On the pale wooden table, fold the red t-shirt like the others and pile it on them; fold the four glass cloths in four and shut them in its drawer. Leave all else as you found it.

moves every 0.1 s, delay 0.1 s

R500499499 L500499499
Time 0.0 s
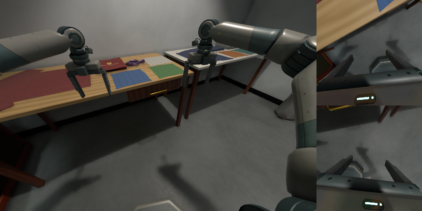C540 R561579388500600500599500517128e620524327 L423584366500600500599500517128e377529295 E491540

E510498
E535493
E569486
E601480
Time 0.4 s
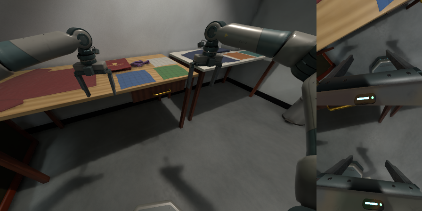C539 R579580381500600500600500506128e630525313 L439585375500600500600500506128e386530309 E497538

E619476
E619476
E599480
E565487
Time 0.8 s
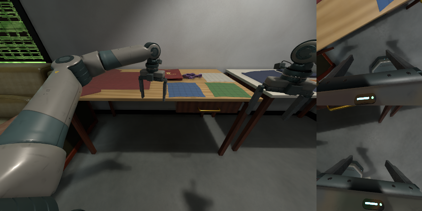C533 R643583329500600500591500459128e657527246 L516587389500600500591500459128e439532356 E525533

hold
hold
hold
hold
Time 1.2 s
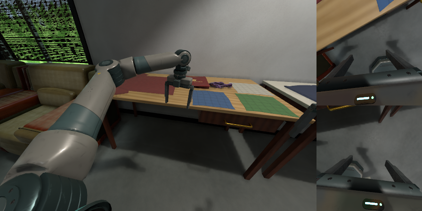C532 R654583313500600500586500449128e658528228 L535588387500600500586500449128e454533363 E532532

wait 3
R499497499 L499497499
R499493499e499496503 L499494499e502496500
R499488499e499490503 L499489499e502491500
R499483499e500484503 L499483499e502485501
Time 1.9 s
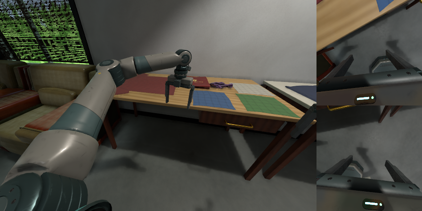C532 R654583313500600500586500448128e658527228 L535588387500600500586500449128e454533362 E532532

R499478499e500479503 L499478499e503480501
R499473499e500475503 L499473499e503475501
R499469499e499472503 L499469500e503472500
R500464499e498470504 L499464500e504470500
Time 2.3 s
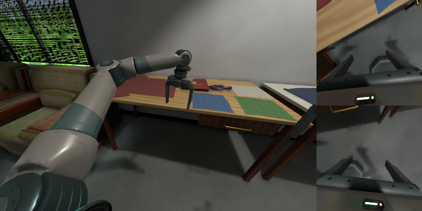C532 R654583313500600500586500448128e658528228 L535588387500600500586500449128e454533363 E532532

R500466500e498471504 L500466499e504471500
R499468500e499472504 L500468499e503472500
R499469500e499472504 L500470499e503472500
R499471499e500473503 L499471499e503473500
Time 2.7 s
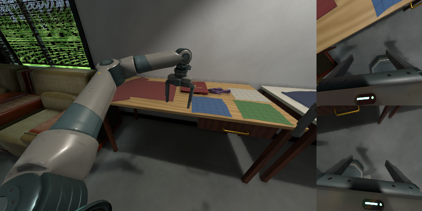C532 R654581313500600500586500448128e658527228 L535586387500600500586500449128e454532362 E532532

R499471499e499473503 L499471499e503473500
R499472499e499474503 L499472499e502475500
R499473499e499475503 L499473499e503475500
R499475499e500476503 L499475499e503477501
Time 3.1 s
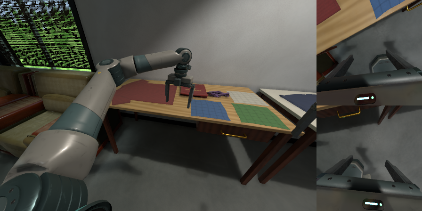C532 R654581313500600500586500448128e658527228 L535586387500600500586500449128e454532362 E532532

R499473499e500475503 L499474499e503475501
R499471499e500473503 L499471499e503474501
R499469499e499472504 L499469499e503472500
R499471499e499474504 L499471499e503474500
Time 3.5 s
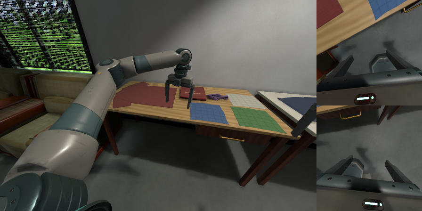C532 R654581313500600500586500448128e658527228 L535586386500600500586500449128e454532362 E532532

R499473499e499475504 L499473499e503475500
R499474500e499476504 L500474500e503476501
R500472500e499474504 L500472500e503474501
R499471499e499473504 L499471499e503473501
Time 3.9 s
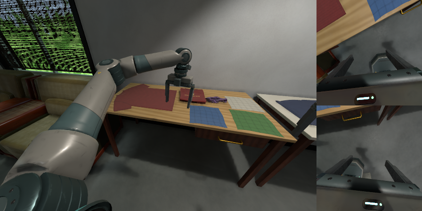C532 R654581313500600500586500448128e658527228 L535586387500600500586500449128e454532362 E532532

R499471499e499473503 L499472499e503473500
R499473499e499475503 L499473499e503475500
R499475499e500476503 L499475499e503477501
R499473499e500475504 L499473499e503475501
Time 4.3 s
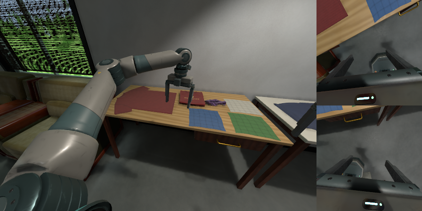C532 R654581313500600500586500448128e658527228 L535586387500600500586500449128e454532362 E532532

R499470499e499472504 L499471499e503473501
R499469499e499472504 L499470499e503472500
R499471499e499473504 L499471499e503473500
R499472499e499474504 L499472499e503474500
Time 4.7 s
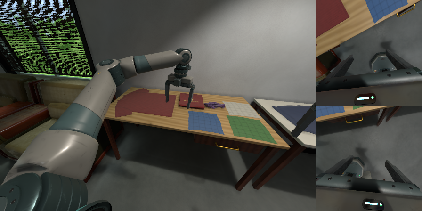C532 R654581313500600500586500448128e658527228 L535586386500600500586500449128e454532362 E532532

R499473499e499475504 L499473499e503475501
R499474499e500475503 L499474499e503475501
R499476499e500475503 L499476499e503476501
R499480499e500479503 L499480499e503479501
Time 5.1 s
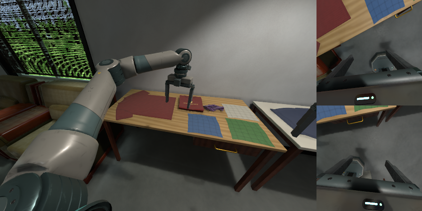C532 R654582313500600500586500449128e658527228 L535587386500600500586500449128e454532362 E532532

R499486499e500485503 L499486499e503485501
R499491499 L499491499
hold
hold
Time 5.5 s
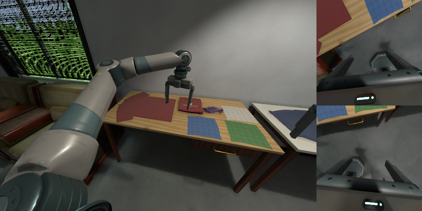C532 R654583313500600500586500448128e658528228 L535588387500600500586500449128e454533362 E532532

R499498499
hold
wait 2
B501501500
B504503501
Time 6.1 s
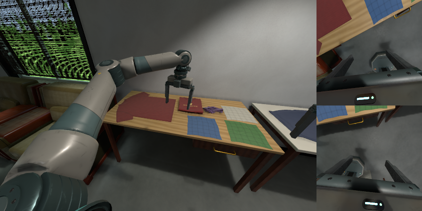C532 R654583313500600500586500449128e658528228 L535588386500600500586500449128e454533362 E532532

B509508503
B514513505
B519519507
B524524509
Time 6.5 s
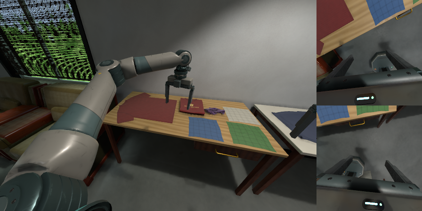C532 R654583313500600500586500448128e658528229 L535588387500600500586500448128e454533363 E532532

B530528511
B534532512
B538536513
B541539514
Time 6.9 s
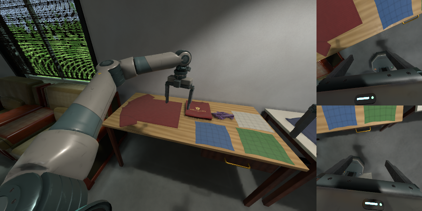C532 R654583313500600500586500448128e658528228 L535588387500600500586500449128e454533363 E532532

B544542516
B547545517
B549548518
B551550518
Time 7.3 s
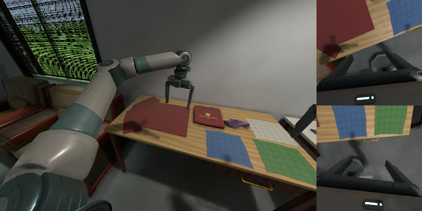C532 R654583313500600500586500448128e658528228 L535588387500600500586500449128e454533363 E532532

B553551519
B554551519
B554552519
B554552519
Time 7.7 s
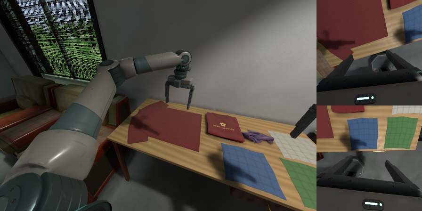C532 R654583313500600500586500449128e658528228 L535588386500600500586500449128e454533362 E532532

B553551519
B551550519
B550548518
B548546517
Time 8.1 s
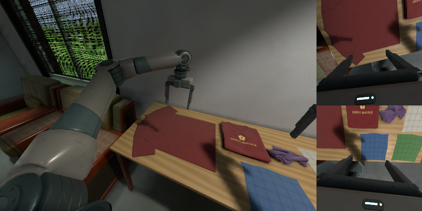C532 R654583312500600500586500448128e658528227 L535588386500600500586500449128e454533362 E532532

B545543516
B542540515
B539537514
B534533513
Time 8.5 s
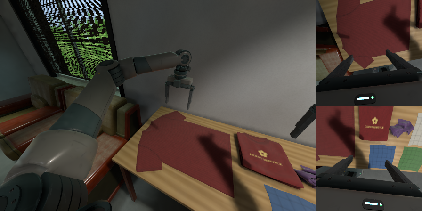C532 R654583312500600500586500448128e658528227 L535588386500600500586500449128e454533362 E532532

R500499498 L500499498 B530529511
B526524509
B521520507
B515515505
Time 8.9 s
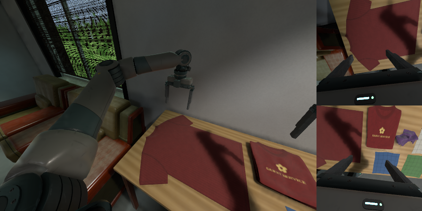C532 R654583312500600500586500448128e659527227 L535588386500600500586500449128e454533361 E532532

B510510504
B505504502
hold
hold
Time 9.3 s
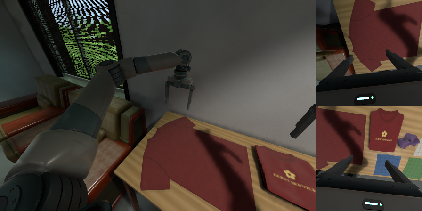C532 R654583312500600500586500448128e659528227 L535588386500600500586500449128e454533362 E532532

hold
hold
hold
hold
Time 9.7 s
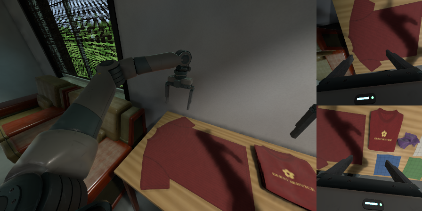C532 R654583313500600500586500448128e658528228 L535588387500600500586500449128e454533362 E532532

hold
hold
E499500
E487510
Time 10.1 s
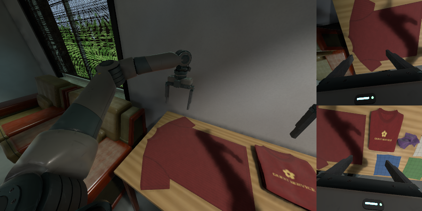C532 R654583313500600500586500449128e658528228 L535588386500600500586500449128e454533362 E532532

E461531
E429558
E404579
E397585
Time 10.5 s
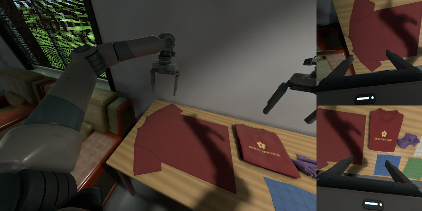C543 R630578345500600500595500469128e654523263 L497583390500600500595500470128e424528348 E518542

E411573
E441548
hold
hold
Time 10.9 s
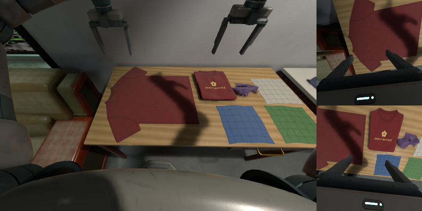C557 R589573379500600500600500500128e636517309 L448578382500600500600500500128e391523320 E501557

hold
hold
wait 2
R498504495500502500460 L499505493500502500460
R496510491500503500460 L498511487500503500460
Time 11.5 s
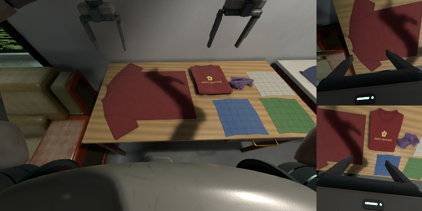C558 R587573381500600500600500501124e635517311 L446578381500600500600500501128e390522318 E500557

R494518484500506500460 L497519478500506500460
R492525479500508500460 L496526471500508500460
R490531474500511500477 L496532464500511500461
R489535472500512500500 L496537460500513500500
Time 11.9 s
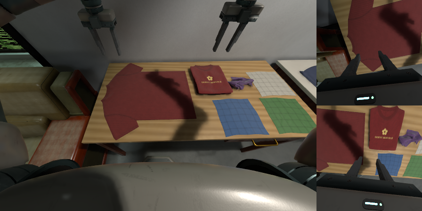C558 R585579376500600500600500494045e638520309 L446584375500600500600500494045e384527315 E500557

R488537471500514500500 L496539458500514500500
R488539470500514500500e510513495 L496540456499514500500e477520485
R488539470500515500500 L495540456499515499500e479519485
R489539470500515501500 L495540455499515499500
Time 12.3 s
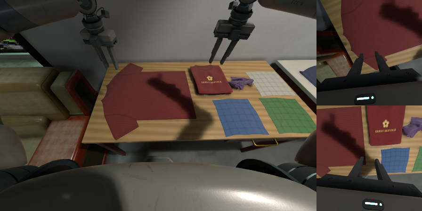C558 R581591367501600500598500479045e642524307 L444597362499600500598501479045e376533310 E500557

R489539470500516501500 L496540455500516499500
R490540470500517501500 L496540456500516500500
R490540471500517500500 L497541456500517500500
R490540472500518500500 L497540456499518500500
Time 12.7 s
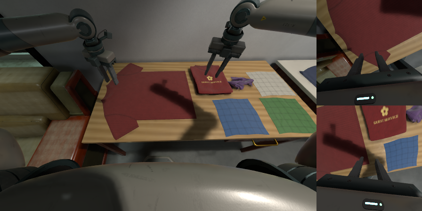C558 R578604358500600500592500462045e645530305 L443610348500600500593500462045e369540305 E500557

R490541473499518500500e502515502 L497541456499519500500
R491541473499519500500 L496540455499519500500
R491540474500520501500 L497540456500520500500
R491540474500521501500e503514501 L497539457500521500500e489519488
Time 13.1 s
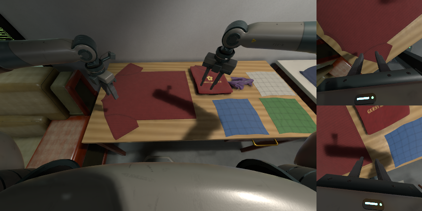C558 R575617350501600500583499444045e646535306 L442623334500600500583500444045e365547300 E500557

R492540475500522500500e499519504 L498539458500522500500e492518488
R493539477500522500500e498520505 L498537459500522499500
R494538479500522500500 L498535462500522500500
R495536481500522500500 L499533465500522500500
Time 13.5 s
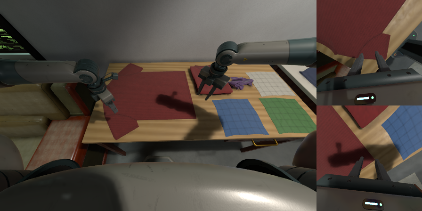C558 R573631343500600500567500426045e646541307 L442636321500600500567500426045e362553296 E500557

R496534483500522500500 L499531467500522500500
R496532484500522500500 L500529469499522500500
R497531486500523500500 L499527472500523500500
R497529487500523500500 L499526475500523500500
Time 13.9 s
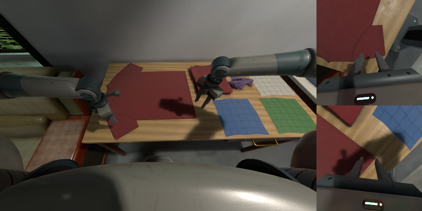C558 R571642337500600500546499411045e645548308 L441646311500600500546500411045e361559295 E500557

R498528489501522500500 L499524477500522500500
R498526490501522500500e498517502 L500523479500522500500
R499525492501522500500e496515503 L500521481500522500500
R499525493500521500500 L501520484500521500500
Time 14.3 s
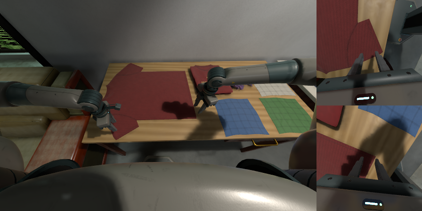C558 R571651334501600500523500403045e645553308 L441654304500600500523500403045e361564293 E500557

R499526494500517500500 L500520485500517500500
R499528495500511500500 L501520487500511500500
R500526496 L500519489
R500521497 L500515493
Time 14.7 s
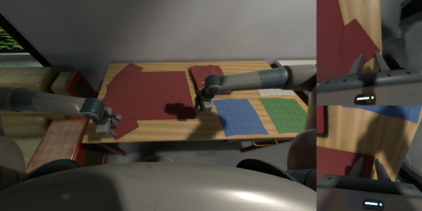C558 R570660332501600500505500400045e644559309 L441661300500600500505500400045e361568293 E500557

R501513498 L500509496
L500504497
hold
hold
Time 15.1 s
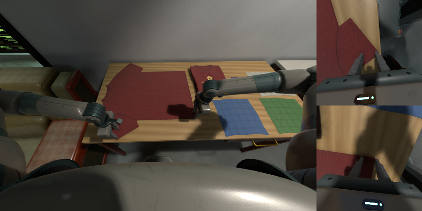C558 R570665332501600500504500400045e643561309 L441665299500600500504500400045e361570293 E500557

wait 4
R500498499 L500499499
hold
hold
hold
R500500499 L500500499
R500506499 L500506499
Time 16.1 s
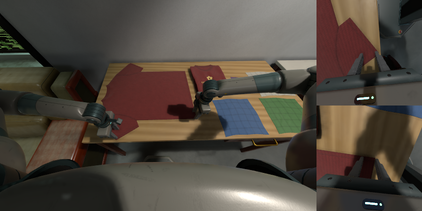C558 R570664332501600500504500400045e644561309 L441665298500600500504500400045e361570293 E500557

R500512499 L500512499
R500513499 L500513499
R500510499 L500509499
R500506499 L500506499
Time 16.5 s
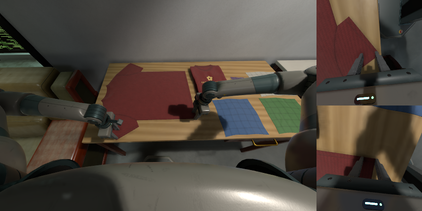C558 R570667332501600500504500400045e643563309 L441667299500600500504500400045e362572293 E500557

R500505499 L500504499
R500503499 L500503499
R500502498 L500502499
L500501499
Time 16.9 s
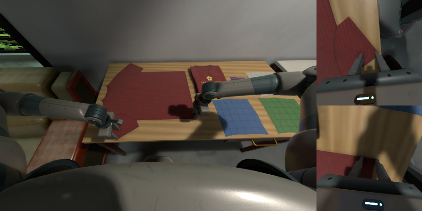C558 R570667333501600501504501400045e643563310 L441667299500600500504500400045e362572294 E500557

hold
hold
R500502499499500501497 L500501499500500500497
R500501501 L500501501
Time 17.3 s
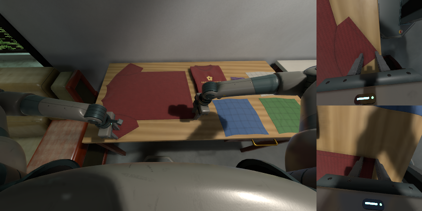C558 R570667332501600501504501400045e643563309 L441667299500600500504500400044e362571293 E500557

R500501503499500500497 L500501504500500500497
R500501505499500500500 L500501506
R500502507499500500497 L500501507500500500497
R500502508 L500501508
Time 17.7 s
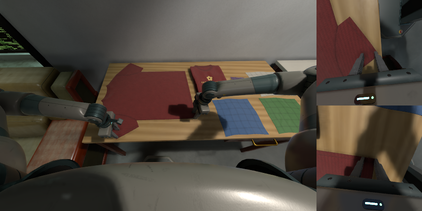C558 R570667334500600500504500400036e643563310 L441667300500600500504500400037e362571294 E500557

R500501507500500500497 L500501508500500500497
L500502506
R500502503500500500497 L500502503500500500497
R500502501 L500501501
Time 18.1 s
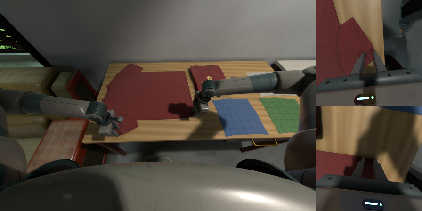C558 R570667336500600500504500400029e642563310 L441667302500600500504500400031e362571294 E500557

R500502500500500500497 L500501500501500500497
hold
R500501499499500500497 L500502499500500500497
hold
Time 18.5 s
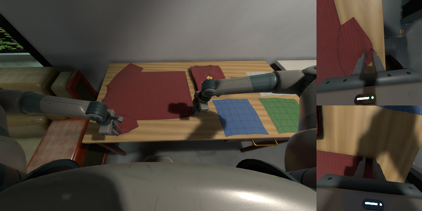C558 R570667336500600501504501400023e642563310 L441667302500600500504500400025e362571294 E500557

R500501498499500500497 L500502499500500500497
hold
R500501498500500500497 L500502499500500500497
hold
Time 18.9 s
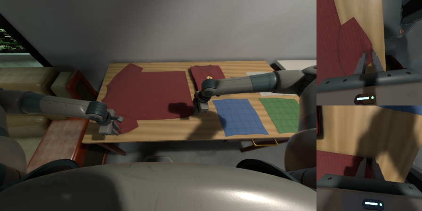C558 R570667336500600500504500400018e642563310 L441667302500600500504500400020e362571294 E500557

R500501498500500500497 L500502499500500500497
hold
R500501498499500500497 L500502499500500500497
hold
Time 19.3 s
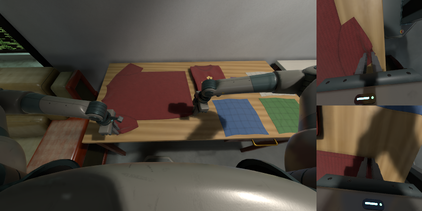C558 R570667336500600501504501400013e642563310 L441667302500600500504500400015e362570294 E500557

R500501499499500500497 L500502499500500500497
hold
R500501499500500500497 L500502499500500501497
hold
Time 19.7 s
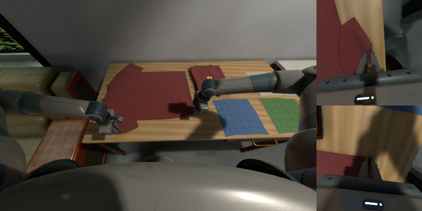C558 R570667336500600500504500400006e642563310 L441667303500600500504500400010e362570294 E500557

R500501498500500500497 L500502498500499500497
hold
L500502498500500500497
hold
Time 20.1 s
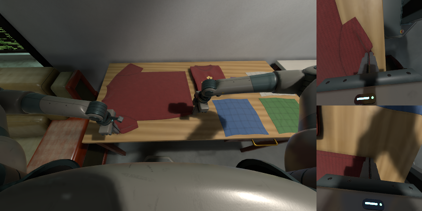C558 R570667336500600500504500400004e642563310 L441667302500600500504500400004e362571294 E500557

hold
R500501499500500500507
R500501498500500500490
hold
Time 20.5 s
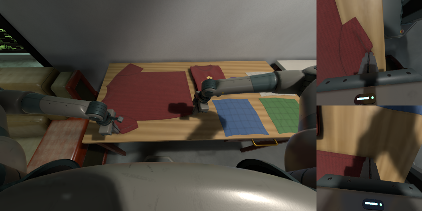C558 R570667336500600500504500400004e642563310 L441667302500600500504500400004e362571294 E500557

hold
hold
R500499499 L500496499
R500497499 L499490499
R500494500 L500481501
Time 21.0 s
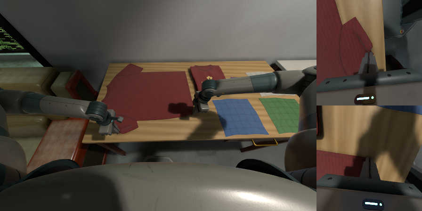C558 R570667336500600501504501400004e642563310 L441667302500600500504500400004e362570294 E500557

R500491500 L500473503
R500487502 L500466507
R500486503 L500463509
R500485505 L500462513
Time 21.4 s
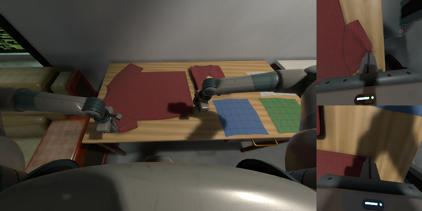C558 R570664336500600500504500400004e643561309 L441658304500600500504500400004e361565293 E500557

R500486506 L500463517
R500486508 L499464520
R500487508499500500500 L499466523
R500487509 L499468526499500500500e502475506
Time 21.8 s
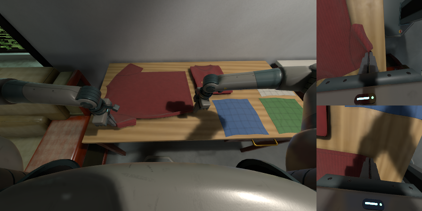C558 R570660339500600500504500400004e643559310 L441647309500600500504500400004e360557294 E500557

R500488510497500500500 L499470528
R500489512496500500500 L499472530498500500500
R500490512494500500500 L499474531497499500500
R500491512493500499500 L499476533496499500500
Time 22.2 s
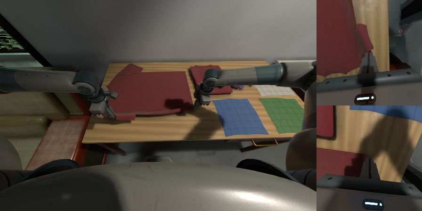C558 R570656342500600497504497400004e641557312 L440637319500600498504498400004e361550296 E500557

R500491513492500499500 L499479534496500500500
R499491514492500499500 L499481536496500500500
R499492514493500500500 L499484536496500500500
R499493514493500500500e485497513 L499486537496500500500
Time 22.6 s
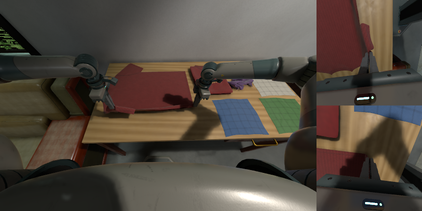C558 R570654347501599488504488401004e637555315 L440631330500600493504493400004e364547300 E500557

R500494514493500500500e486497512 L499488538497500500500
R500495514493500500500e483497514 L499490539497500500500
R500496513493500500500e482501514 L499493537497500500500
R500497509 L499495527
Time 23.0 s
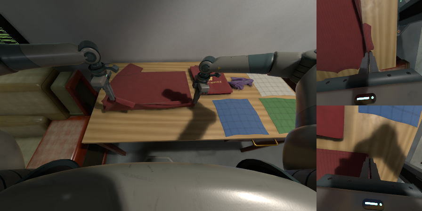C558 R570652351501598480504480402004e633554319 L439627342500599489504489401004e369545305 E500557

R500498505497500500500 L499498514499500500500
L500499504
hold
hold
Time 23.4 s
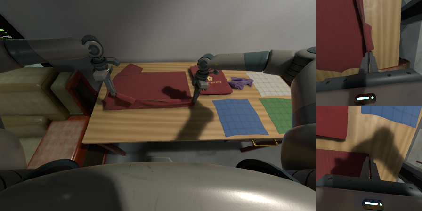C558 R569652353501597477504477403004e631555319 L439627347501599487504487401004e371545307 E500557

hold
hold
hold
hold
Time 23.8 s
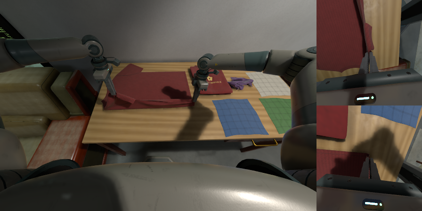C558 R569652353501597477504477403004e631555320 L439627348501599487504487401004e371545307 E500557

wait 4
R500497501499500500500 L500497504
R500496503498500500500 L501496510501500500500
R500496506497500499500 L501497518
R500498509495500499500 L500499525500500500500
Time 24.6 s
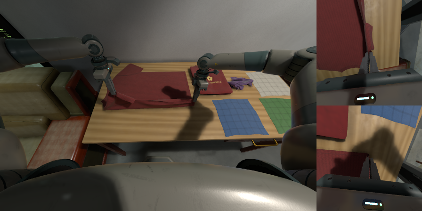C558 R569651354501597475504475403004e630555320 L439626350501599488504488401004e372545308 E500557

R500499512494500499500 L500502531498500500500
R499500513493500500500 L499504535497500500500e521502519
R500500514493500500500 L499506537497500500500
R500501514493500500500 L499508537498500500500
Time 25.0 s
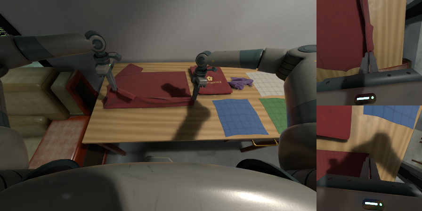C558 R569651358502595469504469405004e625557324 L439627359501599485504485401004e378546313 E500557

R500502513493500500500 L499510536498500500500
R499503513493500499500 L499513535498500500500
R499504512493500499500 L499516534497500500500
R499505512492499499500 L499519533497500500500
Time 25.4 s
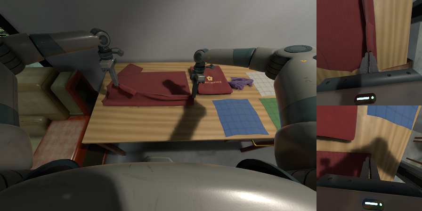C558 R569652362502592461503461408004e618559328 L438631371501598482504482402004e385549319 E500557

R500506511492499500500 L499522532497500501500
R500507511492500500500 L499524530497500501500
R500508510492500500500 L499526527497500501500
R500508509492500499500 L499528524497500500500e538520518
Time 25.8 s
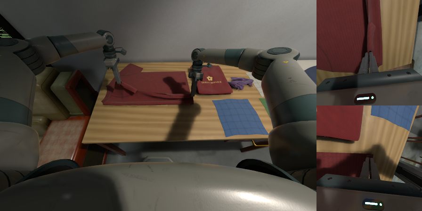C558 R569654366502588453504453412004e609564331 L438638382501597477504477403004e396555326 E500557

R500509507492500499500 L499531522497500500500
R500510506492500499500 L499533519497500500500
R500511505492500500500 L500534516497500500500
R500512504492499500500 L500535512
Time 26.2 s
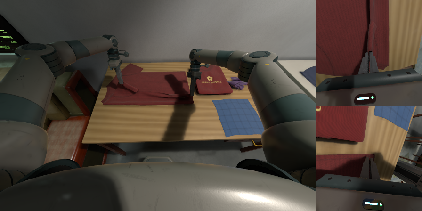C558 R569658369502583445503445417004e598570334 L438648389501596473504473404004e408562331 E500557

R500511502492499500500 L500533508498500500500
R499509500493499499500 L499529504498500501500
R499506499495500499500 L500522502
R499504497497500499500 L500515500499500501500
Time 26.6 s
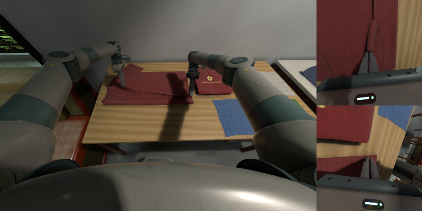C558 R569661371503578438504438422004e585577335 L437659392502595470504470405004e418570333 E500557

R500502497 L500509498499500500500
R501500496499500500500
hold
hold
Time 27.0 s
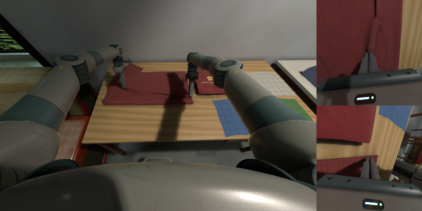C558 R569663371503577436503436423004e581579335 L437663393501595469504469405004e420572333 E500557

hold
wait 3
L501498497
hold
hold
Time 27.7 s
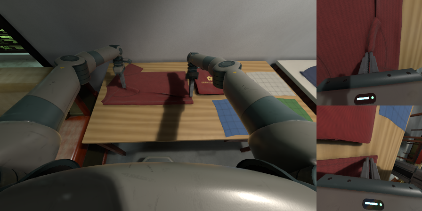C558 R569663371503577436503436423004e580579335 L438663393501595469504469405004e420572333 E500557

L500498497
hold
L500498497
hold
hold
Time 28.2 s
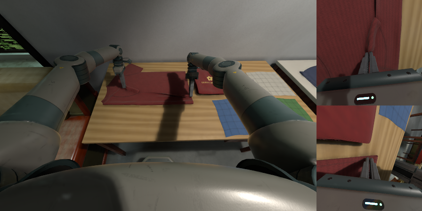C558 R569663371503577436503436423004e580579335 L437662393501595469504469405004e420572333 E500557

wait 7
R500497496 L500495496
R500496495 L501491494
R500494493 L501486490
R500493492 L501482487
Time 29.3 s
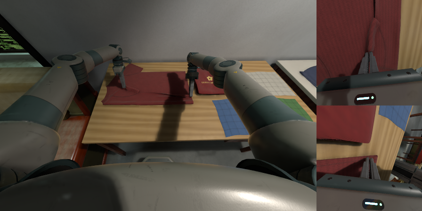C558 R569662370503577436503436423004e582578335 L438661391501595469504469405004e417571332 E500557

R500492490 L501479484e479485496
R501491490 L501478481e478483496
R501491489 L501478479
R501491488 L501479477
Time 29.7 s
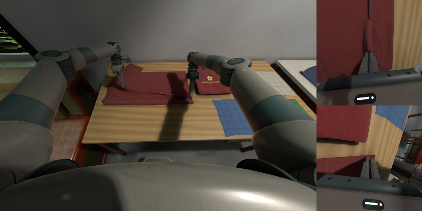C558 R569659368503577436503436423004e589575335 L438654387501595470504470405004e408564330 E500557

R500492487 L501481475
R501492486 L501483474
R500493486 L501486472498500500500
R501495485 L501490472496500500500
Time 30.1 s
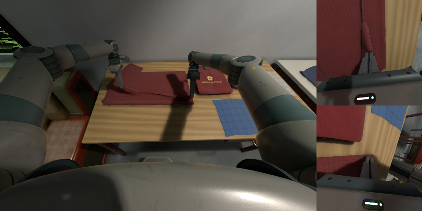C558 R569657365503577436503436423004e596572334 L438648379501595469504469405004e399560327 E500557

R500499487 L501500476491500499500
R501503490 L501511484488500499500
R500505495 L501519495487500499500
R501507499 L500522505490501500500
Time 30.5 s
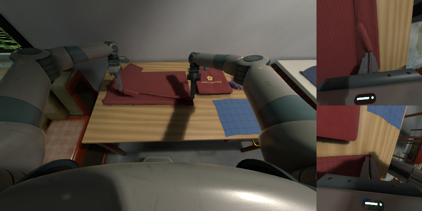C558 R569658362503577436503436423004e600572333 L438650374502591459504459409004e401563328 E500557

R500507502 L500522511492501500500
R500507503 L500521514495501501500
R500506504 L500518513496500501500
R500505503 L500515512497500501500
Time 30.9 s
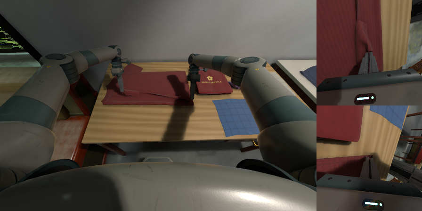C558 R569660363503577436503436423004e597574333 L438658378502588452503452413004e415571332 E500557

R500503502 L499511509
R500502501 L500507506
L500504502
hold
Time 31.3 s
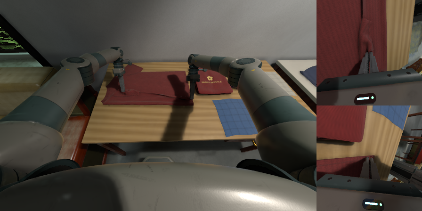C558 R569661364503577436503436423004e595575333 L438661381502587450504450413004e425575333 E500557

R500499499
L499498497500500500500
hold
L500498497
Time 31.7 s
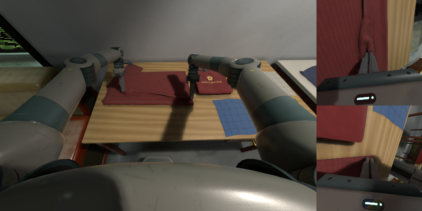C558 R569661364503577436503436423004e595575334 L438661381502587450504450413004e426575334 E500557

hold
hold
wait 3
R500498497 L500498496
hold
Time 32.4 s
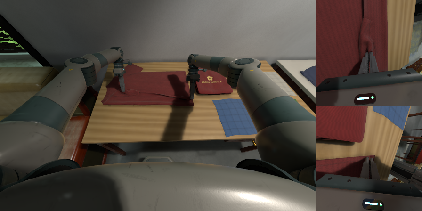C558 R569662364503577436503436423004e595575334 L438661381502587450504450413004e426575334 E500557

hold
hold
hold
R500498498501500500500 L499494495501500500500
R500497496503500500500 L499489491503500500500
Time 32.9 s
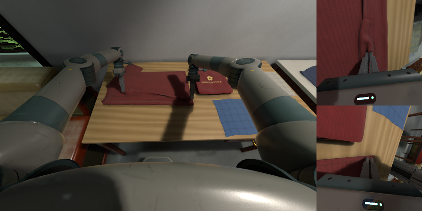C558 R569661364503577436503436423004e595575334 L438661381502587450504450413004e425575334 E500557

R500494495505500500500 L499481487505500500500e456478493
R500492493507500501500e522484496 L500475483507500500500e449472490
R501490493508500501500 L501469480508500499500
R501489492510500501500 L502465478509500499500
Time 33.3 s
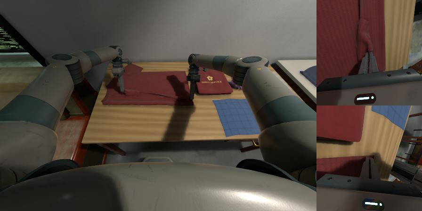C558 R569660363503580440503440420004e603570332 L438656378501590456504456410004e408566330 E500557

R500489492510500501500 L502462477510499499500
R500488492511500501500 L501461477510499500500
R500488491510500501500 L501461477510499500500
R501488492511501501500 L501462478510500500500e466472481
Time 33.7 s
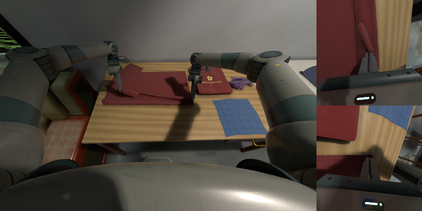C558 R569657361502586450504450414004e613563329 L438644371501594466504466406004e392557323 E500557

R501488491510501501500 L501462478510500500500
R501488492511500501500e523485489 L501462478510500500500
R500487492510500501500 L501461477510500500500
R500488492511500500500 L501463477510500499500
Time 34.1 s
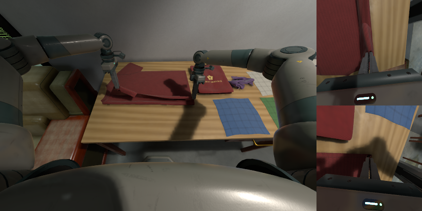C558 R569652358502592460504460408004e622557325 L438631364500597478504478403004e381546316 E500557

R500492490511500500500 L501470474510500499500
R500495488512500500500 L501477471511500500500
R501499486512500501500 L501489467512500500500
R501502484512500501500 L501500464511500500500
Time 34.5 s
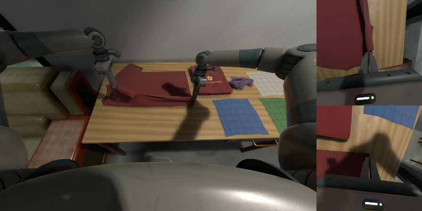C558 R569651356502596473504472404004e629554321 L439623357501599490504490401004e373542308 E500557

R501504484509500501500 L501506465509500500500
R500504486506500501500 L501508468
R500504489 L501507475
R500503492 L501505481
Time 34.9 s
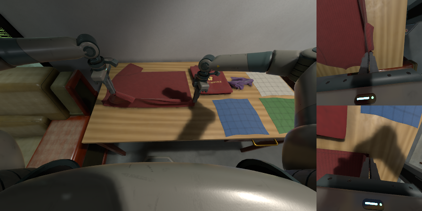C558 R570652351500598482505482402004e634554318 L439625346500600500504500400004e367544303 E500557

L501503488
R500500496
hold
hold
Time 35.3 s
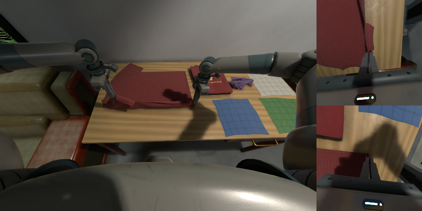C558 R570653350500598482505482402004e635554317 L439626343500600499504499400004e366544301 E500557

hold
L500499499501500500500
hold
hold
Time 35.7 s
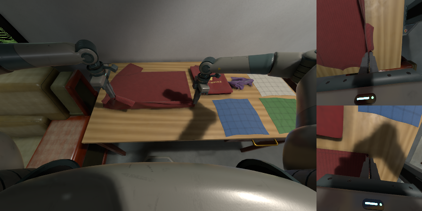C558 R570653350500598482505482402004e635554317 L439626342500600500504500400004e366544301 E500557

hold
hold
R500500501 L500502503
R500501503500500499500 L500505507499500500500
R500502505499500499500 L500509512498500500500
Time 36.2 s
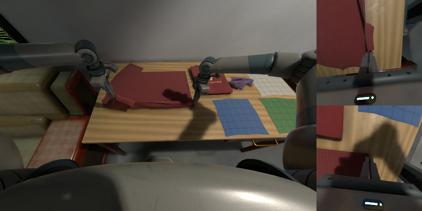C558 R570653350500598482504482402004e635555317 L439627343501600500504500400004e366545302 E500557

R500503506498500500500 L500512517497500500500
R500504507497500500500 L500515521497500500500
R500504509496500500500 L500517524497500500500
R500504509496500500500 L500519525497500500500
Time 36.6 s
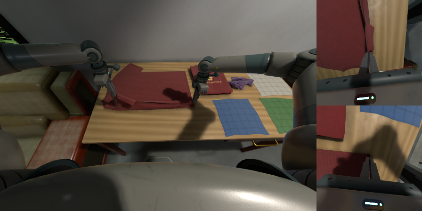C558 R570654352501598479504479402004e632556319 L439631350501600496504496400004e369547306 E500557

R500504510497500500500 L500519526497500500500
R500504510497500500500 L500519526497500500500
R500505510497500499500 L500519527497500500500e522509520
R500505509496500499500 L499519527497500500500
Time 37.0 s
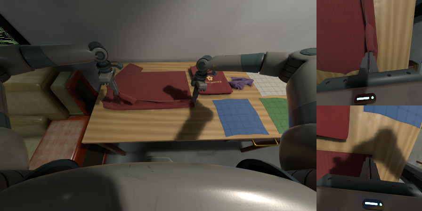C558 R570656356501597475504475403004e629558321 L439638358501600491504491400004e375551311 E500557

R499505509496500499500 L499520527497500500500
R500505509496500500500 L499520526497500500500
R500504509497500500500 L500520526497500500500
R500504509497500500500 L500519526497500500500
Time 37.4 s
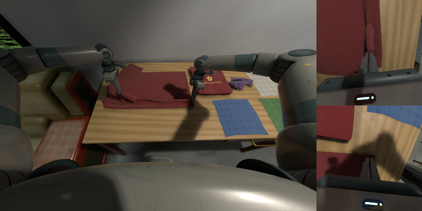C558 R569659359501595470504470405004e624560324 L439646367501599487504487401004e381555316 E500557

R500505509496500500500 L500519526497500500500
R500505509496500500500 L500519526496500500500
R500505509496500499500 L499519526496501501500
R500504509496500499500 L499520526496500501500
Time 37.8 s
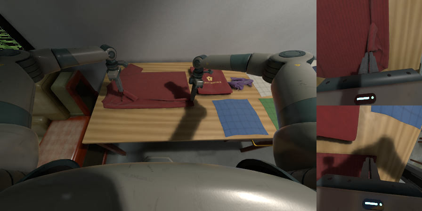C558 R569661362501594466504466406004e620563326 L438652376501598482504482402004e390560322 E500557

R499504509496500499500 L499519526497500501500
R500504509496500500500 L499519526497500500500
R500504508496500500500 L499519525497500500500
R500504507497500500500 L499517523497500500500
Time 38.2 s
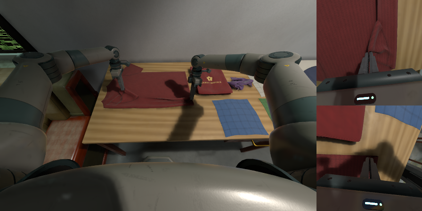C558 R569663365502592461504461408004e615565328 L438659384501597477504477403004e400566327 E500557

R500503506497500500500 L500515519
R500502505 L500510515498500500500
R500501503498500499500 L500507510
L500504505
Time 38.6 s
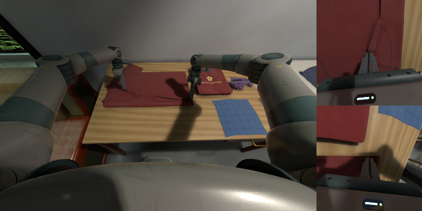C558 R569664367502591459504459409004e611567330 L438663390501597474504474403004e410571330 E500557

hold
R500499499500500500500
hold
hold
hold
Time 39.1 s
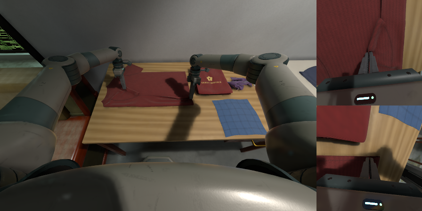C558 R569664368502591458504458409004e610567330 L438664391501597474504474403004e412571331 E500557

hold
L500499500
R501500499 L500499501
hold
hold
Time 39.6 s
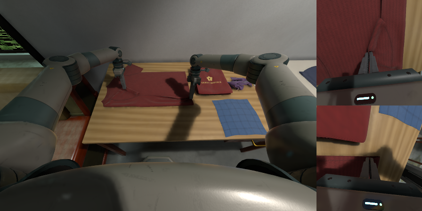C558 R569664368502591458504458409004e610567330 L438664392501597474504474403004e413571331 E500557

R500499499
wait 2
R500499499500500500526 L499499498500500500526
R500499499
hold
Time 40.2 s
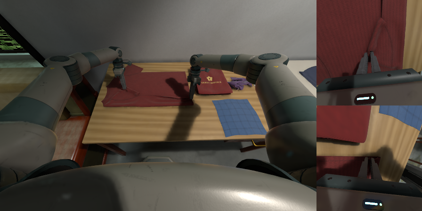C558 R569664368502591458504458409030e610567330 L438664392501597474504474403030e413571331 E500557

hold
R500499500501500500500 L500499500
R499499504503500500500 L500500503502500501500
R499500509506500500500 L500500508505500501500
R499500516509500501500 L499501514509500501500
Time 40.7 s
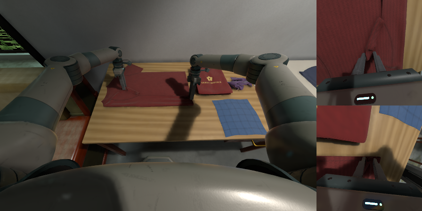C558 R569664369502591460504460409030e610567330 L438664392501597475504475403030e413572331 E500557

R499500521512500501500 L498500518512500500500
R499497525516500501500 L498498522514500500500
R498494526517500501500 L499493523515500500500
R499488525516500501500 L500488521514500500500
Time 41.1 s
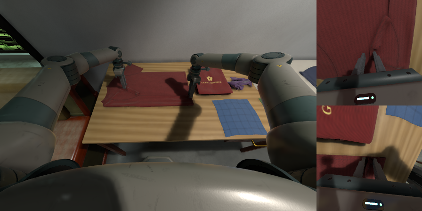C558 R569664376501596472504472404030e613565329 L437665398500599487504487401030e409570330 E500557

R499483522513500501500 L500482517512500500500
R499479517 L500479512
R499476513 L499476507
R500474509 L500474503e502486504
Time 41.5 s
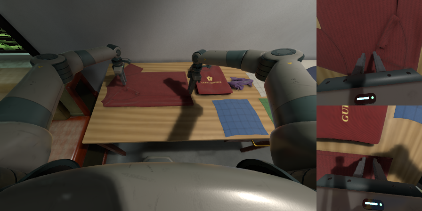C558 R568659383500599485504485401030e615561329 L437660404500600499504499400030e405567329 E500557

R500475505 L500474501
R500477502 L500476498
R500480501 L500479497
R500484500 L500484497
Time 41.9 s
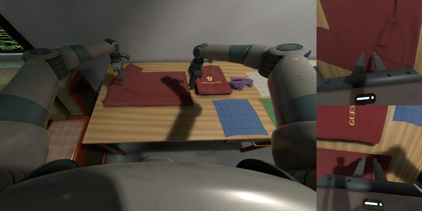C558 R568652385500599486504486401030e616557329 L437652405500600500504500400030e403562329 E500557

R500489499 L500489497
R500493499
hold
hold
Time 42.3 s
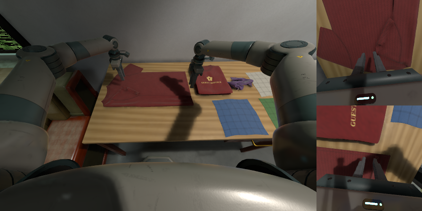C558 R568649385500599486504486401030e616556329 L437649405500600500504500400030e402560329 E500557

hold
hold
B504500501
B512500502
B522500503
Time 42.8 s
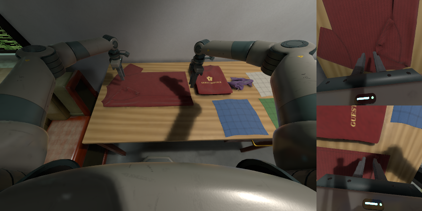C558 R568648385500599486504486401030e616556330 L437648405500600500504500400030e402560330 E500557

B531501504
L500501502 B539501505
B544501506
B545500506
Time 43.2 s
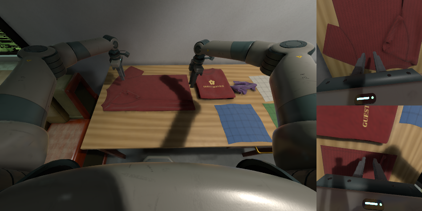C558 R568649386500599486504486401030e615556332 L437649405500600500504500400030e403561331 E500557

B544501506
B541501505
B536501505
B528500504
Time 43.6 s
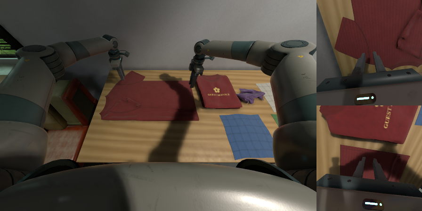C558 R568648385500599486504486401030e616555330 L437648404500600500504500400030e402560330 E500557

B519500503
B509500501
hold
hold
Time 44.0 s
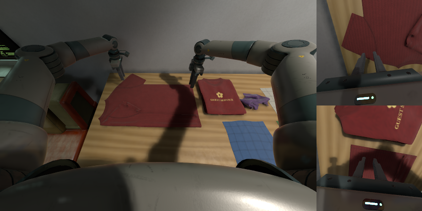C558 R568648384500599485504485401030e617555327 L437649404500600499504499400030e402560327 E500557

hold
hold
hold
hold
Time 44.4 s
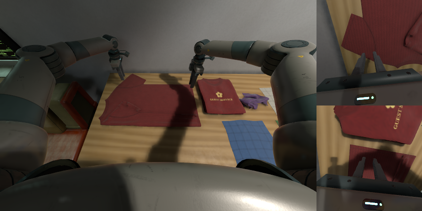C558 R568648385500599486504486401030e616556329 L437648405500600500504500400030e403560329 E500557

hold
hold
R500499499500500500515 L501498499501497500515
R501499501501500500500 L502499500501494499500
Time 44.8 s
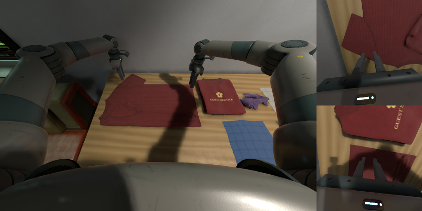C558 R568648385500599486504486401030e616555329 L437648405500600500504500400030e402560329 E500557

R501500503 L503498502502490498500
R502500505 L503498503502487497500
R503500506502501500500 L504497505503484497500
R503500507 L505497506504481497500
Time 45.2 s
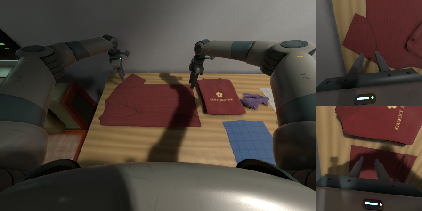C558 R568649386500599486504486401045e616556329 L438648406502600502515501401045e402561328 E500557

R504500507502501500500 L505498507504480496500
R504501508502500500500 L505498508504479496500
R504502507503500500500 L504499509504479496500
R503502507 L505499510504479496500
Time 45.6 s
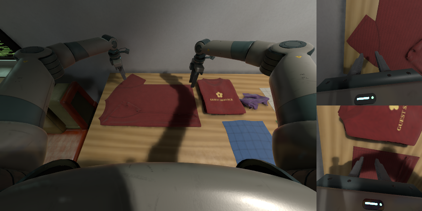C558 R570649389500599488503488401045e615556329 L439648408505600507537504407045e401561328 E500557

R503503507502501500500 L505500510504479496500e505502502
R503503507502501500500 L505500510504479496500
R503504507502501500500 L505501511504479497500
R503504506502500500500 L505501511504479497500
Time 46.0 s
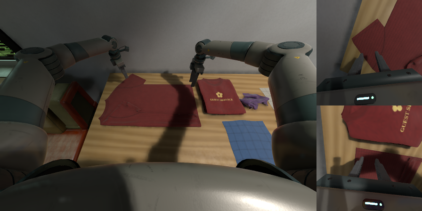C558 R571650392500600491503491400045e615557329 L441648412507599512558506419045e401562328 E500557

R503505506502500500500 L506502511504479496500
R503505506503500500500 L505503511504479496500
R503506506 L505503511504479496500
R503506505503501500500 L505504511504479496500
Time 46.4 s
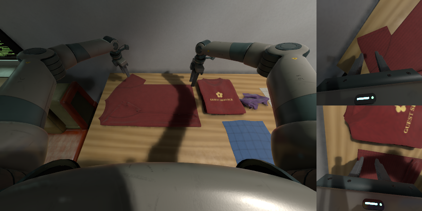C558 R572652394500600493502493400045e615558329 L442649416507598518575507435045e402563328 E500557

R503506505 L505504512504479496500
R503506505502501500500 L505505512504479496500e512505504
R503506505502501499500 L505506512504479497500
R502507505 L504507511505479497500
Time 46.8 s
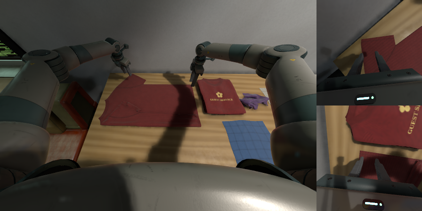C558 R573655396500600495501495400045e614560329 L444651420507597524589505454045e404564329 E500557

R502508504502500500500 L504507511505479497500
R502508504503500500500 L504508510504479496500
R502508503 L504508510504479496500
R502508503503501500500 L504509510504480496500
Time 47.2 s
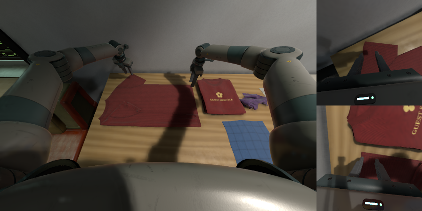C558 R573658398500600498501498400045e614561329 L445654424504596529597503477045e407567330 E500557

R502510503 L503512511504481497500
R502512503 L503515512504484497500
R502515502501500500500 L503519512503489498500
R501516502 L502521511
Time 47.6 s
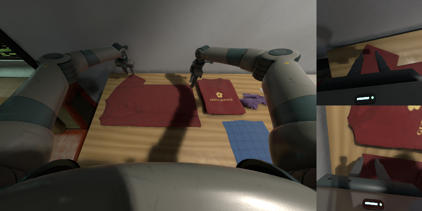C558 R574661399500600499500499400045e613564329 L446658428501594534600500497045e412570331 E500557

R501514501 L502519508
R500510500 L501515505
R500506499
L500503500
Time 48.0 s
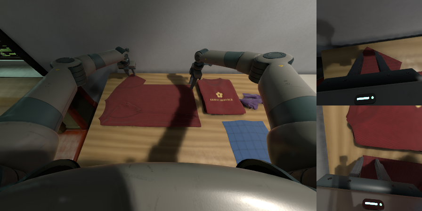C558 R574666400500600500500500400045e611567329 L447665431500594534600500500045e417575332 E500557

L500500499500500500500
hold
hold
hold
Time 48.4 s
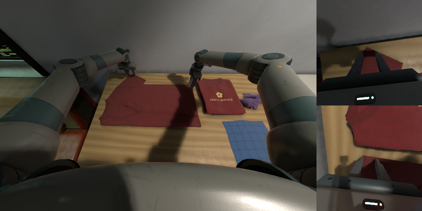C558 R574667400500600500500500400045e611567329 L447666432500594534600500500045e418575332 E500557

L500499498
R500500499 L500500498
R500501499 L500500499
R500502499 L500500499
R499502499 L500500499
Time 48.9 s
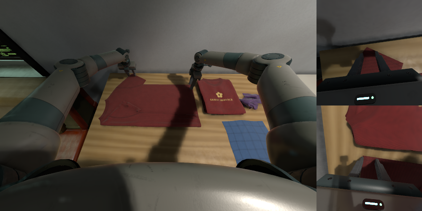C558 R574667400500600500500500400045e611567329 L447666432500594534600500500045e419575332 E500557

R499502499 L500501499
hold
R500501498
hold
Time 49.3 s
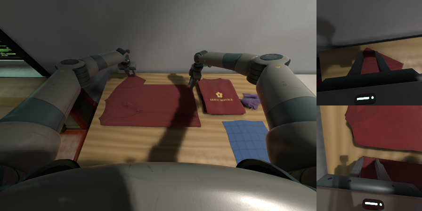C558 R574668400500600500500500400045e611568330 L447667432500594534600500500045e419576332 E500557

L499499498
R500500499
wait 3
R500500498500500500497 L500499499500500500497
L500500499
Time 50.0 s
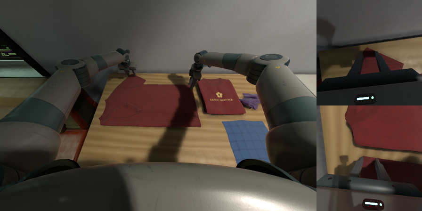C558 R574668400500600500501500400045e611568330 L447667432500594534600500500045e419576332 E500557

R500501497500500500497 L500501499
R500501496 L500501499500500500497
R500502496501500500497 L500501499
R500502495 L500502499500500500497
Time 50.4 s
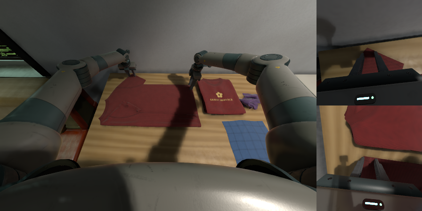C558 R574668400500600500501500400036e611568330 L447667432500594534600500500039e420576332 E500557

R500502496500500500497
R500502495 L500501499500500500497
R500502496500500500497
R500502496 L500501499500500500497
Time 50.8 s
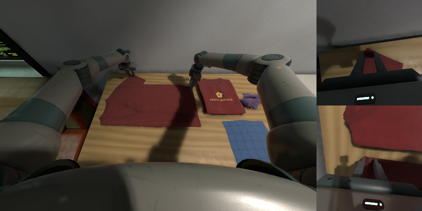C558 R574668399500600500501500400030e612568330 L447667433500594534600500500033e421577333 E500557

R500502496500500500497
R500502495 L501501499501500500497
R500502495500500500497
R500502495 L501502498500500500497
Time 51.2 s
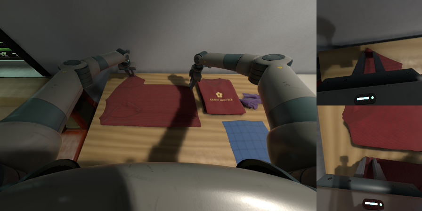C558 R574668398500600500501500400024e612567329 L447667433500594534600500500028e421577332 E500557

R500502495500500500497
L500501498500500500497
R501503496500500500497
R501502495 L500502499500500500497
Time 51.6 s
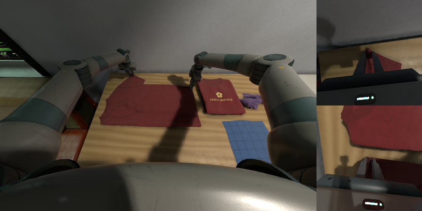C558 R574668397500600500501500400018e613567329 L447667433500594534600500501022e421577333 E500557

R500502495500500500497
R500502495 L500502498500500500497
R500503496500500500497
L500501498500500500497
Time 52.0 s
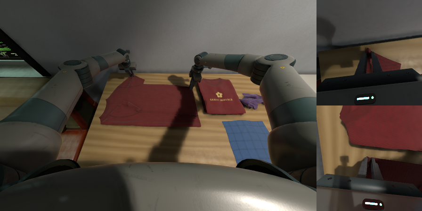C558 R574668397500600500501500400013e614567329 L447667433500594534600500501017e421577333 E500557

R500503497500501500497
L500501498500500500497
R501502497500500500497
L500502498500500500497
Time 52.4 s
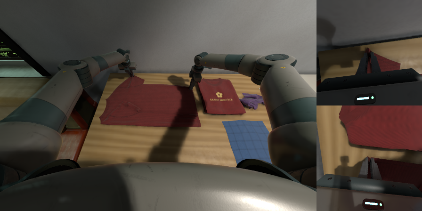C558 R574668396500600500500500400006e614567328 L447667433500594534600500501012e421577333 E500557

hold
R500503498 L500501498500500500497
R500503498500500500497
hold
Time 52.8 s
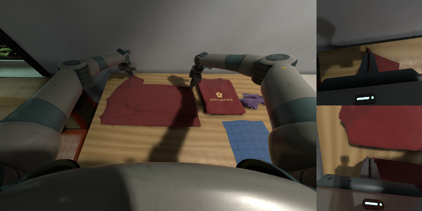C558 R574668396500600501501501400005e615567328 L447667433500594535600499501004e420577332 E500557

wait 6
R500501497 L500498496
R500500496 L499493492
R500498495 L499485486
R500496494 L499478481
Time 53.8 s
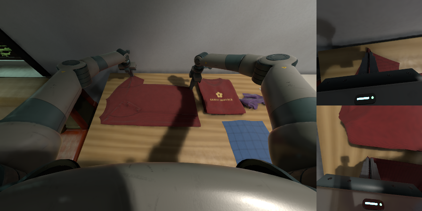C558 R574668396500600501501501400005e615566328 L447667431500594534600500500004e417575331 E500557

R501493492 L500472477
R501491492 L500469474
R500490492 L500466473
R500489492 L500467472
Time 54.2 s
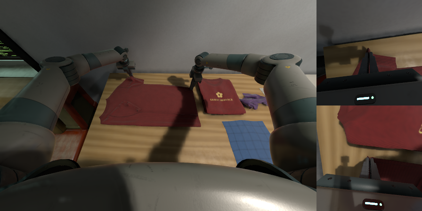C558 R574666394500600501501501400005e618565327 L447658425500594535600500501004e406569329 E500557

R499489492 L499466473e476477494
R500489492 L499467472499500500500
R500490492 L500467472
R500490492 L500468471
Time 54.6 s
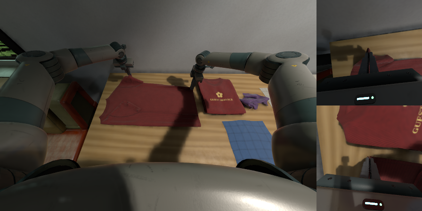C558 R574662391500600501501501400005e620562326 L447647416500594535600500501004e397561326 E500557

R500491492 L500470470
R500491491 L500471469
R500492491501500500500 L500474467501500500500
R500492490503500500500 L500475466502500500500
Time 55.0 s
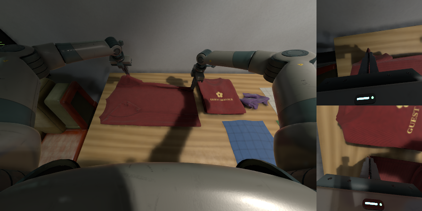C558 R574660389500600501501501400005e622561325 L447637407500594535600500501004e389555322 E500557

R500493490504500500500 L500476465503500500500
R500493490505500500500 L500476465504500500500e480487486
R500493490505501500500 L499476465505500500500
R500492490505500501500 L499477465505500500500
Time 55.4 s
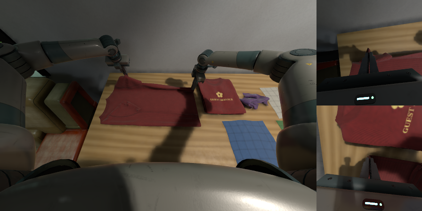C558 R574658386501600505501505400005e627559322 L447630396500592539600500501004e381552316 E500557

R500493490506500500500 L500480464505500500500
R500494490506500500500 L500483464504500500500
R500497490506500500500 L500494464504500500500
R500500490506500500500 L500506464505500500500
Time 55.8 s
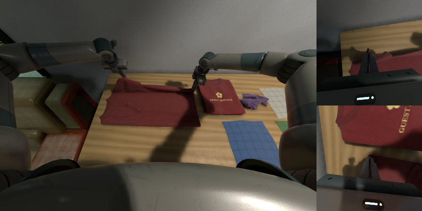C558 R574657384500599511501511401005e631558320 L447625385500590544600500501004e375551311 E500557

R500503490506500500500 L499517466505500500500
R499504491506500500500 L500522467505500500500e490514490
R500505491505500500500 L500525469504500500500
R500505491505500501500 L500525469504500500500
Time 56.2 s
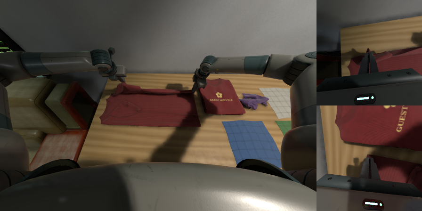C558 R574658381500598518500518402005e634559317 L447630375500587549600500501004e371555307 E500557

R500504491505500501500 L500526469504500500500
R500505491506500500500 L500526468504500500500
R500505491506500500500e504503496 L500526468504500500500
R500505491506500500500 L500525469505500500500
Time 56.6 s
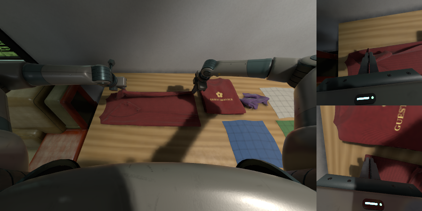C558 R574659378500597523500523403005e637559315 L447637365499585553600500501004e368561304 E500557

R500505491505500500500 L500525469505500500500
R500505491505500500500 L499525468505500500500
R500505491505500500500 L500525468505501500500
R500505491506500500500 L500524468505501500500e497524489
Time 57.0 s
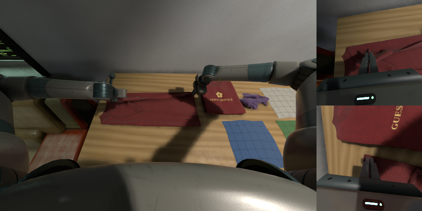C558 R574661376500596529500529404005e639561313 L447646356499582557600500501004e367570300 E500557

R500504491506500500500 L500524468505500500500e499525490
R500504491506500500500 L500524467505500500500e500525490
R500505491506500500500 L500524467505500500500
R500505491506500500500 L500524468505500500500
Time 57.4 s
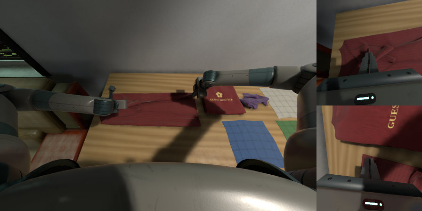C558 R574663373500594535500535406005e641563311 L447654346500579562600500500004e366578296 E500557

R500504492505500500500 L500521471504500500500
R500503493504500500500 L500518475504500500500
R500502495503500500500 L500514481
R499501496503500500500 L500510485502500500500
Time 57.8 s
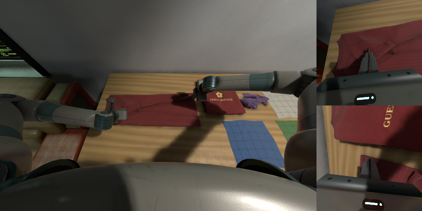C558 R574664371500592540500540408005e643566309 L447661337500575566600500500004e366586293 E500557

L500506491
R500500498
hold
hold
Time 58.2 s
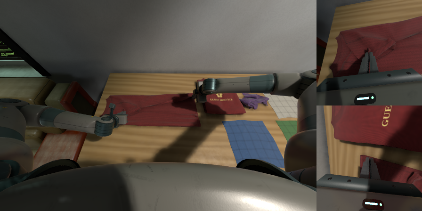C558 R574665371500591542501542409005e643566308 L447663334500575567600500500004e367588291 E500557

hold
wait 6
R500499499500500500525 L500499499500500500536
hold
hold
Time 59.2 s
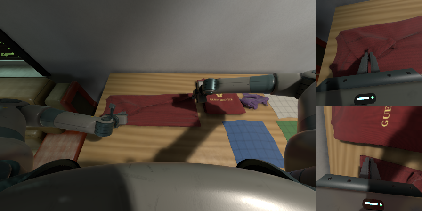C558 R574665371500591542500542409030e643566308 L447663334500575566600500500038e367588291 E500557

hold
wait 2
R500499498499500500500 L500499498
R500500493497500500500 L500498497498500500500
R500500488493500500500 L500496495495500500500e500490506
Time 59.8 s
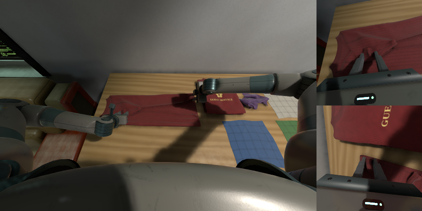C558 R574665370500591541500541409030e643566308 L447663334500575566600500500040e366588291 E500557

R499500481489500500500 L500493494491500500500
R500499476485500500500 L501489494489500500500
R500498471482500500500 L501485496486500500500
R500495469480501500500e495484508 L503480498485500500500
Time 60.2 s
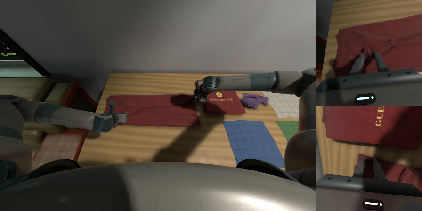C558 R574665363500596527500527404030e643563309 L447661333500582558600500500040e366582294 E500557

R499490469480500500500 L505476501485500500500
R499485472481500501500 L507474504485500500500
R499482476484500501500 L508474508487500500500
R500480479487500500500 L509474510488500500500e509470520
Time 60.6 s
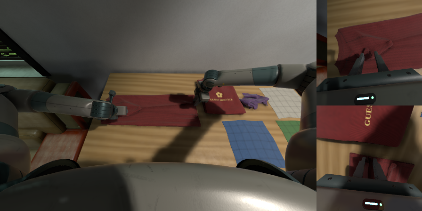C558 R574662354499600507500507400030e642558311 L449653334500590544600500500040e367573299 E500557

R500477483 L511475512489500500500
R500476485496500500500 L512475513490500500500
R500474488 L512475513491500500500
R500474489 L512477513493500500500
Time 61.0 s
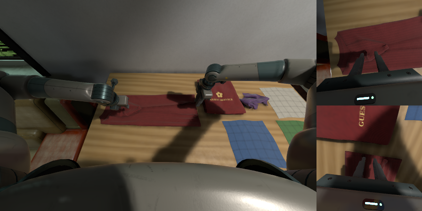C558 R574654350500600500500500400030e643554310 L452645338500594533600500500040e370564305 E500557

R500477491 L510480512494500500500
R500480493 L508484511495500500500
R500484496 L506488509
R499489497 L505491506498500500500
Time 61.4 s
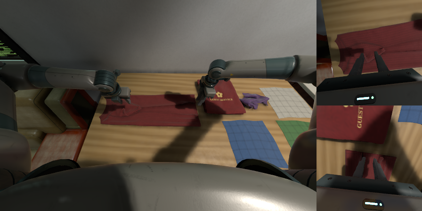C558 R574647347500600500500500400030e645551308 L455639342500596527600500500040e373559309 E500557

R499493498
hold
R500498499
hold
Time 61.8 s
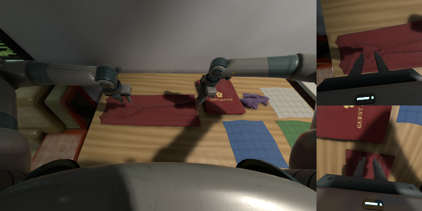C558 R574646347499600500500500400030e645551308 L456638343500597526600500500040e374559310 E500557

hold
R500499504500497500520e497496504 L506499494499500500510
R500498510500494500500 L513498490
R500497517500490500500 L524498483498500500500
R499497522500487500500 L533498479498500500500e529502524
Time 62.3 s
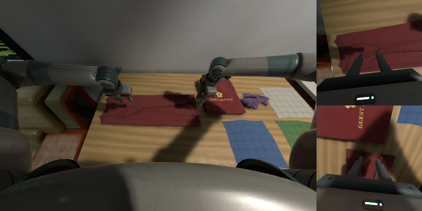C558 R574646349500600500504500400050e644549309 L458638341500597525600500500050e377559312 E500557

R499497525500484500500 L542498476497500500500e539503530
R499497526501482500500 L549497475e546505533
R499497525501481500500 L553498475497500500500e554507534
R499497523501481500500 L556498475497500500500e557509533
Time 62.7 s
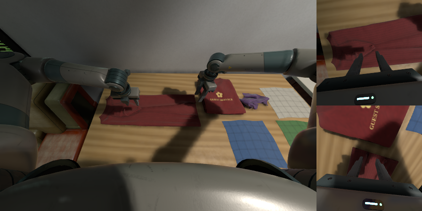C558 R574645357500600500521500402050e640549312 L472638334500597523600500500050e390561322 E500557

R499498521500482500500 L556499477497500500500e560507531
R499498518500482500500 L557500479497500500500
R499498516500482500500 L557501480497500499500
R499498515501482500500 L557501482497500499500
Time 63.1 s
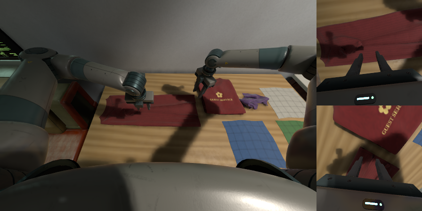C558 R574645364499600499541500409050e637549315 L490638328499598520600500500050e410563332 E500557

R499499514501482500500 L557502483497500499500
R499500512501481500500 L558502484497500500500
R499500511500481499500 L558503485497500500500
R499501510500481499500 L558504486497500500500e561507507
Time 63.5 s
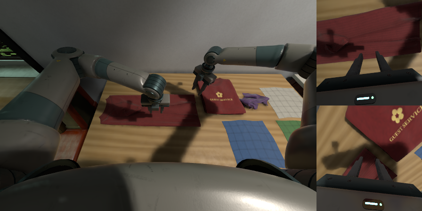C558 R573645369499600500559500419050e635549317 L508639323500599516600500501050e431567337 E500557

R498501508500481499500 L558505487497500499500
R498502507501480500500 L558505488497500499500
R498503506501479500500 L557506489497500499500
R499504505500478500500 L557507490497501499500
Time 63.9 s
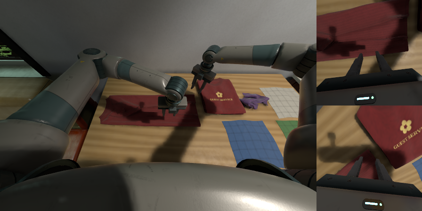C558 R573646372500600500575500434050e633550318 L527640319499599512600501501050e450569338 E500557

R499505505500478500500 L555508491497501499500
R499505504500478500500 L552510491497500499500
R498506503501478500500e495501504 L549511493497500499500
R498507502501478500500e494502504 L545511494497500499500e540508490
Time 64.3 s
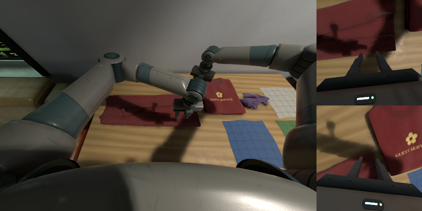C558 R573648373500600500589500454050e632551319 L545643317499600509600500500050e466573335 E500557

R498508501500478500500 L541512495497500499500
R499508500500478499500 L537512495497500499500
R499510499500478499500 L533514496497500499500
R499511499500478500500 L530515497497500499500
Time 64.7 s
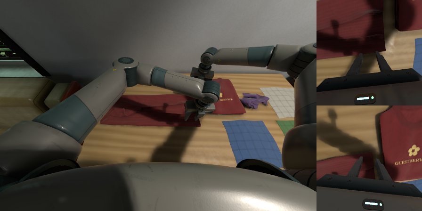C558 R573650374500600500597500477050e630552320 L558648315500600505600500500050e477575332 E500557

R498515498500481500500 L528520498497500499500
R499520498500485500500 L527525498496500499500
R499525497501491500500 L523530498
R500528497 L517532499
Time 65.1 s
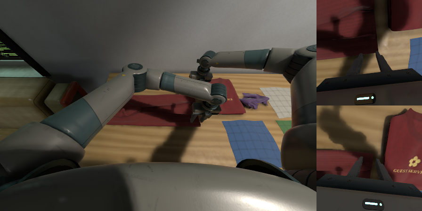C558 R572656374500600500600500498050e629556320 L568655315500600500600500500050e485581328 E500557

R499526497 L510529499
R499521498500499500500 L505523499
L501514499
R499505499
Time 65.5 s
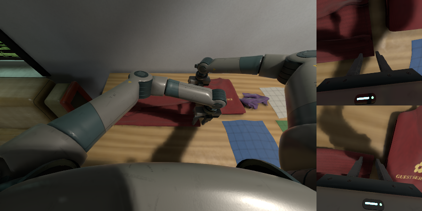C558 R572664373500600500600500500050e628560321 L571664315500600499600500500050e487586325 E500557

R499501499
hold
hold
hold
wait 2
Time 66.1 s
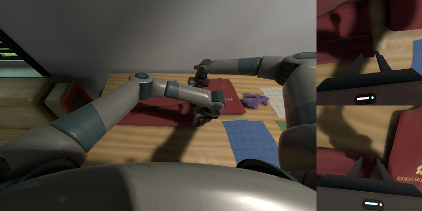C558 R572665374500600500600500501050e628560321 L571665315501600500600499500050e487586325 E500557

R498499499
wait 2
L498499499
Le502495501
hold
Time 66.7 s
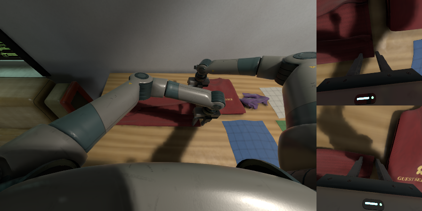C558 R572665374500600500600500501050e628561321 L571665315501600500600499500050e487586325 E500557

hold
R495499500 L496500502
R492500502 L492500504
R492500502 L492500504
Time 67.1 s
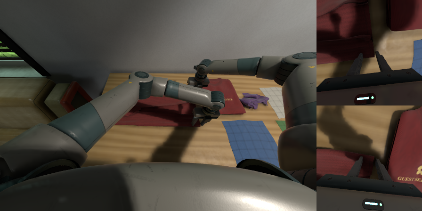C558 R571666374500600500600500501050e627561321 L570665316500600500600500500050e486585326 E500557

L494500502
hold
R499498499
hold
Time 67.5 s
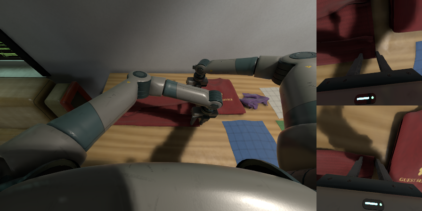C558 R570666374500600500600500501050e626561322 L569666316501600500600499500050e485585326 E500557

hold
hold
R499500500
R499504499 L499503499
R499508499 L499507499
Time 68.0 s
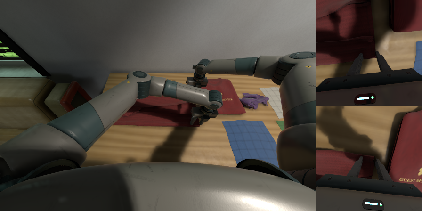C558 R570666374500600500600500501050e626561322 L569666316501600500600499500050e485585326 E500557

R499508499 L499509499
R499506499 L499507499
R500505499 L499505499
R500504499 L499503499
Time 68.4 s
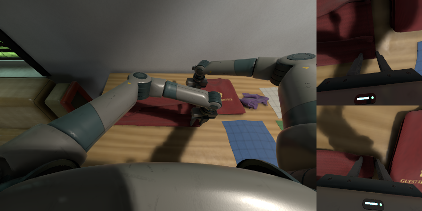C558 R570668375499600500600501501050e626563323 L569668317500600500600500500050e486586326 E500557

R500502499
L499502499
hold
hold
hold
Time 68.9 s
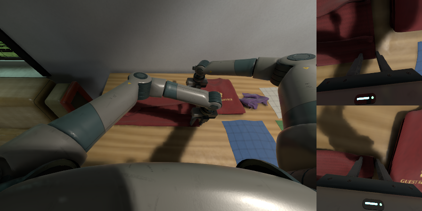C558 R570668375499600500600501501050e626563322 L569668317500600500600500500050e486586326 E500557

hold
R499502499500500499497 L499502499500500500497
R498502499 L498502499
R498502499500500499497 L498501499500500500497
R497502499 L497502499
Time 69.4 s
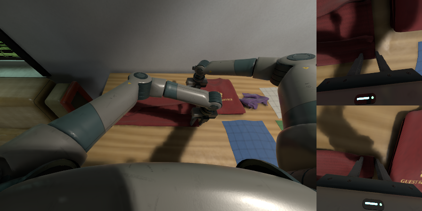C558 R570668375499600500600501501044e626563323 L569668317499600500600501500045e486586326 E500557

R497502499500500499497 L497502499500500499497
R497501499 L496501499
R497501499500500499497 L496501500500499499497
R496502499 L496502500
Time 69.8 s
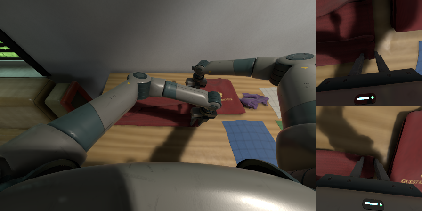C558 R569668375499600500600501501038e625563323 L568667316500600500600500500039e485586326 E500557

R497502499501500499497 L496502500500500500497
R496502499 L496502499500500500500
R497502499500500499497 L496502499500500500497
R496502499 L495502499
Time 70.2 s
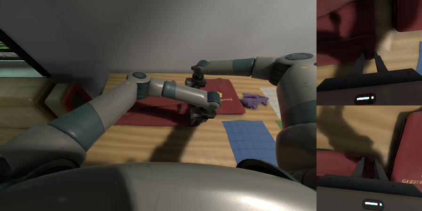C558 R568668375500600500600500501032e625563323 L568668317500600500600500500033e484586326 E500557

R497502499500500499497 L495502499500500499497
R496502499 L495501499
R496501498500500500497 L496502500500500500497
L496502500500500500500
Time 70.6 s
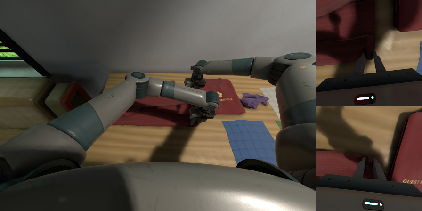C558 R567668375500600500600500501025e624563324 L567667316500600500600500500027e483586327 E500557

R497502498500500500497 L496502500500500500497
R496502499 L495502499
R496502499500500499497 L495502499500500500497
R496502499 L495502499
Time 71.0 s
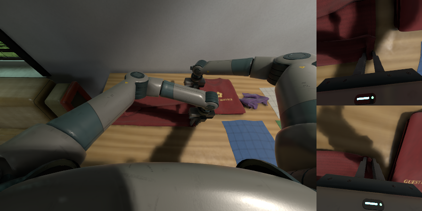C558 R566668375500600500600500501019e624563324 L566667316500600500600500500022e482587327 E500557

R496502499500500499497 L495502499500500500497
L495502500
R497502498500500500497 L496502500500500500497
hold
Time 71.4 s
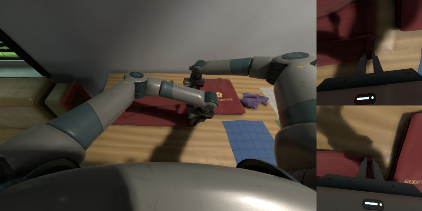C558 R565668375500600500600500501014e623563324 L565667317501600500600499500018e481587327 E500557

R498502499500500500497 L497502499500500500497
hold
R499502499500500500497 L498502499500500500497
hold
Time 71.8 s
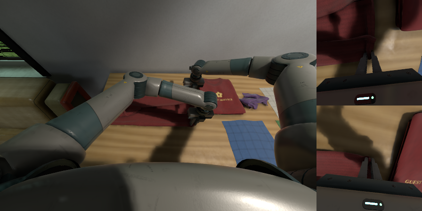C558 R565668375500600500600500501009e623563324 L565667316501600500600499500014e481587327 E500557

L499502499500500500497
hold
R500502498500500499497 L499502499500500500497
L499502499500500500494
L499502499500500500494
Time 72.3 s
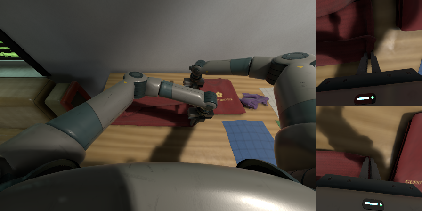C558 R565668375500600500600500501006e623563324 L565667316500600500600500500008e481587327 E500557

hold
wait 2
R496497499 L495497499
R492492498 L491492499
R485484499 L485484499
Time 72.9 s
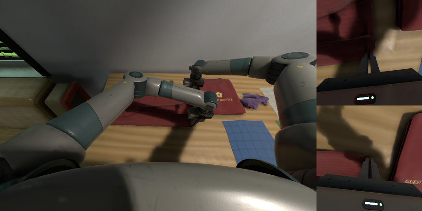C558 R565667375500600500600500501006e622562324 L564667316500600500600500500008e480586328 E500557

R479476499 L480477499
R475469499 L475470499
R473466499 L472466499
R471464499 L472464499
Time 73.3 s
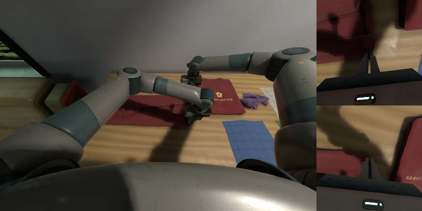C558 R558659374500600500600500501006e620558326 L557659316501600500600499500008e473582331 E500557

R471464500 L471464499
R470464499 L470464499e474478512
R469464499 L469465499
R468465499 L468465499
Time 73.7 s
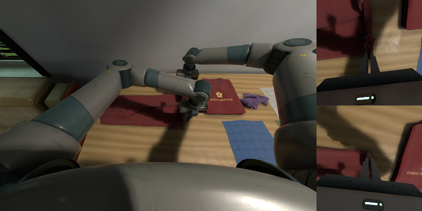C558 R548647374500600500600500501006e615553329 L548647316501600500600499500008e465575335 E500557

R467465499500501500500 L468466499
R466467499e477482511 L467467500e480487504
R466468499 L466468499e471480506
R465469499 L465469500499499501500
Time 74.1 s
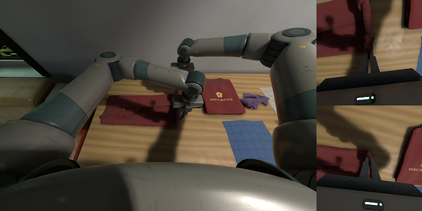C558 R538637374500600500600500500006e608547332 L538637316500600500600500500008e456570337 E500557

R465469500 L464469500
R464469500 L465470499
R464469500 L465470499500500500500
R464469499 L465470499
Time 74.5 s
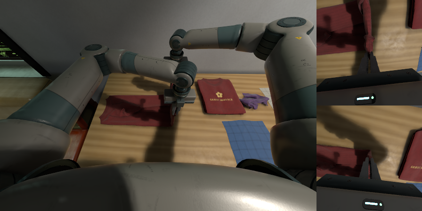C558 R527627375500600500600500500006e600542335 L527627316500600500600500501008e445563339 E500557

R464470499 L465470500
R464470499 L465470499
R465470500 L466471500
R468473500 L469473499
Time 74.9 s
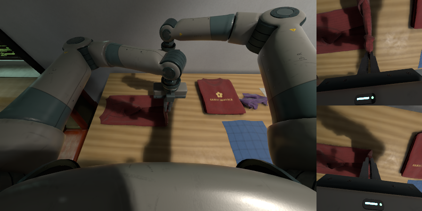C558 R516618375500600500600500500006e591537337 L516618316501600500600499501008e434557338 E500557

R472477499 L473477500
R479482499 L479482499
R485486499 L485487499
R491491499 L491491499
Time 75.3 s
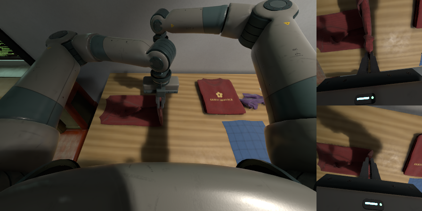C558 R508612375501600500600499500006e585534338 L508611316501600500600499501008e427552337 E500557

L496495499500500501500
R499498499
hold
hold
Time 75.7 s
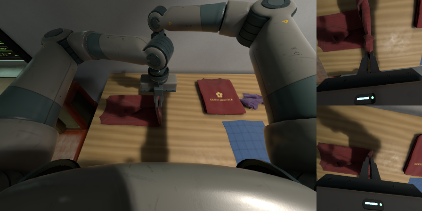C558 R507611375500600500600500500006e583533338 L507610316500600500600500501008e426552337 E500557

hold
hold
R501499498 L501500498
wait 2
R501499499
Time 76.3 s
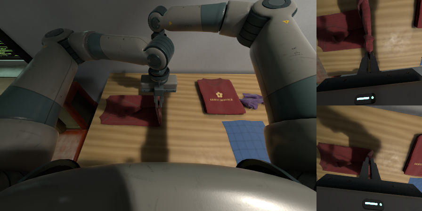C558 R507611375500600500600500500006e584533338 L508611316500600500600500501008e427552337 E500557

hold
hold
B500505500
L500499499 B500517500
B500532500
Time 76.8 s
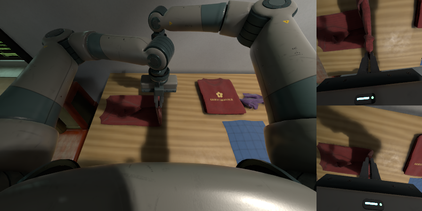C558 R507611375500600500600500500006e582533338 L507611316499600500600501501008e425552337 E500557

B500541500
B500540500
L497499499500500499500 B500528500
hold
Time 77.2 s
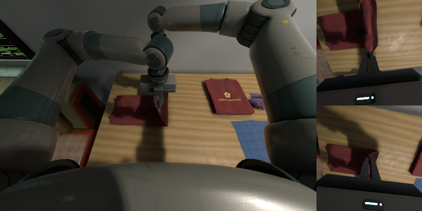C558 R508611375501600500600499500006e587533338 L508610316501600500600499501008e430552337 E500557

hold
hold
hold
hold
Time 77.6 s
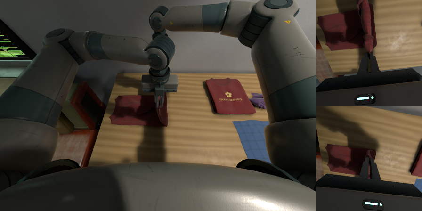C558 R507611375500600500600500500006e582533338 L507611316499600500600501501008e425552337 E500557

hold
hold
hold
hold
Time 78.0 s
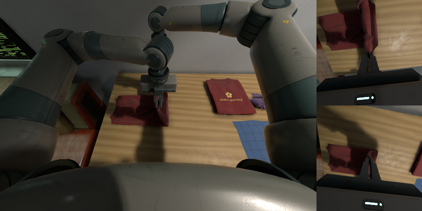C558 R508611375501600500600499500006e584533338 L508611316500600500600500501008e427552337 E500557

hold
hold
hold
hold
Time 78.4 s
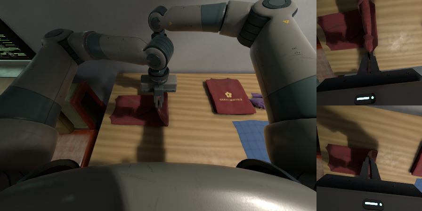C558 R507611375500600500600500500006e584533338 L507611316500600500600500501008e426552337 E500557

hold
hold
hold
hold
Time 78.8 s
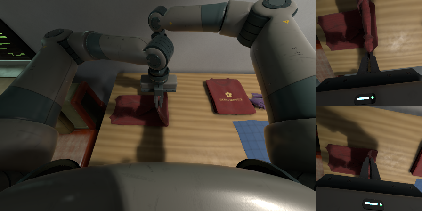C558 R507611375500600500600500500006e584533338 L507611316500600500600500501008e426552337 E500557

hold
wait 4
R496501499 L496501499
R490504499 L491504499
R483508499 L483508499
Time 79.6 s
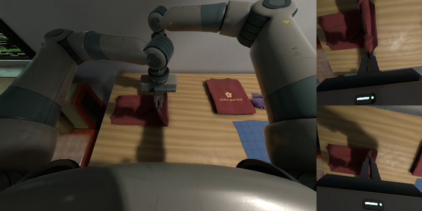C558 R507611375500600500600500500006e583534338 L507611316500600500600500501008e425552337 E500557

R476511499 L476511499
R470513499 L471513499
R467514499 L468515499
R465516498501500501500 L466517499500500499500
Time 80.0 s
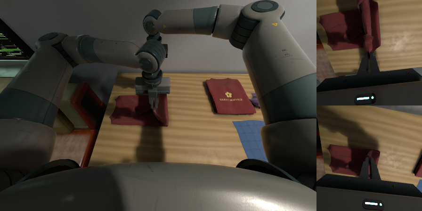C558 R499615375500600500600500500006e575537340 L500614316500600500600500501008e416555334 E500557

R466518498 L466518498500500498500
R467519499502500503500 L467519499500500497500
R468520499502500503500 L468521499500500496500
R469521499502500504500 L469522499500500496500
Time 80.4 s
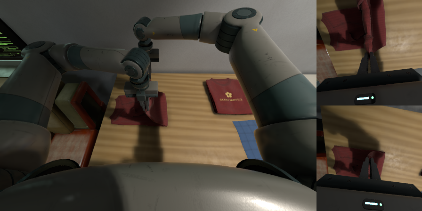C558 R489621375499600501600501500006e566541340 L489621316503600500600497501008e402561329 E500557

R470523499502500503500 L470523499500500496500
R471524500503500504500 L471524499500500496500
R472525499 L472525499500500496500
R472525499502500504500 L472525499501500496500
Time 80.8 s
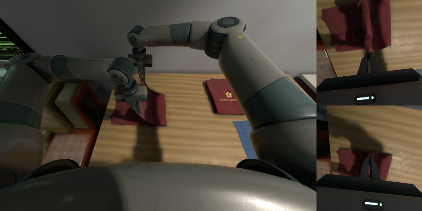C558 R479628375495600503600505500006e559547340 L479628316508600500600492501008e389567320 E500557

R472525499502500503500 L473525499501500496500
R473525499502500504500 L473526499501500496500
R473525499503499504500 L473526500500500496500
R473526499 L473526500500500496500
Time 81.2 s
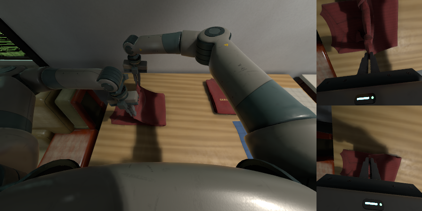C558 R470637375492600504600508500006e552553339 L470637316512599500599488501008e377572309 E500557

R473525499502500503500 L472525500500500496500
R473526499502500503500 L472525500500500496500
R473525499503500504500 L472525500501500496500
R473525499503500504500 L473526499501500496500
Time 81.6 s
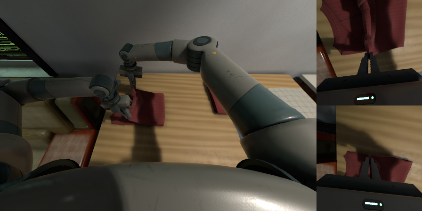C558 R461645375489599506599511501006e544560337 L461645317517599500599483501007e366574297 E500557

R473525500503500504500 L473526499501500496500
R472525499 L473526499500500496500
R473525499502500503500 L473525500500500496500
R475522499502500503500 L475522500500500496500e482496472
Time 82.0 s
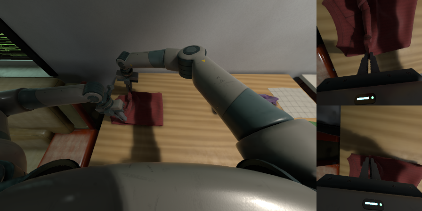C558 R452654375485599509599514501006e536567334 L452654317522598500598478500007e359575286 E500557

R479519499502500503500 L478519500
R485514499 L484514499501500497500
R489510499501500502500 L489510499
L494506499
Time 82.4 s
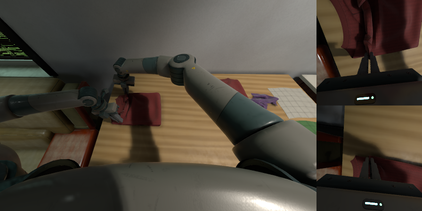C558 R445660375483598510599517501006e530571331 L446660317525597500597475500007e355574279 E500557

R497502499
R500500499501500501500
hold
hold
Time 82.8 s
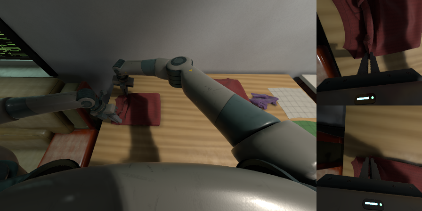C558 R444662375482598511598518501006e530572331 L444662317526597501597474500007e355574278 E500557

R501498499
hold
hold
R501498499 L502499500
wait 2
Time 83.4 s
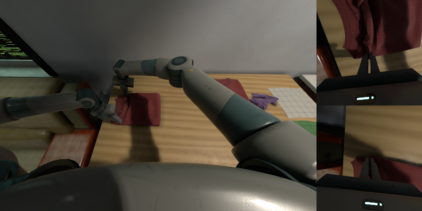C558 R444662375482598511598518501006e530572331 L444662317526597501597474500007e355574278 E500557

R502498499
hold
hold
hold
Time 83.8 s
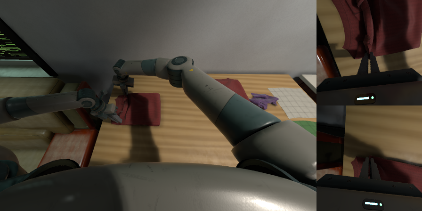C558 R444661375482598511598518501006e530572331 L444662317526597501597474500007e355574278 E500557

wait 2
R495501499 L495500499
R490502499 L490502499
R489502498 L490502499
hold
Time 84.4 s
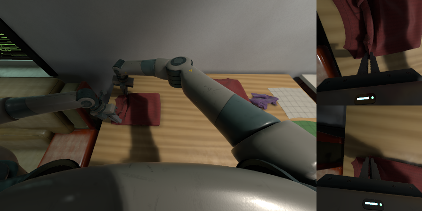C558 R442662375482598511598518501006e527572330 L442662317526597501597474500007e354574276 E500557

L498500499
hold
hold
hold
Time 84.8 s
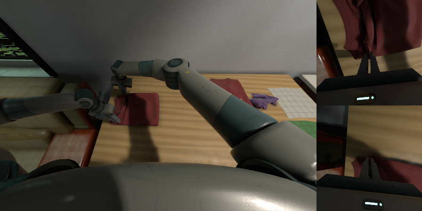C558 R441662375482598511598518501006e526573329 L442662317526597501597474500007e354574276 E500557

R501499499
R501500499
hold
hold
hold
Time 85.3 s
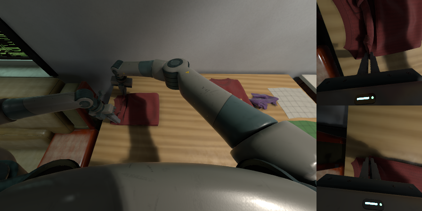C558 R441663375482598511598518501006e526573329 L441663317526597501597474500007e354574276 E500557

R501499498500500500524 L501499499500500500522
hold
hold
hold
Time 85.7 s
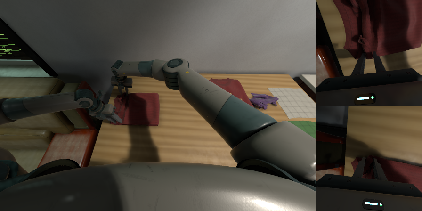C558 R441663375482598511598518501030e526573329 L442663317526597501597474500029e354574276 E500557

R501498499 L500499499
R498499499500500501500 L497500499500500501500
R494499499501500502500 L493501499500500502500
R487500498501500504500 L487501499499500504500
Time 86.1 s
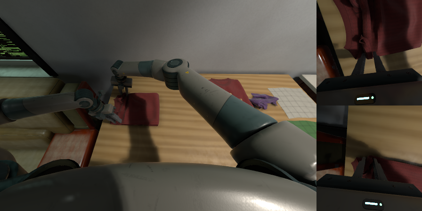C558 R440663375481598511598519501030e525573329 L441663317525597501597475500029e353573276 E500557

R482500499502499506500 L482501499499500506500
R478498499503499508500 L478498499500500507500
R476494499503499509500 L476495499500500508500
R477488499503500509500 L477489499500500509500
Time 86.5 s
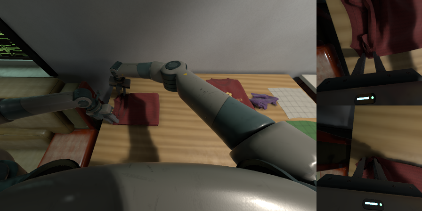C558 R434663375474596513597526502030e524575328 L434663317519598500598481500029e352572274 E500557

R479483498503500509500 L480483499500500509500
R485478499 L485478499500500508500
R490475499502500504500 L490475499500500506500
R495473499 L494473499
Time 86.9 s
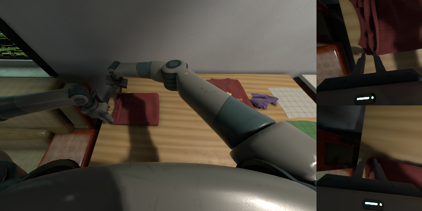C558 R428657375467593515594533503030e525572329 L428657317510599500599490500029e352569274 E500557

R497473499 L497473499
R500475499 L500475499
R501478499 L501479499
R502483498 L502483499
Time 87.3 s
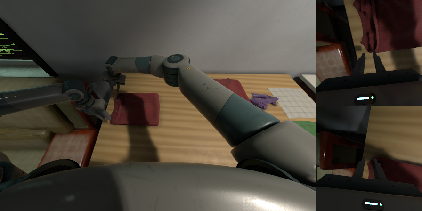C558 R427649375467593516594533503030e526568330 L427649317509600500600491500029e351566273 E500557

R502487499 L501488499
L502492499
hold
hold
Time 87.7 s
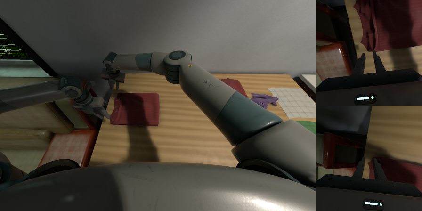C558 R427646375467593516594533503030e526566331 L428646317509600500600491500029e351565273 E500557

hold
R509498499499502501530 L503499499500502501530
R519498499497505501500 L505499498501505501500e502497506
R532498499496509500500 L509498498501510501500e505500510
R543498499494513500500 L512498498502514501500e506499512
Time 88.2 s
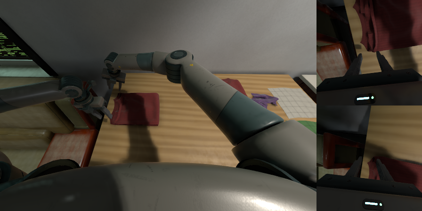C558 R430646375466593515594534500060e532565333 L428646317508600500600492498059e352565275 E500557

R551497498493516499500 L515497499501517501500e508504515
R557497498492519499500 L516497500502520501500e510504517
R561497496491520498500e547489512 L517497502501521501500e510503519
R562497495491521498500 L517497503502522501500
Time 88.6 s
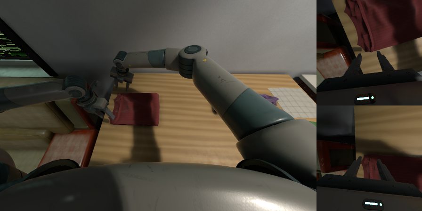C558 R445646375470594514593532481060e547563338 L432646317507600500597493478059e354566280 E500557

R562497493491521497500 L516497504502522501500
R562497491491522497500 L516497506502523502500
R561498489491522497500 L515497508501523502500
R560497488492522497500 L515497510501523502500
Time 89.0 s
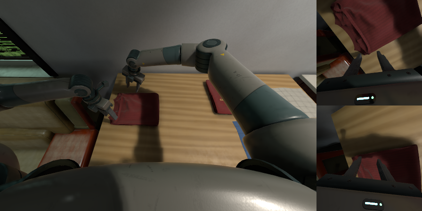C558 R465645373475596511586527456060e562559340 L437645319506600500589495455059e357566286 E500557

R559497486492522497500 L514497512501523501500
R557497484492523497500 L514497513501524501500
R555498482492523497500 L514497514501524501500
R552498481493523496500 L514498516501524501500
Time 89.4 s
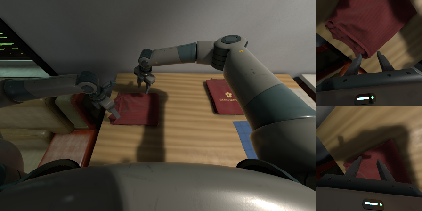C558 R483645369481598509572520434060e577557340 L441645323504600500574496433059e361567292 E500557

R550498480494523496500 L514498517501523501500
R548498479494523496500e533492495 L514498519502523501500
R545498478494523496500e529491495 L515498520502523502500
R543499477494523496500 L515498521501523502500e519495524
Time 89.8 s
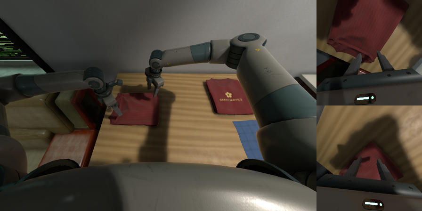C558 R499644363487599506554513416060e589554339 L446644329503600500554498416059e366567299 E500557

R540499476495523496500 L516498522501523502500
R537499475495523495500 L516498523501523501500
R534499474495523495500 L517498524501524501500
R531499473496523495500 L518499524500524501500
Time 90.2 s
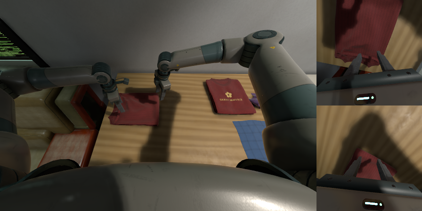C558 R512644356492600503531506405060e597552337 L450644336501600500531499405059e372565306 E500557

R528499473496524495500 L518499525500523502500
R525499472497524495500 L519499525500523502500
R522499472497524497500 L520500525501523502500
R519500472498524499500 L521500526501524501500
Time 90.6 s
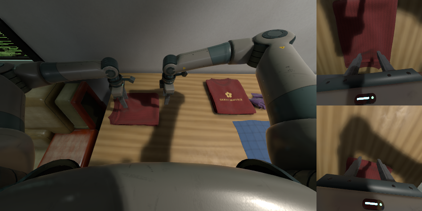C558 R520644348498600501505501400060e602551335 L456644345500600499505499400059e379565313 E500557

R516500472499524501500 L522500526501524501500
R513501472499524501500 L523499526500524502500
R510501472499524502500 L524500525500524502500
R507501473499524502500e511504495 L524500524500524502500
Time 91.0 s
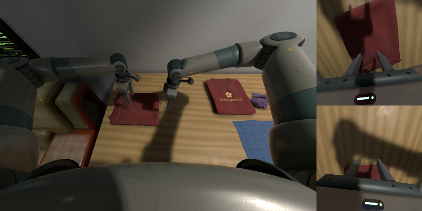C558 R525644339498600500478499402060e608553333 L462644353498600499478499402059e388564320 E500557

R503500474499524502500e508505496 L525501523500524502500e532497520
R500500475499524502500 L525500522500524502500e533497519
R497500476499524502500 L526500522500524502500e533495518
R495501477499524502500 L526501520499524501500
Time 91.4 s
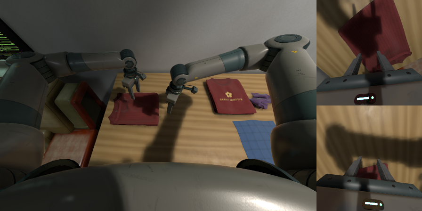C558 R526645331495600500453498412060e611554331 L470645361495600499453497412059e398563326 E500557

R492501479499524502500 L527501519499524501500
R489501480498524502500 L527501518499524502500
R487501482498524502500 L527501516499524502500
R485502483498524501500 L526501514499524502500
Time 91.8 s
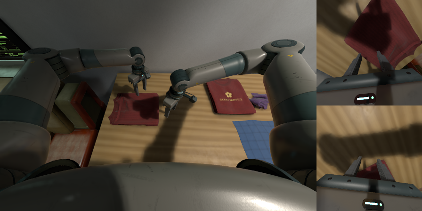C558 R524645325493600500431495428060e610558332 L479645368494600499431495428059e409563331 E500557

R483503485498524501500 L526502512499524501500
R480504487498524502500e483512505 L526504511499524501500
R478506488498524502500e483514505 L525507510499524501500
R478509490498524502500 L525510508499524502500
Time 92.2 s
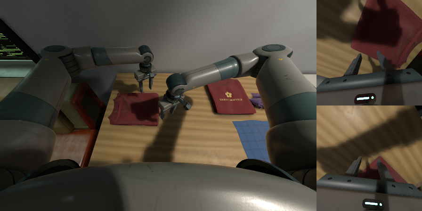C558 R518646320492600500414493449060e605562333 L487646372492600499414493449059e419563335 E500557

R476512492498524502500 L525513506498524502500
R476515494498524502500 L525515504498524502500
R475517495498524502500 L525516502498524502500
R476518497498523502500 L524517500498523502500
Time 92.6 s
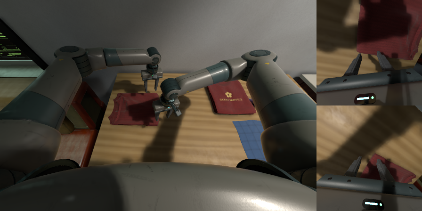C558 R511651318490599500404490474060e598570334 L495651374489599499404489473059e429566337 E500557

R478517498498521502500 L521516499498521501500
R482516500498517502500 L517515498498517501500
R488515499498511501500 L511515498499511500500
R493514500e495510498 L506515498500506500500e511506501
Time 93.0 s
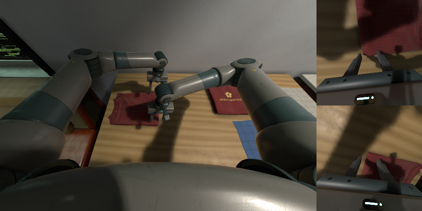C558 R504656317488599500401488496060e594577334 L502656374488599499401488496059e437569337 E500557

R498511499500502500500 L502511499e507505500
hold
R500502499
hold
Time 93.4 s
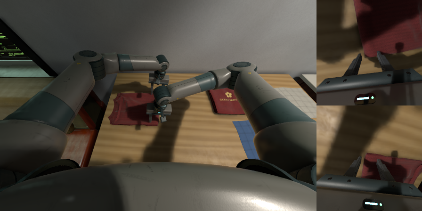C558 R503660318488599499401488499060e593579333 L503660374488599500401488500059e438570337 E500557

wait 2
L499499499
R499499499
L498499499
hold
R499499500
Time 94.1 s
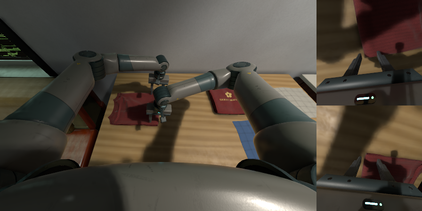C558 R503660318488599500401488499060e593579333 L502660374488599500401488499059e437570337 E500557

hold
hold
hold
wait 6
R498503498 L498503494
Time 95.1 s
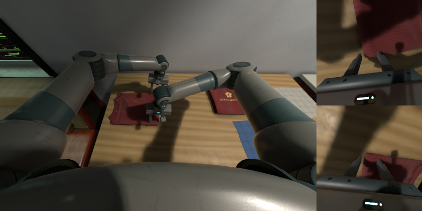C558 R503660318488599500401488499060e593579333 L502660374488599500401488499059e437570337 E500557

R495508497 L497507490
R495513497 L496512490
R497514497 L497514493
R499511498 L498511496
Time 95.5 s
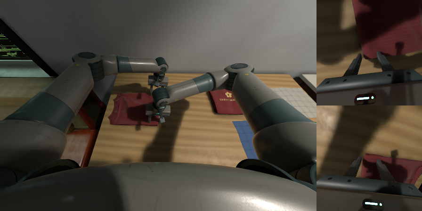C558 R501663317488599500401488499060e591581333 L501663372488599500401488499059e436572337 E500557

hold
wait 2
L500499499
hold
hold
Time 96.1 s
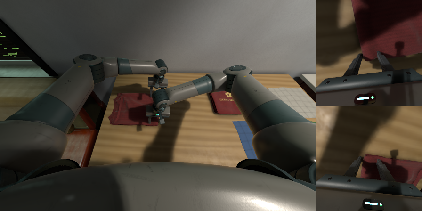C558 R501665317488599500401488499060e591582333 L501665372488599500401488499059e436573336 E500557

hold
R500502499 L500501499
R500506499 L500505499
R499508499 L499507499
R499507499 L499507499
R499505499 L499505499
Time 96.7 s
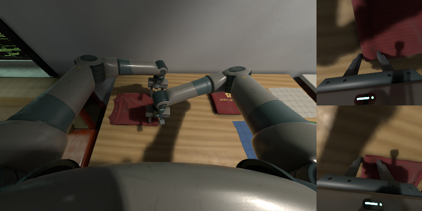C558 R501667317487599500401487499060e591584332 L501667372488599500401488499059e436574336 E500557

hold
L500501499
hold
hold
hold
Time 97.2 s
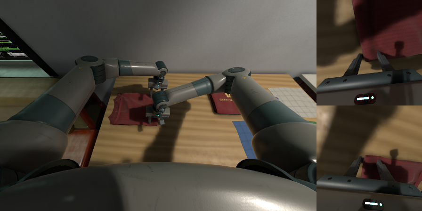C558 R501667318487599500401487499060e591584332 L501667372487599500401487499060e437574336 E500557

R500502499500500500497 L499501499500500500497
R499502499 L498501499
R498501499500500500497 L498501499500500500497
L497501499
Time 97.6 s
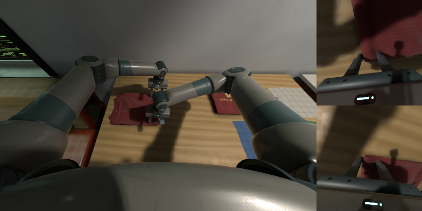C558 R501667318487599500401487499055e591584332 L501667372487599500401487499054e437574336 E500557

R497501499500501499497 L497501499500500499497
L497501499
R497502499500500499497 L497501499500500499497
L497501499
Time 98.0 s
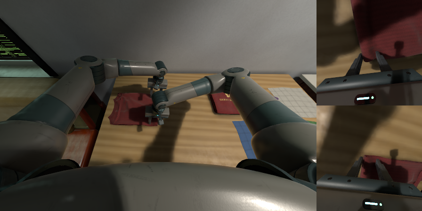C558 R500667318487599500401487499049e590584332 L500667372487599500401487499049e436574336 E500557

R498502499500500500497 L497502499500500500497
R497501499 L496502499
R497502499500500499497 L496502499500500500497
R497502499500500499500 L496502499
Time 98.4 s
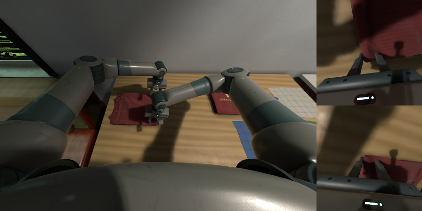C558 R499667318486599500401486499043e590585333 L499667372487599500401487499043e435574336 E500557

R497502499500500499497 L496502499500500499497
R497502499 L496503499
R497502499500500499497 L496503499500500499497
R497502499 L496503498
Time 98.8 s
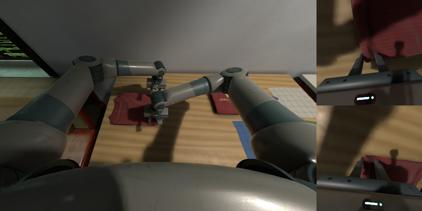C558 R498667318487599500401487499038e589585333 L498667372487599500401487499038e434574336 E500557

R497502499500500499497 L496502499500500500497
R497502499 L496502499
R497502499500500500497 L496503499500500500497
R497502499 L496503499
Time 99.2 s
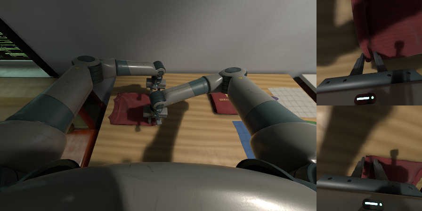C558 R497667318487599500401487499033e588585333 L497667372487599500401487499033e434574336 E500557

R497502499500500500497 L496502499500500499497
R497502499 L496502499
R497502499500500499497 L496503499499500499497
R497502499 L495503498
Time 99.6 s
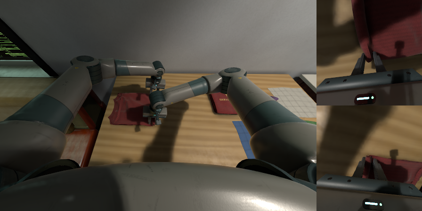C558 R497667318487599500401487499028e587585333 L497667372487599500401487499028e433574336 E500557

R497502499500500499497 L496503498500500500497
hold
R499502499500500499497 L497503499500500500497
hold
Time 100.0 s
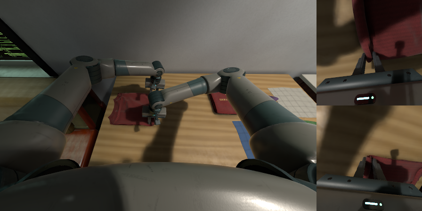C558 R496667318487599500401487499025e586585333 L496667372487599500401487499024e432574336 E500557

R500503499500500500497 L498503499500500500497
hold
R500503499500500500497 L499503499500500500497
hold
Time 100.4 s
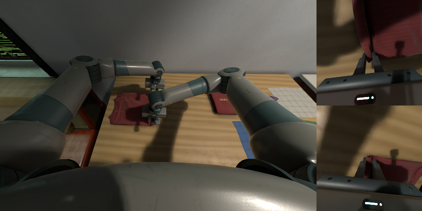C558 R496667318486599500401486499023e587585333 L496667372487599500401487499021e432574336 E500557

R500503499499500499497 L499503499499500500497
R501503499499500499490 L499503499500500500490
R501503499500500499490 L499503499500500500490
R502503499500500499492 L499503499500500500493
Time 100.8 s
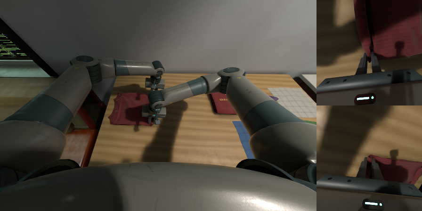C558 R496667318486599500401486499017e587585333 L496667372487599500401487499013e433574336 E500557

R502503498500500499492 L499503499500500500493
R501503498500500499493 L498503499500500500495
R501503498499500499493 L498503499500500500495
R501503498499500499494
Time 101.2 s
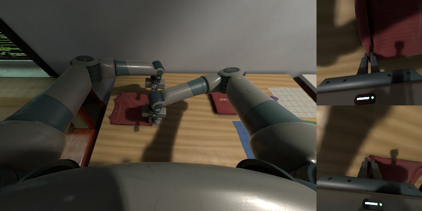C558 R496667318487599500401487499013e586585333 L496667372487599500401487499009e432574336 E500557

hold
hold
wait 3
R500499498500501499500 L496498499500501499500
R499493498500501498500 L494492499
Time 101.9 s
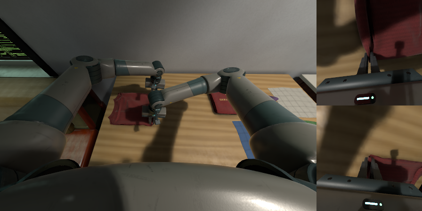C558 R496667318487599500401487499013e586585333 L496667372487599500401487499008e432574336 E500557

R496485498 L491483499
R492476499 L490474499
R489468499 L488466499
R488463499 L487462499
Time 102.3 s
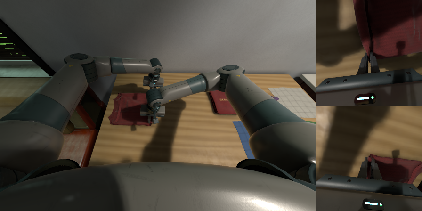C558 R494660317488599500401488500012e584581334 L493660372488599500401488500008e428570335 E500557

R487460499e487474509 L487460499499500500500
R487460499 L487460499
R487459499 L488459499
R488460499 L488459500
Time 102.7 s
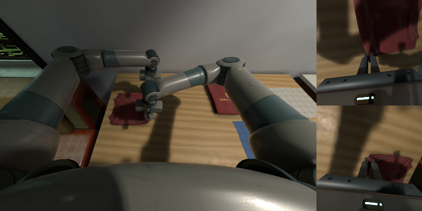C558 R490648317488599500401488500012e579573337 L489648372488599500401488500008e422563335 E500557

R489459499 L489459500e490476500
R490459500 L490459500e489474499
R491459500 L491459500
R492459500 L491458500
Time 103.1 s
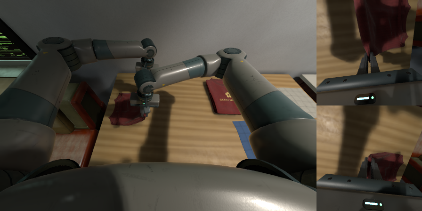C558 R487635318488599500401488500012e576565339 L486635372488599500401488500008e418554335 E500557

R492459500 L492458500
R494458500 L493458500500499500500
R498459501500497499500 L491458501501497500500
R502459501500494499500e500468502 L490459501501494499500
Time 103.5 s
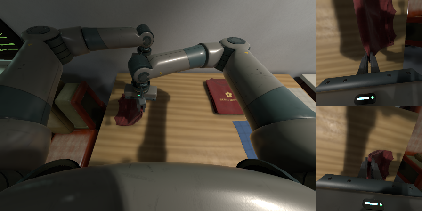C558 R484622318489599500401489499012e573556340 L483621372489599500401489499008e415547334 E500557

R506460502501490498500e503469501 L488460501501490499500e488480495
R510462502501487498500 L486462500501487498500e486480494
R513464502501485498500 L485464499501485498500e487479494
R516468503501484498500 L485468498501484498500
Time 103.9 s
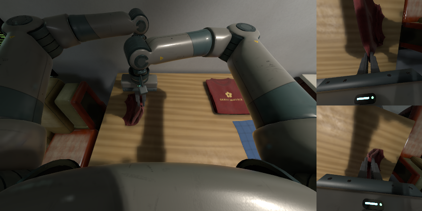C558 R487610319491600500401491486012e575547340 L479610373491600500401491486008e410540332 E500557

R517471504501483497500 L486471498501483498500
R518473505501483497500 L487473498501483498500
R518475505501483497500 L487475497501483498500
R518476506501483497500 L487476496501483497500
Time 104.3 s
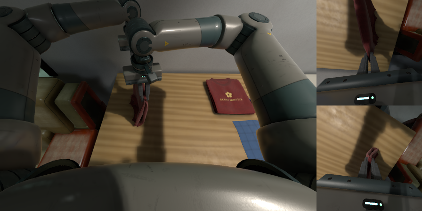C558 R492600321493600499405494468012e578541340 L474601373493600499405493468008e405536330 E500557

R518478506501483497500 L488478494501483497500
R518479507501483497500 L489478494501483497500
R518480508501483497500 L490479493501483498500
R518480509501483497500 L490480493501483498500
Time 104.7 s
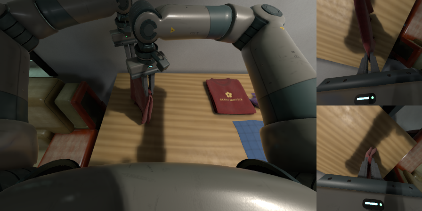C558 R498594324497600500413497451012e582537339 L470594371497600500413497451008e400533327 E500557

R518481510501483498500 L491481493500483498500
R518481511500483498500 L492481492500483498500
R518482511500483497500 L492482491500483498500
R517483511501483497500 L493482490501483498500
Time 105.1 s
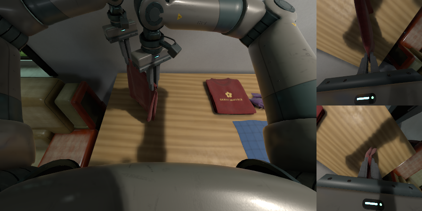C558 R503588327499600500424499435012e586534338 L467588369499600500424499436008e396530324 E500557

R516483511503483498500e514483494 L494483490503483498500e487489491
R516483512505484499500e517475492 L495484490505483499500
R516484512507484499500e518477492 L496484490506484499500
R516485512507484499500e516484493 L497485489507484499500
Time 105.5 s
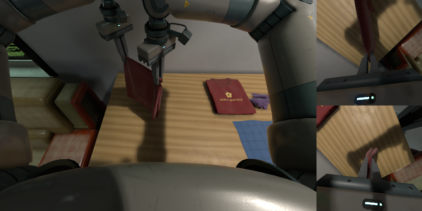C558 R508583332501600504437504423012e591528336 L465584366500600504437503423008e392527321 E500557

R516485513507484499500 L498484490507484499500
R515485514507484498500 L498485490507484499500
R515485515507484498500 L499485489507484498500
R515486515507484498500 L500485489507485498500
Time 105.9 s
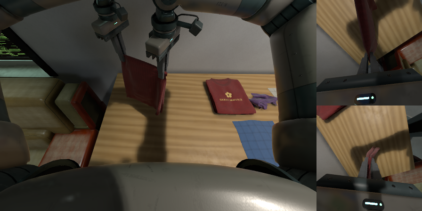C558 R512579337501599512451511413012e595524334 L464579363500599512451511413008e389524318 E500557

R514486515507485497500e515489493 L501486488506485497500
R514486515507485497500e516479489 L503486488506485497500
R514486516507485497500 L504486489507484497500
R514486516507484497500 L505486489507484497500
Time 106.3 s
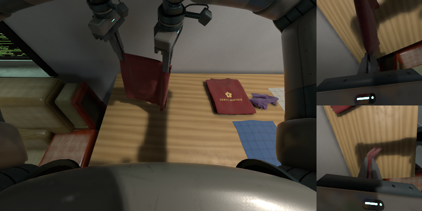C558 R517575342501598520467519407012e600519331 L465575360501598520467519407008e386521315 E500557

R515486517507484497500 L506486489507484497500
R515486518507485496500 L508487489506485496500
R516486519507485495500 L510487490507485496500
R517487519507485495500 L512487490507485496500
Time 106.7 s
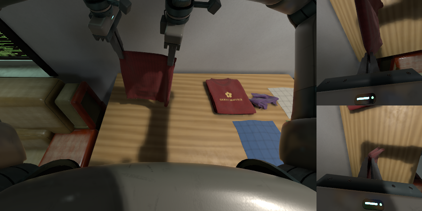C558 R521570348501596527484527405012e604517329 L467571357501596527484527405008e386518314 E500557

R518489519507487496500 L514488492506487496500
R518491517505489496500 L516490494505489496500
R517493513504493497500 L515493498503492497500
R513495509502495498500 L513496500
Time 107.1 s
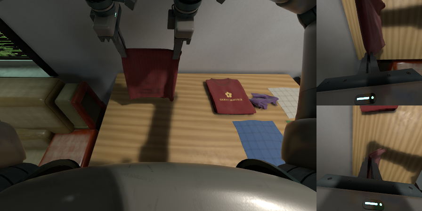C558 R526567354501594533498533406011e609517327 L471568355500594533498533406008e389515315 E500557

R509497505 L508497501
R504498502501499500500
hold
hold
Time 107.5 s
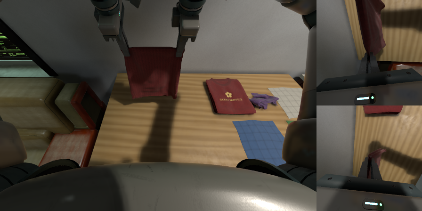C558 R528567356501594534500534406011e611518326 L473567356500594533500533406008e391514316 E500557

R500499498
hold
hold
hold
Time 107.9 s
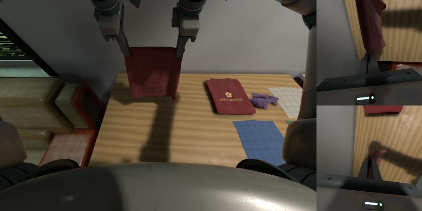C558 R528567356501594534500534406011e611518326 L473567356500594533500533406008e391514316 E500557

R501499498
hold
R501499498
hold
hold
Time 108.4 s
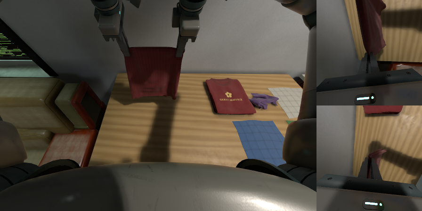C558 R529567356501594534500534406011e611518326 L473567356500594533500533406008e391514316 E500557

hold
hold
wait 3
B500498500
B500492500
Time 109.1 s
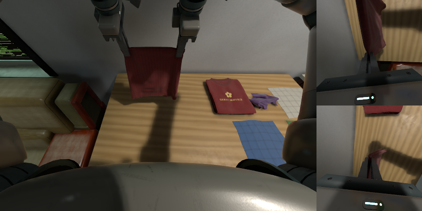C558 R529567355501594534500534406011e612518326 L473567356500594533500533406008e391514316 E500557

B500484500
B500476500
B500468500
B500460500
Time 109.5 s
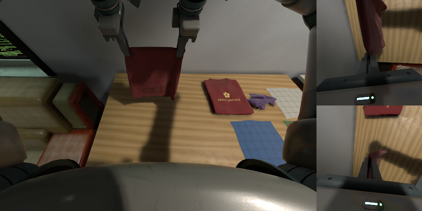C558 R529567355501594534500534406011e615518326 L474567356501594533500533406008e394514316 E500557

B500454500
L501499499501499500500 B500448500
B500443500
B499438500
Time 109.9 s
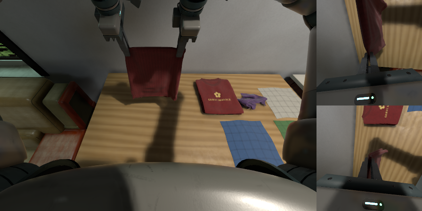C558 R529567355501594534500534406011e615518326 L474567356501594534500534406008e395514316 E500557

B499434499
B500430499
B500428500
B500426500
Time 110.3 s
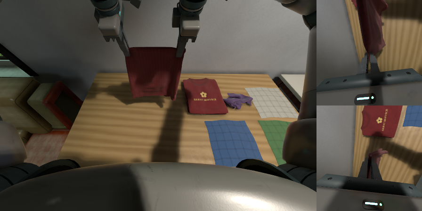C558 R529567356501594534500534406011e616518326 L474567356501594534500534406008e395514316 E500557

B500426500
B500427500
B500428500
B499430499
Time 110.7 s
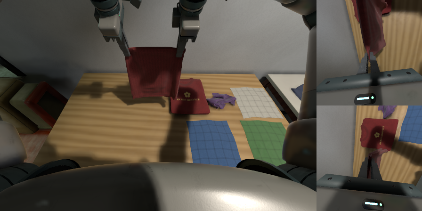C558 R529567355500594534500534406011e615518326 L473567356500594534500534406008e394514316 E500557

B500433500
B500438500
B500442500
B499448499
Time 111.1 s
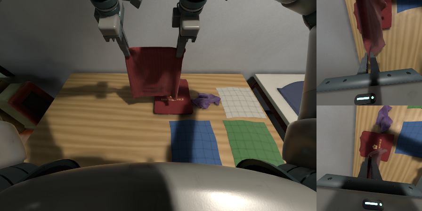C558 R528567356500594534500534406011e614518326 L473567356500594534500534406008e393514316 E500557

B500454500
B500461500
B500467500
R498499499 B500475500
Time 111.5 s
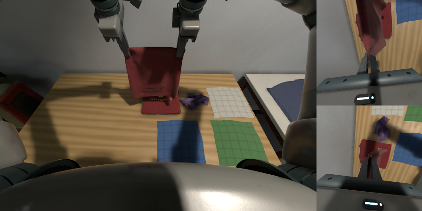C558 R528567355500594534500534406011e612518326 L473567356500594534500534406008e392514316 E500557

B500483500
B500492500
hold
L497499498
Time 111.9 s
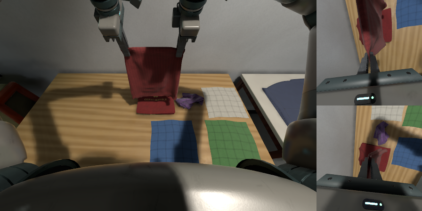C558 R528567356500594534500534406011e610518326 L473567356500594534500534406008e390514316 E500557

hold
hold
hold
hold
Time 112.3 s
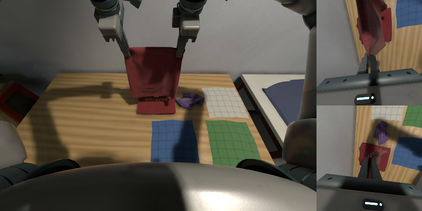C558 R529567355501594534500534406011e612518326 L474567356501594534500534406008e391514316 E500557

hold
hold
hold
hold
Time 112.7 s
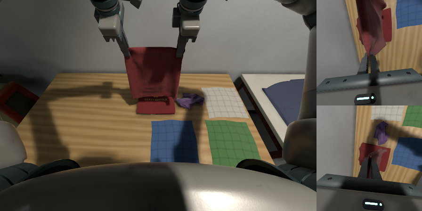C558 R529567355501594534500534406011e612518326 L473567356500594534500534406008e391514316 E500557

hold
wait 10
R501499503 L500499502
R501499509501499500500 L501499506501499500500
R501500516502499500500 L501499513
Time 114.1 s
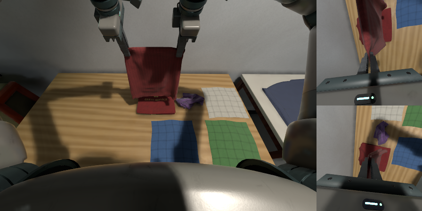C558 R529567356501594534500534406011e612518326 L473567356500594534500534406008e391514316 E500557

R501500521 L501499519502499500500
R501500526503500500500 L501499525503500500500
R501499529 L501499529
R501499530503500500500 L501499531503500500500
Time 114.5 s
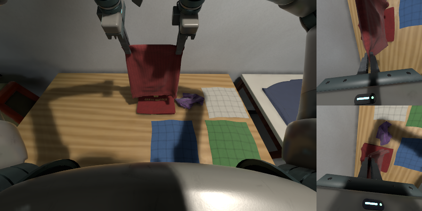C558 R529567363500593536501536407011e611520327 L474567363500593536501536407008e393516318 E500557

R501499531503500500500 L501499531503500500500
R501500531504499500500 L501500531504500500500
R502500531 L501500531504500500500
R502500531504500500500 L501500531504499500500
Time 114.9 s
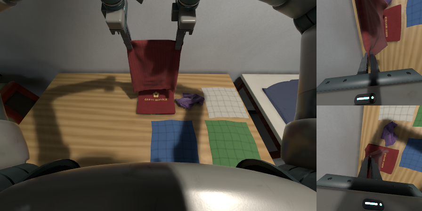C558 R529568373500592538501538408011e610522328 L474567373500592538500538408008e395517320 E500557

R501500532504500500500 L500500532504499500500e508504506
R501501532504500500500 L500500532e509503506
R501501531504500500500 L501501532504500500500
R501501531504500500500 L501501531504500500500
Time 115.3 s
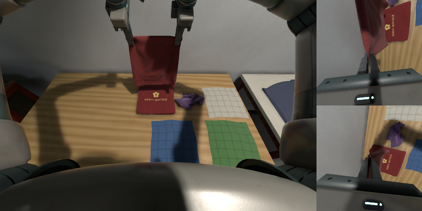C558 R529568384500591541501541409011e608523329 L474568384500591541501541409008e398518322 E500557

R501501531504500500500 L501502531504500500500
R501502531504500500500 L500502531504500500500
R501503531504500500500 L500503531504500500500
R501503531504500500500 L500503531504500500500
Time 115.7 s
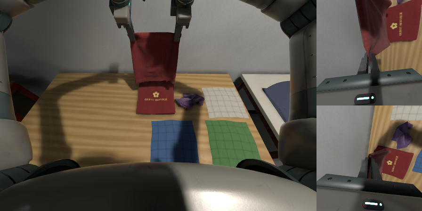C558 R529569394500590544501544410011e605525331 L474569394500590544500544410008e401520324 E500557

R501503531504500500500 L501503531505500500500
R501504531505500500500 L501504531505500500500
R501505531505500500500 L501505531505500500500
R501506531505500500500 L500506531505500500500e511508507
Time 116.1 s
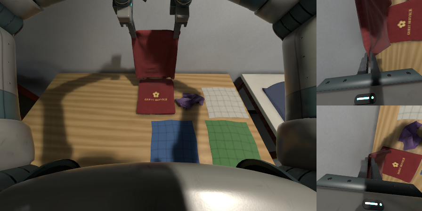C558 R529570405500588548501548412011e602527332 L474571404500588548500548412007e404523326 E500557

R501507531505500500500 L500506530505499500500e512507507
R501508530505500500500 L500508530506499500500e512508507
R501509529506500500500 L501509529506500500500
R501511528507500500500 L500511528506500500500
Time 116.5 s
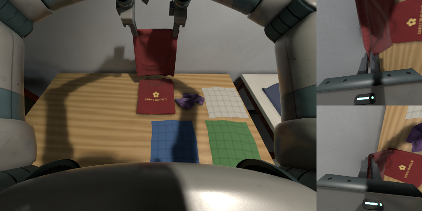C558 R529573415500585552500552415011e599530334 L474573415499585552501552415007e407525328 E500557

R501513528507499500500 L500513528506500500500
R500516526506499500500 L500515526506500500500
R500518523505500500500 L501518524505500500500
R500522519 L501522520
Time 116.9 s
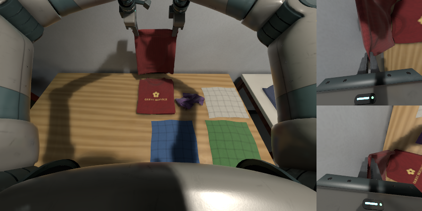C558 R529578424499582557501557418011e597534335 L474578424499582557500557418007e410529330 E500557

R501525515 L500524515
R501527510 L500527510
R501529505 L500528505
R500526501 L500527500
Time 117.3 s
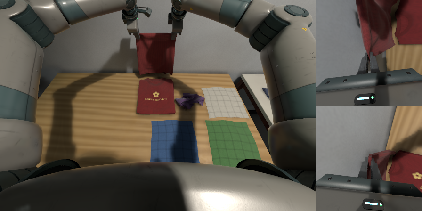C558 R529586429500581559500559419011e596539336 L474586429499581558500558419007e412535332 E500557

R500523497 L500523497
R500517496 L500517495e500509501
R500511496 L500512496
R501506497 L500506497
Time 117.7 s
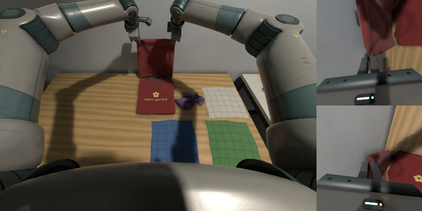C558 R529594429500581559500559419011e596543336 L474594429499581559500559419007e411538332 E500557

hold
hold
R500499498
hold
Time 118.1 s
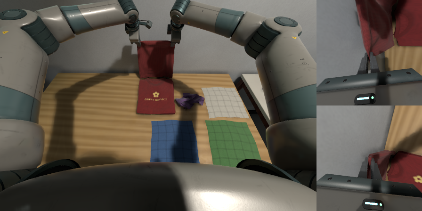C558 R529595429500581559500559419011e597543336 L474595429499581559500559419007e411538332 E500557

hold
hold
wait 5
R501498496 L500498495501500500500
R501499492 L500499491
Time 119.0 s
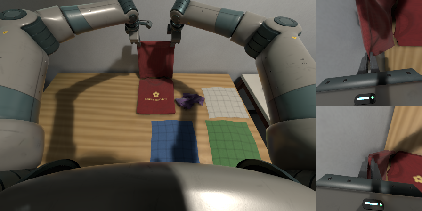C558 R529595429500581559500559419011e597543336 L474595429499581558500558419007e411538332 E500557

R501499487 L500499486
R501500482e507499498 L499500482501500500500
R501501478e511499496 L499501479
R501502476501499500500e512499496 L500502477501500500500
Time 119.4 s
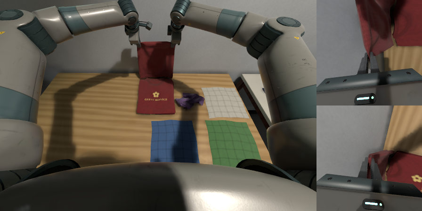C558 R530596425500581559500559419011e600543335 L474596425499580559500559420007e408538331 E500557

R501504475 L500504475
R501505475 L500504475501500500500
R500506475 L500506475
R500507475501500500500 L500507475501500500500
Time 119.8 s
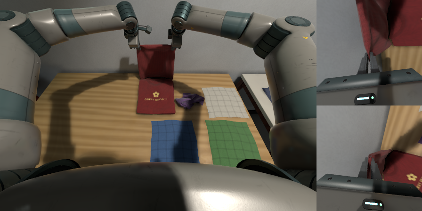C558 R530597418499580560501560420011e604543334 L474597417500580560500560420007e403539329 E500557

R500508476 L500509476
R500509476 L500510476
R501511477 L500511477e492506497
R501512477 L500512477501500500500e493504497
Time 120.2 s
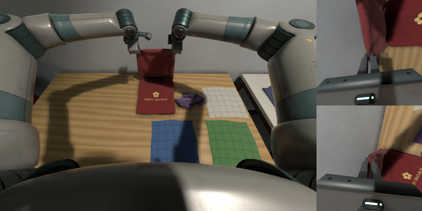C558 R530600410499580560501560420011e608544333 L475600410500579561500561421007e400541328 E500557

R500512478501500500500 L500512478
R500513478 L500513478
R500514479 L500513479
R501514479 L500514479
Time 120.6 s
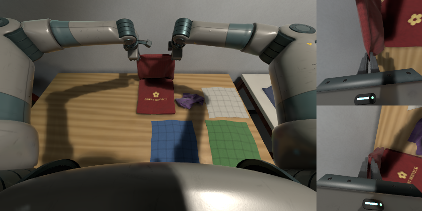C558 R530604404499579561501561421011e610547332 L475604403500579561500561421007e398542327 E500557

R501513481 L500513482501500500500
R500510484 L500511484
R500508488 L500508487
R500506491501500500500 L500506490
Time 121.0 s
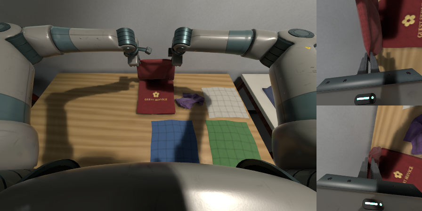C558 R530608398499579561501561421011e612549331 L475609398500579562500562421007e396545326 E500557

R500504494
L500501497
hold
hold
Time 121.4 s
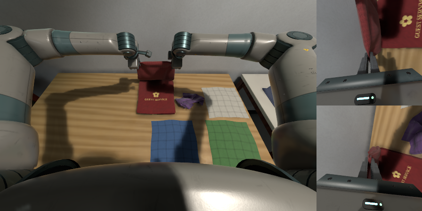C558 R530610397499579562501562421011e612550331 L475610396500579562500562421007e396545326 E500557

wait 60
R501500496500501499500 L500500496
R501503492 L500502492501499500500
R500506487 L500506487
R500509482501500500500 L500509482
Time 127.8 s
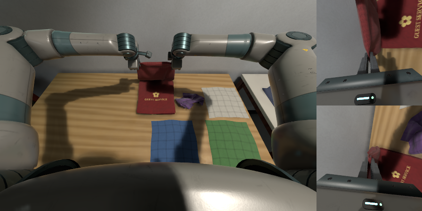C558 R530611395500579561501561421011e612551331 L475611395500578562501562422007e395546326 E500557

R500511479502500500500 L500511479501500500500
R500513477 L500513477
R501514476502500500500 L500515476502500500500
R501515475 L500516475
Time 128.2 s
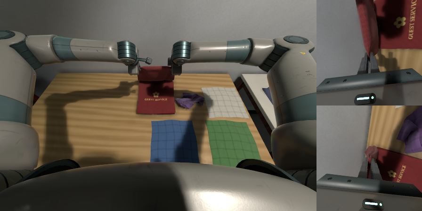C558 R530615388500578563501563422011e613554330 L475615388500578563500563422007e394549325 E500557

R500516476502500500500 L500516475
R500516475 L500516475502500500500
R500517476 L500516476e499511499
R500516476502500500500 L500517477
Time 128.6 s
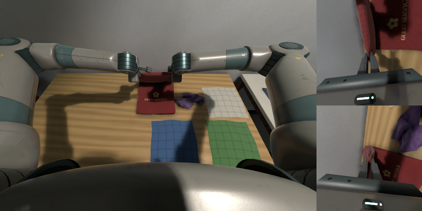C558 R530621381500577564501564423011e614559330 L475621381499576565501565424007e393554324 E500557

R500517477e499512499 L500517477501500500500
R500518477502500500500 L500517477502500500500
R500518477 L500518477
R500518477502500500500 L500519477
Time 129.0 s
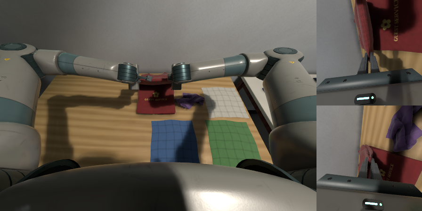C558 R530627374500576565501565424011e614563329 L475627374499575566501566425007e393558324 E500557

R500518477 L500518478502500500500
R500518478502500500500 L501518478
R500519478 L501519478502500500500
R500519478502500500500 L501519478502499500500
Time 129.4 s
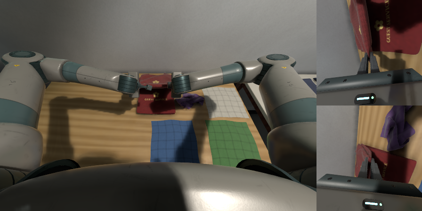C558 R530633367500574567501567426011e613569328 L475633367500574567501567426007e393564323 E500557

R500519478 L500519478502500500500
R500519478502500500500 L500519478502500500500
R500519478502500500500 L500519478502500500500
R500519478502500500500 L500519478
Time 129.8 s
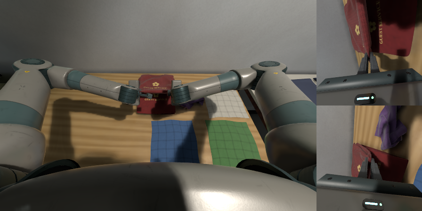C558 R530639361500573568501568427011e613575327 L475640360499573568501568427007e394571323 E500557

R500519479502500500500 L500519478502500500500e504519497
R501519479502500500500 L500519479502500500500e504518497
R500517481502500500500 L500517481
R500515483e495512498 L500515483502500500500
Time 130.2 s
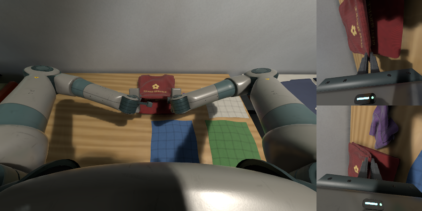C558 R530646354500572570500570428011e611582326 L475646354499572570501570428007e395577322 E500557

R500511487e494505501 L500511487
R501508490501500500500e494498503 L500509490
hold
hold
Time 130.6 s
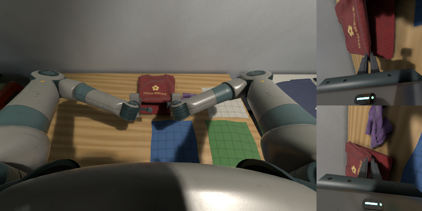C558 R530649351500571571500571429011e610583326 L475650351499571571501571429007e396581321 E500557

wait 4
R500499499
R499500499
hold
hold
hold
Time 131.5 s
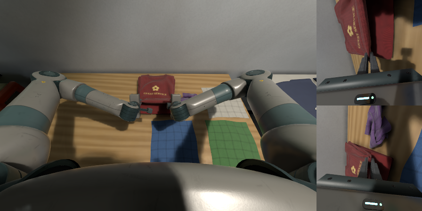C558 R530650351500571570500570429011e609583327 L475650351499571571501571429007e396581321 E500557

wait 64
R501500496e498497502 L500500496
R501501494e497497502 L499500493
R501502489499500500500 L499502489
R500503486 L499503485499500500500
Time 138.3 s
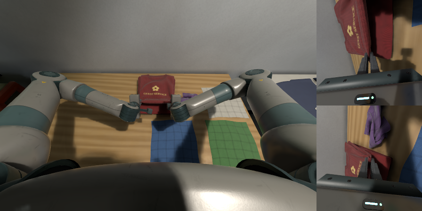C558 R530650350500571570500570429011e609582327 L475650349499571571501571429007e396582321 E500557

R500505483498500500500 L500506482498500500500
R500507482498500500500 L500507481497500500500
R500508483498500500500 L500508483497500500500
R500507485498500500500 L500508485
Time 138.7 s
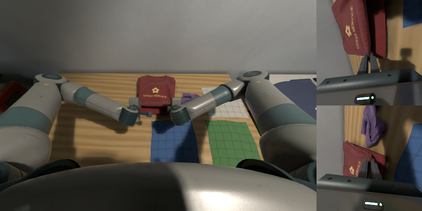C558 R530653344499573569500569427011e608585326 L475652344500573569501569427007e396585320 E500557

R500506488498500499500e497503501 L500506488498500500500
R501505491e497501501 L500504491
L500502495499500500500
R501501497499501500500 L500501497
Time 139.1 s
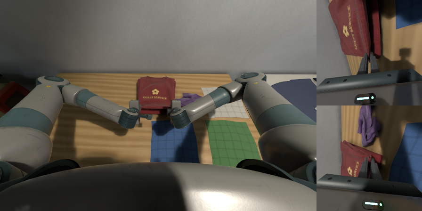C558 R530654342500574567501567426011e607586327 L475654341500574567501567426008e397586319 E500557

hold
hold
R500499499500500500500
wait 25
R500499498500500500524 L500499499500500500527
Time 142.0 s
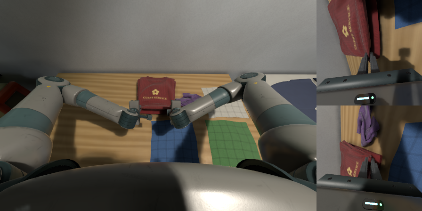C558 R530655341500574567500567426011e607586327 L475655341500574567501567426008e396586319 E500557

hold
hold
hold
L500500499
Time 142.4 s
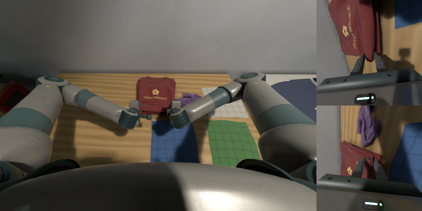C558 R530654341500574567500567426035e607586327 L475655341500574567501567426034e396586319 E500557

R500500496498499500500 L500500496497500500500
R500499492495499501500 L500500492494500500500
R500499486490499501500 L500499486490500500500
R501498482486500500500 L500497482486500500500e496485504
R500495479483500500500 L500495479483500500500e496480505
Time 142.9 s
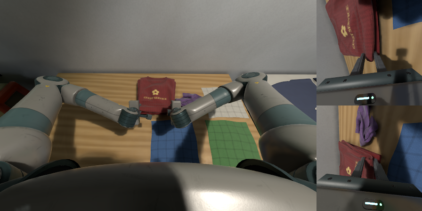C558 R530655339499578562500562422035e608585326 L475655338500579562501562421035e396584319 E500557

R500492478481500500500 L500491478481500500500
R501487478480500500500 L499487478480500500500
R504483480480500500500 L496482480480500500500
R510480484483500500500 L491480484483500500500
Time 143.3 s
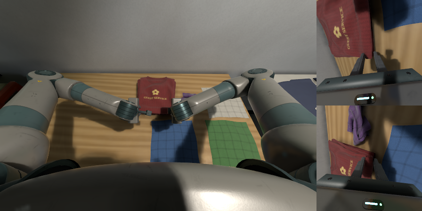C558 R531652332500590545501545410035e611579327 L475652332500590544501544410035e394577321 E500557

R515480489486500500500 L485480488486500500500
R520481492489500500500 L481481492489500500500
R521482494491500500500e528476491 L479482495491500500500
R522481496492500500500e527475490 L479481497492500500500
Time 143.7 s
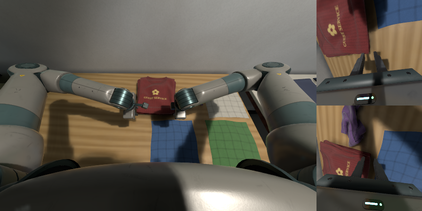C558 R535646329500595530501530405035e619571325 L470646328500595530501530405035e386568318 E500557

R520480497492500500500 L481480498492500500500
R516480499493500500500 L484480498493500500500
R512481499494500500500 L488481499494500500500
R507484500495500500500 L493484499495500500500
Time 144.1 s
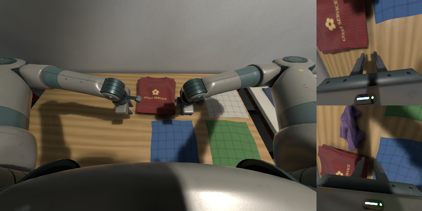C558 R541640328499598522501522402035e626564323 L464640328500598522501522402035e380562315 E500557

R504487500496500500500 L496487500496500500500
hold
R501496499
hold
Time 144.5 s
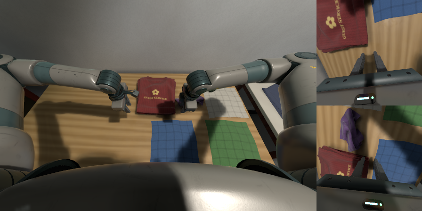C558 R543636328499598518501518402035e627561322 L463636328500598517501517402035e379559314 E500557

hold
R502499506500500500535 L499499506500500500535
R503499514499500500500 L497499514499500500500
R505499526 L495499526
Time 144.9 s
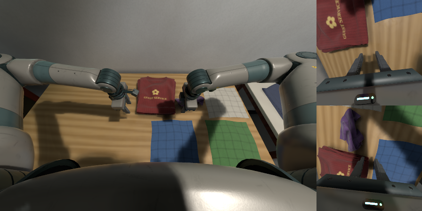C558 R543636330499598517501517402070e628561322 L462636330500599517501517401070e378559314 E500557

R506500536498500500500 L494500535498500500500e499492500
R507500545498500500500 L492500544498500500500
R508501551497500500500 L491501550497500500500
R509501554497500500500e497493503 L491502554497500500500
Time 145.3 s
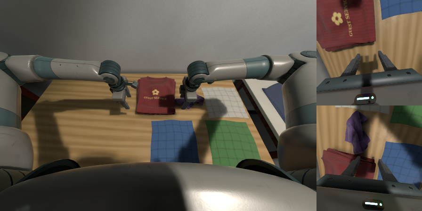C558 R545637343500599514501514401070e629560321 L460637342500599514501514401070e378556314 E500557

R509502555497500500500 L491502555497500500500
R508503555498500500500 L492503555498500500500
R508505555497500500500 L492504555498500500500
R508507555497500500500 L492507555497500500500
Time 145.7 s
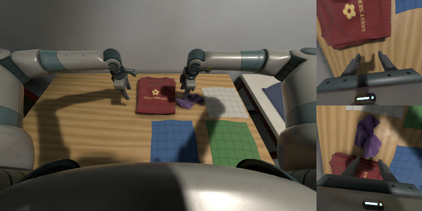C558 R548638361500599510501510401070e626558323 L457638360500599510500510401070e382556316 E500557

R508509555497500500500 L492509554497500500500
R507511554497500500500 L493512554496500500500e528504519
R507514552496500500500 L494514553496500501500e532507520
R506518551496500500500 L494518551496500501500e536510521
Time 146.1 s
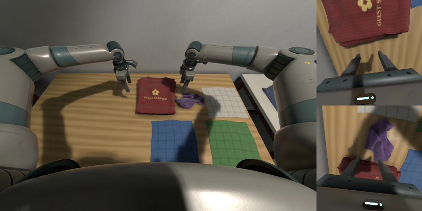C558 R550641379500600505501505400070e619560327 L455642378500600505500505400070e389558322 E500557

R505523549495500500500 L496522549496500500500
R503530545 L497530545497500500500
R501536539 L498536539498500500500
R500538529500500499500 L500538529
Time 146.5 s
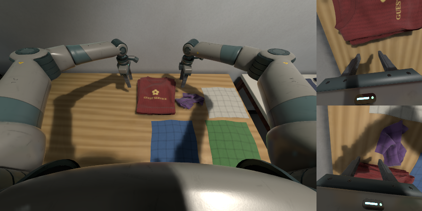C558 R551650394500600500501500400070e607565331 L453650393500600500500500400070e401563328 E500557

R499536519 L501537518
R499530510 L502530509
R498522504 L503523504
R494513501501500500500 L506513501
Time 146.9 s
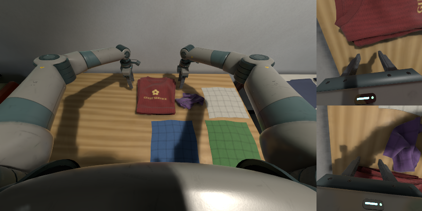C558 R551661399500600500501500400070e600571333 L454661398500600499500499400070e408570329 E500557

R490505500 L511505500
R486500499 L515499499
R483497498 L518497498e516500506
R483496498 L518496498e516499506
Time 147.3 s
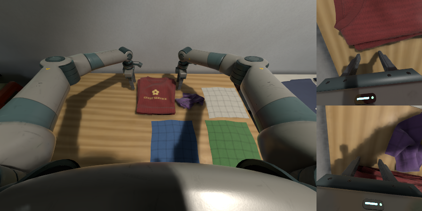C558 R547662399500600500501500400070e597572334 L457662399500600500500500400070e411571330 E500557

R483496498 L518496498e516499506
R486497499 L516497499e515500505
R487497499 L513497499
L509497499
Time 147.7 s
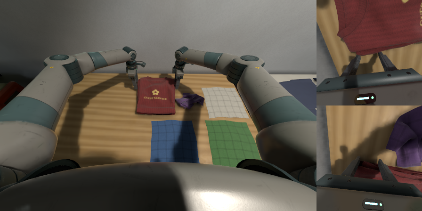C558 R542662399500600500501500400070e594572335 L463662399500600500500500400070e414570332 E500557

hold
hold
hold
L501499499500500500500
hold
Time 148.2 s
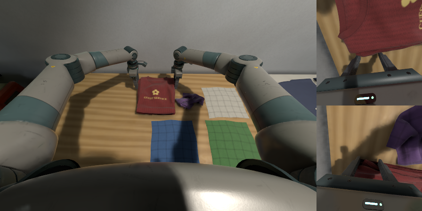C558 R541661399500600500501500400070e593572335 L464661399500600500501500400070e415570332 E500557

hold
hold
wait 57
R506495499 L494494499
R514490498 L488488498
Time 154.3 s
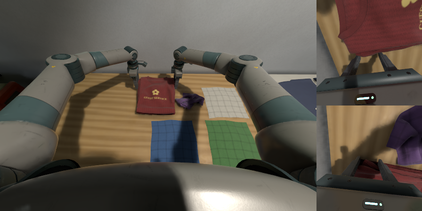C558 R541661399500600500501500400070e593572335 L464661399500600500500500400070e415570332 E500557

R523481498 L482476498
R529473496 L481465496
R534464495 L487454495
R538459492 L496447493e489472500
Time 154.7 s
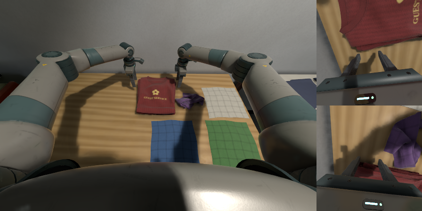C558 R549654399500600501501501400070e602568333 L458652398500600500501500400070e409565330 E500557

R542456491 L510446492e499472503
R544457489 L524449490e507472505
R546462489 L537457489
R546468488 L547466488
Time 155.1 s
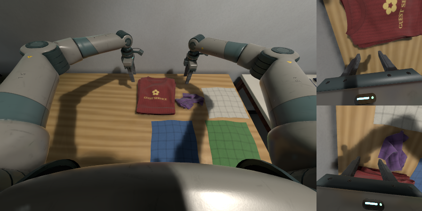C558 R563641396500600501501501400070e615560329 L464636396500600500501500400070e408556331 E500557

R544475488 L555475488
R541480489 L558482489
R538485489499501500500 L561489489
R536488490e522492486 L561493490e548498511
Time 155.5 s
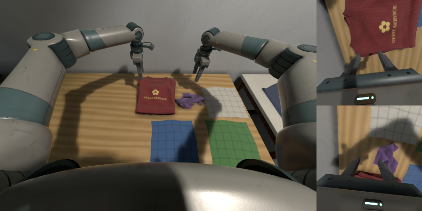C558 R576634393500600501501501400070e625556323 L481629393500600500501500400070e419553335 E500557

R534490491 L562497490e551499511
R532493491 L561499491e552501509
R529495491 L562501491e555505507
R528496492 L561502493e555505504
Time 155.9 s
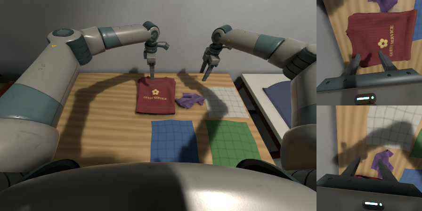C558 R587631391500600500500500400070e632554318 L501629390499600500501500400070e434552338 E500557

R526497493 L561503493e557506502
R524498493 L560504493e559506500
R521498495 L555503494
R517497496 L547501495
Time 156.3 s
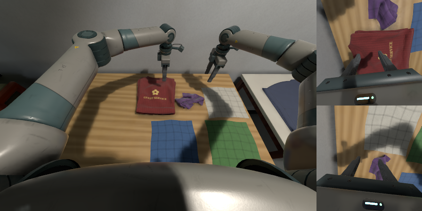C558 R595631389500600500500500400070e637554314 L521630389499600499500499400070e452554339 E500557

R512498496 L536501496
R508498497 L525500497
L514500498
L506499498
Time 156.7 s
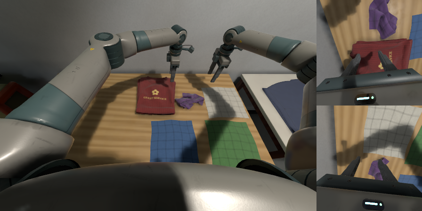C558 R599631388500600500500500400070e638554313 L531631388499600500501500400070e462555338 E500557

hold
hold
hold
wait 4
B500497500
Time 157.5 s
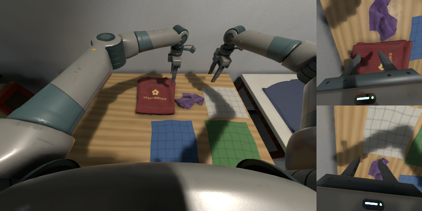C558 R599631388500600500500500400070e638554313 L532631388500600500500500400070e462555338 E500557

B500490500
R499499498 B500479500
L501499498 B500468500
B500458499
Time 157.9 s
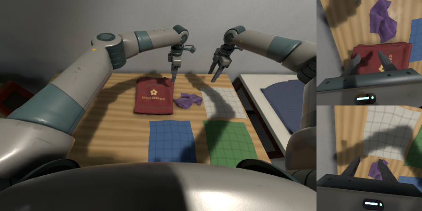C558 R600631388501600500500500400070e640554313 L532631388500600500500500400070e464555338 E500557

R503500499 B500449499
B500443499
B500439500
L499499499 B500438499
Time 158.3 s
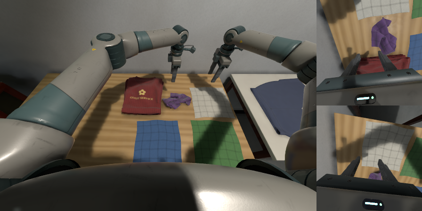C558 R599631388500600500500500400070e639554313 L532631388500600500500500400070e462555338 E500557

B500439499
B500441499
B500445499
B500452499
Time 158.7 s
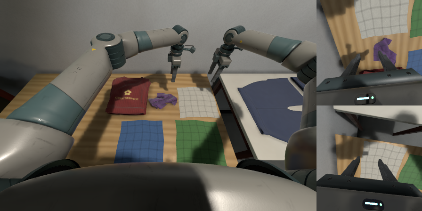C558 R598631388500600500500500400070e638554313 L531631388500600500501500400070e461555338 E500557

B500461500
B500470500
B500481500
B500492500
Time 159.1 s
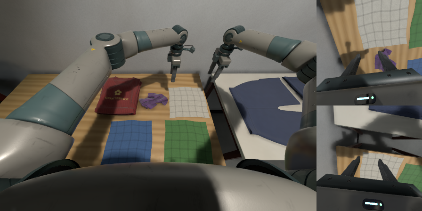C558 R598631388500600500500500400070e637553313 L530631388499600500501500400070e460555338 E500557

hold
hold
hold
hold
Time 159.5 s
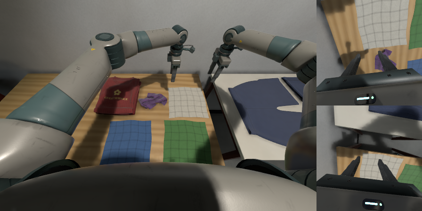C558 R599631388500600500500500400070e639553313 L531631388500600500501500400070e462555338 E500557

hold
hold
hold
hold
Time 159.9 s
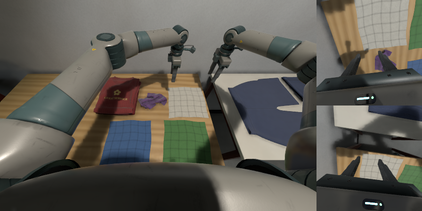C558 R599631388500600500500500400070e638554313 L531631388500600500500500400070e462555338 E500557

hold
hold
hold
R495503501500500500462 L499504502500500500462
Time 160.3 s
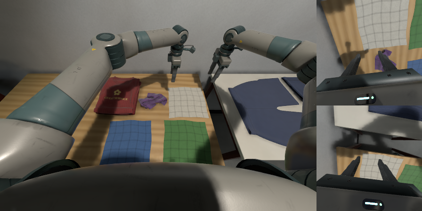C558 R599631388500600500500500400070e638554313 L531631388500600500500500400070e462555338 E500557

R491509504 L498510505
R487521507 L498521507
R487532508 L498532508
R488543507500499500500 L498542508
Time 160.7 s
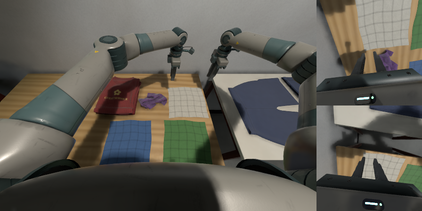C558 R596637390500600500500500400032e635556316 L531637390500600500501500400032e465559338 E500557

R489549505 L499549507
R491552504501499500500 L498553505501499500500
R492552503 L498553503
R495548502 L498548502
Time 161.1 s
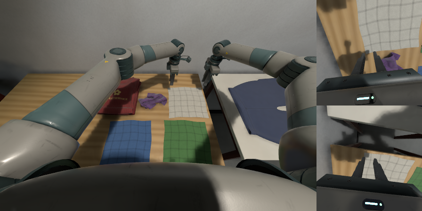C558 R593653392500600500501500400032e631565318 L531653392500600499501499400032e470569335 E500557

R496542501 L498542501
R497532500 L499532500
R498523500 L499523499
R498513499 L499513499
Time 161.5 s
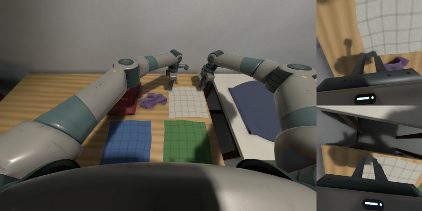C558 R592665393500600500501500400032e627571319 L531665393500600500501500400032e475577332 E500557

hold
hold
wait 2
R500500499 L498500497
R500504499 L498504496
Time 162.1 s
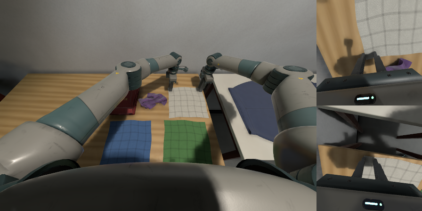C558 R592667393500600500501500400032e627572319 L531667394500600500501500400032e476578332 E500557

R500506499 L498506496
R500506499 L498506496
R500505498 L498505497
R500504499
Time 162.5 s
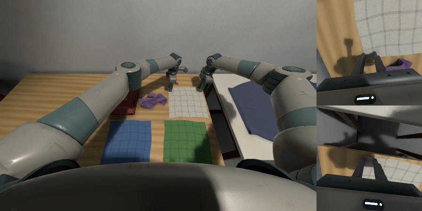C558 R592668393500600500501500400032e627573320 L531668393500600500501500400031e476579332 E500557

L498504498
hold
hold
R500503498500500500497 L498504498500500500497
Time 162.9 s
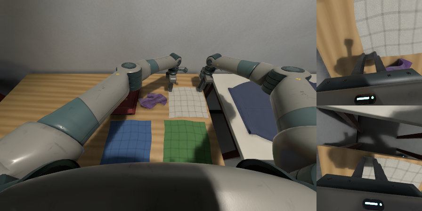C558 R592668394500600500501500400032e626573320 L531668394500600500501500400031e476579332 E500557

L498503497
R500502497500500500497 L498503496500500500497
R500502496 L498502495
R500502495500500499497 L498502495500500500497
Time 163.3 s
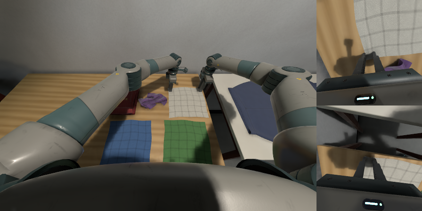C558 R592668393500600500501500400027e627573320 L531668393500600500501500400026e475579332 E500557

R500502494 L498502494
R500501494500500500497 L499502494500500500497
L499502494
R500502495500500500497 L499501495500500500497
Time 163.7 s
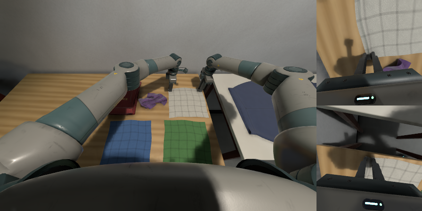C558 R592668392500600501501501400021e628573319 L531668392500600500501500400020e473579332 E500557

R500502495 L499502494
R500502495500500499497 L498502495500500500497
R500502495 L498502494
R500502495499500500497 L498502495500500500497
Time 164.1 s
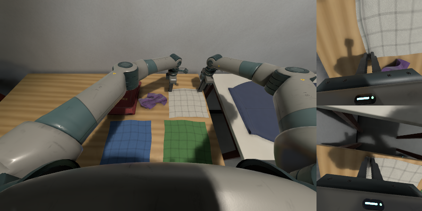C558 R592668391500600501501501400015e629573318 L531668391500600500501500400014e472579333 E500557

R500502494 L498502495
R500502495500500500497 L499502495500500500497
hold
R500502497500500500497 L499502496500500500497
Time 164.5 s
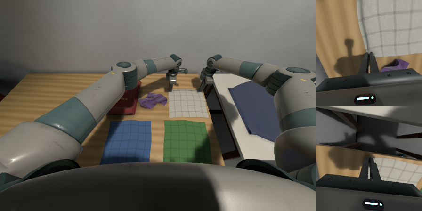C558 R592668390500600501501501400007e629573318 L531668390500600501501501400006e471579333 E500557

hold
hold
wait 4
R500499495 L499499495
R500494491 L499494491
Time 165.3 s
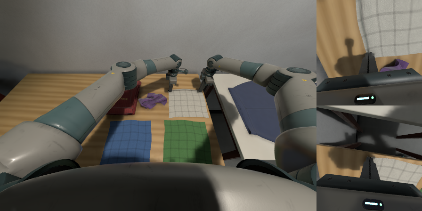C558 R592668390500600501501501400003e630573317 L531668390500600501501501400002e470579333 E500557

R500488486 L498488487
R500481483 L498481483
R499475480 L497475480
R499472477 L497472477
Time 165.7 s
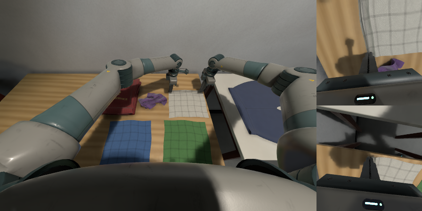C558 R592664385500600501501501400003e634570314 L531664385500600501501501400002e464576334 E500557

R498472476 L497472476
R499472475 L497473475499500500500
R499474473 L498474474
R499475471 L498476472e485486504
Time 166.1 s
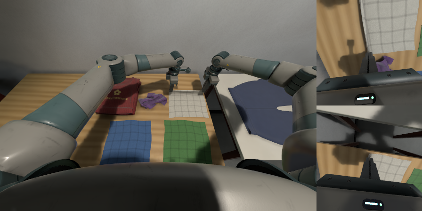C558 R592655377500600501502501400003e640566310 L530655378500600501501501400002e456572337 E500557

R500476470 L498477470499500500500
R499478469 L497478469
R499480468499500499500 L497480468
R499483467 L497484468
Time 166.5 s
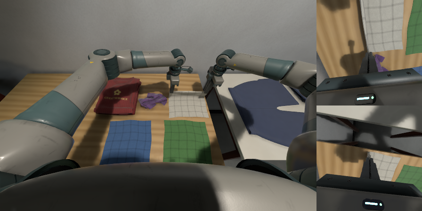C558 R592648368500600501501501400003e646562304 L530648368500600501501501400002e451568338 E500557

R499494468 L497494468
R500506469 L498506469
R500516470 L498516470499500500500
R500521471 L498521471
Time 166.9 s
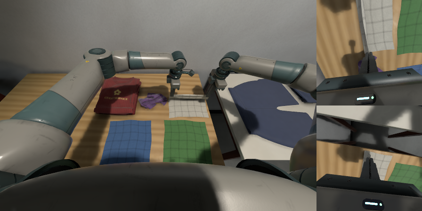C558 R592648358500600500501500400003e651562299 L530648359500600500501500400002e448569338 E500557

R500523471e506508490 L498523472
R499524471e506508490 L497524472
R500524471e506507490 L498524472
R500524470 L497523471
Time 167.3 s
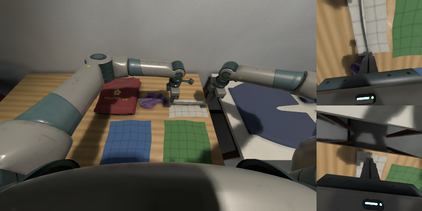C558 R592656350500600500501500400003e653564295 L530656350501600500501500400002e446574337 E500557

R500524470 L498523471
R500522470 L498522471e500514496
R500520473 L498520473
R500517477 L497517477
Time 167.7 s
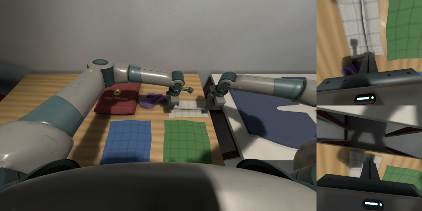C558 R592663340500600500501500400003e655567292 L530663341501600500501500400002e446579336 E500557

R500514482 L497513482
R500510487 L497510487
R500506492 L498507492
hold
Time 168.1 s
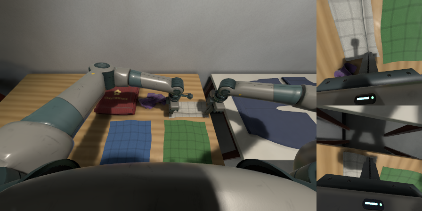C558 R592667336500600500501500400003e656569290 L530667336501600500501500400002e446582335 E500557

hold
hold
hold
R501500499499501499525 L498499500500500500526
hold
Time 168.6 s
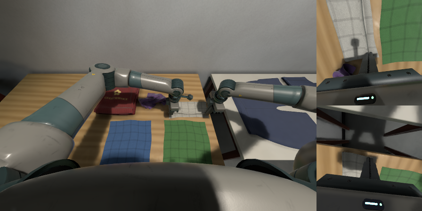C558 R592667336500600500501500400003e656569289 L530667336501600500501500400004e446582335 E500557

L499499500
R499499499500500500500
R499499498 L500500498
R499500494 L500500494
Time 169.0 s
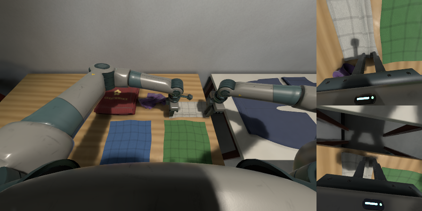C558 R592667335501600499501499400028e656569290 L529667336501600500501499400028e446582335 E500557

R499500490 L499500489
R499500484 L499500484
R499500480 L499500480
R499500476 L499499476
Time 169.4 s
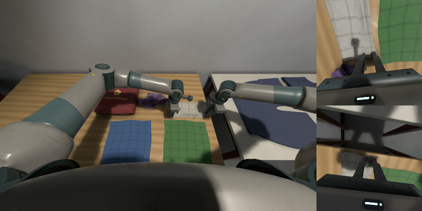C558 R592668332500600499501499400028e658569287 L529668333501600500501500400028e446583334 E500557

R499498475 L499497475
R499495475 L499494475
R499489478 L499489478
R499483482 L499484482
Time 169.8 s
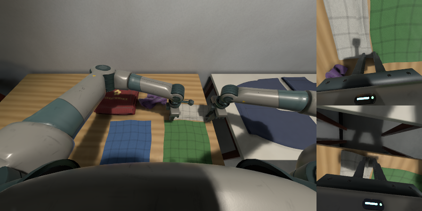C558 R592667325500600499501499400028e660569283 L529667326501600500501500400028e446584334 E500557

R499478487 L500478487
R499475492 L499475492e502484505
R499475495 L499475496
R499477497 L499478497
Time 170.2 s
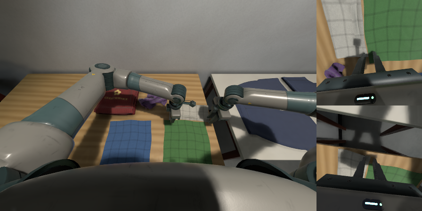C558 R592661321500600500501500400028e662566281 L530660322501600500501500400028e446579336 E500557

R499481498 L499482498
R499486498 L499486498
R499490499 L499490499
L499494499
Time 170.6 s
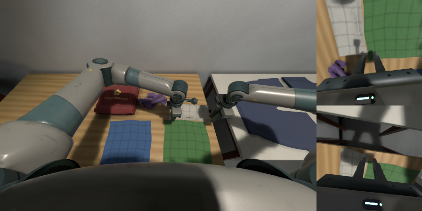C558 R592655321500600499501499400028e663564280 L530655322501600500501500400028e446576336 E500557

hold
R499498499
hold
hold
R499499502500500500472 L500500503500500500472
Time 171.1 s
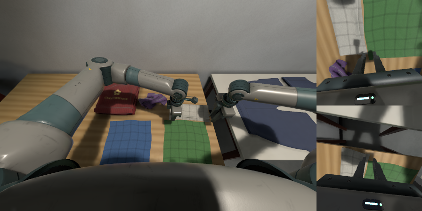C558 R592654321500600499501499400028e663564280 L529654322501600500501500400028e446576336 E500557

R499500506 L500500508
R499501511 L501502515
R499503515e496499510 L501504521
R500507518501499500500 L501508525
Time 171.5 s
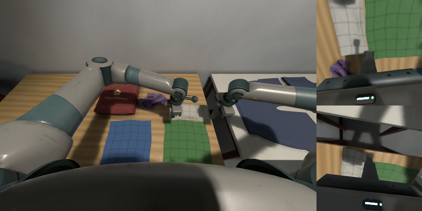C558 R592654323500600499501499400000e662564282 L530654325500600499501499400000e446576337 E500557

R500512519 L501512526
R499517518 L501518524
R499521515 L501522521501501501500
R500523511 L501524515
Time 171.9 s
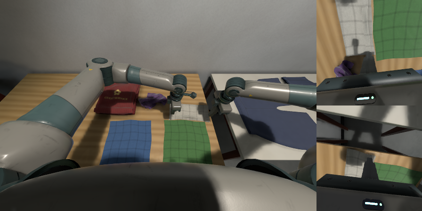C558 R592658329500600500502500400000e660566285 L530658333500600499501499400000e447578336 E500557

R499522507 L501522510
R500517503 L500518505
R499513501 L500513502
L499508500
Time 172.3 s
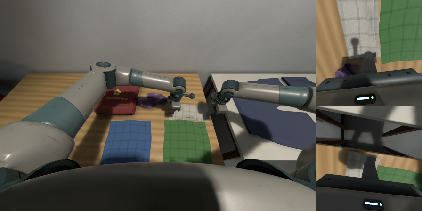C558 R592665332500600500502500400000e658569287 L531666336499600500501500400000e448581335 E500557

hold
hold
hold
hold
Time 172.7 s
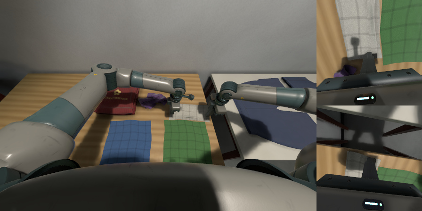C558 R592667332500600500502500400000e658569287 L531667337499600500501500400000e448582335 E500557

R499500499 L499500499
R499502499 L499502499
R499503499 L499503499
R499503499 L499503499
R499502499
L499501499
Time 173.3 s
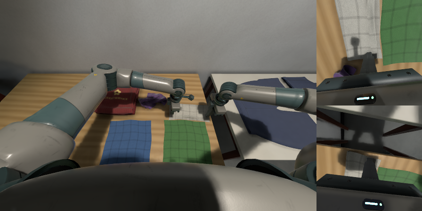C558 R592668332500600500502500400000e658570287 L531668337499600500501500400000e448583335 E500557

hold
hold
R499501498500500500524 L499500498500500500524
R499500496 L499500497
R500500494 L499500495
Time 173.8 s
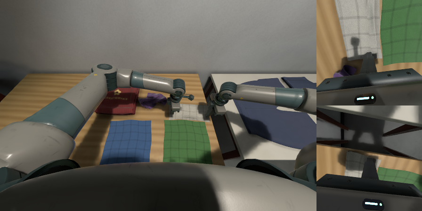C558 R592668332500600500502500400023e658570288 L531668337499600500501500400022e448583335 E500557

R500501492 L499500493
R500501492 L499500492
R499500491 L499500492
L499500493
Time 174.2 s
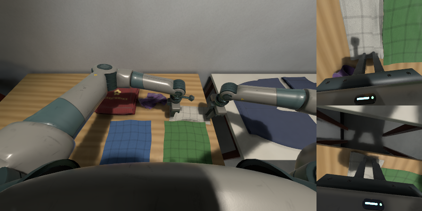C558 R592668330500600500502500400024e658570286 L531668335499600500501500400024e448583335 E500557

R499500494
hold
hold
hold
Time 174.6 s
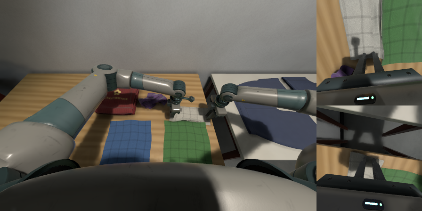C558 R592668329500600500502500400024e659570286 L531668334499600500500500400024e448583334 E500557

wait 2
R499500502 L499500501
R499500509 L499500506
R499500515 L499500511
R499500520 L499500515
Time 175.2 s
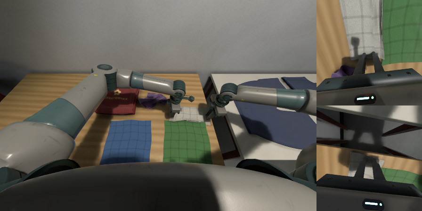C558 R592668331500600500502500400024e658570287 L531668335499600500501500400024e448583335 E500557

R498500521 L499500515
R498500521 L499500515
R498500521 L499500515
R499500522 L499500515
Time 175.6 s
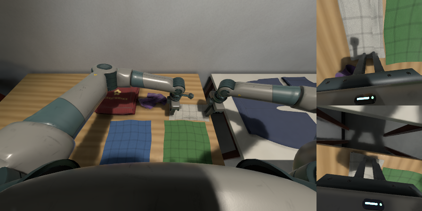C558 R592668338500600499502499400024e656570291 L531668340499600499501499400024e448582335 E500557

R499500522 L499500515
R499500522 L499500516
R498500518 L499500513
R499499512 L499500509
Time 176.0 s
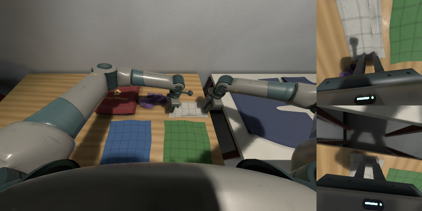C558 R592668345500600499502499400024e653571294 L531668345499600499501499400024e449582335 E500557

hold
hold
R499500500
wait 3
R499494499 L500494499
R499489498 L500489498500499499500
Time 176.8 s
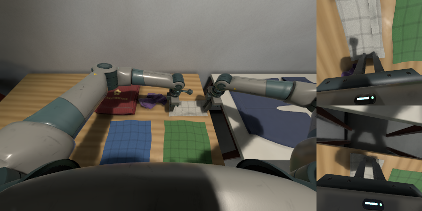C558 R592668346500600500502500400024e652571295 L531668346499600499501499400024e449582335 E500557

R498484497501495500500 L500484497500494499500
R498483495501490500500 L499483495500489499500
R498485493500483500500 L499485494500483500500
R499487493500479500500 L499487493500479500500
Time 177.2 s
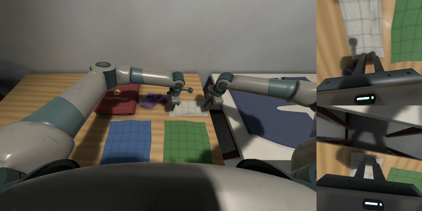C558 R591663345500600501508501400024e654569293 L531663345500600500508500400024e447580335 E500557

R499489493500476500500 L500489492500476500500
R498490493500475500500 L499491492500475500500
R497492492500475500500 L499492491500475500500
R497492491500475500500 L499492491500475500500e501500500
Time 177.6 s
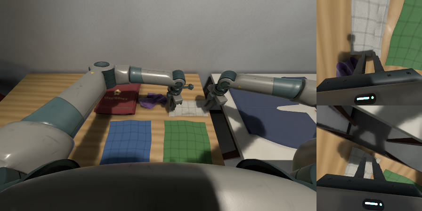C558 R591660343500600500533500406024e655567293 L531660343500600500533499406024e447581335 E500557

R498494490500475500500 L499493491500474500500
R498494490500474500500e501493500 L500495491500474500500
R498496490500475500500 L500496490500474500500
R498496491500475499500 L499497490500475500500
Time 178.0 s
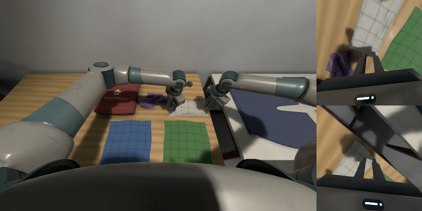C558 R591658341500600501558501419024e656565292 L531658341500600500559500419024e446581335 E500557

R498498490500475499500 L499498490500475500500
R497498490500475500500 L499499490500475500500
R498500490500475500500 L500500490500475500500
R498501490500475500500 L499501490500475500500
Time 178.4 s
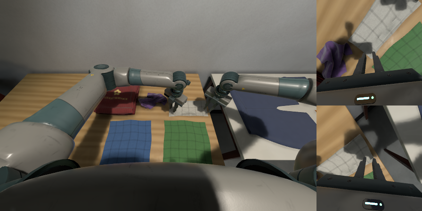C558 R590658338500600501579500438024e657564291 L531658338500600500579500439024e446584334 E500557

R498503490500475500500 L500502490501475500500
R498504490500475500500 L499504491500474499500
R498505491500475500500 L499505491500474499500
R498505492500475500500 L499506492500474500500
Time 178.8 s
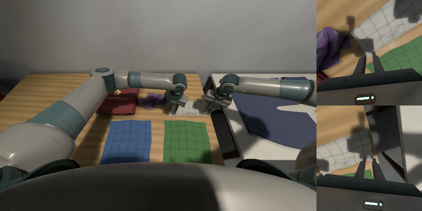C558 R590659335500600501593500463024e657564290 L531659335501600500593500463024e446588333 E500557

R498506493500475500500 L499507492500475500500
R498508493500475500500e498499503 L500508493500476500500e502511495
R498510493500479499500 L500510494500480500500
R498512494500484499500 L499512494500484500500
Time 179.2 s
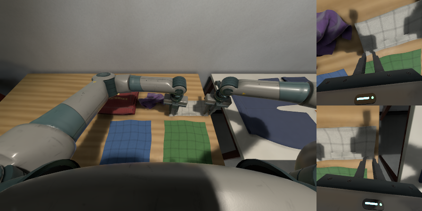C558 R590662333500600500599501490024e657564290 L531662333500600500600500490024e446592331 E500557

R498513496 L499514495
R499513497500495500500 L499513497
hold
R499504498
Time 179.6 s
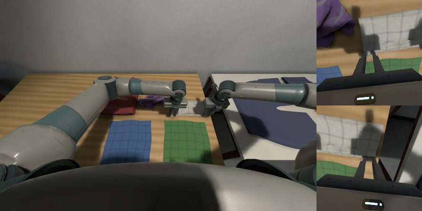C558 R589666332500600500600500501024e656566291 L531666332500600500600500501024e446595329 E500557

hold
hold
hold
R499501501 L499502500
R499505503 L500506501
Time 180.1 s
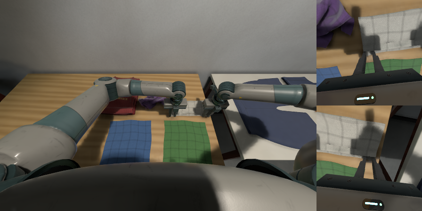C558 R589667332500600500600500501024e656566291 L531667332500600500600500501024e446596329 E500557

R498507504 L500508501
R498506503 L500507501
R499504501 L500504500
hold
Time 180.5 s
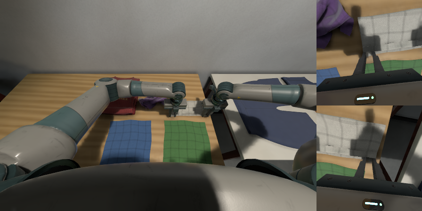C558 R589668333500600500600500501024e656567293 L532669333500600500600500501024e447597330 E500557

R500503500
hold
hold
R499503500500501500497 L500503500500500500497
R498502500 L501502500
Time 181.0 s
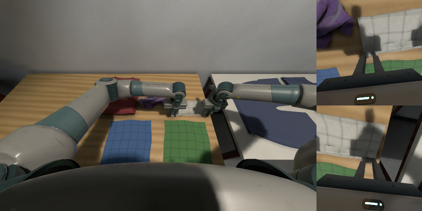C558 R589668334500600501600500501022e656567293 L532668333500600500600500501023e447596330 E500557

R497501499500500500497 L502502500500500500497
R496501499 L502501499500500499497
R496501499500500500497 L502501499
R496501499 L502501499500500499497
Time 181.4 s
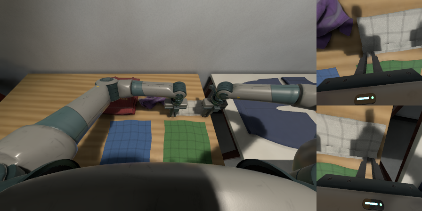C558 R588668333500600501600500501016e655567293 L532668333500600500600500501018e447596329 E500557

R496501499500500500497 L503502499500500500500
R495501499 L503502499500500500497
R495501499500500500497 L503501499
R495501499 L503501499500500500497
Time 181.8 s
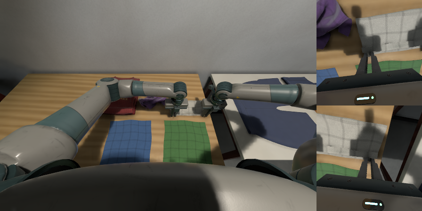C558 R587668333500600501600500501010e655568293 L533668333500600500600500502013e448596329 E500557

R496501499500500500497
L501501499500500500497
R498501499500500500497
L499501498500500500497
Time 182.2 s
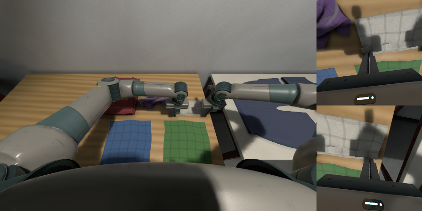C558 R587668333500600501600500501002e654568294 L534668333500600500600500502004e449596329 E500557

hold
hold
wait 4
R499496500 L499496501
R499491503 L499491503
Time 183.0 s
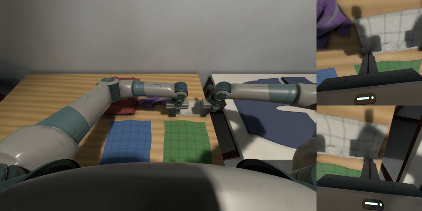C558 R587668333500600501600500501002e654568294 L534668332500600500600500502002e449596329 E500557

R499482507 L499482508
R499474512 L499474512
R499468515 L499468515
R499465518 L499465518
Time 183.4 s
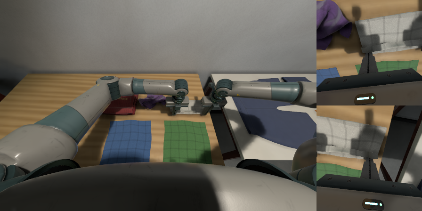C558 R586663336500600501600500501002e654565294 L534663335500600500600500502002e449593331 E500557

R499463520 L499463520
R499462521 L499463521
R499462521499499500500 L499462521
R499462521 L499462521
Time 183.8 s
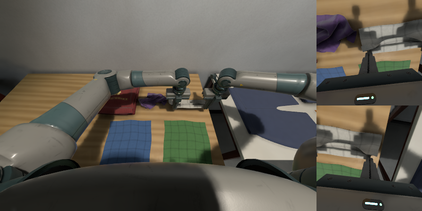C558 R586652342500600501600500501002e654560296 L534652342500600500600500502002e449586333 E500557

R499462520 L499462520e504472509
R499461519e495481509 L499462519
R499460519 L499461518
R499460517 L499460517
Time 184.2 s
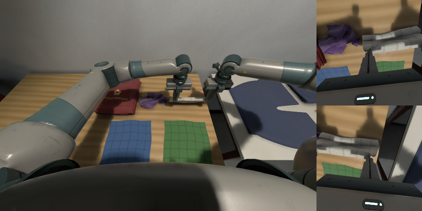C558 R586639349500600500600500501002e652554298 L534640348500600500600500502002e450577336 E500557

R499460515 L499459515
R499459514 L499459514
R499458512 L499458512
R499458510 L499458509
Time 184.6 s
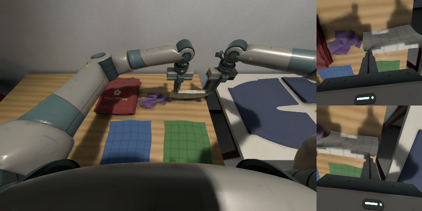C558 R586627354500600500600500501002e651549300 L534627354500600500600500502002e451569338 E500557

R499457507 L499457507e502463505
R499456504e496481503 L498457504500501500500e500458504
R499456501e497480502 L498456502
R499456498e498479500 L498456498
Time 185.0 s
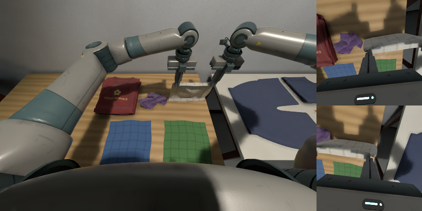C558 R586613357500600500600500501002e650543301 L534614356500600500600500501002e451557339 E500557

R499457494e498486500 L499457494e501462501
R499458491e500483497 L499458490e501460500
R499463488 L499462488e499463499
R499468487 L499468486
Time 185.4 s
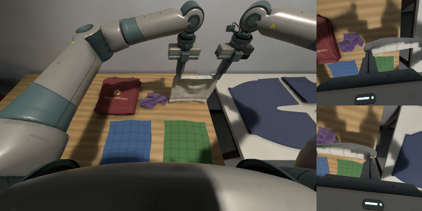C558 R586600355500600500600500501002e651536299 L534600355500600500600500501002e451544339 E500557

R499476487 L499476488
R499483490 L499484490e502486499
R500490493 L499490494e501489499
hold
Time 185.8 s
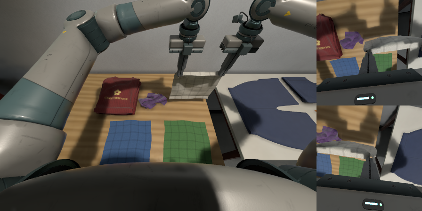C558 R586592352500600500600500501002e651534298 L534592352500600500600500501002e451539339 E500557

hold
L498499498
hold
hold
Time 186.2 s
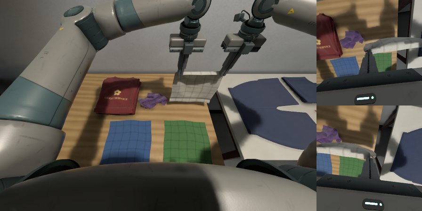C558 R587592352500600500600500501002e651534298 L534592351500600500600500501002e450538339 E500557

hold
hold
hold
hold
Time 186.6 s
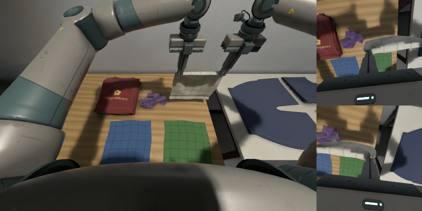C558 R587592352500600500600500501002e651534298 L534592351500600500600500501002e450538339 E500557

hold
hold
hold
hold
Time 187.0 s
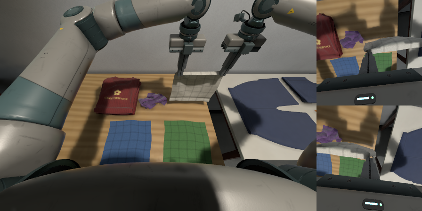C558 R587592352500600500600500501002e651534298 L534592351500600500600500501002e450538339 E500557

hold
hold
hold
hold
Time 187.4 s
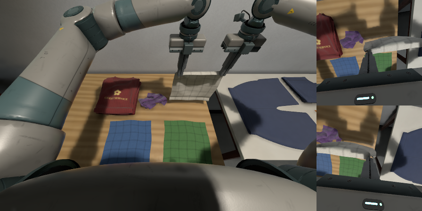C558 R587592352500600500600500501002e651534298 L534592351500600500600500501002e450538339 E500557

hold
hold
hold
hold
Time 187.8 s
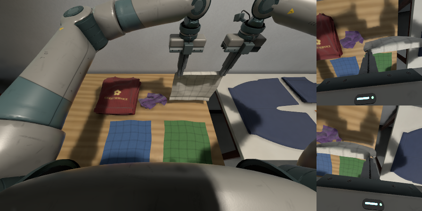C558 R587592352500600500600500501002e651534298 L534592351500600500600500501002e450538339 E500557

hold
hold
R499499495 L499499495
R499499491 L499499491
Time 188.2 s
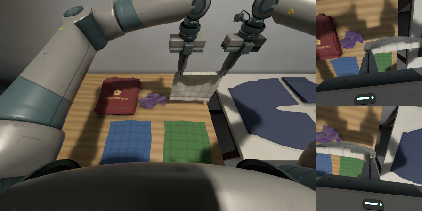C558 R587592352500600500600500501002e652534298 L534592351500600500600500501002e450538339 E500557

R499500485 L500499485
R500500480 L500500480
R500501475 L500501475
R500501472 L501502472
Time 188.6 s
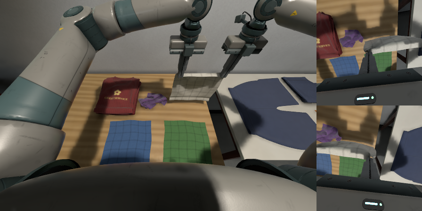C558 R587592347500600500600500501002e654535295 L534592347500600500600500501002e450539339 E500557

R500502471 L501503470
R500504470 L501504470
R500508472 L500508471
R500512475 L500512475
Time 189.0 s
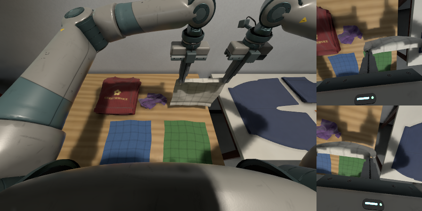C558 R587593338500600500600500501002e657536290 L535593338500600500600500501002e451540339 E500557

R500517484 L499517484
R500521494 L499521495
R499522506e499508504 L499523506
R499522514e496507508 L499522514
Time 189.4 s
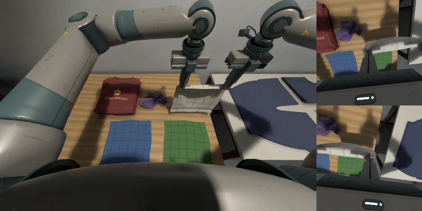C558 R588599334500600500600500501002e658539289 L535599333500600500600500501002e451544340 E500557

R498520519e494506511 L499520518
R499519520 L499519520
R499518521 L499518521
R499518521 L498518521
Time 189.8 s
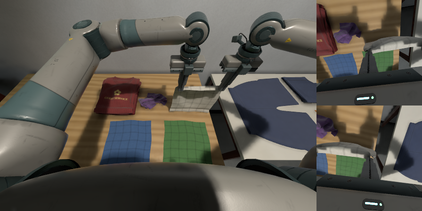C558 R587606340500600499600500501002e657541292 L535606339500600500600500501002e450548340 E500557

R499518521 L499518521
R498518520 L499519521
R499518520 L499519520
R499519520 L498519520
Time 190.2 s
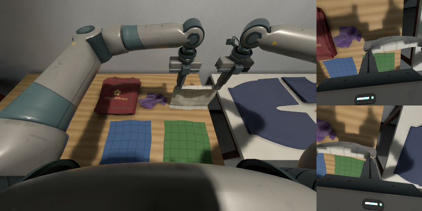C558 R587612347500600499600500501002e654544296 L535612346500600500600500501002e450552340 E500557

R499519520 L498519519e504508500
R499520520 L499519520
R499520519e490506513 L499520520
R499520519e490506513 L499520520
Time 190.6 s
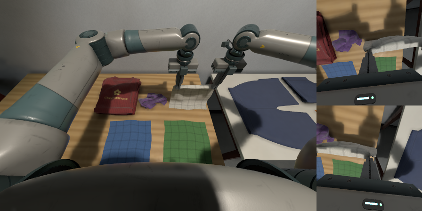C558 R587618354500600499600500501002e652546299 L535618353500600500600500501002e451554339 E500557

R499520519 L499520519500499500500
R499519519 L499520518
R499520519 L499521518
R499520518 L498521518
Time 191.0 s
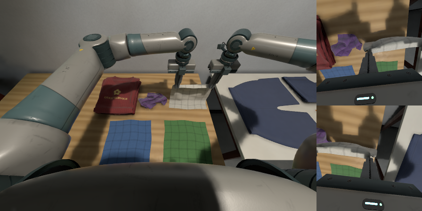C558 R587625360500600499600500501002e649548303 L535625359500600499600500501002e452558339 E500557

R499521518 L498521519
R499521518 L499521518
R499519516 L499519516
R499516513 L499516513
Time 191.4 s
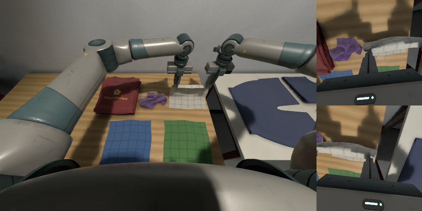C558 R587632366500600499600500501002e645551306 L535632365500600499600500502002e454562339 E500557

R499512510 L499512509
R499508507 L499509506
L499505503
L499502501501500500500
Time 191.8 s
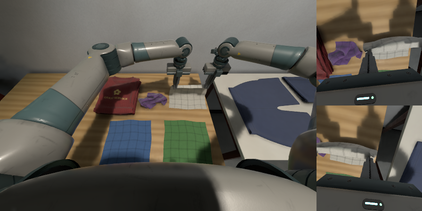C558 R587636370500600500600500501002e644553308 L535636369500600499600500502002e455564338 E500557

hold
R499499499
hold
hold
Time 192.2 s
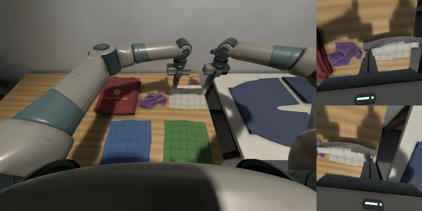C558 R587637370500600500600500501002e644553308 L535637369500600500600500502002e455564338 E500557

R499502497 L498502498
R499506494 L499506495
R499512490 L499512492
R499517488 L499517489e500509498
R499521485 L499521486
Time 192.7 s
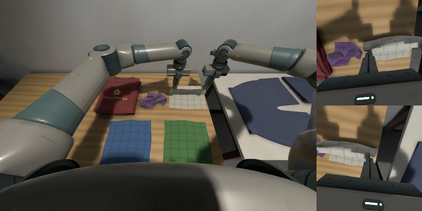C558 R587639368500600500600500501002e644555307 L535639368500600500600500502002e455566338 E500557

R500524483 L499524484
R500526481 L499525483
R499525480 L498526483
R499525480 L499525482
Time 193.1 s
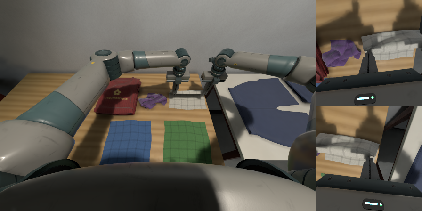C558 R587648363500600500600500501002e646559305 L534648363500600500600500502002e454571337 E500557

R499525479 L499525482
R499525479 L499525482
R499524479 L499525481
R499524478 L499524481
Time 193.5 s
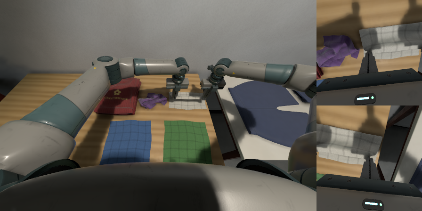C558 R587656357500600500600500501002e648563303 L535656358500600500600500502002e453577336 E500557

R499523478 L499523481e499514496
R499521479 L498520483e499513496
R499517482 L498517485e500510497
R499513486 L499513487
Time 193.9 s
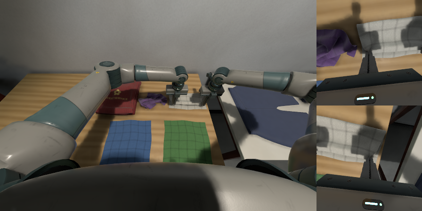C558 R587664351500600500600500501002e649566300 L534664353500600500600500502002e452581335 E500557

R499509489 L499509490
R500505493 L499505494
hold
hold
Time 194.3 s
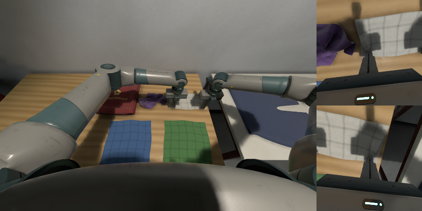C558 R587667348500600500600500501002e650568299 L534667350500600500600500502002e452583334 E500557

hold
hold
R499499497 L499499496
R499499494 L499499494
R499499492 L499500492
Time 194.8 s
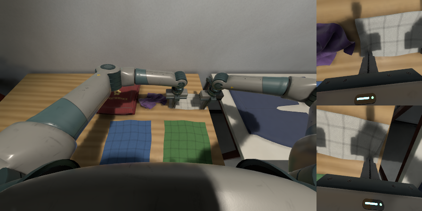C558 R587667347500600500600500501002e650568299 L534667349500600500600500502002e452583334 E500557

R499499491 L499501491
hold
L499501496
hold
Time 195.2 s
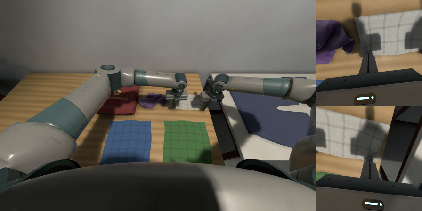C558 R587667345500600500600500501002e651568298 L534668347500600500600500501002e452583334 E500557

hold
hold
R501499499500500499526 L497499499500501500526
R503499499 L495499499
R505499499 L493499499
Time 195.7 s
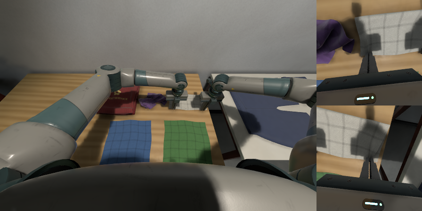C558 R587668345500600500600500501029e650568298 L534668347500600500600500501022e451583334 E500557

R505498499 L493498499
R504493499 L495493499
R502486499 L497486499
R500474499e504487498 L499474499
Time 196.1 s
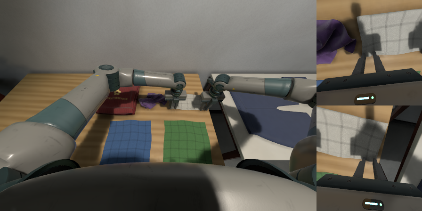C558 R589667345500600500600500501028e652567297 L532667347500600500600500501028e450583334 E500557

R499464499e505481498 L499464499
R499458499 L499459499
R499460498500500500500 L498460499
R499471499 L499472499
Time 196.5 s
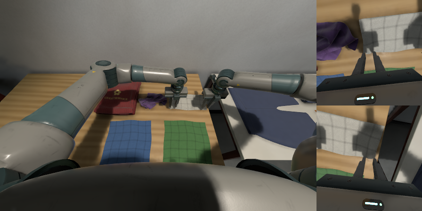C558 R589656345500600500600500501028e653561296 L532657347500600500600500501028e449577336 E500557

R499484499 L499484499
hold
hold
hold
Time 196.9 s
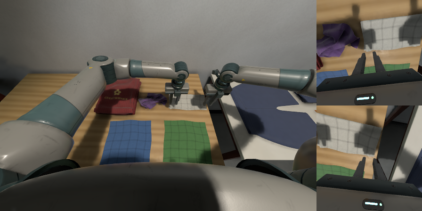C558 R589651345500600500600500501028e654559296 L532651347500600500600500501028e448575337 E500557

R494498501500500500492 L492497501
R487497503 L484494503
R477497507 L473491507e475493501
R468496511500501500500 L465489509e468490501
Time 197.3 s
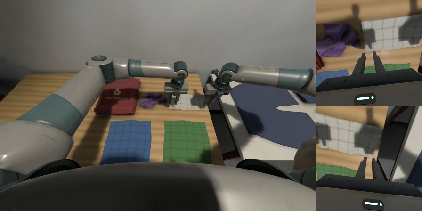C558 R587651346500600500600500501020e652560298 L530650348500600500600500501028e444574337 E500557

R459496514 L456487512e460488500
R452497516 L451486514e456490498
R448498518501501500500 L449486515e453490496
R446499518 L448486516e456489495
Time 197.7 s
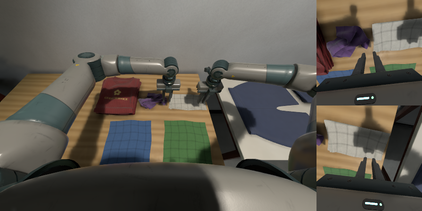C558 R575650350500600500600500501020e643561309 L517647352500600500600500501028e431570336 E500557

R445500518500501500500 L448487517500499500500e455489493
R445501518500501500500 L448487518e458489492
R445503518 L448487519e458491490
R446505518501502500500 L448487520e460491489
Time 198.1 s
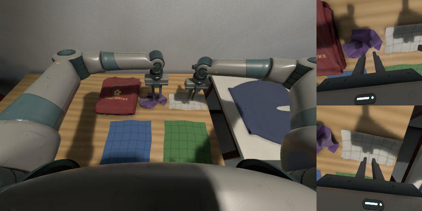C558 R557650356500600500600500499020e629563320 L500643357500600500600500501028e417566334 E500557

R448508517 L448488521e461490488
R451511516 L448489522
R455517514500501500500 L449490524
R460522511500502501500 L451490525
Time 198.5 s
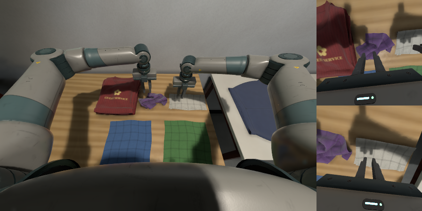C558 R541653362501600500600499498020e614566328 L484639364501600500600499501028e405563329 E500557

R470527508 L458491524500500500500
R479528505 L466493522
R489526502 L479495517
R494521501501500500500 L488497512
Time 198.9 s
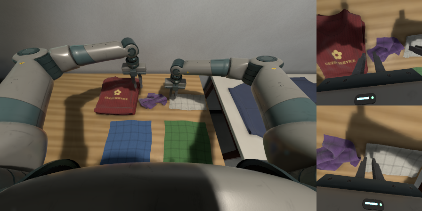C558 R532662365500600499600500496020e606572331 L471637372501600500600499501028e399562326 E500557

R498513500
hold
R500501499
hold
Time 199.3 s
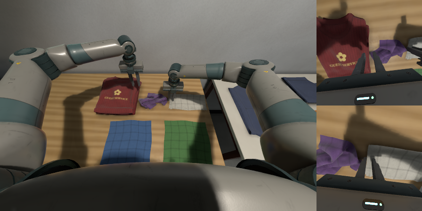C558 R531667365500600500600500496020e605574331 L469636375501600500600499501028e398561326 E500557

hold
hold
L501499499
R501499500 L502499499
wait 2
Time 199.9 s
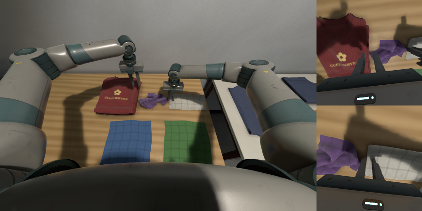C558 R531667365500600500600500496020e605574331 L469636375501600500600499501028e398561327 E500557

R501499499 L501499499
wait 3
R503500499
R505501499
hold
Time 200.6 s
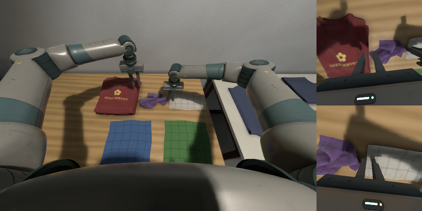C558 R531667365500600500600500496020e605574331 L469636375501600500600499501028e399561327 E500557

hold
hold
hold
R500500499
R500502499
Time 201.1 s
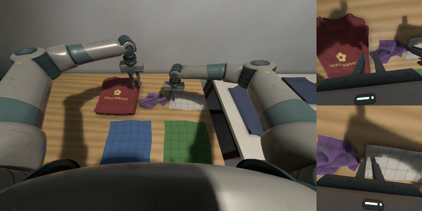C558 R532667365500600500600500496020e606575330 L469636375501600500600499501028e399561327 E500557

R500504499
R500505499
R500505499
hold
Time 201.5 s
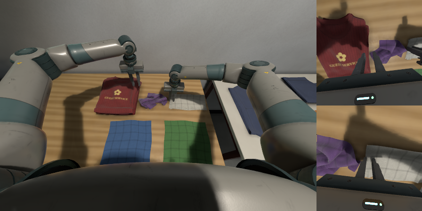C558 R532668365500600500600500496020e606575330 L469636375501600500600499501028e399561327 E500557

hold
hold
R501503499500500500497
R502503499
R503503499500500500497
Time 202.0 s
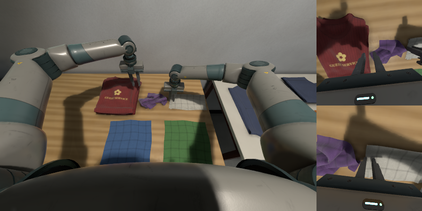C558 R532668366500600500600500496018e606575331 L469636375501600500600499501028e399562327 E500557

R504502499
R505502498500500499497
R506502498
R506502498500500499497
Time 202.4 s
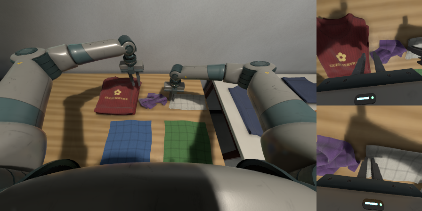C558 R533668365500600500600500496014e606575330 L469636375501600500600499501028e399562327 E500557

hold
R505502498500500500497
hold
R503502499500500500497
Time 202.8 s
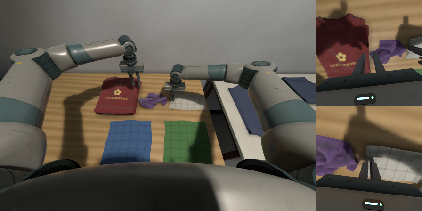C558 R534668365500600500600500496008e607575330 L469636375501600500600499501028e399561327 E500557

hold
R501503499500500499497
hold
hold
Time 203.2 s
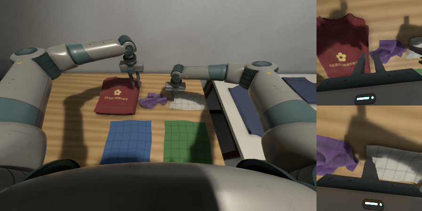C558 R534668366500600500600500496000e607575330 L469636375501600500600499501028e399561327 E500557

hold
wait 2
R501497499
R501495498
hold
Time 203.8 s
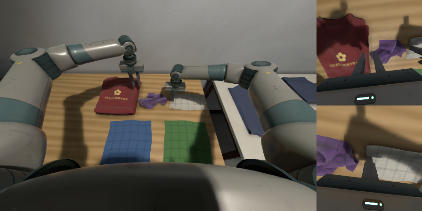C558 R534668365500600500600500496000e607575330 L469636375501600500600499501028e399562327 E500557

hold
hold
R500498499
hold
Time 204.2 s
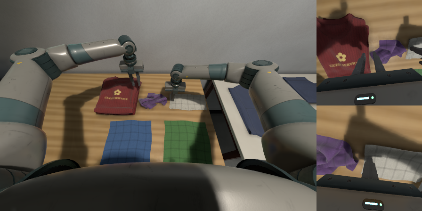C558 R534667365500600500600500496000e607574330 L469636375501600500600499501028e399561327 E500557

hold
R500499499500500500534
R501499499
hold
hold
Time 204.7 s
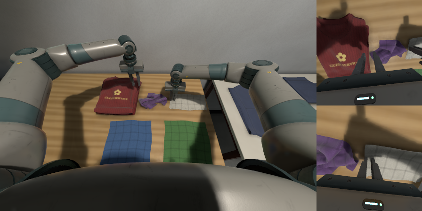C558 R534667365500600500600500496034e607574330 L469636375501600500600499501028e399561327 E500557

hold
hold
R501501499
R502504499
R502506499
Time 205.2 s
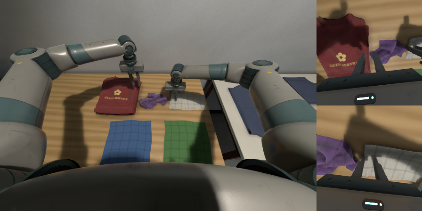C558 R535667365501600500600500496034e608574330 L469636375501600500600499501028e399561327 E500557

R502506499
R501505499
hold
hold
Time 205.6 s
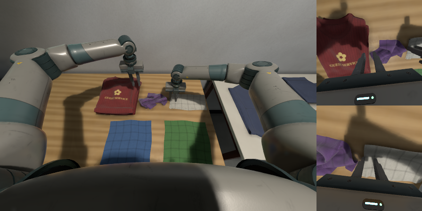C558 R535668366500600500600500496034e608575330 L469636375501600500600499501028e399562327 E500557

hold
R502504499500501500497
R503503499
R504503498500500500497
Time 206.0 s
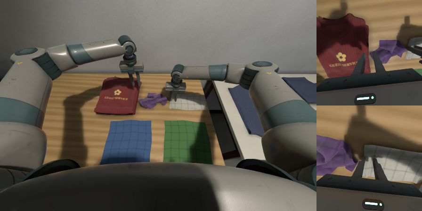C558 R535668366499600500600501496032e608575330 L469636375501600500600499501028e399562327 E500557

R504502498500500499500
R505502498500500499497
R505502498
R505502498500500499497
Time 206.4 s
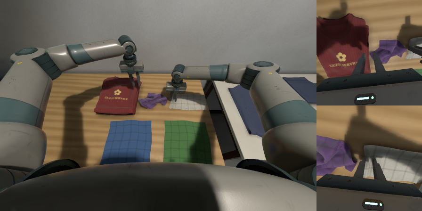C558 R536668365500600501600500496027e609575329 L469636375501600500600499501028e399561327 E500557

R505502498
R505503498499500499497
R505503498
R505502498500500500497
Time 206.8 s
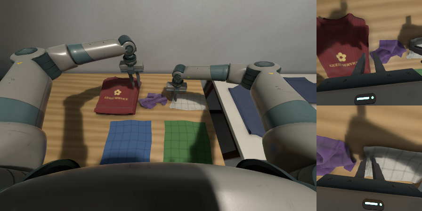C558 R536668365500600500600500496022e609575329 L469636375501600500600499501028e399561327 E500557

R505502499500500500500
R505503499500500500497
R505503499
R505503498500500499497
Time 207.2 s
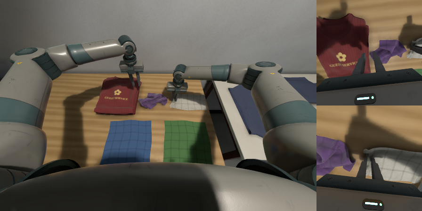C558 R537668366499600500600501496016e610575329 L469636375501600500600499501028e399561327 E500557

hold
R503503498500500499497
hold
R502503498500500499497
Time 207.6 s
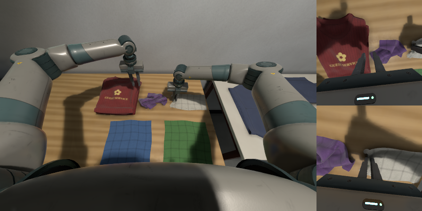C558 R538668366500600501600500496012e611575329 L469636375501600500600499501028e399561327 E500557

hold
R502503498499500499497
hold
hold
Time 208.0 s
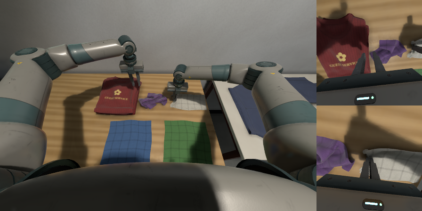C558 R538668366500600500600500496004e610575329 L469636375501600500600499501028e399562327 E500557

R501503498500500500500
hold
hold
hold
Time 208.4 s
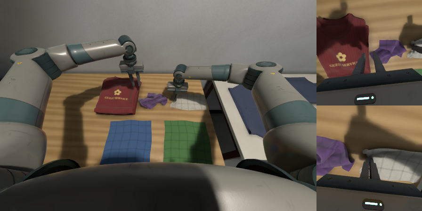C558 R538668366500600500600500496004e611575329 L469636375501600500600499501028e399562327 E500557

R504497499
R508494498
R513488498
R517482497
R520475498
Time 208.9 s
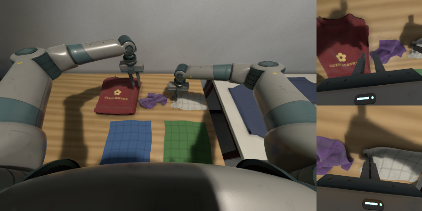C558 R540666365500600500600500496003e614573327 L469636375501600500600499501028e399561327 E500557

R523472498
R524471498500500502500
R526473498500501505500
R528475498500501507500
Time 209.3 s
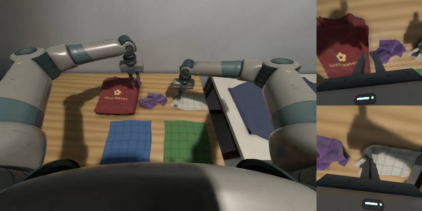C558 R548658365499600500600501496003e622568324 L469636375501600500600499501028e399561327 E500557

R529477498500501508500
R530478498501501508500
R530480498501501508500
R531487497501502509500
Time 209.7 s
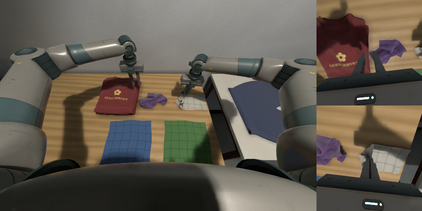C558 R557650365490600501599510495003e634565316 L469636375501600500600499501028e398561327 E500557

R531495497500502509500
R531507497500502509500
R530515498501501509500
R528520498501501509500
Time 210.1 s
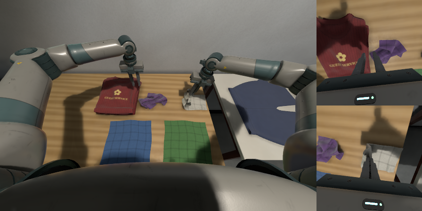C558 R567650364480598501598520493003e644566307 L469636375501600500600499501028e398561327 E500557

R528522498501501509500
R527522498501502508500
R528521498501502508500
R528521498501502508500
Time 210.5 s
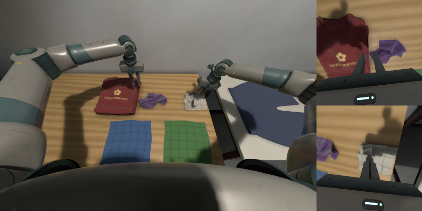C558 R576657364471596503595529492003e650570299 L469636375501600500600499501028e398561327 E500557

R528520497501501509500
R525519497501501508500e509507485
R522515498501501507500e507506488
R516511499501501505500
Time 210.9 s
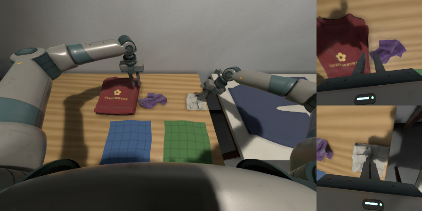C558 R584664364462592504592538491003e654572293 L469636375500600500600500501028e398562327 E500557

R512508499
R507505499500501502500
hold
hold
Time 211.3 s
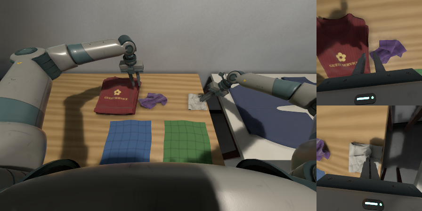C558 R588666363458591504590542490003e655573291 L469636375500600500600500501028e398561327 E500557

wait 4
R498498499
hold
hold
R498499499
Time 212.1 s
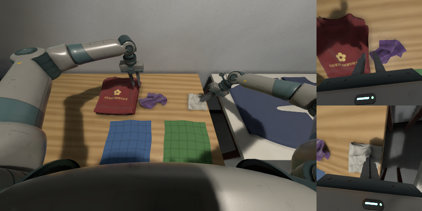C558 R588666364458591504590542489003e655573291 L469636375500600500600500501028e398561327 E500557

hold
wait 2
R499497499500500500537
R500495499
R503496498500500498500
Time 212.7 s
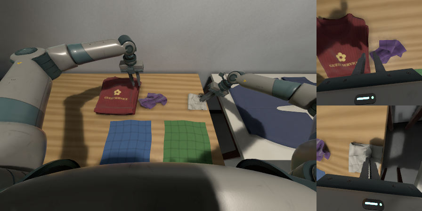C558 R588665364458590505590543490033e655573291 L469636375500600500600500501028e398561327 E500557

R505498498500500497500
R506493498499500493500
R506486498499500489500
R503478499498499485500
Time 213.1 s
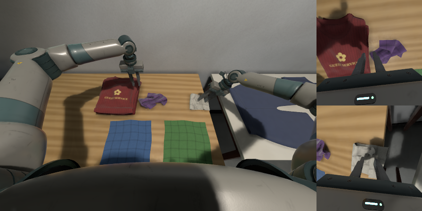C558 R589664363462592504592538489040e655571291 L469636375500600500600500501028e398561327 E500557

R499472499498499482500
R494470499498500481500
R490469499498500482500
R486471499499500484500
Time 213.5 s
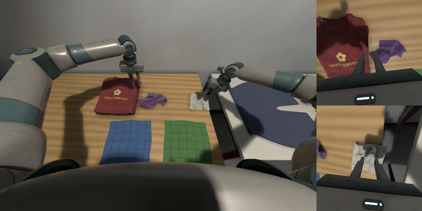C558 R589656363480598502597520489040e652565297 L469636375500600500600500501028e398561327 E500557

R483473500499500486500
R482477499499500488500
R483482499499500491500
R485487499499500493500
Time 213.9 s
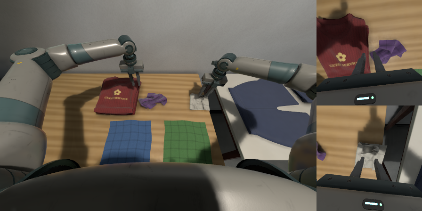C558 R584648363495600501599505489040e646561305 L469636375500600500600500501028e398561327 E500557

R489490498
R493494499
R496496499500500499500
R498498499
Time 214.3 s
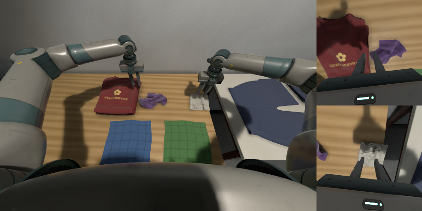C558 R581645363500600500599500489040e644560308 L469636375500600500600500501028e398561327 E500557

hold
hold
R495499499500503500494
R490499498500506500500
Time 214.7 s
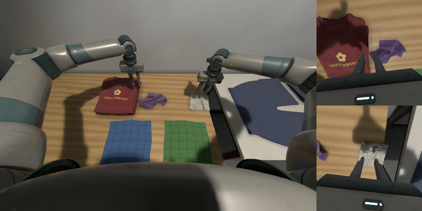C558 R581645363500600500599500489038e644560308 L469636375500600500600500501028e398561327 E500557

R482499497500510500500
R477499497500514500500
R471499497500517500500e483501516
R468500497500520500500
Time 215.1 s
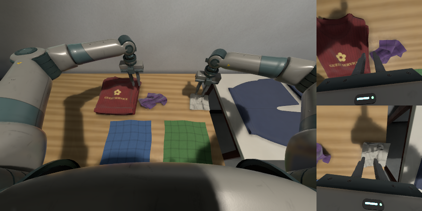C558 R575645363500600500597500478034e640561311 L469636375500600500600500501028e398561327 E500557

R466500496500521500500
R466500496500522500500
R466500496500522500500
R467500496500522500500
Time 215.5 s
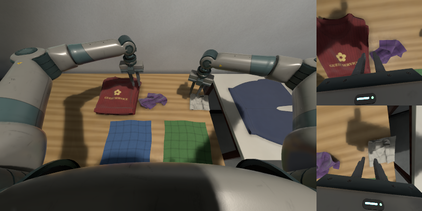C558 R565646362500600500590500456034e634562316 L469636375500600500600500501028e398561327 E500557

R468501496500522500500
R469501496500522500500
R469502497500522500500
R470502497500522500500
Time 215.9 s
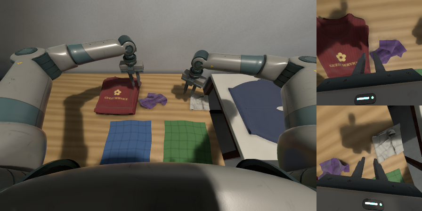C558 R555646361500600500576500435034e627564321 L469636375500600500600500501028e398561327 E500557

R471502497501522500500
R471502497501522500500
R473502497501522500500
R473503497500522500500
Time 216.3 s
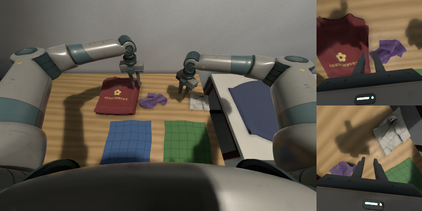C558 R545647360501600500558500418034e621567325 L469636375500600500600500501028e399561327 E500557

R475504497500522500500
R475504497500521500500
R477504497500521500500
R478504497500522501500e481506508
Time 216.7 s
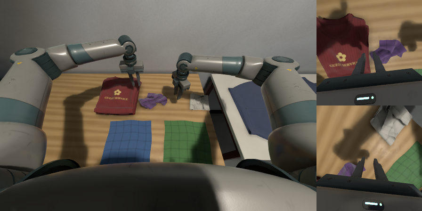C558 R537649359501600500536500407034e614569328 L469636375500600500600500501028e399561327 E500557

R479505497501522501500
R480505497501522500500
R481506497500522500500
R482506498500522500500
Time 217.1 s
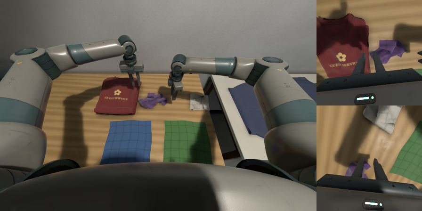C558 R531650359501600500513500401034e609571330 L469636375501600500600499501028e399561327 E500557

R483507498500522500500
R484507498501521500500
R486507498501521500500
R488508498500522500500
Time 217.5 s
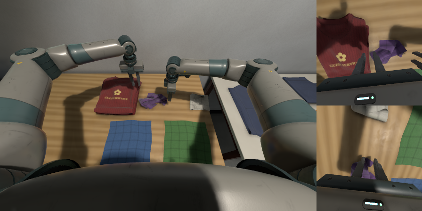C558 R525653358501600500488500401034e604574331 L469636375501600500600499501028e399561327 E500557

R489509498500522500500
R491509498500522500500
R492509498501519500500
R494510498501515500500
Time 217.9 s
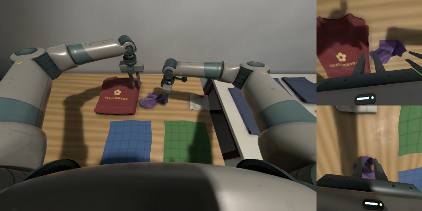C558 R522656358501600500464500407034e601578331 L469636375501600500600499501028e399561327 E500557

R495512498500510500500
R496513499
R498510499
hold
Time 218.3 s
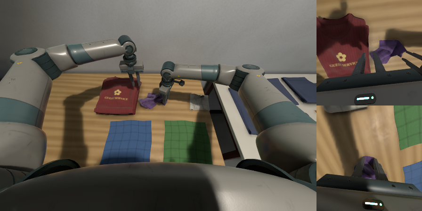C558 R520660358501600499454500411034e599581331 L469636375501600500600499501028e399561327 E500557

hold
hold
hold
hold
hold
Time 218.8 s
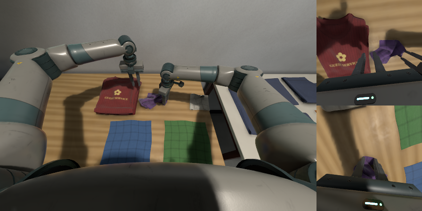C558 R520661358501600500454500411034e599581331 L469636375501600500600499501028e399561327 E500557

R501499499
R502499499
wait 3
R499506499502500500500
R498512499504500500500
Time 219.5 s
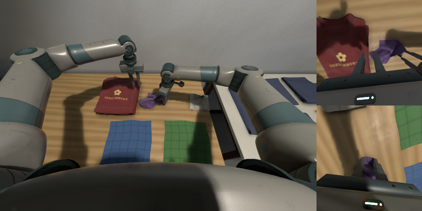C558 R520661358501600500454500411034e599581331 L469636375501600500600499501028e399561327 E500557

R498516499
R499516500
R500511500
hold
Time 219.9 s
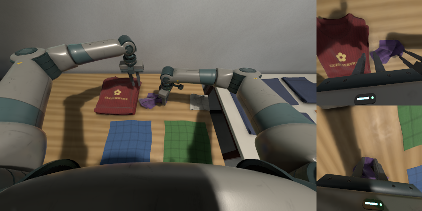C558 R520666358501600503454503411034e599584330 L469636375501600500600499501028e399561327 E500557

hold
hold
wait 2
R500502499
R500505499
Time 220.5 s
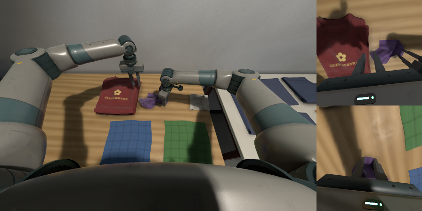C558 R520667358501600503454503411034e599585330 L469636375501600500600499501028e399561327 E500557

R500506499
R500505500
R501504499
hold
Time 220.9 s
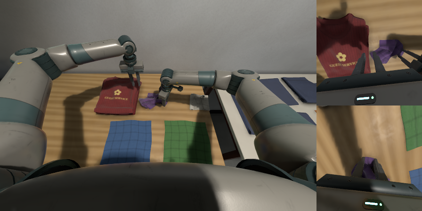C558 R520668358501600503454503411034e598585330 L469636375501600500600499501028e399562327 E500557

hold
R501503500500500500497
hold
R501502501500500500497
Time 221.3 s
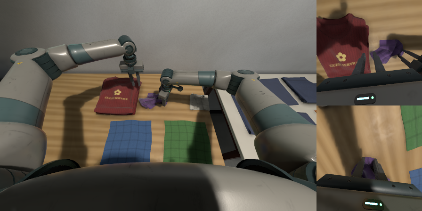C558 R520668358501600503454503411031e599585330 L469637375501600500600499501028e399562327 E500557

R502502501
R502502501500500500497
R502502502
R502501501500500500497
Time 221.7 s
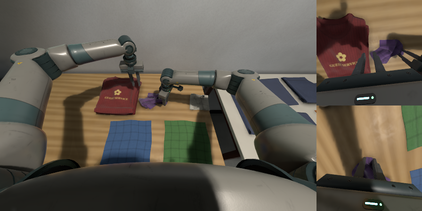C558 R520668359501600503454503411026e599585330 L469636375501600500600499501028e399562327 E500557

R502502502
R502502501500500500497
R502502502
R502501501500500500497
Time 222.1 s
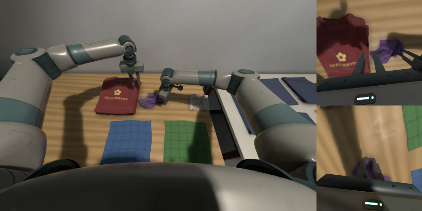C558 R520668360501600503454503411020e599585330 L469636375501600500600499501028e399562327 E500557

R502501502
R502502502500500500497
R502502502
R502502501500500500497
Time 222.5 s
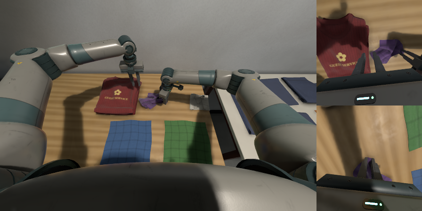C558 R521668360501600503454503411014e599585330 L469636375501600500600499501028e399562327 E500557

hold
R501502500500500500497
hold
R501502499500500500497
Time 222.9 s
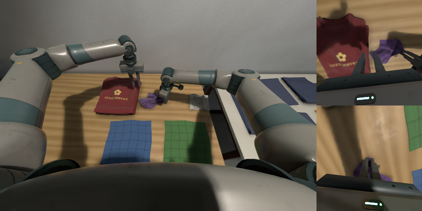C558 R521668361501600503454503411009e599585330 L469636375501600500600499501028e399562327 E500557

hold
hold
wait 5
R502497499500498500500
R504496499500496500500
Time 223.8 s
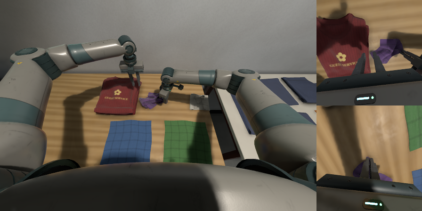C558 R521668361501600503454503411004e599585330 L469636375501600500600499501028e399562327 E500557

R505494500500491500500
R506493500500486500500
R506491501500481499500
R507491501500478499500
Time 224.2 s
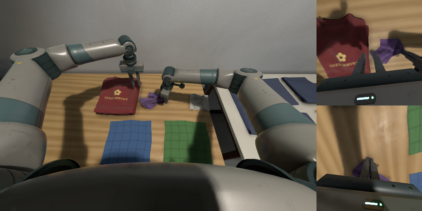C558 R522666361501600503466503406004e600583330 L469636375501600500600499501028e399561327 E500557

R508492502500476499500
R508493502499475500500
R509494503499475500500
R509494503499475500500
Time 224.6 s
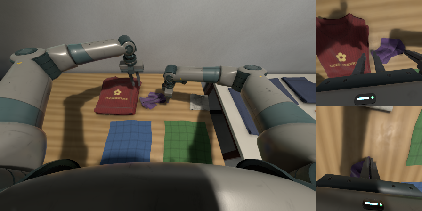C558 R525664362500600503493503400004e603579330 L469636375501600500600499501028e399561327 E500557

R510494504500476500500
R511495504500476500500
R511495505500476500500
R512496505500476499500
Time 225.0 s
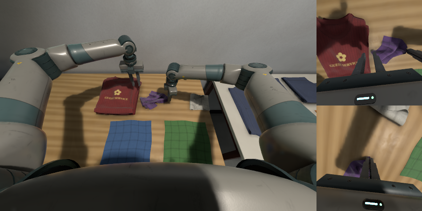C558 R528662363500600503520503402004e605577330 L469636375501600500600499501028e399561327 E500557

R512496506500475499500
R512497506499475499500
R512497507499475500500
R512498507499476500500
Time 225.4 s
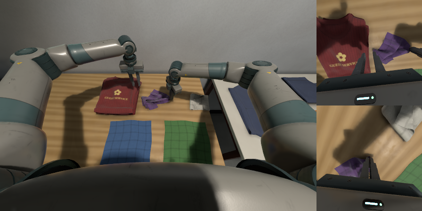C558 R532662366500600502546502411004e607574330 L469636375501600500600499501028e399561327 E500557

R512498507500476500500
R512498507500476499500
R512499508500475499500
R512499509500475499500
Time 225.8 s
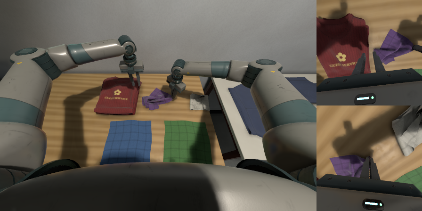C558 R535661368500600502568501427004e609573330 L469636375501600500600499501028e399561327 E500557

R512500509500475500500
R512500509500476500500
R512500509500476500500
R512500510499476500500
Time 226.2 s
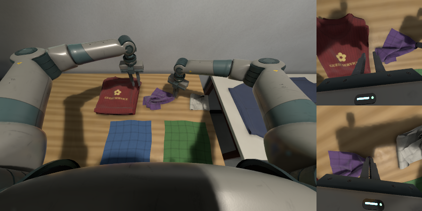C558 R539662372500600501586501448004e610571329 L469636375501600500600499501028e399561327 E500557

R511500510499475499500
R511501511500475499500
R510501511500475499500
R510501511500476500500
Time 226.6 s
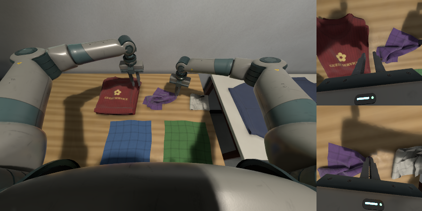C558 R543662375500600501596500474004e611570329 L469636375501600500600499501028e399561327 E500557

R508501510500478500500
R507501509500481500500
R505501507500485500500
R503500505500490500500
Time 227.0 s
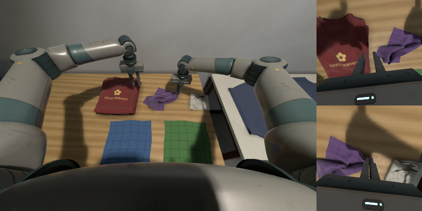C558 R545663379500600500600500496004e610570329 L469636375501600500600499501028e398561327 E500557

R502499502500494500500
R501499500
hold
hold
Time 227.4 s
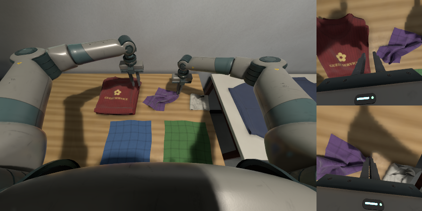C558 R546663379500600500600500501004e610570329 L469636375501600500600499501028e399561327 E500557

hold
R500499499500500500531
hold
hold
hold
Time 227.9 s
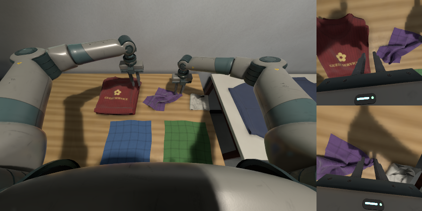C558 R546663379500600500600500501035e610570329 L469636375501600500600499501028e399561327 E500557

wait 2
R500496499
R499490498
R497481495
R493473491500501500500
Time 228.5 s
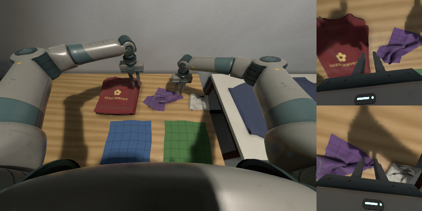C558 R545662379500600500600500501035e611569329 L469636375501600500600499501028e399561327 E500557

R487470483500502500500e500483503
R480472475
R474477469500502500500
R469483465500502500500
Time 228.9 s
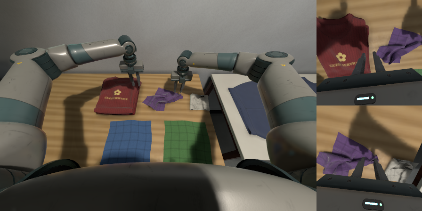C558 R541653374500600500600500500035e611564330 L469636375501600500600499501028e398562327 E500557

R467489463500503500500
R466494462
R465499462500502500500
R464503463499502500500
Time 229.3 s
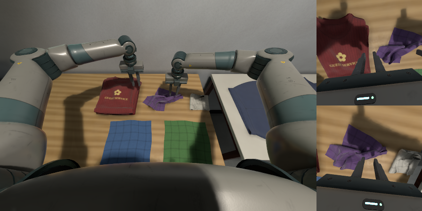C558 R531650363500600501600500497035e607563332 L469637375501600500600499501028e399562327 E500557

R464508464499502500500
R465511465500502500500
R466516466500502500500
R467522469500502500500
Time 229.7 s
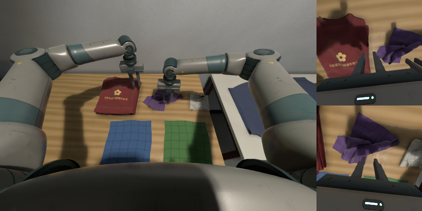C558 R519652351500600500600500495035e599567334 L469637375501600500600499501028e399562327 E500557

R472526473
R478528480
R486527487
R493522493
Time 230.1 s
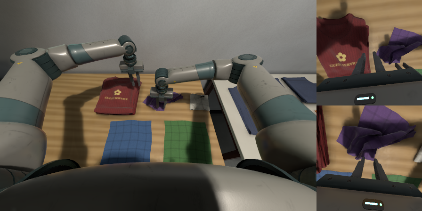C558 R511661343501600500600499493035e592574335 L469637375501600500600499501028e399562327 E500557

R497516496500501501500
hold
hold
R501500499500500500500
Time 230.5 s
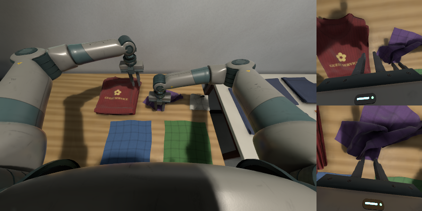C558 R509666342500600500600500492035e591577334 L469637375501600500600499501028e399562327 E500557

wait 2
R506501501
R510503502
R511503502
R507502501
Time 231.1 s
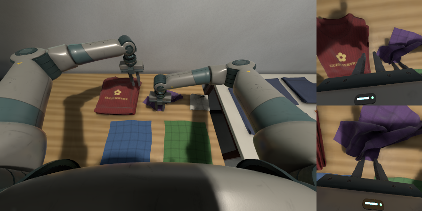C558 R511667343500600500600500493035e593577334 L469637375501600500600499501028e399562327 E500557

hold
hold
hold
hold
R500502499
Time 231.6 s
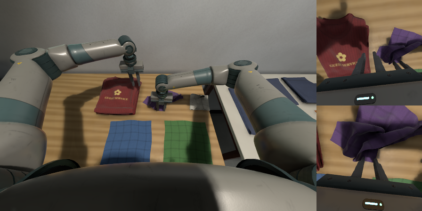C558 R512667343500600500600500493035e593577334 L469637375501600500600499501028e399562327 E500557

R500506499
R500507499
R500506499
hold
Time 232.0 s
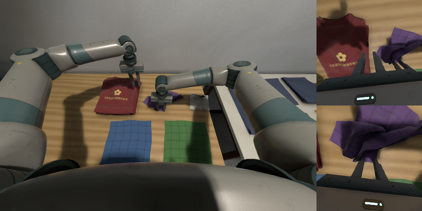C558 R512668344500600500600500493035e593578334 L469637375501600500600499501028e399562327 E500557

R501504499
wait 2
R500503499500500500497
R500502499
R499501499
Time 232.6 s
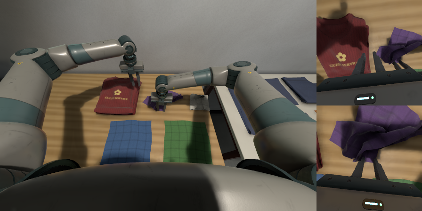C558 R512668344500600500600500493032e593578334 L469637375501600500600499501028e399562327 E500557

R499501499500500500497
R498501499
R498502499500500500497
R497501499
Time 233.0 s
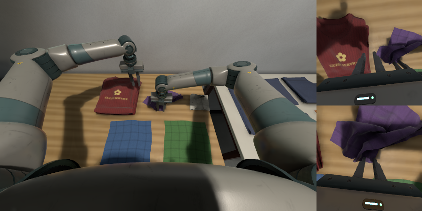C558 R511668344500600500600500493026e593578334 L469637375501600500600499501028e399562327 E500557

R497501499500500500497
hold
R497502499500500500497
hold
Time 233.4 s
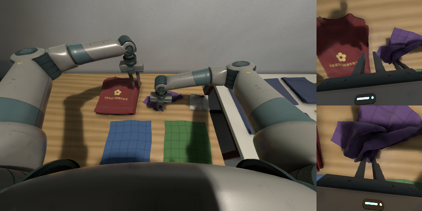C558 R511668344500600500600500493020e592578334 L469637375501600500600499501028e399562327 E500557

R498501499500500500497
R498501499
R498502499500500500497
R497502499
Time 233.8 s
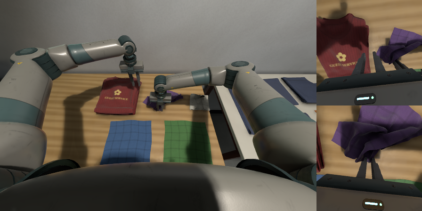C558 R510668344500600500600500492014e591578334 L469637375501600500600499501028e399562327 E500557

R497501499500500500497
hold
R499502499500500500497
hold
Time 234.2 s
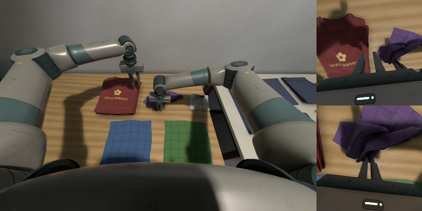C558 R509668344500600500600500492006e590578334 L469637375501600500600499501028e399562327 E500557

R500502499500500500497
hold
hold
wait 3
R503499499 L503500496500501500506
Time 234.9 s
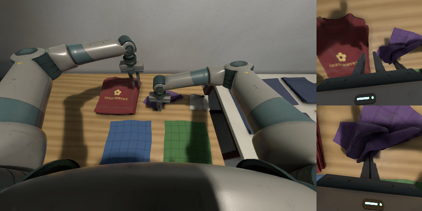C558 R509668344500600500600500492003e590578334 L469637375501600500600499501028e399562327 E500557

R507497499500501500500 L506501492500502500500
R514494499500502500500 L510504487500505500500
R521491499500504500500 L513505483500507500500
R527490498500505500500 L515507481500509500500
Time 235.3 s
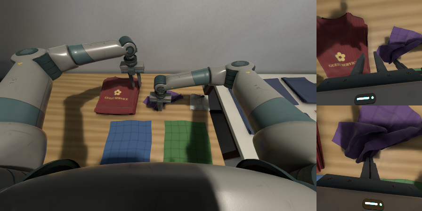C558 R512668344500600500600500491003e594577334 L471637372501600500600499498034e399562327 E500557

R531492498500505500500 L515508481500510500500
R533494498500505500500 L515510481500510500500
R534496499500505500500 L514512482500510500500
R535497499500505500500 L513513483500510500500
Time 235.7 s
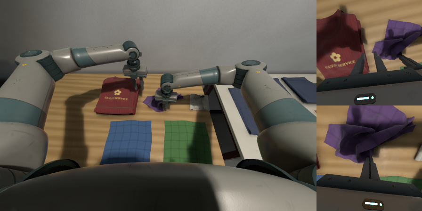C558 R521665344500600500599500486003e604575331 L475640367501600500599499488034e401565327 E500557

R535498500500505500500 L512514484500510500500
R535499500500505500500 L512515484500510500500
R534500500500505500500 L512516485500510501500
R530501500500504500500 L511517486500509501500
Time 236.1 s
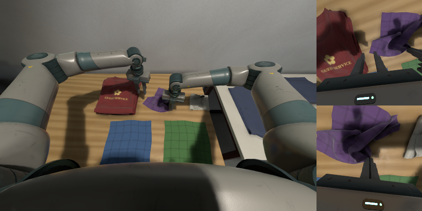C558 R532665344500600500598500480003e614574327 L479645362500600500597500477034e402568328 E500557

R526502500500504500500 L510515487500508500500
R520502501 L507513490500506500500
R515501500500502499500 L505509492500504500500
R509500500 L503506495
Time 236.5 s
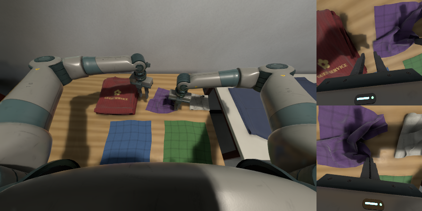C558 R540666344499600500597501476003e620574324 L482650359500600500595500468034e404571328 E500557

hold
hold
hold
hold
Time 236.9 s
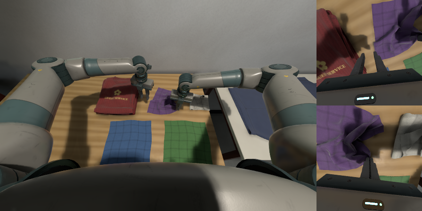C558 R542666345500600500597500476003e620574324 L483652358500600500594500467034e405571328 E500557

L502499494501500500497
L504500488501498500500
L508501480500497500500e503502501
L511504473500495499500e503506500
L514508468500493499500e505509500
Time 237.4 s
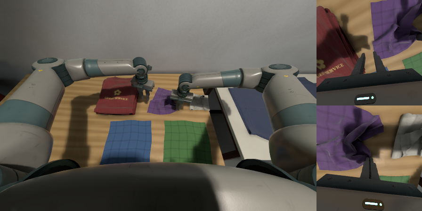C558 R542666345500600500597500476003e620574324 L485652354500600500595500469031e405572328 E500557

L515513465500492499500
L514520467500491500500
L512525470500492500500
L509528477500494500500
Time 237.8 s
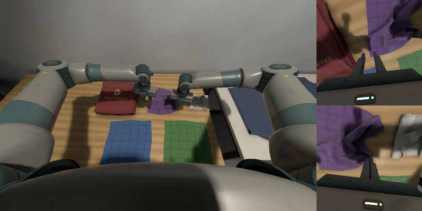C558 R542666345500600500597500476003e620574324 L489657344500600500597500478031e407577328 E500557

L507527484
L504522491
L502517495
L500510497
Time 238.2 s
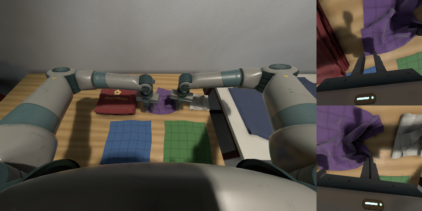C558 R542666345500600500597500476003e620574324 L492665339500600500598500482031e409583327 E500557

hold
hold
hold
hold
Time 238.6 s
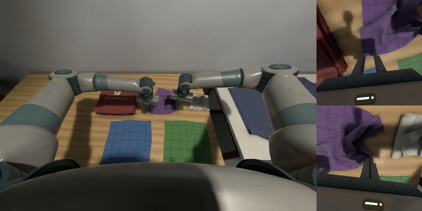C558 R542666345500600500597500476003e620574324 L491667339500600500598500482031e409584326 E500557

hold
hold
L499499499
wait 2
L500501500
L500505501
L501507501
L501507501
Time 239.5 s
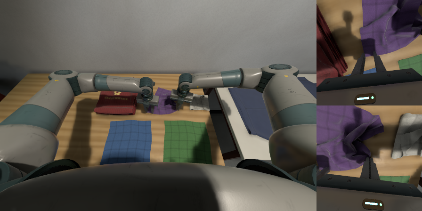C558 R542666345500600500597500476003e620574324 L491668339500600500598500482031e409584326 E500557

L500505500
hold
hold
hold
hold
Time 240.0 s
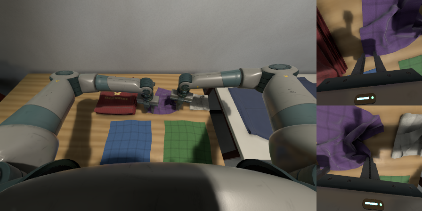C558 R542666345500600500597500476003e620574324 L492669340500600500598500481031e409585327 E500557

L500503499500500500497
L500502499
L500502499500500500497
hold
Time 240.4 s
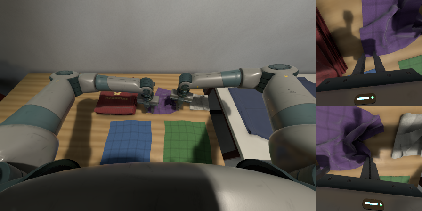C558 R542666345500600500597500476003e620574324 L492668340500600500598500481026e409585326 E500557

L500502499500500500497
L500501499
L499501499500500500497
L499502499
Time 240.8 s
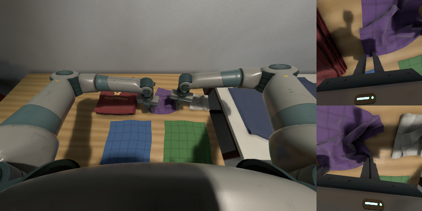C558 R542666345500600500597500476003e620574324 L492668340500600500598500481021e409585326 E500557

L499502499500500500497
hold
L499502499500500500497
hold
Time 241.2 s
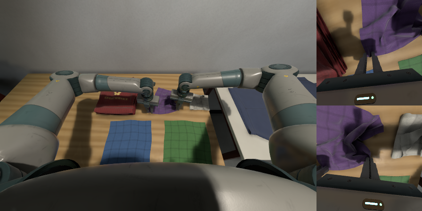C558 R542666345500600500597500476003e620574324 L492668340500600500598500481015e409585326 E500557

L499502499500500500497
hold
L499502499500500500497
hold
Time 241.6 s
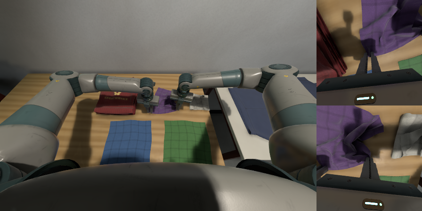C558 R542666345500600500597500476003e620574324 L492668340501600500598500481010e409585326 E500557

L499502499500500500497
hold
L499502499500500500497
hold
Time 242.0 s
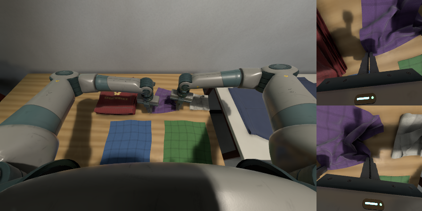C558 R542666345500600500597500476003e620574324 L492668340501600500598499481002e409585326 E500557

hold
hold
hold
L500502499500499500507
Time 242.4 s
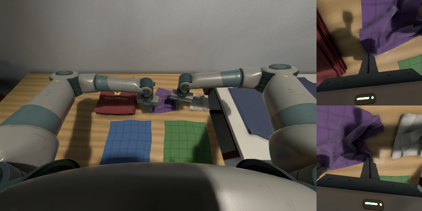C558 R542666345500600500597500476003e620574324 L492668340501600500598499481002e409585326 E500557

hold
hold
L500502498500500500500
L501502498
hold
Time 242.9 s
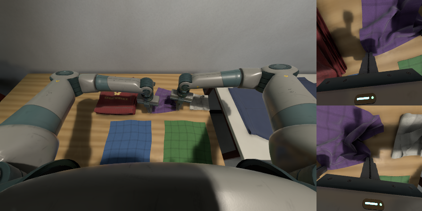C558 R542666345500600500597500476003e620574324 L492668340501600501598499482002e409585326 E500557

hold
hold
L501501498
L501502498
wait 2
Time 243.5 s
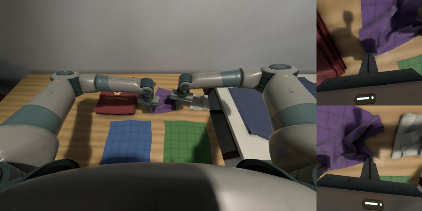C558 R542666345500600500597500476003e620574324 L493668339501600501598500482002e410585326 E500557

hold
hold
hold
L500502499500500500490
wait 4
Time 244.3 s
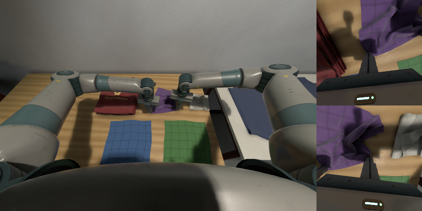C558 R542666345500600500597500476003e620574324 L493668340500600501598500482002e410585326 E500557

R500495501500499501500 L500496501500499500500
R500489502500498501500 L500490504500498500500
R500481505500496500500 L500480509500496500500
R500474508500494500500 L499472514500495500500
R500468511500492500500 L499465518500494500500
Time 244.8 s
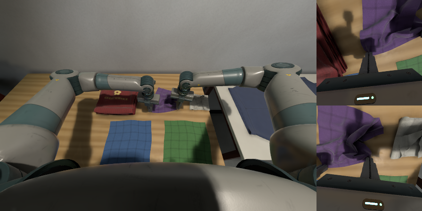C558 R542661346500600500598500479003e621571324 L493664342500600501599500485002e410582327 E500557

R500464514500491500500 L499461521499494500500
R500462516500491500500 L499459522499493500500
R500461518500491500500 L499458523500493500500
R500460519500491500500e497474506 L499458522500493501500e504473508
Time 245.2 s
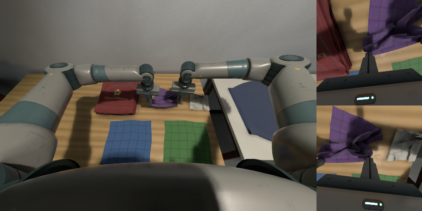C558 R542650351499600500599501489003e621564325 L492652349500600500600500492002e410575329 E500557

R500459519500491500500e495473506 L499457522500493501500
R500458517500492500500 L500456520500494500500
R500458517500493500500 L500456520500494500500
R500457516 L500455518
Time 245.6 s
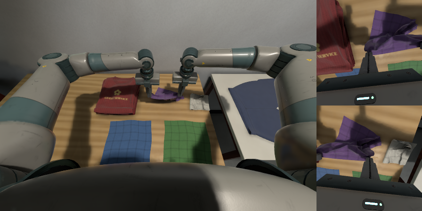C558 R542637357499600500600501498003e620555326 L492638356500600500600500499002e411566331 E500557

R500456514 L499455517
R500455513 L499454514
R500454511 L499453512
R500453508 L499452508
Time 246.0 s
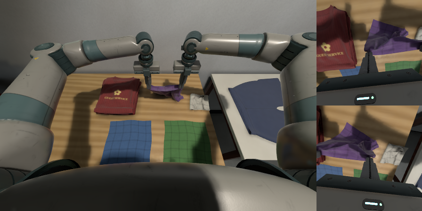C558 R542623362499600500600501500003e620547327 L492623361500600500600500501002e412558333 E500557

R500452505 L499452505e504470503
R500452500 L500452501
R500452496 L500452497
R500452491e500474497 L500452492
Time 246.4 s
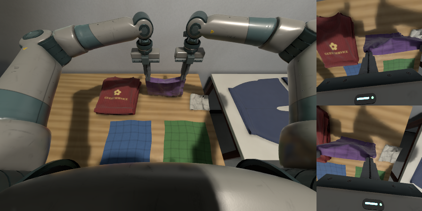C558 R542607363499600500600501500003e620539326 L492608363500600500600500501002e413549333 E500557

R500454487e500473496 L499454487
R500460484 L499460484
R500467483 L499467483
R500475484 L500476484
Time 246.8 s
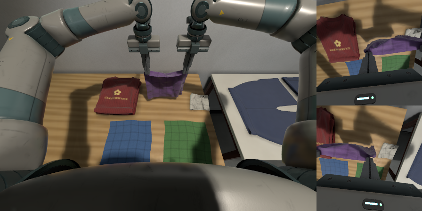C558 R542594359499600500600501500003e621531325 L492595359500600500600500501002e412541333 E500557

R500483487 L500483486
R500490491
hold
hold
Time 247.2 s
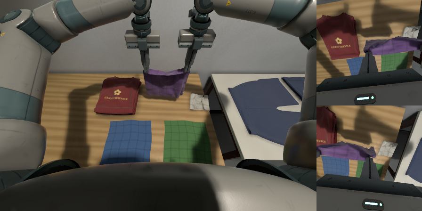C558 R543590356499600500600501500003e621529324 L492591356500600500600500501002e412539333 E500557

hold
hold
hold
R499499498
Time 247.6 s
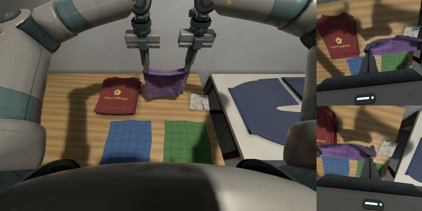C558 R543590356499600500600501500003e621529324 L492591355500600500600500501002e412539333 E500557

R498499498
hold
hold
hold
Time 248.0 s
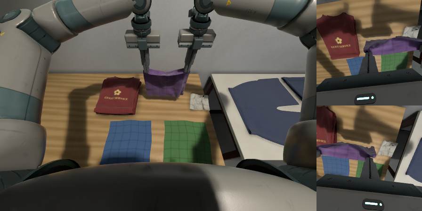C558 R542590356499600500600501500003e621529324 L492591355500600500600500501002e412539333 E500557

hold
hold
hold
hold
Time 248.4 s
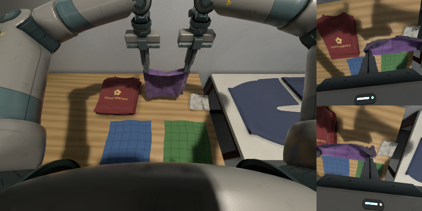C558 R542590356499600500600501500003e621529324 L492591355500600500600500501002e412539333 E500557

hold
hold
hold
hold
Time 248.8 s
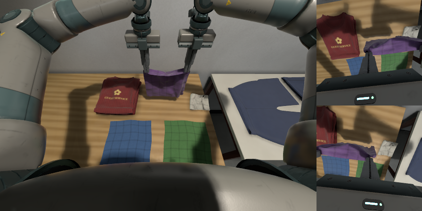C558 R542590356499600500600501500003e621529324 L492591355500600500600500501002e412539333 E500557

hold
hold
hold
hold
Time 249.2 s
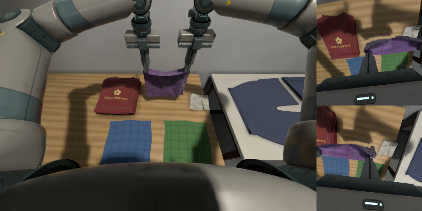C558 R542590356499600500600501500003e621529324 L492591355500600500600500501002e412539333 E500557

R501499499 L498498498
R503499499 L497497498
R504499499 L495496499
R504499498 L495497499
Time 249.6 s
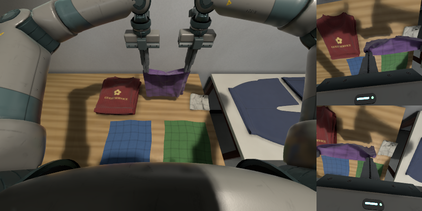C558 R543590356499600500600501500003e622529324 L491590355500600500600500501002e411539332 E500557

hold
hold
hold
R500499499 L499499499
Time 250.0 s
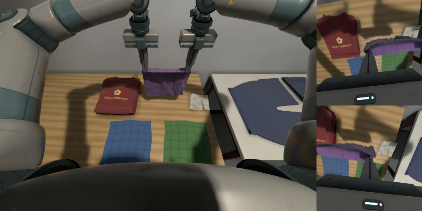C558 R544590356499600500600501500003e622529323 L491590355500600500600500501002e411539332 E500557

hold
hold
hold
hold
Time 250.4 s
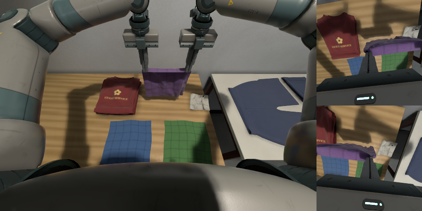C558 R544590356499600500600501500003e622529323 L491590355500600500600500501002e411539332 E500557

hold
hold
hold
hold
R500499495 L499499494
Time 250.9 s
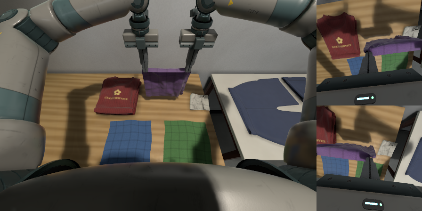C558 R544590356499600500600501500003e622529323 L491590355500600500600500501002e411539332 E500557

R500500490 L499500490
R501500483 L500500483
R501501477 L500501477
R501501472 L500502472
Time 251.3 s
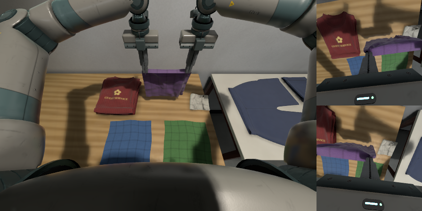C558 R544590353499600500600501500003e624529322 L491590352500600500600500501002e410539332 E500557

R500502469 L500502469
R500503467 L500503467
R500504467e505499496 L500503466
R500504467e505498496 L500504466
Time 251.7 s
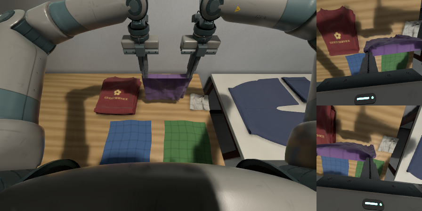C558 R544591344499600500600501500003e626529321 L491591343500600500600500501002e408539332 E500557

R500504467 L500505466
R501505467 L500506466
R501507467 L500507467
R501510468 L500510468
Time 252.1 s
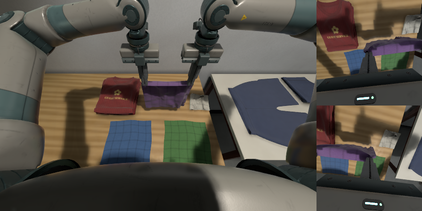C558 R544593333499600500600501500003e628529319 L491593333500600500600500501002e408540332 E500557

R500514471500499499500 L500513471
R500519480 L500519480
R500523491 L500524491
R500525504e500514503 L499525505
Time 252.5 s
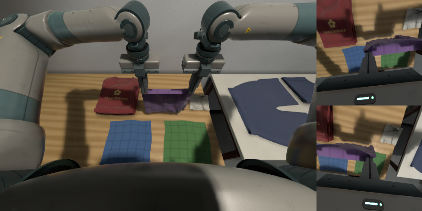C558 R544598325500600500600500501003e629532320 L492598325500600500600500501002e408543332 E500557

R500524515 L499524515
R500521521 L499521521
R499519525 L499519524
R500518526 L499518525
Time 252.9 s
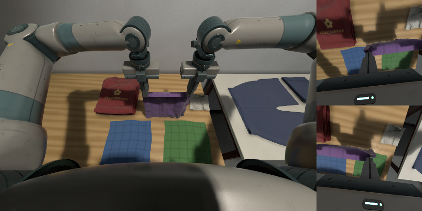C558 R544606330500600500600500501003e628536321 L492606329500600499600500501002e408548332 E500557

R500518526 L499518526
R500518525 L499519526
R500519524 L499519525
R500520524 L499520524
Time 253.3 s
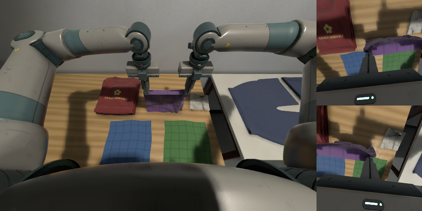C558 R544612338500600500600500501003e627541322 L491612338500600499600500501002e407553332 E500557

R500521524 L499520524e501510500
R500521524 L499521524
R500521524 L499522523
R500522523 L499522523
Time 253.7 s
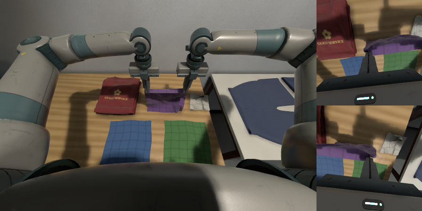C558 R544619346500600500600500501003e625545324 L491619346500600499600500501002e408556332 E500557

R500522522 L499522522
R500523521 L499522522
R500523521 L499523521
R500523521e490510506 L500523521
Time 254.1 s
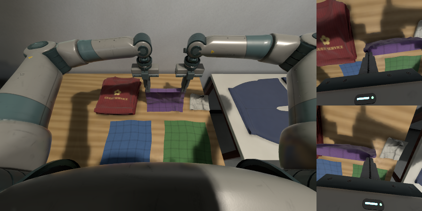C558 R544626354500600500600500501003e623550325 L491626353500600499600500501002e409560332 E500557

R500523520e489512506 L499523520
R499521519e489511506 L499521518
R500518515 L499518516
R500514511 L500515511
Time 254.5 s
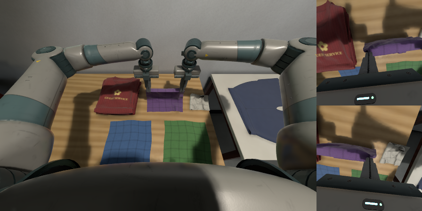C558 R544634361500600500600500501003e620554326 L491634360500600499600500501002e411564332 E500557

R500510508 L499510508
L499505504
hold
hold
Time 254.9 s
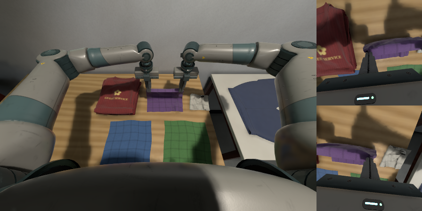C558 R544638363500600500600500501003e620555327 L491638363500600500600500501002e412566332 E500557

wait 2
R500503497 L500503497
R500507495 L500507495
R501513491 L500513491
R501517488 L500517488
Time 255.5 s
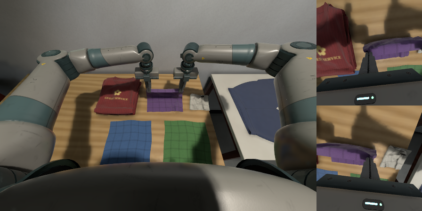C558 R544639363500600500600500501003e620557327 L491639362500600500600500501002e412567332 E500557

R501521485 L501521485
R501524483 L501524483
R501525481 L501526482
R501526481 L501527481
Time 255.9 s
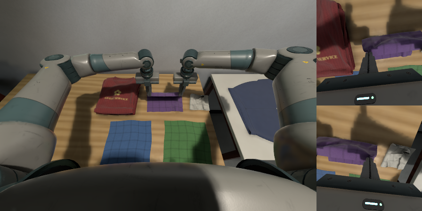C558 R544646358500600500600500501003e621561326 L492646358500600500600500501002e411572331 E500557

R500526481 L501526481501500500500
R500526480 L501525481
R501525480 L501525480
R501525479 L501525479
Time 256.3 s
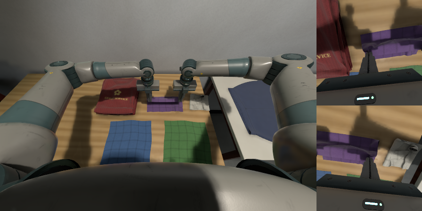C558 R545655353500600500600500501003e622566324 L492655352500600500600500501002e411578329 E500557

R501524479 L501525479
R500524479 L501524479
R500521480 L501522481
R500518483 L501518483
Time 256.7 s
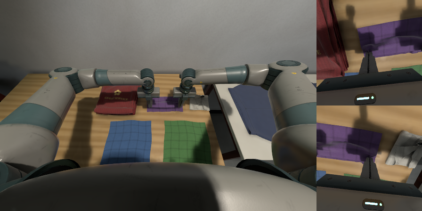C558 R545663346500600500600500501003e623571323 L493663346500600501600500501002e411584327 E500557

R500514486 L501514486
R500509490 L501509489
R500505493 L500505494
L500502496
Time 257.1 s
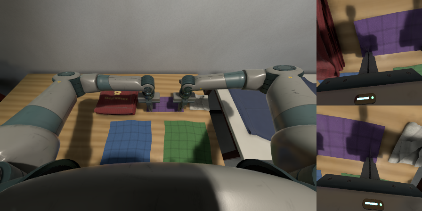C558 R545668342500600500600500501003e623574322 L493668342500600501600500501002e411587326 E500557

hold
hold
hold
R502499499500500499527 L498499499500500500528
R504499499 L496499499
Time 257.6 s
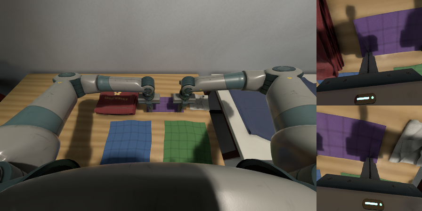C558 R545668342500600500600500501003e623574321 L493668341500600501600500501002e411587326 E500557

R505499499 L494499499
R505497499 L493498499500500500497
R504492499 L495493499
R502488499 L497488499
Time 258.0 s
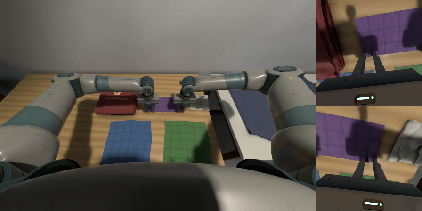C558 R547668342501600500600499501030e625574321 L491668341500600500600500501027e409586325 E500557

R501489499 L499488499
R500493499
hold
L500498500500500500503
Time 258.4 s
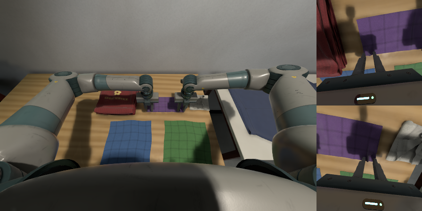C558 R547665342501600500600499501030e625572321 L491665341500600500600500501027e408585326 E500557

hold
hold
hold
hold
R499492499500500500521 L499491499500500500520
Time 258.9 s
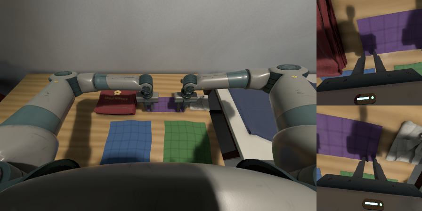C558 R547665342501600500600499501030e625572321 L491665341500600500600500501030e409585326 E500557

R499484500 L498482500
R497472501 L495468501
R494464503 L492459502
R489460505500504500500 L487455504500504500500
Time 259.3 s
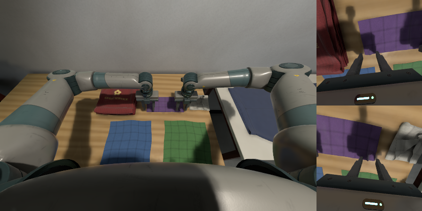C558 R547660342501600500600499501051e625569322 L490659342500600500600500501050e407581326 E500557

R486461507500509500500 L483457507500509500500
R484467509500515500500 L480464508500515500500
R484473509500520500500 L479470510500520500500
R482479510500522500500 L478476510500523500500
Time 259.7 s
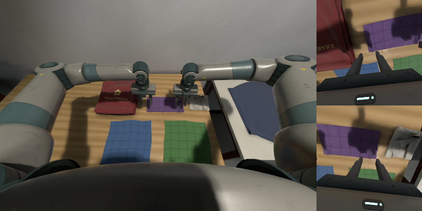C558 R543648345501600500600499491051e623563324 L485646344500600501600500491050e401573326 E500557

R481482510500524500500 L477480510500524500500
R480484512500524500500 L474483511500524500500
R478485513500524500500 L473485512500524500500
R477487513500524500500 L471488514500524500500
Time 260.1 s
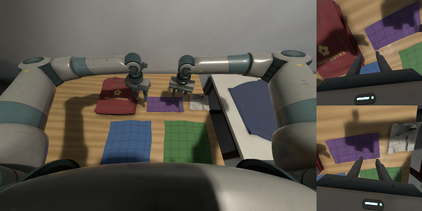C558 R537642348501600500594499465051e617562328 L478640348500600500594500465050e395567324 E500557

R475489514501524501500 L471489515500524500500
R474491515501525500500 L469491515500524501500
R473492516501524500500 L468492515500524501500
R471492517500524500500 L467494516500525501500
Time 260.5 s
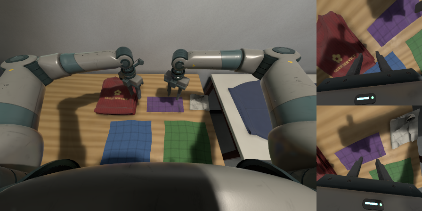C558 R529639353501600500581499441051e609562332 L468636352500600500581500441050e388564320 E500557

R470493517500524501500 L466496517500525500500
R469495518500524501500 L465497518500524500500
R468496518501525500500 L464498518501524500500
R467497519501524500500e463498512 L464499519501524500500
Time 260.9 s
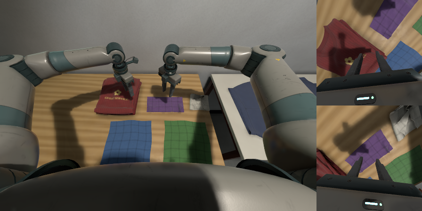C558 R519637359500600499562499422051e599562335 L457635358500600500562500422050e382562316 E500557

R467497519501524500500e462499511 L464500519501525500500e487495491
R466497520501524500500 L463500520500524500500
R465497521501524501500 L464499520500524500500
R464498520501524501500 L463501520500524501500
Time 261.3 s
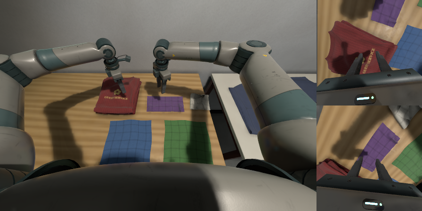C558 R508635365500600500539499408051e587560338 L446634365501600500539500408050e377559312 E500557

R464499520500524501500 L464502520501524501500
R467499518500522500500 L468502518501522501500
R472499516501519500500 L473501516501519500500
R479499512501514500500 L480501512500515500500
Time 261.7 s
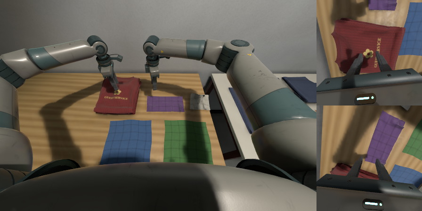C558 R497635372500600499514499401051e574561340 L434635371500600500514500401050e375558310 E500557

R485498508501510500500 L486500509500511500500
R491499504501506501500
L497499502
R499499500
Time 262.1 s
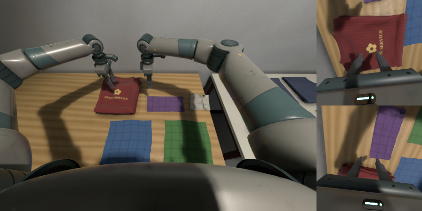C558 R492635375500600500502500400051e570561340 L429635374501600500502500400050e374559309 E500557

hold
R501498499500500500500
hold
R501499499
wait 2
R502499499
R503499499 L502498498
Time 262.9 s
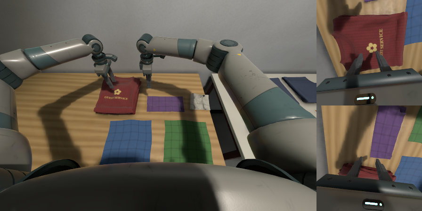C558 R492635375500600500502500400051e569561340 L429635374500600500502500400050e374559309 E500557

hold
hold
hold
hold
B497500500
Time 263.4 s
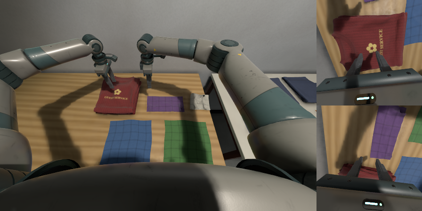C558 R492635375500600500502500400051e570561340 L429635374500600500502500400050e374559309 E500557

B490500500
B479500500
B467499500
L501496496 B456499500
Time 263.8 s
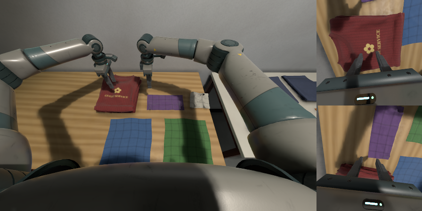C558 R492635374500600499502499400051e570560338 L429635373501600499502499400050e374558307 E500557

B448499501
B441499501
B436499500
B433499500
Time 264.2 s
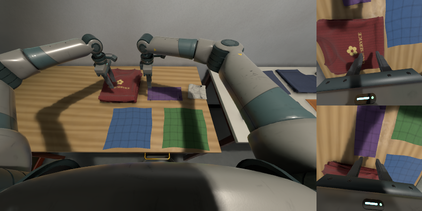C558 R492635375500600500502500400051e570561340 L429635374501600500502500400050e374558309 E500557

B432499500
B432499501
B434500500
B439499500
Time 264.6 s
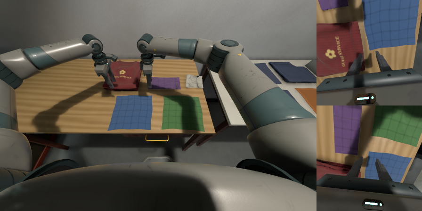C558 R492635375500600500502500400051e570561340 L429635374500600500502500400050e374559310 E500557

B447499500
B455499501
B465500501
B475500500
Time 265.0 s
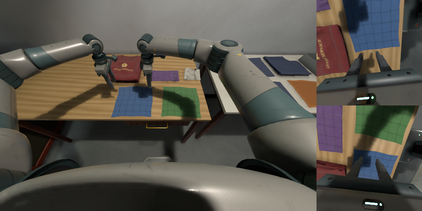C558 R492635376500600500502500400051e570561341 L429635375500600500502500400050e374559311 E500557

B487500500
hold
hold
hold
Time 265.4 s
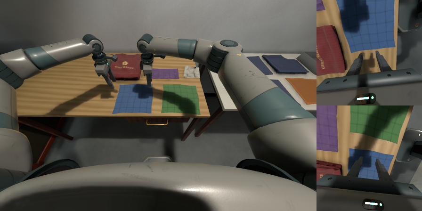C558 R492635376500600500502500400051e570561340 L429635375500600500502500400050e375559310 E500557

hold
hold
hold
hold
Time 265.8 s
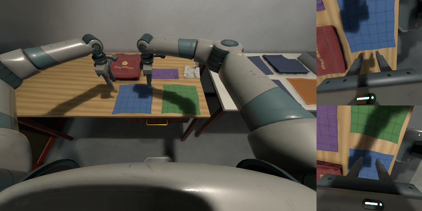C558 R492635375500600500502500400051e570561340 L429635374500600500502500400050e374559309 E500557

hold
hold
hold
hold
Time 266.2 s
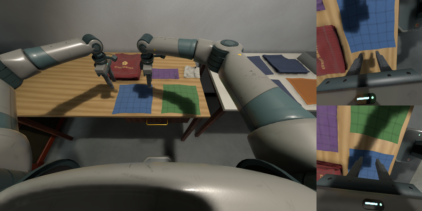C558 R492635375500600500502500400051e570561340 L429635374500600500502500400050e374559309 E500557

R501503495500500500489 L501503495500500500489
R501509492 L501509492
R502519489 L501519490
R502528488 L500527489
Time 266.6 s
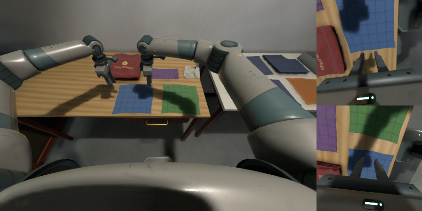C558 R492637374500600500502500400040e570562340 L429638373501600500502500400039e374560309 E500557

R502537489500501500500 L500536490500501501500
R501543490 L500542491
R501546492 L501545493
R501547494 L501546494
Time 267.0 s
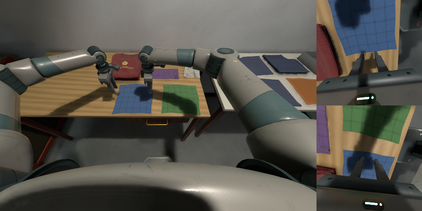C558 R492650371500600500501500400040e570570339 L429650370500600499501499400039e374566308 E500557

R501542495 L501541495e506519501
R501536496 L501536496e506517501
R501527497 L501527498e506512502
R501520498 L501519499
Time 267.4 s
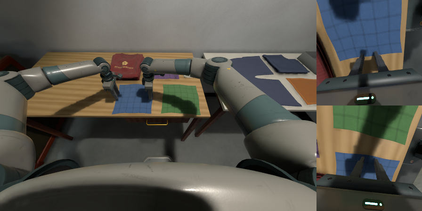C558 R492663370500600499501499400040e569577337 L429663369500600499501499400039e375572308 E500557

L501511499
hold
hold
hold
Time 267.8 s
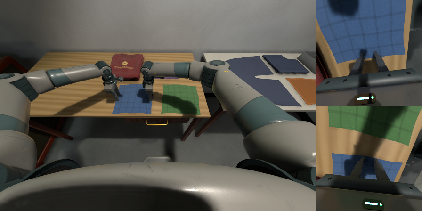C558 R492666369500600500501500400040e569579336 L429666369500600500501500400039e376573308 E500557

R501500499 L501499499
R501501499 L501500499
R501502499 L501502499
R500502499 L501503499
R500503499 L501503499
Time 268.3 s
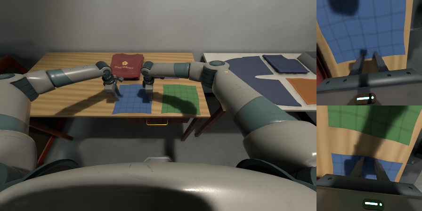C558 R492667369500600500501500400040e569579336 L429667369500600500501500400039e376574308 E500557

R501503499 L500503499
R501503499 L500503499
hold
hold
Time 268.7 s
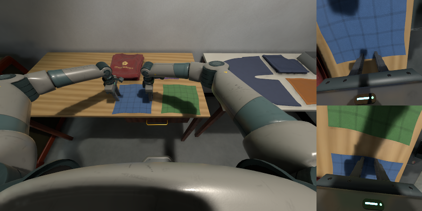C558 R492667370500600500501500400040e568580337 L429667369500600500501500400039e376574308 E500557

R501503499500500500497 L500503499500500500497
hold
R501503499500500500497 L500503499500500500497
R501502499 L500502499
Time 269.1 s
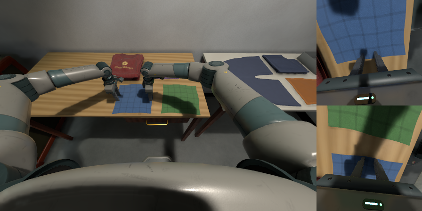C558 R492667370500600500501500400034e568580337 L429667370500600500501500400035e376574308 E500557

R501502499500500500497 L500502499500500500497
hold
R501502499500500500497 L501502498500500500497
hold
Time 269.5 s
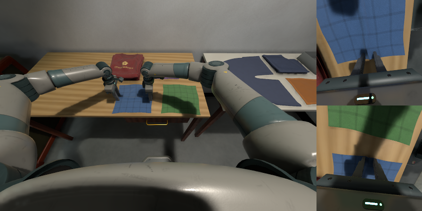C558 R492667370500600500501500400029e568580337 L429667370500600500501500400029e376574308 E500557

R501502499500500500497 L501502498500500500497
hold
R501502499500500500497 L500502499500500500497
hold
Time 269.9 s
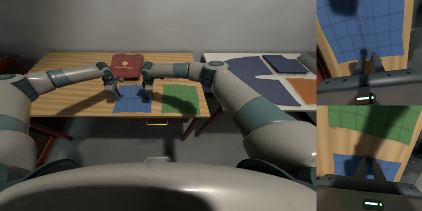C558 R492667370500600500501500400024e568579337 L429667369500600500501500400024e376574308 E500557

R501502499500500501497 L500503499500500500497
hold
R502502498500500500497 L500502499500500500497
R502502499500500500500
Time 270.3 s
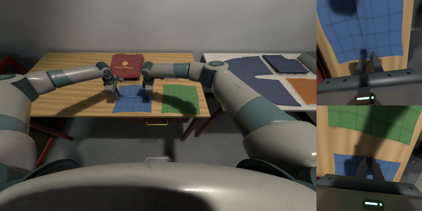C558 R492667370500600500501500400018e568580337 L429667370500600500501500400019e376574308 E500557

R502502499500500500497 L500503499500500500497
hold
R501502499500500500497 L500502498500500500497
hold
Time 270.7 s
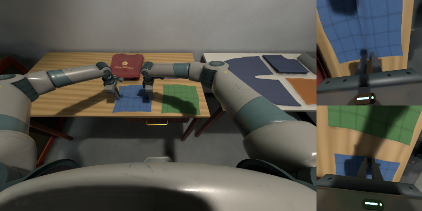C558 R492667370500600500501500400013e568580337 L429667370500600500501500400014e376574308 E500557

R501503499500500500497 L500502498500500500497
hold
R502502498500500500497 L500503499500500500497
hold
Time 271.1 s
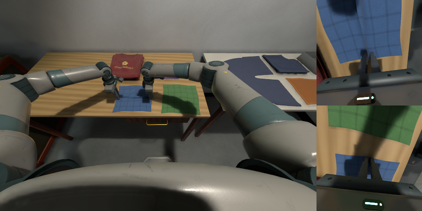C558 R492667370500600500501500400006e568580337 L429667369500600500501500400007e376574308 E500557

R502502498500500500497 L501503499500500500497
hold
L501502498
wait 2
R501502499500500500507
hold
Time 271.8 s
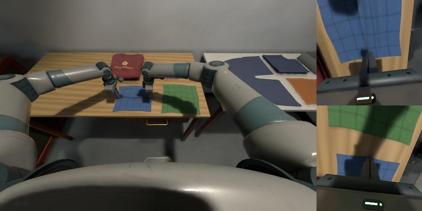C558 R492667370500600500501500400003e568580337 L429667369500600501501501400002e376574308 E500557

hold
hold
hold
L500503498
hold
hold
L501502498
hold
R502503499
hold
R502502499 L501503498
hold
hold
L500502498
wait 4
L501503498
hold
hold
L500502498
hold
R501503499
hold
hold
R502503499500500500490
hold
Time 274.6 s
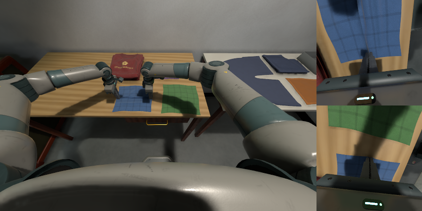C558 R492667370500600500501500400003e568580337 L429667369500600501501501400002e376574308 E500557

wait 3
R502499499 L501498499
R502494499 L501494499
R502486500 L501486500
R501478500 L501478500
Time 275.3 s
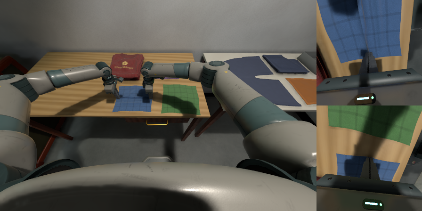C558 R492667370500600500501500400003e569579337 L429667369500600500501500400002e376573307 E500557

R501471502 L501471501
R501468503 L501468503
R501468505502500500500 L501467505502500500500
R501467507504500500500 L501467507503500501500
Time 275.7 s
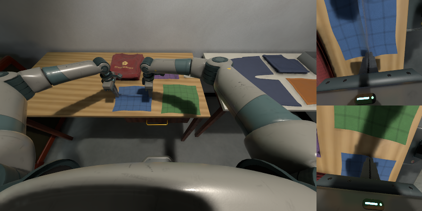C558 R492658371500600500501500400003e570573338 L429658370500600501501501400002e374569307 E500557

R501468508505500500500 L501467509505500501500
R501467509506500500500 L500467510505500501500
R501468511506500500500 L500467511506500500500
R501468513506500500500 L501468513506500500500
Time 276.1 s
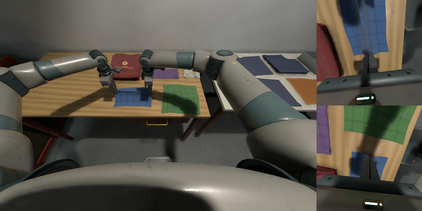C558 R492648373500600506501506400003e572567339 L429648373499600505501505400002e373565307 E500557

R501469515506500499500 L501469514506500500500e499484502
R501470515506500499500 L501470516506500500500e501484504
R501473514506500500500 L501473515506500500500e502488504
R501477513505500500500 L501476513505500500500
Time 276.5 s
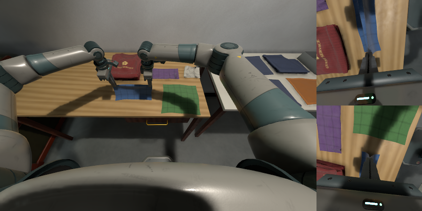C558 R492638378500599512501512401003e572561340 L429638378500599512501512401002e372560307 E500557

R501482510504500500500 L501481510504500500500
R501487507503500500500 L501487507
R501492504 L501492504
hold
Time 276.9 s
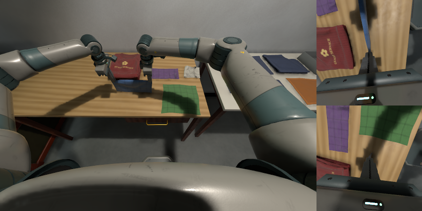C558 R492633382500599516501516401003e572558340 L429633382500599516501516401002e372558308 E500557

hold
hold
L501499499
hold
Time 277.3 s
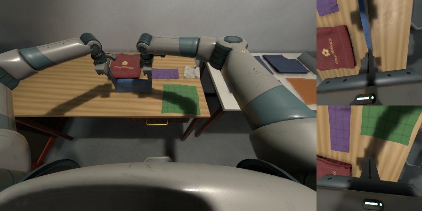C558 R492632382500599517501517401003e572558340 L429632382500599516501516401002e373558308 E500557

hold
hold
hold
hold
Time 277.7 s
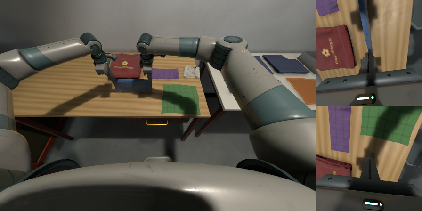C558 R492632382500599517501517401003e572558340 L429632382500599516501516401002e373558308 E500557

hold
hold
hold
hold
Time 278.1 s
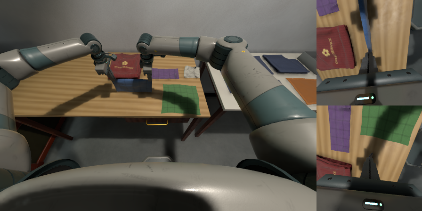C558 R492632382500599517501517401003e572558340 L429632382500599516501516401002e373558308 E500557

R501501496502500500500 L501501496502500500500
R501503493504500500500 L501503493504500500500
R501507488506500500500 L501507488506500500500
R501510485508500500500 L501509485508500500500
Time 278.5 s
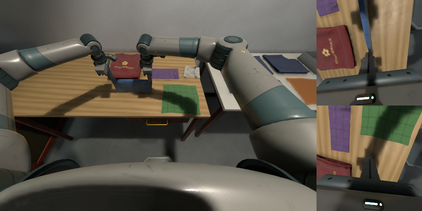C558 R492633381500598519501519402003e573558340 L429633381500598518501518402002e371559306 E500557

R501513481509500500500 L500512481510500500500
R501515479510500501500 L501514480511500500500
R501516478511500501500 L500516478511500500500
R501516478511500500500 L501516478511500500500
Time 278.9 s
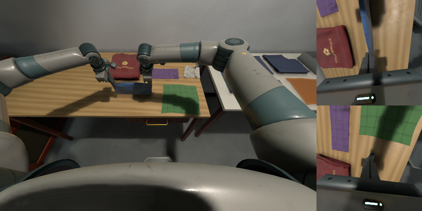C558 R492637376500596529501529404003e576561340 L429637376500596529501529404002e366562299 E500557

R501516478511500500500 L501517477511500500500
R500516478511500500500 L501516478512500500500
R500517478511500500500 L501517478512500500500
R501517478511500500500 L501516478512500500500
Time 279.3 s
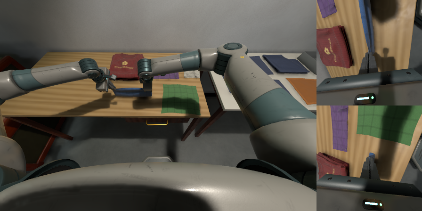C558 R492643369500591541501541409003e576565339 L429643369499591541501541409002e361567292 E500557

R501517478512501500500 L501517478511500500500
R501516478512500500500 L501517478511500500500
R501517478512500500500 L501517478511501500500
R501517478511500500500 L501517478511501500500
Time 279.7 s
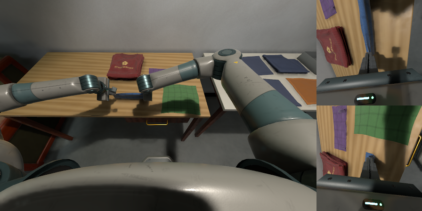C558 R492648363500585552501552415003e574571339 L429649362499585552501552415002e358572285 E500557

R501517478511500500500 L501516478511500500500
R501517478511500500500 L501517478511500500500e496517483
R501517479511500500500 L501517478512500500500e497516484
R501518479511501500500 L501517479512500500500e497518483
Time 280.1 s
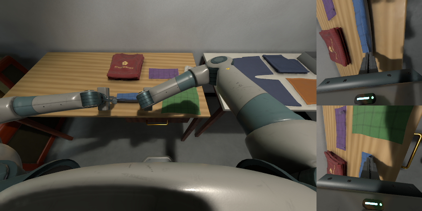C558 R492654356500578562501562422003e570578337 L429655356499578562501562422002e356577279 E500557

R500517479511501500500e478516495 L501517479512500500500
R500517479511500500500e473510496 L501517479511500500500
R500515481510500500500e474506497 L501515481510500500500
R501514483509500500500e476504498 L501513483508500500500
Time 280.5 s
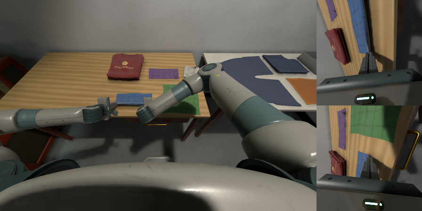C558 R492660350500570571500571430003e563583336 L429661349499570571501571430002e355584274 E500557

R501511487506500500500e478501498 L502509487507500500500
R502507491505500500500e482498499 L502506490505500500500
Re488497500 L501503494
R501501497
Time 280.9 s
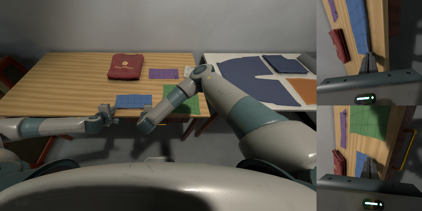C558 R493664346500565576500576435003e557583335 L430664345499565576501576435002e356588271 E500557

hold
hold
L501499499
hold
R501496497500500500513 L501495497500500500512
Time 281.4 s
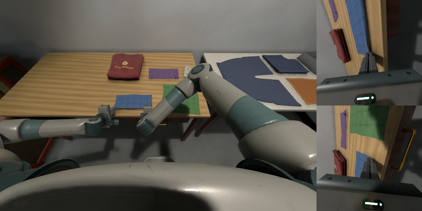C558 R492664346500564577500577436003e556583335 L430664345499564577501577436002e356588271 E500557

R501489493e496492502 L501489493
R503482488499500500500e492480505 L502482488499500501500
R505477483497500500500e493473507 L505477483497500501500
R511477484492501500500e506472508 L510476485492501501500
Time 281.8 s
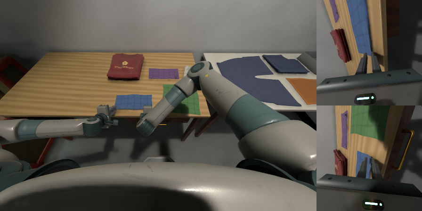C558 R493660343500565576500576435016e554578336 L430660342499565576500576435014e355586270 E500557

R519479489486501501500e528469510 L518478491486501500500
R528480497481502501500 L527480500482501500500
R537480504479502501500 L537481506479501500500
R545479508478501501500e576465503 L545480510478502501500
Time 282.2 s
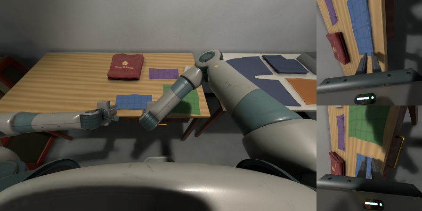C558 R501653341501577563499563423016e566568340 L437654341500577564500564423014e357582279 E500557

R552479511479501501500e585467497 L551479513478502501500
R556479513479501501500e588465491 L556479515479502501500
R559481515481501501500e584465485 L559480517480501501500
R559482517482501501500 L560482518481501501500
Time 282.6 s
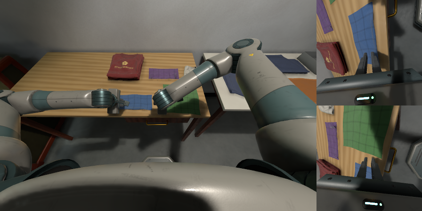C558 R517647345501590544498544410016e593556338 L453647346500590544498544410014e370579300 E500557

R560484518483501501500 L561483520483501501500
R560486519484501501500 L561486520484501501500
R561488520485501501500e559476472 L561487521485501500500
R561489520486501501500 L561489521486501500500
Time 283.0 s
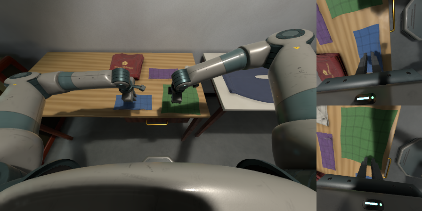C558 R536643351500596526497526404016e615548330 L472643353499596527496527404014e389577318 E500557

R560490521487501501500 L561490522487501500500e566491538
R560492521487501500500 L561492523487501500500
R559493522488501500500 L561493524488501500500
R559495523488501500500 L561495524488501500500
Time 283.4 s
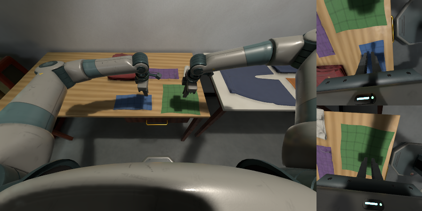C558 R555641359500599512496512401016e629543321 L491641361499599511495511401014e410574330 E500557

R559496523489501500500 L561496524489501500500
R556497522491501500500 L557498522491500500500
R549499519 L550499520
R539499515 L540500516
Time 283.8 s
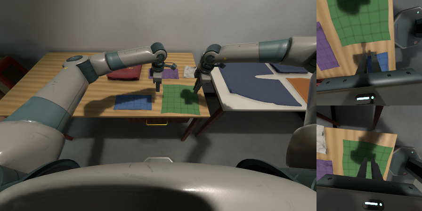C558 R573640366499600501495501400016e636544315 L510640369499600500495500400014e432573336 E500557

R530499511 L530499512
R519499507 L519499508
R510499504 L510499504
hold
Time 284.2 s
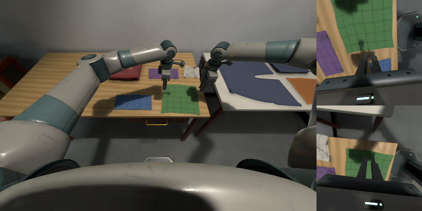C558 R581640370500600500494500400016e639544313 L518640372499600500495500400014e441573337 E500557

hold
hold
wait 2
L499499499
R497498499e495497504 L497499499
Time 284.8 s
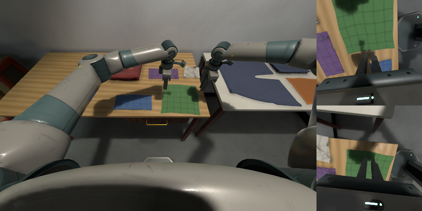C558 R582640370500600501494501400016e639544313 L518640373499600500495500400014e441573337 E500557

Le499499500
L497499499
hold
hold
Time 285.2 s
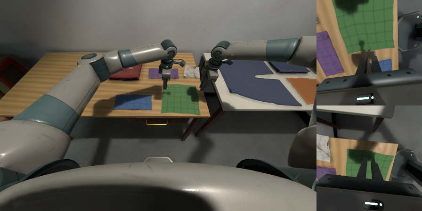C558 R581640370500600501495501400016e638543313 L518640373499600500495500400014e441572337 E500557

hold
R499505497500500500525 L500505498500501499525
R499512495 L500512497
R499523493499499500500 L500523496
R499532494 L500532496
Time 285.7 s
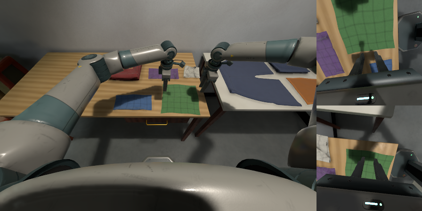C558 R581642369500600500494500400041e638544313 L518643372500600500494500400039e441574336 E500557

R499541495 L500541496
R500547495 L501545497
R500545496 L500544497
R499539497 L500538498
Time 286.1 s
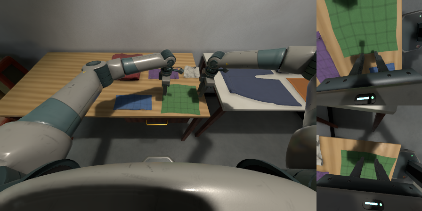C558 R581655368500600499495499400041e637552315 L519656371500600500494500400039e442582334 E500557

R499529498 L499530498
R499521499 L499521499
R499512499 L499513499
hold
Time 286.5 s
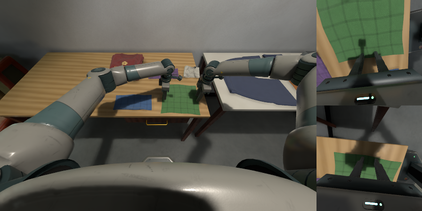C558 R581665367500600499495499400041e635557316 L519665371500600500494500400039e443587333 E500557

R499501499 L499501499
hold
hold
hold
R499499499
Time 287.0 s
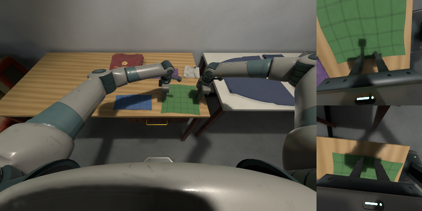C558 R581666367500600500495500400041e635558316 L519667371500600500494500400039e443587332 E500557

R499501499 L499501499
R499502499 L499502499
R499502499 L499503499
R499502499 L500502499
hold
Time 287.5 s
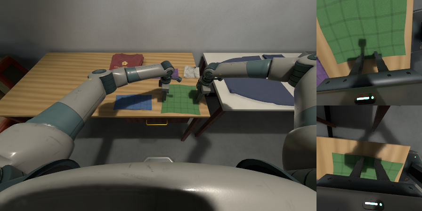C558 R581667368500600500495500400041e635558316 L519667372500600500494500400039e443588333 E500557

hold
R499502499500500500497 L499502499500500500497
hold
R499502499500500500497 L499502499500500500497
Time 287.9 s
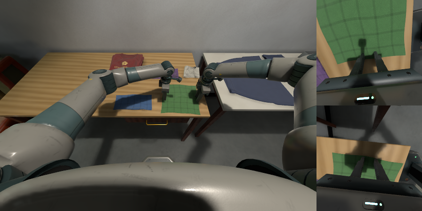C558 R581667368500600500495500400038e635558316 L519667372500600500494500400037e444588333 E500557

hold
R499501498500500500497 L499502499500500500497
hold
R500502498500500500497 L499502499500500499497
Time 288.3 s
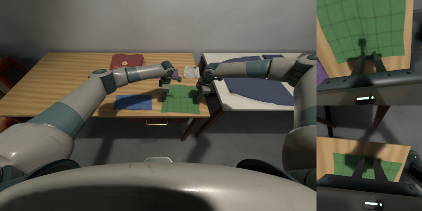C558 R581667368500600500495500400032e635558316 L519667372500600500494500400031e444588333 E500557

hold
R500502499499500500497 L499501499500500499497
L499502499500500500500
R500501499500500500497 L499502499500500500497
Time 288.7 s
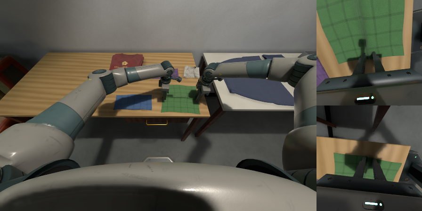C558 R581667368500600500495500400027e635558316 L519667372501600500494500400026e444588333 E500557

hold
R499502498500500500497 L499502499500500500497
hold
R499502498499500500497 L499501499500500500497
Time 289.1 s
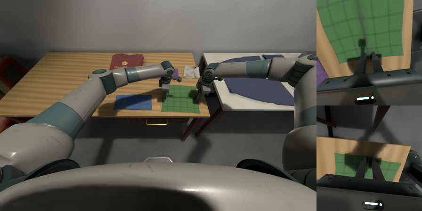C558 R581667368500600500495500400021e635558316 L519667372500600500494500400020e444588333 E500557

hold
R500502498500500500497 L499502499500500500497
hold
R500502498500500500497 L499502498500500500497
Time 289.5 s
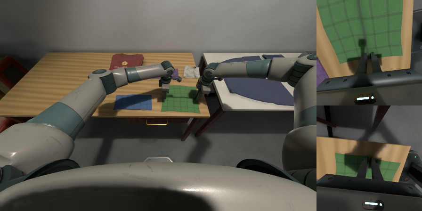C558 R581667368500600500495500400016e635558316 L519667372500600500494500400015e444588333 E500557

hold
R500502499500500500497 L499502498500500500497
hold
R499502498500500499497 L499502499500500500497
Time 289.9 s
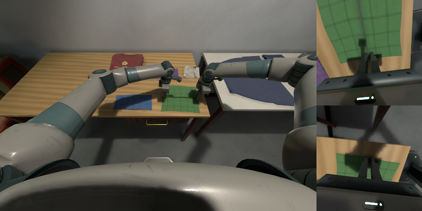C558 R581667368499600500495500400011e635558316 L519667372500600500494500400010e444588333 E500557

hold
R499502498499500500497 L499502499500500500497
hold
hold
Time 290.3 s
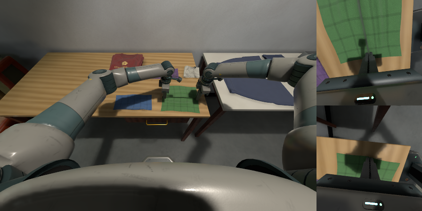C558 R581667368500600500495500400003e635558316 L519667372500600500494500400002e444588333 E500557

R500502498500500500500
hold
L499502499500500500507
hold
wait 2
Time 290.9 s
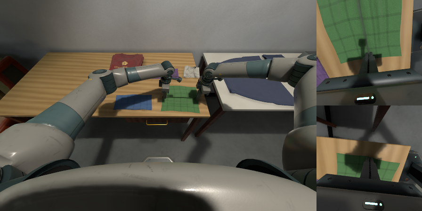C558 R581667368500600500495500400003e635558316 L519667372500600500494500400002e444588333 E500557

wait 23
L499502499500500499490
hold
hold
hold
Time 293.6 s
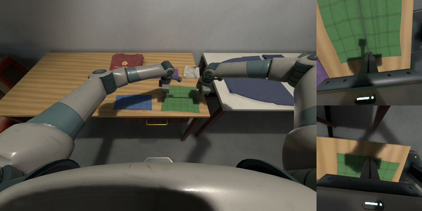C558 R581667368500600500495500400003e635558316 L519667372500600500494500400002e444588333 E500557

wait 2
R500498499 L499498499
R499493499 L499493499
R499486501 L499485500
R499478503 L498477501
R499471505 L498471502
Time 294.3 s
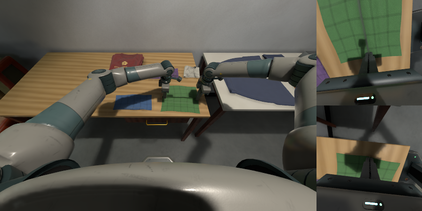C558 R581665368500600500495500400003e636557315 L519665371501600500494500400002e442586333 E500557

R499468507 L497468503501499500500
R498467509502499500500 L497467505502499500500
R497467511503499499500 L497467507504498501500
R497467513505498499500 L497467509505498501500
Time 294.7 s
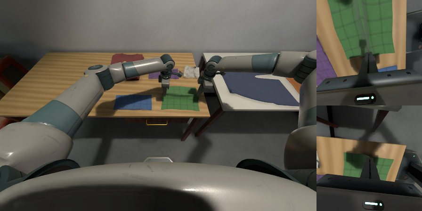C558 R581655371500600501496501400003e636552315 L518655373501600501495502400002e441581334 E500557

R497468514505498499500 L497468510506498500500
R497469516505498500500e497484502 L497469512507497500500e499490503
R497470518505498500500 L497470514507497500500e499481505
R496470520505498500500 L496471516506497500500
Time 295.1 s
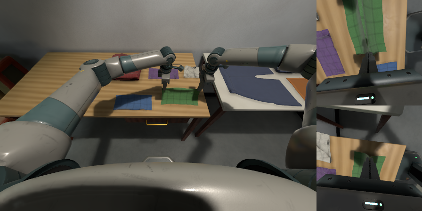C558 R580645375500600506498506400003e636546315 L518645377500600508497508400002e440577336 E500557

R496472520505498499500 L496472517506498500500
R496475519504498499500 L496475516505498500500
R496479517504499499500 L496479514505498500500
R497484514503499500500 L496484511
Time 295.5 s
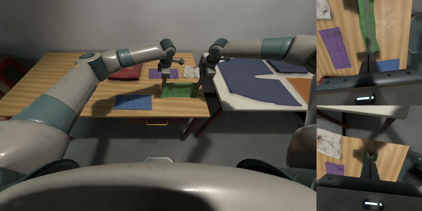C558 R579637382500599511500511401003e635543316 L517637382500599514500514401002e439570337 E500557

R498488510 L497489508503499500500
L498493504
R499496502501500500500 L499496502
hold
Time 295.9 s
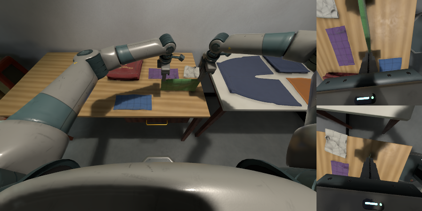C558 R579633385500599513501513401003e634542317 L516633385499599517501517401002e439569337 E500557

hold
hold
hold
hold
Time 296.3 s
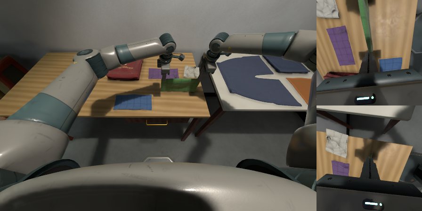C558 R579633386500599514501514401003e634542316 L516633385499599517501517401002e439569337 E500557

hold
hold
hold
hold
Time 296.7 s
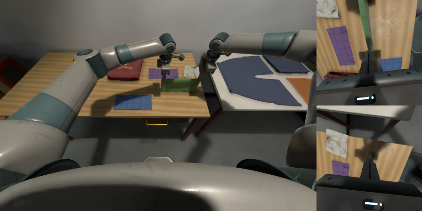C558 R579633386500599514501514401003e634542316 L516633385499599517501517401002e439569337 E500557

hold
hold
hold
hold
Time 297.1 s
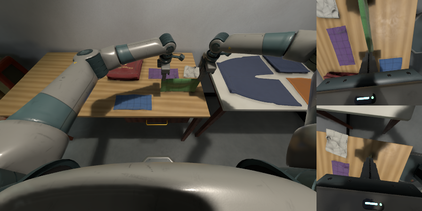C558 R579633386500599514501514401003e634542316 L516633385499599517501517401002e439569337 E500557

hold
hold
hold
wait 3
R499501496501500500500 L499501496502500500500
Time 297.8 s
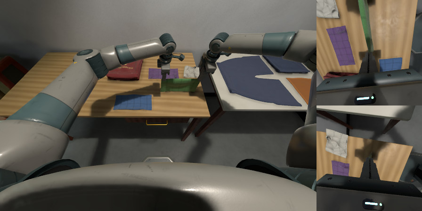C558 R579633386500599514501514401003e634542316 L516633385499599517501517401002e439569337 E500557

R499503492503500500500 L499503492504500500500
R499507487504500500500 L499508487506500500500
R499510483506500500500 L499510483508500499500
R499514480507500500500 L499514480509500499500
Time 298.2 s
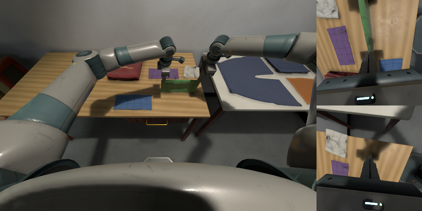C558 R579636383500599517500517401003e637543314 L516635382499597523501523403002e437571337 E500557

R499516478508500500500 L499516477511500500500
R499517477509500500500 L499517476511500500500
R499517476509500500500 L499517476512500500500
R499517476509500500500 L499517476512500500500
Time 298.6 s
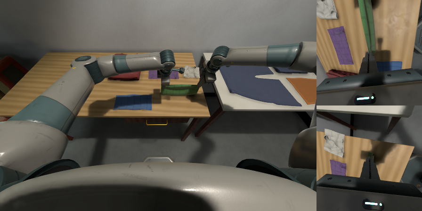C558 R579641376500596526500526404003e642546310 L516641375499594535501535406002e433575335 E500557

R499517476509499500500 L499518476511500500500
R499517476509500500500e511513489 L499518477511500500500
R499518476509500500500 L499518476511500500500e499516495
R499518477509500500500 L499518477512500500500
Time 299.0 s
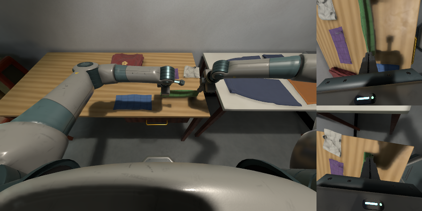C558 R579647369500593536501536407003e646550306 L516647368499589546501546411002e432581334 E500557

R499518477508500500500 L499518477512500500500
R499519476508500500500 L499519476512500500500
R500518476508500500500 L499519476512501500500
R499518477509500500500 L499518476512500500500
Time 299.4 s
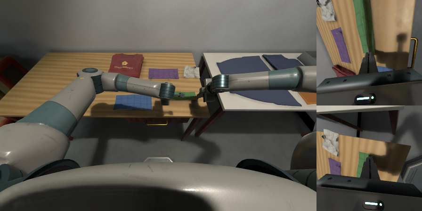C558 R579654362500590544501544410003e650557302 L516653361499582558501558418002e433588332 E500557

R499518477509500500500 L499518477512500500500
R499518477509500500500 L499518477511500500500
R499518477509500500500 L500518478511500500500
R499516480508500500500 L500517479510500500500
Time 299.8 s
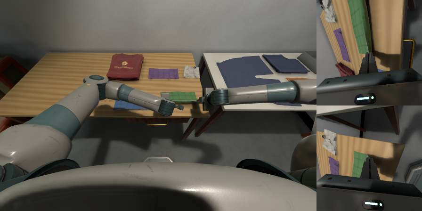C558 R579660355500585553501553415003e652565298 L516659354499574567501567426002e435596329 E500557

R498514482506499500500 L499514483509500500500
R492510488505499501500e504531484 L499510487507500500500
R490507491e505543475 L499506491
R494504494e507552464 L499504494
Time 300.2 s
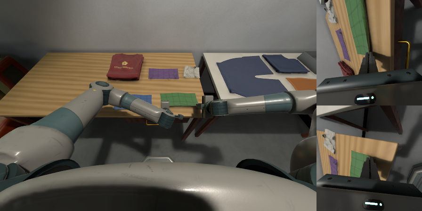C558 R577664350499582558501558418003e653574293 L516663350499568573501573432002e438601326 E500557

R505501496502500499500e508549458 L499502496502500500500
R509500497e507533466 L499501497
R507499498501501499500e504518480
hold
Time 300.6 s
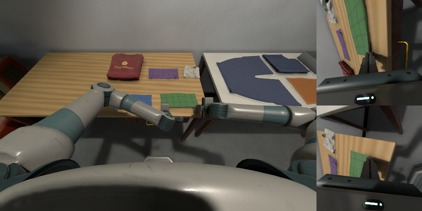C558 R579665349499581559501559419003e655586282 L516664349499567574500574433002e438602326 E500557

hold
hold
R500499499
hold
Le497507496
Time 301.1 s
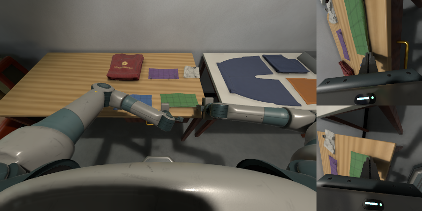C558 R579665349500581559501559419003e656587281 L516664349499567574501574433002e438602326 E500557

Le491520487
Le487534478
L499500499e486542470
Le487544466
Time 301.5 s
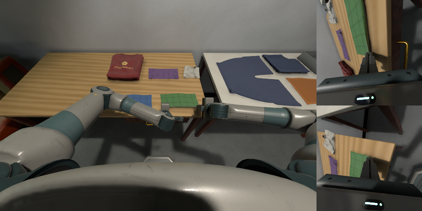C558 R579665349500581559501559419003e656587281 L516664349499567574501574433002e435610320 E500557

Le489544463
Le492543462
Le495542460
Le498540458
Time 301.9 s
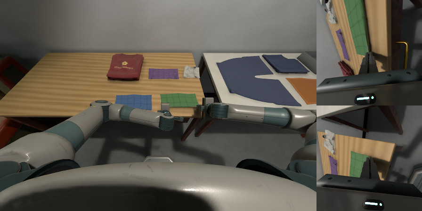C558 R579665349500581559501559419003e656587281 L516664349499567574501574433002e433624308 E500557

Le501539457
Le504537455
Le507535454
Le510533453
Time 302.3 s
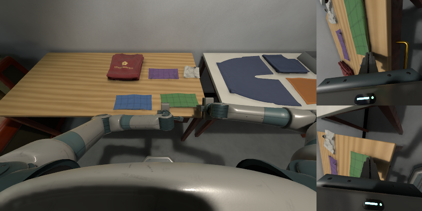C558 R579665349500581559501559419003e656587281 L516664349499567574501574433002e434636294 E500557

Le513532452
Le516530451
Le519527450
Le523525449
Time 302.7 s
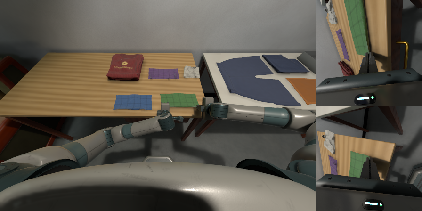C558 R579665349500581559501559419003e656587281 L516664349499567574501574433002e439646279 E500557

Le526522448
Le529519448
Le532516448
Le535513448
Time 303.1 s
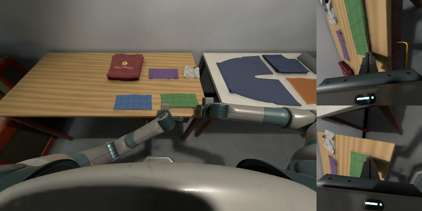C558 R579665350500581559501559419003e656587282 L516664349500567574501574433002e448653263 E500557

R499499499500500500512 L499499499501500500513e538510449
R499494498 L498494497e532506460
R499487497 L498488494e523502475
R498479493 L498482485
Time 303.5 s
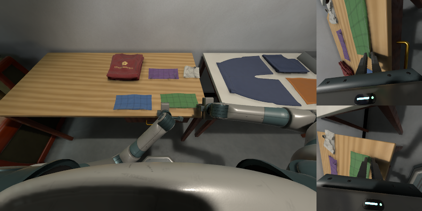C558 R579664349500581559500559419015e656587282 L516664349500567574500574433015e458655249 E500557

R498473487 L497477476
R496474486499496498500 L496479470501500500500
R496478489498491497500 L495484469
R495483494496486495500 L494491471502500500500
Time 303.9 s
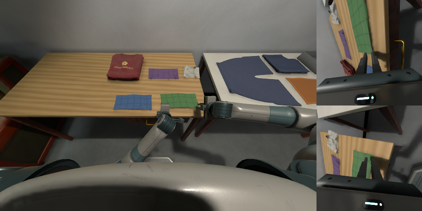C558 R578657346499581558502558419015e658583281 L516657342500566575500575434015e459656244 E500557

R495487497495483494500 L493495475
R494489499494481494500 L492498476502500500500
R494489499494481494500 L492499476
R493488500494480494500 L492502475502500500500
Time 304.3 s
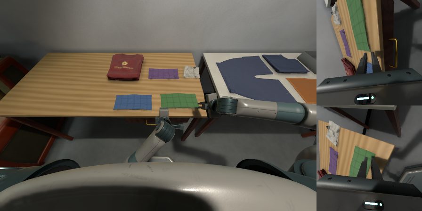C558 R577653345494584553521553418015e659578282 L514656334500565576500576435015e456657237 E500557

R493487500493480493500 L491503475e491501472
R492487501493480493500 L491505475502499500500e491500469
R491487502493481493500 L490506476e489500470
R490487502494481494500 L491508477502500500500
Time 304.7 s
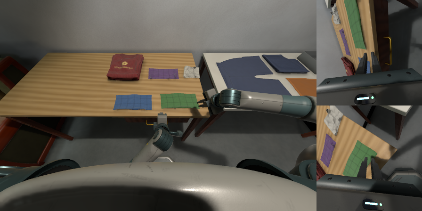C558 R575649346490589545543545421015e659572285 L511657326500564577501577436015e453657228 E500557

R489487503494481494500 L490510477
R488487504494480494500e491483520 L490512479502500500500
R487487505493480493500e491484522 L490513480
R487488506493480493500e488485524 L490515482502500500500
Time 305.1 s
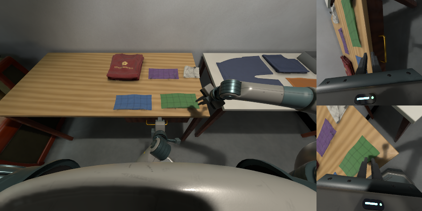C558 R572645347487592536562536430015e656568291 L508660319500562578500578438015e447656220 E500557

R486488506493481493500 L490516484
R485489507494481493500 L491519485
R484489508494481494500 L491520488501500500500
R483490509494480494500 L491521490502500499500
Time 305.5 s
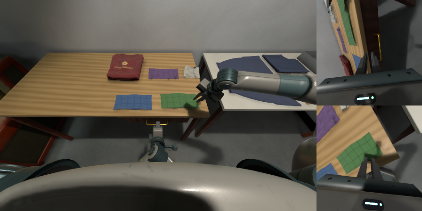C558 R568642349488596527578526443015e652564299 L506666314500561579500579439015e440655214 E500557

R482491510493480494500 L492522493
R481491511494480493500 L492522495502500500500
R481492512494481493500 L493522499502500500500
R480493513494481493500 L493523501
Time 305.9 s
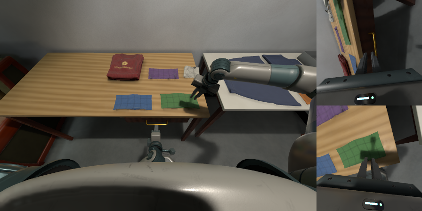C558 R562639353490598517590516460015e644561308 L503673312500559580501580441015e435654211 E500557

R479494514493481493500 L494523504501500500500
R477495515494480494500 L495522507501500500500
R477496516494480494500 L496522510502500500500
R478498515494482494500 L496519511
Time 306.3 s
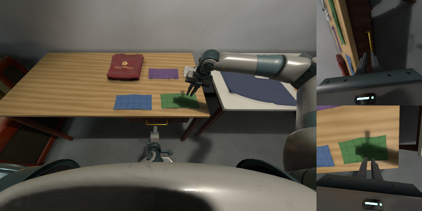C558 R556638358494600508598507480015e634559317 L502681314499558581501581442015e432654212 E500557

R480498514495484494500 L497516511
R483499512496488496500 L498511510
R487499509498491497500 L499508509
R492500505499494498500
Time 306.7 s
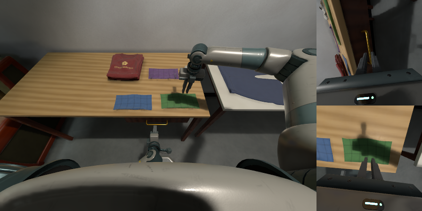C558 R550637362499600502600501497015e625558324 L501686317499557582501582443015e432654214 E500557

R495499502
hold
hold
R499499499500500500500
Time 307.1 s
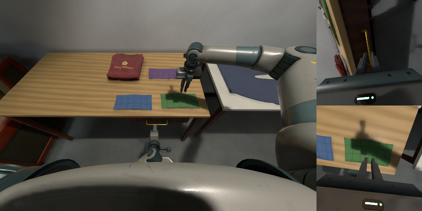C558 R548637363500600501600500501015e623558325 L501687318499557582501582443015e432654215 E500557

hold
L499500500500500500515
L499502503
L500504506
L500506510
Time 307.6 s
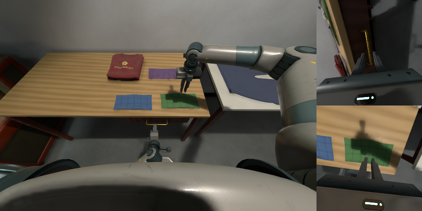C558 R548637363500600501600500501015e623558325 L501687319499557582501582443030e432654215 E500557

L500508514
L499510517e500502518
L499512519
L499511517
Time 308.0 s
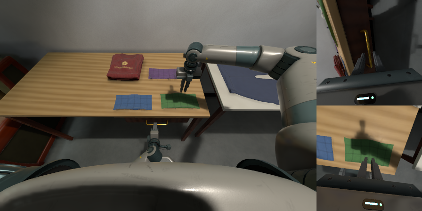C558 R548637363500600501600500501015e623558325 L501690324499557582501582443030e432655220 E500557

L499510515
L500507511
L500505507
hold
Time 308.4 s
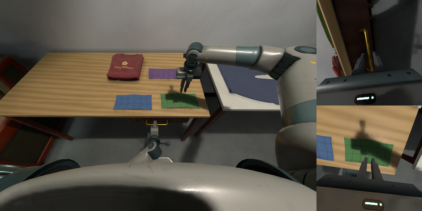C558 R548638363500600501600500501015e623558325 L501694328499557582501582443030e433656223 E500557

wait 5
L500500500
hold
hold
hold
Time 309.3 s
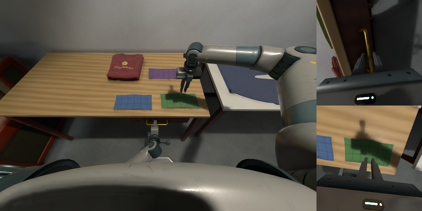C558 R548638363500600501600500501015e623558325 L501694329499557582501582443030e433656224 E500557

L500499499500500500470
hold
hold
hold
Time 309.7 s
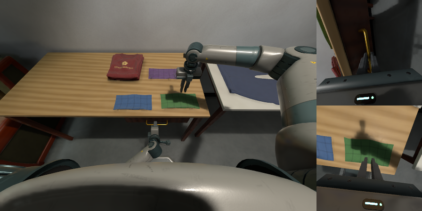C558 R548638363500600501600500501015e623558325 L501694329499557582501582443012e433656224 E500557

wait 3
L500499498
L500499496
L500499493
L500499490
L500499485
L500499481
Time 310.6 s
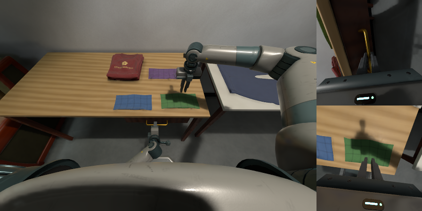C558 R548638363500600501600500501015e623558325 L501694328499557582501582443012e433655222 E500557

L500499477
L500499474
L500499471
L500499469
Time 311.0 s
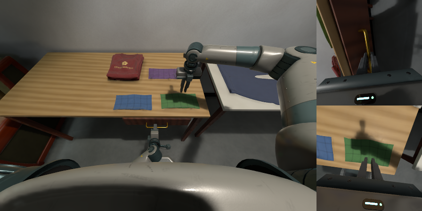C558 R548638363500600501600500501015e623558325 L501694322499557582501582443012e432655217 E500557

L500499467
L500499465
L500499464
L500499463
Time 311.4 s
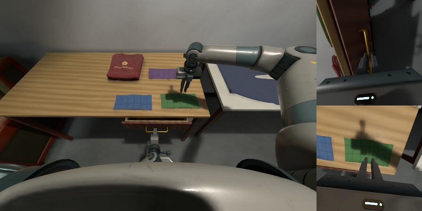C558 R548638363500600501600500501015e623558325 L501694312499557582501582443012e431653210 E500557

L500499463
L500499464
L500499465
L500499466
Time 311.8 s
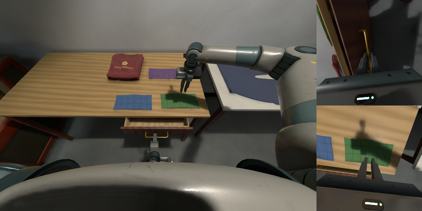C558 R548638363500600501600500501015e623558325 L501694303499557582501582443012e430651202 E500557

L500499468
L500499471
L500499475
L500499477
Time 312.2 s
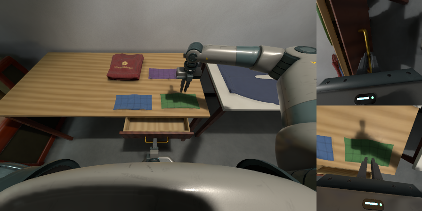C558 R548638363500600501600500501015e623558325 L501694295499557582501582443012e429649196 E500557

L500499480
L500499483
L500499487
hold
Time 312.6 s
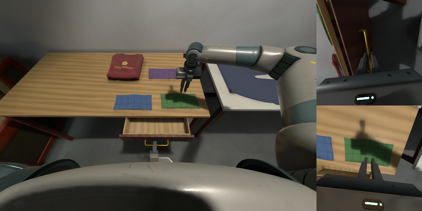C558 R548638363500600501600500501015e623558325 L501694291499557582501582443012e428648193 E500557

hold
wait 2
L501498495e494502509
Le487506522
Le482508535
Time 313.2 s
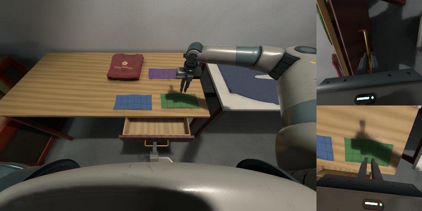C558 R548638363500600501600500501015e623558325 L501694290499557582501582443012e427648196 E500557

Le481509542
Le482508545
Le483507546
Le485506547
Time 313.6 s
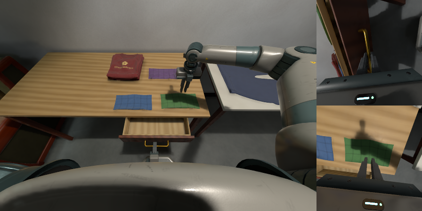C558 R548638363500600501600500501015e623558325 L501694290499557582501582443012e422651209 E500557

Le488505548
Le490504547
R500499499 L501498495
L501498493e495501519
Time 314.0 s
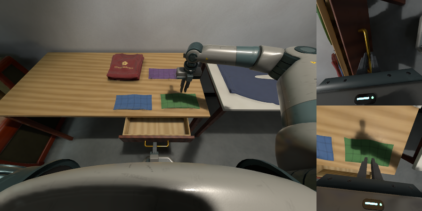C558 R548638363500600501600500501015e623558325 L501694289499557582501582443012e419652223 E500557

L501498491
L501498488
L501498487
L501498487
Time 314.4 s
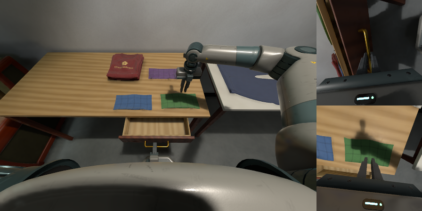C558 R548638363500600501600500501015e623558325 L501694288499557582501582443012e418652224 E500557

L501498487
L501498487
L501498487
L501498487
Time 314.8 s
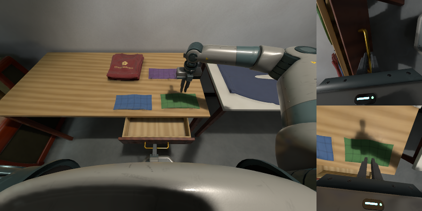C558 R548638363500600501600500501015e623558325 L501694286499557582501582443012e418652222 E500557

L501498487
L501498487
L501498487
L501498487
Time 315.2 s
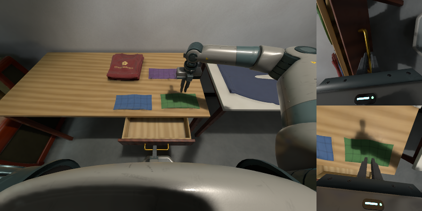C558 R548638363500600501600500501015e623558325 L501694283499557582501582443012e418652221 E500557

L501498486
L501498486
L501498486
L501498487
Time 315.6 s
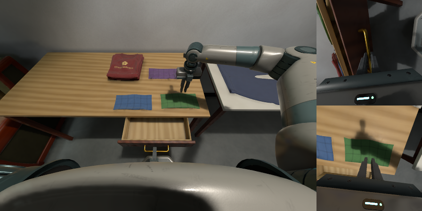C558 R548638363500600501600500501015e623558325 L501694281499557582501582443012e418652219 E500557

L501498487
L501498487
L501498487
L501498487
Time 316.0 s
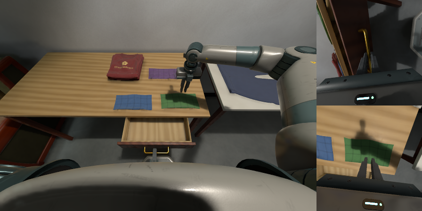C558 R548638363500600501600500501015e623558325 L501694278499557582501582443012e418652217 E500557

L501498486
L501498486
L501498486
L501498487
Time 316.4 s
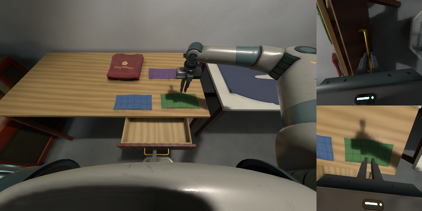C558 R548638363500600501600500501015e623558325 L501694276499557582501582443012e418651215 E500557

L501498487
L501498487e499499498
L501498487
L501498487
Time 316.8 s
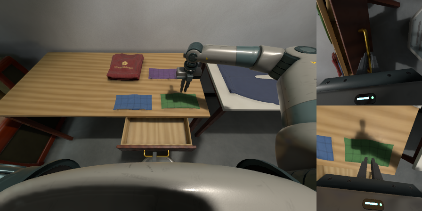C558 R548638363500600501600500501015e623558325 L501694273499557582501582443012e418651214 E500557

L501498487
L501498487
L501498486
L501498487
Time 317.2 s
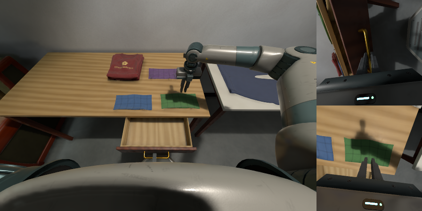C558 R548638363500600501600500501015e623558325 L501694271499557582501582443012e418651213 E500557

L501498487
L501498487
hold
L501498491
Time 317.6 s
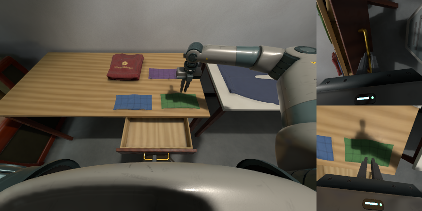C558 R548638363500600501600500501015e623558325 L501694268499557582501582443012e418651212 E500557

hold
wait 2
L500499499500500500500
hold
hold
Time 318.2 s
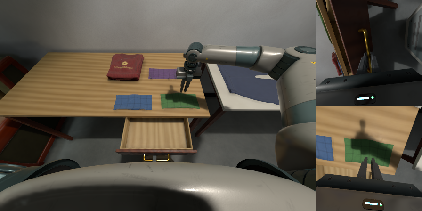C558 R548638363500600501600500501015e623558325 L501694268499557582501582443012e418650212 E500557

hold
hold
hold
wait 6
R500499499500500500527 L500499499500500500516
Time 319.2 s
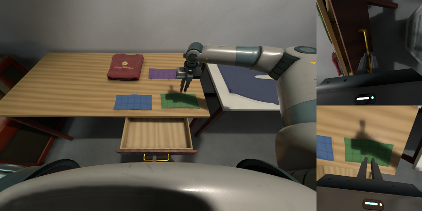C558 R548638364500600501600500501015e623558325 L501694268499557582501582443012e418651212 E500557

hold
hold
hold
hold
L499498497498501499500
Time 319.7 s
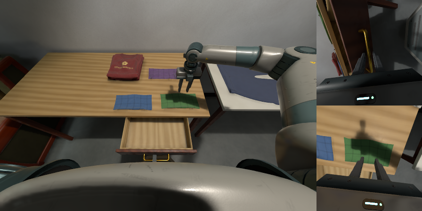C558 R548638364500600501600500501042e623558325 L501694268499557582501582443028e418651212 E500557

R499500499 L500496493496503497500
R499502499 L499494490493506495500
R499504499 L499492488490508493500
R499505500 L498490488488510491500
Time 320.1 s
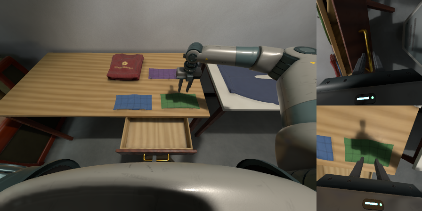C558 R548638364500600501600500501042e623559325 L501693266505562578501578438028e413649212 E500557

R499506500 L496488488486511490500
R499506500 L491486488487511490500
R500507499 L485484488489511490500
R500508500500499500500 L474482489496510491500
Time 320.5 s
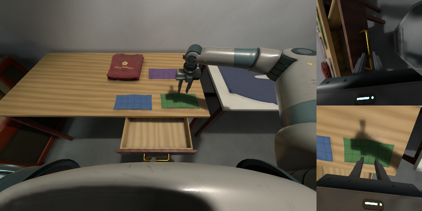C558 R548641364500600501600500501042e623560325 L499689262521571567501568427028e400644216 E500557

R500509500 L461479490503509492500e435462511
R499510500 L452477493509507493500e431453508
R499511500 L448476495511506493500e432447507
R499511500 L451475501511502492500e442449504
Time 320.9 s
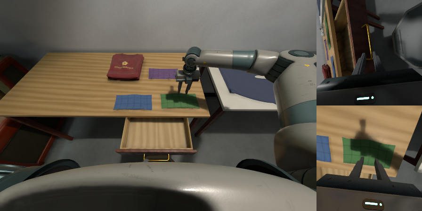C558 R548644364500600500600500502042e622562326 L486682260533565568501572430028e379631218 E500557

R500511500 L456475507510497490500e454455502
R500510500500499500500 L463473515509491488500e467466501
R501509500 L468473521508487486500
R501509500 L472473526507485485500
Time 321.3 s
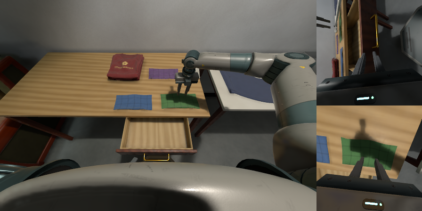C558 R548648364500600500600500503042e622564326 L473674263536554576514578438028e367618219 E500557

R501509499 L475474530506485485500
R500509499 L481477538502486485500
R500509499 L486481546496489485500
R500508500500499500500 L493485553492492486500
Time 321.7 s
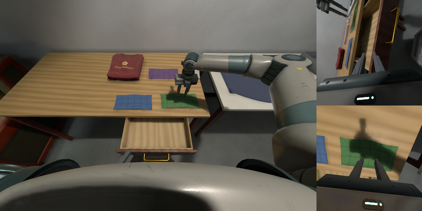C558 R548651365500600500600500503042e622566326 L466667275532546583536575445028e363614221 E500557

R501508500 L496488556489494486500e489489538
R500507500 L500489557489495487500e491490541
R500507499 L500490557489496487500e492489542
R500507499 L501490557489496487500e493488541
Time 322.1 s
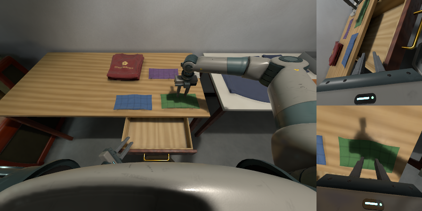C558 R548654365500600500600500504042e621567325 L465663293534551579550562439028e359610233 E500557

R500507499 L501491556488496487500e494487541
R500507500 L501490557488495487500e495486541
R500507500 L500490557488495487500e496485540
R501507500 L500489553488494488500e499487539
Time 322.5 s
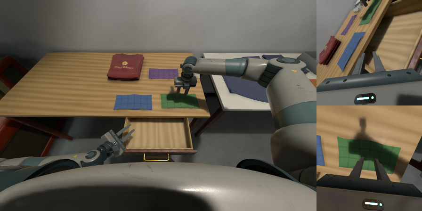C558 R548656365500600500600500504042e621568325 L465661312538555574561545435028e358606245 E500557

R501506499 L500488547486492490500
R500505499 L500488539485489494500
R500504499 L499488531484487498500
R500504499 L500489525483486500500
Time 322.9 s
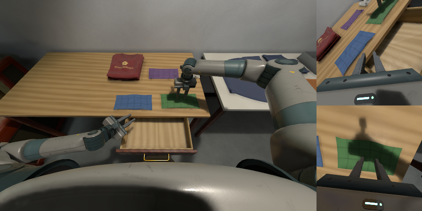C558 R548658365500600500600500504042e620569325 L464657326536563569572529436028e359604258 E500557

R501505499 L499488521483485501500
R501505499 L499488519483485501500
R500505500 L499488518483485501500
R500504500 L499489519483485501500
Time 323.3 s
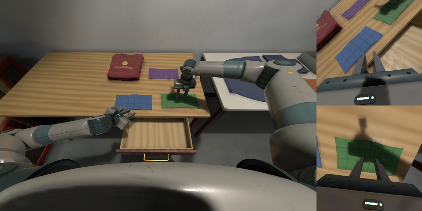C558 R548660365500600500600500504042e620570325 L464654333525576561581518445028e365606271 E500557

R500504499 L498488519483485501500
R501504499 L498488519483485502500
R501504499 L499488519483485502500e524492544
R500504500 L499488520483485501500e525491542
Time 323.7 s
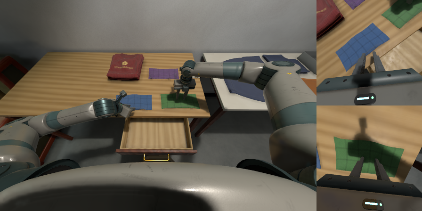C558 R548662365500600500600500504042e620571325 L463650339514586548590509456028e372605284 E500557

R500504500 L499488520483485501500
R500504499 L498487520483485501500
R500504499 L499487519483486501500
R500504499 L499487519483485501500
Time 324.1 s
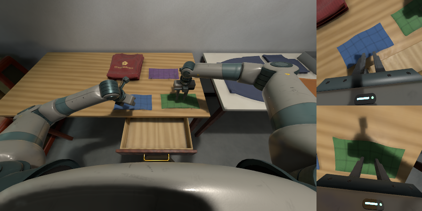C558 R548663365500600500600500504042e619572325 L462647346507594533596503471028e380602296 E500557

R500504499 L499488519483485501500e522485532
R501504499 L498488519483485501500e519477533
R501504499 L498487520483485501500e517471533
R501503499 L499488518485487501500e514469530
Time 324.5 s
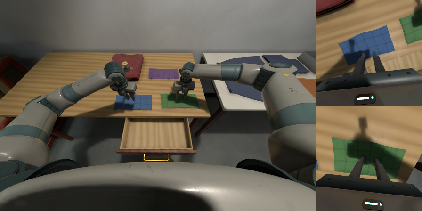C558 R548665365500600500600500504042e619573325 L462643352502599515599500487028e386596306 E500557

R500503499 L499489515487488501500e511469525
L499492511490491501500e509474520
L499493508492493500500e506480514
R500500499 L499495505e504487509
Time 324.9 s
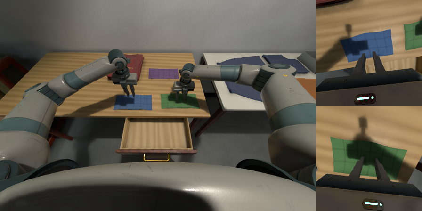C558 R548666365500600500600500504042e619574324 L461641357500600502600500498028e389588313 E500557

hold
L500498500500499500500
hold
hold
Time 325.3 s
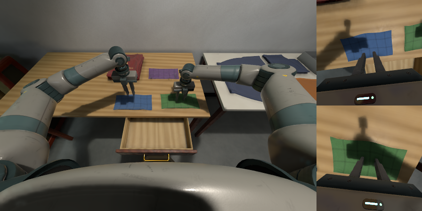C558 R548666365500600500600500504042e619574324 L461640358501600500600499500028e389586314 E500557

hold
hold
hold
R501500499
hold
hold
R501499499
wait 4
R499501499
R499503499
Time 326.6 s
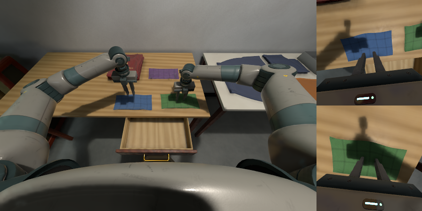C558 R548666365500600500600500504042e619574324 L461640358500600500600500500028e389586314 E500557

R499504499
R500504499
R500504499
L500500500
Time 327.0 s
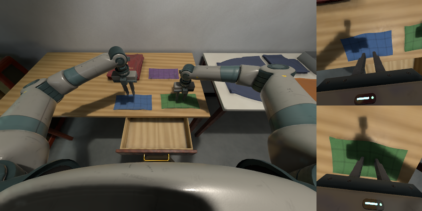C558 R548667365500600500600500504042e619574325 L461640358500600500600500500028e389586314 E500557

L500500500
hold
hold
R500504499499500500497
R500503499
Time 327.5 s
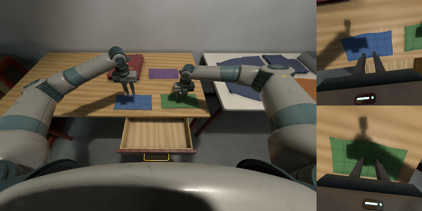C558 R548667365500600500600500504042e619574325 L461640358501600500600500500028e389586315 E500557

R500502499500500500497
hold
R501502499500500500497
hold
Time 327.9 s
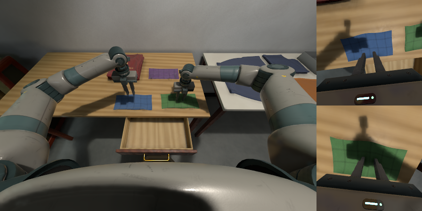C558 R548667365500600500600500504034e619574325 L461640358501600500600499500028e389586314 E500557

R501502499500500500497
hold
R500502498500500500497
hold
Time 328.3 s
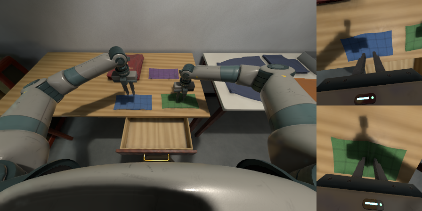C558 R548667365500600500600500504029e619574325 L461640358501600500600499500028e389586314 E500557

R500502498500500500497
hold
R500502498500500500497
hold
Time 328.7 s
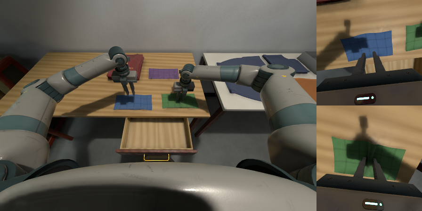C558 R548667365500600500600500504024e619574325 L461640358501600500600499500028e389586314 E500557

R501502499500500500497
hold
R501502499500500500497
hold
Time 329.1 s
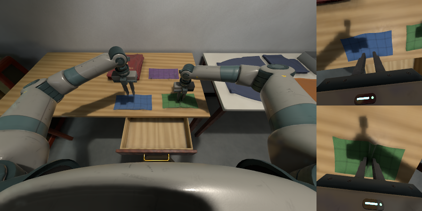C558 R548667365500600500600500504019e619574325 L461640358501600500600499500028e389586314 E500557

R500502498500500500497
hold
R500502498500500500497
hold
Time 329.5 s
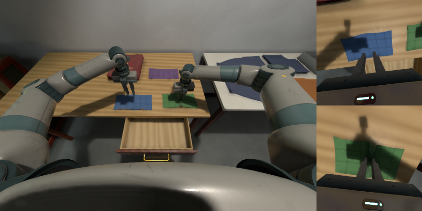C558 R548667365500600500600500504014e619574325 L461640358500600500600500500028e389586314 E500557

R500502499500500500497
hold
R500502499500500500497
hold
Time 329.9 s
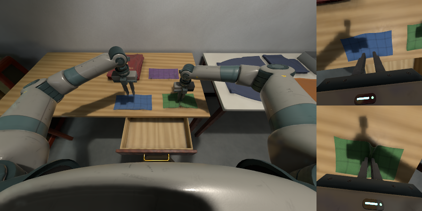C558 R548667365500600500600500504010e619574325 L461640358500600500600500500028e389586314 E500557

R500502498500500500497
hold
R500502498500500500497
hold
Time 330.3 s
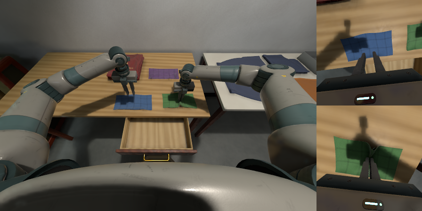C558 R548667365500600500600500504003e619574325 L461640358500600500600500500028e389586314 E500557

hold
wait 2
R500502499500500500507
hold
hold
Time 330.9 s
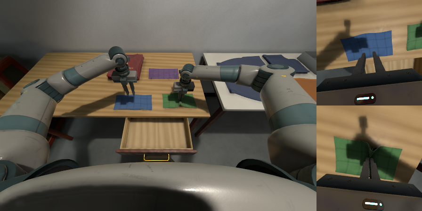C558 R548667365500600500600500504004e618574325 L461640358501600500600499500028e389586314 E500557

hold
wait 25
R500502498500500500490
hold
hold
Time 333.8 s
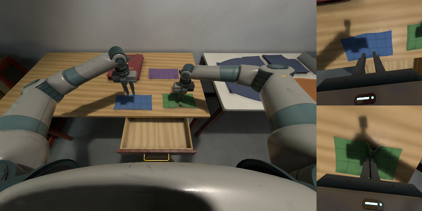C558 R548667365500600500600500504003e618574325 L461640358500600500600500500028e389586314 E500557

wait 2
R500496499
R501493498
R501486498
R501480498
R500474498
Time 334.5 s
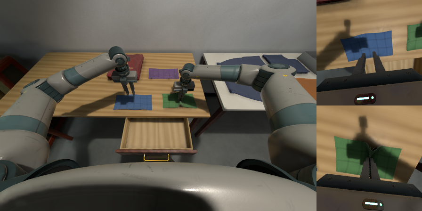C558 R548665364500600500600500504003e619573324 L461640358500600500600500500028e389586314 E500557

R499470498
R499468497
R499467496
R498467495
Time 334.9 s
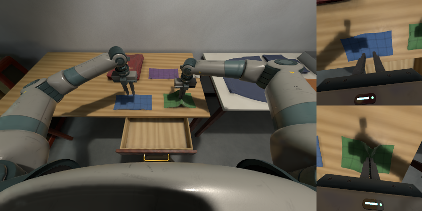C558 R548656364500600500600500504003e621568325 L461640358500600500600500500028e389586314 E500557

R498468495500501500500
R498468494
R497468494500502501500
R497468493
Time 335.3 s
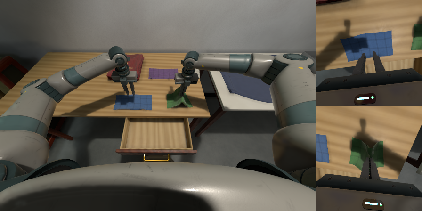C558 R547645363500600500600500503003e622562325 L461640358500600500600500500028e389586314 E500557

R496469492
R496473491500501500500
R496476492
R496482493500501500500
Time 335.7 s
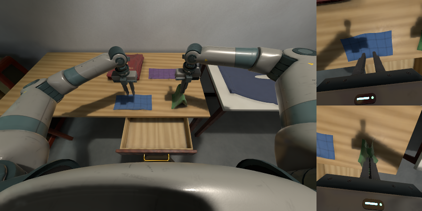C558 R546636361499600500600501502003e623558325 L461640358500600500600500500028e389586314 E500557

R497487494499501500500
R499492496
hold
hold
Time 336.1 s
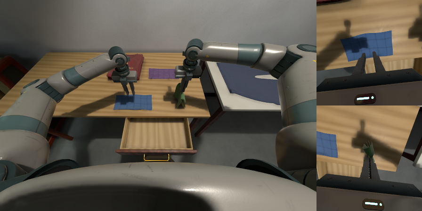C558 R545632359500600499600500501003e623557325 L461640358500600500600500500028e389586314 E500557

hold
hold
hold
hold
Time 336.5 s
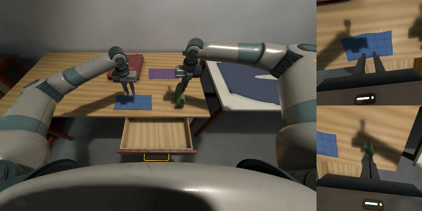C558 R545632359499600499600501501003e623556325 L461640358500600500600500500028e389586314 E500557

hold
hold
hold
hold
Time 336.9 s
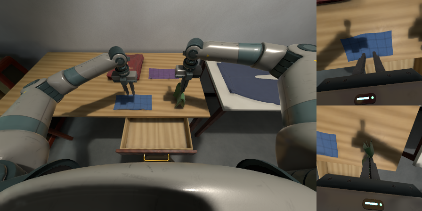C558 R545632359499600499600501501003e623556325 L461640358500600500600500500028e389586314 E500557

hold
hold
hold
hold
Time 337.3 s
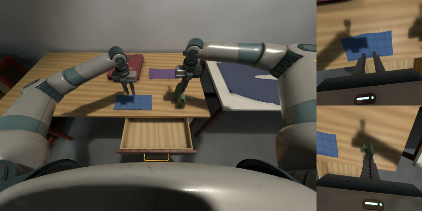C558 R545632359499600499600501501003e623556325 L461640358500600500600500500028e389586314 E500557

hold
hold
hold
hold
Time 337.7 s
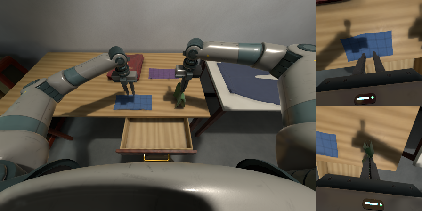C558 R545632359499600499600501501003e623556325 L461640358500600500600500500028e389586314 E500557

R499499498
R497498494
R495498489
R491497481
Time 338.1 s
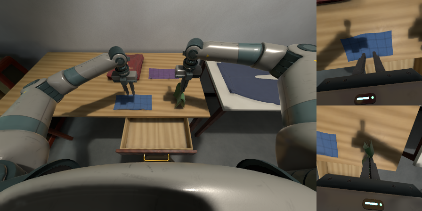C558 R545632358499600499600501501003e623556325 L461640358500600500600500500028e389586314 E500557

R487496474
R484496468e493499504
R481496464e492498505
R479497462
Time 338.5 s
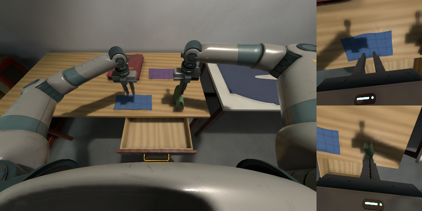C558 R541631351500600500600500501003e622556326 L461640358500600500600500500028e389586314 E500557

R477497462
R476498463
R475498464
R474499464
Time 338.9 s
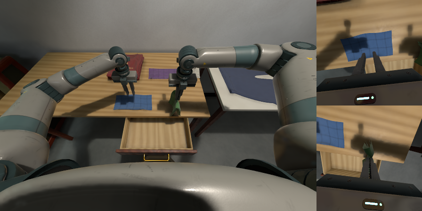C558 R534630339500600500600500501003e617556328 L461640358500600500600500500028e389586314 E500557

R473499465
R471500466500500502500
R469501468500500504500
R468502469500500506500
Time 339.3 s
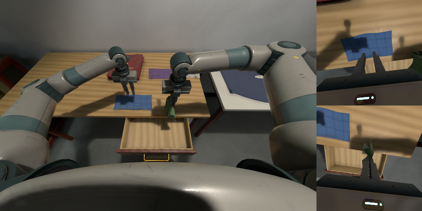C558 R525630328499600500600501501003e609558332 L461640358500600500600500500028e389586314 E500557

R467503469500500508500
R465505471500500509500
R464506473500500510500e481518504
R462507475500500511500e481520503
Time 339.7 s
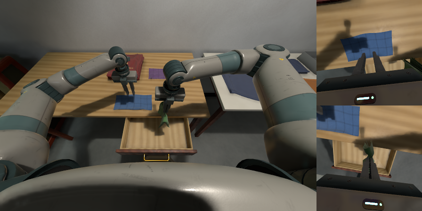C558 R514632319491600500600509501003e602563334 L461640358500600500600500500028e389586314 E500557

R461509477500500511500e482521503
R460511480500500512500
R460513482500500512500
R460514484500500512500
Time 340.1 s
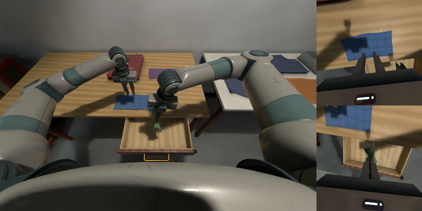C558 R502635312479598500598521501003e596570335 L461640358501600500600499500028e389586314 E500557

R461516486500500512500
R461519488500500512500
R462521491500500513500
R463524493501500513500
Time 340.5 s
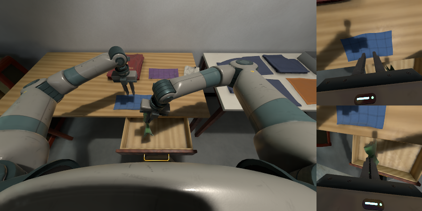C558 R489641308467594499594533500003e591581333 L461640358501600500600499500028e389586314 E500557

R466526495501500514500
R469529497501500514500
R472531498501500515500
R476534499500500516500
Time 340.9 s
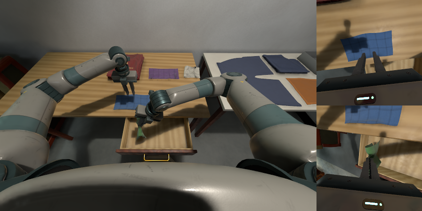C558 R478649306454589500589546501003e590594328 L461640358501600500600499500028e389586314 E500557

R481536500501500516500
R487533500500500515500
R492529500501500513500
R497522500501500510500
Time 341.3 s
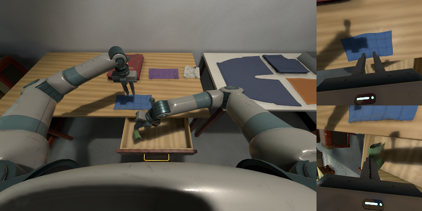C558 R471661306440580499580560501003e596607320 L461640358501600500600499500028e389586314 E500557

R499517499501500507500
R500510499500500504500
hold
R500501499500500501500
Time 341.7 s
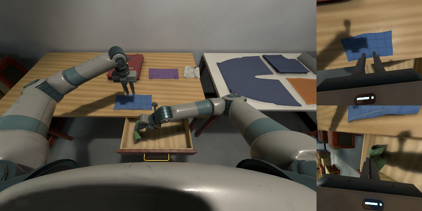C558 R470666307434575500575566501003e599611316 L461640358501600500600499500028e389586314 E500557

hold
hold
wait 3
R500498499500500498500
R499497499500500495500e488490511
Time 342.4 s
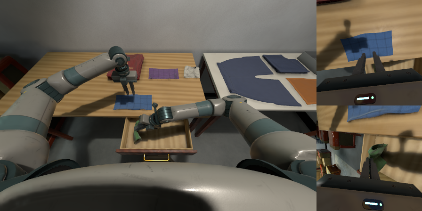C558 R470666307433574500574567501003e599611316 L461640358501600500600499500028e389586314 E500557

R498495499500500490500
R497495498500500486500
R497495499500500482500
R496495499500500480500
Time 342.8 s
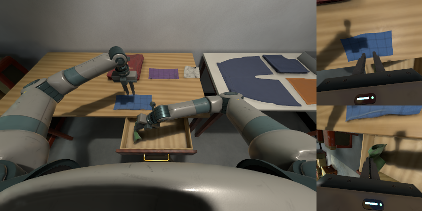C558 R470666306442581500581558501003e590606322 L461640358500600500600500500028e389586314 E500557

R496494499500500478500
R496494499500500478500
R496494499500500478500
R497495499500500478500
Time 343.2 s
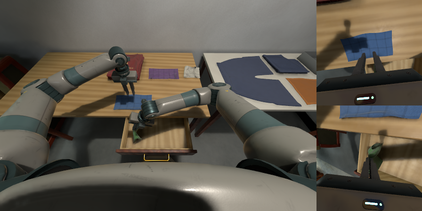C558 R468664306462592500592538501003e573598329 L461640358501600500600499500028e389586314 E500557

R497495499500500478500
R497496498500500478500
R496496499501500478500
R496497499501500478500
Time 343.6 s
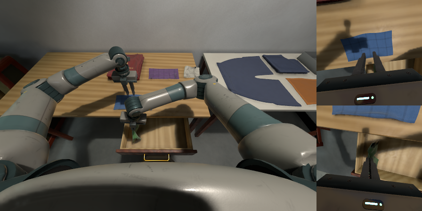C558 R467663306485599499599515501003e555591332 L461640358501600500600499500028e389586314 E500557

R496497499501500478500
R496497499500500478500
R497497499500501480500
R498498499500500483500
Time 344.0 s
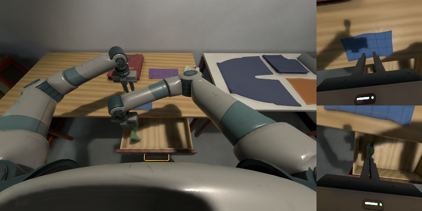C558 R465663306510599500599490501003e537586330 L461640358501600500600499500028e390586314 E500557

R499498498500500487500
R499499499500500491500
hold
R500499499
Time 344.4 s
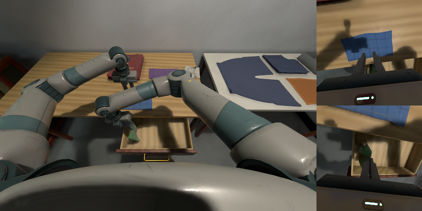C558 R465662306524597500597476501003e529584327 L461640358501600500600499500028e390586315 E500557

hold
hold
hold
hold
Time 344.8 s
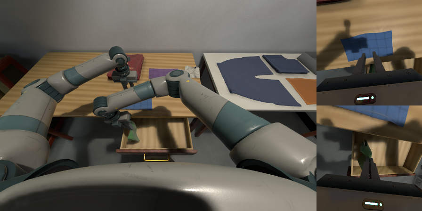C558 R465662306525597500597475501003e529584327 L461640358501600500600499500028e390586314 E500557

hold
hold
hold
hold
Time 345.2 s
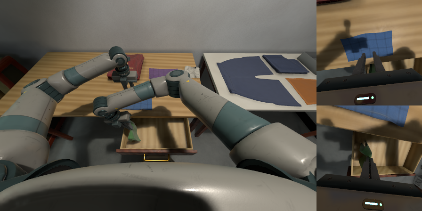C558 R465662306525597500597475501003e529584327 L461640358501600500600499500028e390586314 E500557

hold
hold
hold
hold
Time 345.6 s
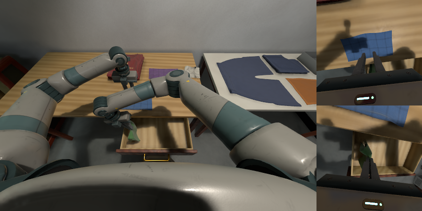C558 R465662306525597500597475501003e529584327 L461640358501600500600499500028e390586314 E500557

hold
hold
hold
hold
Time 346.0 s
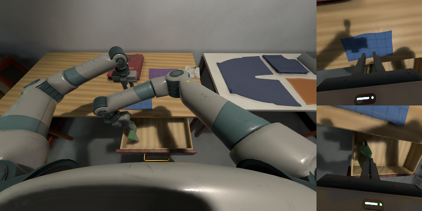C558 R465662306525597500597475501003e529584327 L461640358501600500600499500028e390586314 E500557

hold
hold
R503502499
R505505499500500501500
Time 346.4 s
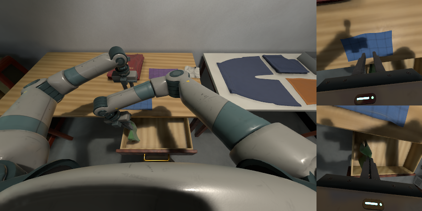C558 R465662306525597500597475501003e529584327 L461640358501600500600499500028e390586314 E500557

R508510499500500502500
R511513499500500503500
R514516499500500504500
R517517500501500504500
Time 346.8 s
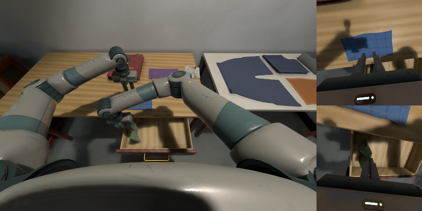C558 R467666306523597500597477501003e533586328 L461640358501600500600499500028e390586314 E500557

R519517500501500504500
R520516500500500503500
R521516500500500503500
R521516500500500503500
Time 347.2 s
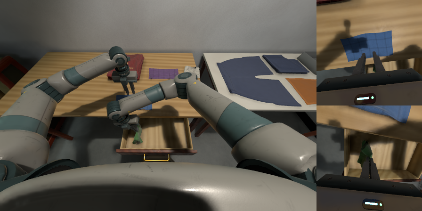C558 R473672307519598500598481501003e541589329 L461640358501600500600499500028e390586314 E500557

R522516500500500503500
R521515499
R520513500500500502500
R517511499
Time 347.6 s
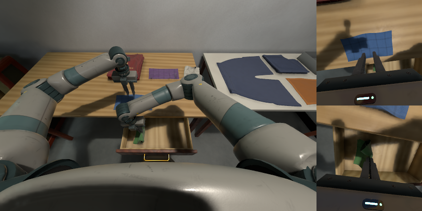C558 R480677307516599500599484501003e548592330 L461640358501600500600499500028e389586314 E500557

R514508500
R510506499500499501500
hold
hold
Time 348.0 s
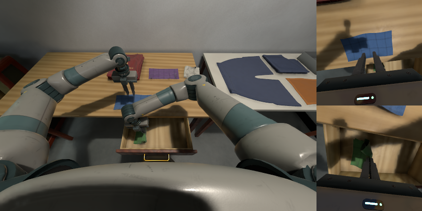C558 R483680307515599500599485501003e552593330 L461640358501600500600499500028e389586314 E500557

hold
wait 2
R502501500500500503500
R504502500500500506500
R507505500500500510500
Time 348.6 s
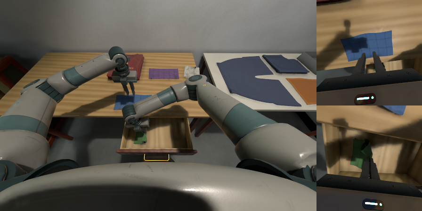C558 R484680307513599500599487501003e554594330 L461640358501600500600499500028e390586314 E500557

R509507500500501513500e540512498
R510510500500501516500
R511511500500500518500
R511511501500500520500
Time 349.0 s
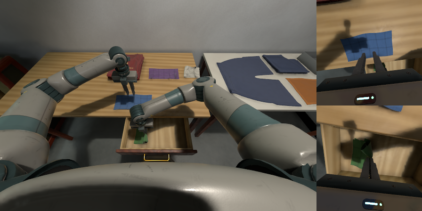C558 R486683307499600500600501501003e568597330 L461640358501600500600499500028e389586314 E500557

R511512500500500521500
R511512501500500521500
R512512500500500521500
R512512501500500520500
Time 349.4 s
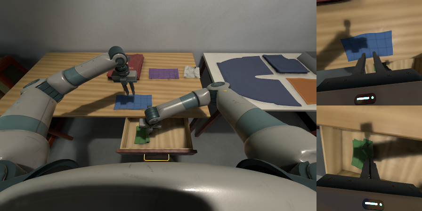C558 R489687308477597500597523501003e588603325 L461640358501600500600499500028e389586314 E500557

R511512501500500520500
R511513501501500520500
R511513501501500521500
R511514501500500521500
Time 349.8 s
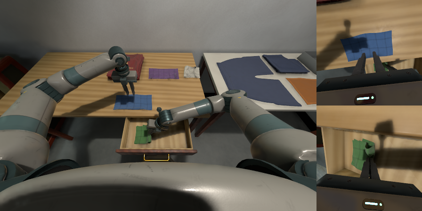C558 R492691308456590499590544501003e605608316 L461640358501600500600499500028e389586314 E500557

R511513501500500520500
R511512501500501518500
R509510501501501516500
R507507501501501512500
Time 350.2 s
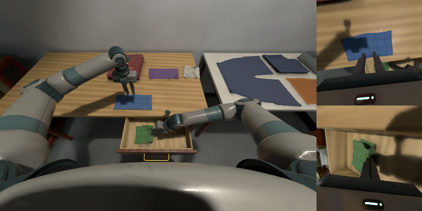C558 R496695309438579499579562500003e617610307 L461640358501600500600499500028e389586314 E500557

R505506501500500509500
hold
R502502499500500503500
hold
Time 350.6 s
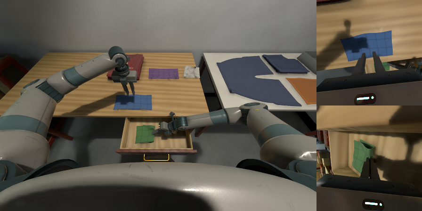C558 R497697310431572500572569500003e620611305 L461640358501600500600499500028e389586315 E500557

hold
hold
hold
hold
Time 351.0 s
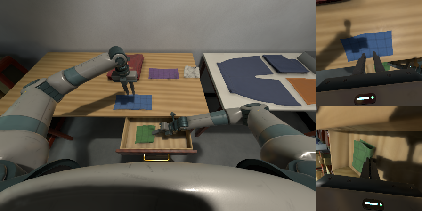C558 R497698309430572500572570501003e620611304 L461640358500600500600500500028e389586315 E500557

hold
R499500499
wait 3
R502499499
R505499499500500499500
R510499499
R513499499500500498500
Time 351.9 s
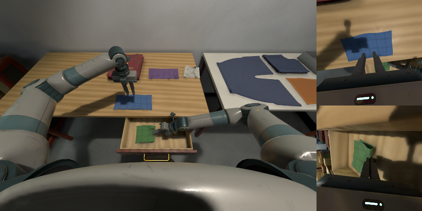C558 R498698309430572500572570500003e621611304 L461640358501600500600499500028e389586315 E500557

R517498499
R519498499500500498500
R519499499499500498500
R516499499
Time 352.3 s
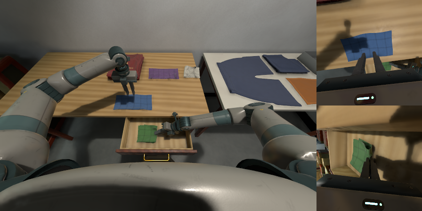C558 R503697309432573500573568500003e625608303 L461640358501600500600499500028e389586315 E500557

R512499500
R509499499500499499500
R505499499
hold
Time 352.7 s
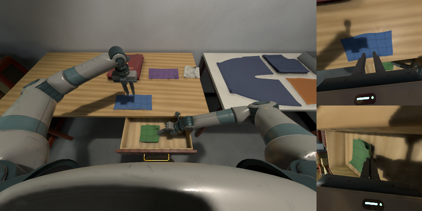C558 R507697309433574499574567500003e626605304 L461640358500600500600500500028e389586314 E500557

hold
hold
R503492499500500500513e502492504
R507485499e507487504
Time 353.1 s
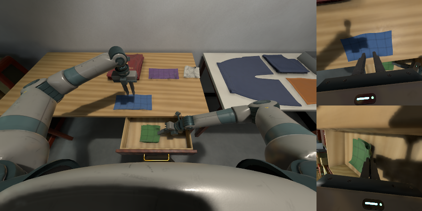C558 R508697309433574499574567501005e626605304 L461640358500600500600500500028e389586315 E500557

R514476499500500499500e514479503
R520470499500500497500e518474503
R522464500500500491500e515470507
R522460500500500486500e508466514
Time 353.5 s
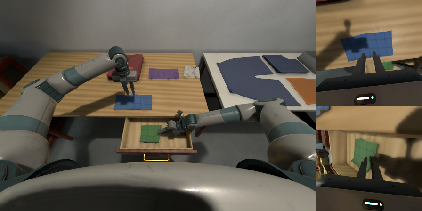C558 R512690310434575499575566500016e632598305 L461640358501600500600500500028e389586314 E500557

R522456501500500482500e502462521
R525453503500500481500e499457524
R527451505500500482500e499453524
R530450507500500483500e500449522
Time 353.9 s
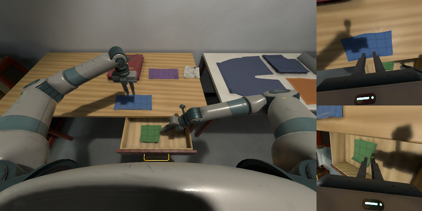C558 R520676310449586500586551500016e633586311 L461640358500600500600500500028e389586314 E500557

R532450509500500484500
R534451511500500485500
R535453514500500486500
R535455517500500486500
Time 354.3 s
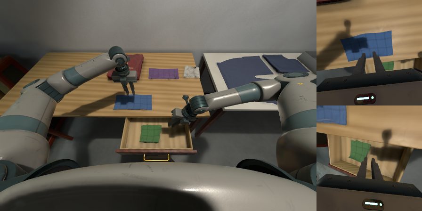C558 R530660314465594500594535500016e634569315 L461640358500600500600500500028e389586314 E500557

R536457520500499487500
R537459523500499487500
R538462527500500488500e507454498
R539465529500500488500
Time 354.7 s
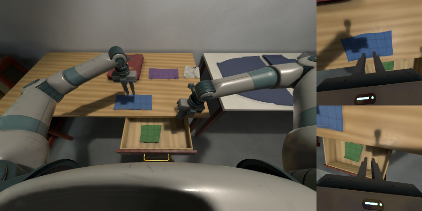C558 R541647321479598500598521501016e637554315 L461640358500600500600500500028e389586314 E500557

R539468533500500489500
R539470535500500489500
R538474539500500489500
R537477541500500490500
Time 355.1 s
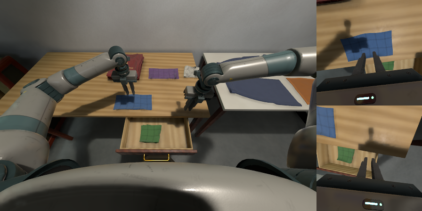C558 R554636332490600501600510501016e639543313 L461640358500600500600500500028e389586314 E500557

R536482543500500492500
R534485544500500494500e501488498
R533488546e501490498
R531491547
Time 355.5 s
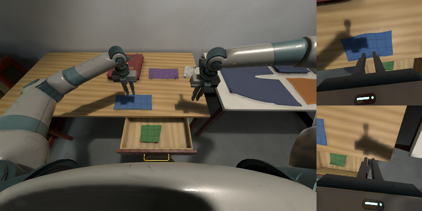C558 R565631346499600500600501501016e640539312 L461640358500600500600500500028e389586314 E500557

R528494543
R523496538
R517498529
R512499521
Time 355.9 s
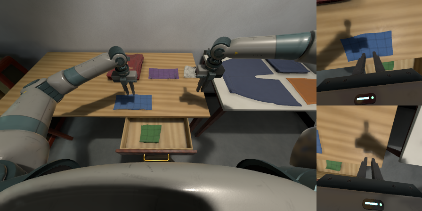C558 R574629360500600500600500501016e640539312 L461640358500600500600500500028e389586314 E500557

R507499512
hold
hold
hold
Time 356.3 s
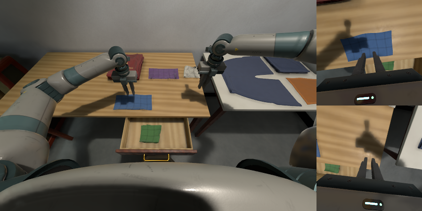C558 R576629364500600500600500501016e640539312 L461640358500600500600500500028e389586314 E500557

hold
L498505502500499500515
L496511504500498500500
L495522506500497500500
L495532506500497501500
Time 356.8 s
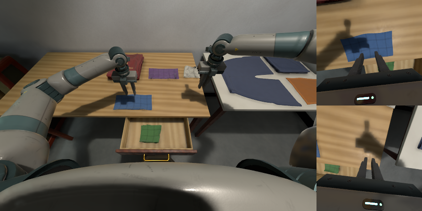C558 R576629364500600500600500501016e640539312 L460642359500600500600500501043e389587314 E500557

L496541504500497501500
L497546503
L498544502
L498540501
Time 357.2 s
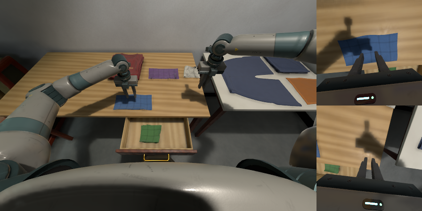C558 R576629364500600500600500501016e640539312 L459655361500600499600500504043e390593312 E500557

L499531500
L499522500
L500513499
hold
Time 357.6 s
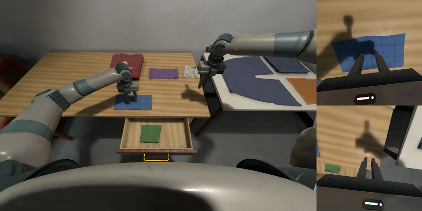C558 R576629364500600500600500501016e640539312 L459665361500600499600500504043e391597310 E500557

hold
hold
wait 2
L499501500
L499502500
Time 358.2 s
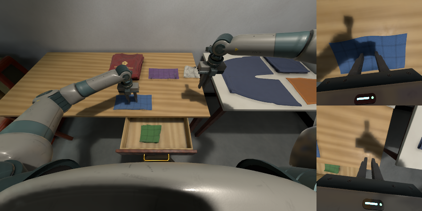C558 R576629364500600500600500501016e640539312 L459666361500600500600500504043e391598310 E500557

L499504500
L500503499
hold
hold
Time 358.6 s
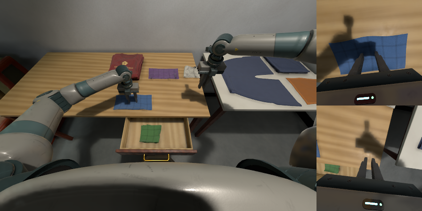C558 R576629364500600500600500501016e640539312 L459667361500600500600500504043e391598310 E500557

R499500500 L500502499500499500497
hold
hold
L499503499500500500497
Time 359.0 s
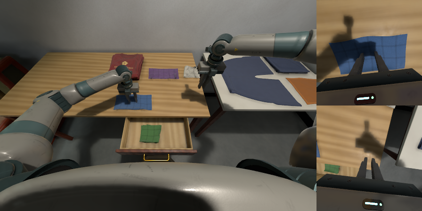C558 R576630364500600500600500501016e640539312 L459667361500600500600500505040e391598310 E500557

hold
L499502499500500500497
hold
L499502499500500500497
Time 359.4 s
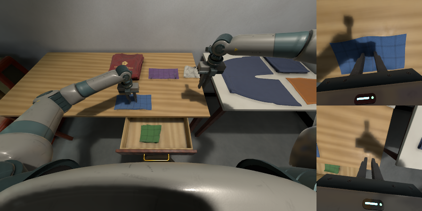C558 R576630364500600500600500501016e640539312 L459667361500600500600500505035e391598310 E500557

hold
L499502499500500500497
hold
L499502498500500500497
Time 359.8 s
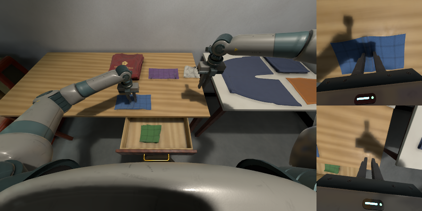C558 R576630364500600500600500501016e640539312 L459667361500600500600500505029e391598310 E500557

hold
L500503498500500500497
hold
L500502499500500500497
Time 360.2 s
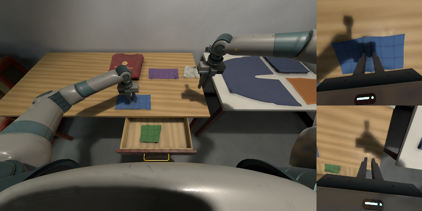C558 R576630364500600500600500501016e640539312 L459667361500600500600500505024e391598310 E500557

hold
L499502499500500500497
hold
L499503498500500500497
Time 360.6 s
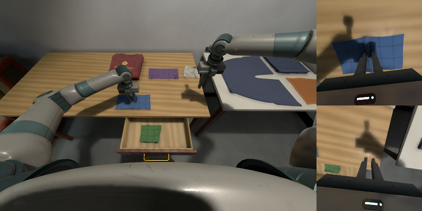C558 R576630364500600500600500501016e640539312 L459667361500600500600500505019e391598310 E500557

hold
L499502498499500500497
hold
L499502499500500500497
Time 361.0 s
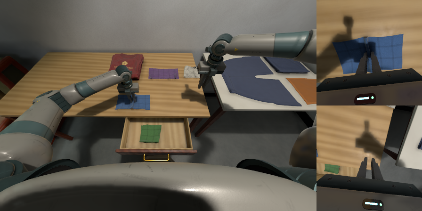C558 R576630364500600500600500501016e640539312 L459667361500600500600500505014e391598310 E500557

hold
L500502498500500500497
hold
hold
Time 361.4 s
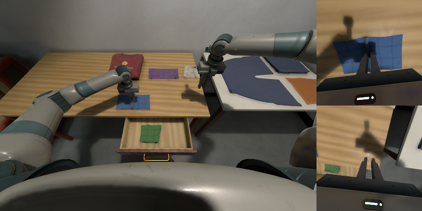C558 R576630364500600500600500501016e640539312 L459667361500600500600500505010e391598310 E500557

R500499499
L499503498500500500497
hold
L499502498
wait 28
L499503499500500500495
hold
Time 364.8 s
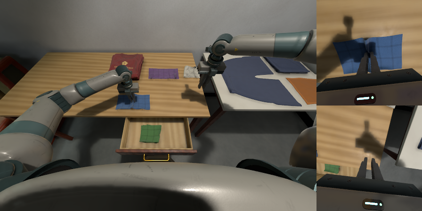C558 R576629364500600500600500501016e640539312 L459667361500600500600500505009e391598310 E500557

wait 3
L500499499
L500498499
L500495498
L500492498
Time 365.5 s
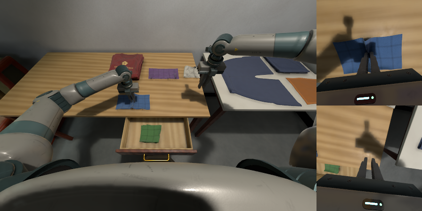C558 R576630364500600500600500501016e640539312 L459667361500600500600500505009e391598310 E500557

L499488498
L499485499
L499484499
L500484500
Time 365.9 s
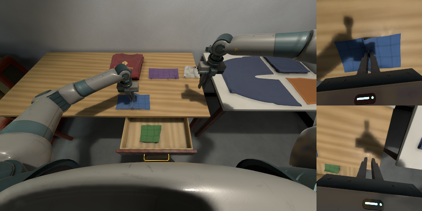C558 R576629364500600500600500501016e640539312 L459663361500600500600500505009e390596310 E500557

L500485500
L500486499
hold
L500494499
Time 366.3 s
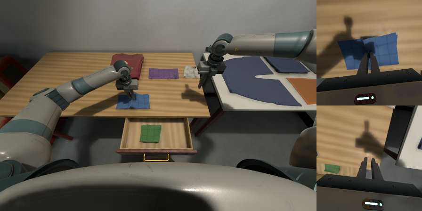C558 R576629364500600500600500501016e640539312 L459659361500600500600500505009e390595311 E500557

hold
hold
L500499499
hold
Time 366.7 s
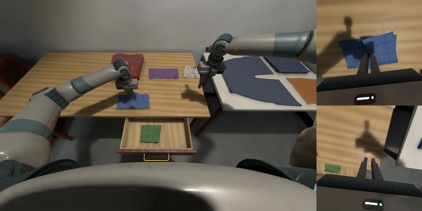C558 R576629364500600500600500501016e640539312 L459658361500600500600500505009e390594311 E500557

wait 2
L500503499
L500507499
L500512499
L499515499
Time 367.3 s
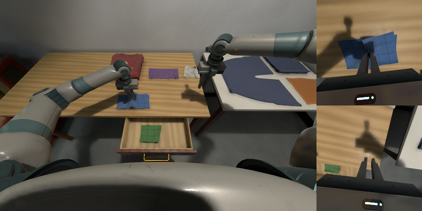C558 R576629364500600500600500501016e640539312 L459660361500600500600500505009e390595311 E500557

L499515499
L499514499
L500511499
L500508499
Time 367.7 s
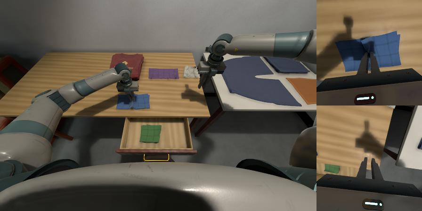C558 R576629364500600500600500501016e640539312 L459665361500600500600500505009e391597310 E500557

L500505499
hold
hold
hold
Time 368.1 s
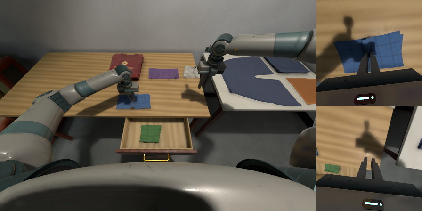C558 R576629364500600500600500501016e640539312 L459666361500600500600500505009e391598309 E500557

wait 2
L500499499500500500540
L500499499500500500540
L500499499500500500540
L499499499500500500538
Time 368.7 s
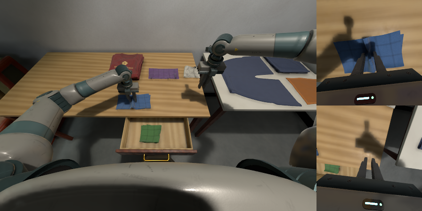C558 R576630364500600500600500501016e640539312 L459666361500600500600500505057e391598309 E500557

hold
hold
hold
L500499499
hold
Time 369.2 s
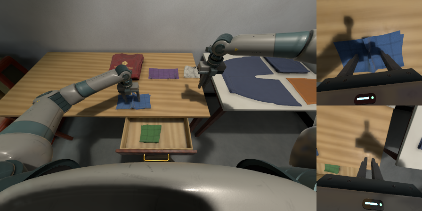C558 R576629364500600500600500501016e640539312 L459666361500600500600500505085e391598309 E500557

hold
L500499499500500500468
hold
hold
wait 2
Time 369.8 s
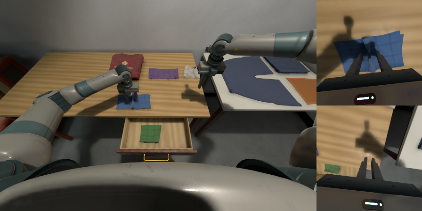C558 R576629364500600500600500501016e640539312 L459666361500600500600500505053e391598309 E500557

hold
L500500500
L501501500
L501502501
L500503500
L500503500
hold
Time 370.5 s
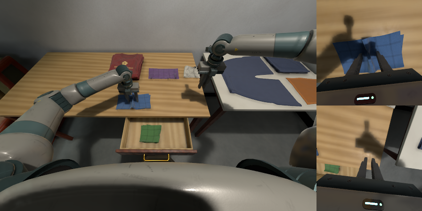C558 R576629364500600500600500501016e640539312 L459667362500600500600500505053e392598310 E500557

hold
hold
L500501499500500500497
hold
L499502499500500500497
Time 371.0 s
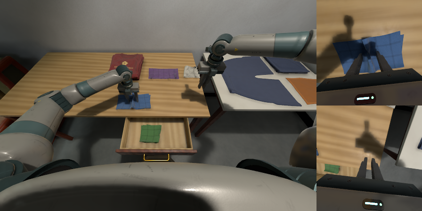C558 R576630364500600500600500501016e640539312 L459667362500600500600500505050e392599310 E500557

hold
L499502499500500500497
hold
L499502499500500500497
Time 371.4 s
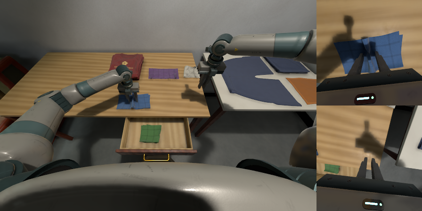C558 R576630364500600500600500501016e640539312 L459667362500600500600500505045e392599310 E500557

hold
L499503499500500500497
hold
L499502499500500500497
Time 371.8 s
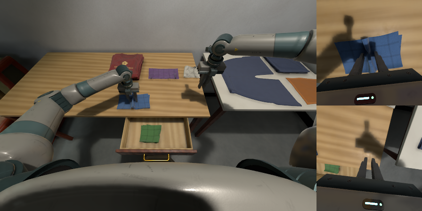C558 R576630364500600500600500501016e640539312 L459667362500600500600500505039e392599310 E500557

hold
L500502499500500500497
hold
L500503499500500500497
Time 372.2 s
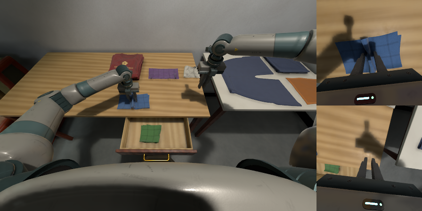C558 R576630364500600500600500501016e640539312 L459667362500600500600500505034e392599310 E500557

hold
L499502498500500500497
hold
L499502498500500500497
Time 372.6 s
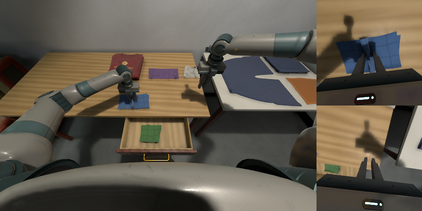C558 R576630364500600500600500501016e640539312 L459667362500600500600500505029e392599310 E500557

hold
L499503499500500500497
hold
L499502499500500500497
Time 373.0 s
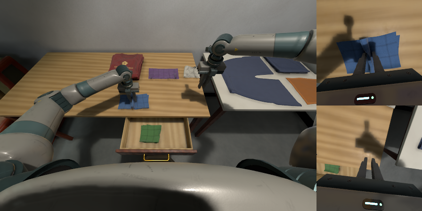C558 R576629364500600500600500501016e640539312 L459667362500600500600500505024e392599310 E500557

hold
L499502499500500500497
hold
L499503498500500500497
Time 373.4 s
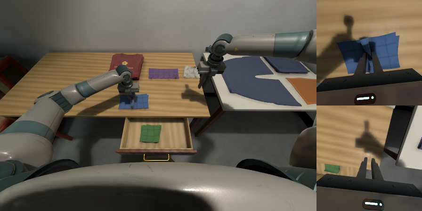C558 R576629364500600500600500501016e640539312 L459667362500600500600500505019e392599310 E500557

hold
L500502498500500500497
hold
L500502499499500500497
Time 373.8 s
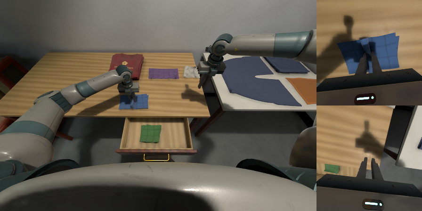C558 R576630364500600500600500501016e640539312 L459667362500600500600500505015e392599310 E500557

hold
L499503499500500500497
hold
L499502498500500500497
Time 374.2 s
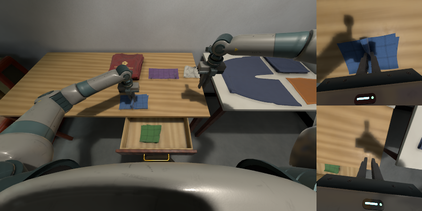C558 R576629364500600500600500501016e640539312 L459667362500600500600500505012e392599310 E500557

hold
hold
L500502498500500500497
hold
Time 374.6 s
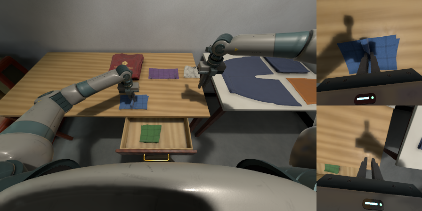C558 R576630364500600500600500501016e640539312 L459667362500600500600500505005e392599310 E500557

L499502498500500500497
hold
L499503499
hold
hold
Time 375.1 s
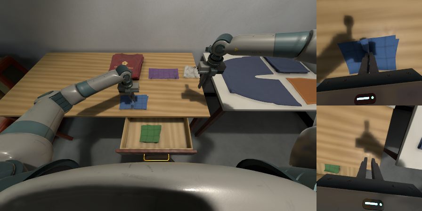C558 R576629364500600500600500501016e640539312 L459667362500600500600500505004e392599310 E500557

L499502499500500500507
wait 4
L499503498
hold
hold
L499502499
hold
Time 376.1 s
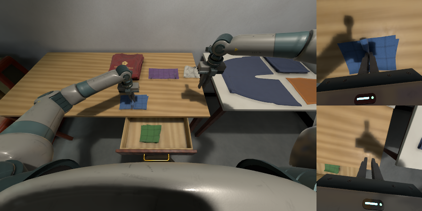C558 R576629364500600500600500501016e640539312 L459667362500600500600500505005e392599310 E500557

hold
hold
L499503499
hold
hold
L499502498
hold
hold
L499503499
hold
hold
L499502499
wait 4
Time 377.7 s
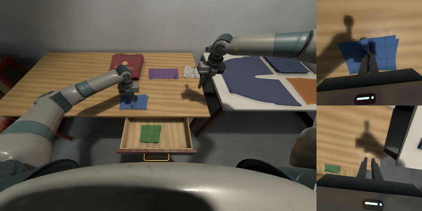C558 R576629364500600500600500501016e640539312 L459667362500600500600500505005e392599310 E500557

hold
L499503498
hold
hold
L499503499500500500490
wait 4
L499499499
L499497499
L499493499
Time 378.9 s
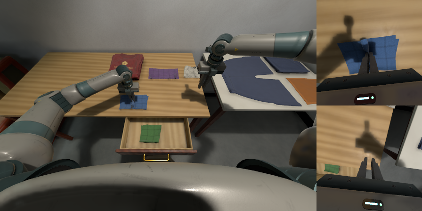C558 R576630364500600500600500501016e640539312 L459667362500600500600500505004e392599310 E500557

L500488498
L500483498
L500481498
L500479499
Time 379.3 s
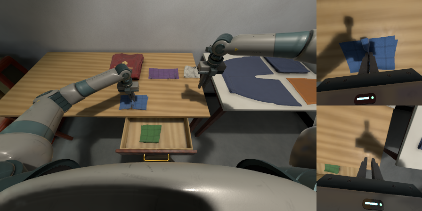C558 R576629364500600500600500501016e640539312 L459663361500600500600500505004e391597310 E500557

L500479500
L499481500
L500484499
L500489499
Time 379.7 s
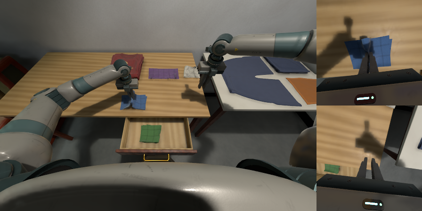C558 R576629364500600500600500501016e640539312 L459657362500600500600500505004e390595311 E500557

hold
hold
hold
hold
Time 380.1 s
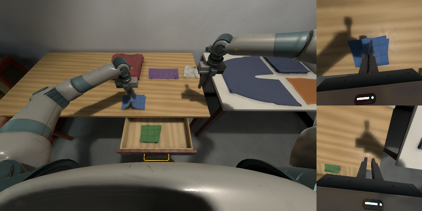C558 R576629364500600500600500501016e640539312 L459655362500600500600500505004e391594311 E500557

hold
L500493499
L500485498
L502475497
L504467495
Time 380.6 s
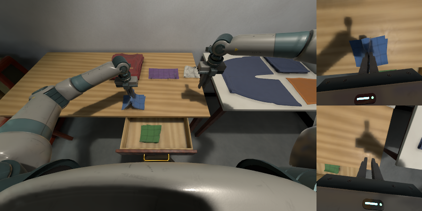C558 R576629364500600500600500501016e640539312 L459652362500600500600500505004e390593312 E500557

L510462491e504481512
L517461487e505472516
L524464481e509470519
L530469477e511468520
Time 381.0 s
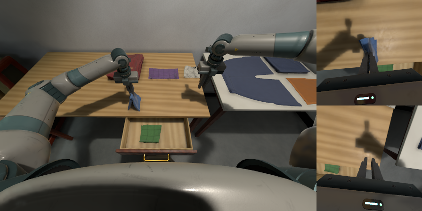C558 R576630364500600500600500501016e640539312 L464640358500600500600500505004e391585316 E500557

L534476474499501500500e517478519
L537481472e521485518
L539486471e525484519
L540489471e527485519
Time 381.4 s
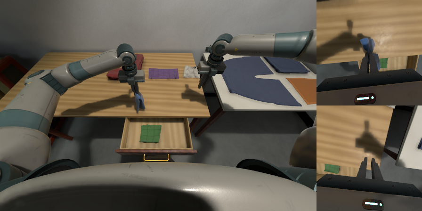C558 R576629364500600500600500501016e640539312 L475633350500600500600500504004e397579322 E500557

L541492471
L541493472500501500500
L542495472e534489518
L542496473e535486518
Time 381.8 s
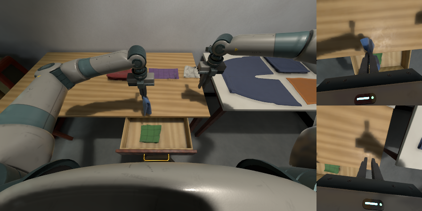C558 R576629364500600500600500501016e640539312 L489631342499600500600501503004e406576328 E500557

L542497473500501499500
L542498473
L543498473
L543499474
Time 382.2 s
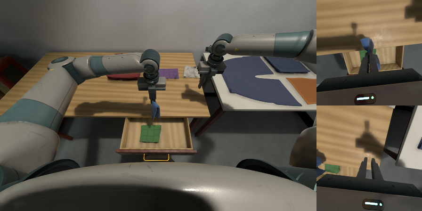C558 R576629364500600500600500501016e640539312 L503630333500600500600500502004e419573333 E500557

L543500474500501500500
L543500475
L544501475e547499507
L544501476e547489507
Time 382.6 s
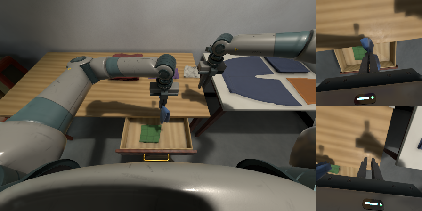C558 R576629364500600500600500501016e640539312 L517631326499600500600501502004e434575336 E500557

L544502478e546487506
L544502478e547492503
L544503479e547498500
L545504479e547504497
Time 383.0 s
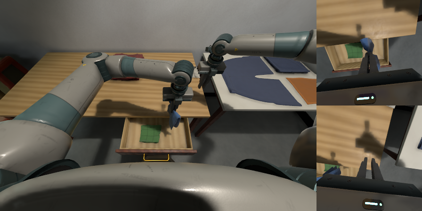C558 R576629364500600500600500501016e639539312 L531632319499600500600501502004e449571337 E500557

L545505480
L545506481500501499500
L546507482
L546509484
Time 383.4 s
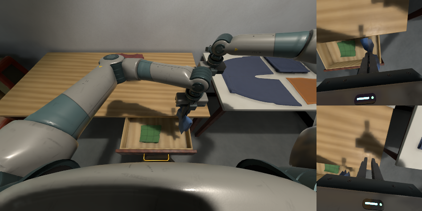C558 R576630364500600500600500501016e639539312 L546634313499600500600501501004e465573335 E500557

L546510485
L545512486
L544515487
L543519489
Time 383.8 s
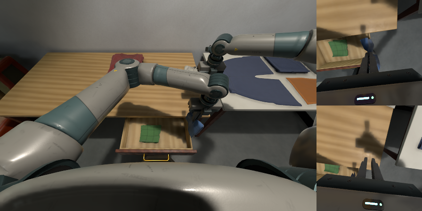C558 R576630364500600500600500501016e639539312 L561638309499600499600501501004e480576331 E500557

L540525491
L536529494
L527531496
L519530497e516521485
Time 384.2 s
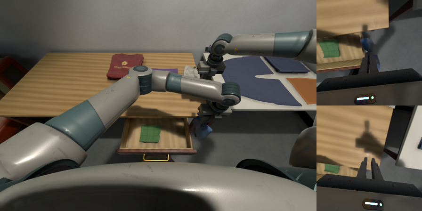C558 R576630364500600500600500501016e639539312 L573647307499600499600501501004e490580326 E500557

L510525498
L504520499
L501511499
L500505499
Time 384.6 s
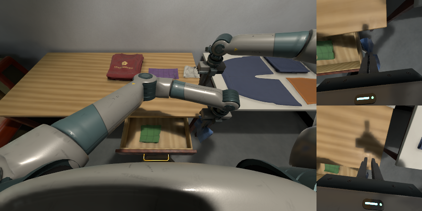C558 R576630364500600500600500501016e639539312 L576655307500600500600500501004e492585323 E500557

hold
hold
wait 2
L499502499
L498507499
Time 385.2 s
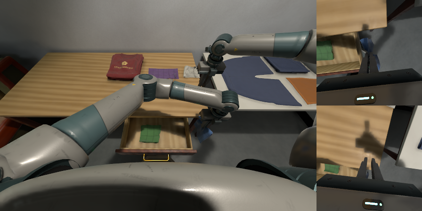C558 R576630364500600500600500501016e639539312 L576655307500600500600500501004e492586323 E500557

L497513499
L495517499
L491520499
L487522499
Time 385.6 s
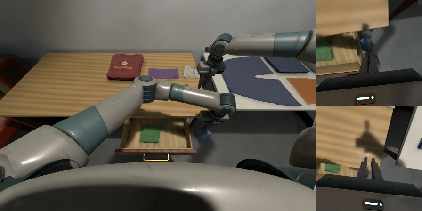C558 R576630364500600500600500501016e639539312 L575660307500600500600500501004e491589322 E500557

L483522499
L480520500
L478517499500500498500
L476514499500499496500e471509508
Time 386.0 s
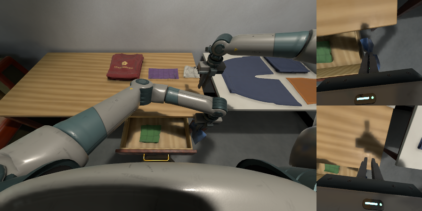C558 R576630364500600500600500501016e639539312 L569667307500600500600500501004e486593322 E500557

L475511499500500494500e465510509
L473509499500500493500e462509509
L473508500500500493500
L474508500500500493500
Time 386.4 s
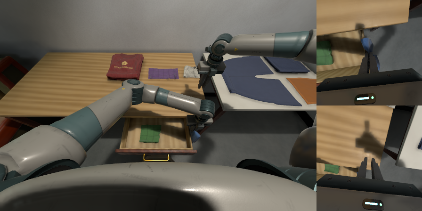C558 R576630364500600500600500501016e639539312 L562671307508600500600492501004e474596325 E500557

L474509500500500493500
L475509499499500492500
L477510500500500493500
L481509500500500494500
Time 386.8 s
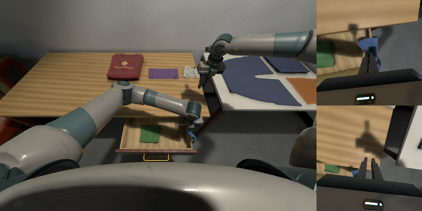C558 R576630364500600500600500501016e639539312 L554674307516599500599484501004e461600326 E500557

L486508500500500496500
L490507499500500497500
L494504499500500498500
hold
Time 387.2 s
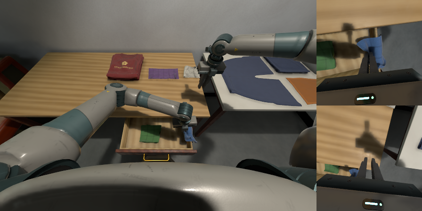C558 R576630364500600500600500501016e639539312 L550677307520598500598480501004e454602325 E500557

hold
L499499499
hold
hold
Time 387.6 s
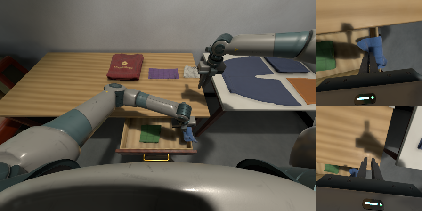C558 R576630364500600500600500501016e639539312 L550677307520598500598480501004e454603325 E500557

hold
hold
hold
hold
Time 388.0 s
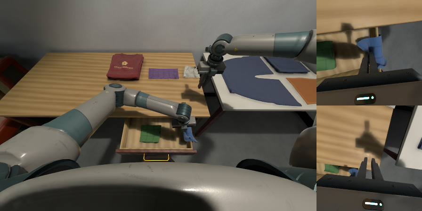C558 R576630364500600500600500501016e639539312 L550677307520598500598480501004e454603325 E500557

hold
hold
hold
hold
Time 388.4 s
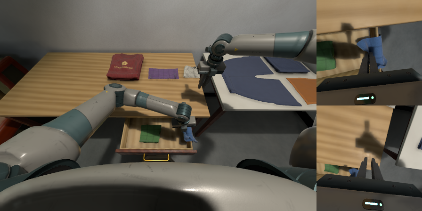C558 R576630364500600500600500501016e639539312 L550677307520598500598480501004e454603325 E500557

L497501499500500497500
L495502499500500494500
L492505500500500490500
L489506501500500486500e458512493
L487509501500500483500
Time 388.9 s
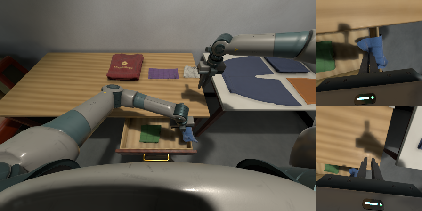C558 R576630364500600500600500501016e639539312 L549678307527596500596473501004e446605324 E500557

L485510500500500481500
L485511500500500479500
L484511500501500479500
L485511501501500479500
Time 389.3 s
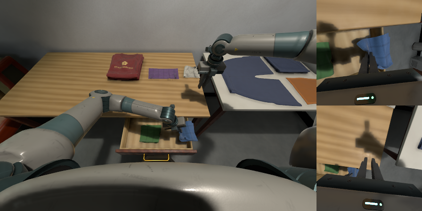C558 R576630364500600500600500501016e639539312 L545681308546589500589454501004e428612317 E500557

L485511501501500479500e447515471
L486510501500500481500
L488509500500500483500
L491507500500500487500
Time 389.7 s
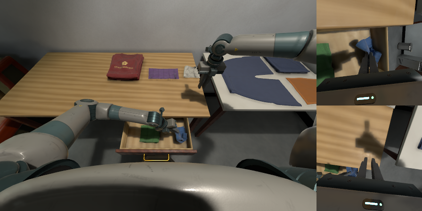C558 R576630364500600500600500501016e640539312 L540685308564577501577436501004e413616309 E500557

L493505500500499491500
L496502500500500494500
hold
hold
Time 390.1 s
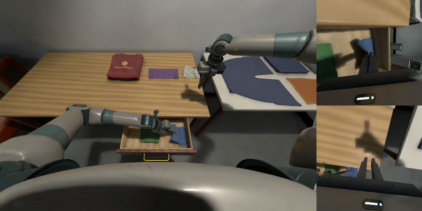C558 R576630364500600500600500501016e640539312 L538687309572570501570428501003e408618305 E500557

hold
hold
L498501499
L496503499
L494507499500500499500
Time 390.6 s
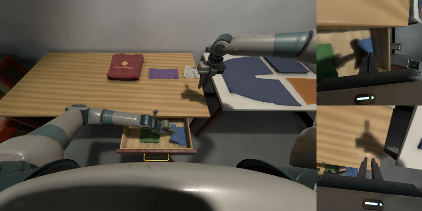C558 R576630364500600500600500501016e640539312 L538687309572569501569428500003e407618305 E500557

L492509500500499498500
L491512500500499497500
L490514500501500497500
L490515500501500497500
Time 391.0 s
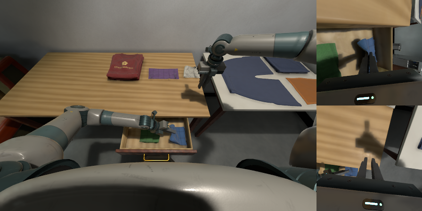C558 R576630364500600500600500501016e640539312 L536690309574568501568426501003e405619303 E500557

L491515500500500497500
L492514500500500497500
L493512500
L494509500
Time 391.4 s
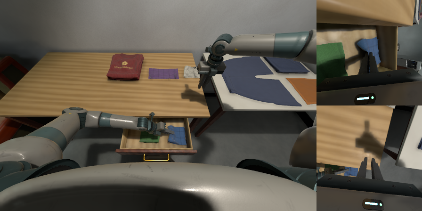C558 R576630364500600500600500501016e640539312 L533695309576565501565424501003e404619301 E500557

L496506500500500499500
hold
L499502499
hold
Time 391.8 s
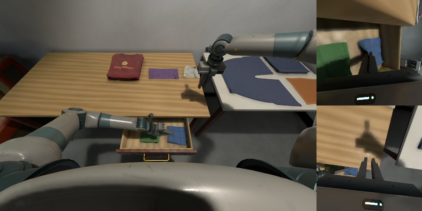C558 R576630364500600500600500501016e640539312 L532698309576565501565424501003e403619301 E500557

hold
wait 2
L497493499500500500516
L492487499
L483479499
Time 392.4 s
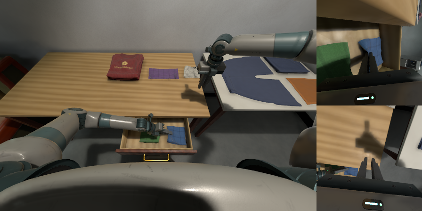C558 R576630364500600500600500501016e640539312 L532696309577564501564423501018e402619301 E500557

L475474500e475478504
L472469500500500503500e474473507
L470467499500500508500e477470510
L471465499500500514500e484468516
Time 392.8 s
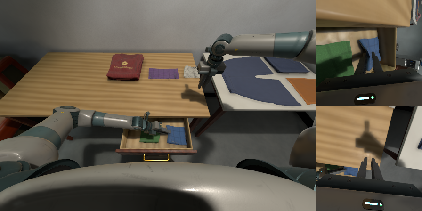C558 R576630364500600500600500501016e640539312 L524689309575566501566425501019e394612302 E500557

L472463501500500518500
L473459503500501520500
L472456505500501521500
L472454507500501520500
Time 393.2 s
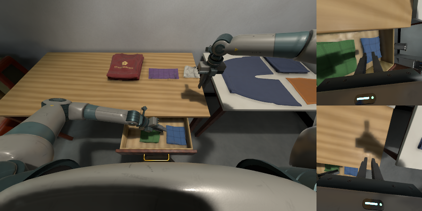C558 R576629364500600500600500501016e640539312 L515677310562579501579438501019e392600309 E500557

L472453509500500519500e508449533
L473453512500500518500e509446532
L473454515500500518500e511443531
L475455519500501517500
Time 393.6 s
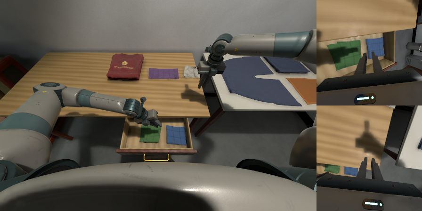C558 R576630364500600500600500501016e640539312 L507662313544590501590456501019e394584319 E500557

L476456523499500516500
L477457527499500516500
L477459530500500515500
L479462534500501515500
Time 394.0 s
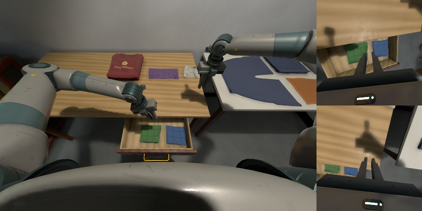C558 R576630364500600500600500501016e640539312 L499649321528596501596472501019e397567325 E500557

L480465538500500514500
L481469542500500513500
L482473545500500513500
L483477547500500512500e518470510
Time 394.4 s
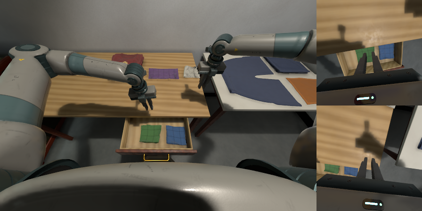C558 R576630364500600500600500501016e640539312 L492638333513599500599487501019e401555329 E500557

L485480549500500511500
L487484550500500508500
L488487552
L489491552
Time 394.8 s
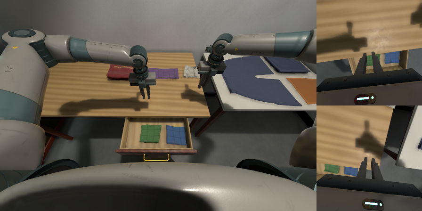C558 R576629364500600500600500501016e640539312 L488631349501600499600499501019e405548331 E500557

L489493552
L490496547
L492498541
L495499531e510501504
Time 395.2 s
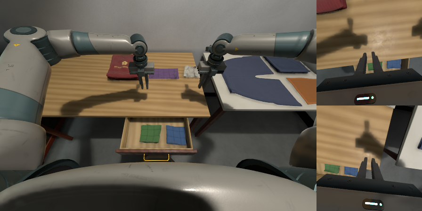C558 R576629364500600500600500501016e640539312 L484629366500600499600500501019e408548332 E500557

L497499522e510500504
L498499513e508499503
hold
hold
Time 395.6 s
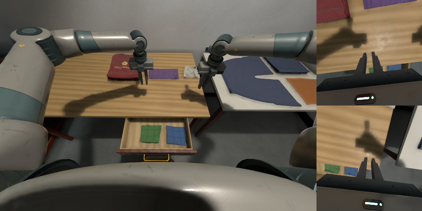C558 R576630364500600500600500501016e640539312 L483630373500600499600500501019e410548332 E500557

hold
hold
hold
B502499500
B510495500
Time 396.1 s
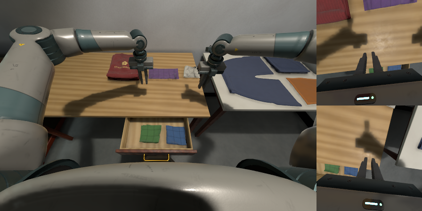C558 R576630364500600500600500501016e640539312 L483630373500600500600500501019e410548333 E500557

B521490500
B531485500
B539481500
B545478500
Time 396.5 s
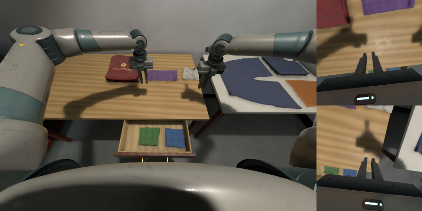C558 R576629365500600501600500501016e641539316 L484630374501600500600499501019e412548336 E500557

B547477500
B546478500
B542480500
B537483500
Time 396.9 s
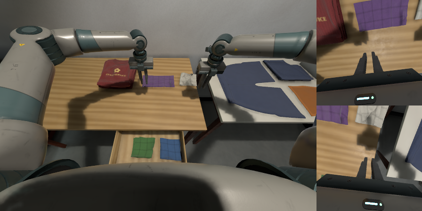C558 R576630364500600500600500501016e640539313 L483630373500600500600500501019e410548334 E500557

B529486500
B519491500
hold
hold
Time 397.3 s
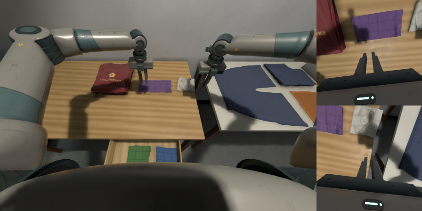C558 R576630363500600500600500501016e639539310 L483630372500600500600500501019e409548331 E500557

hold
hold
hold
hold
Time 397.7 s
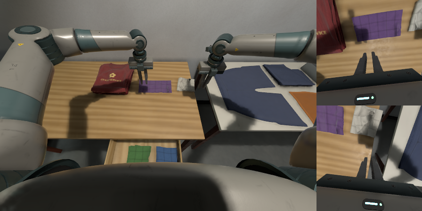C558 R576629364500600501600500501016e640539313 L483630374500600500600500501019e410548333 E500557

hold
hold
hold
hold
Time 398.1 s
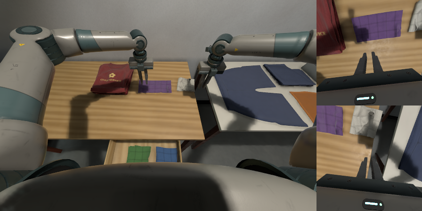C558 R576630364500600500600500501016e640539312 L483630373500600500600500501019e409548332 E500557

hold
hold
R498499504 L502500504500500500540
R496499509 L505500509500500500540
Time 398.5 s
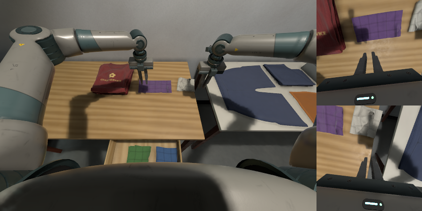C558 R576630364500600500600500501016e640539312 L483630373500600500600500501019e410548332 E500557

R494500517 L510502517500500500540
R492501524 L514504524500500500534
R491503531 L518507530
R489504535 L519510533
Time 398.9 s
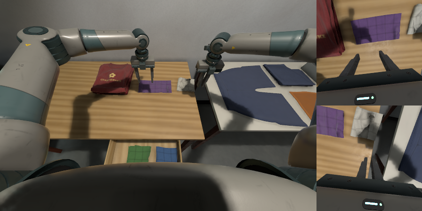C558 R574630370500600500600500501016e635540316 L487631380500600499600500501088e417550335 E500557

R488507537 L520513534
R486509537 L519516534
R486512537 L518519534
R485514536 L517523532
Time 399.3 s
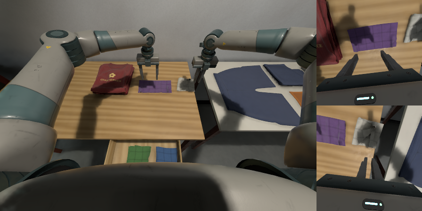C558 R571633382500600500600500501016e626543323 L493635391500600499600500501088e429554338 E500557

R487515531500500500500e466512521 L514524527
R488515525e470512517 L511523521e535516501
R491512518 L507519514
R493509512 L504513509
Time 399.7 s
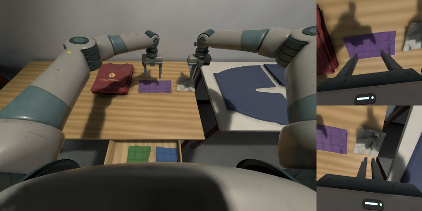C558 R567637392500600499600500501016e617546328 L498643399500600499600500501088e441559338 E500557

L502508505
hold
hold
R499499500
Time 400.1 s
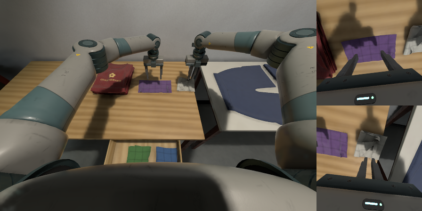C558 R565640394500600499600500501016e615548329 L499646402500600499600500501088e443561338 E500557

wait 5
R499498498 L499498498
hold
hold
hold
R498503498500500500484 L499502498
R498509498 L499506497
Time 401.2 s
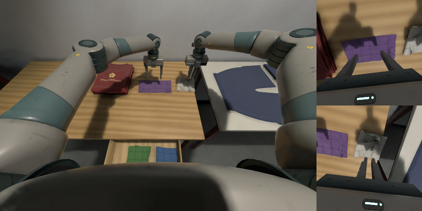C558 R565640395500600500600500501016e615548329 L499646402500600500600500501088e443561339 E500557

R497517497 L500512496
R498524498 L500516497
R498530498501500500500 L500521497501500500500
R499534498 L500524498
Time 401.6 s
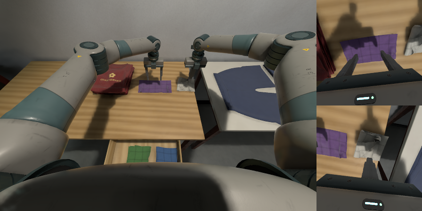C558 R565645394500600499600500501000e614552330 L499650401500600500600500501088e444564338 E500557

R498536497 L500527497
R498536498 L500528498
R499533498 L500527498
R500528499 L499524499
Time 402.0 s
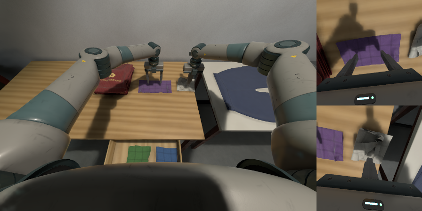C558 R564657394500600500600500501000e612559330 L499659401500600500600500501088e445570337 E500557

R500522498 L499519498
R499515499 L499514498
R499509499
L499503499
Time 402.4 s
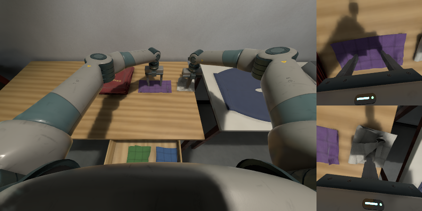C558 R565665394500600500600500501000e611563330 L499665401500600500600500501088e447573336 E500557

R499500499
hold
hold
hold
R499500499 L500500498
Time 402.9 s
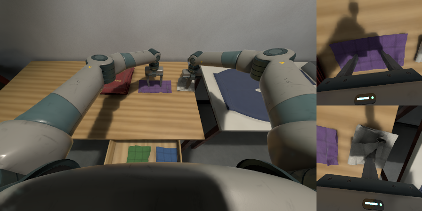C558 R565665394500600500600500501000e611563330 L499666401500600500600500501088e447574336 E500557

L500501498
R499502499
L500501498
L499501498
hold
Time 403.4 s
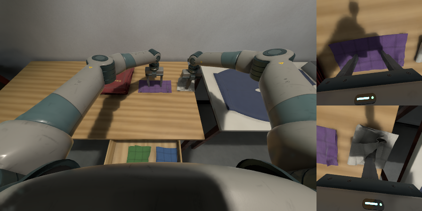C558 R565666394500600500600500501000e611564330 L499667401500600500600500501088e448574336 E500557

L499500498500500500497
R499500499 L499500498500500500490
hold
L499500498500500500509
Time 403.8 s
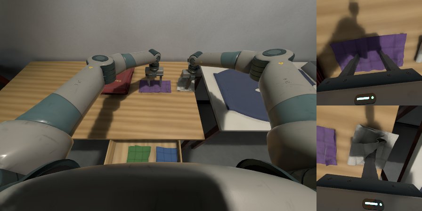C558 R564666394500600500600500501000e610564330 L499667401500600500600500501078e448574337 E500557

hold
hold
hold
R500500498 L499500499500500500497
R500500496
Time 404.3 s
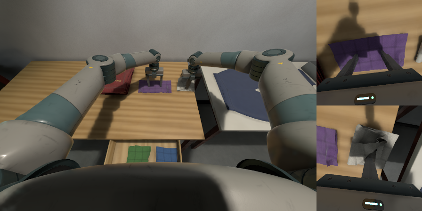C558 R564666394500600500600500501000e610564330 L499667401500600500600500501086e448574337 E500557

R500500493 L499501498500500500497
R499501489 L499501498500500500497
R499501485
R499501481 L499501498500500500497
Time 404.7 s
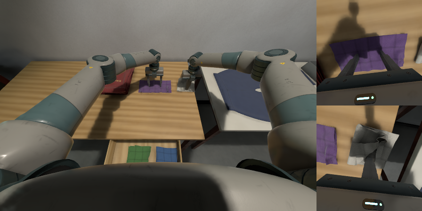C558 R564666392500600500600500501000e612563330 L499667401500600500600500501082e448574337 E500557

R499501477
R499501474 L499501498500500500497
R497501472
R497501471 L499501499500500500497
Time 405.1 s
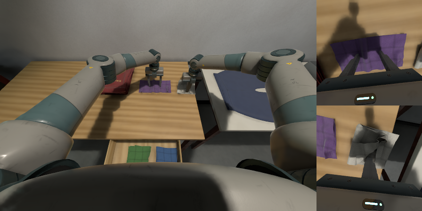C558 R564666385500600501600500501000e617562328 L499667401500600500600500501076e448574337 E500557

R496501470
R495501470 L499501499500500500497
R495501470
R494501471 L499501498500500500497
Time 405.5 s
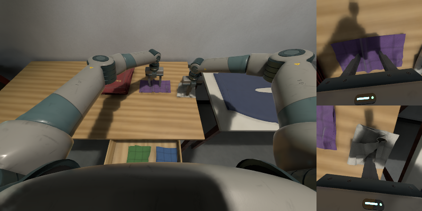C558 R563666376500600501600500501000e621561326 L499667401500600500600500501071e448574337 E500557

R493502471
R492502471 L499501498500500500497
R491501471
R490501471 L499501498500500500497
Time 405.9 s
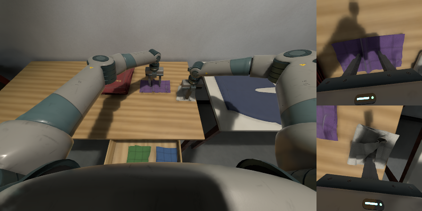C558 R561666368500600501600500501000e624561324 L499667401500600500600500501065e448574337 E500557

R490501471
R489502472 L499501498500500500497
R488502472
R487502473 L498501499500500500497
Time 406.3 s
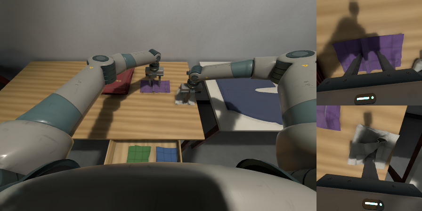C558 R557666359500600501600500501000e625561323 L499667401500600500600500501060e448574337 E500557

R486502473
R485502473 L498501499500500500497
R484502474
R484502475 L499501498500500500497
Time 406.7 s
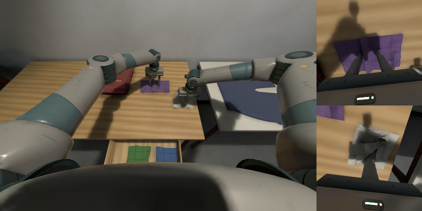C558 R553666352500600501600500501000e624562323 L499667401500600500600500501054e448574337 E500557

R483502475
R482502476 L499502498500500500497
R481502476
R480501477 L499501498500500500497
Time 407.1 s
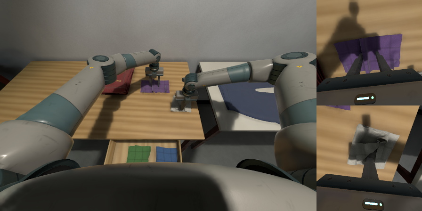C558 R548666345500600501600500501000e622563325 L499667401500600500600500501049e448574337 E500557

R479501478
R478501479 L499501499500500500497
R478502479
R477502480 L499501499500501500497
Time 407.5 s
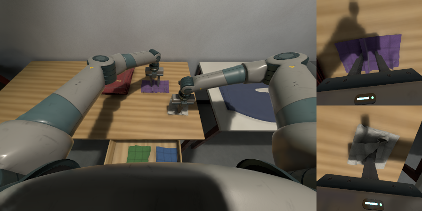C558 R542666338500600500600500501000e618565327 L499667401500600500600500501043e448574337 E500557

R477501481
R476501482 L499501498500500500497
R476502482
R476502483 L498501498500500500497
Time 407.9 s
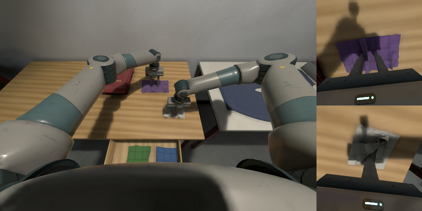C558 R535666333500600500600500501000e613567329 L499667401500600500600500501038e448574337 E500557

R475501484
R475501484 L498501499500500500497
R474501485
R474501485 L499501499500500500497
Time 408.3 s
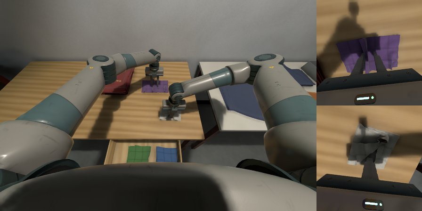C558 R527666328500600500600500501000e606569332 L499667401500600500600500501033e448574337 E500557

R474501486
R473501487 L499501498500500500497
R473501488
R473501488 L499502498500500500497
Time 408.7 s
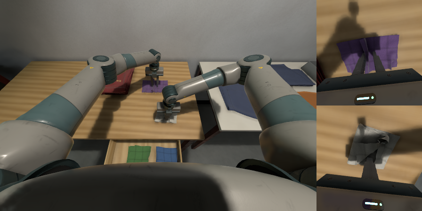C558 R519666324500600500600500501000e598571334 L499667401500600500600500501027e448574337 E500557

R473501489
R473501489 L499501498500500500497
R473501490500500500500
R474501491 L499501499500500500497
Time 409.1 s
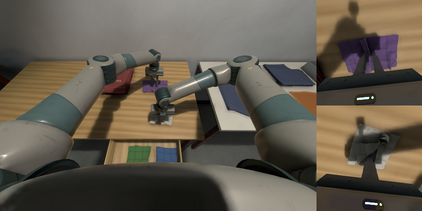C558 R511666321500600500600500501000e590573336 L499667401500600500600500501022e448574337 E500557

R476501492
R479501493 L499502499500500500497
R482501494
R486501495 L500501498500500500497
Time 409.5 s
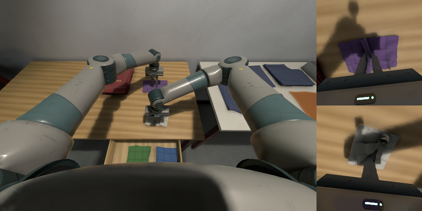C558 R504666319500600500600500501000e583575337 L499667401500600500600500501018e449575337 E500557

R489501496
L500501498500500500497
hold
R499502499 L499502498500500500497
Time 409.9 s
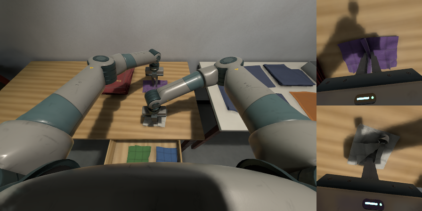C558 R501666318500600500600500501000e580575337 L499667401500600500600500501014e449574337 E500557

hold
R499501499 L500501499500500500497
hold
hold
hold
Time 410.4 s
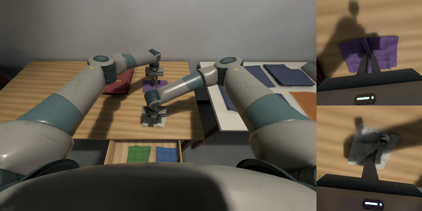C558 R501666318500600500600500501000e580576337 L499667401500600500600500501011e449575337 E500557

L499501498500500500494
L499501498500500500494
L499501498500500500495
L499501499500500500495
L499501499500500500495
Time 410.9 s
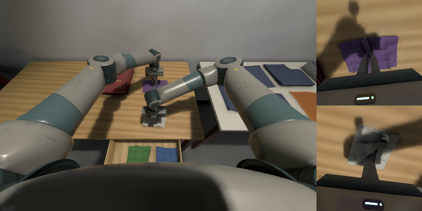C558 R501666318500600500600500501000e580576337 L499667401500600500600500500010e449575337 E500557

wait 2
R500494499 L499500498
R501485500 L499499498
R504473500 L499497499
R507463502 L500495499
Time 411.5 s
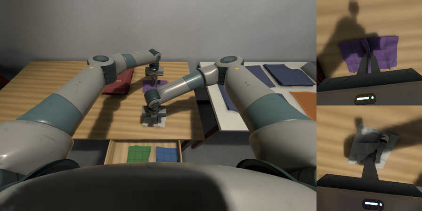C558 R502663318500600500600500501000e581573337 L499667401500600500600500501009e449574336 E500557

R514456504 L500492498
R520452506 L500490498
R528453509 L500489498
R534457512 L500489499
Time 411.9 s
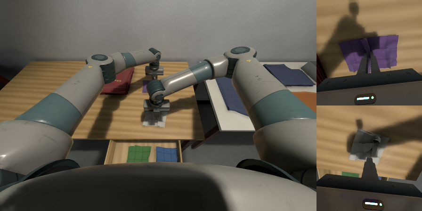C558 R507648320500600500600500501000e588563338 L499664401500600500600500501009e448573337 E500557

R539462515 L500489499
R542467518 L500490499
R544472522 L500490498
R546477524 L499491498501499499500
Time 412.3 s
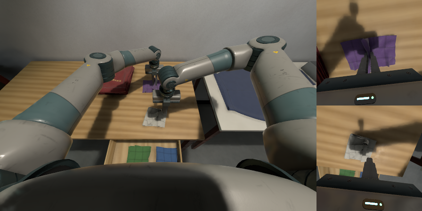C558 R520637326500600500600500501000e603554335 L499661401500600500600500500009e447571337 E500557

R547481526e547482481 L499491498
R547484529e544483479 L499491499
R546487530 L500492499
R545490532 L500492499
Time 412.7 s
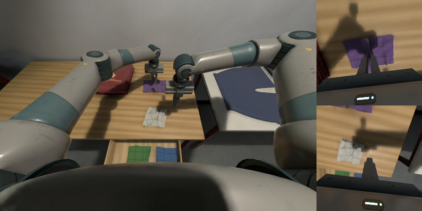C558 R535632335500600500600500501000e618549328 L499659401500600501600500501009e445570337 E500557

R545492534 L500493498
R544494535 L499492498
R543496537 L499493498
R541497538 L499493499
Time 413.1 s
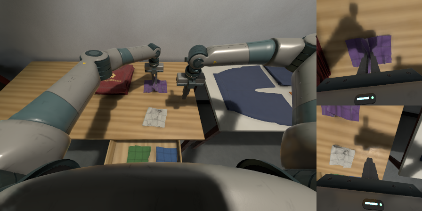C558 R549631347500600500600500501000e629547321 L499657401500600501600500501009e444569337 E500557

R540498540 L499493499
R539498540 L499493499
R534499537 L499494499
R529500532 L499495498
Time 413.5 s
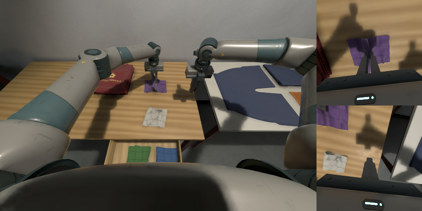C558 R562630360500600500600500501000e634548317 L499656401500600501600500501009e443568338 E500557

R521500525 L499496498
R515500518 L498496498
R508499510
R504499504
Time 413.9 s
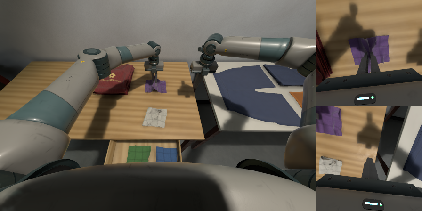C558 R568631367500600500600500501000e635548316 L499655401500600501600500501009e443568338 E500557

hold
L499499499
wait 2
L499494498
L499489498
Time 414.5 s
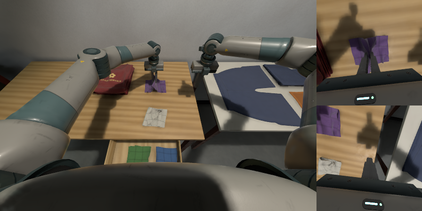C558 R568631367500600500600500501000e635548316 L499655401500600501600500501009e443568338 E500557

L499480498
L499474497499501500500
R499499499 L498468495
Re497498502 L497465493e495479503
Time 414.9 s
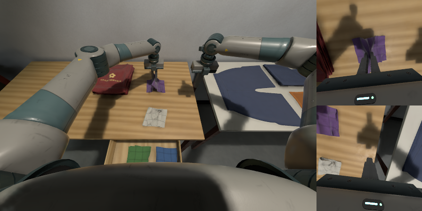C558 R568631367500600500600500501000e635548316 L499649400500600501600500501009e441564338 E500557

L497463490
L497463486
L495464483
L495466480499500500500
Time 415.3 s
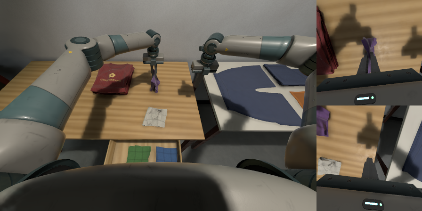C558 R568630367500600500600500501000e635547316 L498637397500600500600500501009e436555339 E500557

L494472480
L495476481
L496483484
L496488487
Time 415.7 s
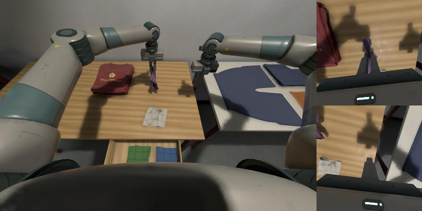C558 R568630367500600500600500501000e635547316 L497628392500600500600500501009e430551338 E500557

L497493491
L498496495
hold
hold
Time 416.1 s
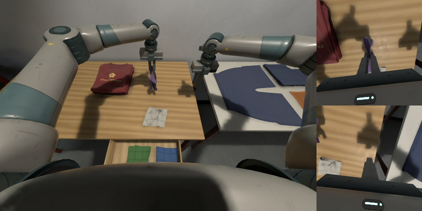C558 R568630367500600500600500501000e635547316 L497626389500600499600500501009e429550338 E500557

hold
hold
hold
hold
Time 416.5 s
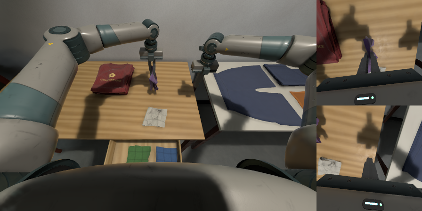C558 R568630367500600500600500501000e635547316 L497626389500600499600500501009e429550338 E500557

hold
hold
hold
hold
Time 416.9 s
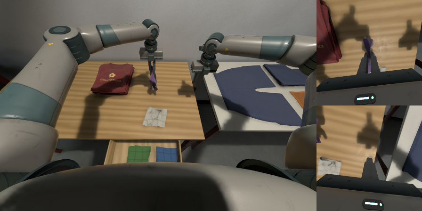C558 R568630367500600500600500501000e635547316 L497626389500600499600500501009e429550338 E500557

hold
hold
hold
hold
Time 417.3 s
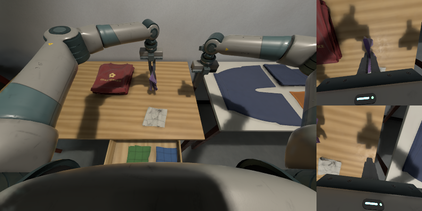C558 R568630367500600500600500501000e635547316 L497626389500600499600500501009e429550338 E500557

B497501500
B487504500
B473508499
B459512499
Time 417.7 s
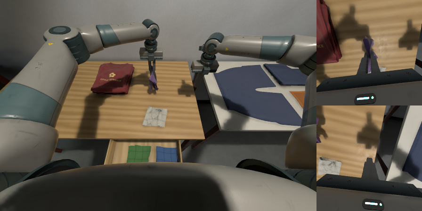C558 R568631366500600500600500501000e634546312 L496627388500600499600500501009e428550334 E500557

B448516499
B443517499
B444517499
B450515499
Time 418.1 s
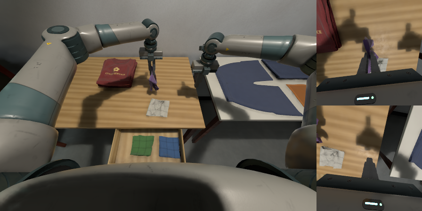C558 R568629367500600501600500501000e635546314 L496625389500600500600500501009e428550335 E500557

B459513499
B472508500
B488504500
hold
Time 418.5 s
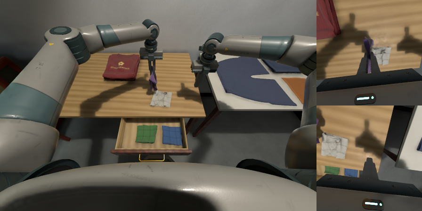C557 R568630368500600500600500501000e635547318 L497626390500600500600500501009e430551339 E500557

hold
hold
hold
hold
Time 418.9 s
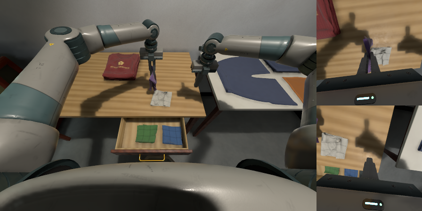C558 R568631367500600500600500501000e635546315 L497626389500600499600500501009e429550337 E500557

hold
hold
hold
hold
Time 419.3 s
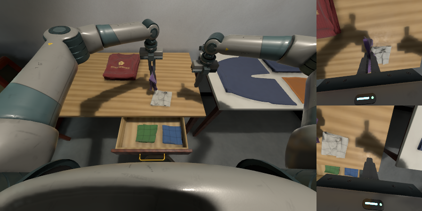C558 R568630367500600500600500501000e635547317 L497626389500600499600500501009e429550338 E500557

hold
hold
hold
hold
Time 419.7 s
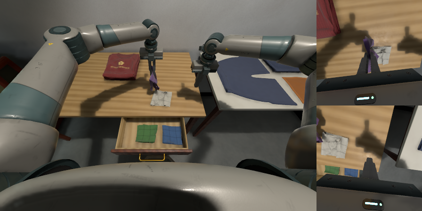C558 R568630367500600500600500501000e635547316 L497626389500600499600500501009e429550338 E500557

hold
hold
hold
hold
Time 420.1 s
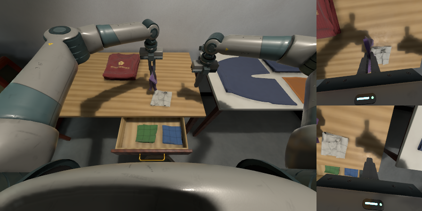C558 R568630367500600500600500501000e635547316 L497626389500600499600500501009e429550338 E500557

hold
hold
L499499492
L499499484
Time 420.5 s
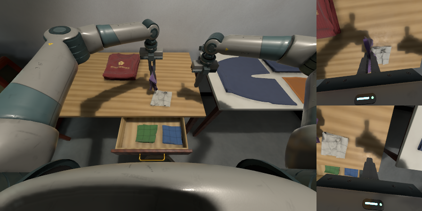C558 R568630367500600500600500501000e635547316 L497626389500600499600500501009e429550338 E500557

L500498473
L501498464
L501498456
L502499451e482499496
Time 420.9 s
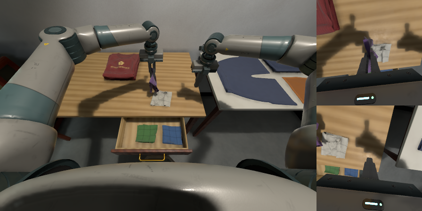C558 R568630367500600500600500501000e635547316 L497626381500600500600500501009e423550337 E500557

L503500448e484499496
L504500447e487499497
L506501446e492500498
L507501446
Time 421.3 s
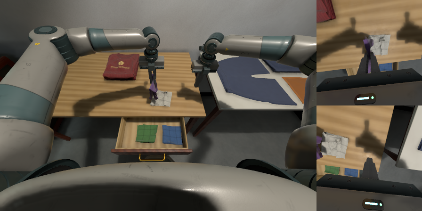C558 R568630367500600500600500501000e635547316 L498626365500600500600500501009e418549335 E500557

L509501446
L511502447
L513502448
L516503449
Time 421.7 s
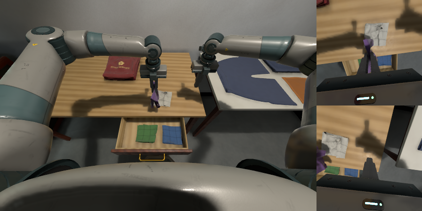C558 R568630367500600500600500501000e635547317 L502627348500600500600500501009e419550336 E500557

L519503450e519502505
L522504452
L526504454
L529505456
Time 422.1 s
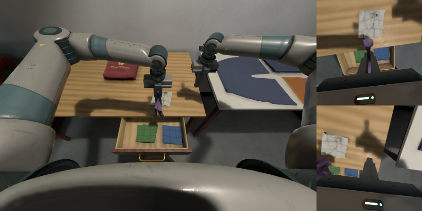C558 R568630367500600500600500501000e635546317 L508628333500600500600500501009e426550337 E500557

L533505459
L536506462500500500500
L539506466
L542507469
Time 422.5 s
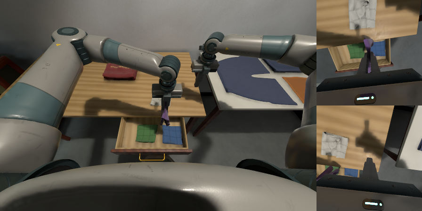C558 R568629367500600500600500501000e635546317 L519629320500600500600500501009e440552339 E500557

L544508473
L546509476
L547510480
L548511483
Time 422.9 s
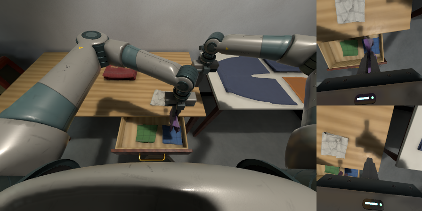C558 R568630367500600500600500501000e635546317 L534632312499600500600501501009e457555339 E500557

L548512486
L549514488e547511490
L548516491e546511488
L547519493
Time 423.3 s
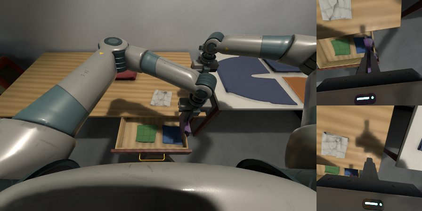C558 R568630367500600500600500501000e634546317 L549637308499600499600501501009e473559336 E500557

L544525496
L540529497
L532531499
L523530499
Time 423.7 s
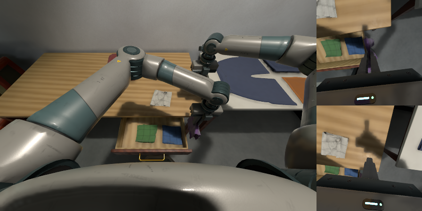C558 R568630367500600500600500501000e634547317 L563646307499600499600501501009e485566331 E500557

L513525499
L506519499
L502512499
hold
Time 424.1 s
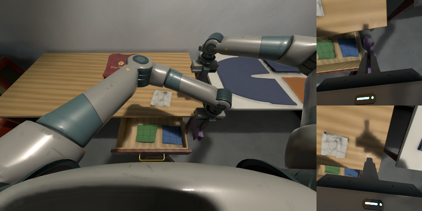C558 R568630368500600500600500501000e634547317 L568654307500600500600500501009e488571329 E500557

hold
hold
hold
hold
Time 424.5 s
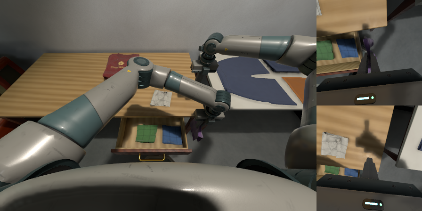C558 R568630368500600500600500501000e634547317 L568655307500600500600500501009e488571329 E500557

hold
hold
hold
hold
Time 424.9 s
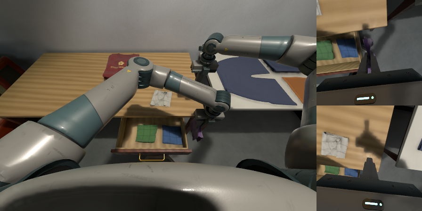C558 R568630368500600500600500501000e634547317 L568655307500600500600500501009e488571329 E500557

hold
hold
hold
hold
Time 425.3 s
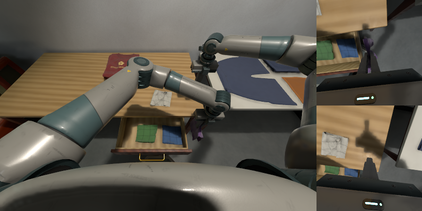C558 R568630368500600500600500501000e634547317 L568655307500600500600500501009e488571329 E500557

hold
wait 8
L499503499
L498507500
L497513500
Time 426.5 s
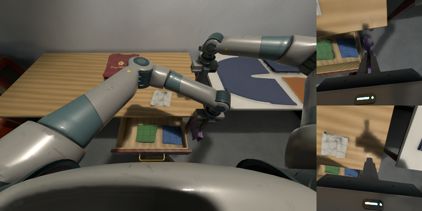C558 R568630368500600500600500501000e634547317 L568656307500600500600500501009e488572329 E500557

L495518500
L491522500e494511500
L488523500
L483522500
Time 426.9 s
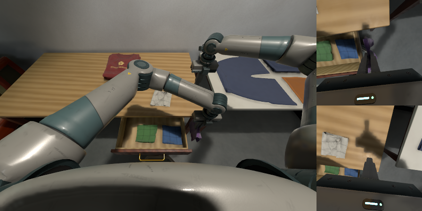C558 R568630368500600500600500501000e634547317 L567661308500600500600500501009e487575329 E500557

L480520500500500499500
L477517499500500496500
L475514500500499494500
L474511500500500492500
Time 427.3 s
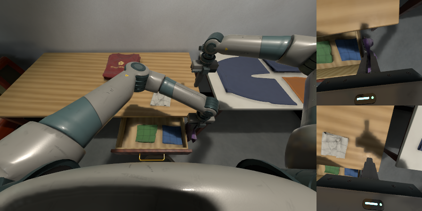C558 R568630368500600500600500501000e634547317 L561668308502600500600498501009e479579330 E500557

L474509500500500491500
L473508499500500491500
L473508499500500491500e457508506
L473508499500500491500
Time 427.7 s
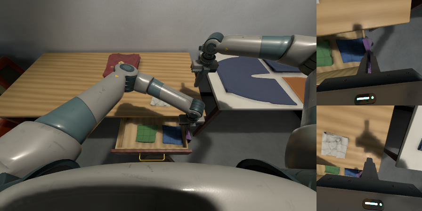C558 R568630367500600500600500501000e634547317 L553671308511599500599489501009e465582333 E500557

L474509500500500491500
L476511500500500490500
L478513500500499488500
L481514500500500486500
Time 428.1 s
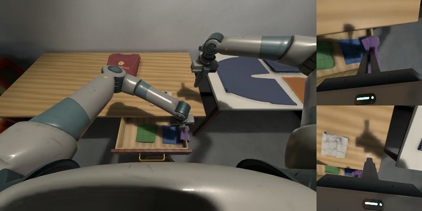C558 R568630367500600500600500501000e634547317 L545675308522598500598478501009e451586333 E500557

L483512500501500483500e445522490
L485511500500500482500
L485510500500500481500
L485510500500500481500
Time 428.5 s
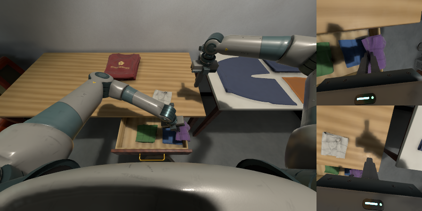C558 R568630367500600500600500501000e635547317 L540679308539592501592461501009e433594329 E500557

L485509501501500481500
L485508501501500480500
L485508501501500481500
L485507500500500483500e456516474
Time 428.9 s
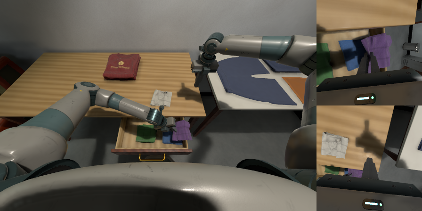C558 R568630368500600500600500501000e635547317 L536682309557582501582443501009e415602320 E500557

L487506500500500485500e464511478
L490504501500500488500e474507483
L492503500500500491500e482505487
Le490503493
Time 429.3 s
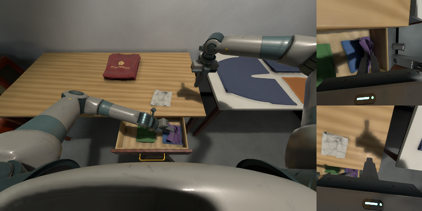C558 R568630368500600500600500501000e635547317 L532684309570572501572430501009e405605314 E500557

hold
hold
hold
hold
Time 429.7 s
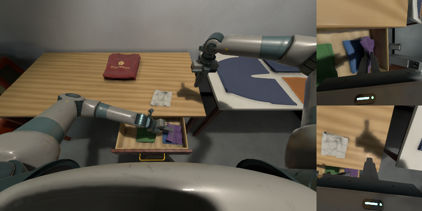C558 R568630368500600500600500501000e635547317 L531685309572569501569428501009e404606313 E500557

L499499499501500500500
hold
L499500499
L498501499
L497503500500500499500
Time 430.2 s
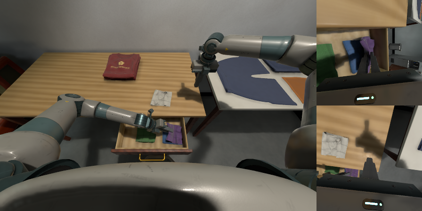C558 R568630368500600500600500501000e635547317 L531685309572569502569428501009e404606312 E500557

L494506499
L492508499500500498500
L489510499500500497500
L488511499500500497500
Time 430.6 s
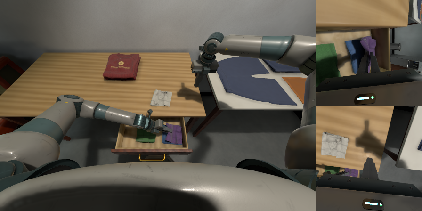C558 R568630368500600500600500501000e635547317 L529687309573568502568427501009e401607310 E500557

L488513499500500497500
L488513499500500497500
L489512499
L491510499500500498500
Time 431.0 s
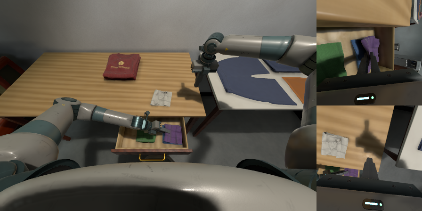C558 R568630368500600500600500501000e635547317 L525691309576566501566424501009e398608307 E500557

L493508499
L495505499
L497503499500500499500
hold
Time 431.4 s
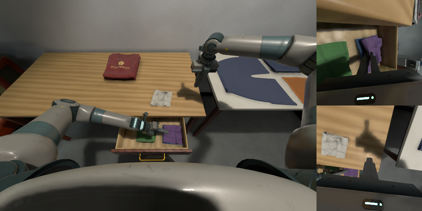C558 R568630368500600500600500501000e635547317 L523694309576565501565424501009e397609306 E500557

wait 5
L500500500
hold
hold
hold
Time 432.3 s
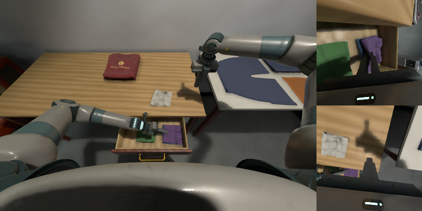C558 R568630368500600500600500501000e635547317 L523694310577564501564423501009e398609306 E500557

L497493499501500500515
L493487499
L484479499
L477474499
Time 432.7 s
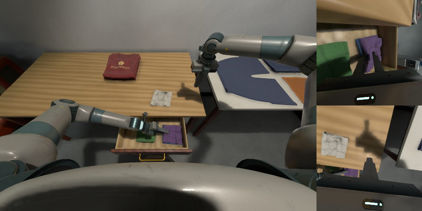C558 R568630368500600500600500501000e635547317 L522692310576564502564424501024e395607306 E500557

L472469499500501500500e476465507
L470468499501503501500
L475471499503508503500
L482475499506513506500
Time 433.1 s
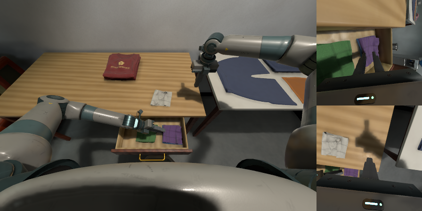C558 R568630368500600500600500501000e635547317 L513683310576565501565424499024e387596308 E500557

L487479500507517508500
L489480501508519509500
L489479502508519509500
L489478502509519509500
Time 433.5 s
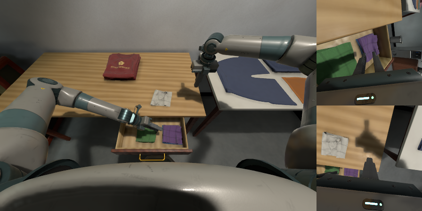C558 R568630368500600500600500501000e635547317 L509676310570571494569430481024e393577320 E500557

L489477502509519509500
L488476503509519509500
L489475505508519510500
L489474506508518510500
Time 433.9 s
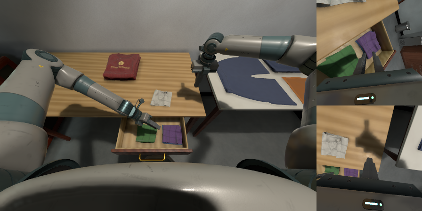C558 R568630367500600500600500501000e635547317 L505669311561578487569439460024e405555330 E500557

L490475507508517509500e547433515
L491477508507516508500e533448507
L492478508507516508500e527456503
L493476510507517508500e528456501
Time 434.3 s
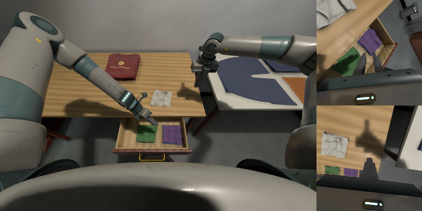C558 R568630367500600500600500501000e635547317 L502661314551585484566450443024e415537334 E500557

L494474512508518508500e528454500
L495473514509518509500e520462498
L496474515509519509500e507476497
L497474517508519509500e495490496
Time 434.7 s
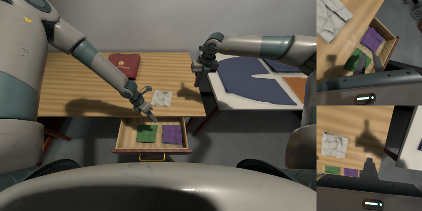C558 R568630367500600500600500501000e635547317 L500653319539591483557462427024e422524333 E500557

L497475522508519509500e491498497
L498476525508519508500e492502498
L500477529508519508500e495506500
L501478533509518508500e499510502
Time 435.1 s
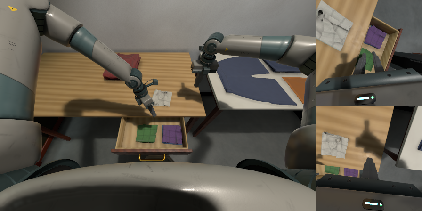C558 R568630367500600500600500501000e635547317 L500645326526595485543474414024e420522332 E500557

L503480537509518509500e508507504
L504482542509518509500e518502505
L506485546509518509500e526497505
L508487549509518508500e530496505
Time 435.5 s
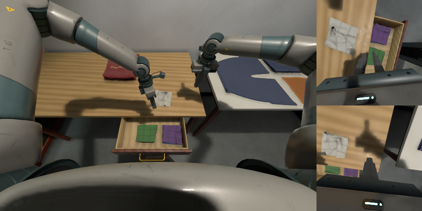C558 R568630367500600500600500501000e635547317 L501639338514598490526486404024e424523334 E500557

L510490550509517508500
L510492552508516508500
L510495552507514507500
L510498552505510505500
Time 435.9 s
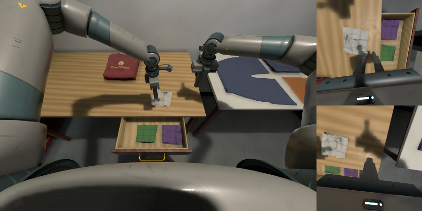C558 R568630367500600500600500501000e635547317 L504636355504600497508496400024e433523335 E500557

L510500549504506503500e524517506
L509501543e521516505
L507501535e518517505
L505501526e513515504
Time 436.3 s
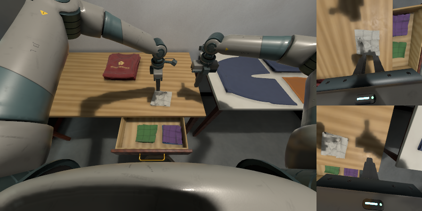C558 R568630367500600500600500501000e635546316 L507636370500600500501500400024e440528337 E500557

L503501518e509513503
Le506508502
hold
L500499500
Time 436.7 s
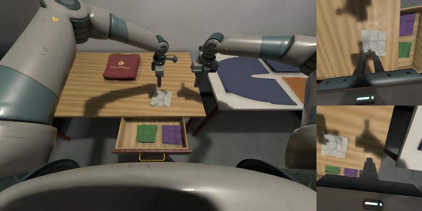C558 R568630367500600500600500501000e635547316 L508637376500600500501500400024e442531338 E500557

hold
hold
L504500500500500499530
L509502502
L516507503
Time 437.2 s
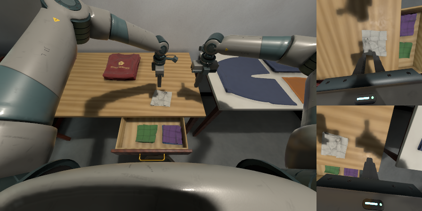C558 R568630367500600500600500501000e635547317 L509637377500600500501500400054e443531338 E500557

L520512505
L522520505e528523503
L521527505e528526502
L518532504
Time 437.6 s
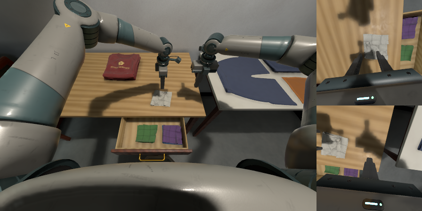C558 R568630367500600500600500501000e635547317 L515642379501600500501500400054e450537339 E500557

L515535503
L511536502
L508536501
L505534500e514530499
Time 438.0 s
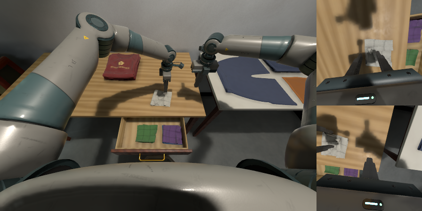C558 R568630367500600500600500501000e635547317 L520653380500600500501500400054e456547339 E500557

L503529500e514525499
L501522500
L500516499
L500509499
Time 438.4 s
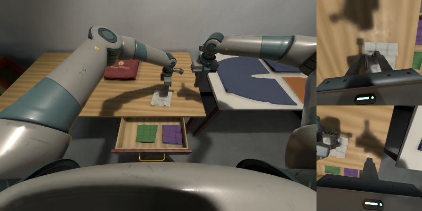C558 R568630367500600500600500501000e635547316 L521663380500600500501500400054e459553339 E500557

hold
hold
hold
hold
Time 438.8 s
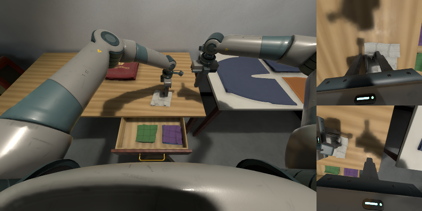C558 R568630367500600500600500501000e635547317 L522664380501600500501500400054e460554339 E500557

L499499497500500500460
L499499496500500500460
L499499495500500500462
L499499495
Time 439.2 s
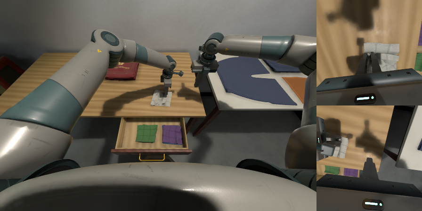C558 R568630367500600500600500501000e635547317 L522665380501600500501500400008e459554339 E500557

hold
hold
hold
hold
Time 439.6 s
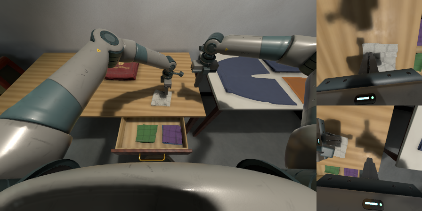C558 R568630367500600500600500501000e635547317 L522664379500600500501500400004e459553339 E500557

hold
R498499499500500500540 L497495500
R497499500 L495491501
R496500500 L492485503
R494501501 L490480504
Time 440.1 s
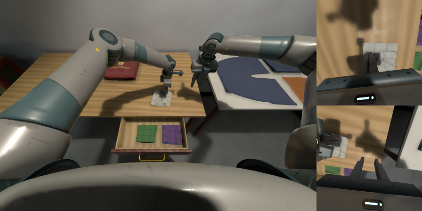C558 R567630368500600500600500501040e634547317 L521663379500600500501500400003e458552339 E500557

R493502502 L488475505
R491502503 L486471506
R490502503 L485470506e489484501
R489503504 L483470507e488481500
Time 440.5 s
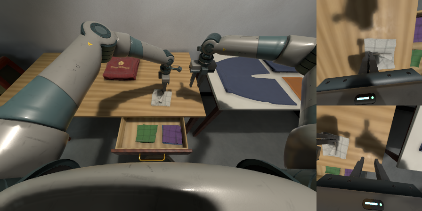C558 R565631369500600500600500501040e632547318 L517654382501600500501500400003e453547339 E500557

R489503504 L482471506
R489503504 L480472506
R488504504 L478474505
R487504504 L476475505
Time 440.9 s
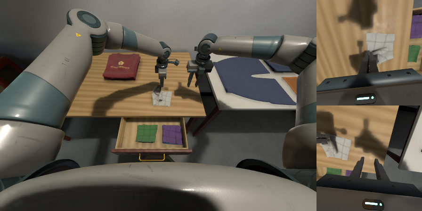C558 R562632370500600500600500501040e629548321 L511646384501600500501500400003e448540339 E500557

R487504505 L476476505
R486504505 L475477505
R485505505 L474479504499500501500e482488497
R484505505 L472482504e482490497
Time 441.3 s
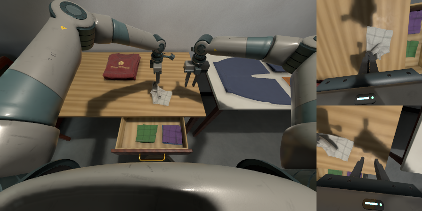C558 R558634372500600500600500501040e626549323 L504638386501600500501500400003e441535338 E500557

R482506506 L470488503e480494497
R482506506 L468495502e477499497
R481506507 L466502500e476501497
R481506507 L466506500
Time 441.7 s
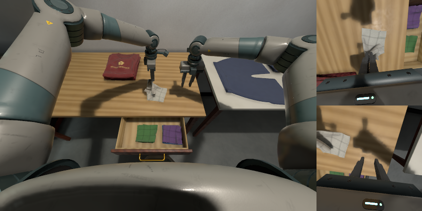C558 R553636374500600500600500501040e621551326 L494636387500600500501500400003e434533337 E500557

R480507507 L467508499
R480508507 L468509499
R479508507 L467509499
R479507508 L467509499
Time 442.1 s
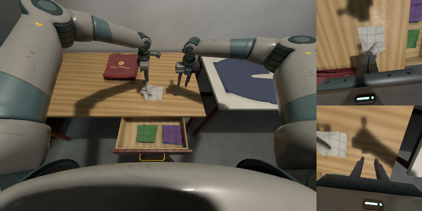C558 R546639377500600500600500501040e615553329 L484639387500600499501499400003e426534336 E500557

R481506507 L470508499e483505497
R483505506 L475506499
R487504504 L481504499
R490503503 L487502499
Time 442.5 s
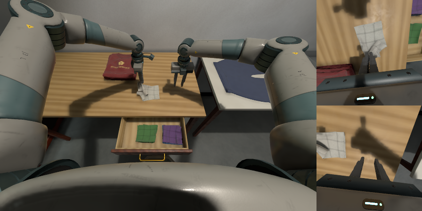C558 R541641379500600500600500501040e609554332 L475642387500600499501499400003e420534335 E500557

L492501499
hold
R499500499
hold
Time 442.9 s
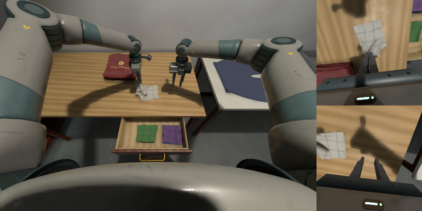C558 R539642380500600500600500501040e608555332 L473642387500600499501499400003e419535334 E500557

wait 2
R495499501500499500497 L498499499501500498500
R490499504 L497499499501500497500
R483499508500498500500 L494500499501500494500
R477500512500497500497 L492500500500500492500
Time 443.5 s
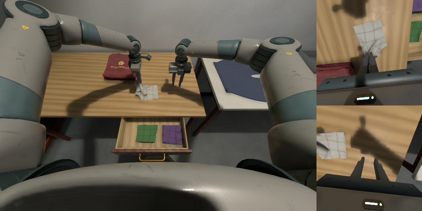C558 R537642381500600500600500502037e605555333 L472642387502600500501500400003e416535334 E500557

R472501515500497500500 L491500501500500490500
R468503517500496500500 L490500501500500489500
R466505517501496500500 L490500500500500488500
R466507517501496500500 L490500500500500488500
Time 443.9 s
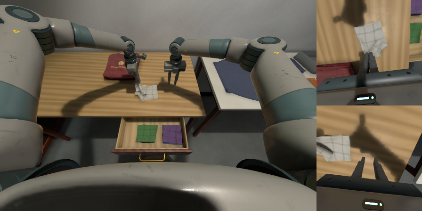C558 R529643386500600499600500505034e594557337 L470643387512599500501500400003e407539331 E500557

R466509517501496500500 L489500500500500487500
R466510517501496500500 L489500500500500487500
R466512517501496500500 L489500500501499487500
R467513516501496500500 L489500501501499487500e477517489
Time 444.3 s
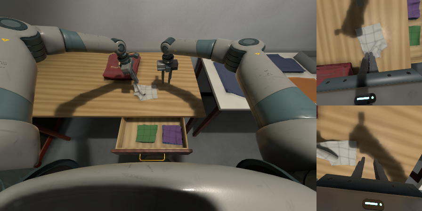C558 R518646391500600500600500510034e581560339 L467643388526597500501500400003e397544326 E500557

R468515515501496500500 L490500500501500488500e479518489
R469516514500496500500 L490500501500500488500e481519490
R473516512 L491500500500500489500
R477514510501498500500 L492499500500500490500
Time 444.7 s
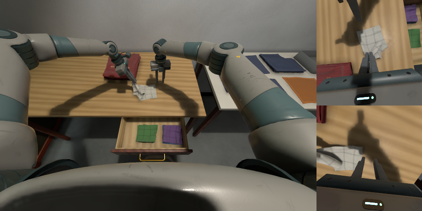C558 R508651397500600499599500514034e566564339 L463643388539592501501500400003e390548322 E500557

R483512507 L494499500501500493500
R488508505 L497499500501500495500
hold
R498502500
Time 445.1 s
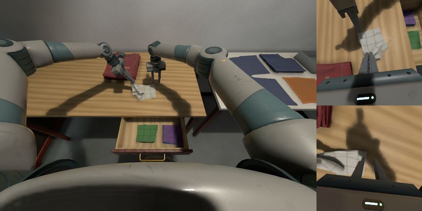C558 R502655399501600500599499515034e559567339 L461643389547589501501501400003e387552320 E500557

R500500499
hold
hold
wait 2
R502499499 L501498498
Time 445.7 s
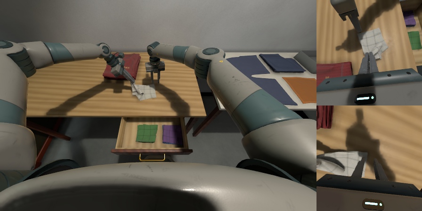C558 R501655399500600500599499515034e558567338 L461643389547588501501501400003e387552320 E500557

R503499499 L502498498
hold
hold
hold
hold
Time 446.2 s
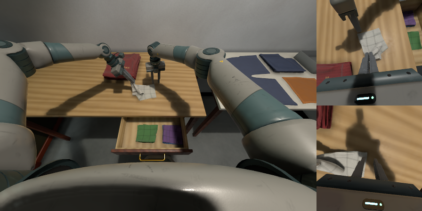C558 R502655400500600500599500515034e558567338 L461643388547588501501501400003e387552320 E500557

R498500499
R494501500500499500500
R488504501
R484507502500498501500
R482511502500498501500
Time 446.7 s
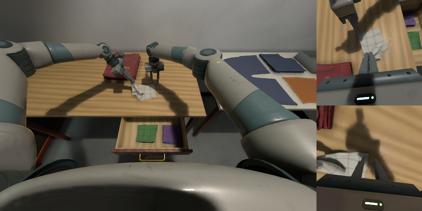C558 R498657400500600500599500516034e553569338 L461643388547588501501501400003e387552320 E500557

R483515502500498501500
R487517501500498500500
R492518500
R496514500
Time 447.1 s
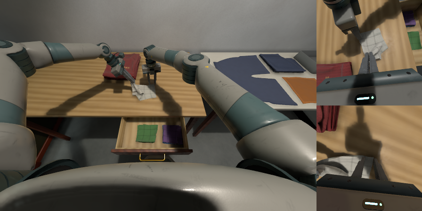C558 R493662401500600499598500519034e543573335 L461643388547588501501501400003e387552320 E500557

R499511499
hold
hold
hold
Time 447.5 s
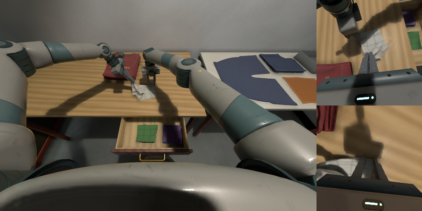C558 R493665402500600499598500519034e539575333 L461643389547588501501501400003e387552320 E500557

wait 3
R502498496
R502498495
hold
hold
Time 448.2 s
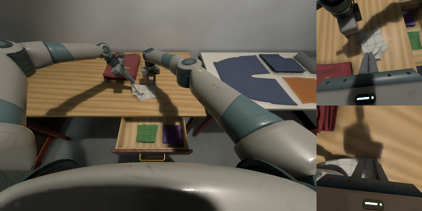C558 R493665401500600500598500519034e540575333 L461643389547588501501501400003e387552320 E500557

hold
R502498497
hold
hold
R502499498
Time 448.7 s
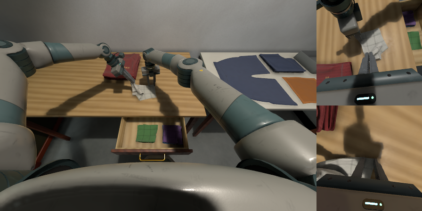C558 R493665401500600500598500519034e540575334 L461643389547588501501501400003e387552320 E500557

R502501498
R502502498
R502502497
R502501497
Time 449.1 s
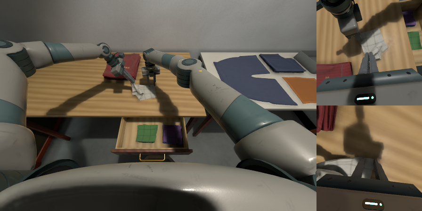C558 R493666402500600500598500519034e539575333 L461643389547588501501501400003e387552320 E500557

hold
hold
R502502497500500500497
hold
R501502497500499501497
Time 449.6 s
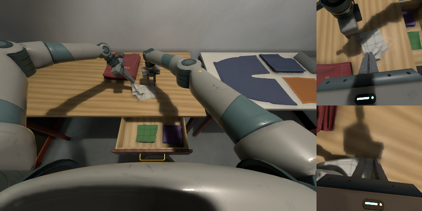C558 R493666402500600500598500519031e539575333 L461643389547588501501501400003e387552320 E500557

hold
R501501497500500501497
hold
R501502496500500500497
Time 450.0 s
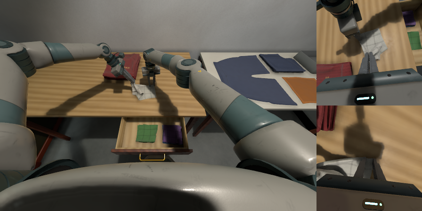C558 R493666402500600499598500519026e539576333 L461643389547588501501501400003e387552320 E500557

hold
R501502496501500500497
hold
R501501496500500501497
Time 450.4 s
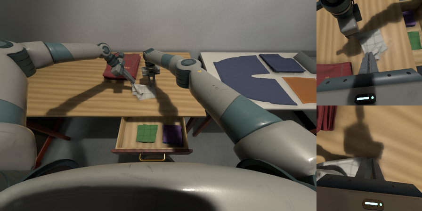C558 R493666402500600500598500519021e540575334 L461643389547588501501501400003e387552320 E500557

hold
R501502497500500501497
hold
R501502497500500500497
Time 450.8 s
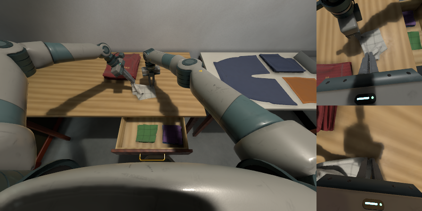C558 R493666402500600500598500519016e540575334 L461643389547588501501501400003e387552320 E500557

hold
R501501496500500500497
hold
R501502496500500501497
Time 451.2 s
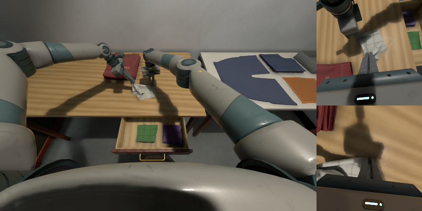C558 R493666402500600500598500519011e540575334 L461643389547588501501501400003e387552320 E500557

hold
R501502497500500501497
hold
hold
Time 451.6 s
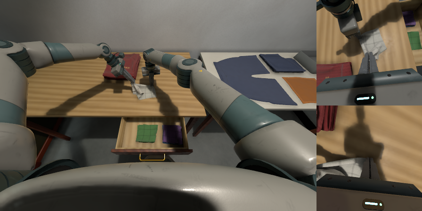C558 R493666402500600500598500519003e540575334 L461643389547588501501501400003e387552320 E500557

hold
R502501497
hold
R502502497
hold
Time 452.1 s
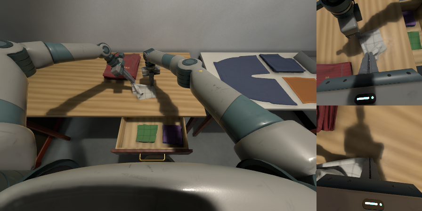C558 R493666402499600500598501519003e540575334 L461643389547588501501501400003e387552320 E500557

hold
hold
hold
hold
hold
hold
hold
hold
hold
R502501497
hold
R502502497
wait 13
R503497497 L500497499
R504492496 L499495499500500501500
R506484495 L498491499500500502500
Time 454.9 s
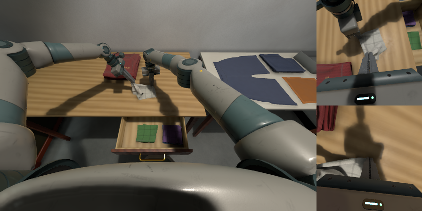C558 R493666402499600500598501519003e541575334 L461643389547588501501501400003e387552320 E500557

R508475494 L498488498500500504500
R510468492500501500500 L497484498500500505500
R511465491 L497483497499500505500
R512463490500503500500 L497483497499500505500
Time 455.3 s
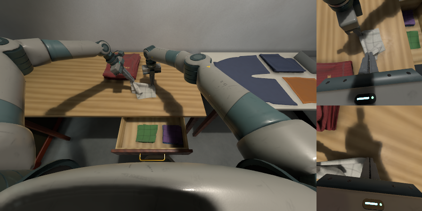C558 R495659400500600500598500518002e551569337 L460639388544590501501501400003e387548320 E500557

R512464489500504500500 L497483497499500505500
R512464487500505500500 L497483496500500506500
R513465486499505500500 L497483495500500506500e505482502
R514465485499505500500 L498483495500500506500
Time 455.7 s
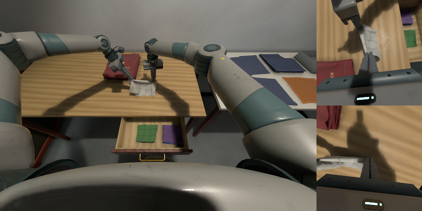C558 R499647397500600501599500514002e562561339 L459634388539592501501500400003e387543320 E500557

R514466484499505500500 L498483495500500505500
R514467483500505500500 L498484494500500505500
R514468482500505500500 L499484494500500505500
R515468481500505500500 L499484493500500505500
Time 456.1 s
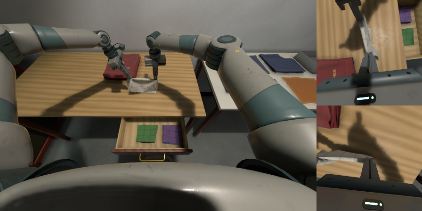C558 R502637393500600501600500509002e571555340 L458630386533594501501500400003e388538320 E500557

R515469480499504499500 L499485493499500505500
R514473481499504499500 L499487493499500505500
R513477483 L499489494499500505500
R512483486499503499500 L499492495
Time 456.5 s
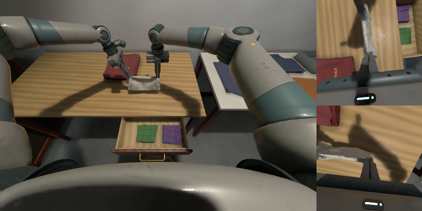C558 R506628387500600501600500504003e578549340 L458625385529596500501500400003e389534320 E500557

R510488490 L498493496500499503500
R508493494
R506496497500501499500
hold
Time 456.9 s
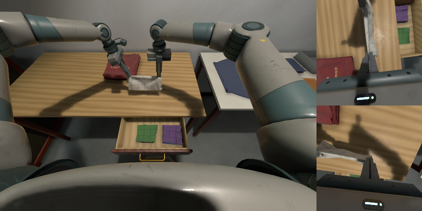C558 R508624384499600500600501502003e581547340 L459623384528596500501500400003e389532320 E500557

hold
hold
hold
hold
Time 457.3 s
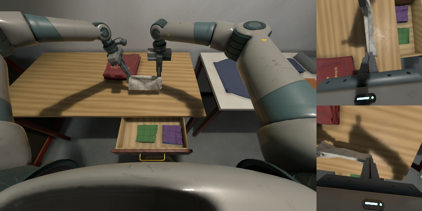C558 R508624384499600500600501501003e581547340 L459623384528596500501500400003e389532320 E500557

hold
hold
hold
hold
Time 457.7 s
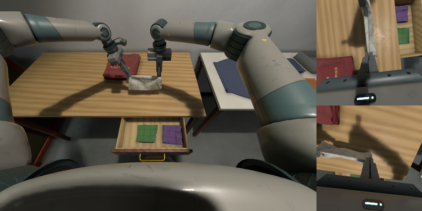C558 R508624384499600500600501501003e581547340 L459623384528596500501500400003e389532320 E500557

hold
hold
hold
hold
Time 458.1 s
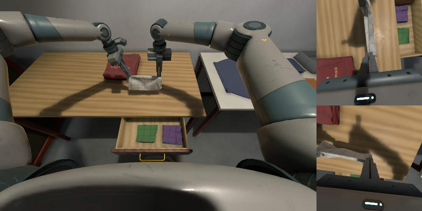C558 R508624384499600500600501501003e581547340 L459623384528596500501500400003e389532320 E500557

hold
hold
hold
hold
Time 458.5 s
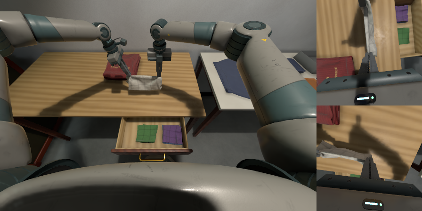C558 R508624384499600500600501501003e581547340 L459623384528596500501500400003e389532320 E500557

hold
hold
hold
hold
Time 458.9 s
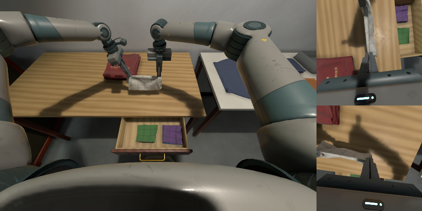C558 R508624384499600500600501501003e581547340 L459623384528596500501500400003e389532320 E500557

hold
R506501499
R506500494 L498500494
R507500488 L500499488e500495499
R508499480 L502499479e497491496
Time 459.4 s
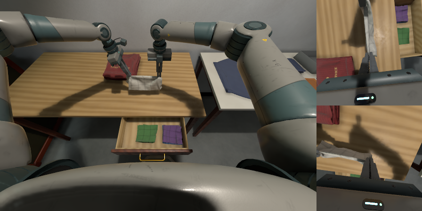C558 R508624382499600500600501501003e582547339 L459623382528596500501499400003e388532319 E500557

R509499472 L504498471
R511498465 L506498464
R512498461 L508499459
R512499458 L509499457
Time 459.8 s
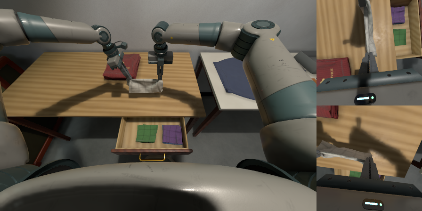C558 R510623373499600501600501501003e588546338 L461623373527596500502500400003e385529316 E500557

R512499457 L509499456e492492492
R512500456 L508500455e493491492
R512500455 L508500455e493491492
R512501455 L508501454e494493493
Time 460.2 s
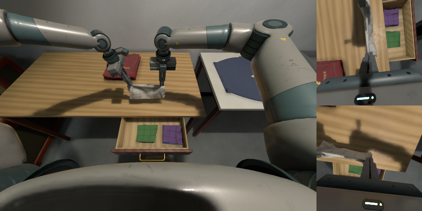C558 R513623359499600501600501501003e595545337 L465623359527596501502500400003e382525313 E500557

R512501455 L508501454e495494494
R511502455 L508502455e496494495
R512503455 L508503455
R511504455 L508504455
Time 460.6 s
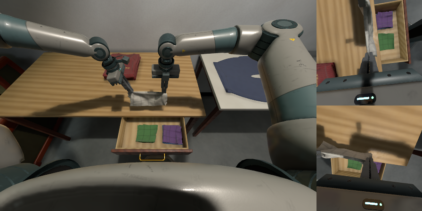C558 R516623346499600501600501501003e600545336 L468624345527596501502500400003e380523311 E500557

R512505455e509500497 L508505454e495506498
R511507456 L507506455e495514499
R511508456 L507508455
R511511456 L507511456
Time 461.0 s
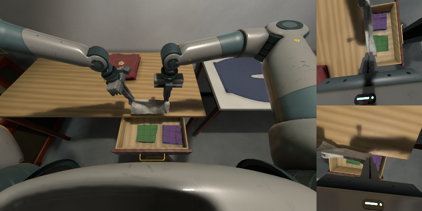C558 R519625332500600501600500501003e603545335 L470626331527596500502500400003e378526310 E500557

R511514457 L507514457
R511519459 L506518459
R511524463 L506524463
R510531472 L504531472
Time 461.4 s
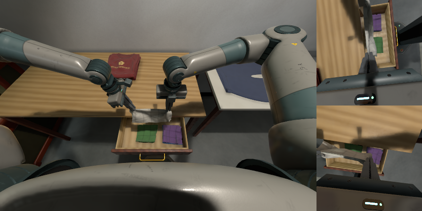C558 R521631319499600501600501501003e604549335 L473631319527596500502500400003e378531312 E500557

R508536483 L503536483
R507539498 L501538498e510526512
R505538512 L500538512e509523511
R505534524 L499533524e506528507
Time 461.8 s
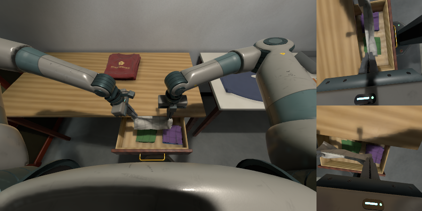C558 R523642317499600500600501501003e605558334 L474642317527596500501499400003e381539315 E500557

R504528531 L498528531e502528504
R504522537 L497521536e503519504
R503517540 L496516540
R503513542e498499501 L497512542498500502500
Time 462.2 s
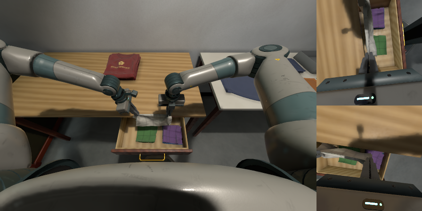C558 R523650328499600500600501501003e606562333 L474650327527596500501499400003e382546316 E500557

R503510542e495498502 L497510542495500502500
R503509541 L497508542493500502500
R503510540 L497508542492499502500
R503510539 L497508541491499502500
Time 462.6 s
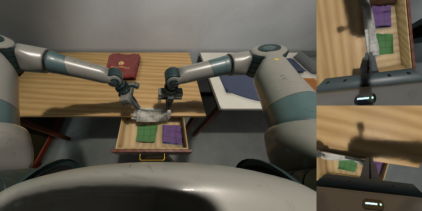C558 R523653341499600500600501501003e604561334 L474653341527596493501492400003e386547320 E500557

R503511539 L497509541491499502500
R504512539 L497509540491500502500
R504512539 L497509540491500502500
R504513538 L497510540491500502500
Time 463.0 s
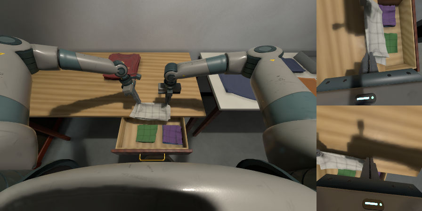C558 R523656353499600500600501501003e602563334 L474656354526595483501482402003e393552324 E500557

R504513537 L497510540491499501500e531521515
R504513532 L496510536492499501500e531519514
R504511527 L496508531493499502500
R504509521 L497506523495500502500
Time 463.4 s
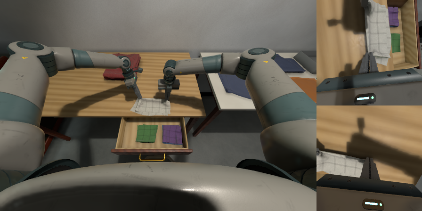C558 R522660364499600500600501501003e598566335 L473659366526593474502472404003e402558328 E500557

R504507515 L497504516496500502500
R504504509 L497502509
hold
hold
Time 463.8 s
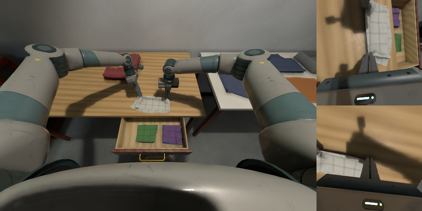C558 R522662368499600500600501501003e597566335 L474660370526592470502469405003e406561330 E500557

R504501500500500498500
L496500500
hold
R504502501 L497502502
R503504504 L497503504
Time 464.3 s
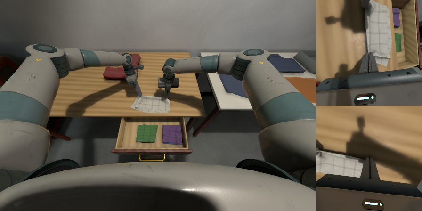C558 R522662368499600500600501501003e596567335 L474660370526592471502469405003e407561330 E500557

R502506508 L498506507
R501508512 L499507509
R501509513 L499508509
R501509512 L500508509
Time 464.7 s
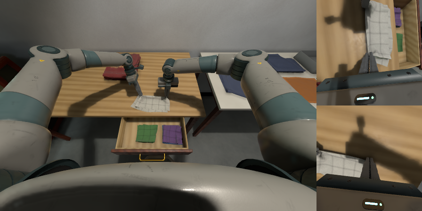C558 R522663371500600500600500501003e594568336 L474662372526592470502469405003e410563331 E500557

R501507510 L500507508
R500506509 L500506507
L500505505
R500503504
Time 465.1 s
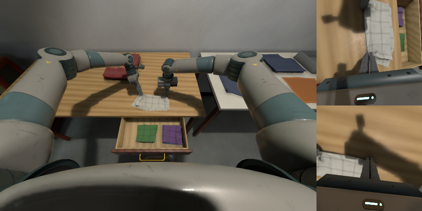C558 R522665375500600500600500501003e592569336 L474664375525592470502469405004e412565332 E500557

hold
hold
hold
hold
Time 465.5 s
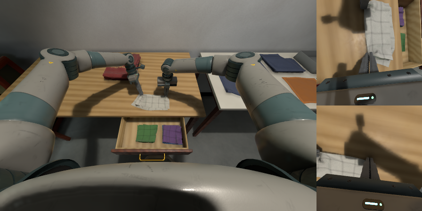C558 R521666375500600500600500501002e591570336 L474664376525592470502468405004e413565333 E500557

hold
R501500499500499499540
hold
hold
R500499499500500500500
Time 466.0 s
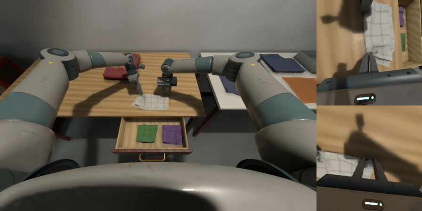C558 R522666375501600500600499502042e591570336 L474664376525592470502468405004e413565333 E500557

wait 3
R500499500
R499500501
R499500502
hold
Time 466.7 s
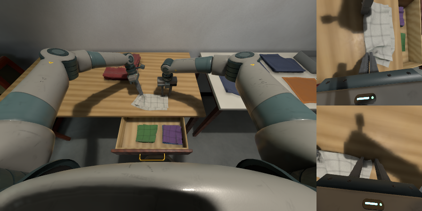C558 R521666376501600500600499502042e590570336 L474664376525592470502468405004e413565333 E500557

hold
hold
L500499499500500500500
hold
hold
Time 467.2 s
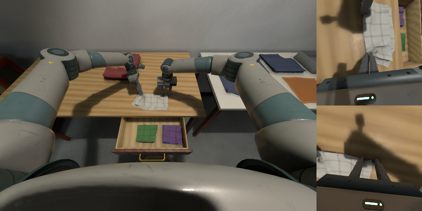C558 R521666376501600500600499502042e590570336 L474663376525592470502468405004e413565333 E500557

hold
hold
L500499499500500500500
hold
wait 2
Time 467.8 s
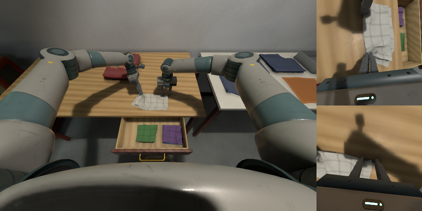C558 R521666376501600500600499502042e590570336 L474663376525592469502468405003e413565332 E500557

hold
L501502498501500500520
L500504498502500500500
L499500500
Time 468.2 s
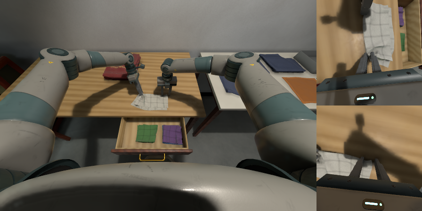C558 R521666376501600500600499502042e590570336 L474664376525592470502469405023e413565332 E500557

L497492502
L496481503
L494474503
L493470501503500502500
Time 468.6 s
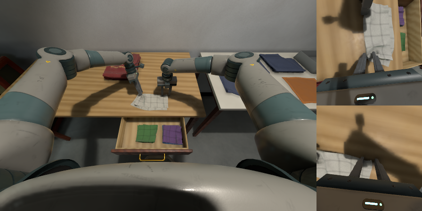C558 R521666376501600500600499502042e590570336 L473660377525592471502469405023e411563332 E500557

L492469499506501505500e489471498
L491471496510502508500e488465498
L492474494513502510500e488462498
L492477491515502511500e489462496
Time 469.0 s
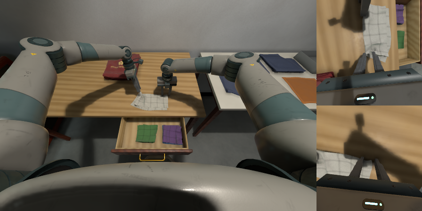C558 R521667376501600500600499502042e590570336 L470651376518596479503479402023e406552331 E500557

L492479489515502512500e493461496
L491481487514502511500e496466497
L492484487512502510500
L493488489509502507500
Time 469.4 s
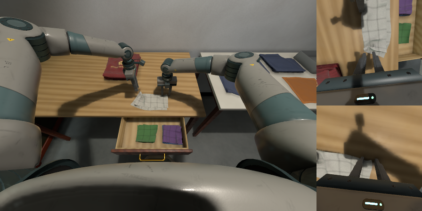C558 R521666376501600500600499502042e590570336 L467645373505600495502495400023e403540329 E500557

L495491491507501505500
hold
L499497496502500502500
hold
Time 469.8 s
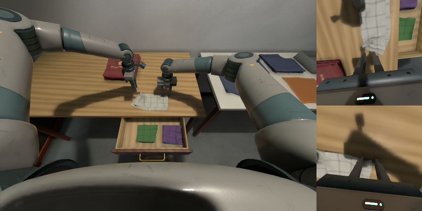C558 R521667376501600500600499502042e590570336 L466643371501600501501501400023e402536328 E500557

L500499499
L500499499
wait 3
L499499499
hold
hold
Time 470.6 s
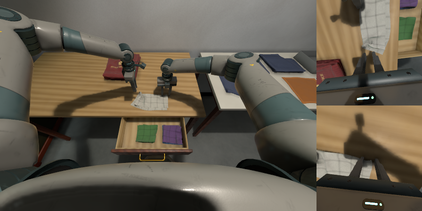C558 R521667376501600500600499502042e590570336 L466643371500600501501501400023e402536328 E500557

hold
hold
R500495498500500500494 L499500496500502500512
R500489496 L497502494500504500500
R499482492 L494504489500507500500
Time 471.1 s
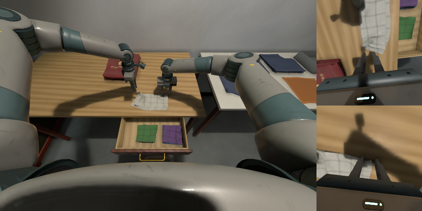C558 R521666376501600500600499502036e591569336 L465643371500600501500501400035e402536328 E500557

R499477486 L492506486500509500500
R498475479 L491508484500511500500
R496476472 L491510484500512500500
R496480466 L491511485499512500500
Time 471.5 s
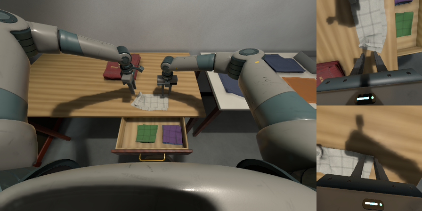C558 R521659371501600500600499502036e594565336 L463646367500600501490501400035e398537326 E500557

R496484463 L492512486499513500500
R496490461500500501500 L493513487500513500500
R495494460 L494515488500513501500e499506500
R495500460 L495517489500514501500
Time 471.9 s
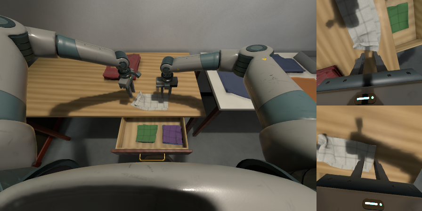C558 R519655360501600500600499502036e597563336 L460650363500600500476500403035e396540325 E500557

R495505460 L496519490500515501500
R496514463 L496522491499514500500e497522500
R496520467 L497525492500511500500e495530499
R496524476 L497527494500507500500e495531499
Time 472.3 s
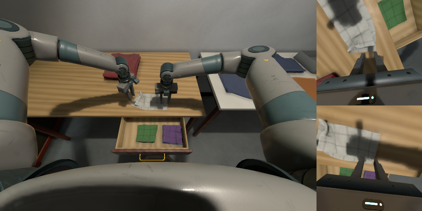C558 R518657348500600500600500502036e598565335 L459656360500600500461500408035e395544325 E500557

R497524484 L499525496
R499521492 L499520497
R500516495 L500515498
R501509498
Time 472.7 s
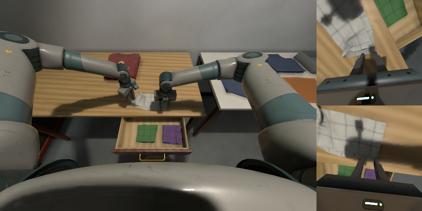C558 R517664343500600500600500502036e597570334 L458664359500600500457500410035e395551325 E500557

hold
hold
hold
L501499499
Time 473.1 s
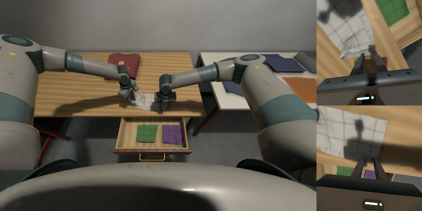C558 R517666343500600500600500502036e597571334 L458666359500600500457500410035e395552325 E500557

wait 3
R499500500 L502500498
R498502500 L503502498
R498503500 L503503498
R499503500 L502503499
hold
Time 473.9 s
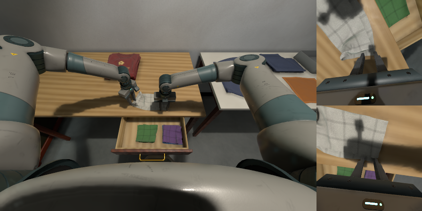C558 R517666343500600500600500502036e596571335 L459666358500600500457500410035e395552326 E500557

hold
R500503500500500500497 L500502499500500500497
R500502500
R500502499500501500497 L500502498500500500497
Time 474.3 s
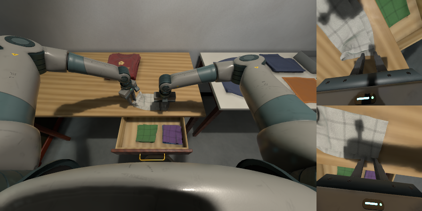C558 R516666344500600500600500502033e596571335 L459666359500600500457500410033e396552326 E500557

R499502499
R499502499500500500497 L500502498500500500497
R498502499
R498502499500500500497 L500502499499500500497
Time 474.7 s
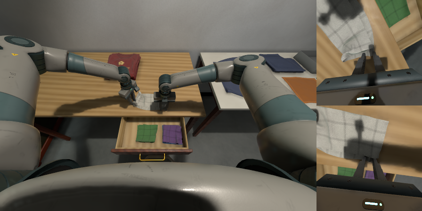C558 R516666344500600500600500501028e596572335 L459666359500600500457500410027e395552326 E500557

hold
R498502499500500500497 L500502499500500500497
hold
R498502499500500500497 L500502498500500500497
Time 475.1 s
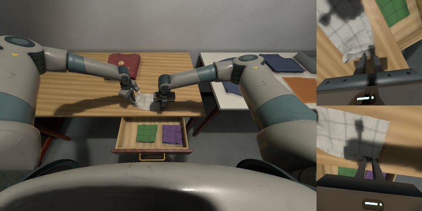C558 R515666344500600500600500501022e595572335 L459666359500600500457500410022e395552326 E500557

R498502499
R498502499500500500497 L500502498500500500497
R498502499
R498502499500500500497 L499503498500500500497
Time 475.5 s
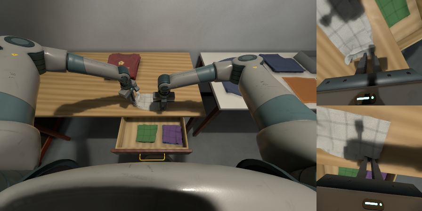C558 R515666344500600500600500501016e595572335 L459666359500600500457500410016e395552326 E500557

hold
R498502499500500500497 L499502499499500501497
hold
R498502499500500500497 L500502499500500501497
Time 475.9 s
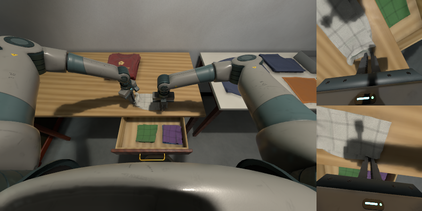C558 R514666344500600501600500501010e594572335 L459666359500600500457500410011e395553326 E500557

hold
R498502499500500500497 L500503498500500500497
hold
R498502499
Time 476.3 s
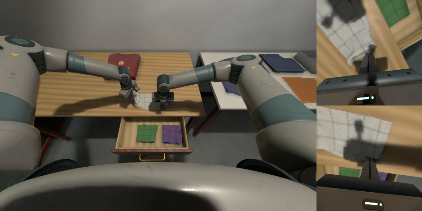C558 R514666344500600501600500501003e594572335 L459666359500600500457500410002e395553326 E500557

R498502499 L499502499
hold
R499502499499499500507
hold
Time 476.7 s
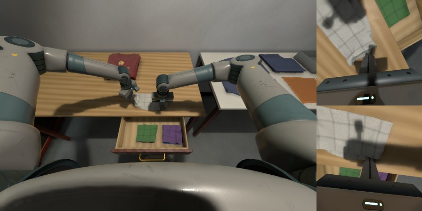C558 R513666344500600501600500501003e593572336 L459666359500600500457500410002e395553326 E500557

hold
R499502499500500500500 L500503498
hold
hold
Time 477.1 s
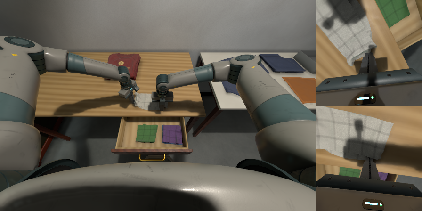C558 R513666344500600500600500501003e593572336 L459666359500600500457500410002e395553326 E500557

hold
R500502499500500500490
hold
hold
hold
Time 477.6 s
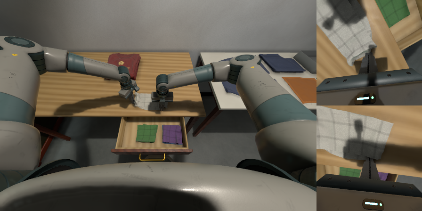C558 R513666344500600500600500501003e593572336 L459666359500600500457500410002e395553326 E500557

hold
R501496501 L500497500
R502490503 L501491501
R503481507 L503482503500499500500
R504473510501500500500 L505473505501497500500
R505466513502500500500 L507466506502494500500
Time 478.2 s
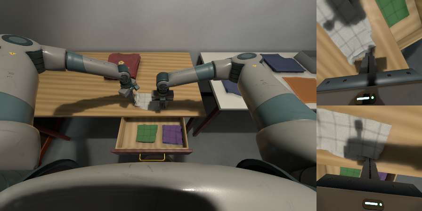C558 R514662345500600500600500501002e594569335 L460662359500600500458500409002e395550325 E500557

R507462516503500500500 L508462508503492500500e503477501
R508461518 L509460510503490500500
R510460520503500500500 L510460511503490500500
R511461520503500500500 L512460512503490499500
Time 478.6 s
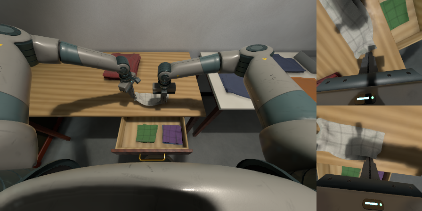C558 R516650351500600503600500501002e597561336 L462650363500600503467503406002e395542325 E500557

R512461521503500500500 L513461513503490499500
R513462521503500500500 L513462513503490499500
R513463522503500500500 L514462514503489500500
R514463523503500500500 L514464515503489500500e513480504
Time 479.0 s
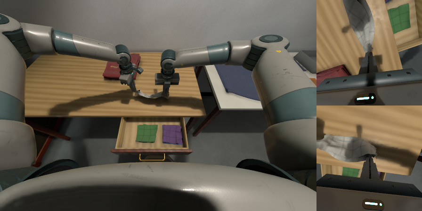C558 R519637358500600507600500501002e601553335 L466638367501600507478507403002e397536326 E500557

R515464523503500500500 L515464516503490500500
R516465524503499500500 L516465516503490499500
R517466524503499500500 L517465516503491499500
R518466525503500500500 L517466517503491499500
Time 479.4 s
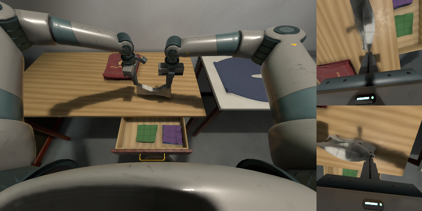C558 R524627366500600510600500502002e604546334 L471627373500600510490510401002e401530327 E500557

R518467524503500499500 L518466518503491499500
R518467525503500499500e507481496 L518467518503491500500
R518468525503500500500e506481496 L517468518503492500500
R517471523 L516471517
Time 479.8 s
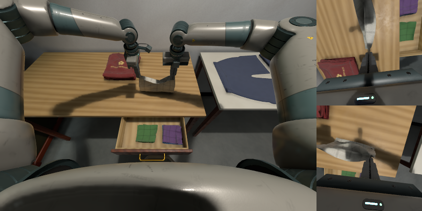C558 R530616374500599513600500502002e608540332 L476617379500599513499513401002e407525328 E500557

R515476519 L514475514
R512481514 L511482510e515493504
R508486510 L508486508
R505491506
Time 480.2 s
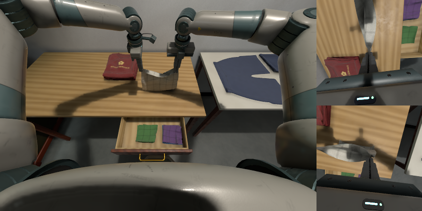C558 R534610380499599513600500502002e609537331 L480610383499599514501514401002e411522329 E500557

hold
R501498500
hold
hold
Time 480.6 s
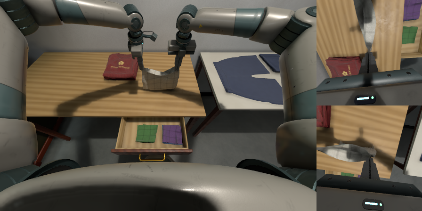C558 R534609381500599514600500502002e609536331 L481609384499599514501514401002e412521329 E500557

hold
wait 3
R501495502 L501495502
R503491506 L501490506
R505485513501500500500 L501484512501500500500
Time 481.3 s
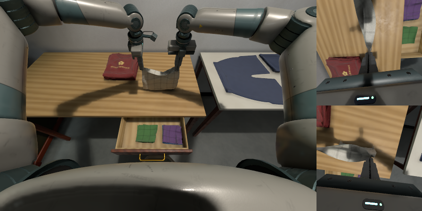C558 R535609382500599514600500502002e609536331 L481609384499599514501514401002e412521329 E500557

R507480518502500500500 L501480518502500500500
R508477524 L500478524
R508477529503500500500 L500477529502500500500
R508479533 L500478533503500500500e518499505
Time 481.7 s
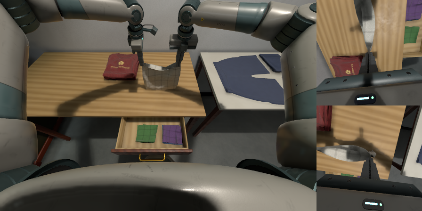C558 R537603388499599515600500502002e608533331 L481603391499599515501515401002e415520330 E500557

R507483536503500499500 L501482536e521501506
R506491537504500499500 L500491537504500500500e521506508
R504501534505500499500 L500501535504500500500e520512509
R503516522 L500516523e513518508
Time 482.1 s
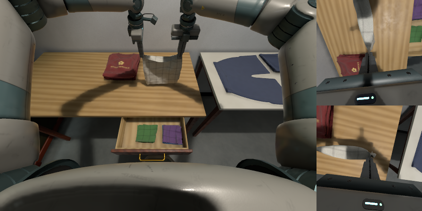C558 R539598400500598517600500502002e604533333 L481598402499598518501518402002e421521332 E500557

R502527506502501500500 L500526507e506518506
R501532490500500500500 L500531490500500499500e496517503
R501531478498500500500 L500531479499500499500e491514501
R500529471497500500500 L500529472498500499500e489512500
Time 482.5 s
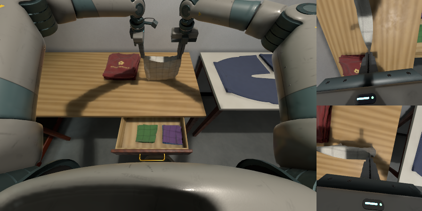C558 R540606402500598519600499501002e605537333 L481606405500598519501519402002e420525332 E500557

R499529468497500500500 L500529468497500500500
R500529468496500500500 L499529468497500500500
R500529468 L500529468497500500500
R500528468496500501500 L500528468497500500500
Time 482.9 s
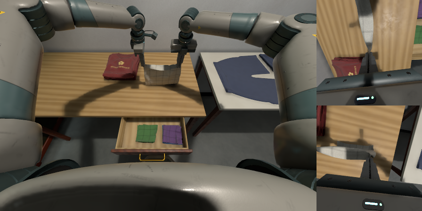C558 R540616393500599516600499501002e609542332 L481616396500599517501517401002e416528332 E500557

R500528467 L500528468497500500500
R500527468497500500500 L500528467496500500500e495513501
R500528467497500500500 L500528467496500500500e496512501
R500529468496500500500 L500528468496500500500e497512501
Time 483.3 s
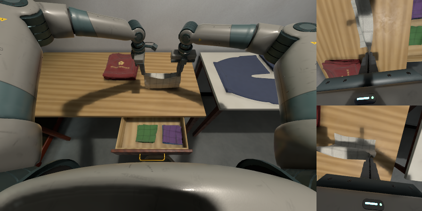C558 R540625383500599513600500502002e613547330 L481625386500599513501513401002e413531332 E500557

R500529468496500500500 L500528468
R500529468496500500500 L500528468497500500500
R500528468497500500500 L500528468497500500500
R500528467497500500500 L500528468496500500500
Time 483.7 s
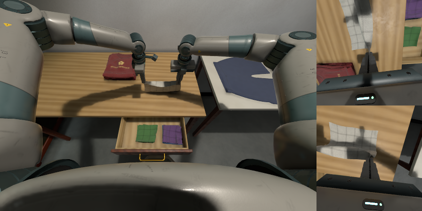C558 R540635373500600509600500501002e615552329 L481634376500599510501510401002e412535332 E500557

R500528467497500500500 L500528468
R500528468497500500500 L500528467497500500500e498515501
R500528468497500500500 L499528467497500500500e499514501
R500528468497500500500 L500528468497500500500
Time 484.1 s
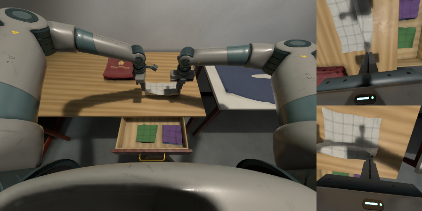C558 R540644363500600506600500501002e617557328 L482644366500600507501507400002e411539332 E500557

R500528468497500500500e503515497 L500528468497500500500
R500528468497500500500 L500528468497500500500
R500527469497500500500 L500527469497500500500
R500525471497500500500 L500525471497500500500
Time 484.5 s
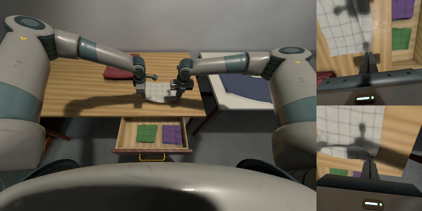C558 R540654353500600503600500501002e618562327 L482653356500600503501503400002e411545333 E500557

R500521475 L500522475497500500500
R500516480498500500500 L500516481
R500512486 L500512485
R500507491
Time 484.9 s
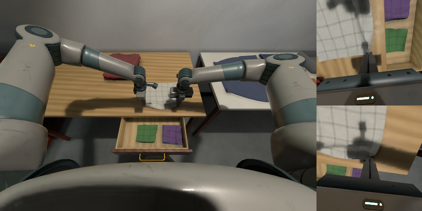C558 R540661346500600500600500501002e619566326 L482660349500600500501500400002e411549333 E500557

hold
hold
hold
hold
R501501498 L499502497
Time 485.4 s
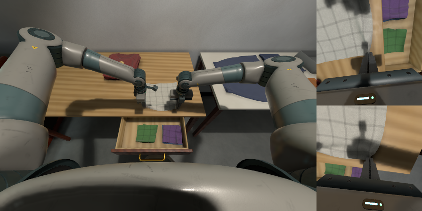C558 R540662344500600500600500501002e619567326 L482661347500600500501500400002e411550333 E500557

R502504496 L498505496
R503507494 L497508494
R503508494 L497509493
R502507495 L497508494
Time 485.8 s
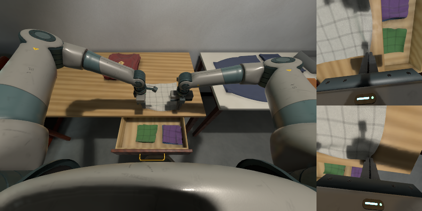C558 R541664343500600500600500501002e619568325 L481664346500600500501500400002e410552333 E500557

R502506495 L497507494
R502504496 L497506496
R502503496 L497505496
hold
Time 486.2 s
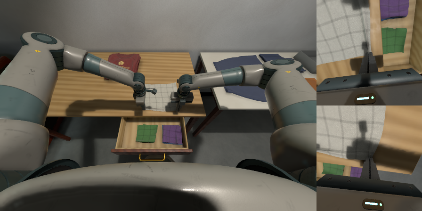C558 R542666342500600500600500501003e620570325 L481666345500600500501500400002e410553332 E500557

R501501498
hold
hold
hold
R501499499500500499536 L499499499500500500535
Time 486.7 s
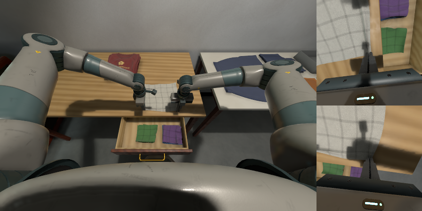C558 R542666341499600500600501501003e620570325 L481666344500600500501500400002e409554332 E500557

hold
hold
hold
hold
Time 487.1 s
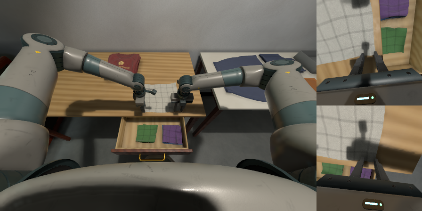C558 R542666341500600500600500501039e620570325 L480666344500600500501500400037e409554332 E500557

R500499500
R500498500 L499498499
R500492500 L499492500
R500485500e500497500 L500485500e501489501
R501477502500502500500e503487501 L500478502
R501473503500505500500e504484501 L500473503
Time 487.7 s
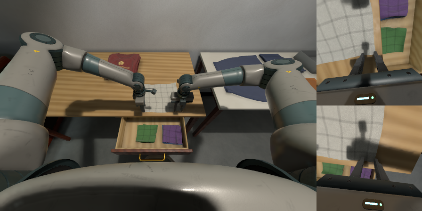C558 R542664342500600500600500501039e621568325 L480664345500600500501500400037e409551332 E500557

R503473505500511500500e503484501 L500473505
R503476506500517500500e504487500 L500475506
R503479508500521500500 L500479507
R503480509500523500500 L501481508
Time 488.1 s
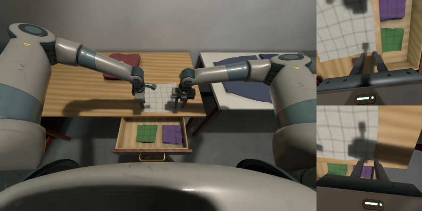C558 R543656344500600500599500489039e622563325 L480656347500600500501500400037e408545332 E500557

R503481510500523500500 L501481509
R503482510500523500500 L501482509
R503483511501523500500 L500483510
R504484513501523500500 L500483511
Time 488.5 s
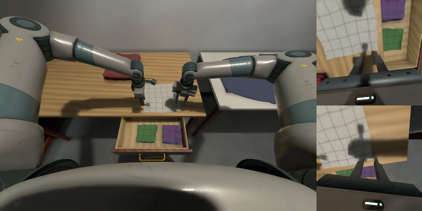C558 R544650347500600500593500464039e623561324 L481650349500600500501500400037e408542331 E500557

R504485513500523499500 L501484512
R504485515500523500500 L501485513
R503485515500522500500 L501486513
R504486516500522500500 L501486514
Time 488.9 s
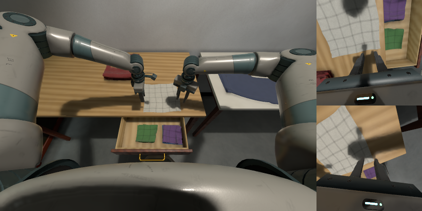C558 R545645352500600500581500441039e623559324 L481645354500600500501500400037e408539331 E500557

R504487516500522500500 L501487515
R503488518501523500500 L501488516e507494502
R503489518501523500500 L501489517
R503490519501523499500 L502490517
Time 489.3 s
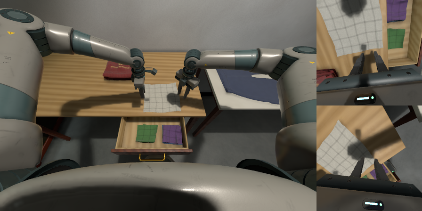C558 R546641358500600500564500423039e623558325 L481641359500600500501500400037e409537332 E500557

R503491520500523499500 L502491517
R502492520500523500500 L502492517
R502492521500523500500e492496505 L502493518
R501493521501523500500 L502493518500500501500
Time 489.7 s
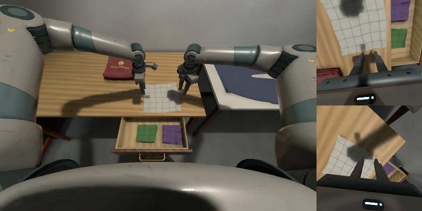C558 R547639364500600500542499409039e621557326 L482639365500600500501500400037e411537332 E500557

R501494521501522500500 L502494519
R500496521501522500500 L502495518
R500497520500520500500 L502497517
R499498517500518500500 L502497515
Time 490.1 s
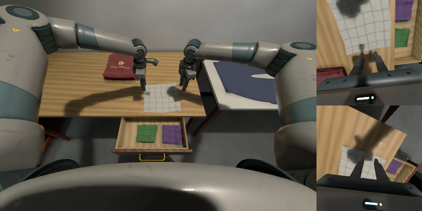C558 R547637371500600500518500402039e618556327 L482637371499600500501500400037e414537333 E500557

R499498513500514500500 L501498511
R499498509501510500500 L501498508
hold
hold
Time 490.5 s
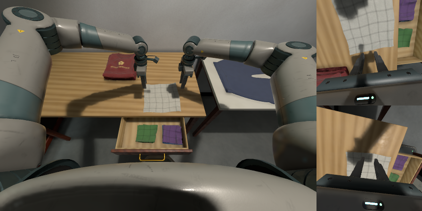C558 R547637376500600500503500400039e617556328 L483637375499600500501500400037e415538334 E500557

R500499500
hold
hold
R497505497 L499506496500499500503
R495513496500499500500 L498513493500498499500
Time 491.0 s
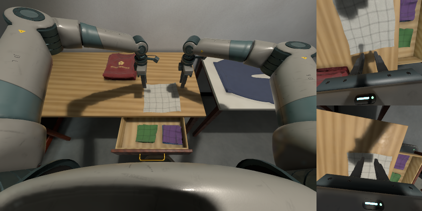C558 R547637376500600500501500400039e617556328 L483637375499600500501500400040e415538334 E500557

R493525494500498500500 L498526491e500513501
R493535495500498500500 L498536491500498499500e502519502
R494545495500498500500 L498546492500498500500
R495551496 L499551493501497500500
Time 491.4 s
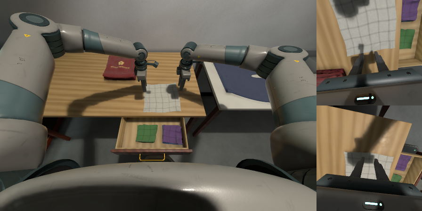C558 R545647375500600500503500400039e615562329 L483647373500600500504500400040e416543334 E500557

R497550497500499500500 L499550494
R497544497500499500500 L500543496
R499533497 L499533498
R499524498 L500524498
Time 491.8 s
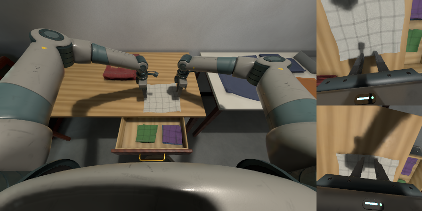C558 R544663374500600499505499400039e612571328 L483662372500600500506500400040e417553335 E500557

R500514499 L500514498
hold
hold
hold
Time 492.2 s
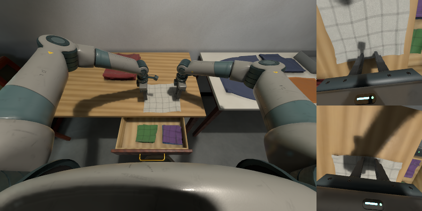C558 R544666374500600500505500400039e611573328 L483666371500600500506500400040e418556335 E500557

hold
R500499499 L500500499
R500500499 L500501499
R500502499 L500502499500500500497
R500503499 L500503499500500500509
hold
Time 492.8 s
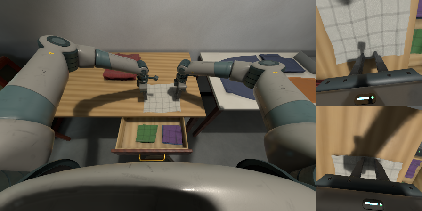C558 R544667374500600500505500400038e611573328 L483667372500600500506500400039e418556335 E500557

hold
L499502499
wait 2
R500502499500500500497 L499502499500500500497
hold
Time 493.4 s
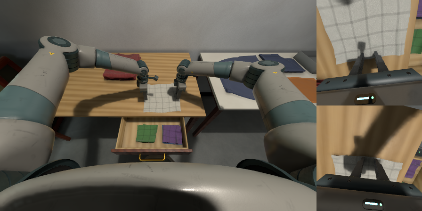C558 R544667375500600500505500400038e611573329 L483667372500600500506500400039e418557335 E500557

R500502499500500500497 L499502499500500500497
hold
R500502498500500500497 L500502499500500500497
hold
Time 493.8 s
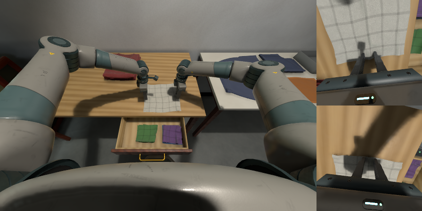C558 R544667375500600500505500400030e611573329 L483667372500600500506500400031e418557335 E500557

R500502498500500500497 L500502499500500500497
hold
R500502499499500500497 L499502499500500500497
hold
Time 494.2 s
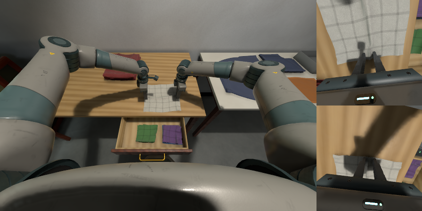C558 R544667374500600500505500400025e611573329 L483667372500600500506500400026e418557335 E500557

R500502499500500500497 L499502498500501500497
hold
R500502498500500500497 L499503498500500500497
hold
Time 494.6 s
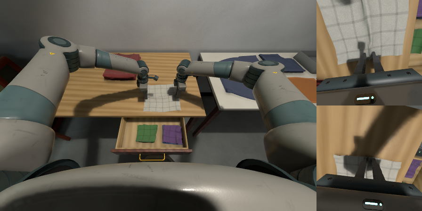C558 R544667375500600500505500400019e611573329 L483667372500600500505500400020e418557335 E500557

R500502499500500500497 L499502499500500500497
hold
R500502499500500500497 L499502499500500500497
hold
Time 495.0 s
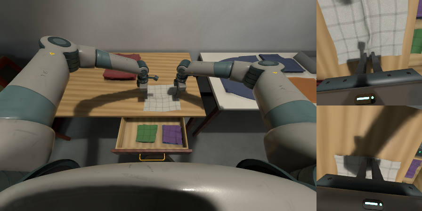C558 R544667375500600500505500400014e611573329 L483667372500600500505500400015e418557335 E500557

R500502499499500500497 L499502499500500500497
hold
R500502499500500500497 L499502499500500500497
hold
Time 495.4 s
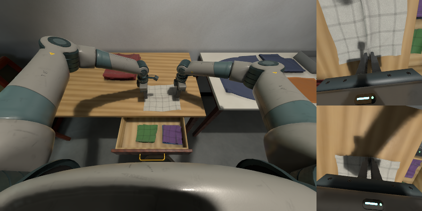C558 R544667375500600500505500400008e611573329 L483667372500600500505500400011e418557335 E500557

R500503498500500500497 L499502498500500500497
hold
R501502498 L499502498500500500497
hold
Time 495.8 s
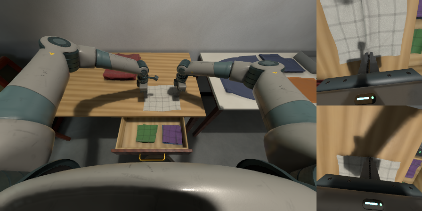C558 R544667375500600500505500400003e611573329 L483667372500600500505500400002e418557335 E500557

hold
L499501499
hold
R500503498 L499502499500500500507
hold
R500502498
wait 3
R501503498
hold
hold
R500502498
hold
hold
R500503498
hold
hold
R501502498 L499501499
hold
L499502499
hold
R500503498
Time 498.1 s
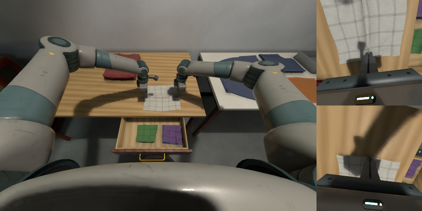C558 R544667375500600500505500400003e611573329 L483667372500600500506500400002e418557335 E500557

hold
hold
R500502498
hold
hold
R501503498
hold
hold
R500502498
hold
hold
L499501499500500500490
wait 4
R500498498 L499497499
R500493498 L499492499
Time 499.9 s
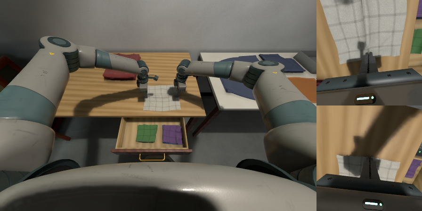C558 R544667375500600500505500400003e611573329 L483667372500600500506500400002e418557335 E500557

R500486499 L498485500
R499478500 L498478500
R497472501 L497472501
R496469502501500500500 L497469503
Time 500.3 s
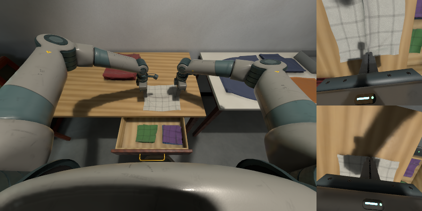C558 R544662374500600500505500400003e612570328 L482662372500600500506500400002e416553334 E500557

R495467504502500500500 L495467506502501500500
R495467506504501500500e499489503 L494467507504501500500e493479498
R493467507505501500500e499484504 L492467510506502500500e490477498
R492468509506501500500 L492468510506502500500e493478497
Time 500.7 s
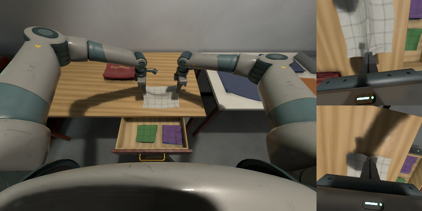C558 R542652376500600502504502400003e613566329 L481652374500600503505503400002e413546334 E500557

R491468511507501500500 L491469512506502500500
R490470512507501500500 L490470513506501500500
R489471513506502500500 L489471515506501500500
R488472514506502500500 L488472516506501501500
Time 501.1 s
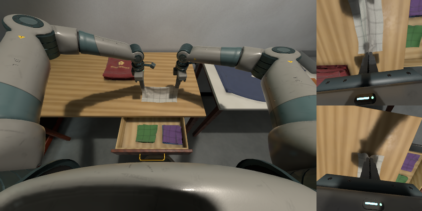C558 R540643380500600510503510401003e612560331 L478642378500600510503510401002e410540332 E500557

R489475513505501500500 L489475515506502501500
R490479512505501500500 L490479514505501501500
R492484509504500500500 L492484511504501500500
R494489507503500500500 L494489507
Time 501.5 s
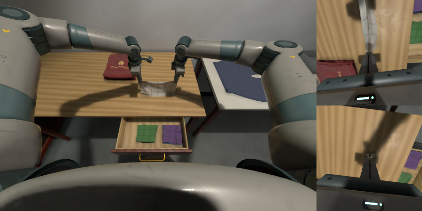C558 R536635384500599515502515401003e609556332 L474635383500599515501515401002e407536330 E500557

R497493503 L496493504502501500500
hold
L500497500501500500500
R500499499 L500498499
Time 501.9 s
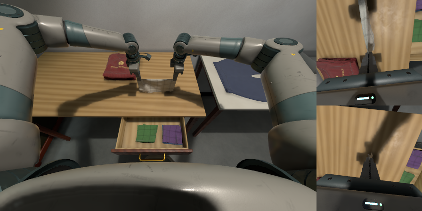C558 R535633386500599517502517401003e609555332 L473633385500598517501517402002e406535330 E500557

hold
hold
hold
hold
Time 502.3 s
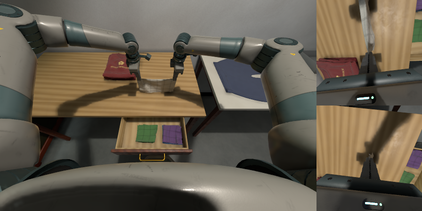C558 R535633386500599517502517401003e609555332 L473633385500598518501518402002e406535330 E500557

hold
hold
hold
hold
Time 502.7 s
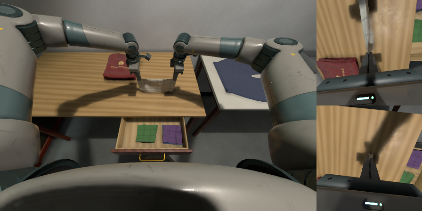C558 R535633386500599517502517401003e608555332 L473633385500598518501518402002e406535330 E500557

hold
hold
hold
hold
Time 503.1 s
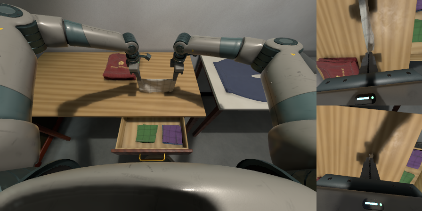C558 R535633386500599517502517401003e608555332 L473633385500598518501518402002e406535330 E500557

hold
hold
hold
hold
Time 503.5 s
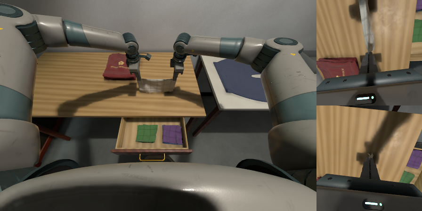C558 R535633386500599517502517401003e608555332 L473633385500598518501518402002e406535330 E500557

hold
R500501496502500500500 L500502496502500500500
R500504492503500500500 L500504493503500500500
R500508487506500500500 L500508487506500500500
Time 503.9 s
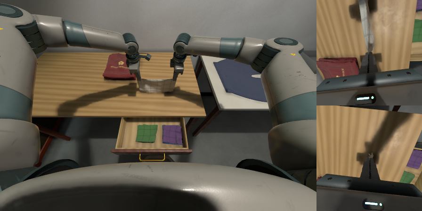C558 R535633385500598518502518402003e609556332 L473633384500598519501519402002e406535330 E500557

R500511484507500500500 L500510483508500500500e495501498
R500514480509500500500 L500514479510500500500
R500515478510500500500 L500515477511500500500
R500517476511500500500 L501517476511500500500
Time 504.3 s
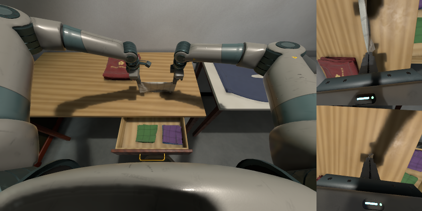C558 R535638380500596527502527404003e613558330 L473637379500596529501529404002e403536329 E500557

R500517476511500500500 L500518476511500500500
R500518475511500501500 L501518476511500500500
R500517476511500501500 L501518475512500500500
R500518476511500500500 L501518475512500500500
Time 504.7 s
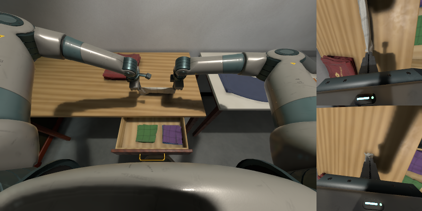C558 R535644372500592539501539408003e617564328 L473643372499592540501540408002e401541328 E500557

R500518476511500500500e503519495 L501518475512500500500
R499518476510500500500 L500518476512500500500
R500518476510500500500 L500518476512500500500e502529501
R499519476510500500500 L500518477512500500500
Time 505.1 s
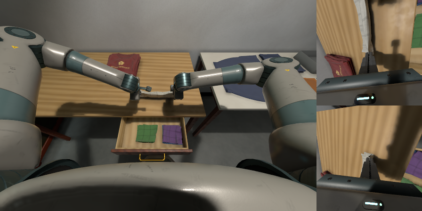C558 R535650365500587549501549413003e618570326 L473650364499585552501552415002e400550328 E500557

R500519477511500500500 L501518477512500500500
R500519477511500500500 L501518477511500500500
R500518477511500500500 L501518477511500500500e503545496
R500517478510500500500 L501517478511500500500e500548493
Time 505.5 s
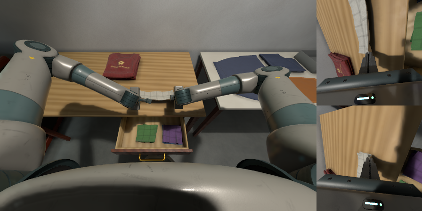C558 R535655358500580559501559420003e617579324 L474655357499578562501562422002e402560329 E500557

R497515479509500501500e485505506 L500516480510500500500e499546490
R496514481508500501500e466472525 L500514482509500500500e501538493
R498512484507500501500e441440542 L500512485508500500500
R500511487506500500500e419425547 L500511486507500500500e501529493
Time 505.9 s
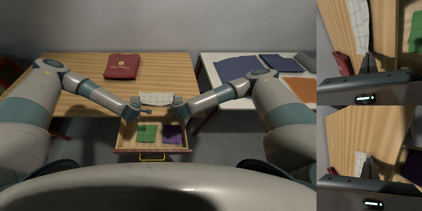C558 R534661352498574567501567426003e608576329 L474661351499571570501570429002e402574326 E500557

R504508491505501499500e416433538 L499509488506500500500e498528491
R505505493e427451525 L500507490505500500500e495527489
R505503495502502498500e450471514 L500504493e495519491
Re472485506 Le497511495
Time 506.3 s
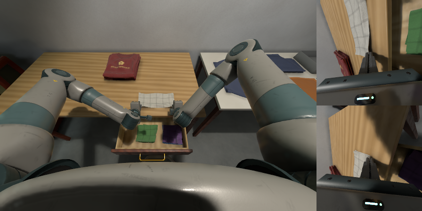C558 R535664349499571571501571429003e585559339 L474664348499567574501574433002e402583323 E500557

L501500498501500500500
hold
hold
hold
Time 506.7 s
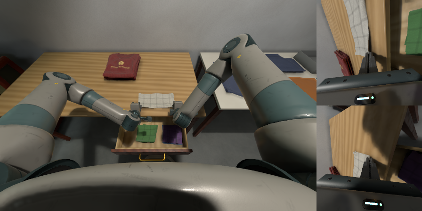C558 R535664349500571571501571429003e582557340 L474664348499567574501574433002e401584323 E500557

R500492496500499500512 L500492496500500500513
R501485493e513497498 L500485492
R503476486e526500496 L501477486
R505473482499499500500e536504493 L503474481499498499500
R506475484497495498500e541501491 L504477483497493497500
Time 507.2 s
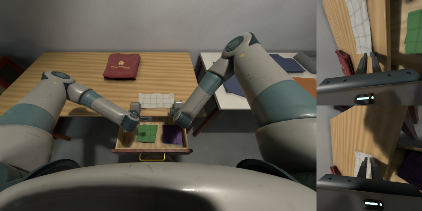C558 R536659346499571571501571429015e588557339 L474659345499567574501574433015e401583323 E500557

R507480490495491497500e543491490 L505482489495488495500
R508485496493487495500e544485488 L505487495493484493500
R508486499492486495500e543479487 L505489499492482492500
R509486500492485494500e543478486 L505489500492481492500
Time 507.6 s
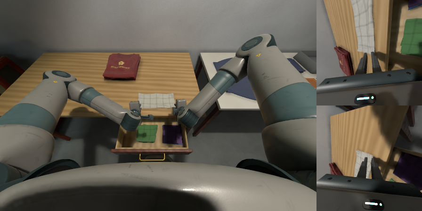C558 R538653344496575566511566426015e601554336 L475654342494571570514570430015e403584324 E500557

R509485501492485494500e542476483 L506489501492481492500e506502503
R511485502492485494500e542476482 L507488501492481492500e509502503
R512485502491485494500e540476480 L508488501492481491500e509501503
R512485503491485494500e538476479 L509488502492481491500e509499504
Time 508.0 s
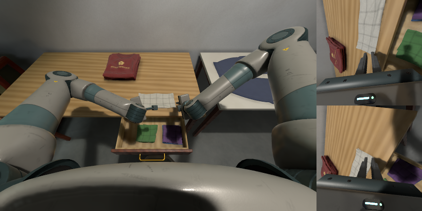C558 R541649344491581558528558423015e614546330 L477650343487578561535561429015e406584325 E500557

R513484504491485494500e535476479 L509488503492481492500e510491508
R513484505491485494500e532476479 L510488504492481492500e511485510
R514484505491485494500e529477479 L511488505492481492500e512478512
R515484507492485494500e526478480 L512487506492481491500e511474512
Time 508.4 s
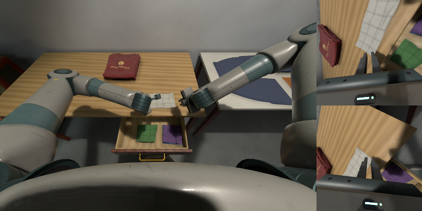C558 R545644346488587547545547424015e625539324 L480647344483585550555550433015e410580328 E500557

R516484508492485494500e523479481 L512488507492481491500e509480509
R516484509492485494500e520481482 L512488508492482491500e508480508
R516484509491485494500e517483484 L513489508492482492500e508480508
R516484510491485494500e514486486 L514490509492482492500e508484507
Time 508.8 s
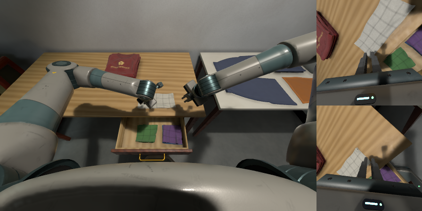C558 R550639349487592537560537429015e632532318 L484643347482591539572539443015e413573331 E500557

R517485511491485494500e512490488 L514490510492481492500e508491505
R517486512491485494500e510495490 L515492510491481491500e506498502
R518487514492485494500e509499492 L516492511492481491500
R518488515492485494500e507504495 L517493512492481491500
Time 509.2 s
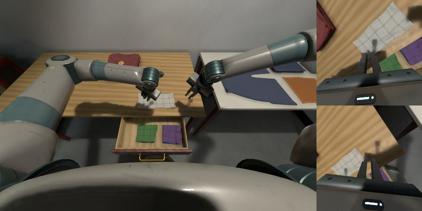C558 R556635353488596525573526437015e636530314 L489640350484595526586527457015e415571332 E500557

R518489515492485494500e505506497 L518494513492482491500
R519490516491485494500e500504501 L518496515492482491500
R519491517491485494500 L519497516492482491500
R519492519491485493500 L519498517492481491500
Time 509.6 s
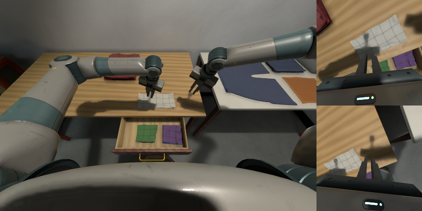C558 R562632358491599515584515448015e637530313 L494639355489598514595515474015e418573333 E500557

R518493520492485493500 L520499517492481492500
R516494519493487494500 L518500515493483493500
R514496517494489495500 L516501513494486493500
R511497513495491496500 L513501510496489495500
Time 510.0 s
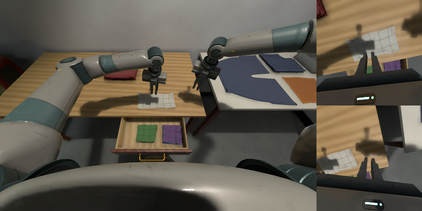C558 R568630364497600505592505461015e634530315 L501639360496600504600505493015e423575333 E500557

R508498509496493497500 L509500508497492496500
R504498505 L505500505
hold
R500499500
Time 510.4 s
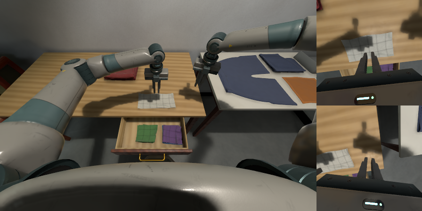C558 R571630368499600500595501467015e632530317 L504639363500600500600500501015e424576333 E500557

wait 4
L498499499
hold
hold
hold
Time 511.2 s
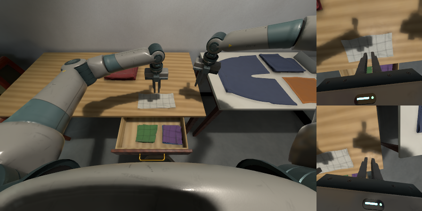C558 R571630368500600500595500468015e632530317 L504640363500600500600500501015e424576333 E500557

L498504499500499499540
L497509500500498499540
L497518500500498500540
L497524501500498500532
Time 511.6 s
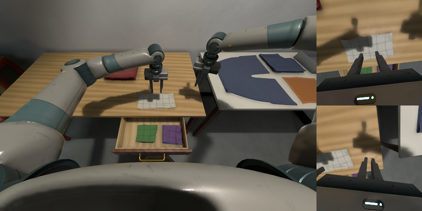C558 R571630368500600500595500468015e632530317 L503641363500600500600500502059e424578333 E500557

L498531500
L498535500500498500500
L498538499
L498538499
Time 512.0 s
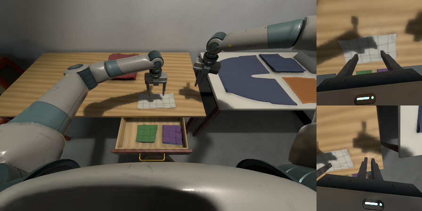C558 R571630368500600500595500468015e632530317 L503651364500600499600500504088e424584331 E500557

L498534500e502517494
L499529500e503512496
L499522499
L499516499
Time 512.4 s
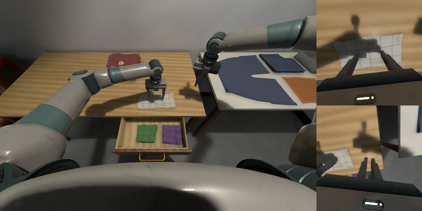C558 R571630368500600500595500468015e632530317 L503662364500600499600500505088e425588330 E500557

L499509499
hold
hold
hold
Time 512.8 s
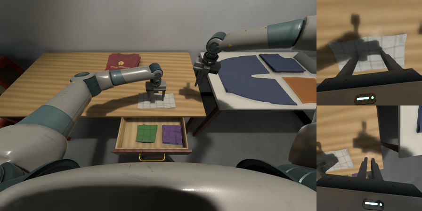C558 R571630368500600500595500468015e632530317 L503666364500600500600500505088e425590329 E500557

hold
L499500499
L499501499
L499502499
L499502499
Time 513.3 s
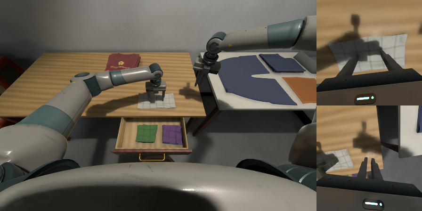C558 R571630368500600500595500468015e632530317 L503666364500600500600500505088e425590329 E500557

L499502499
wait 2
L499501499500500500497
hold
L499501499500500500497
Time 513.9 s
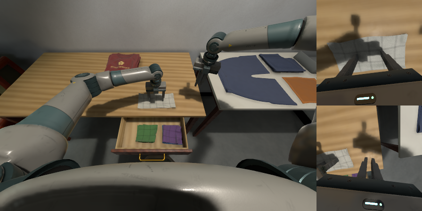C558 R571630368500600500595500468015e632530317 L503667364500600500600500505085e425590329 E500557

L499502499500500500497
hold
L499501499500500500497
hold
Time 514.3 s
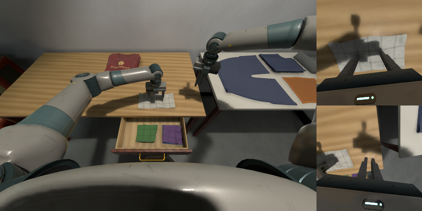C558 R571630368500600500595500468015e632530317 L503667364500600500600500505079e425590329 E500557

L499501499500500500497
hold
L499502499500500500497
L499501499
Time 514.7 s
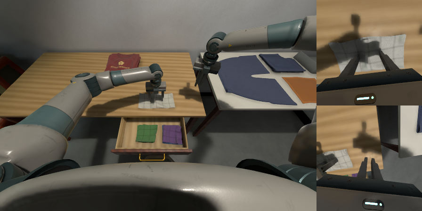C558 R571630368500600500595500468015e632530317 L503667364500600500600500505074e425590329 E500557

L499501499500500500497
hold
L499502499500500499497
hold
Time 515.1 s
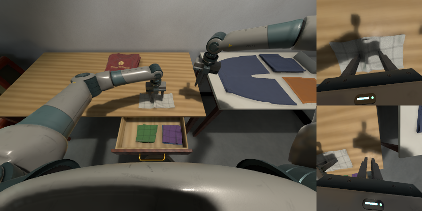C558 R571630368500600500595500468015e632530317 L503667364500600500600500505069e425590329 E500557

L499501499500500500497
hold
L499501499500500500497
L499502499
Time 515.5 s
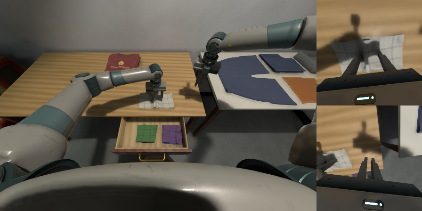C558 R571630368500600500595500468015e632530317 L503667364500600500600500505063e426590329 E500557

L499502499501500499497
hold
L499501498500499500497
hold
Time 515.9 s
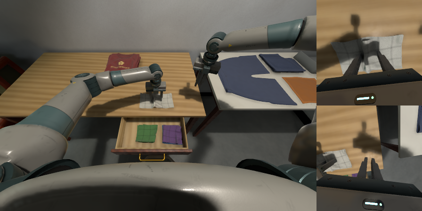C558 R571630368500600500595500468015e632530317 L503667364500600500600500505058e425590329 E500557

L499502498500500500497
L499502499
L499502499500500500497
hold
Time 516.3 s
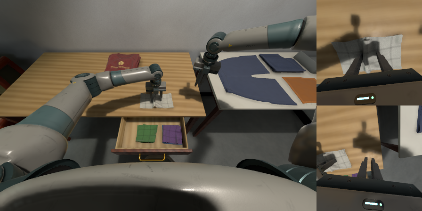C558 R571630368500600500595500468015e632530317 L503667364500600500600500505052e425590329 E500557

L499501499500500500497
hold
L499502499500500500497
hold
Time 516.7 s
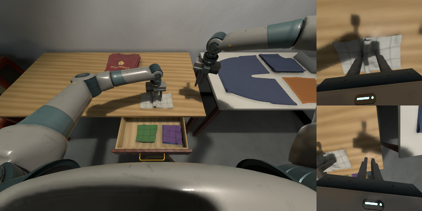C558 R571630368500600500595500468015e632530317 L503667364500600500600500505047e425590329 E500557

L499502499500500500497
L499501499
L499501499500500499497
hold
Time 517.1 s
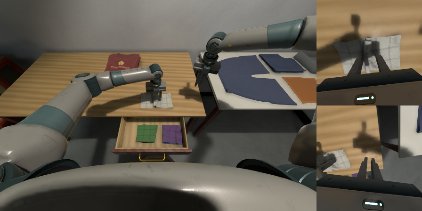C558 R571630368500600500595500468015e632530317 L503667364500600500600500505042e425590329 E500557

L499502499500500500497
hold
L499502498500500500497
hold
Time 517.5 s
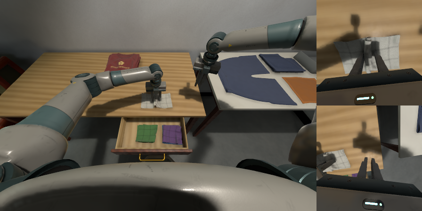C558 R571630368500600500595500468015e632530317 L503667364500600500600500505036e426590329 E500557

L499501498500500500497
hold
L499502499500500500497
hold
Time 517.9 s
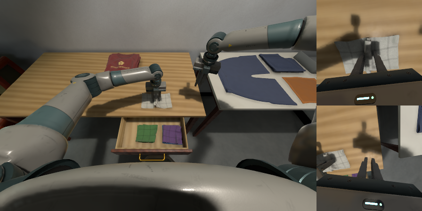C558 R571630368500600500595500468015e632530317 L503667364500600500600500505031e425590329 E500557

L499502499500500500497
hold
L499501499500500500497
hold
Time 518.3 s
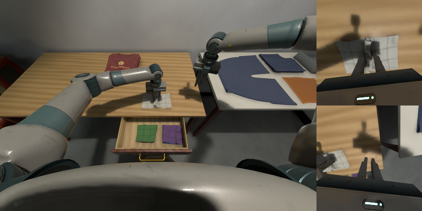C558 R571630368500600500595500468015e632530317 L503667364500600500600500505026e425590329 E500557

L499502499500500500497
hold
L498501499500500500497
hold
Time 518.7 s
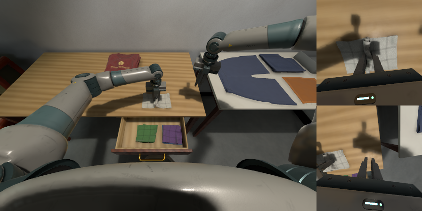C558 R571630368500600500595500468015e632530317 L503667364500600500600500505020e425590329 E500557

L498502499500500500497
hold
L499502499500500500497
L499501499
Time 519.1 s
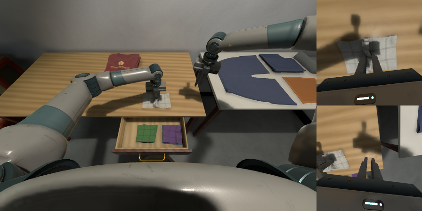C558 R571630368500600500595500468015e632530317 L503667364500600500600500505015e425590329 E500557

L499501499500500500497
hold
L499502499500500500497
hold
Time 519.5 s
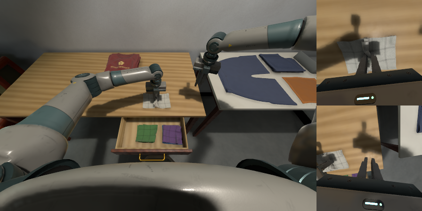C558 R571630368500600500595500468015e632530317 L503667364500600500600500505011e425590329 E500557

L499501498500500500497
hold
hold
L498502499
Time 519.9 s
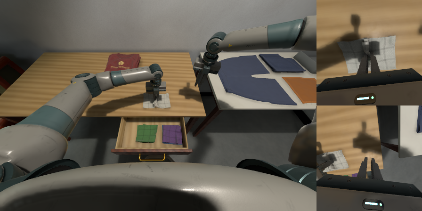C558 R571630368500600500595500468015e632530317 L503667364500600500600500505009e425590329 E500557

L498502499500500500497
L498501499500500500507
L498501499500500500497
L499502499500500500497
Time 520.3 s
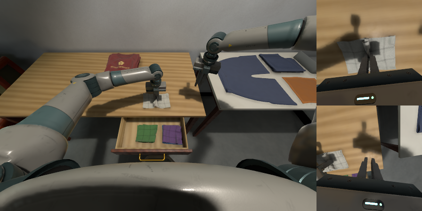C558 R571630368500600500595500468015e632530317 L503667364500600500600500505004e425590329 E500557

hold
hold
L499501499
L499501499500500500507
L499502499
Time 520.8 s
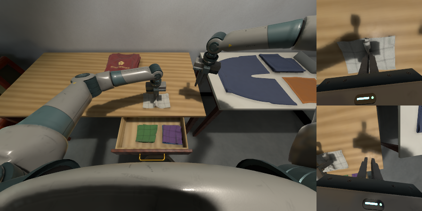C558 R571630368500600500595500468015e632530317 L503667364500600500600500505004e425590329 E500557

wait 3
L499501499
hold
hold
L499502499
hold
hold
L499501499
hold
L499502499
hold
hold
L499501499
hold
hold
L499502499
hold
hold
L499501499
hold
hold
L499502499
hold
hold
L499501499
hold
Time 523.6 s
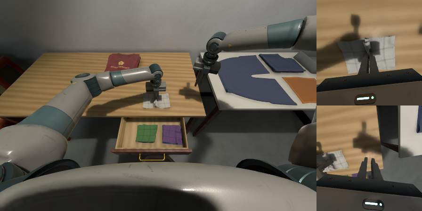C558 R571630368500600500595500468015e632530317 L503667364500600500600500505004e425590329 E500557

hold
L499502499
hold
hold
hold
hold
L499501499500500500490
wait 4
L499498499
L499496499
L498492499
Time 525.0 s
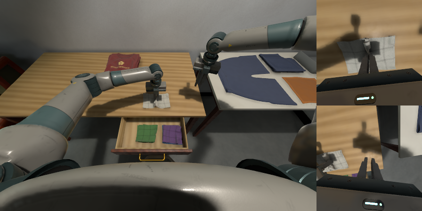C558 R571630368500600500595500468015e632530317 L503666364500600500600500505004e425590329 E500557

L499487499
L499483499
L499480498
L499479499
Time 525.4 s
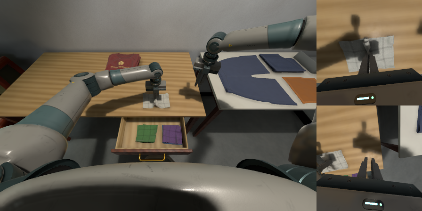C558 R571630368500600500595500468015e632530317 L503663364500600500600500505004e425588329 E500557

L499479499
L499481499
L499484499
L500489499
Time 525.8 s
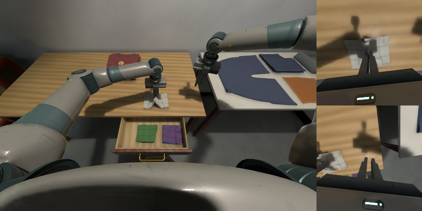C558 R571630368500600500595500468015e632530317 L502657364500600500600500505004e424586330 E500557

L500493499
hold
hold
L499499499
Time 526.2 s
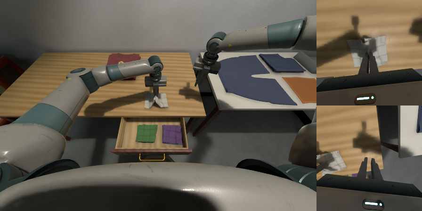C558 R571630368500600500595500468015e632530317 L503655364500600500600500505004e424585331 E500557

hold
L499496499
L499490499
L499481498
L499471496
L500464492
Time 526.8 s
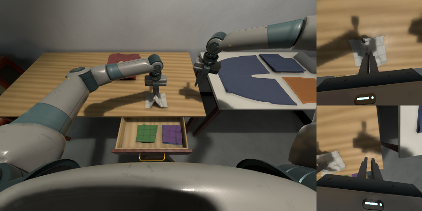C558 R571630368500600500595500468015e632530317 L503651364500600500600500505004e423583331 E500557

L501459486e498479506
L502459479
L504462470
L507469463
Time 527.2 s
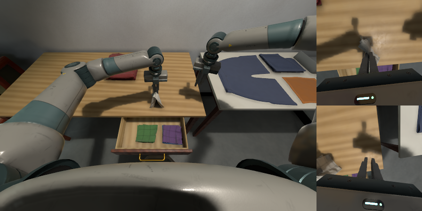C558 R571630368500600500595500468015e632530317 L503639359500600501600500505004e422577333 E500557

L510476458
L514483455499501500500
L517487454e513496504
L521491455e516486507
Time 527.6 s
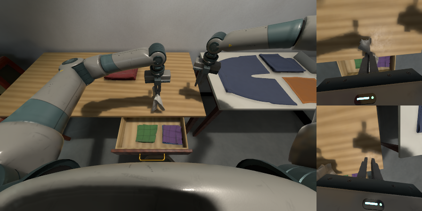C558 R571630368500600500595500468015e632530317 L507631347500600501600500504004e424575334 E500557

L523494455499501500500e520487507
L526497457e525493506
L528499458e531501504
L530500460500501500500e536505503
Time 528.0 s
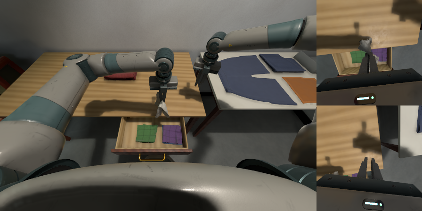C558 R571630368500600500595500468015e632530317 L515630333500600500600500503004e432572336 E500557

L533501462e539507502
L536502465e542507501
L538504468500501499500e543506500
L540505471
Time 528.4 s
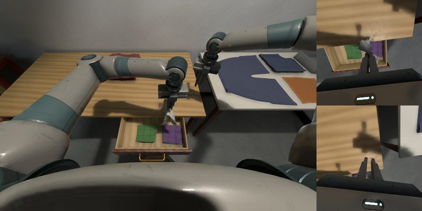C558 R571630368500600500595500468015e632530317 L526630321500600500600500503004e445574337 E500557

L541506473
L543507476
L544509478
L544511482
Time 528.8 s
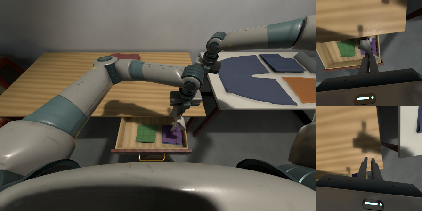C558 R571629368500600500595500468015e632530317 L539632313500600500600500502004e461576335 E500557

L545512485
L544515488
L544518490
L541524493
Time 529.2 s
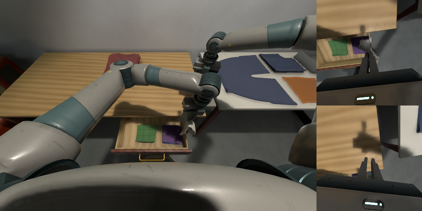C558 R571629368500600500595500468015e631530317 L554637309500600500600500502004e475579332 E500557

L538528495
L531531497
L522532499
L514528500
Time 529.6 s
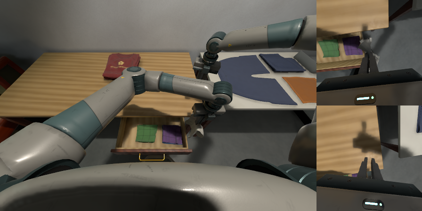C558 R571629368500600500595500468015e631530317 L566646308500600500600500502004e484583327 E500557

L507523499
L503515499
hold
hold
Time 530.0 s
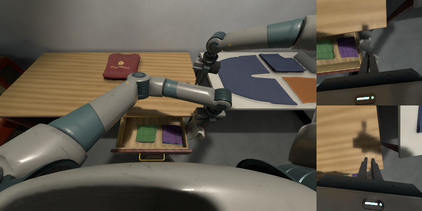C558 R571629368500600500595500468015e631530317 L569654308500600500600500502004e486587325 E500557

hold
hold
hold
hold
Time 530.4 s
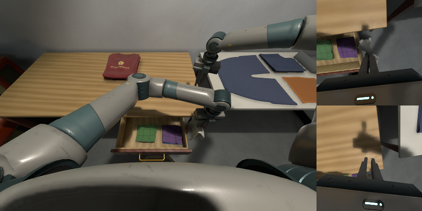C558 R571629368500600500595500468015e631530317 L569654308501600500600499502004e485587325 E500557

hold
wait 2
L499503499
L498507499
L497514499e498504499
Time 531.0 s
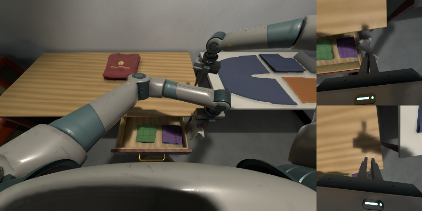C558 R571629368500600500595500468015e631530317 L569655308501600500600499502004e485587325 E500557

L495518500
L491521500
L487523500
L483522499
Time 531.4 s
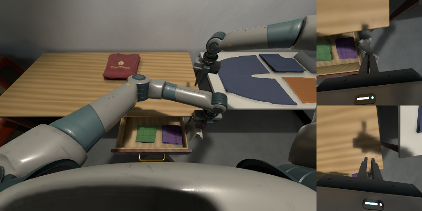C558 R571630368499600500595500468015e631530317 L567661308500600500600500502004e483590325 E500557

L479521499
L477518499500500497500
L475514499500500495500
L474512499500500493500
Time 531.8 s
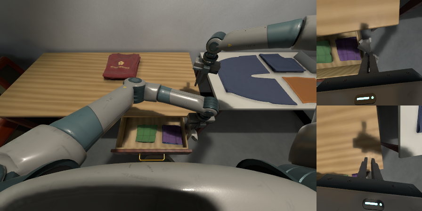C558 R571630368499600500595500468015e631530317 L561667308502600500600498502004e475595326 E500557

L473509499500500492500
L473508499500500491500
L473508499500500491500
L473509499500500491500
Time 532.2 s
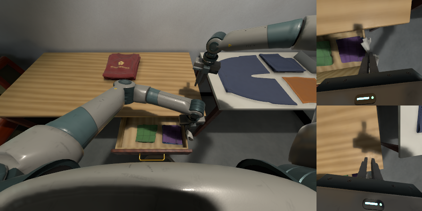C558 R571630368499600500595500468015e631530317 L553671308511599500599489502004e461599327 E500557

L474510499500501491500e453510499
L476511500500501490500e452510497
L478513500500500488500e451512494
L481513500499500486500e447516489
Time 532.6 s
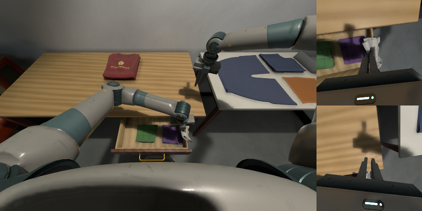C558 R571630368499600500595500468015e631530317 L545674308521598500598479501004e446603326 E500557

L483512500500500483500e444518485
L485509501500500482500e442518481
L485509501500500481500e441518477
L485507501500500480500e442516475
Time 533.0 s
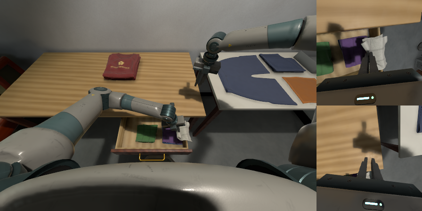C558 R571630368499600500595500468015e632530317 L540678308538592500592462502004e429608320 E500557

L485506501500500480500
L484505501501500480500
L484504501501500481500
L485504500501500483500
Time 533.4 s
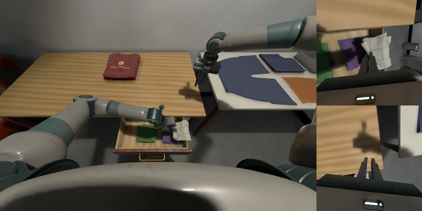C558 R571630368499600500595500468015e632530317 L535681309557582500582443501004e411613311 E500557

L487502500500500485500
L490501500500500488500
L493500501500500491500
L495500500
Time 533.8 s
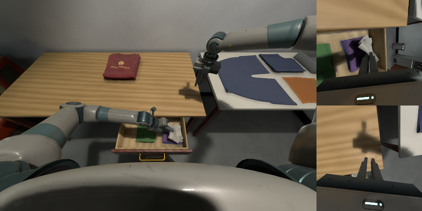C558 R571629368500600500595500468015e632530317 L532682309569572501572431501004e402614305 E500557

hold
hold
hold
hold
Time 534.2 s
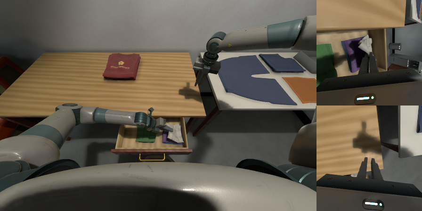C558 R571629368500600500595500468015e632530317 L531682309572570501570428501004e400614304 E500557

hold
hold
L501500499
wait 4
L498500499500500499500
L496502499
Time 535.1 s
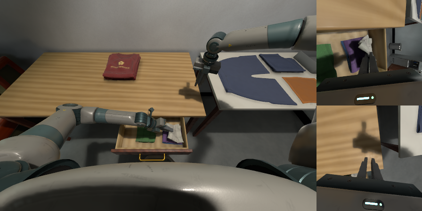C558 R571629368500600500595500468015e632530317 L531682309572570501570428501004e401614304 E500557

L492506498500500498500
L490508498500500497500
L488511498
L487512498501499497500
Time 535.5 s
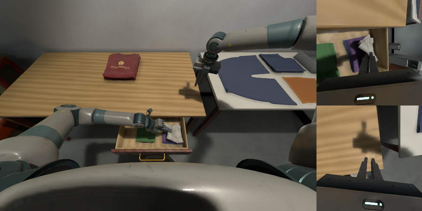C558 R571629368500600500595500468015e632530317 L528685309573568501568427501004e398614302 E500557

L487513498501499497500
L486513498500500497500
L488512497500500497500
L490510498500500497500
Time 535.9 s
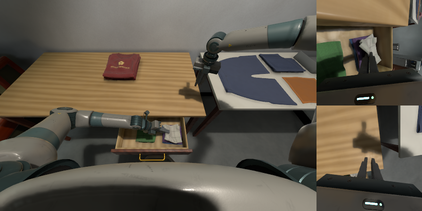C558 R571629368500600500595500468015e632530317 L524689309575566501566425501004e395615299 E500557

L492508498
L495505498
L497503498500500499500
hold
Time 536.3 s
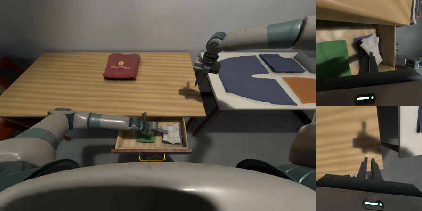C558 R571629368500600500595500468015e632530317 L522691308577564501564423501004e393615298 E500557

hold
hold
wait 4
L497495499500500500516e499493505
L494490499
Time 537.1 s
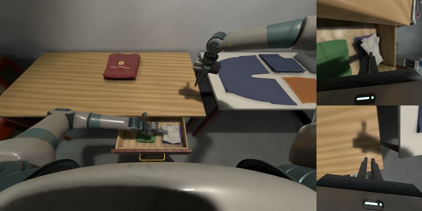C558 R571629368500600500595500468015e632530317 L522691308577564501564423501004e393615298 E500557

L488483499
L483479499
L477475499
L473473499
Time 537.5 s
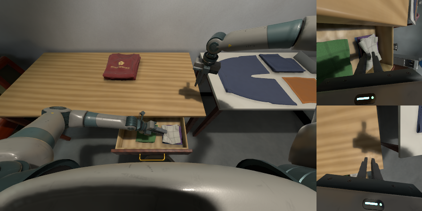C558 R571630368500600500595500468015e632530317 L518686308577564501564423501020e388610298 E500557

L470472497502500500500
L470471495504500501500
L470471492505500502500
L471471490506500502500
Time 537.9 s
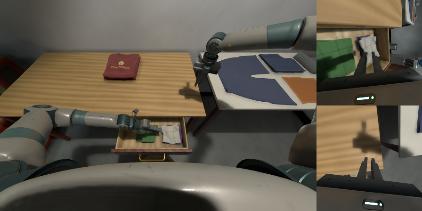C558 R571630368500600500595500468015e632530317 L508677307576565504565424499020e378603294 E500557

L471472487506500502500
L472474485505501502500e472480482
L473475482505500502500e473480481
L474477479504500502500e475482479
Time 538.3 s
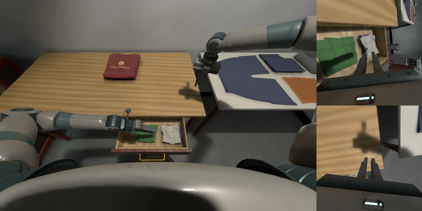C558 R571630368500600500595500468015e632530317 L499668303574566507567426494020e369597287 E500557

L477481478504500502500
L481485479
L486489482503500501500
L490493486
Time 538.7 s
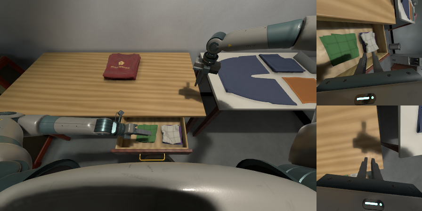C558 R571630368500600500595500468015e632530317 L492663297573568510568427492020e362594280 E500557

L494496491
hold
hold
hold
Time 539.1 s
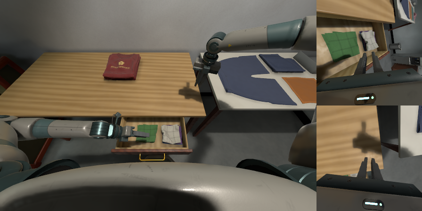C558 R571630368500600500595500468015e632530317 L491662295573568511568428491020e360593277 E500557

L499499494501501500480
L497500489502500500500
L495500481503500500500
L492501475504500500500
L491502469506500500500
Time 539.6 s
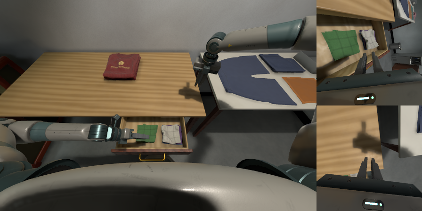C558 R571630368500600500595500468015e632530317 L489662290573567513568428489000e359595272 E500557

L489503466507500500500
L489505464508500500500
L488508464508500500500
L488510464509500500500
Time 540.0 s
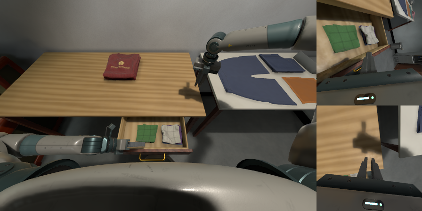C558 R571630368500600500595500468015e632530317 L486664279573566518569429483000e355597259 E500557

L489512465509500501500e492504461
L489514467510500501500
L490518470511500501500
L491525477511500501500
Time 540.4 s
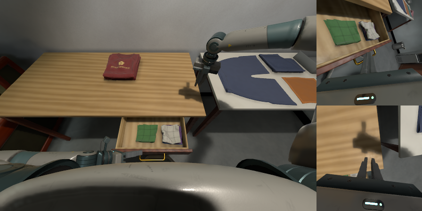C558 R571630368500600500595500468015e632530318 L482669269572565525569432476000e353599246 E500557

L492530484510500501500
L495530493507500501500
L497527500
L499521505502500500500
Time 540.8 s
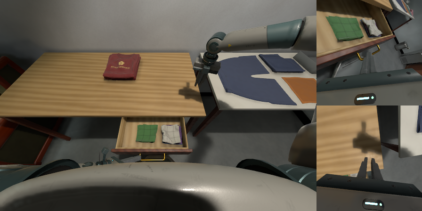C558 R571630369500600500595500468015e632531318 L480678266572563531570435470000e354602238 E500557

L500515506
L500508504
L500504502
hold
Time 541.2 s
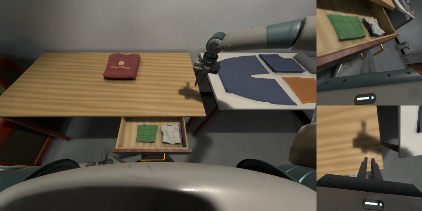C558 R571630369500600500595500468015e632531318 L480682267572562531569435469000e355604237 E500557

hold
hold
L500499502
L500499506
L500499511
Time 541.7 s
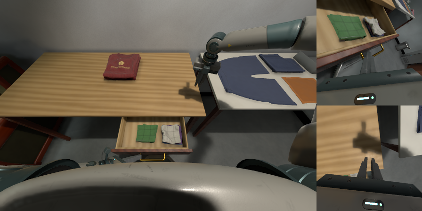C558 R571630369500600500595500468015e632530318 L480682268572562531570435469000e356604238 E500557

L500500516
L500500520e501499519
L500500524e502499522
L500501528502499501500
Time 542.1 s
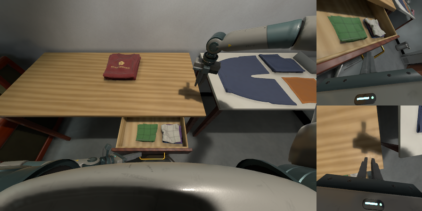C558 R571629369500600500595500468015e632531318 L480682274572562530569435469000e356604243 E500557

L500501530503498502500
L500501530504497503500
L500501530505497504500
L499501531506497504500
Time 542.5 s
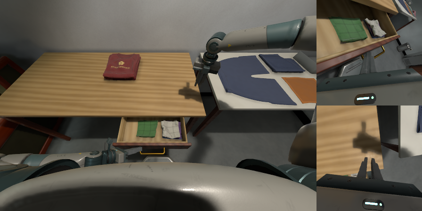C558 R571630369500600500595500468015e632531318 L480682282570563533571437469000e357604248 E500557

L499501531506497505500
L499501532507496505500
L499501531507496505500
L499501531507496505500
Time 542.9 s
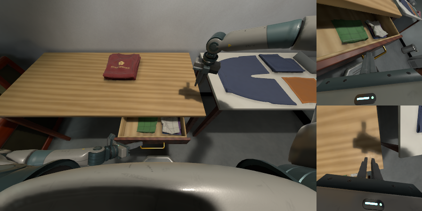C558 R571630369500600500595500468015e632531318 L480682290566564539575442467000e358606250 E500557

L499501531507496505500e508508513
L498501531506496505500
L498501531506496505500
L498501531507496505500
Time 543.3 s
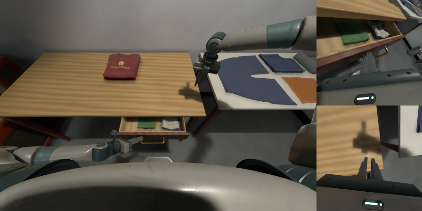C558 R571630369500600500595500468015e632530318 L480683299562565545579448467000e361608254 E500557

L498501531507496505500
L498501531507496505500
L498501531507496505500
L498501532507496505500
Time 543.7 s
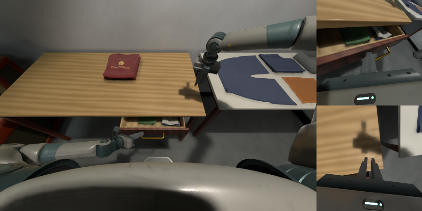C558 R571629369500600500595500468015e632530318 L480683307557565551582454466000e363611257 E500557

L497501531506496505500e510507513
L497500531506496505500e510507514
L497500530506496505500e510507514
L497500528506496504500e509506512
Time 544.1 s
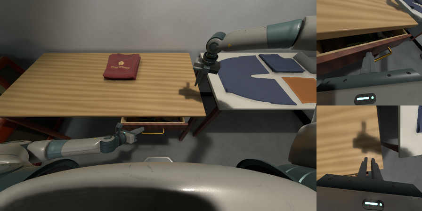C558 R571630369500600500595500468015e632530318 L480683316552564556585460467000e366613260 E500557

L497500525e507504510
L497500520503498502500
L497500515
L497500511
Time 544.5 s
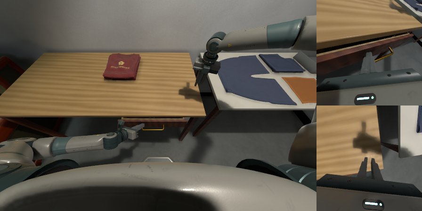C558 R571629369500600500595500468015e632530318 L480683322550564559587462467000e367614263 E500557

L497500507
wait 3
L497500505
L497500507
L496500509
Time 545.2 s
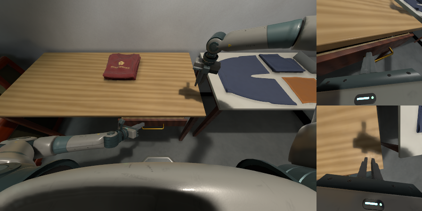C558 R571629369500600500595500468015e632530318 L480683323550564559587463467000e368614264 E500557

L496500510
L496500510
L496500510
L496500510
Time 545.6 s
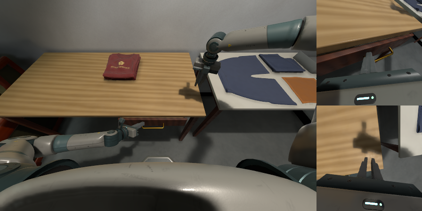C558 R571630369500600500595500468015e632530318 L480683324550564559586463467000e368614265 E500557

L496500511
L496500511
L495500511
L495500510
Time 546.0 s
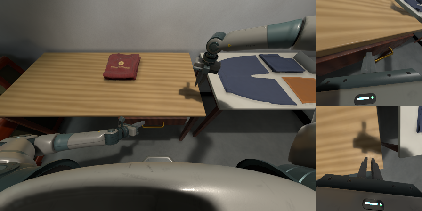C558 R571630369500600500595500468015e632530318 L480683327550563559586463466000e368614266 E500557

L495500510
L495500510
L495500510
L495500510
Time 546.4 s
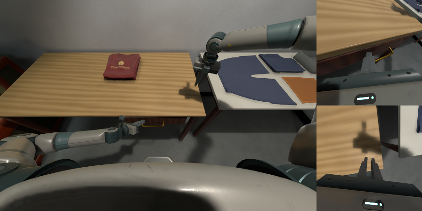C558 R571630369500600500595500468015e632530318 L479683328550563559586463466000e368613267 E500557

L494500511
L494500511
L494500511
L494500511
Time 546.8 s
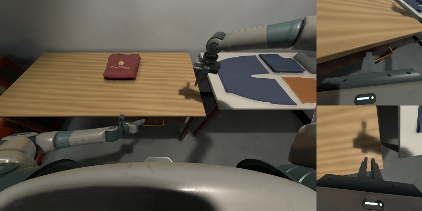C558 R571630369500600500595500468015e632530318 L479683330551563558586462466000e368613268 E500557

L494500510
L494500510
L494500511
L494500512
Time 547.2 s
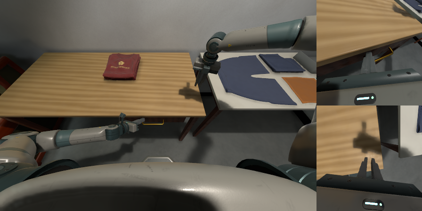C558 R571629369500600500595500468015e632530318 L479683332551564558586462466000e368613269 E500557

L499500500500500500500
hold
hold
hold
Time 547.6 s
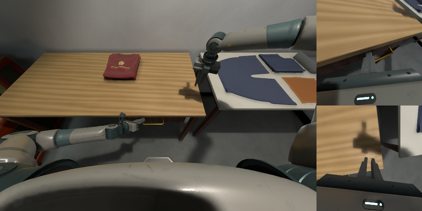C558 R571630369500600500595500468015e632530318 L480683332551564557586462466000e368612269 E500557

L499500500
hold
R500499498500500500540 L499500499
R500498494500500500540 L498499495
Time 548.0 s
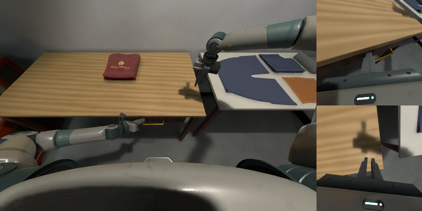C558 R571629368500600500595500468015e632530318 L480683331551564558586462466000e369613268 E500557

R501497489500500500540 L497498489
R502496481500500500530 L495495479
R503495474 L493494471
R505495467 L489492465e487493478
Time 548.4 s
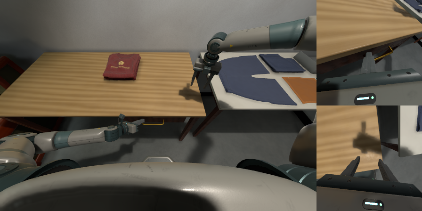C558 R571629365500600500595500468080e635530315 L479683327551564558586462466000e367612264 E500557

R505495465 L487492464e485491477
R504496473 L489494473e488492483
L494496484e493495491
R501499493
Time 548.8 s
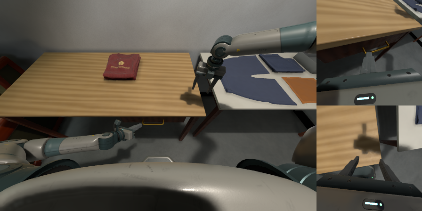C558 R573628356500600500595501468080e639529311 L475681318551564558586462466000e363610259 E500557

hold
hold
hold
hold
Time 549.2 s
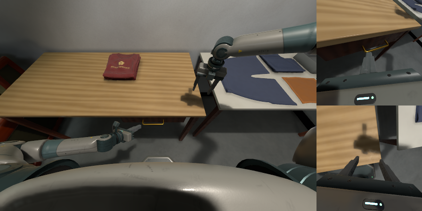C558 R573628355500600500595500468080e639529311 L475681317551564558586462466000e363610258 E500557

R502498487 L492497487500500500540
R504498475 L485494476500501500540
R506497464e515497484 L478491466500501500540
R507497460 L477489464500501499540
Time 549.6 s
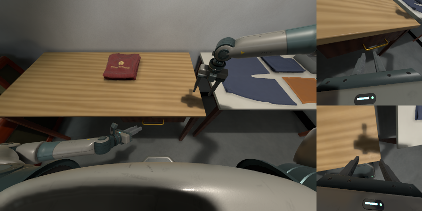C558 R574627349500600500595500468080e642528308 L471679311551564558586462466040e359607253 E500557

R506498463 L477491467500500499540
R505499469 L479492473
R504499476 L484494480
R504499483500500500500 L488495486
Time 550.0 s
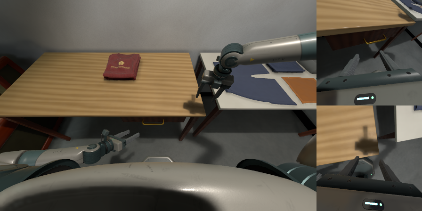C558 R576627339500600500595500468080e647528303 L464677302552564558586461466080e354600246 E500557

R502499489 L493497491
hold
hold
hold
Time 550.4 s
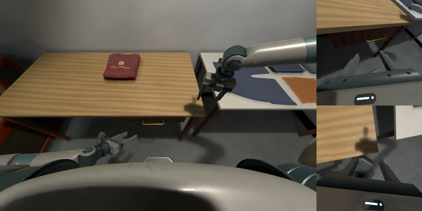C558 R576627336500600500595501468080e648529302 L462676300552564558586461466080e353598244 E500557

hold
hold
hold
hold
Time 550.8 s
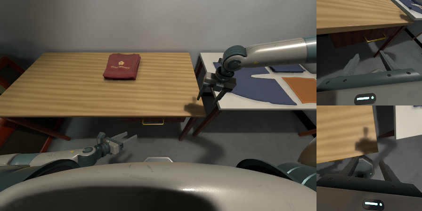C558 R576627336500600500595500468080e648529302 L462676300552563558586461466080e353598243 E500557

hold
hold
hold
hold
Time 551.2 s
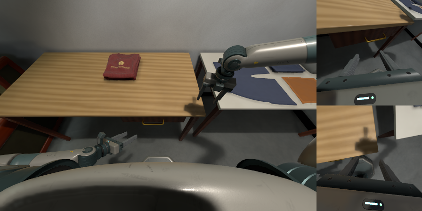C558 R576627336500600500595500468080e648529302 L462676300552563558586461466080e353598243 E500557

done
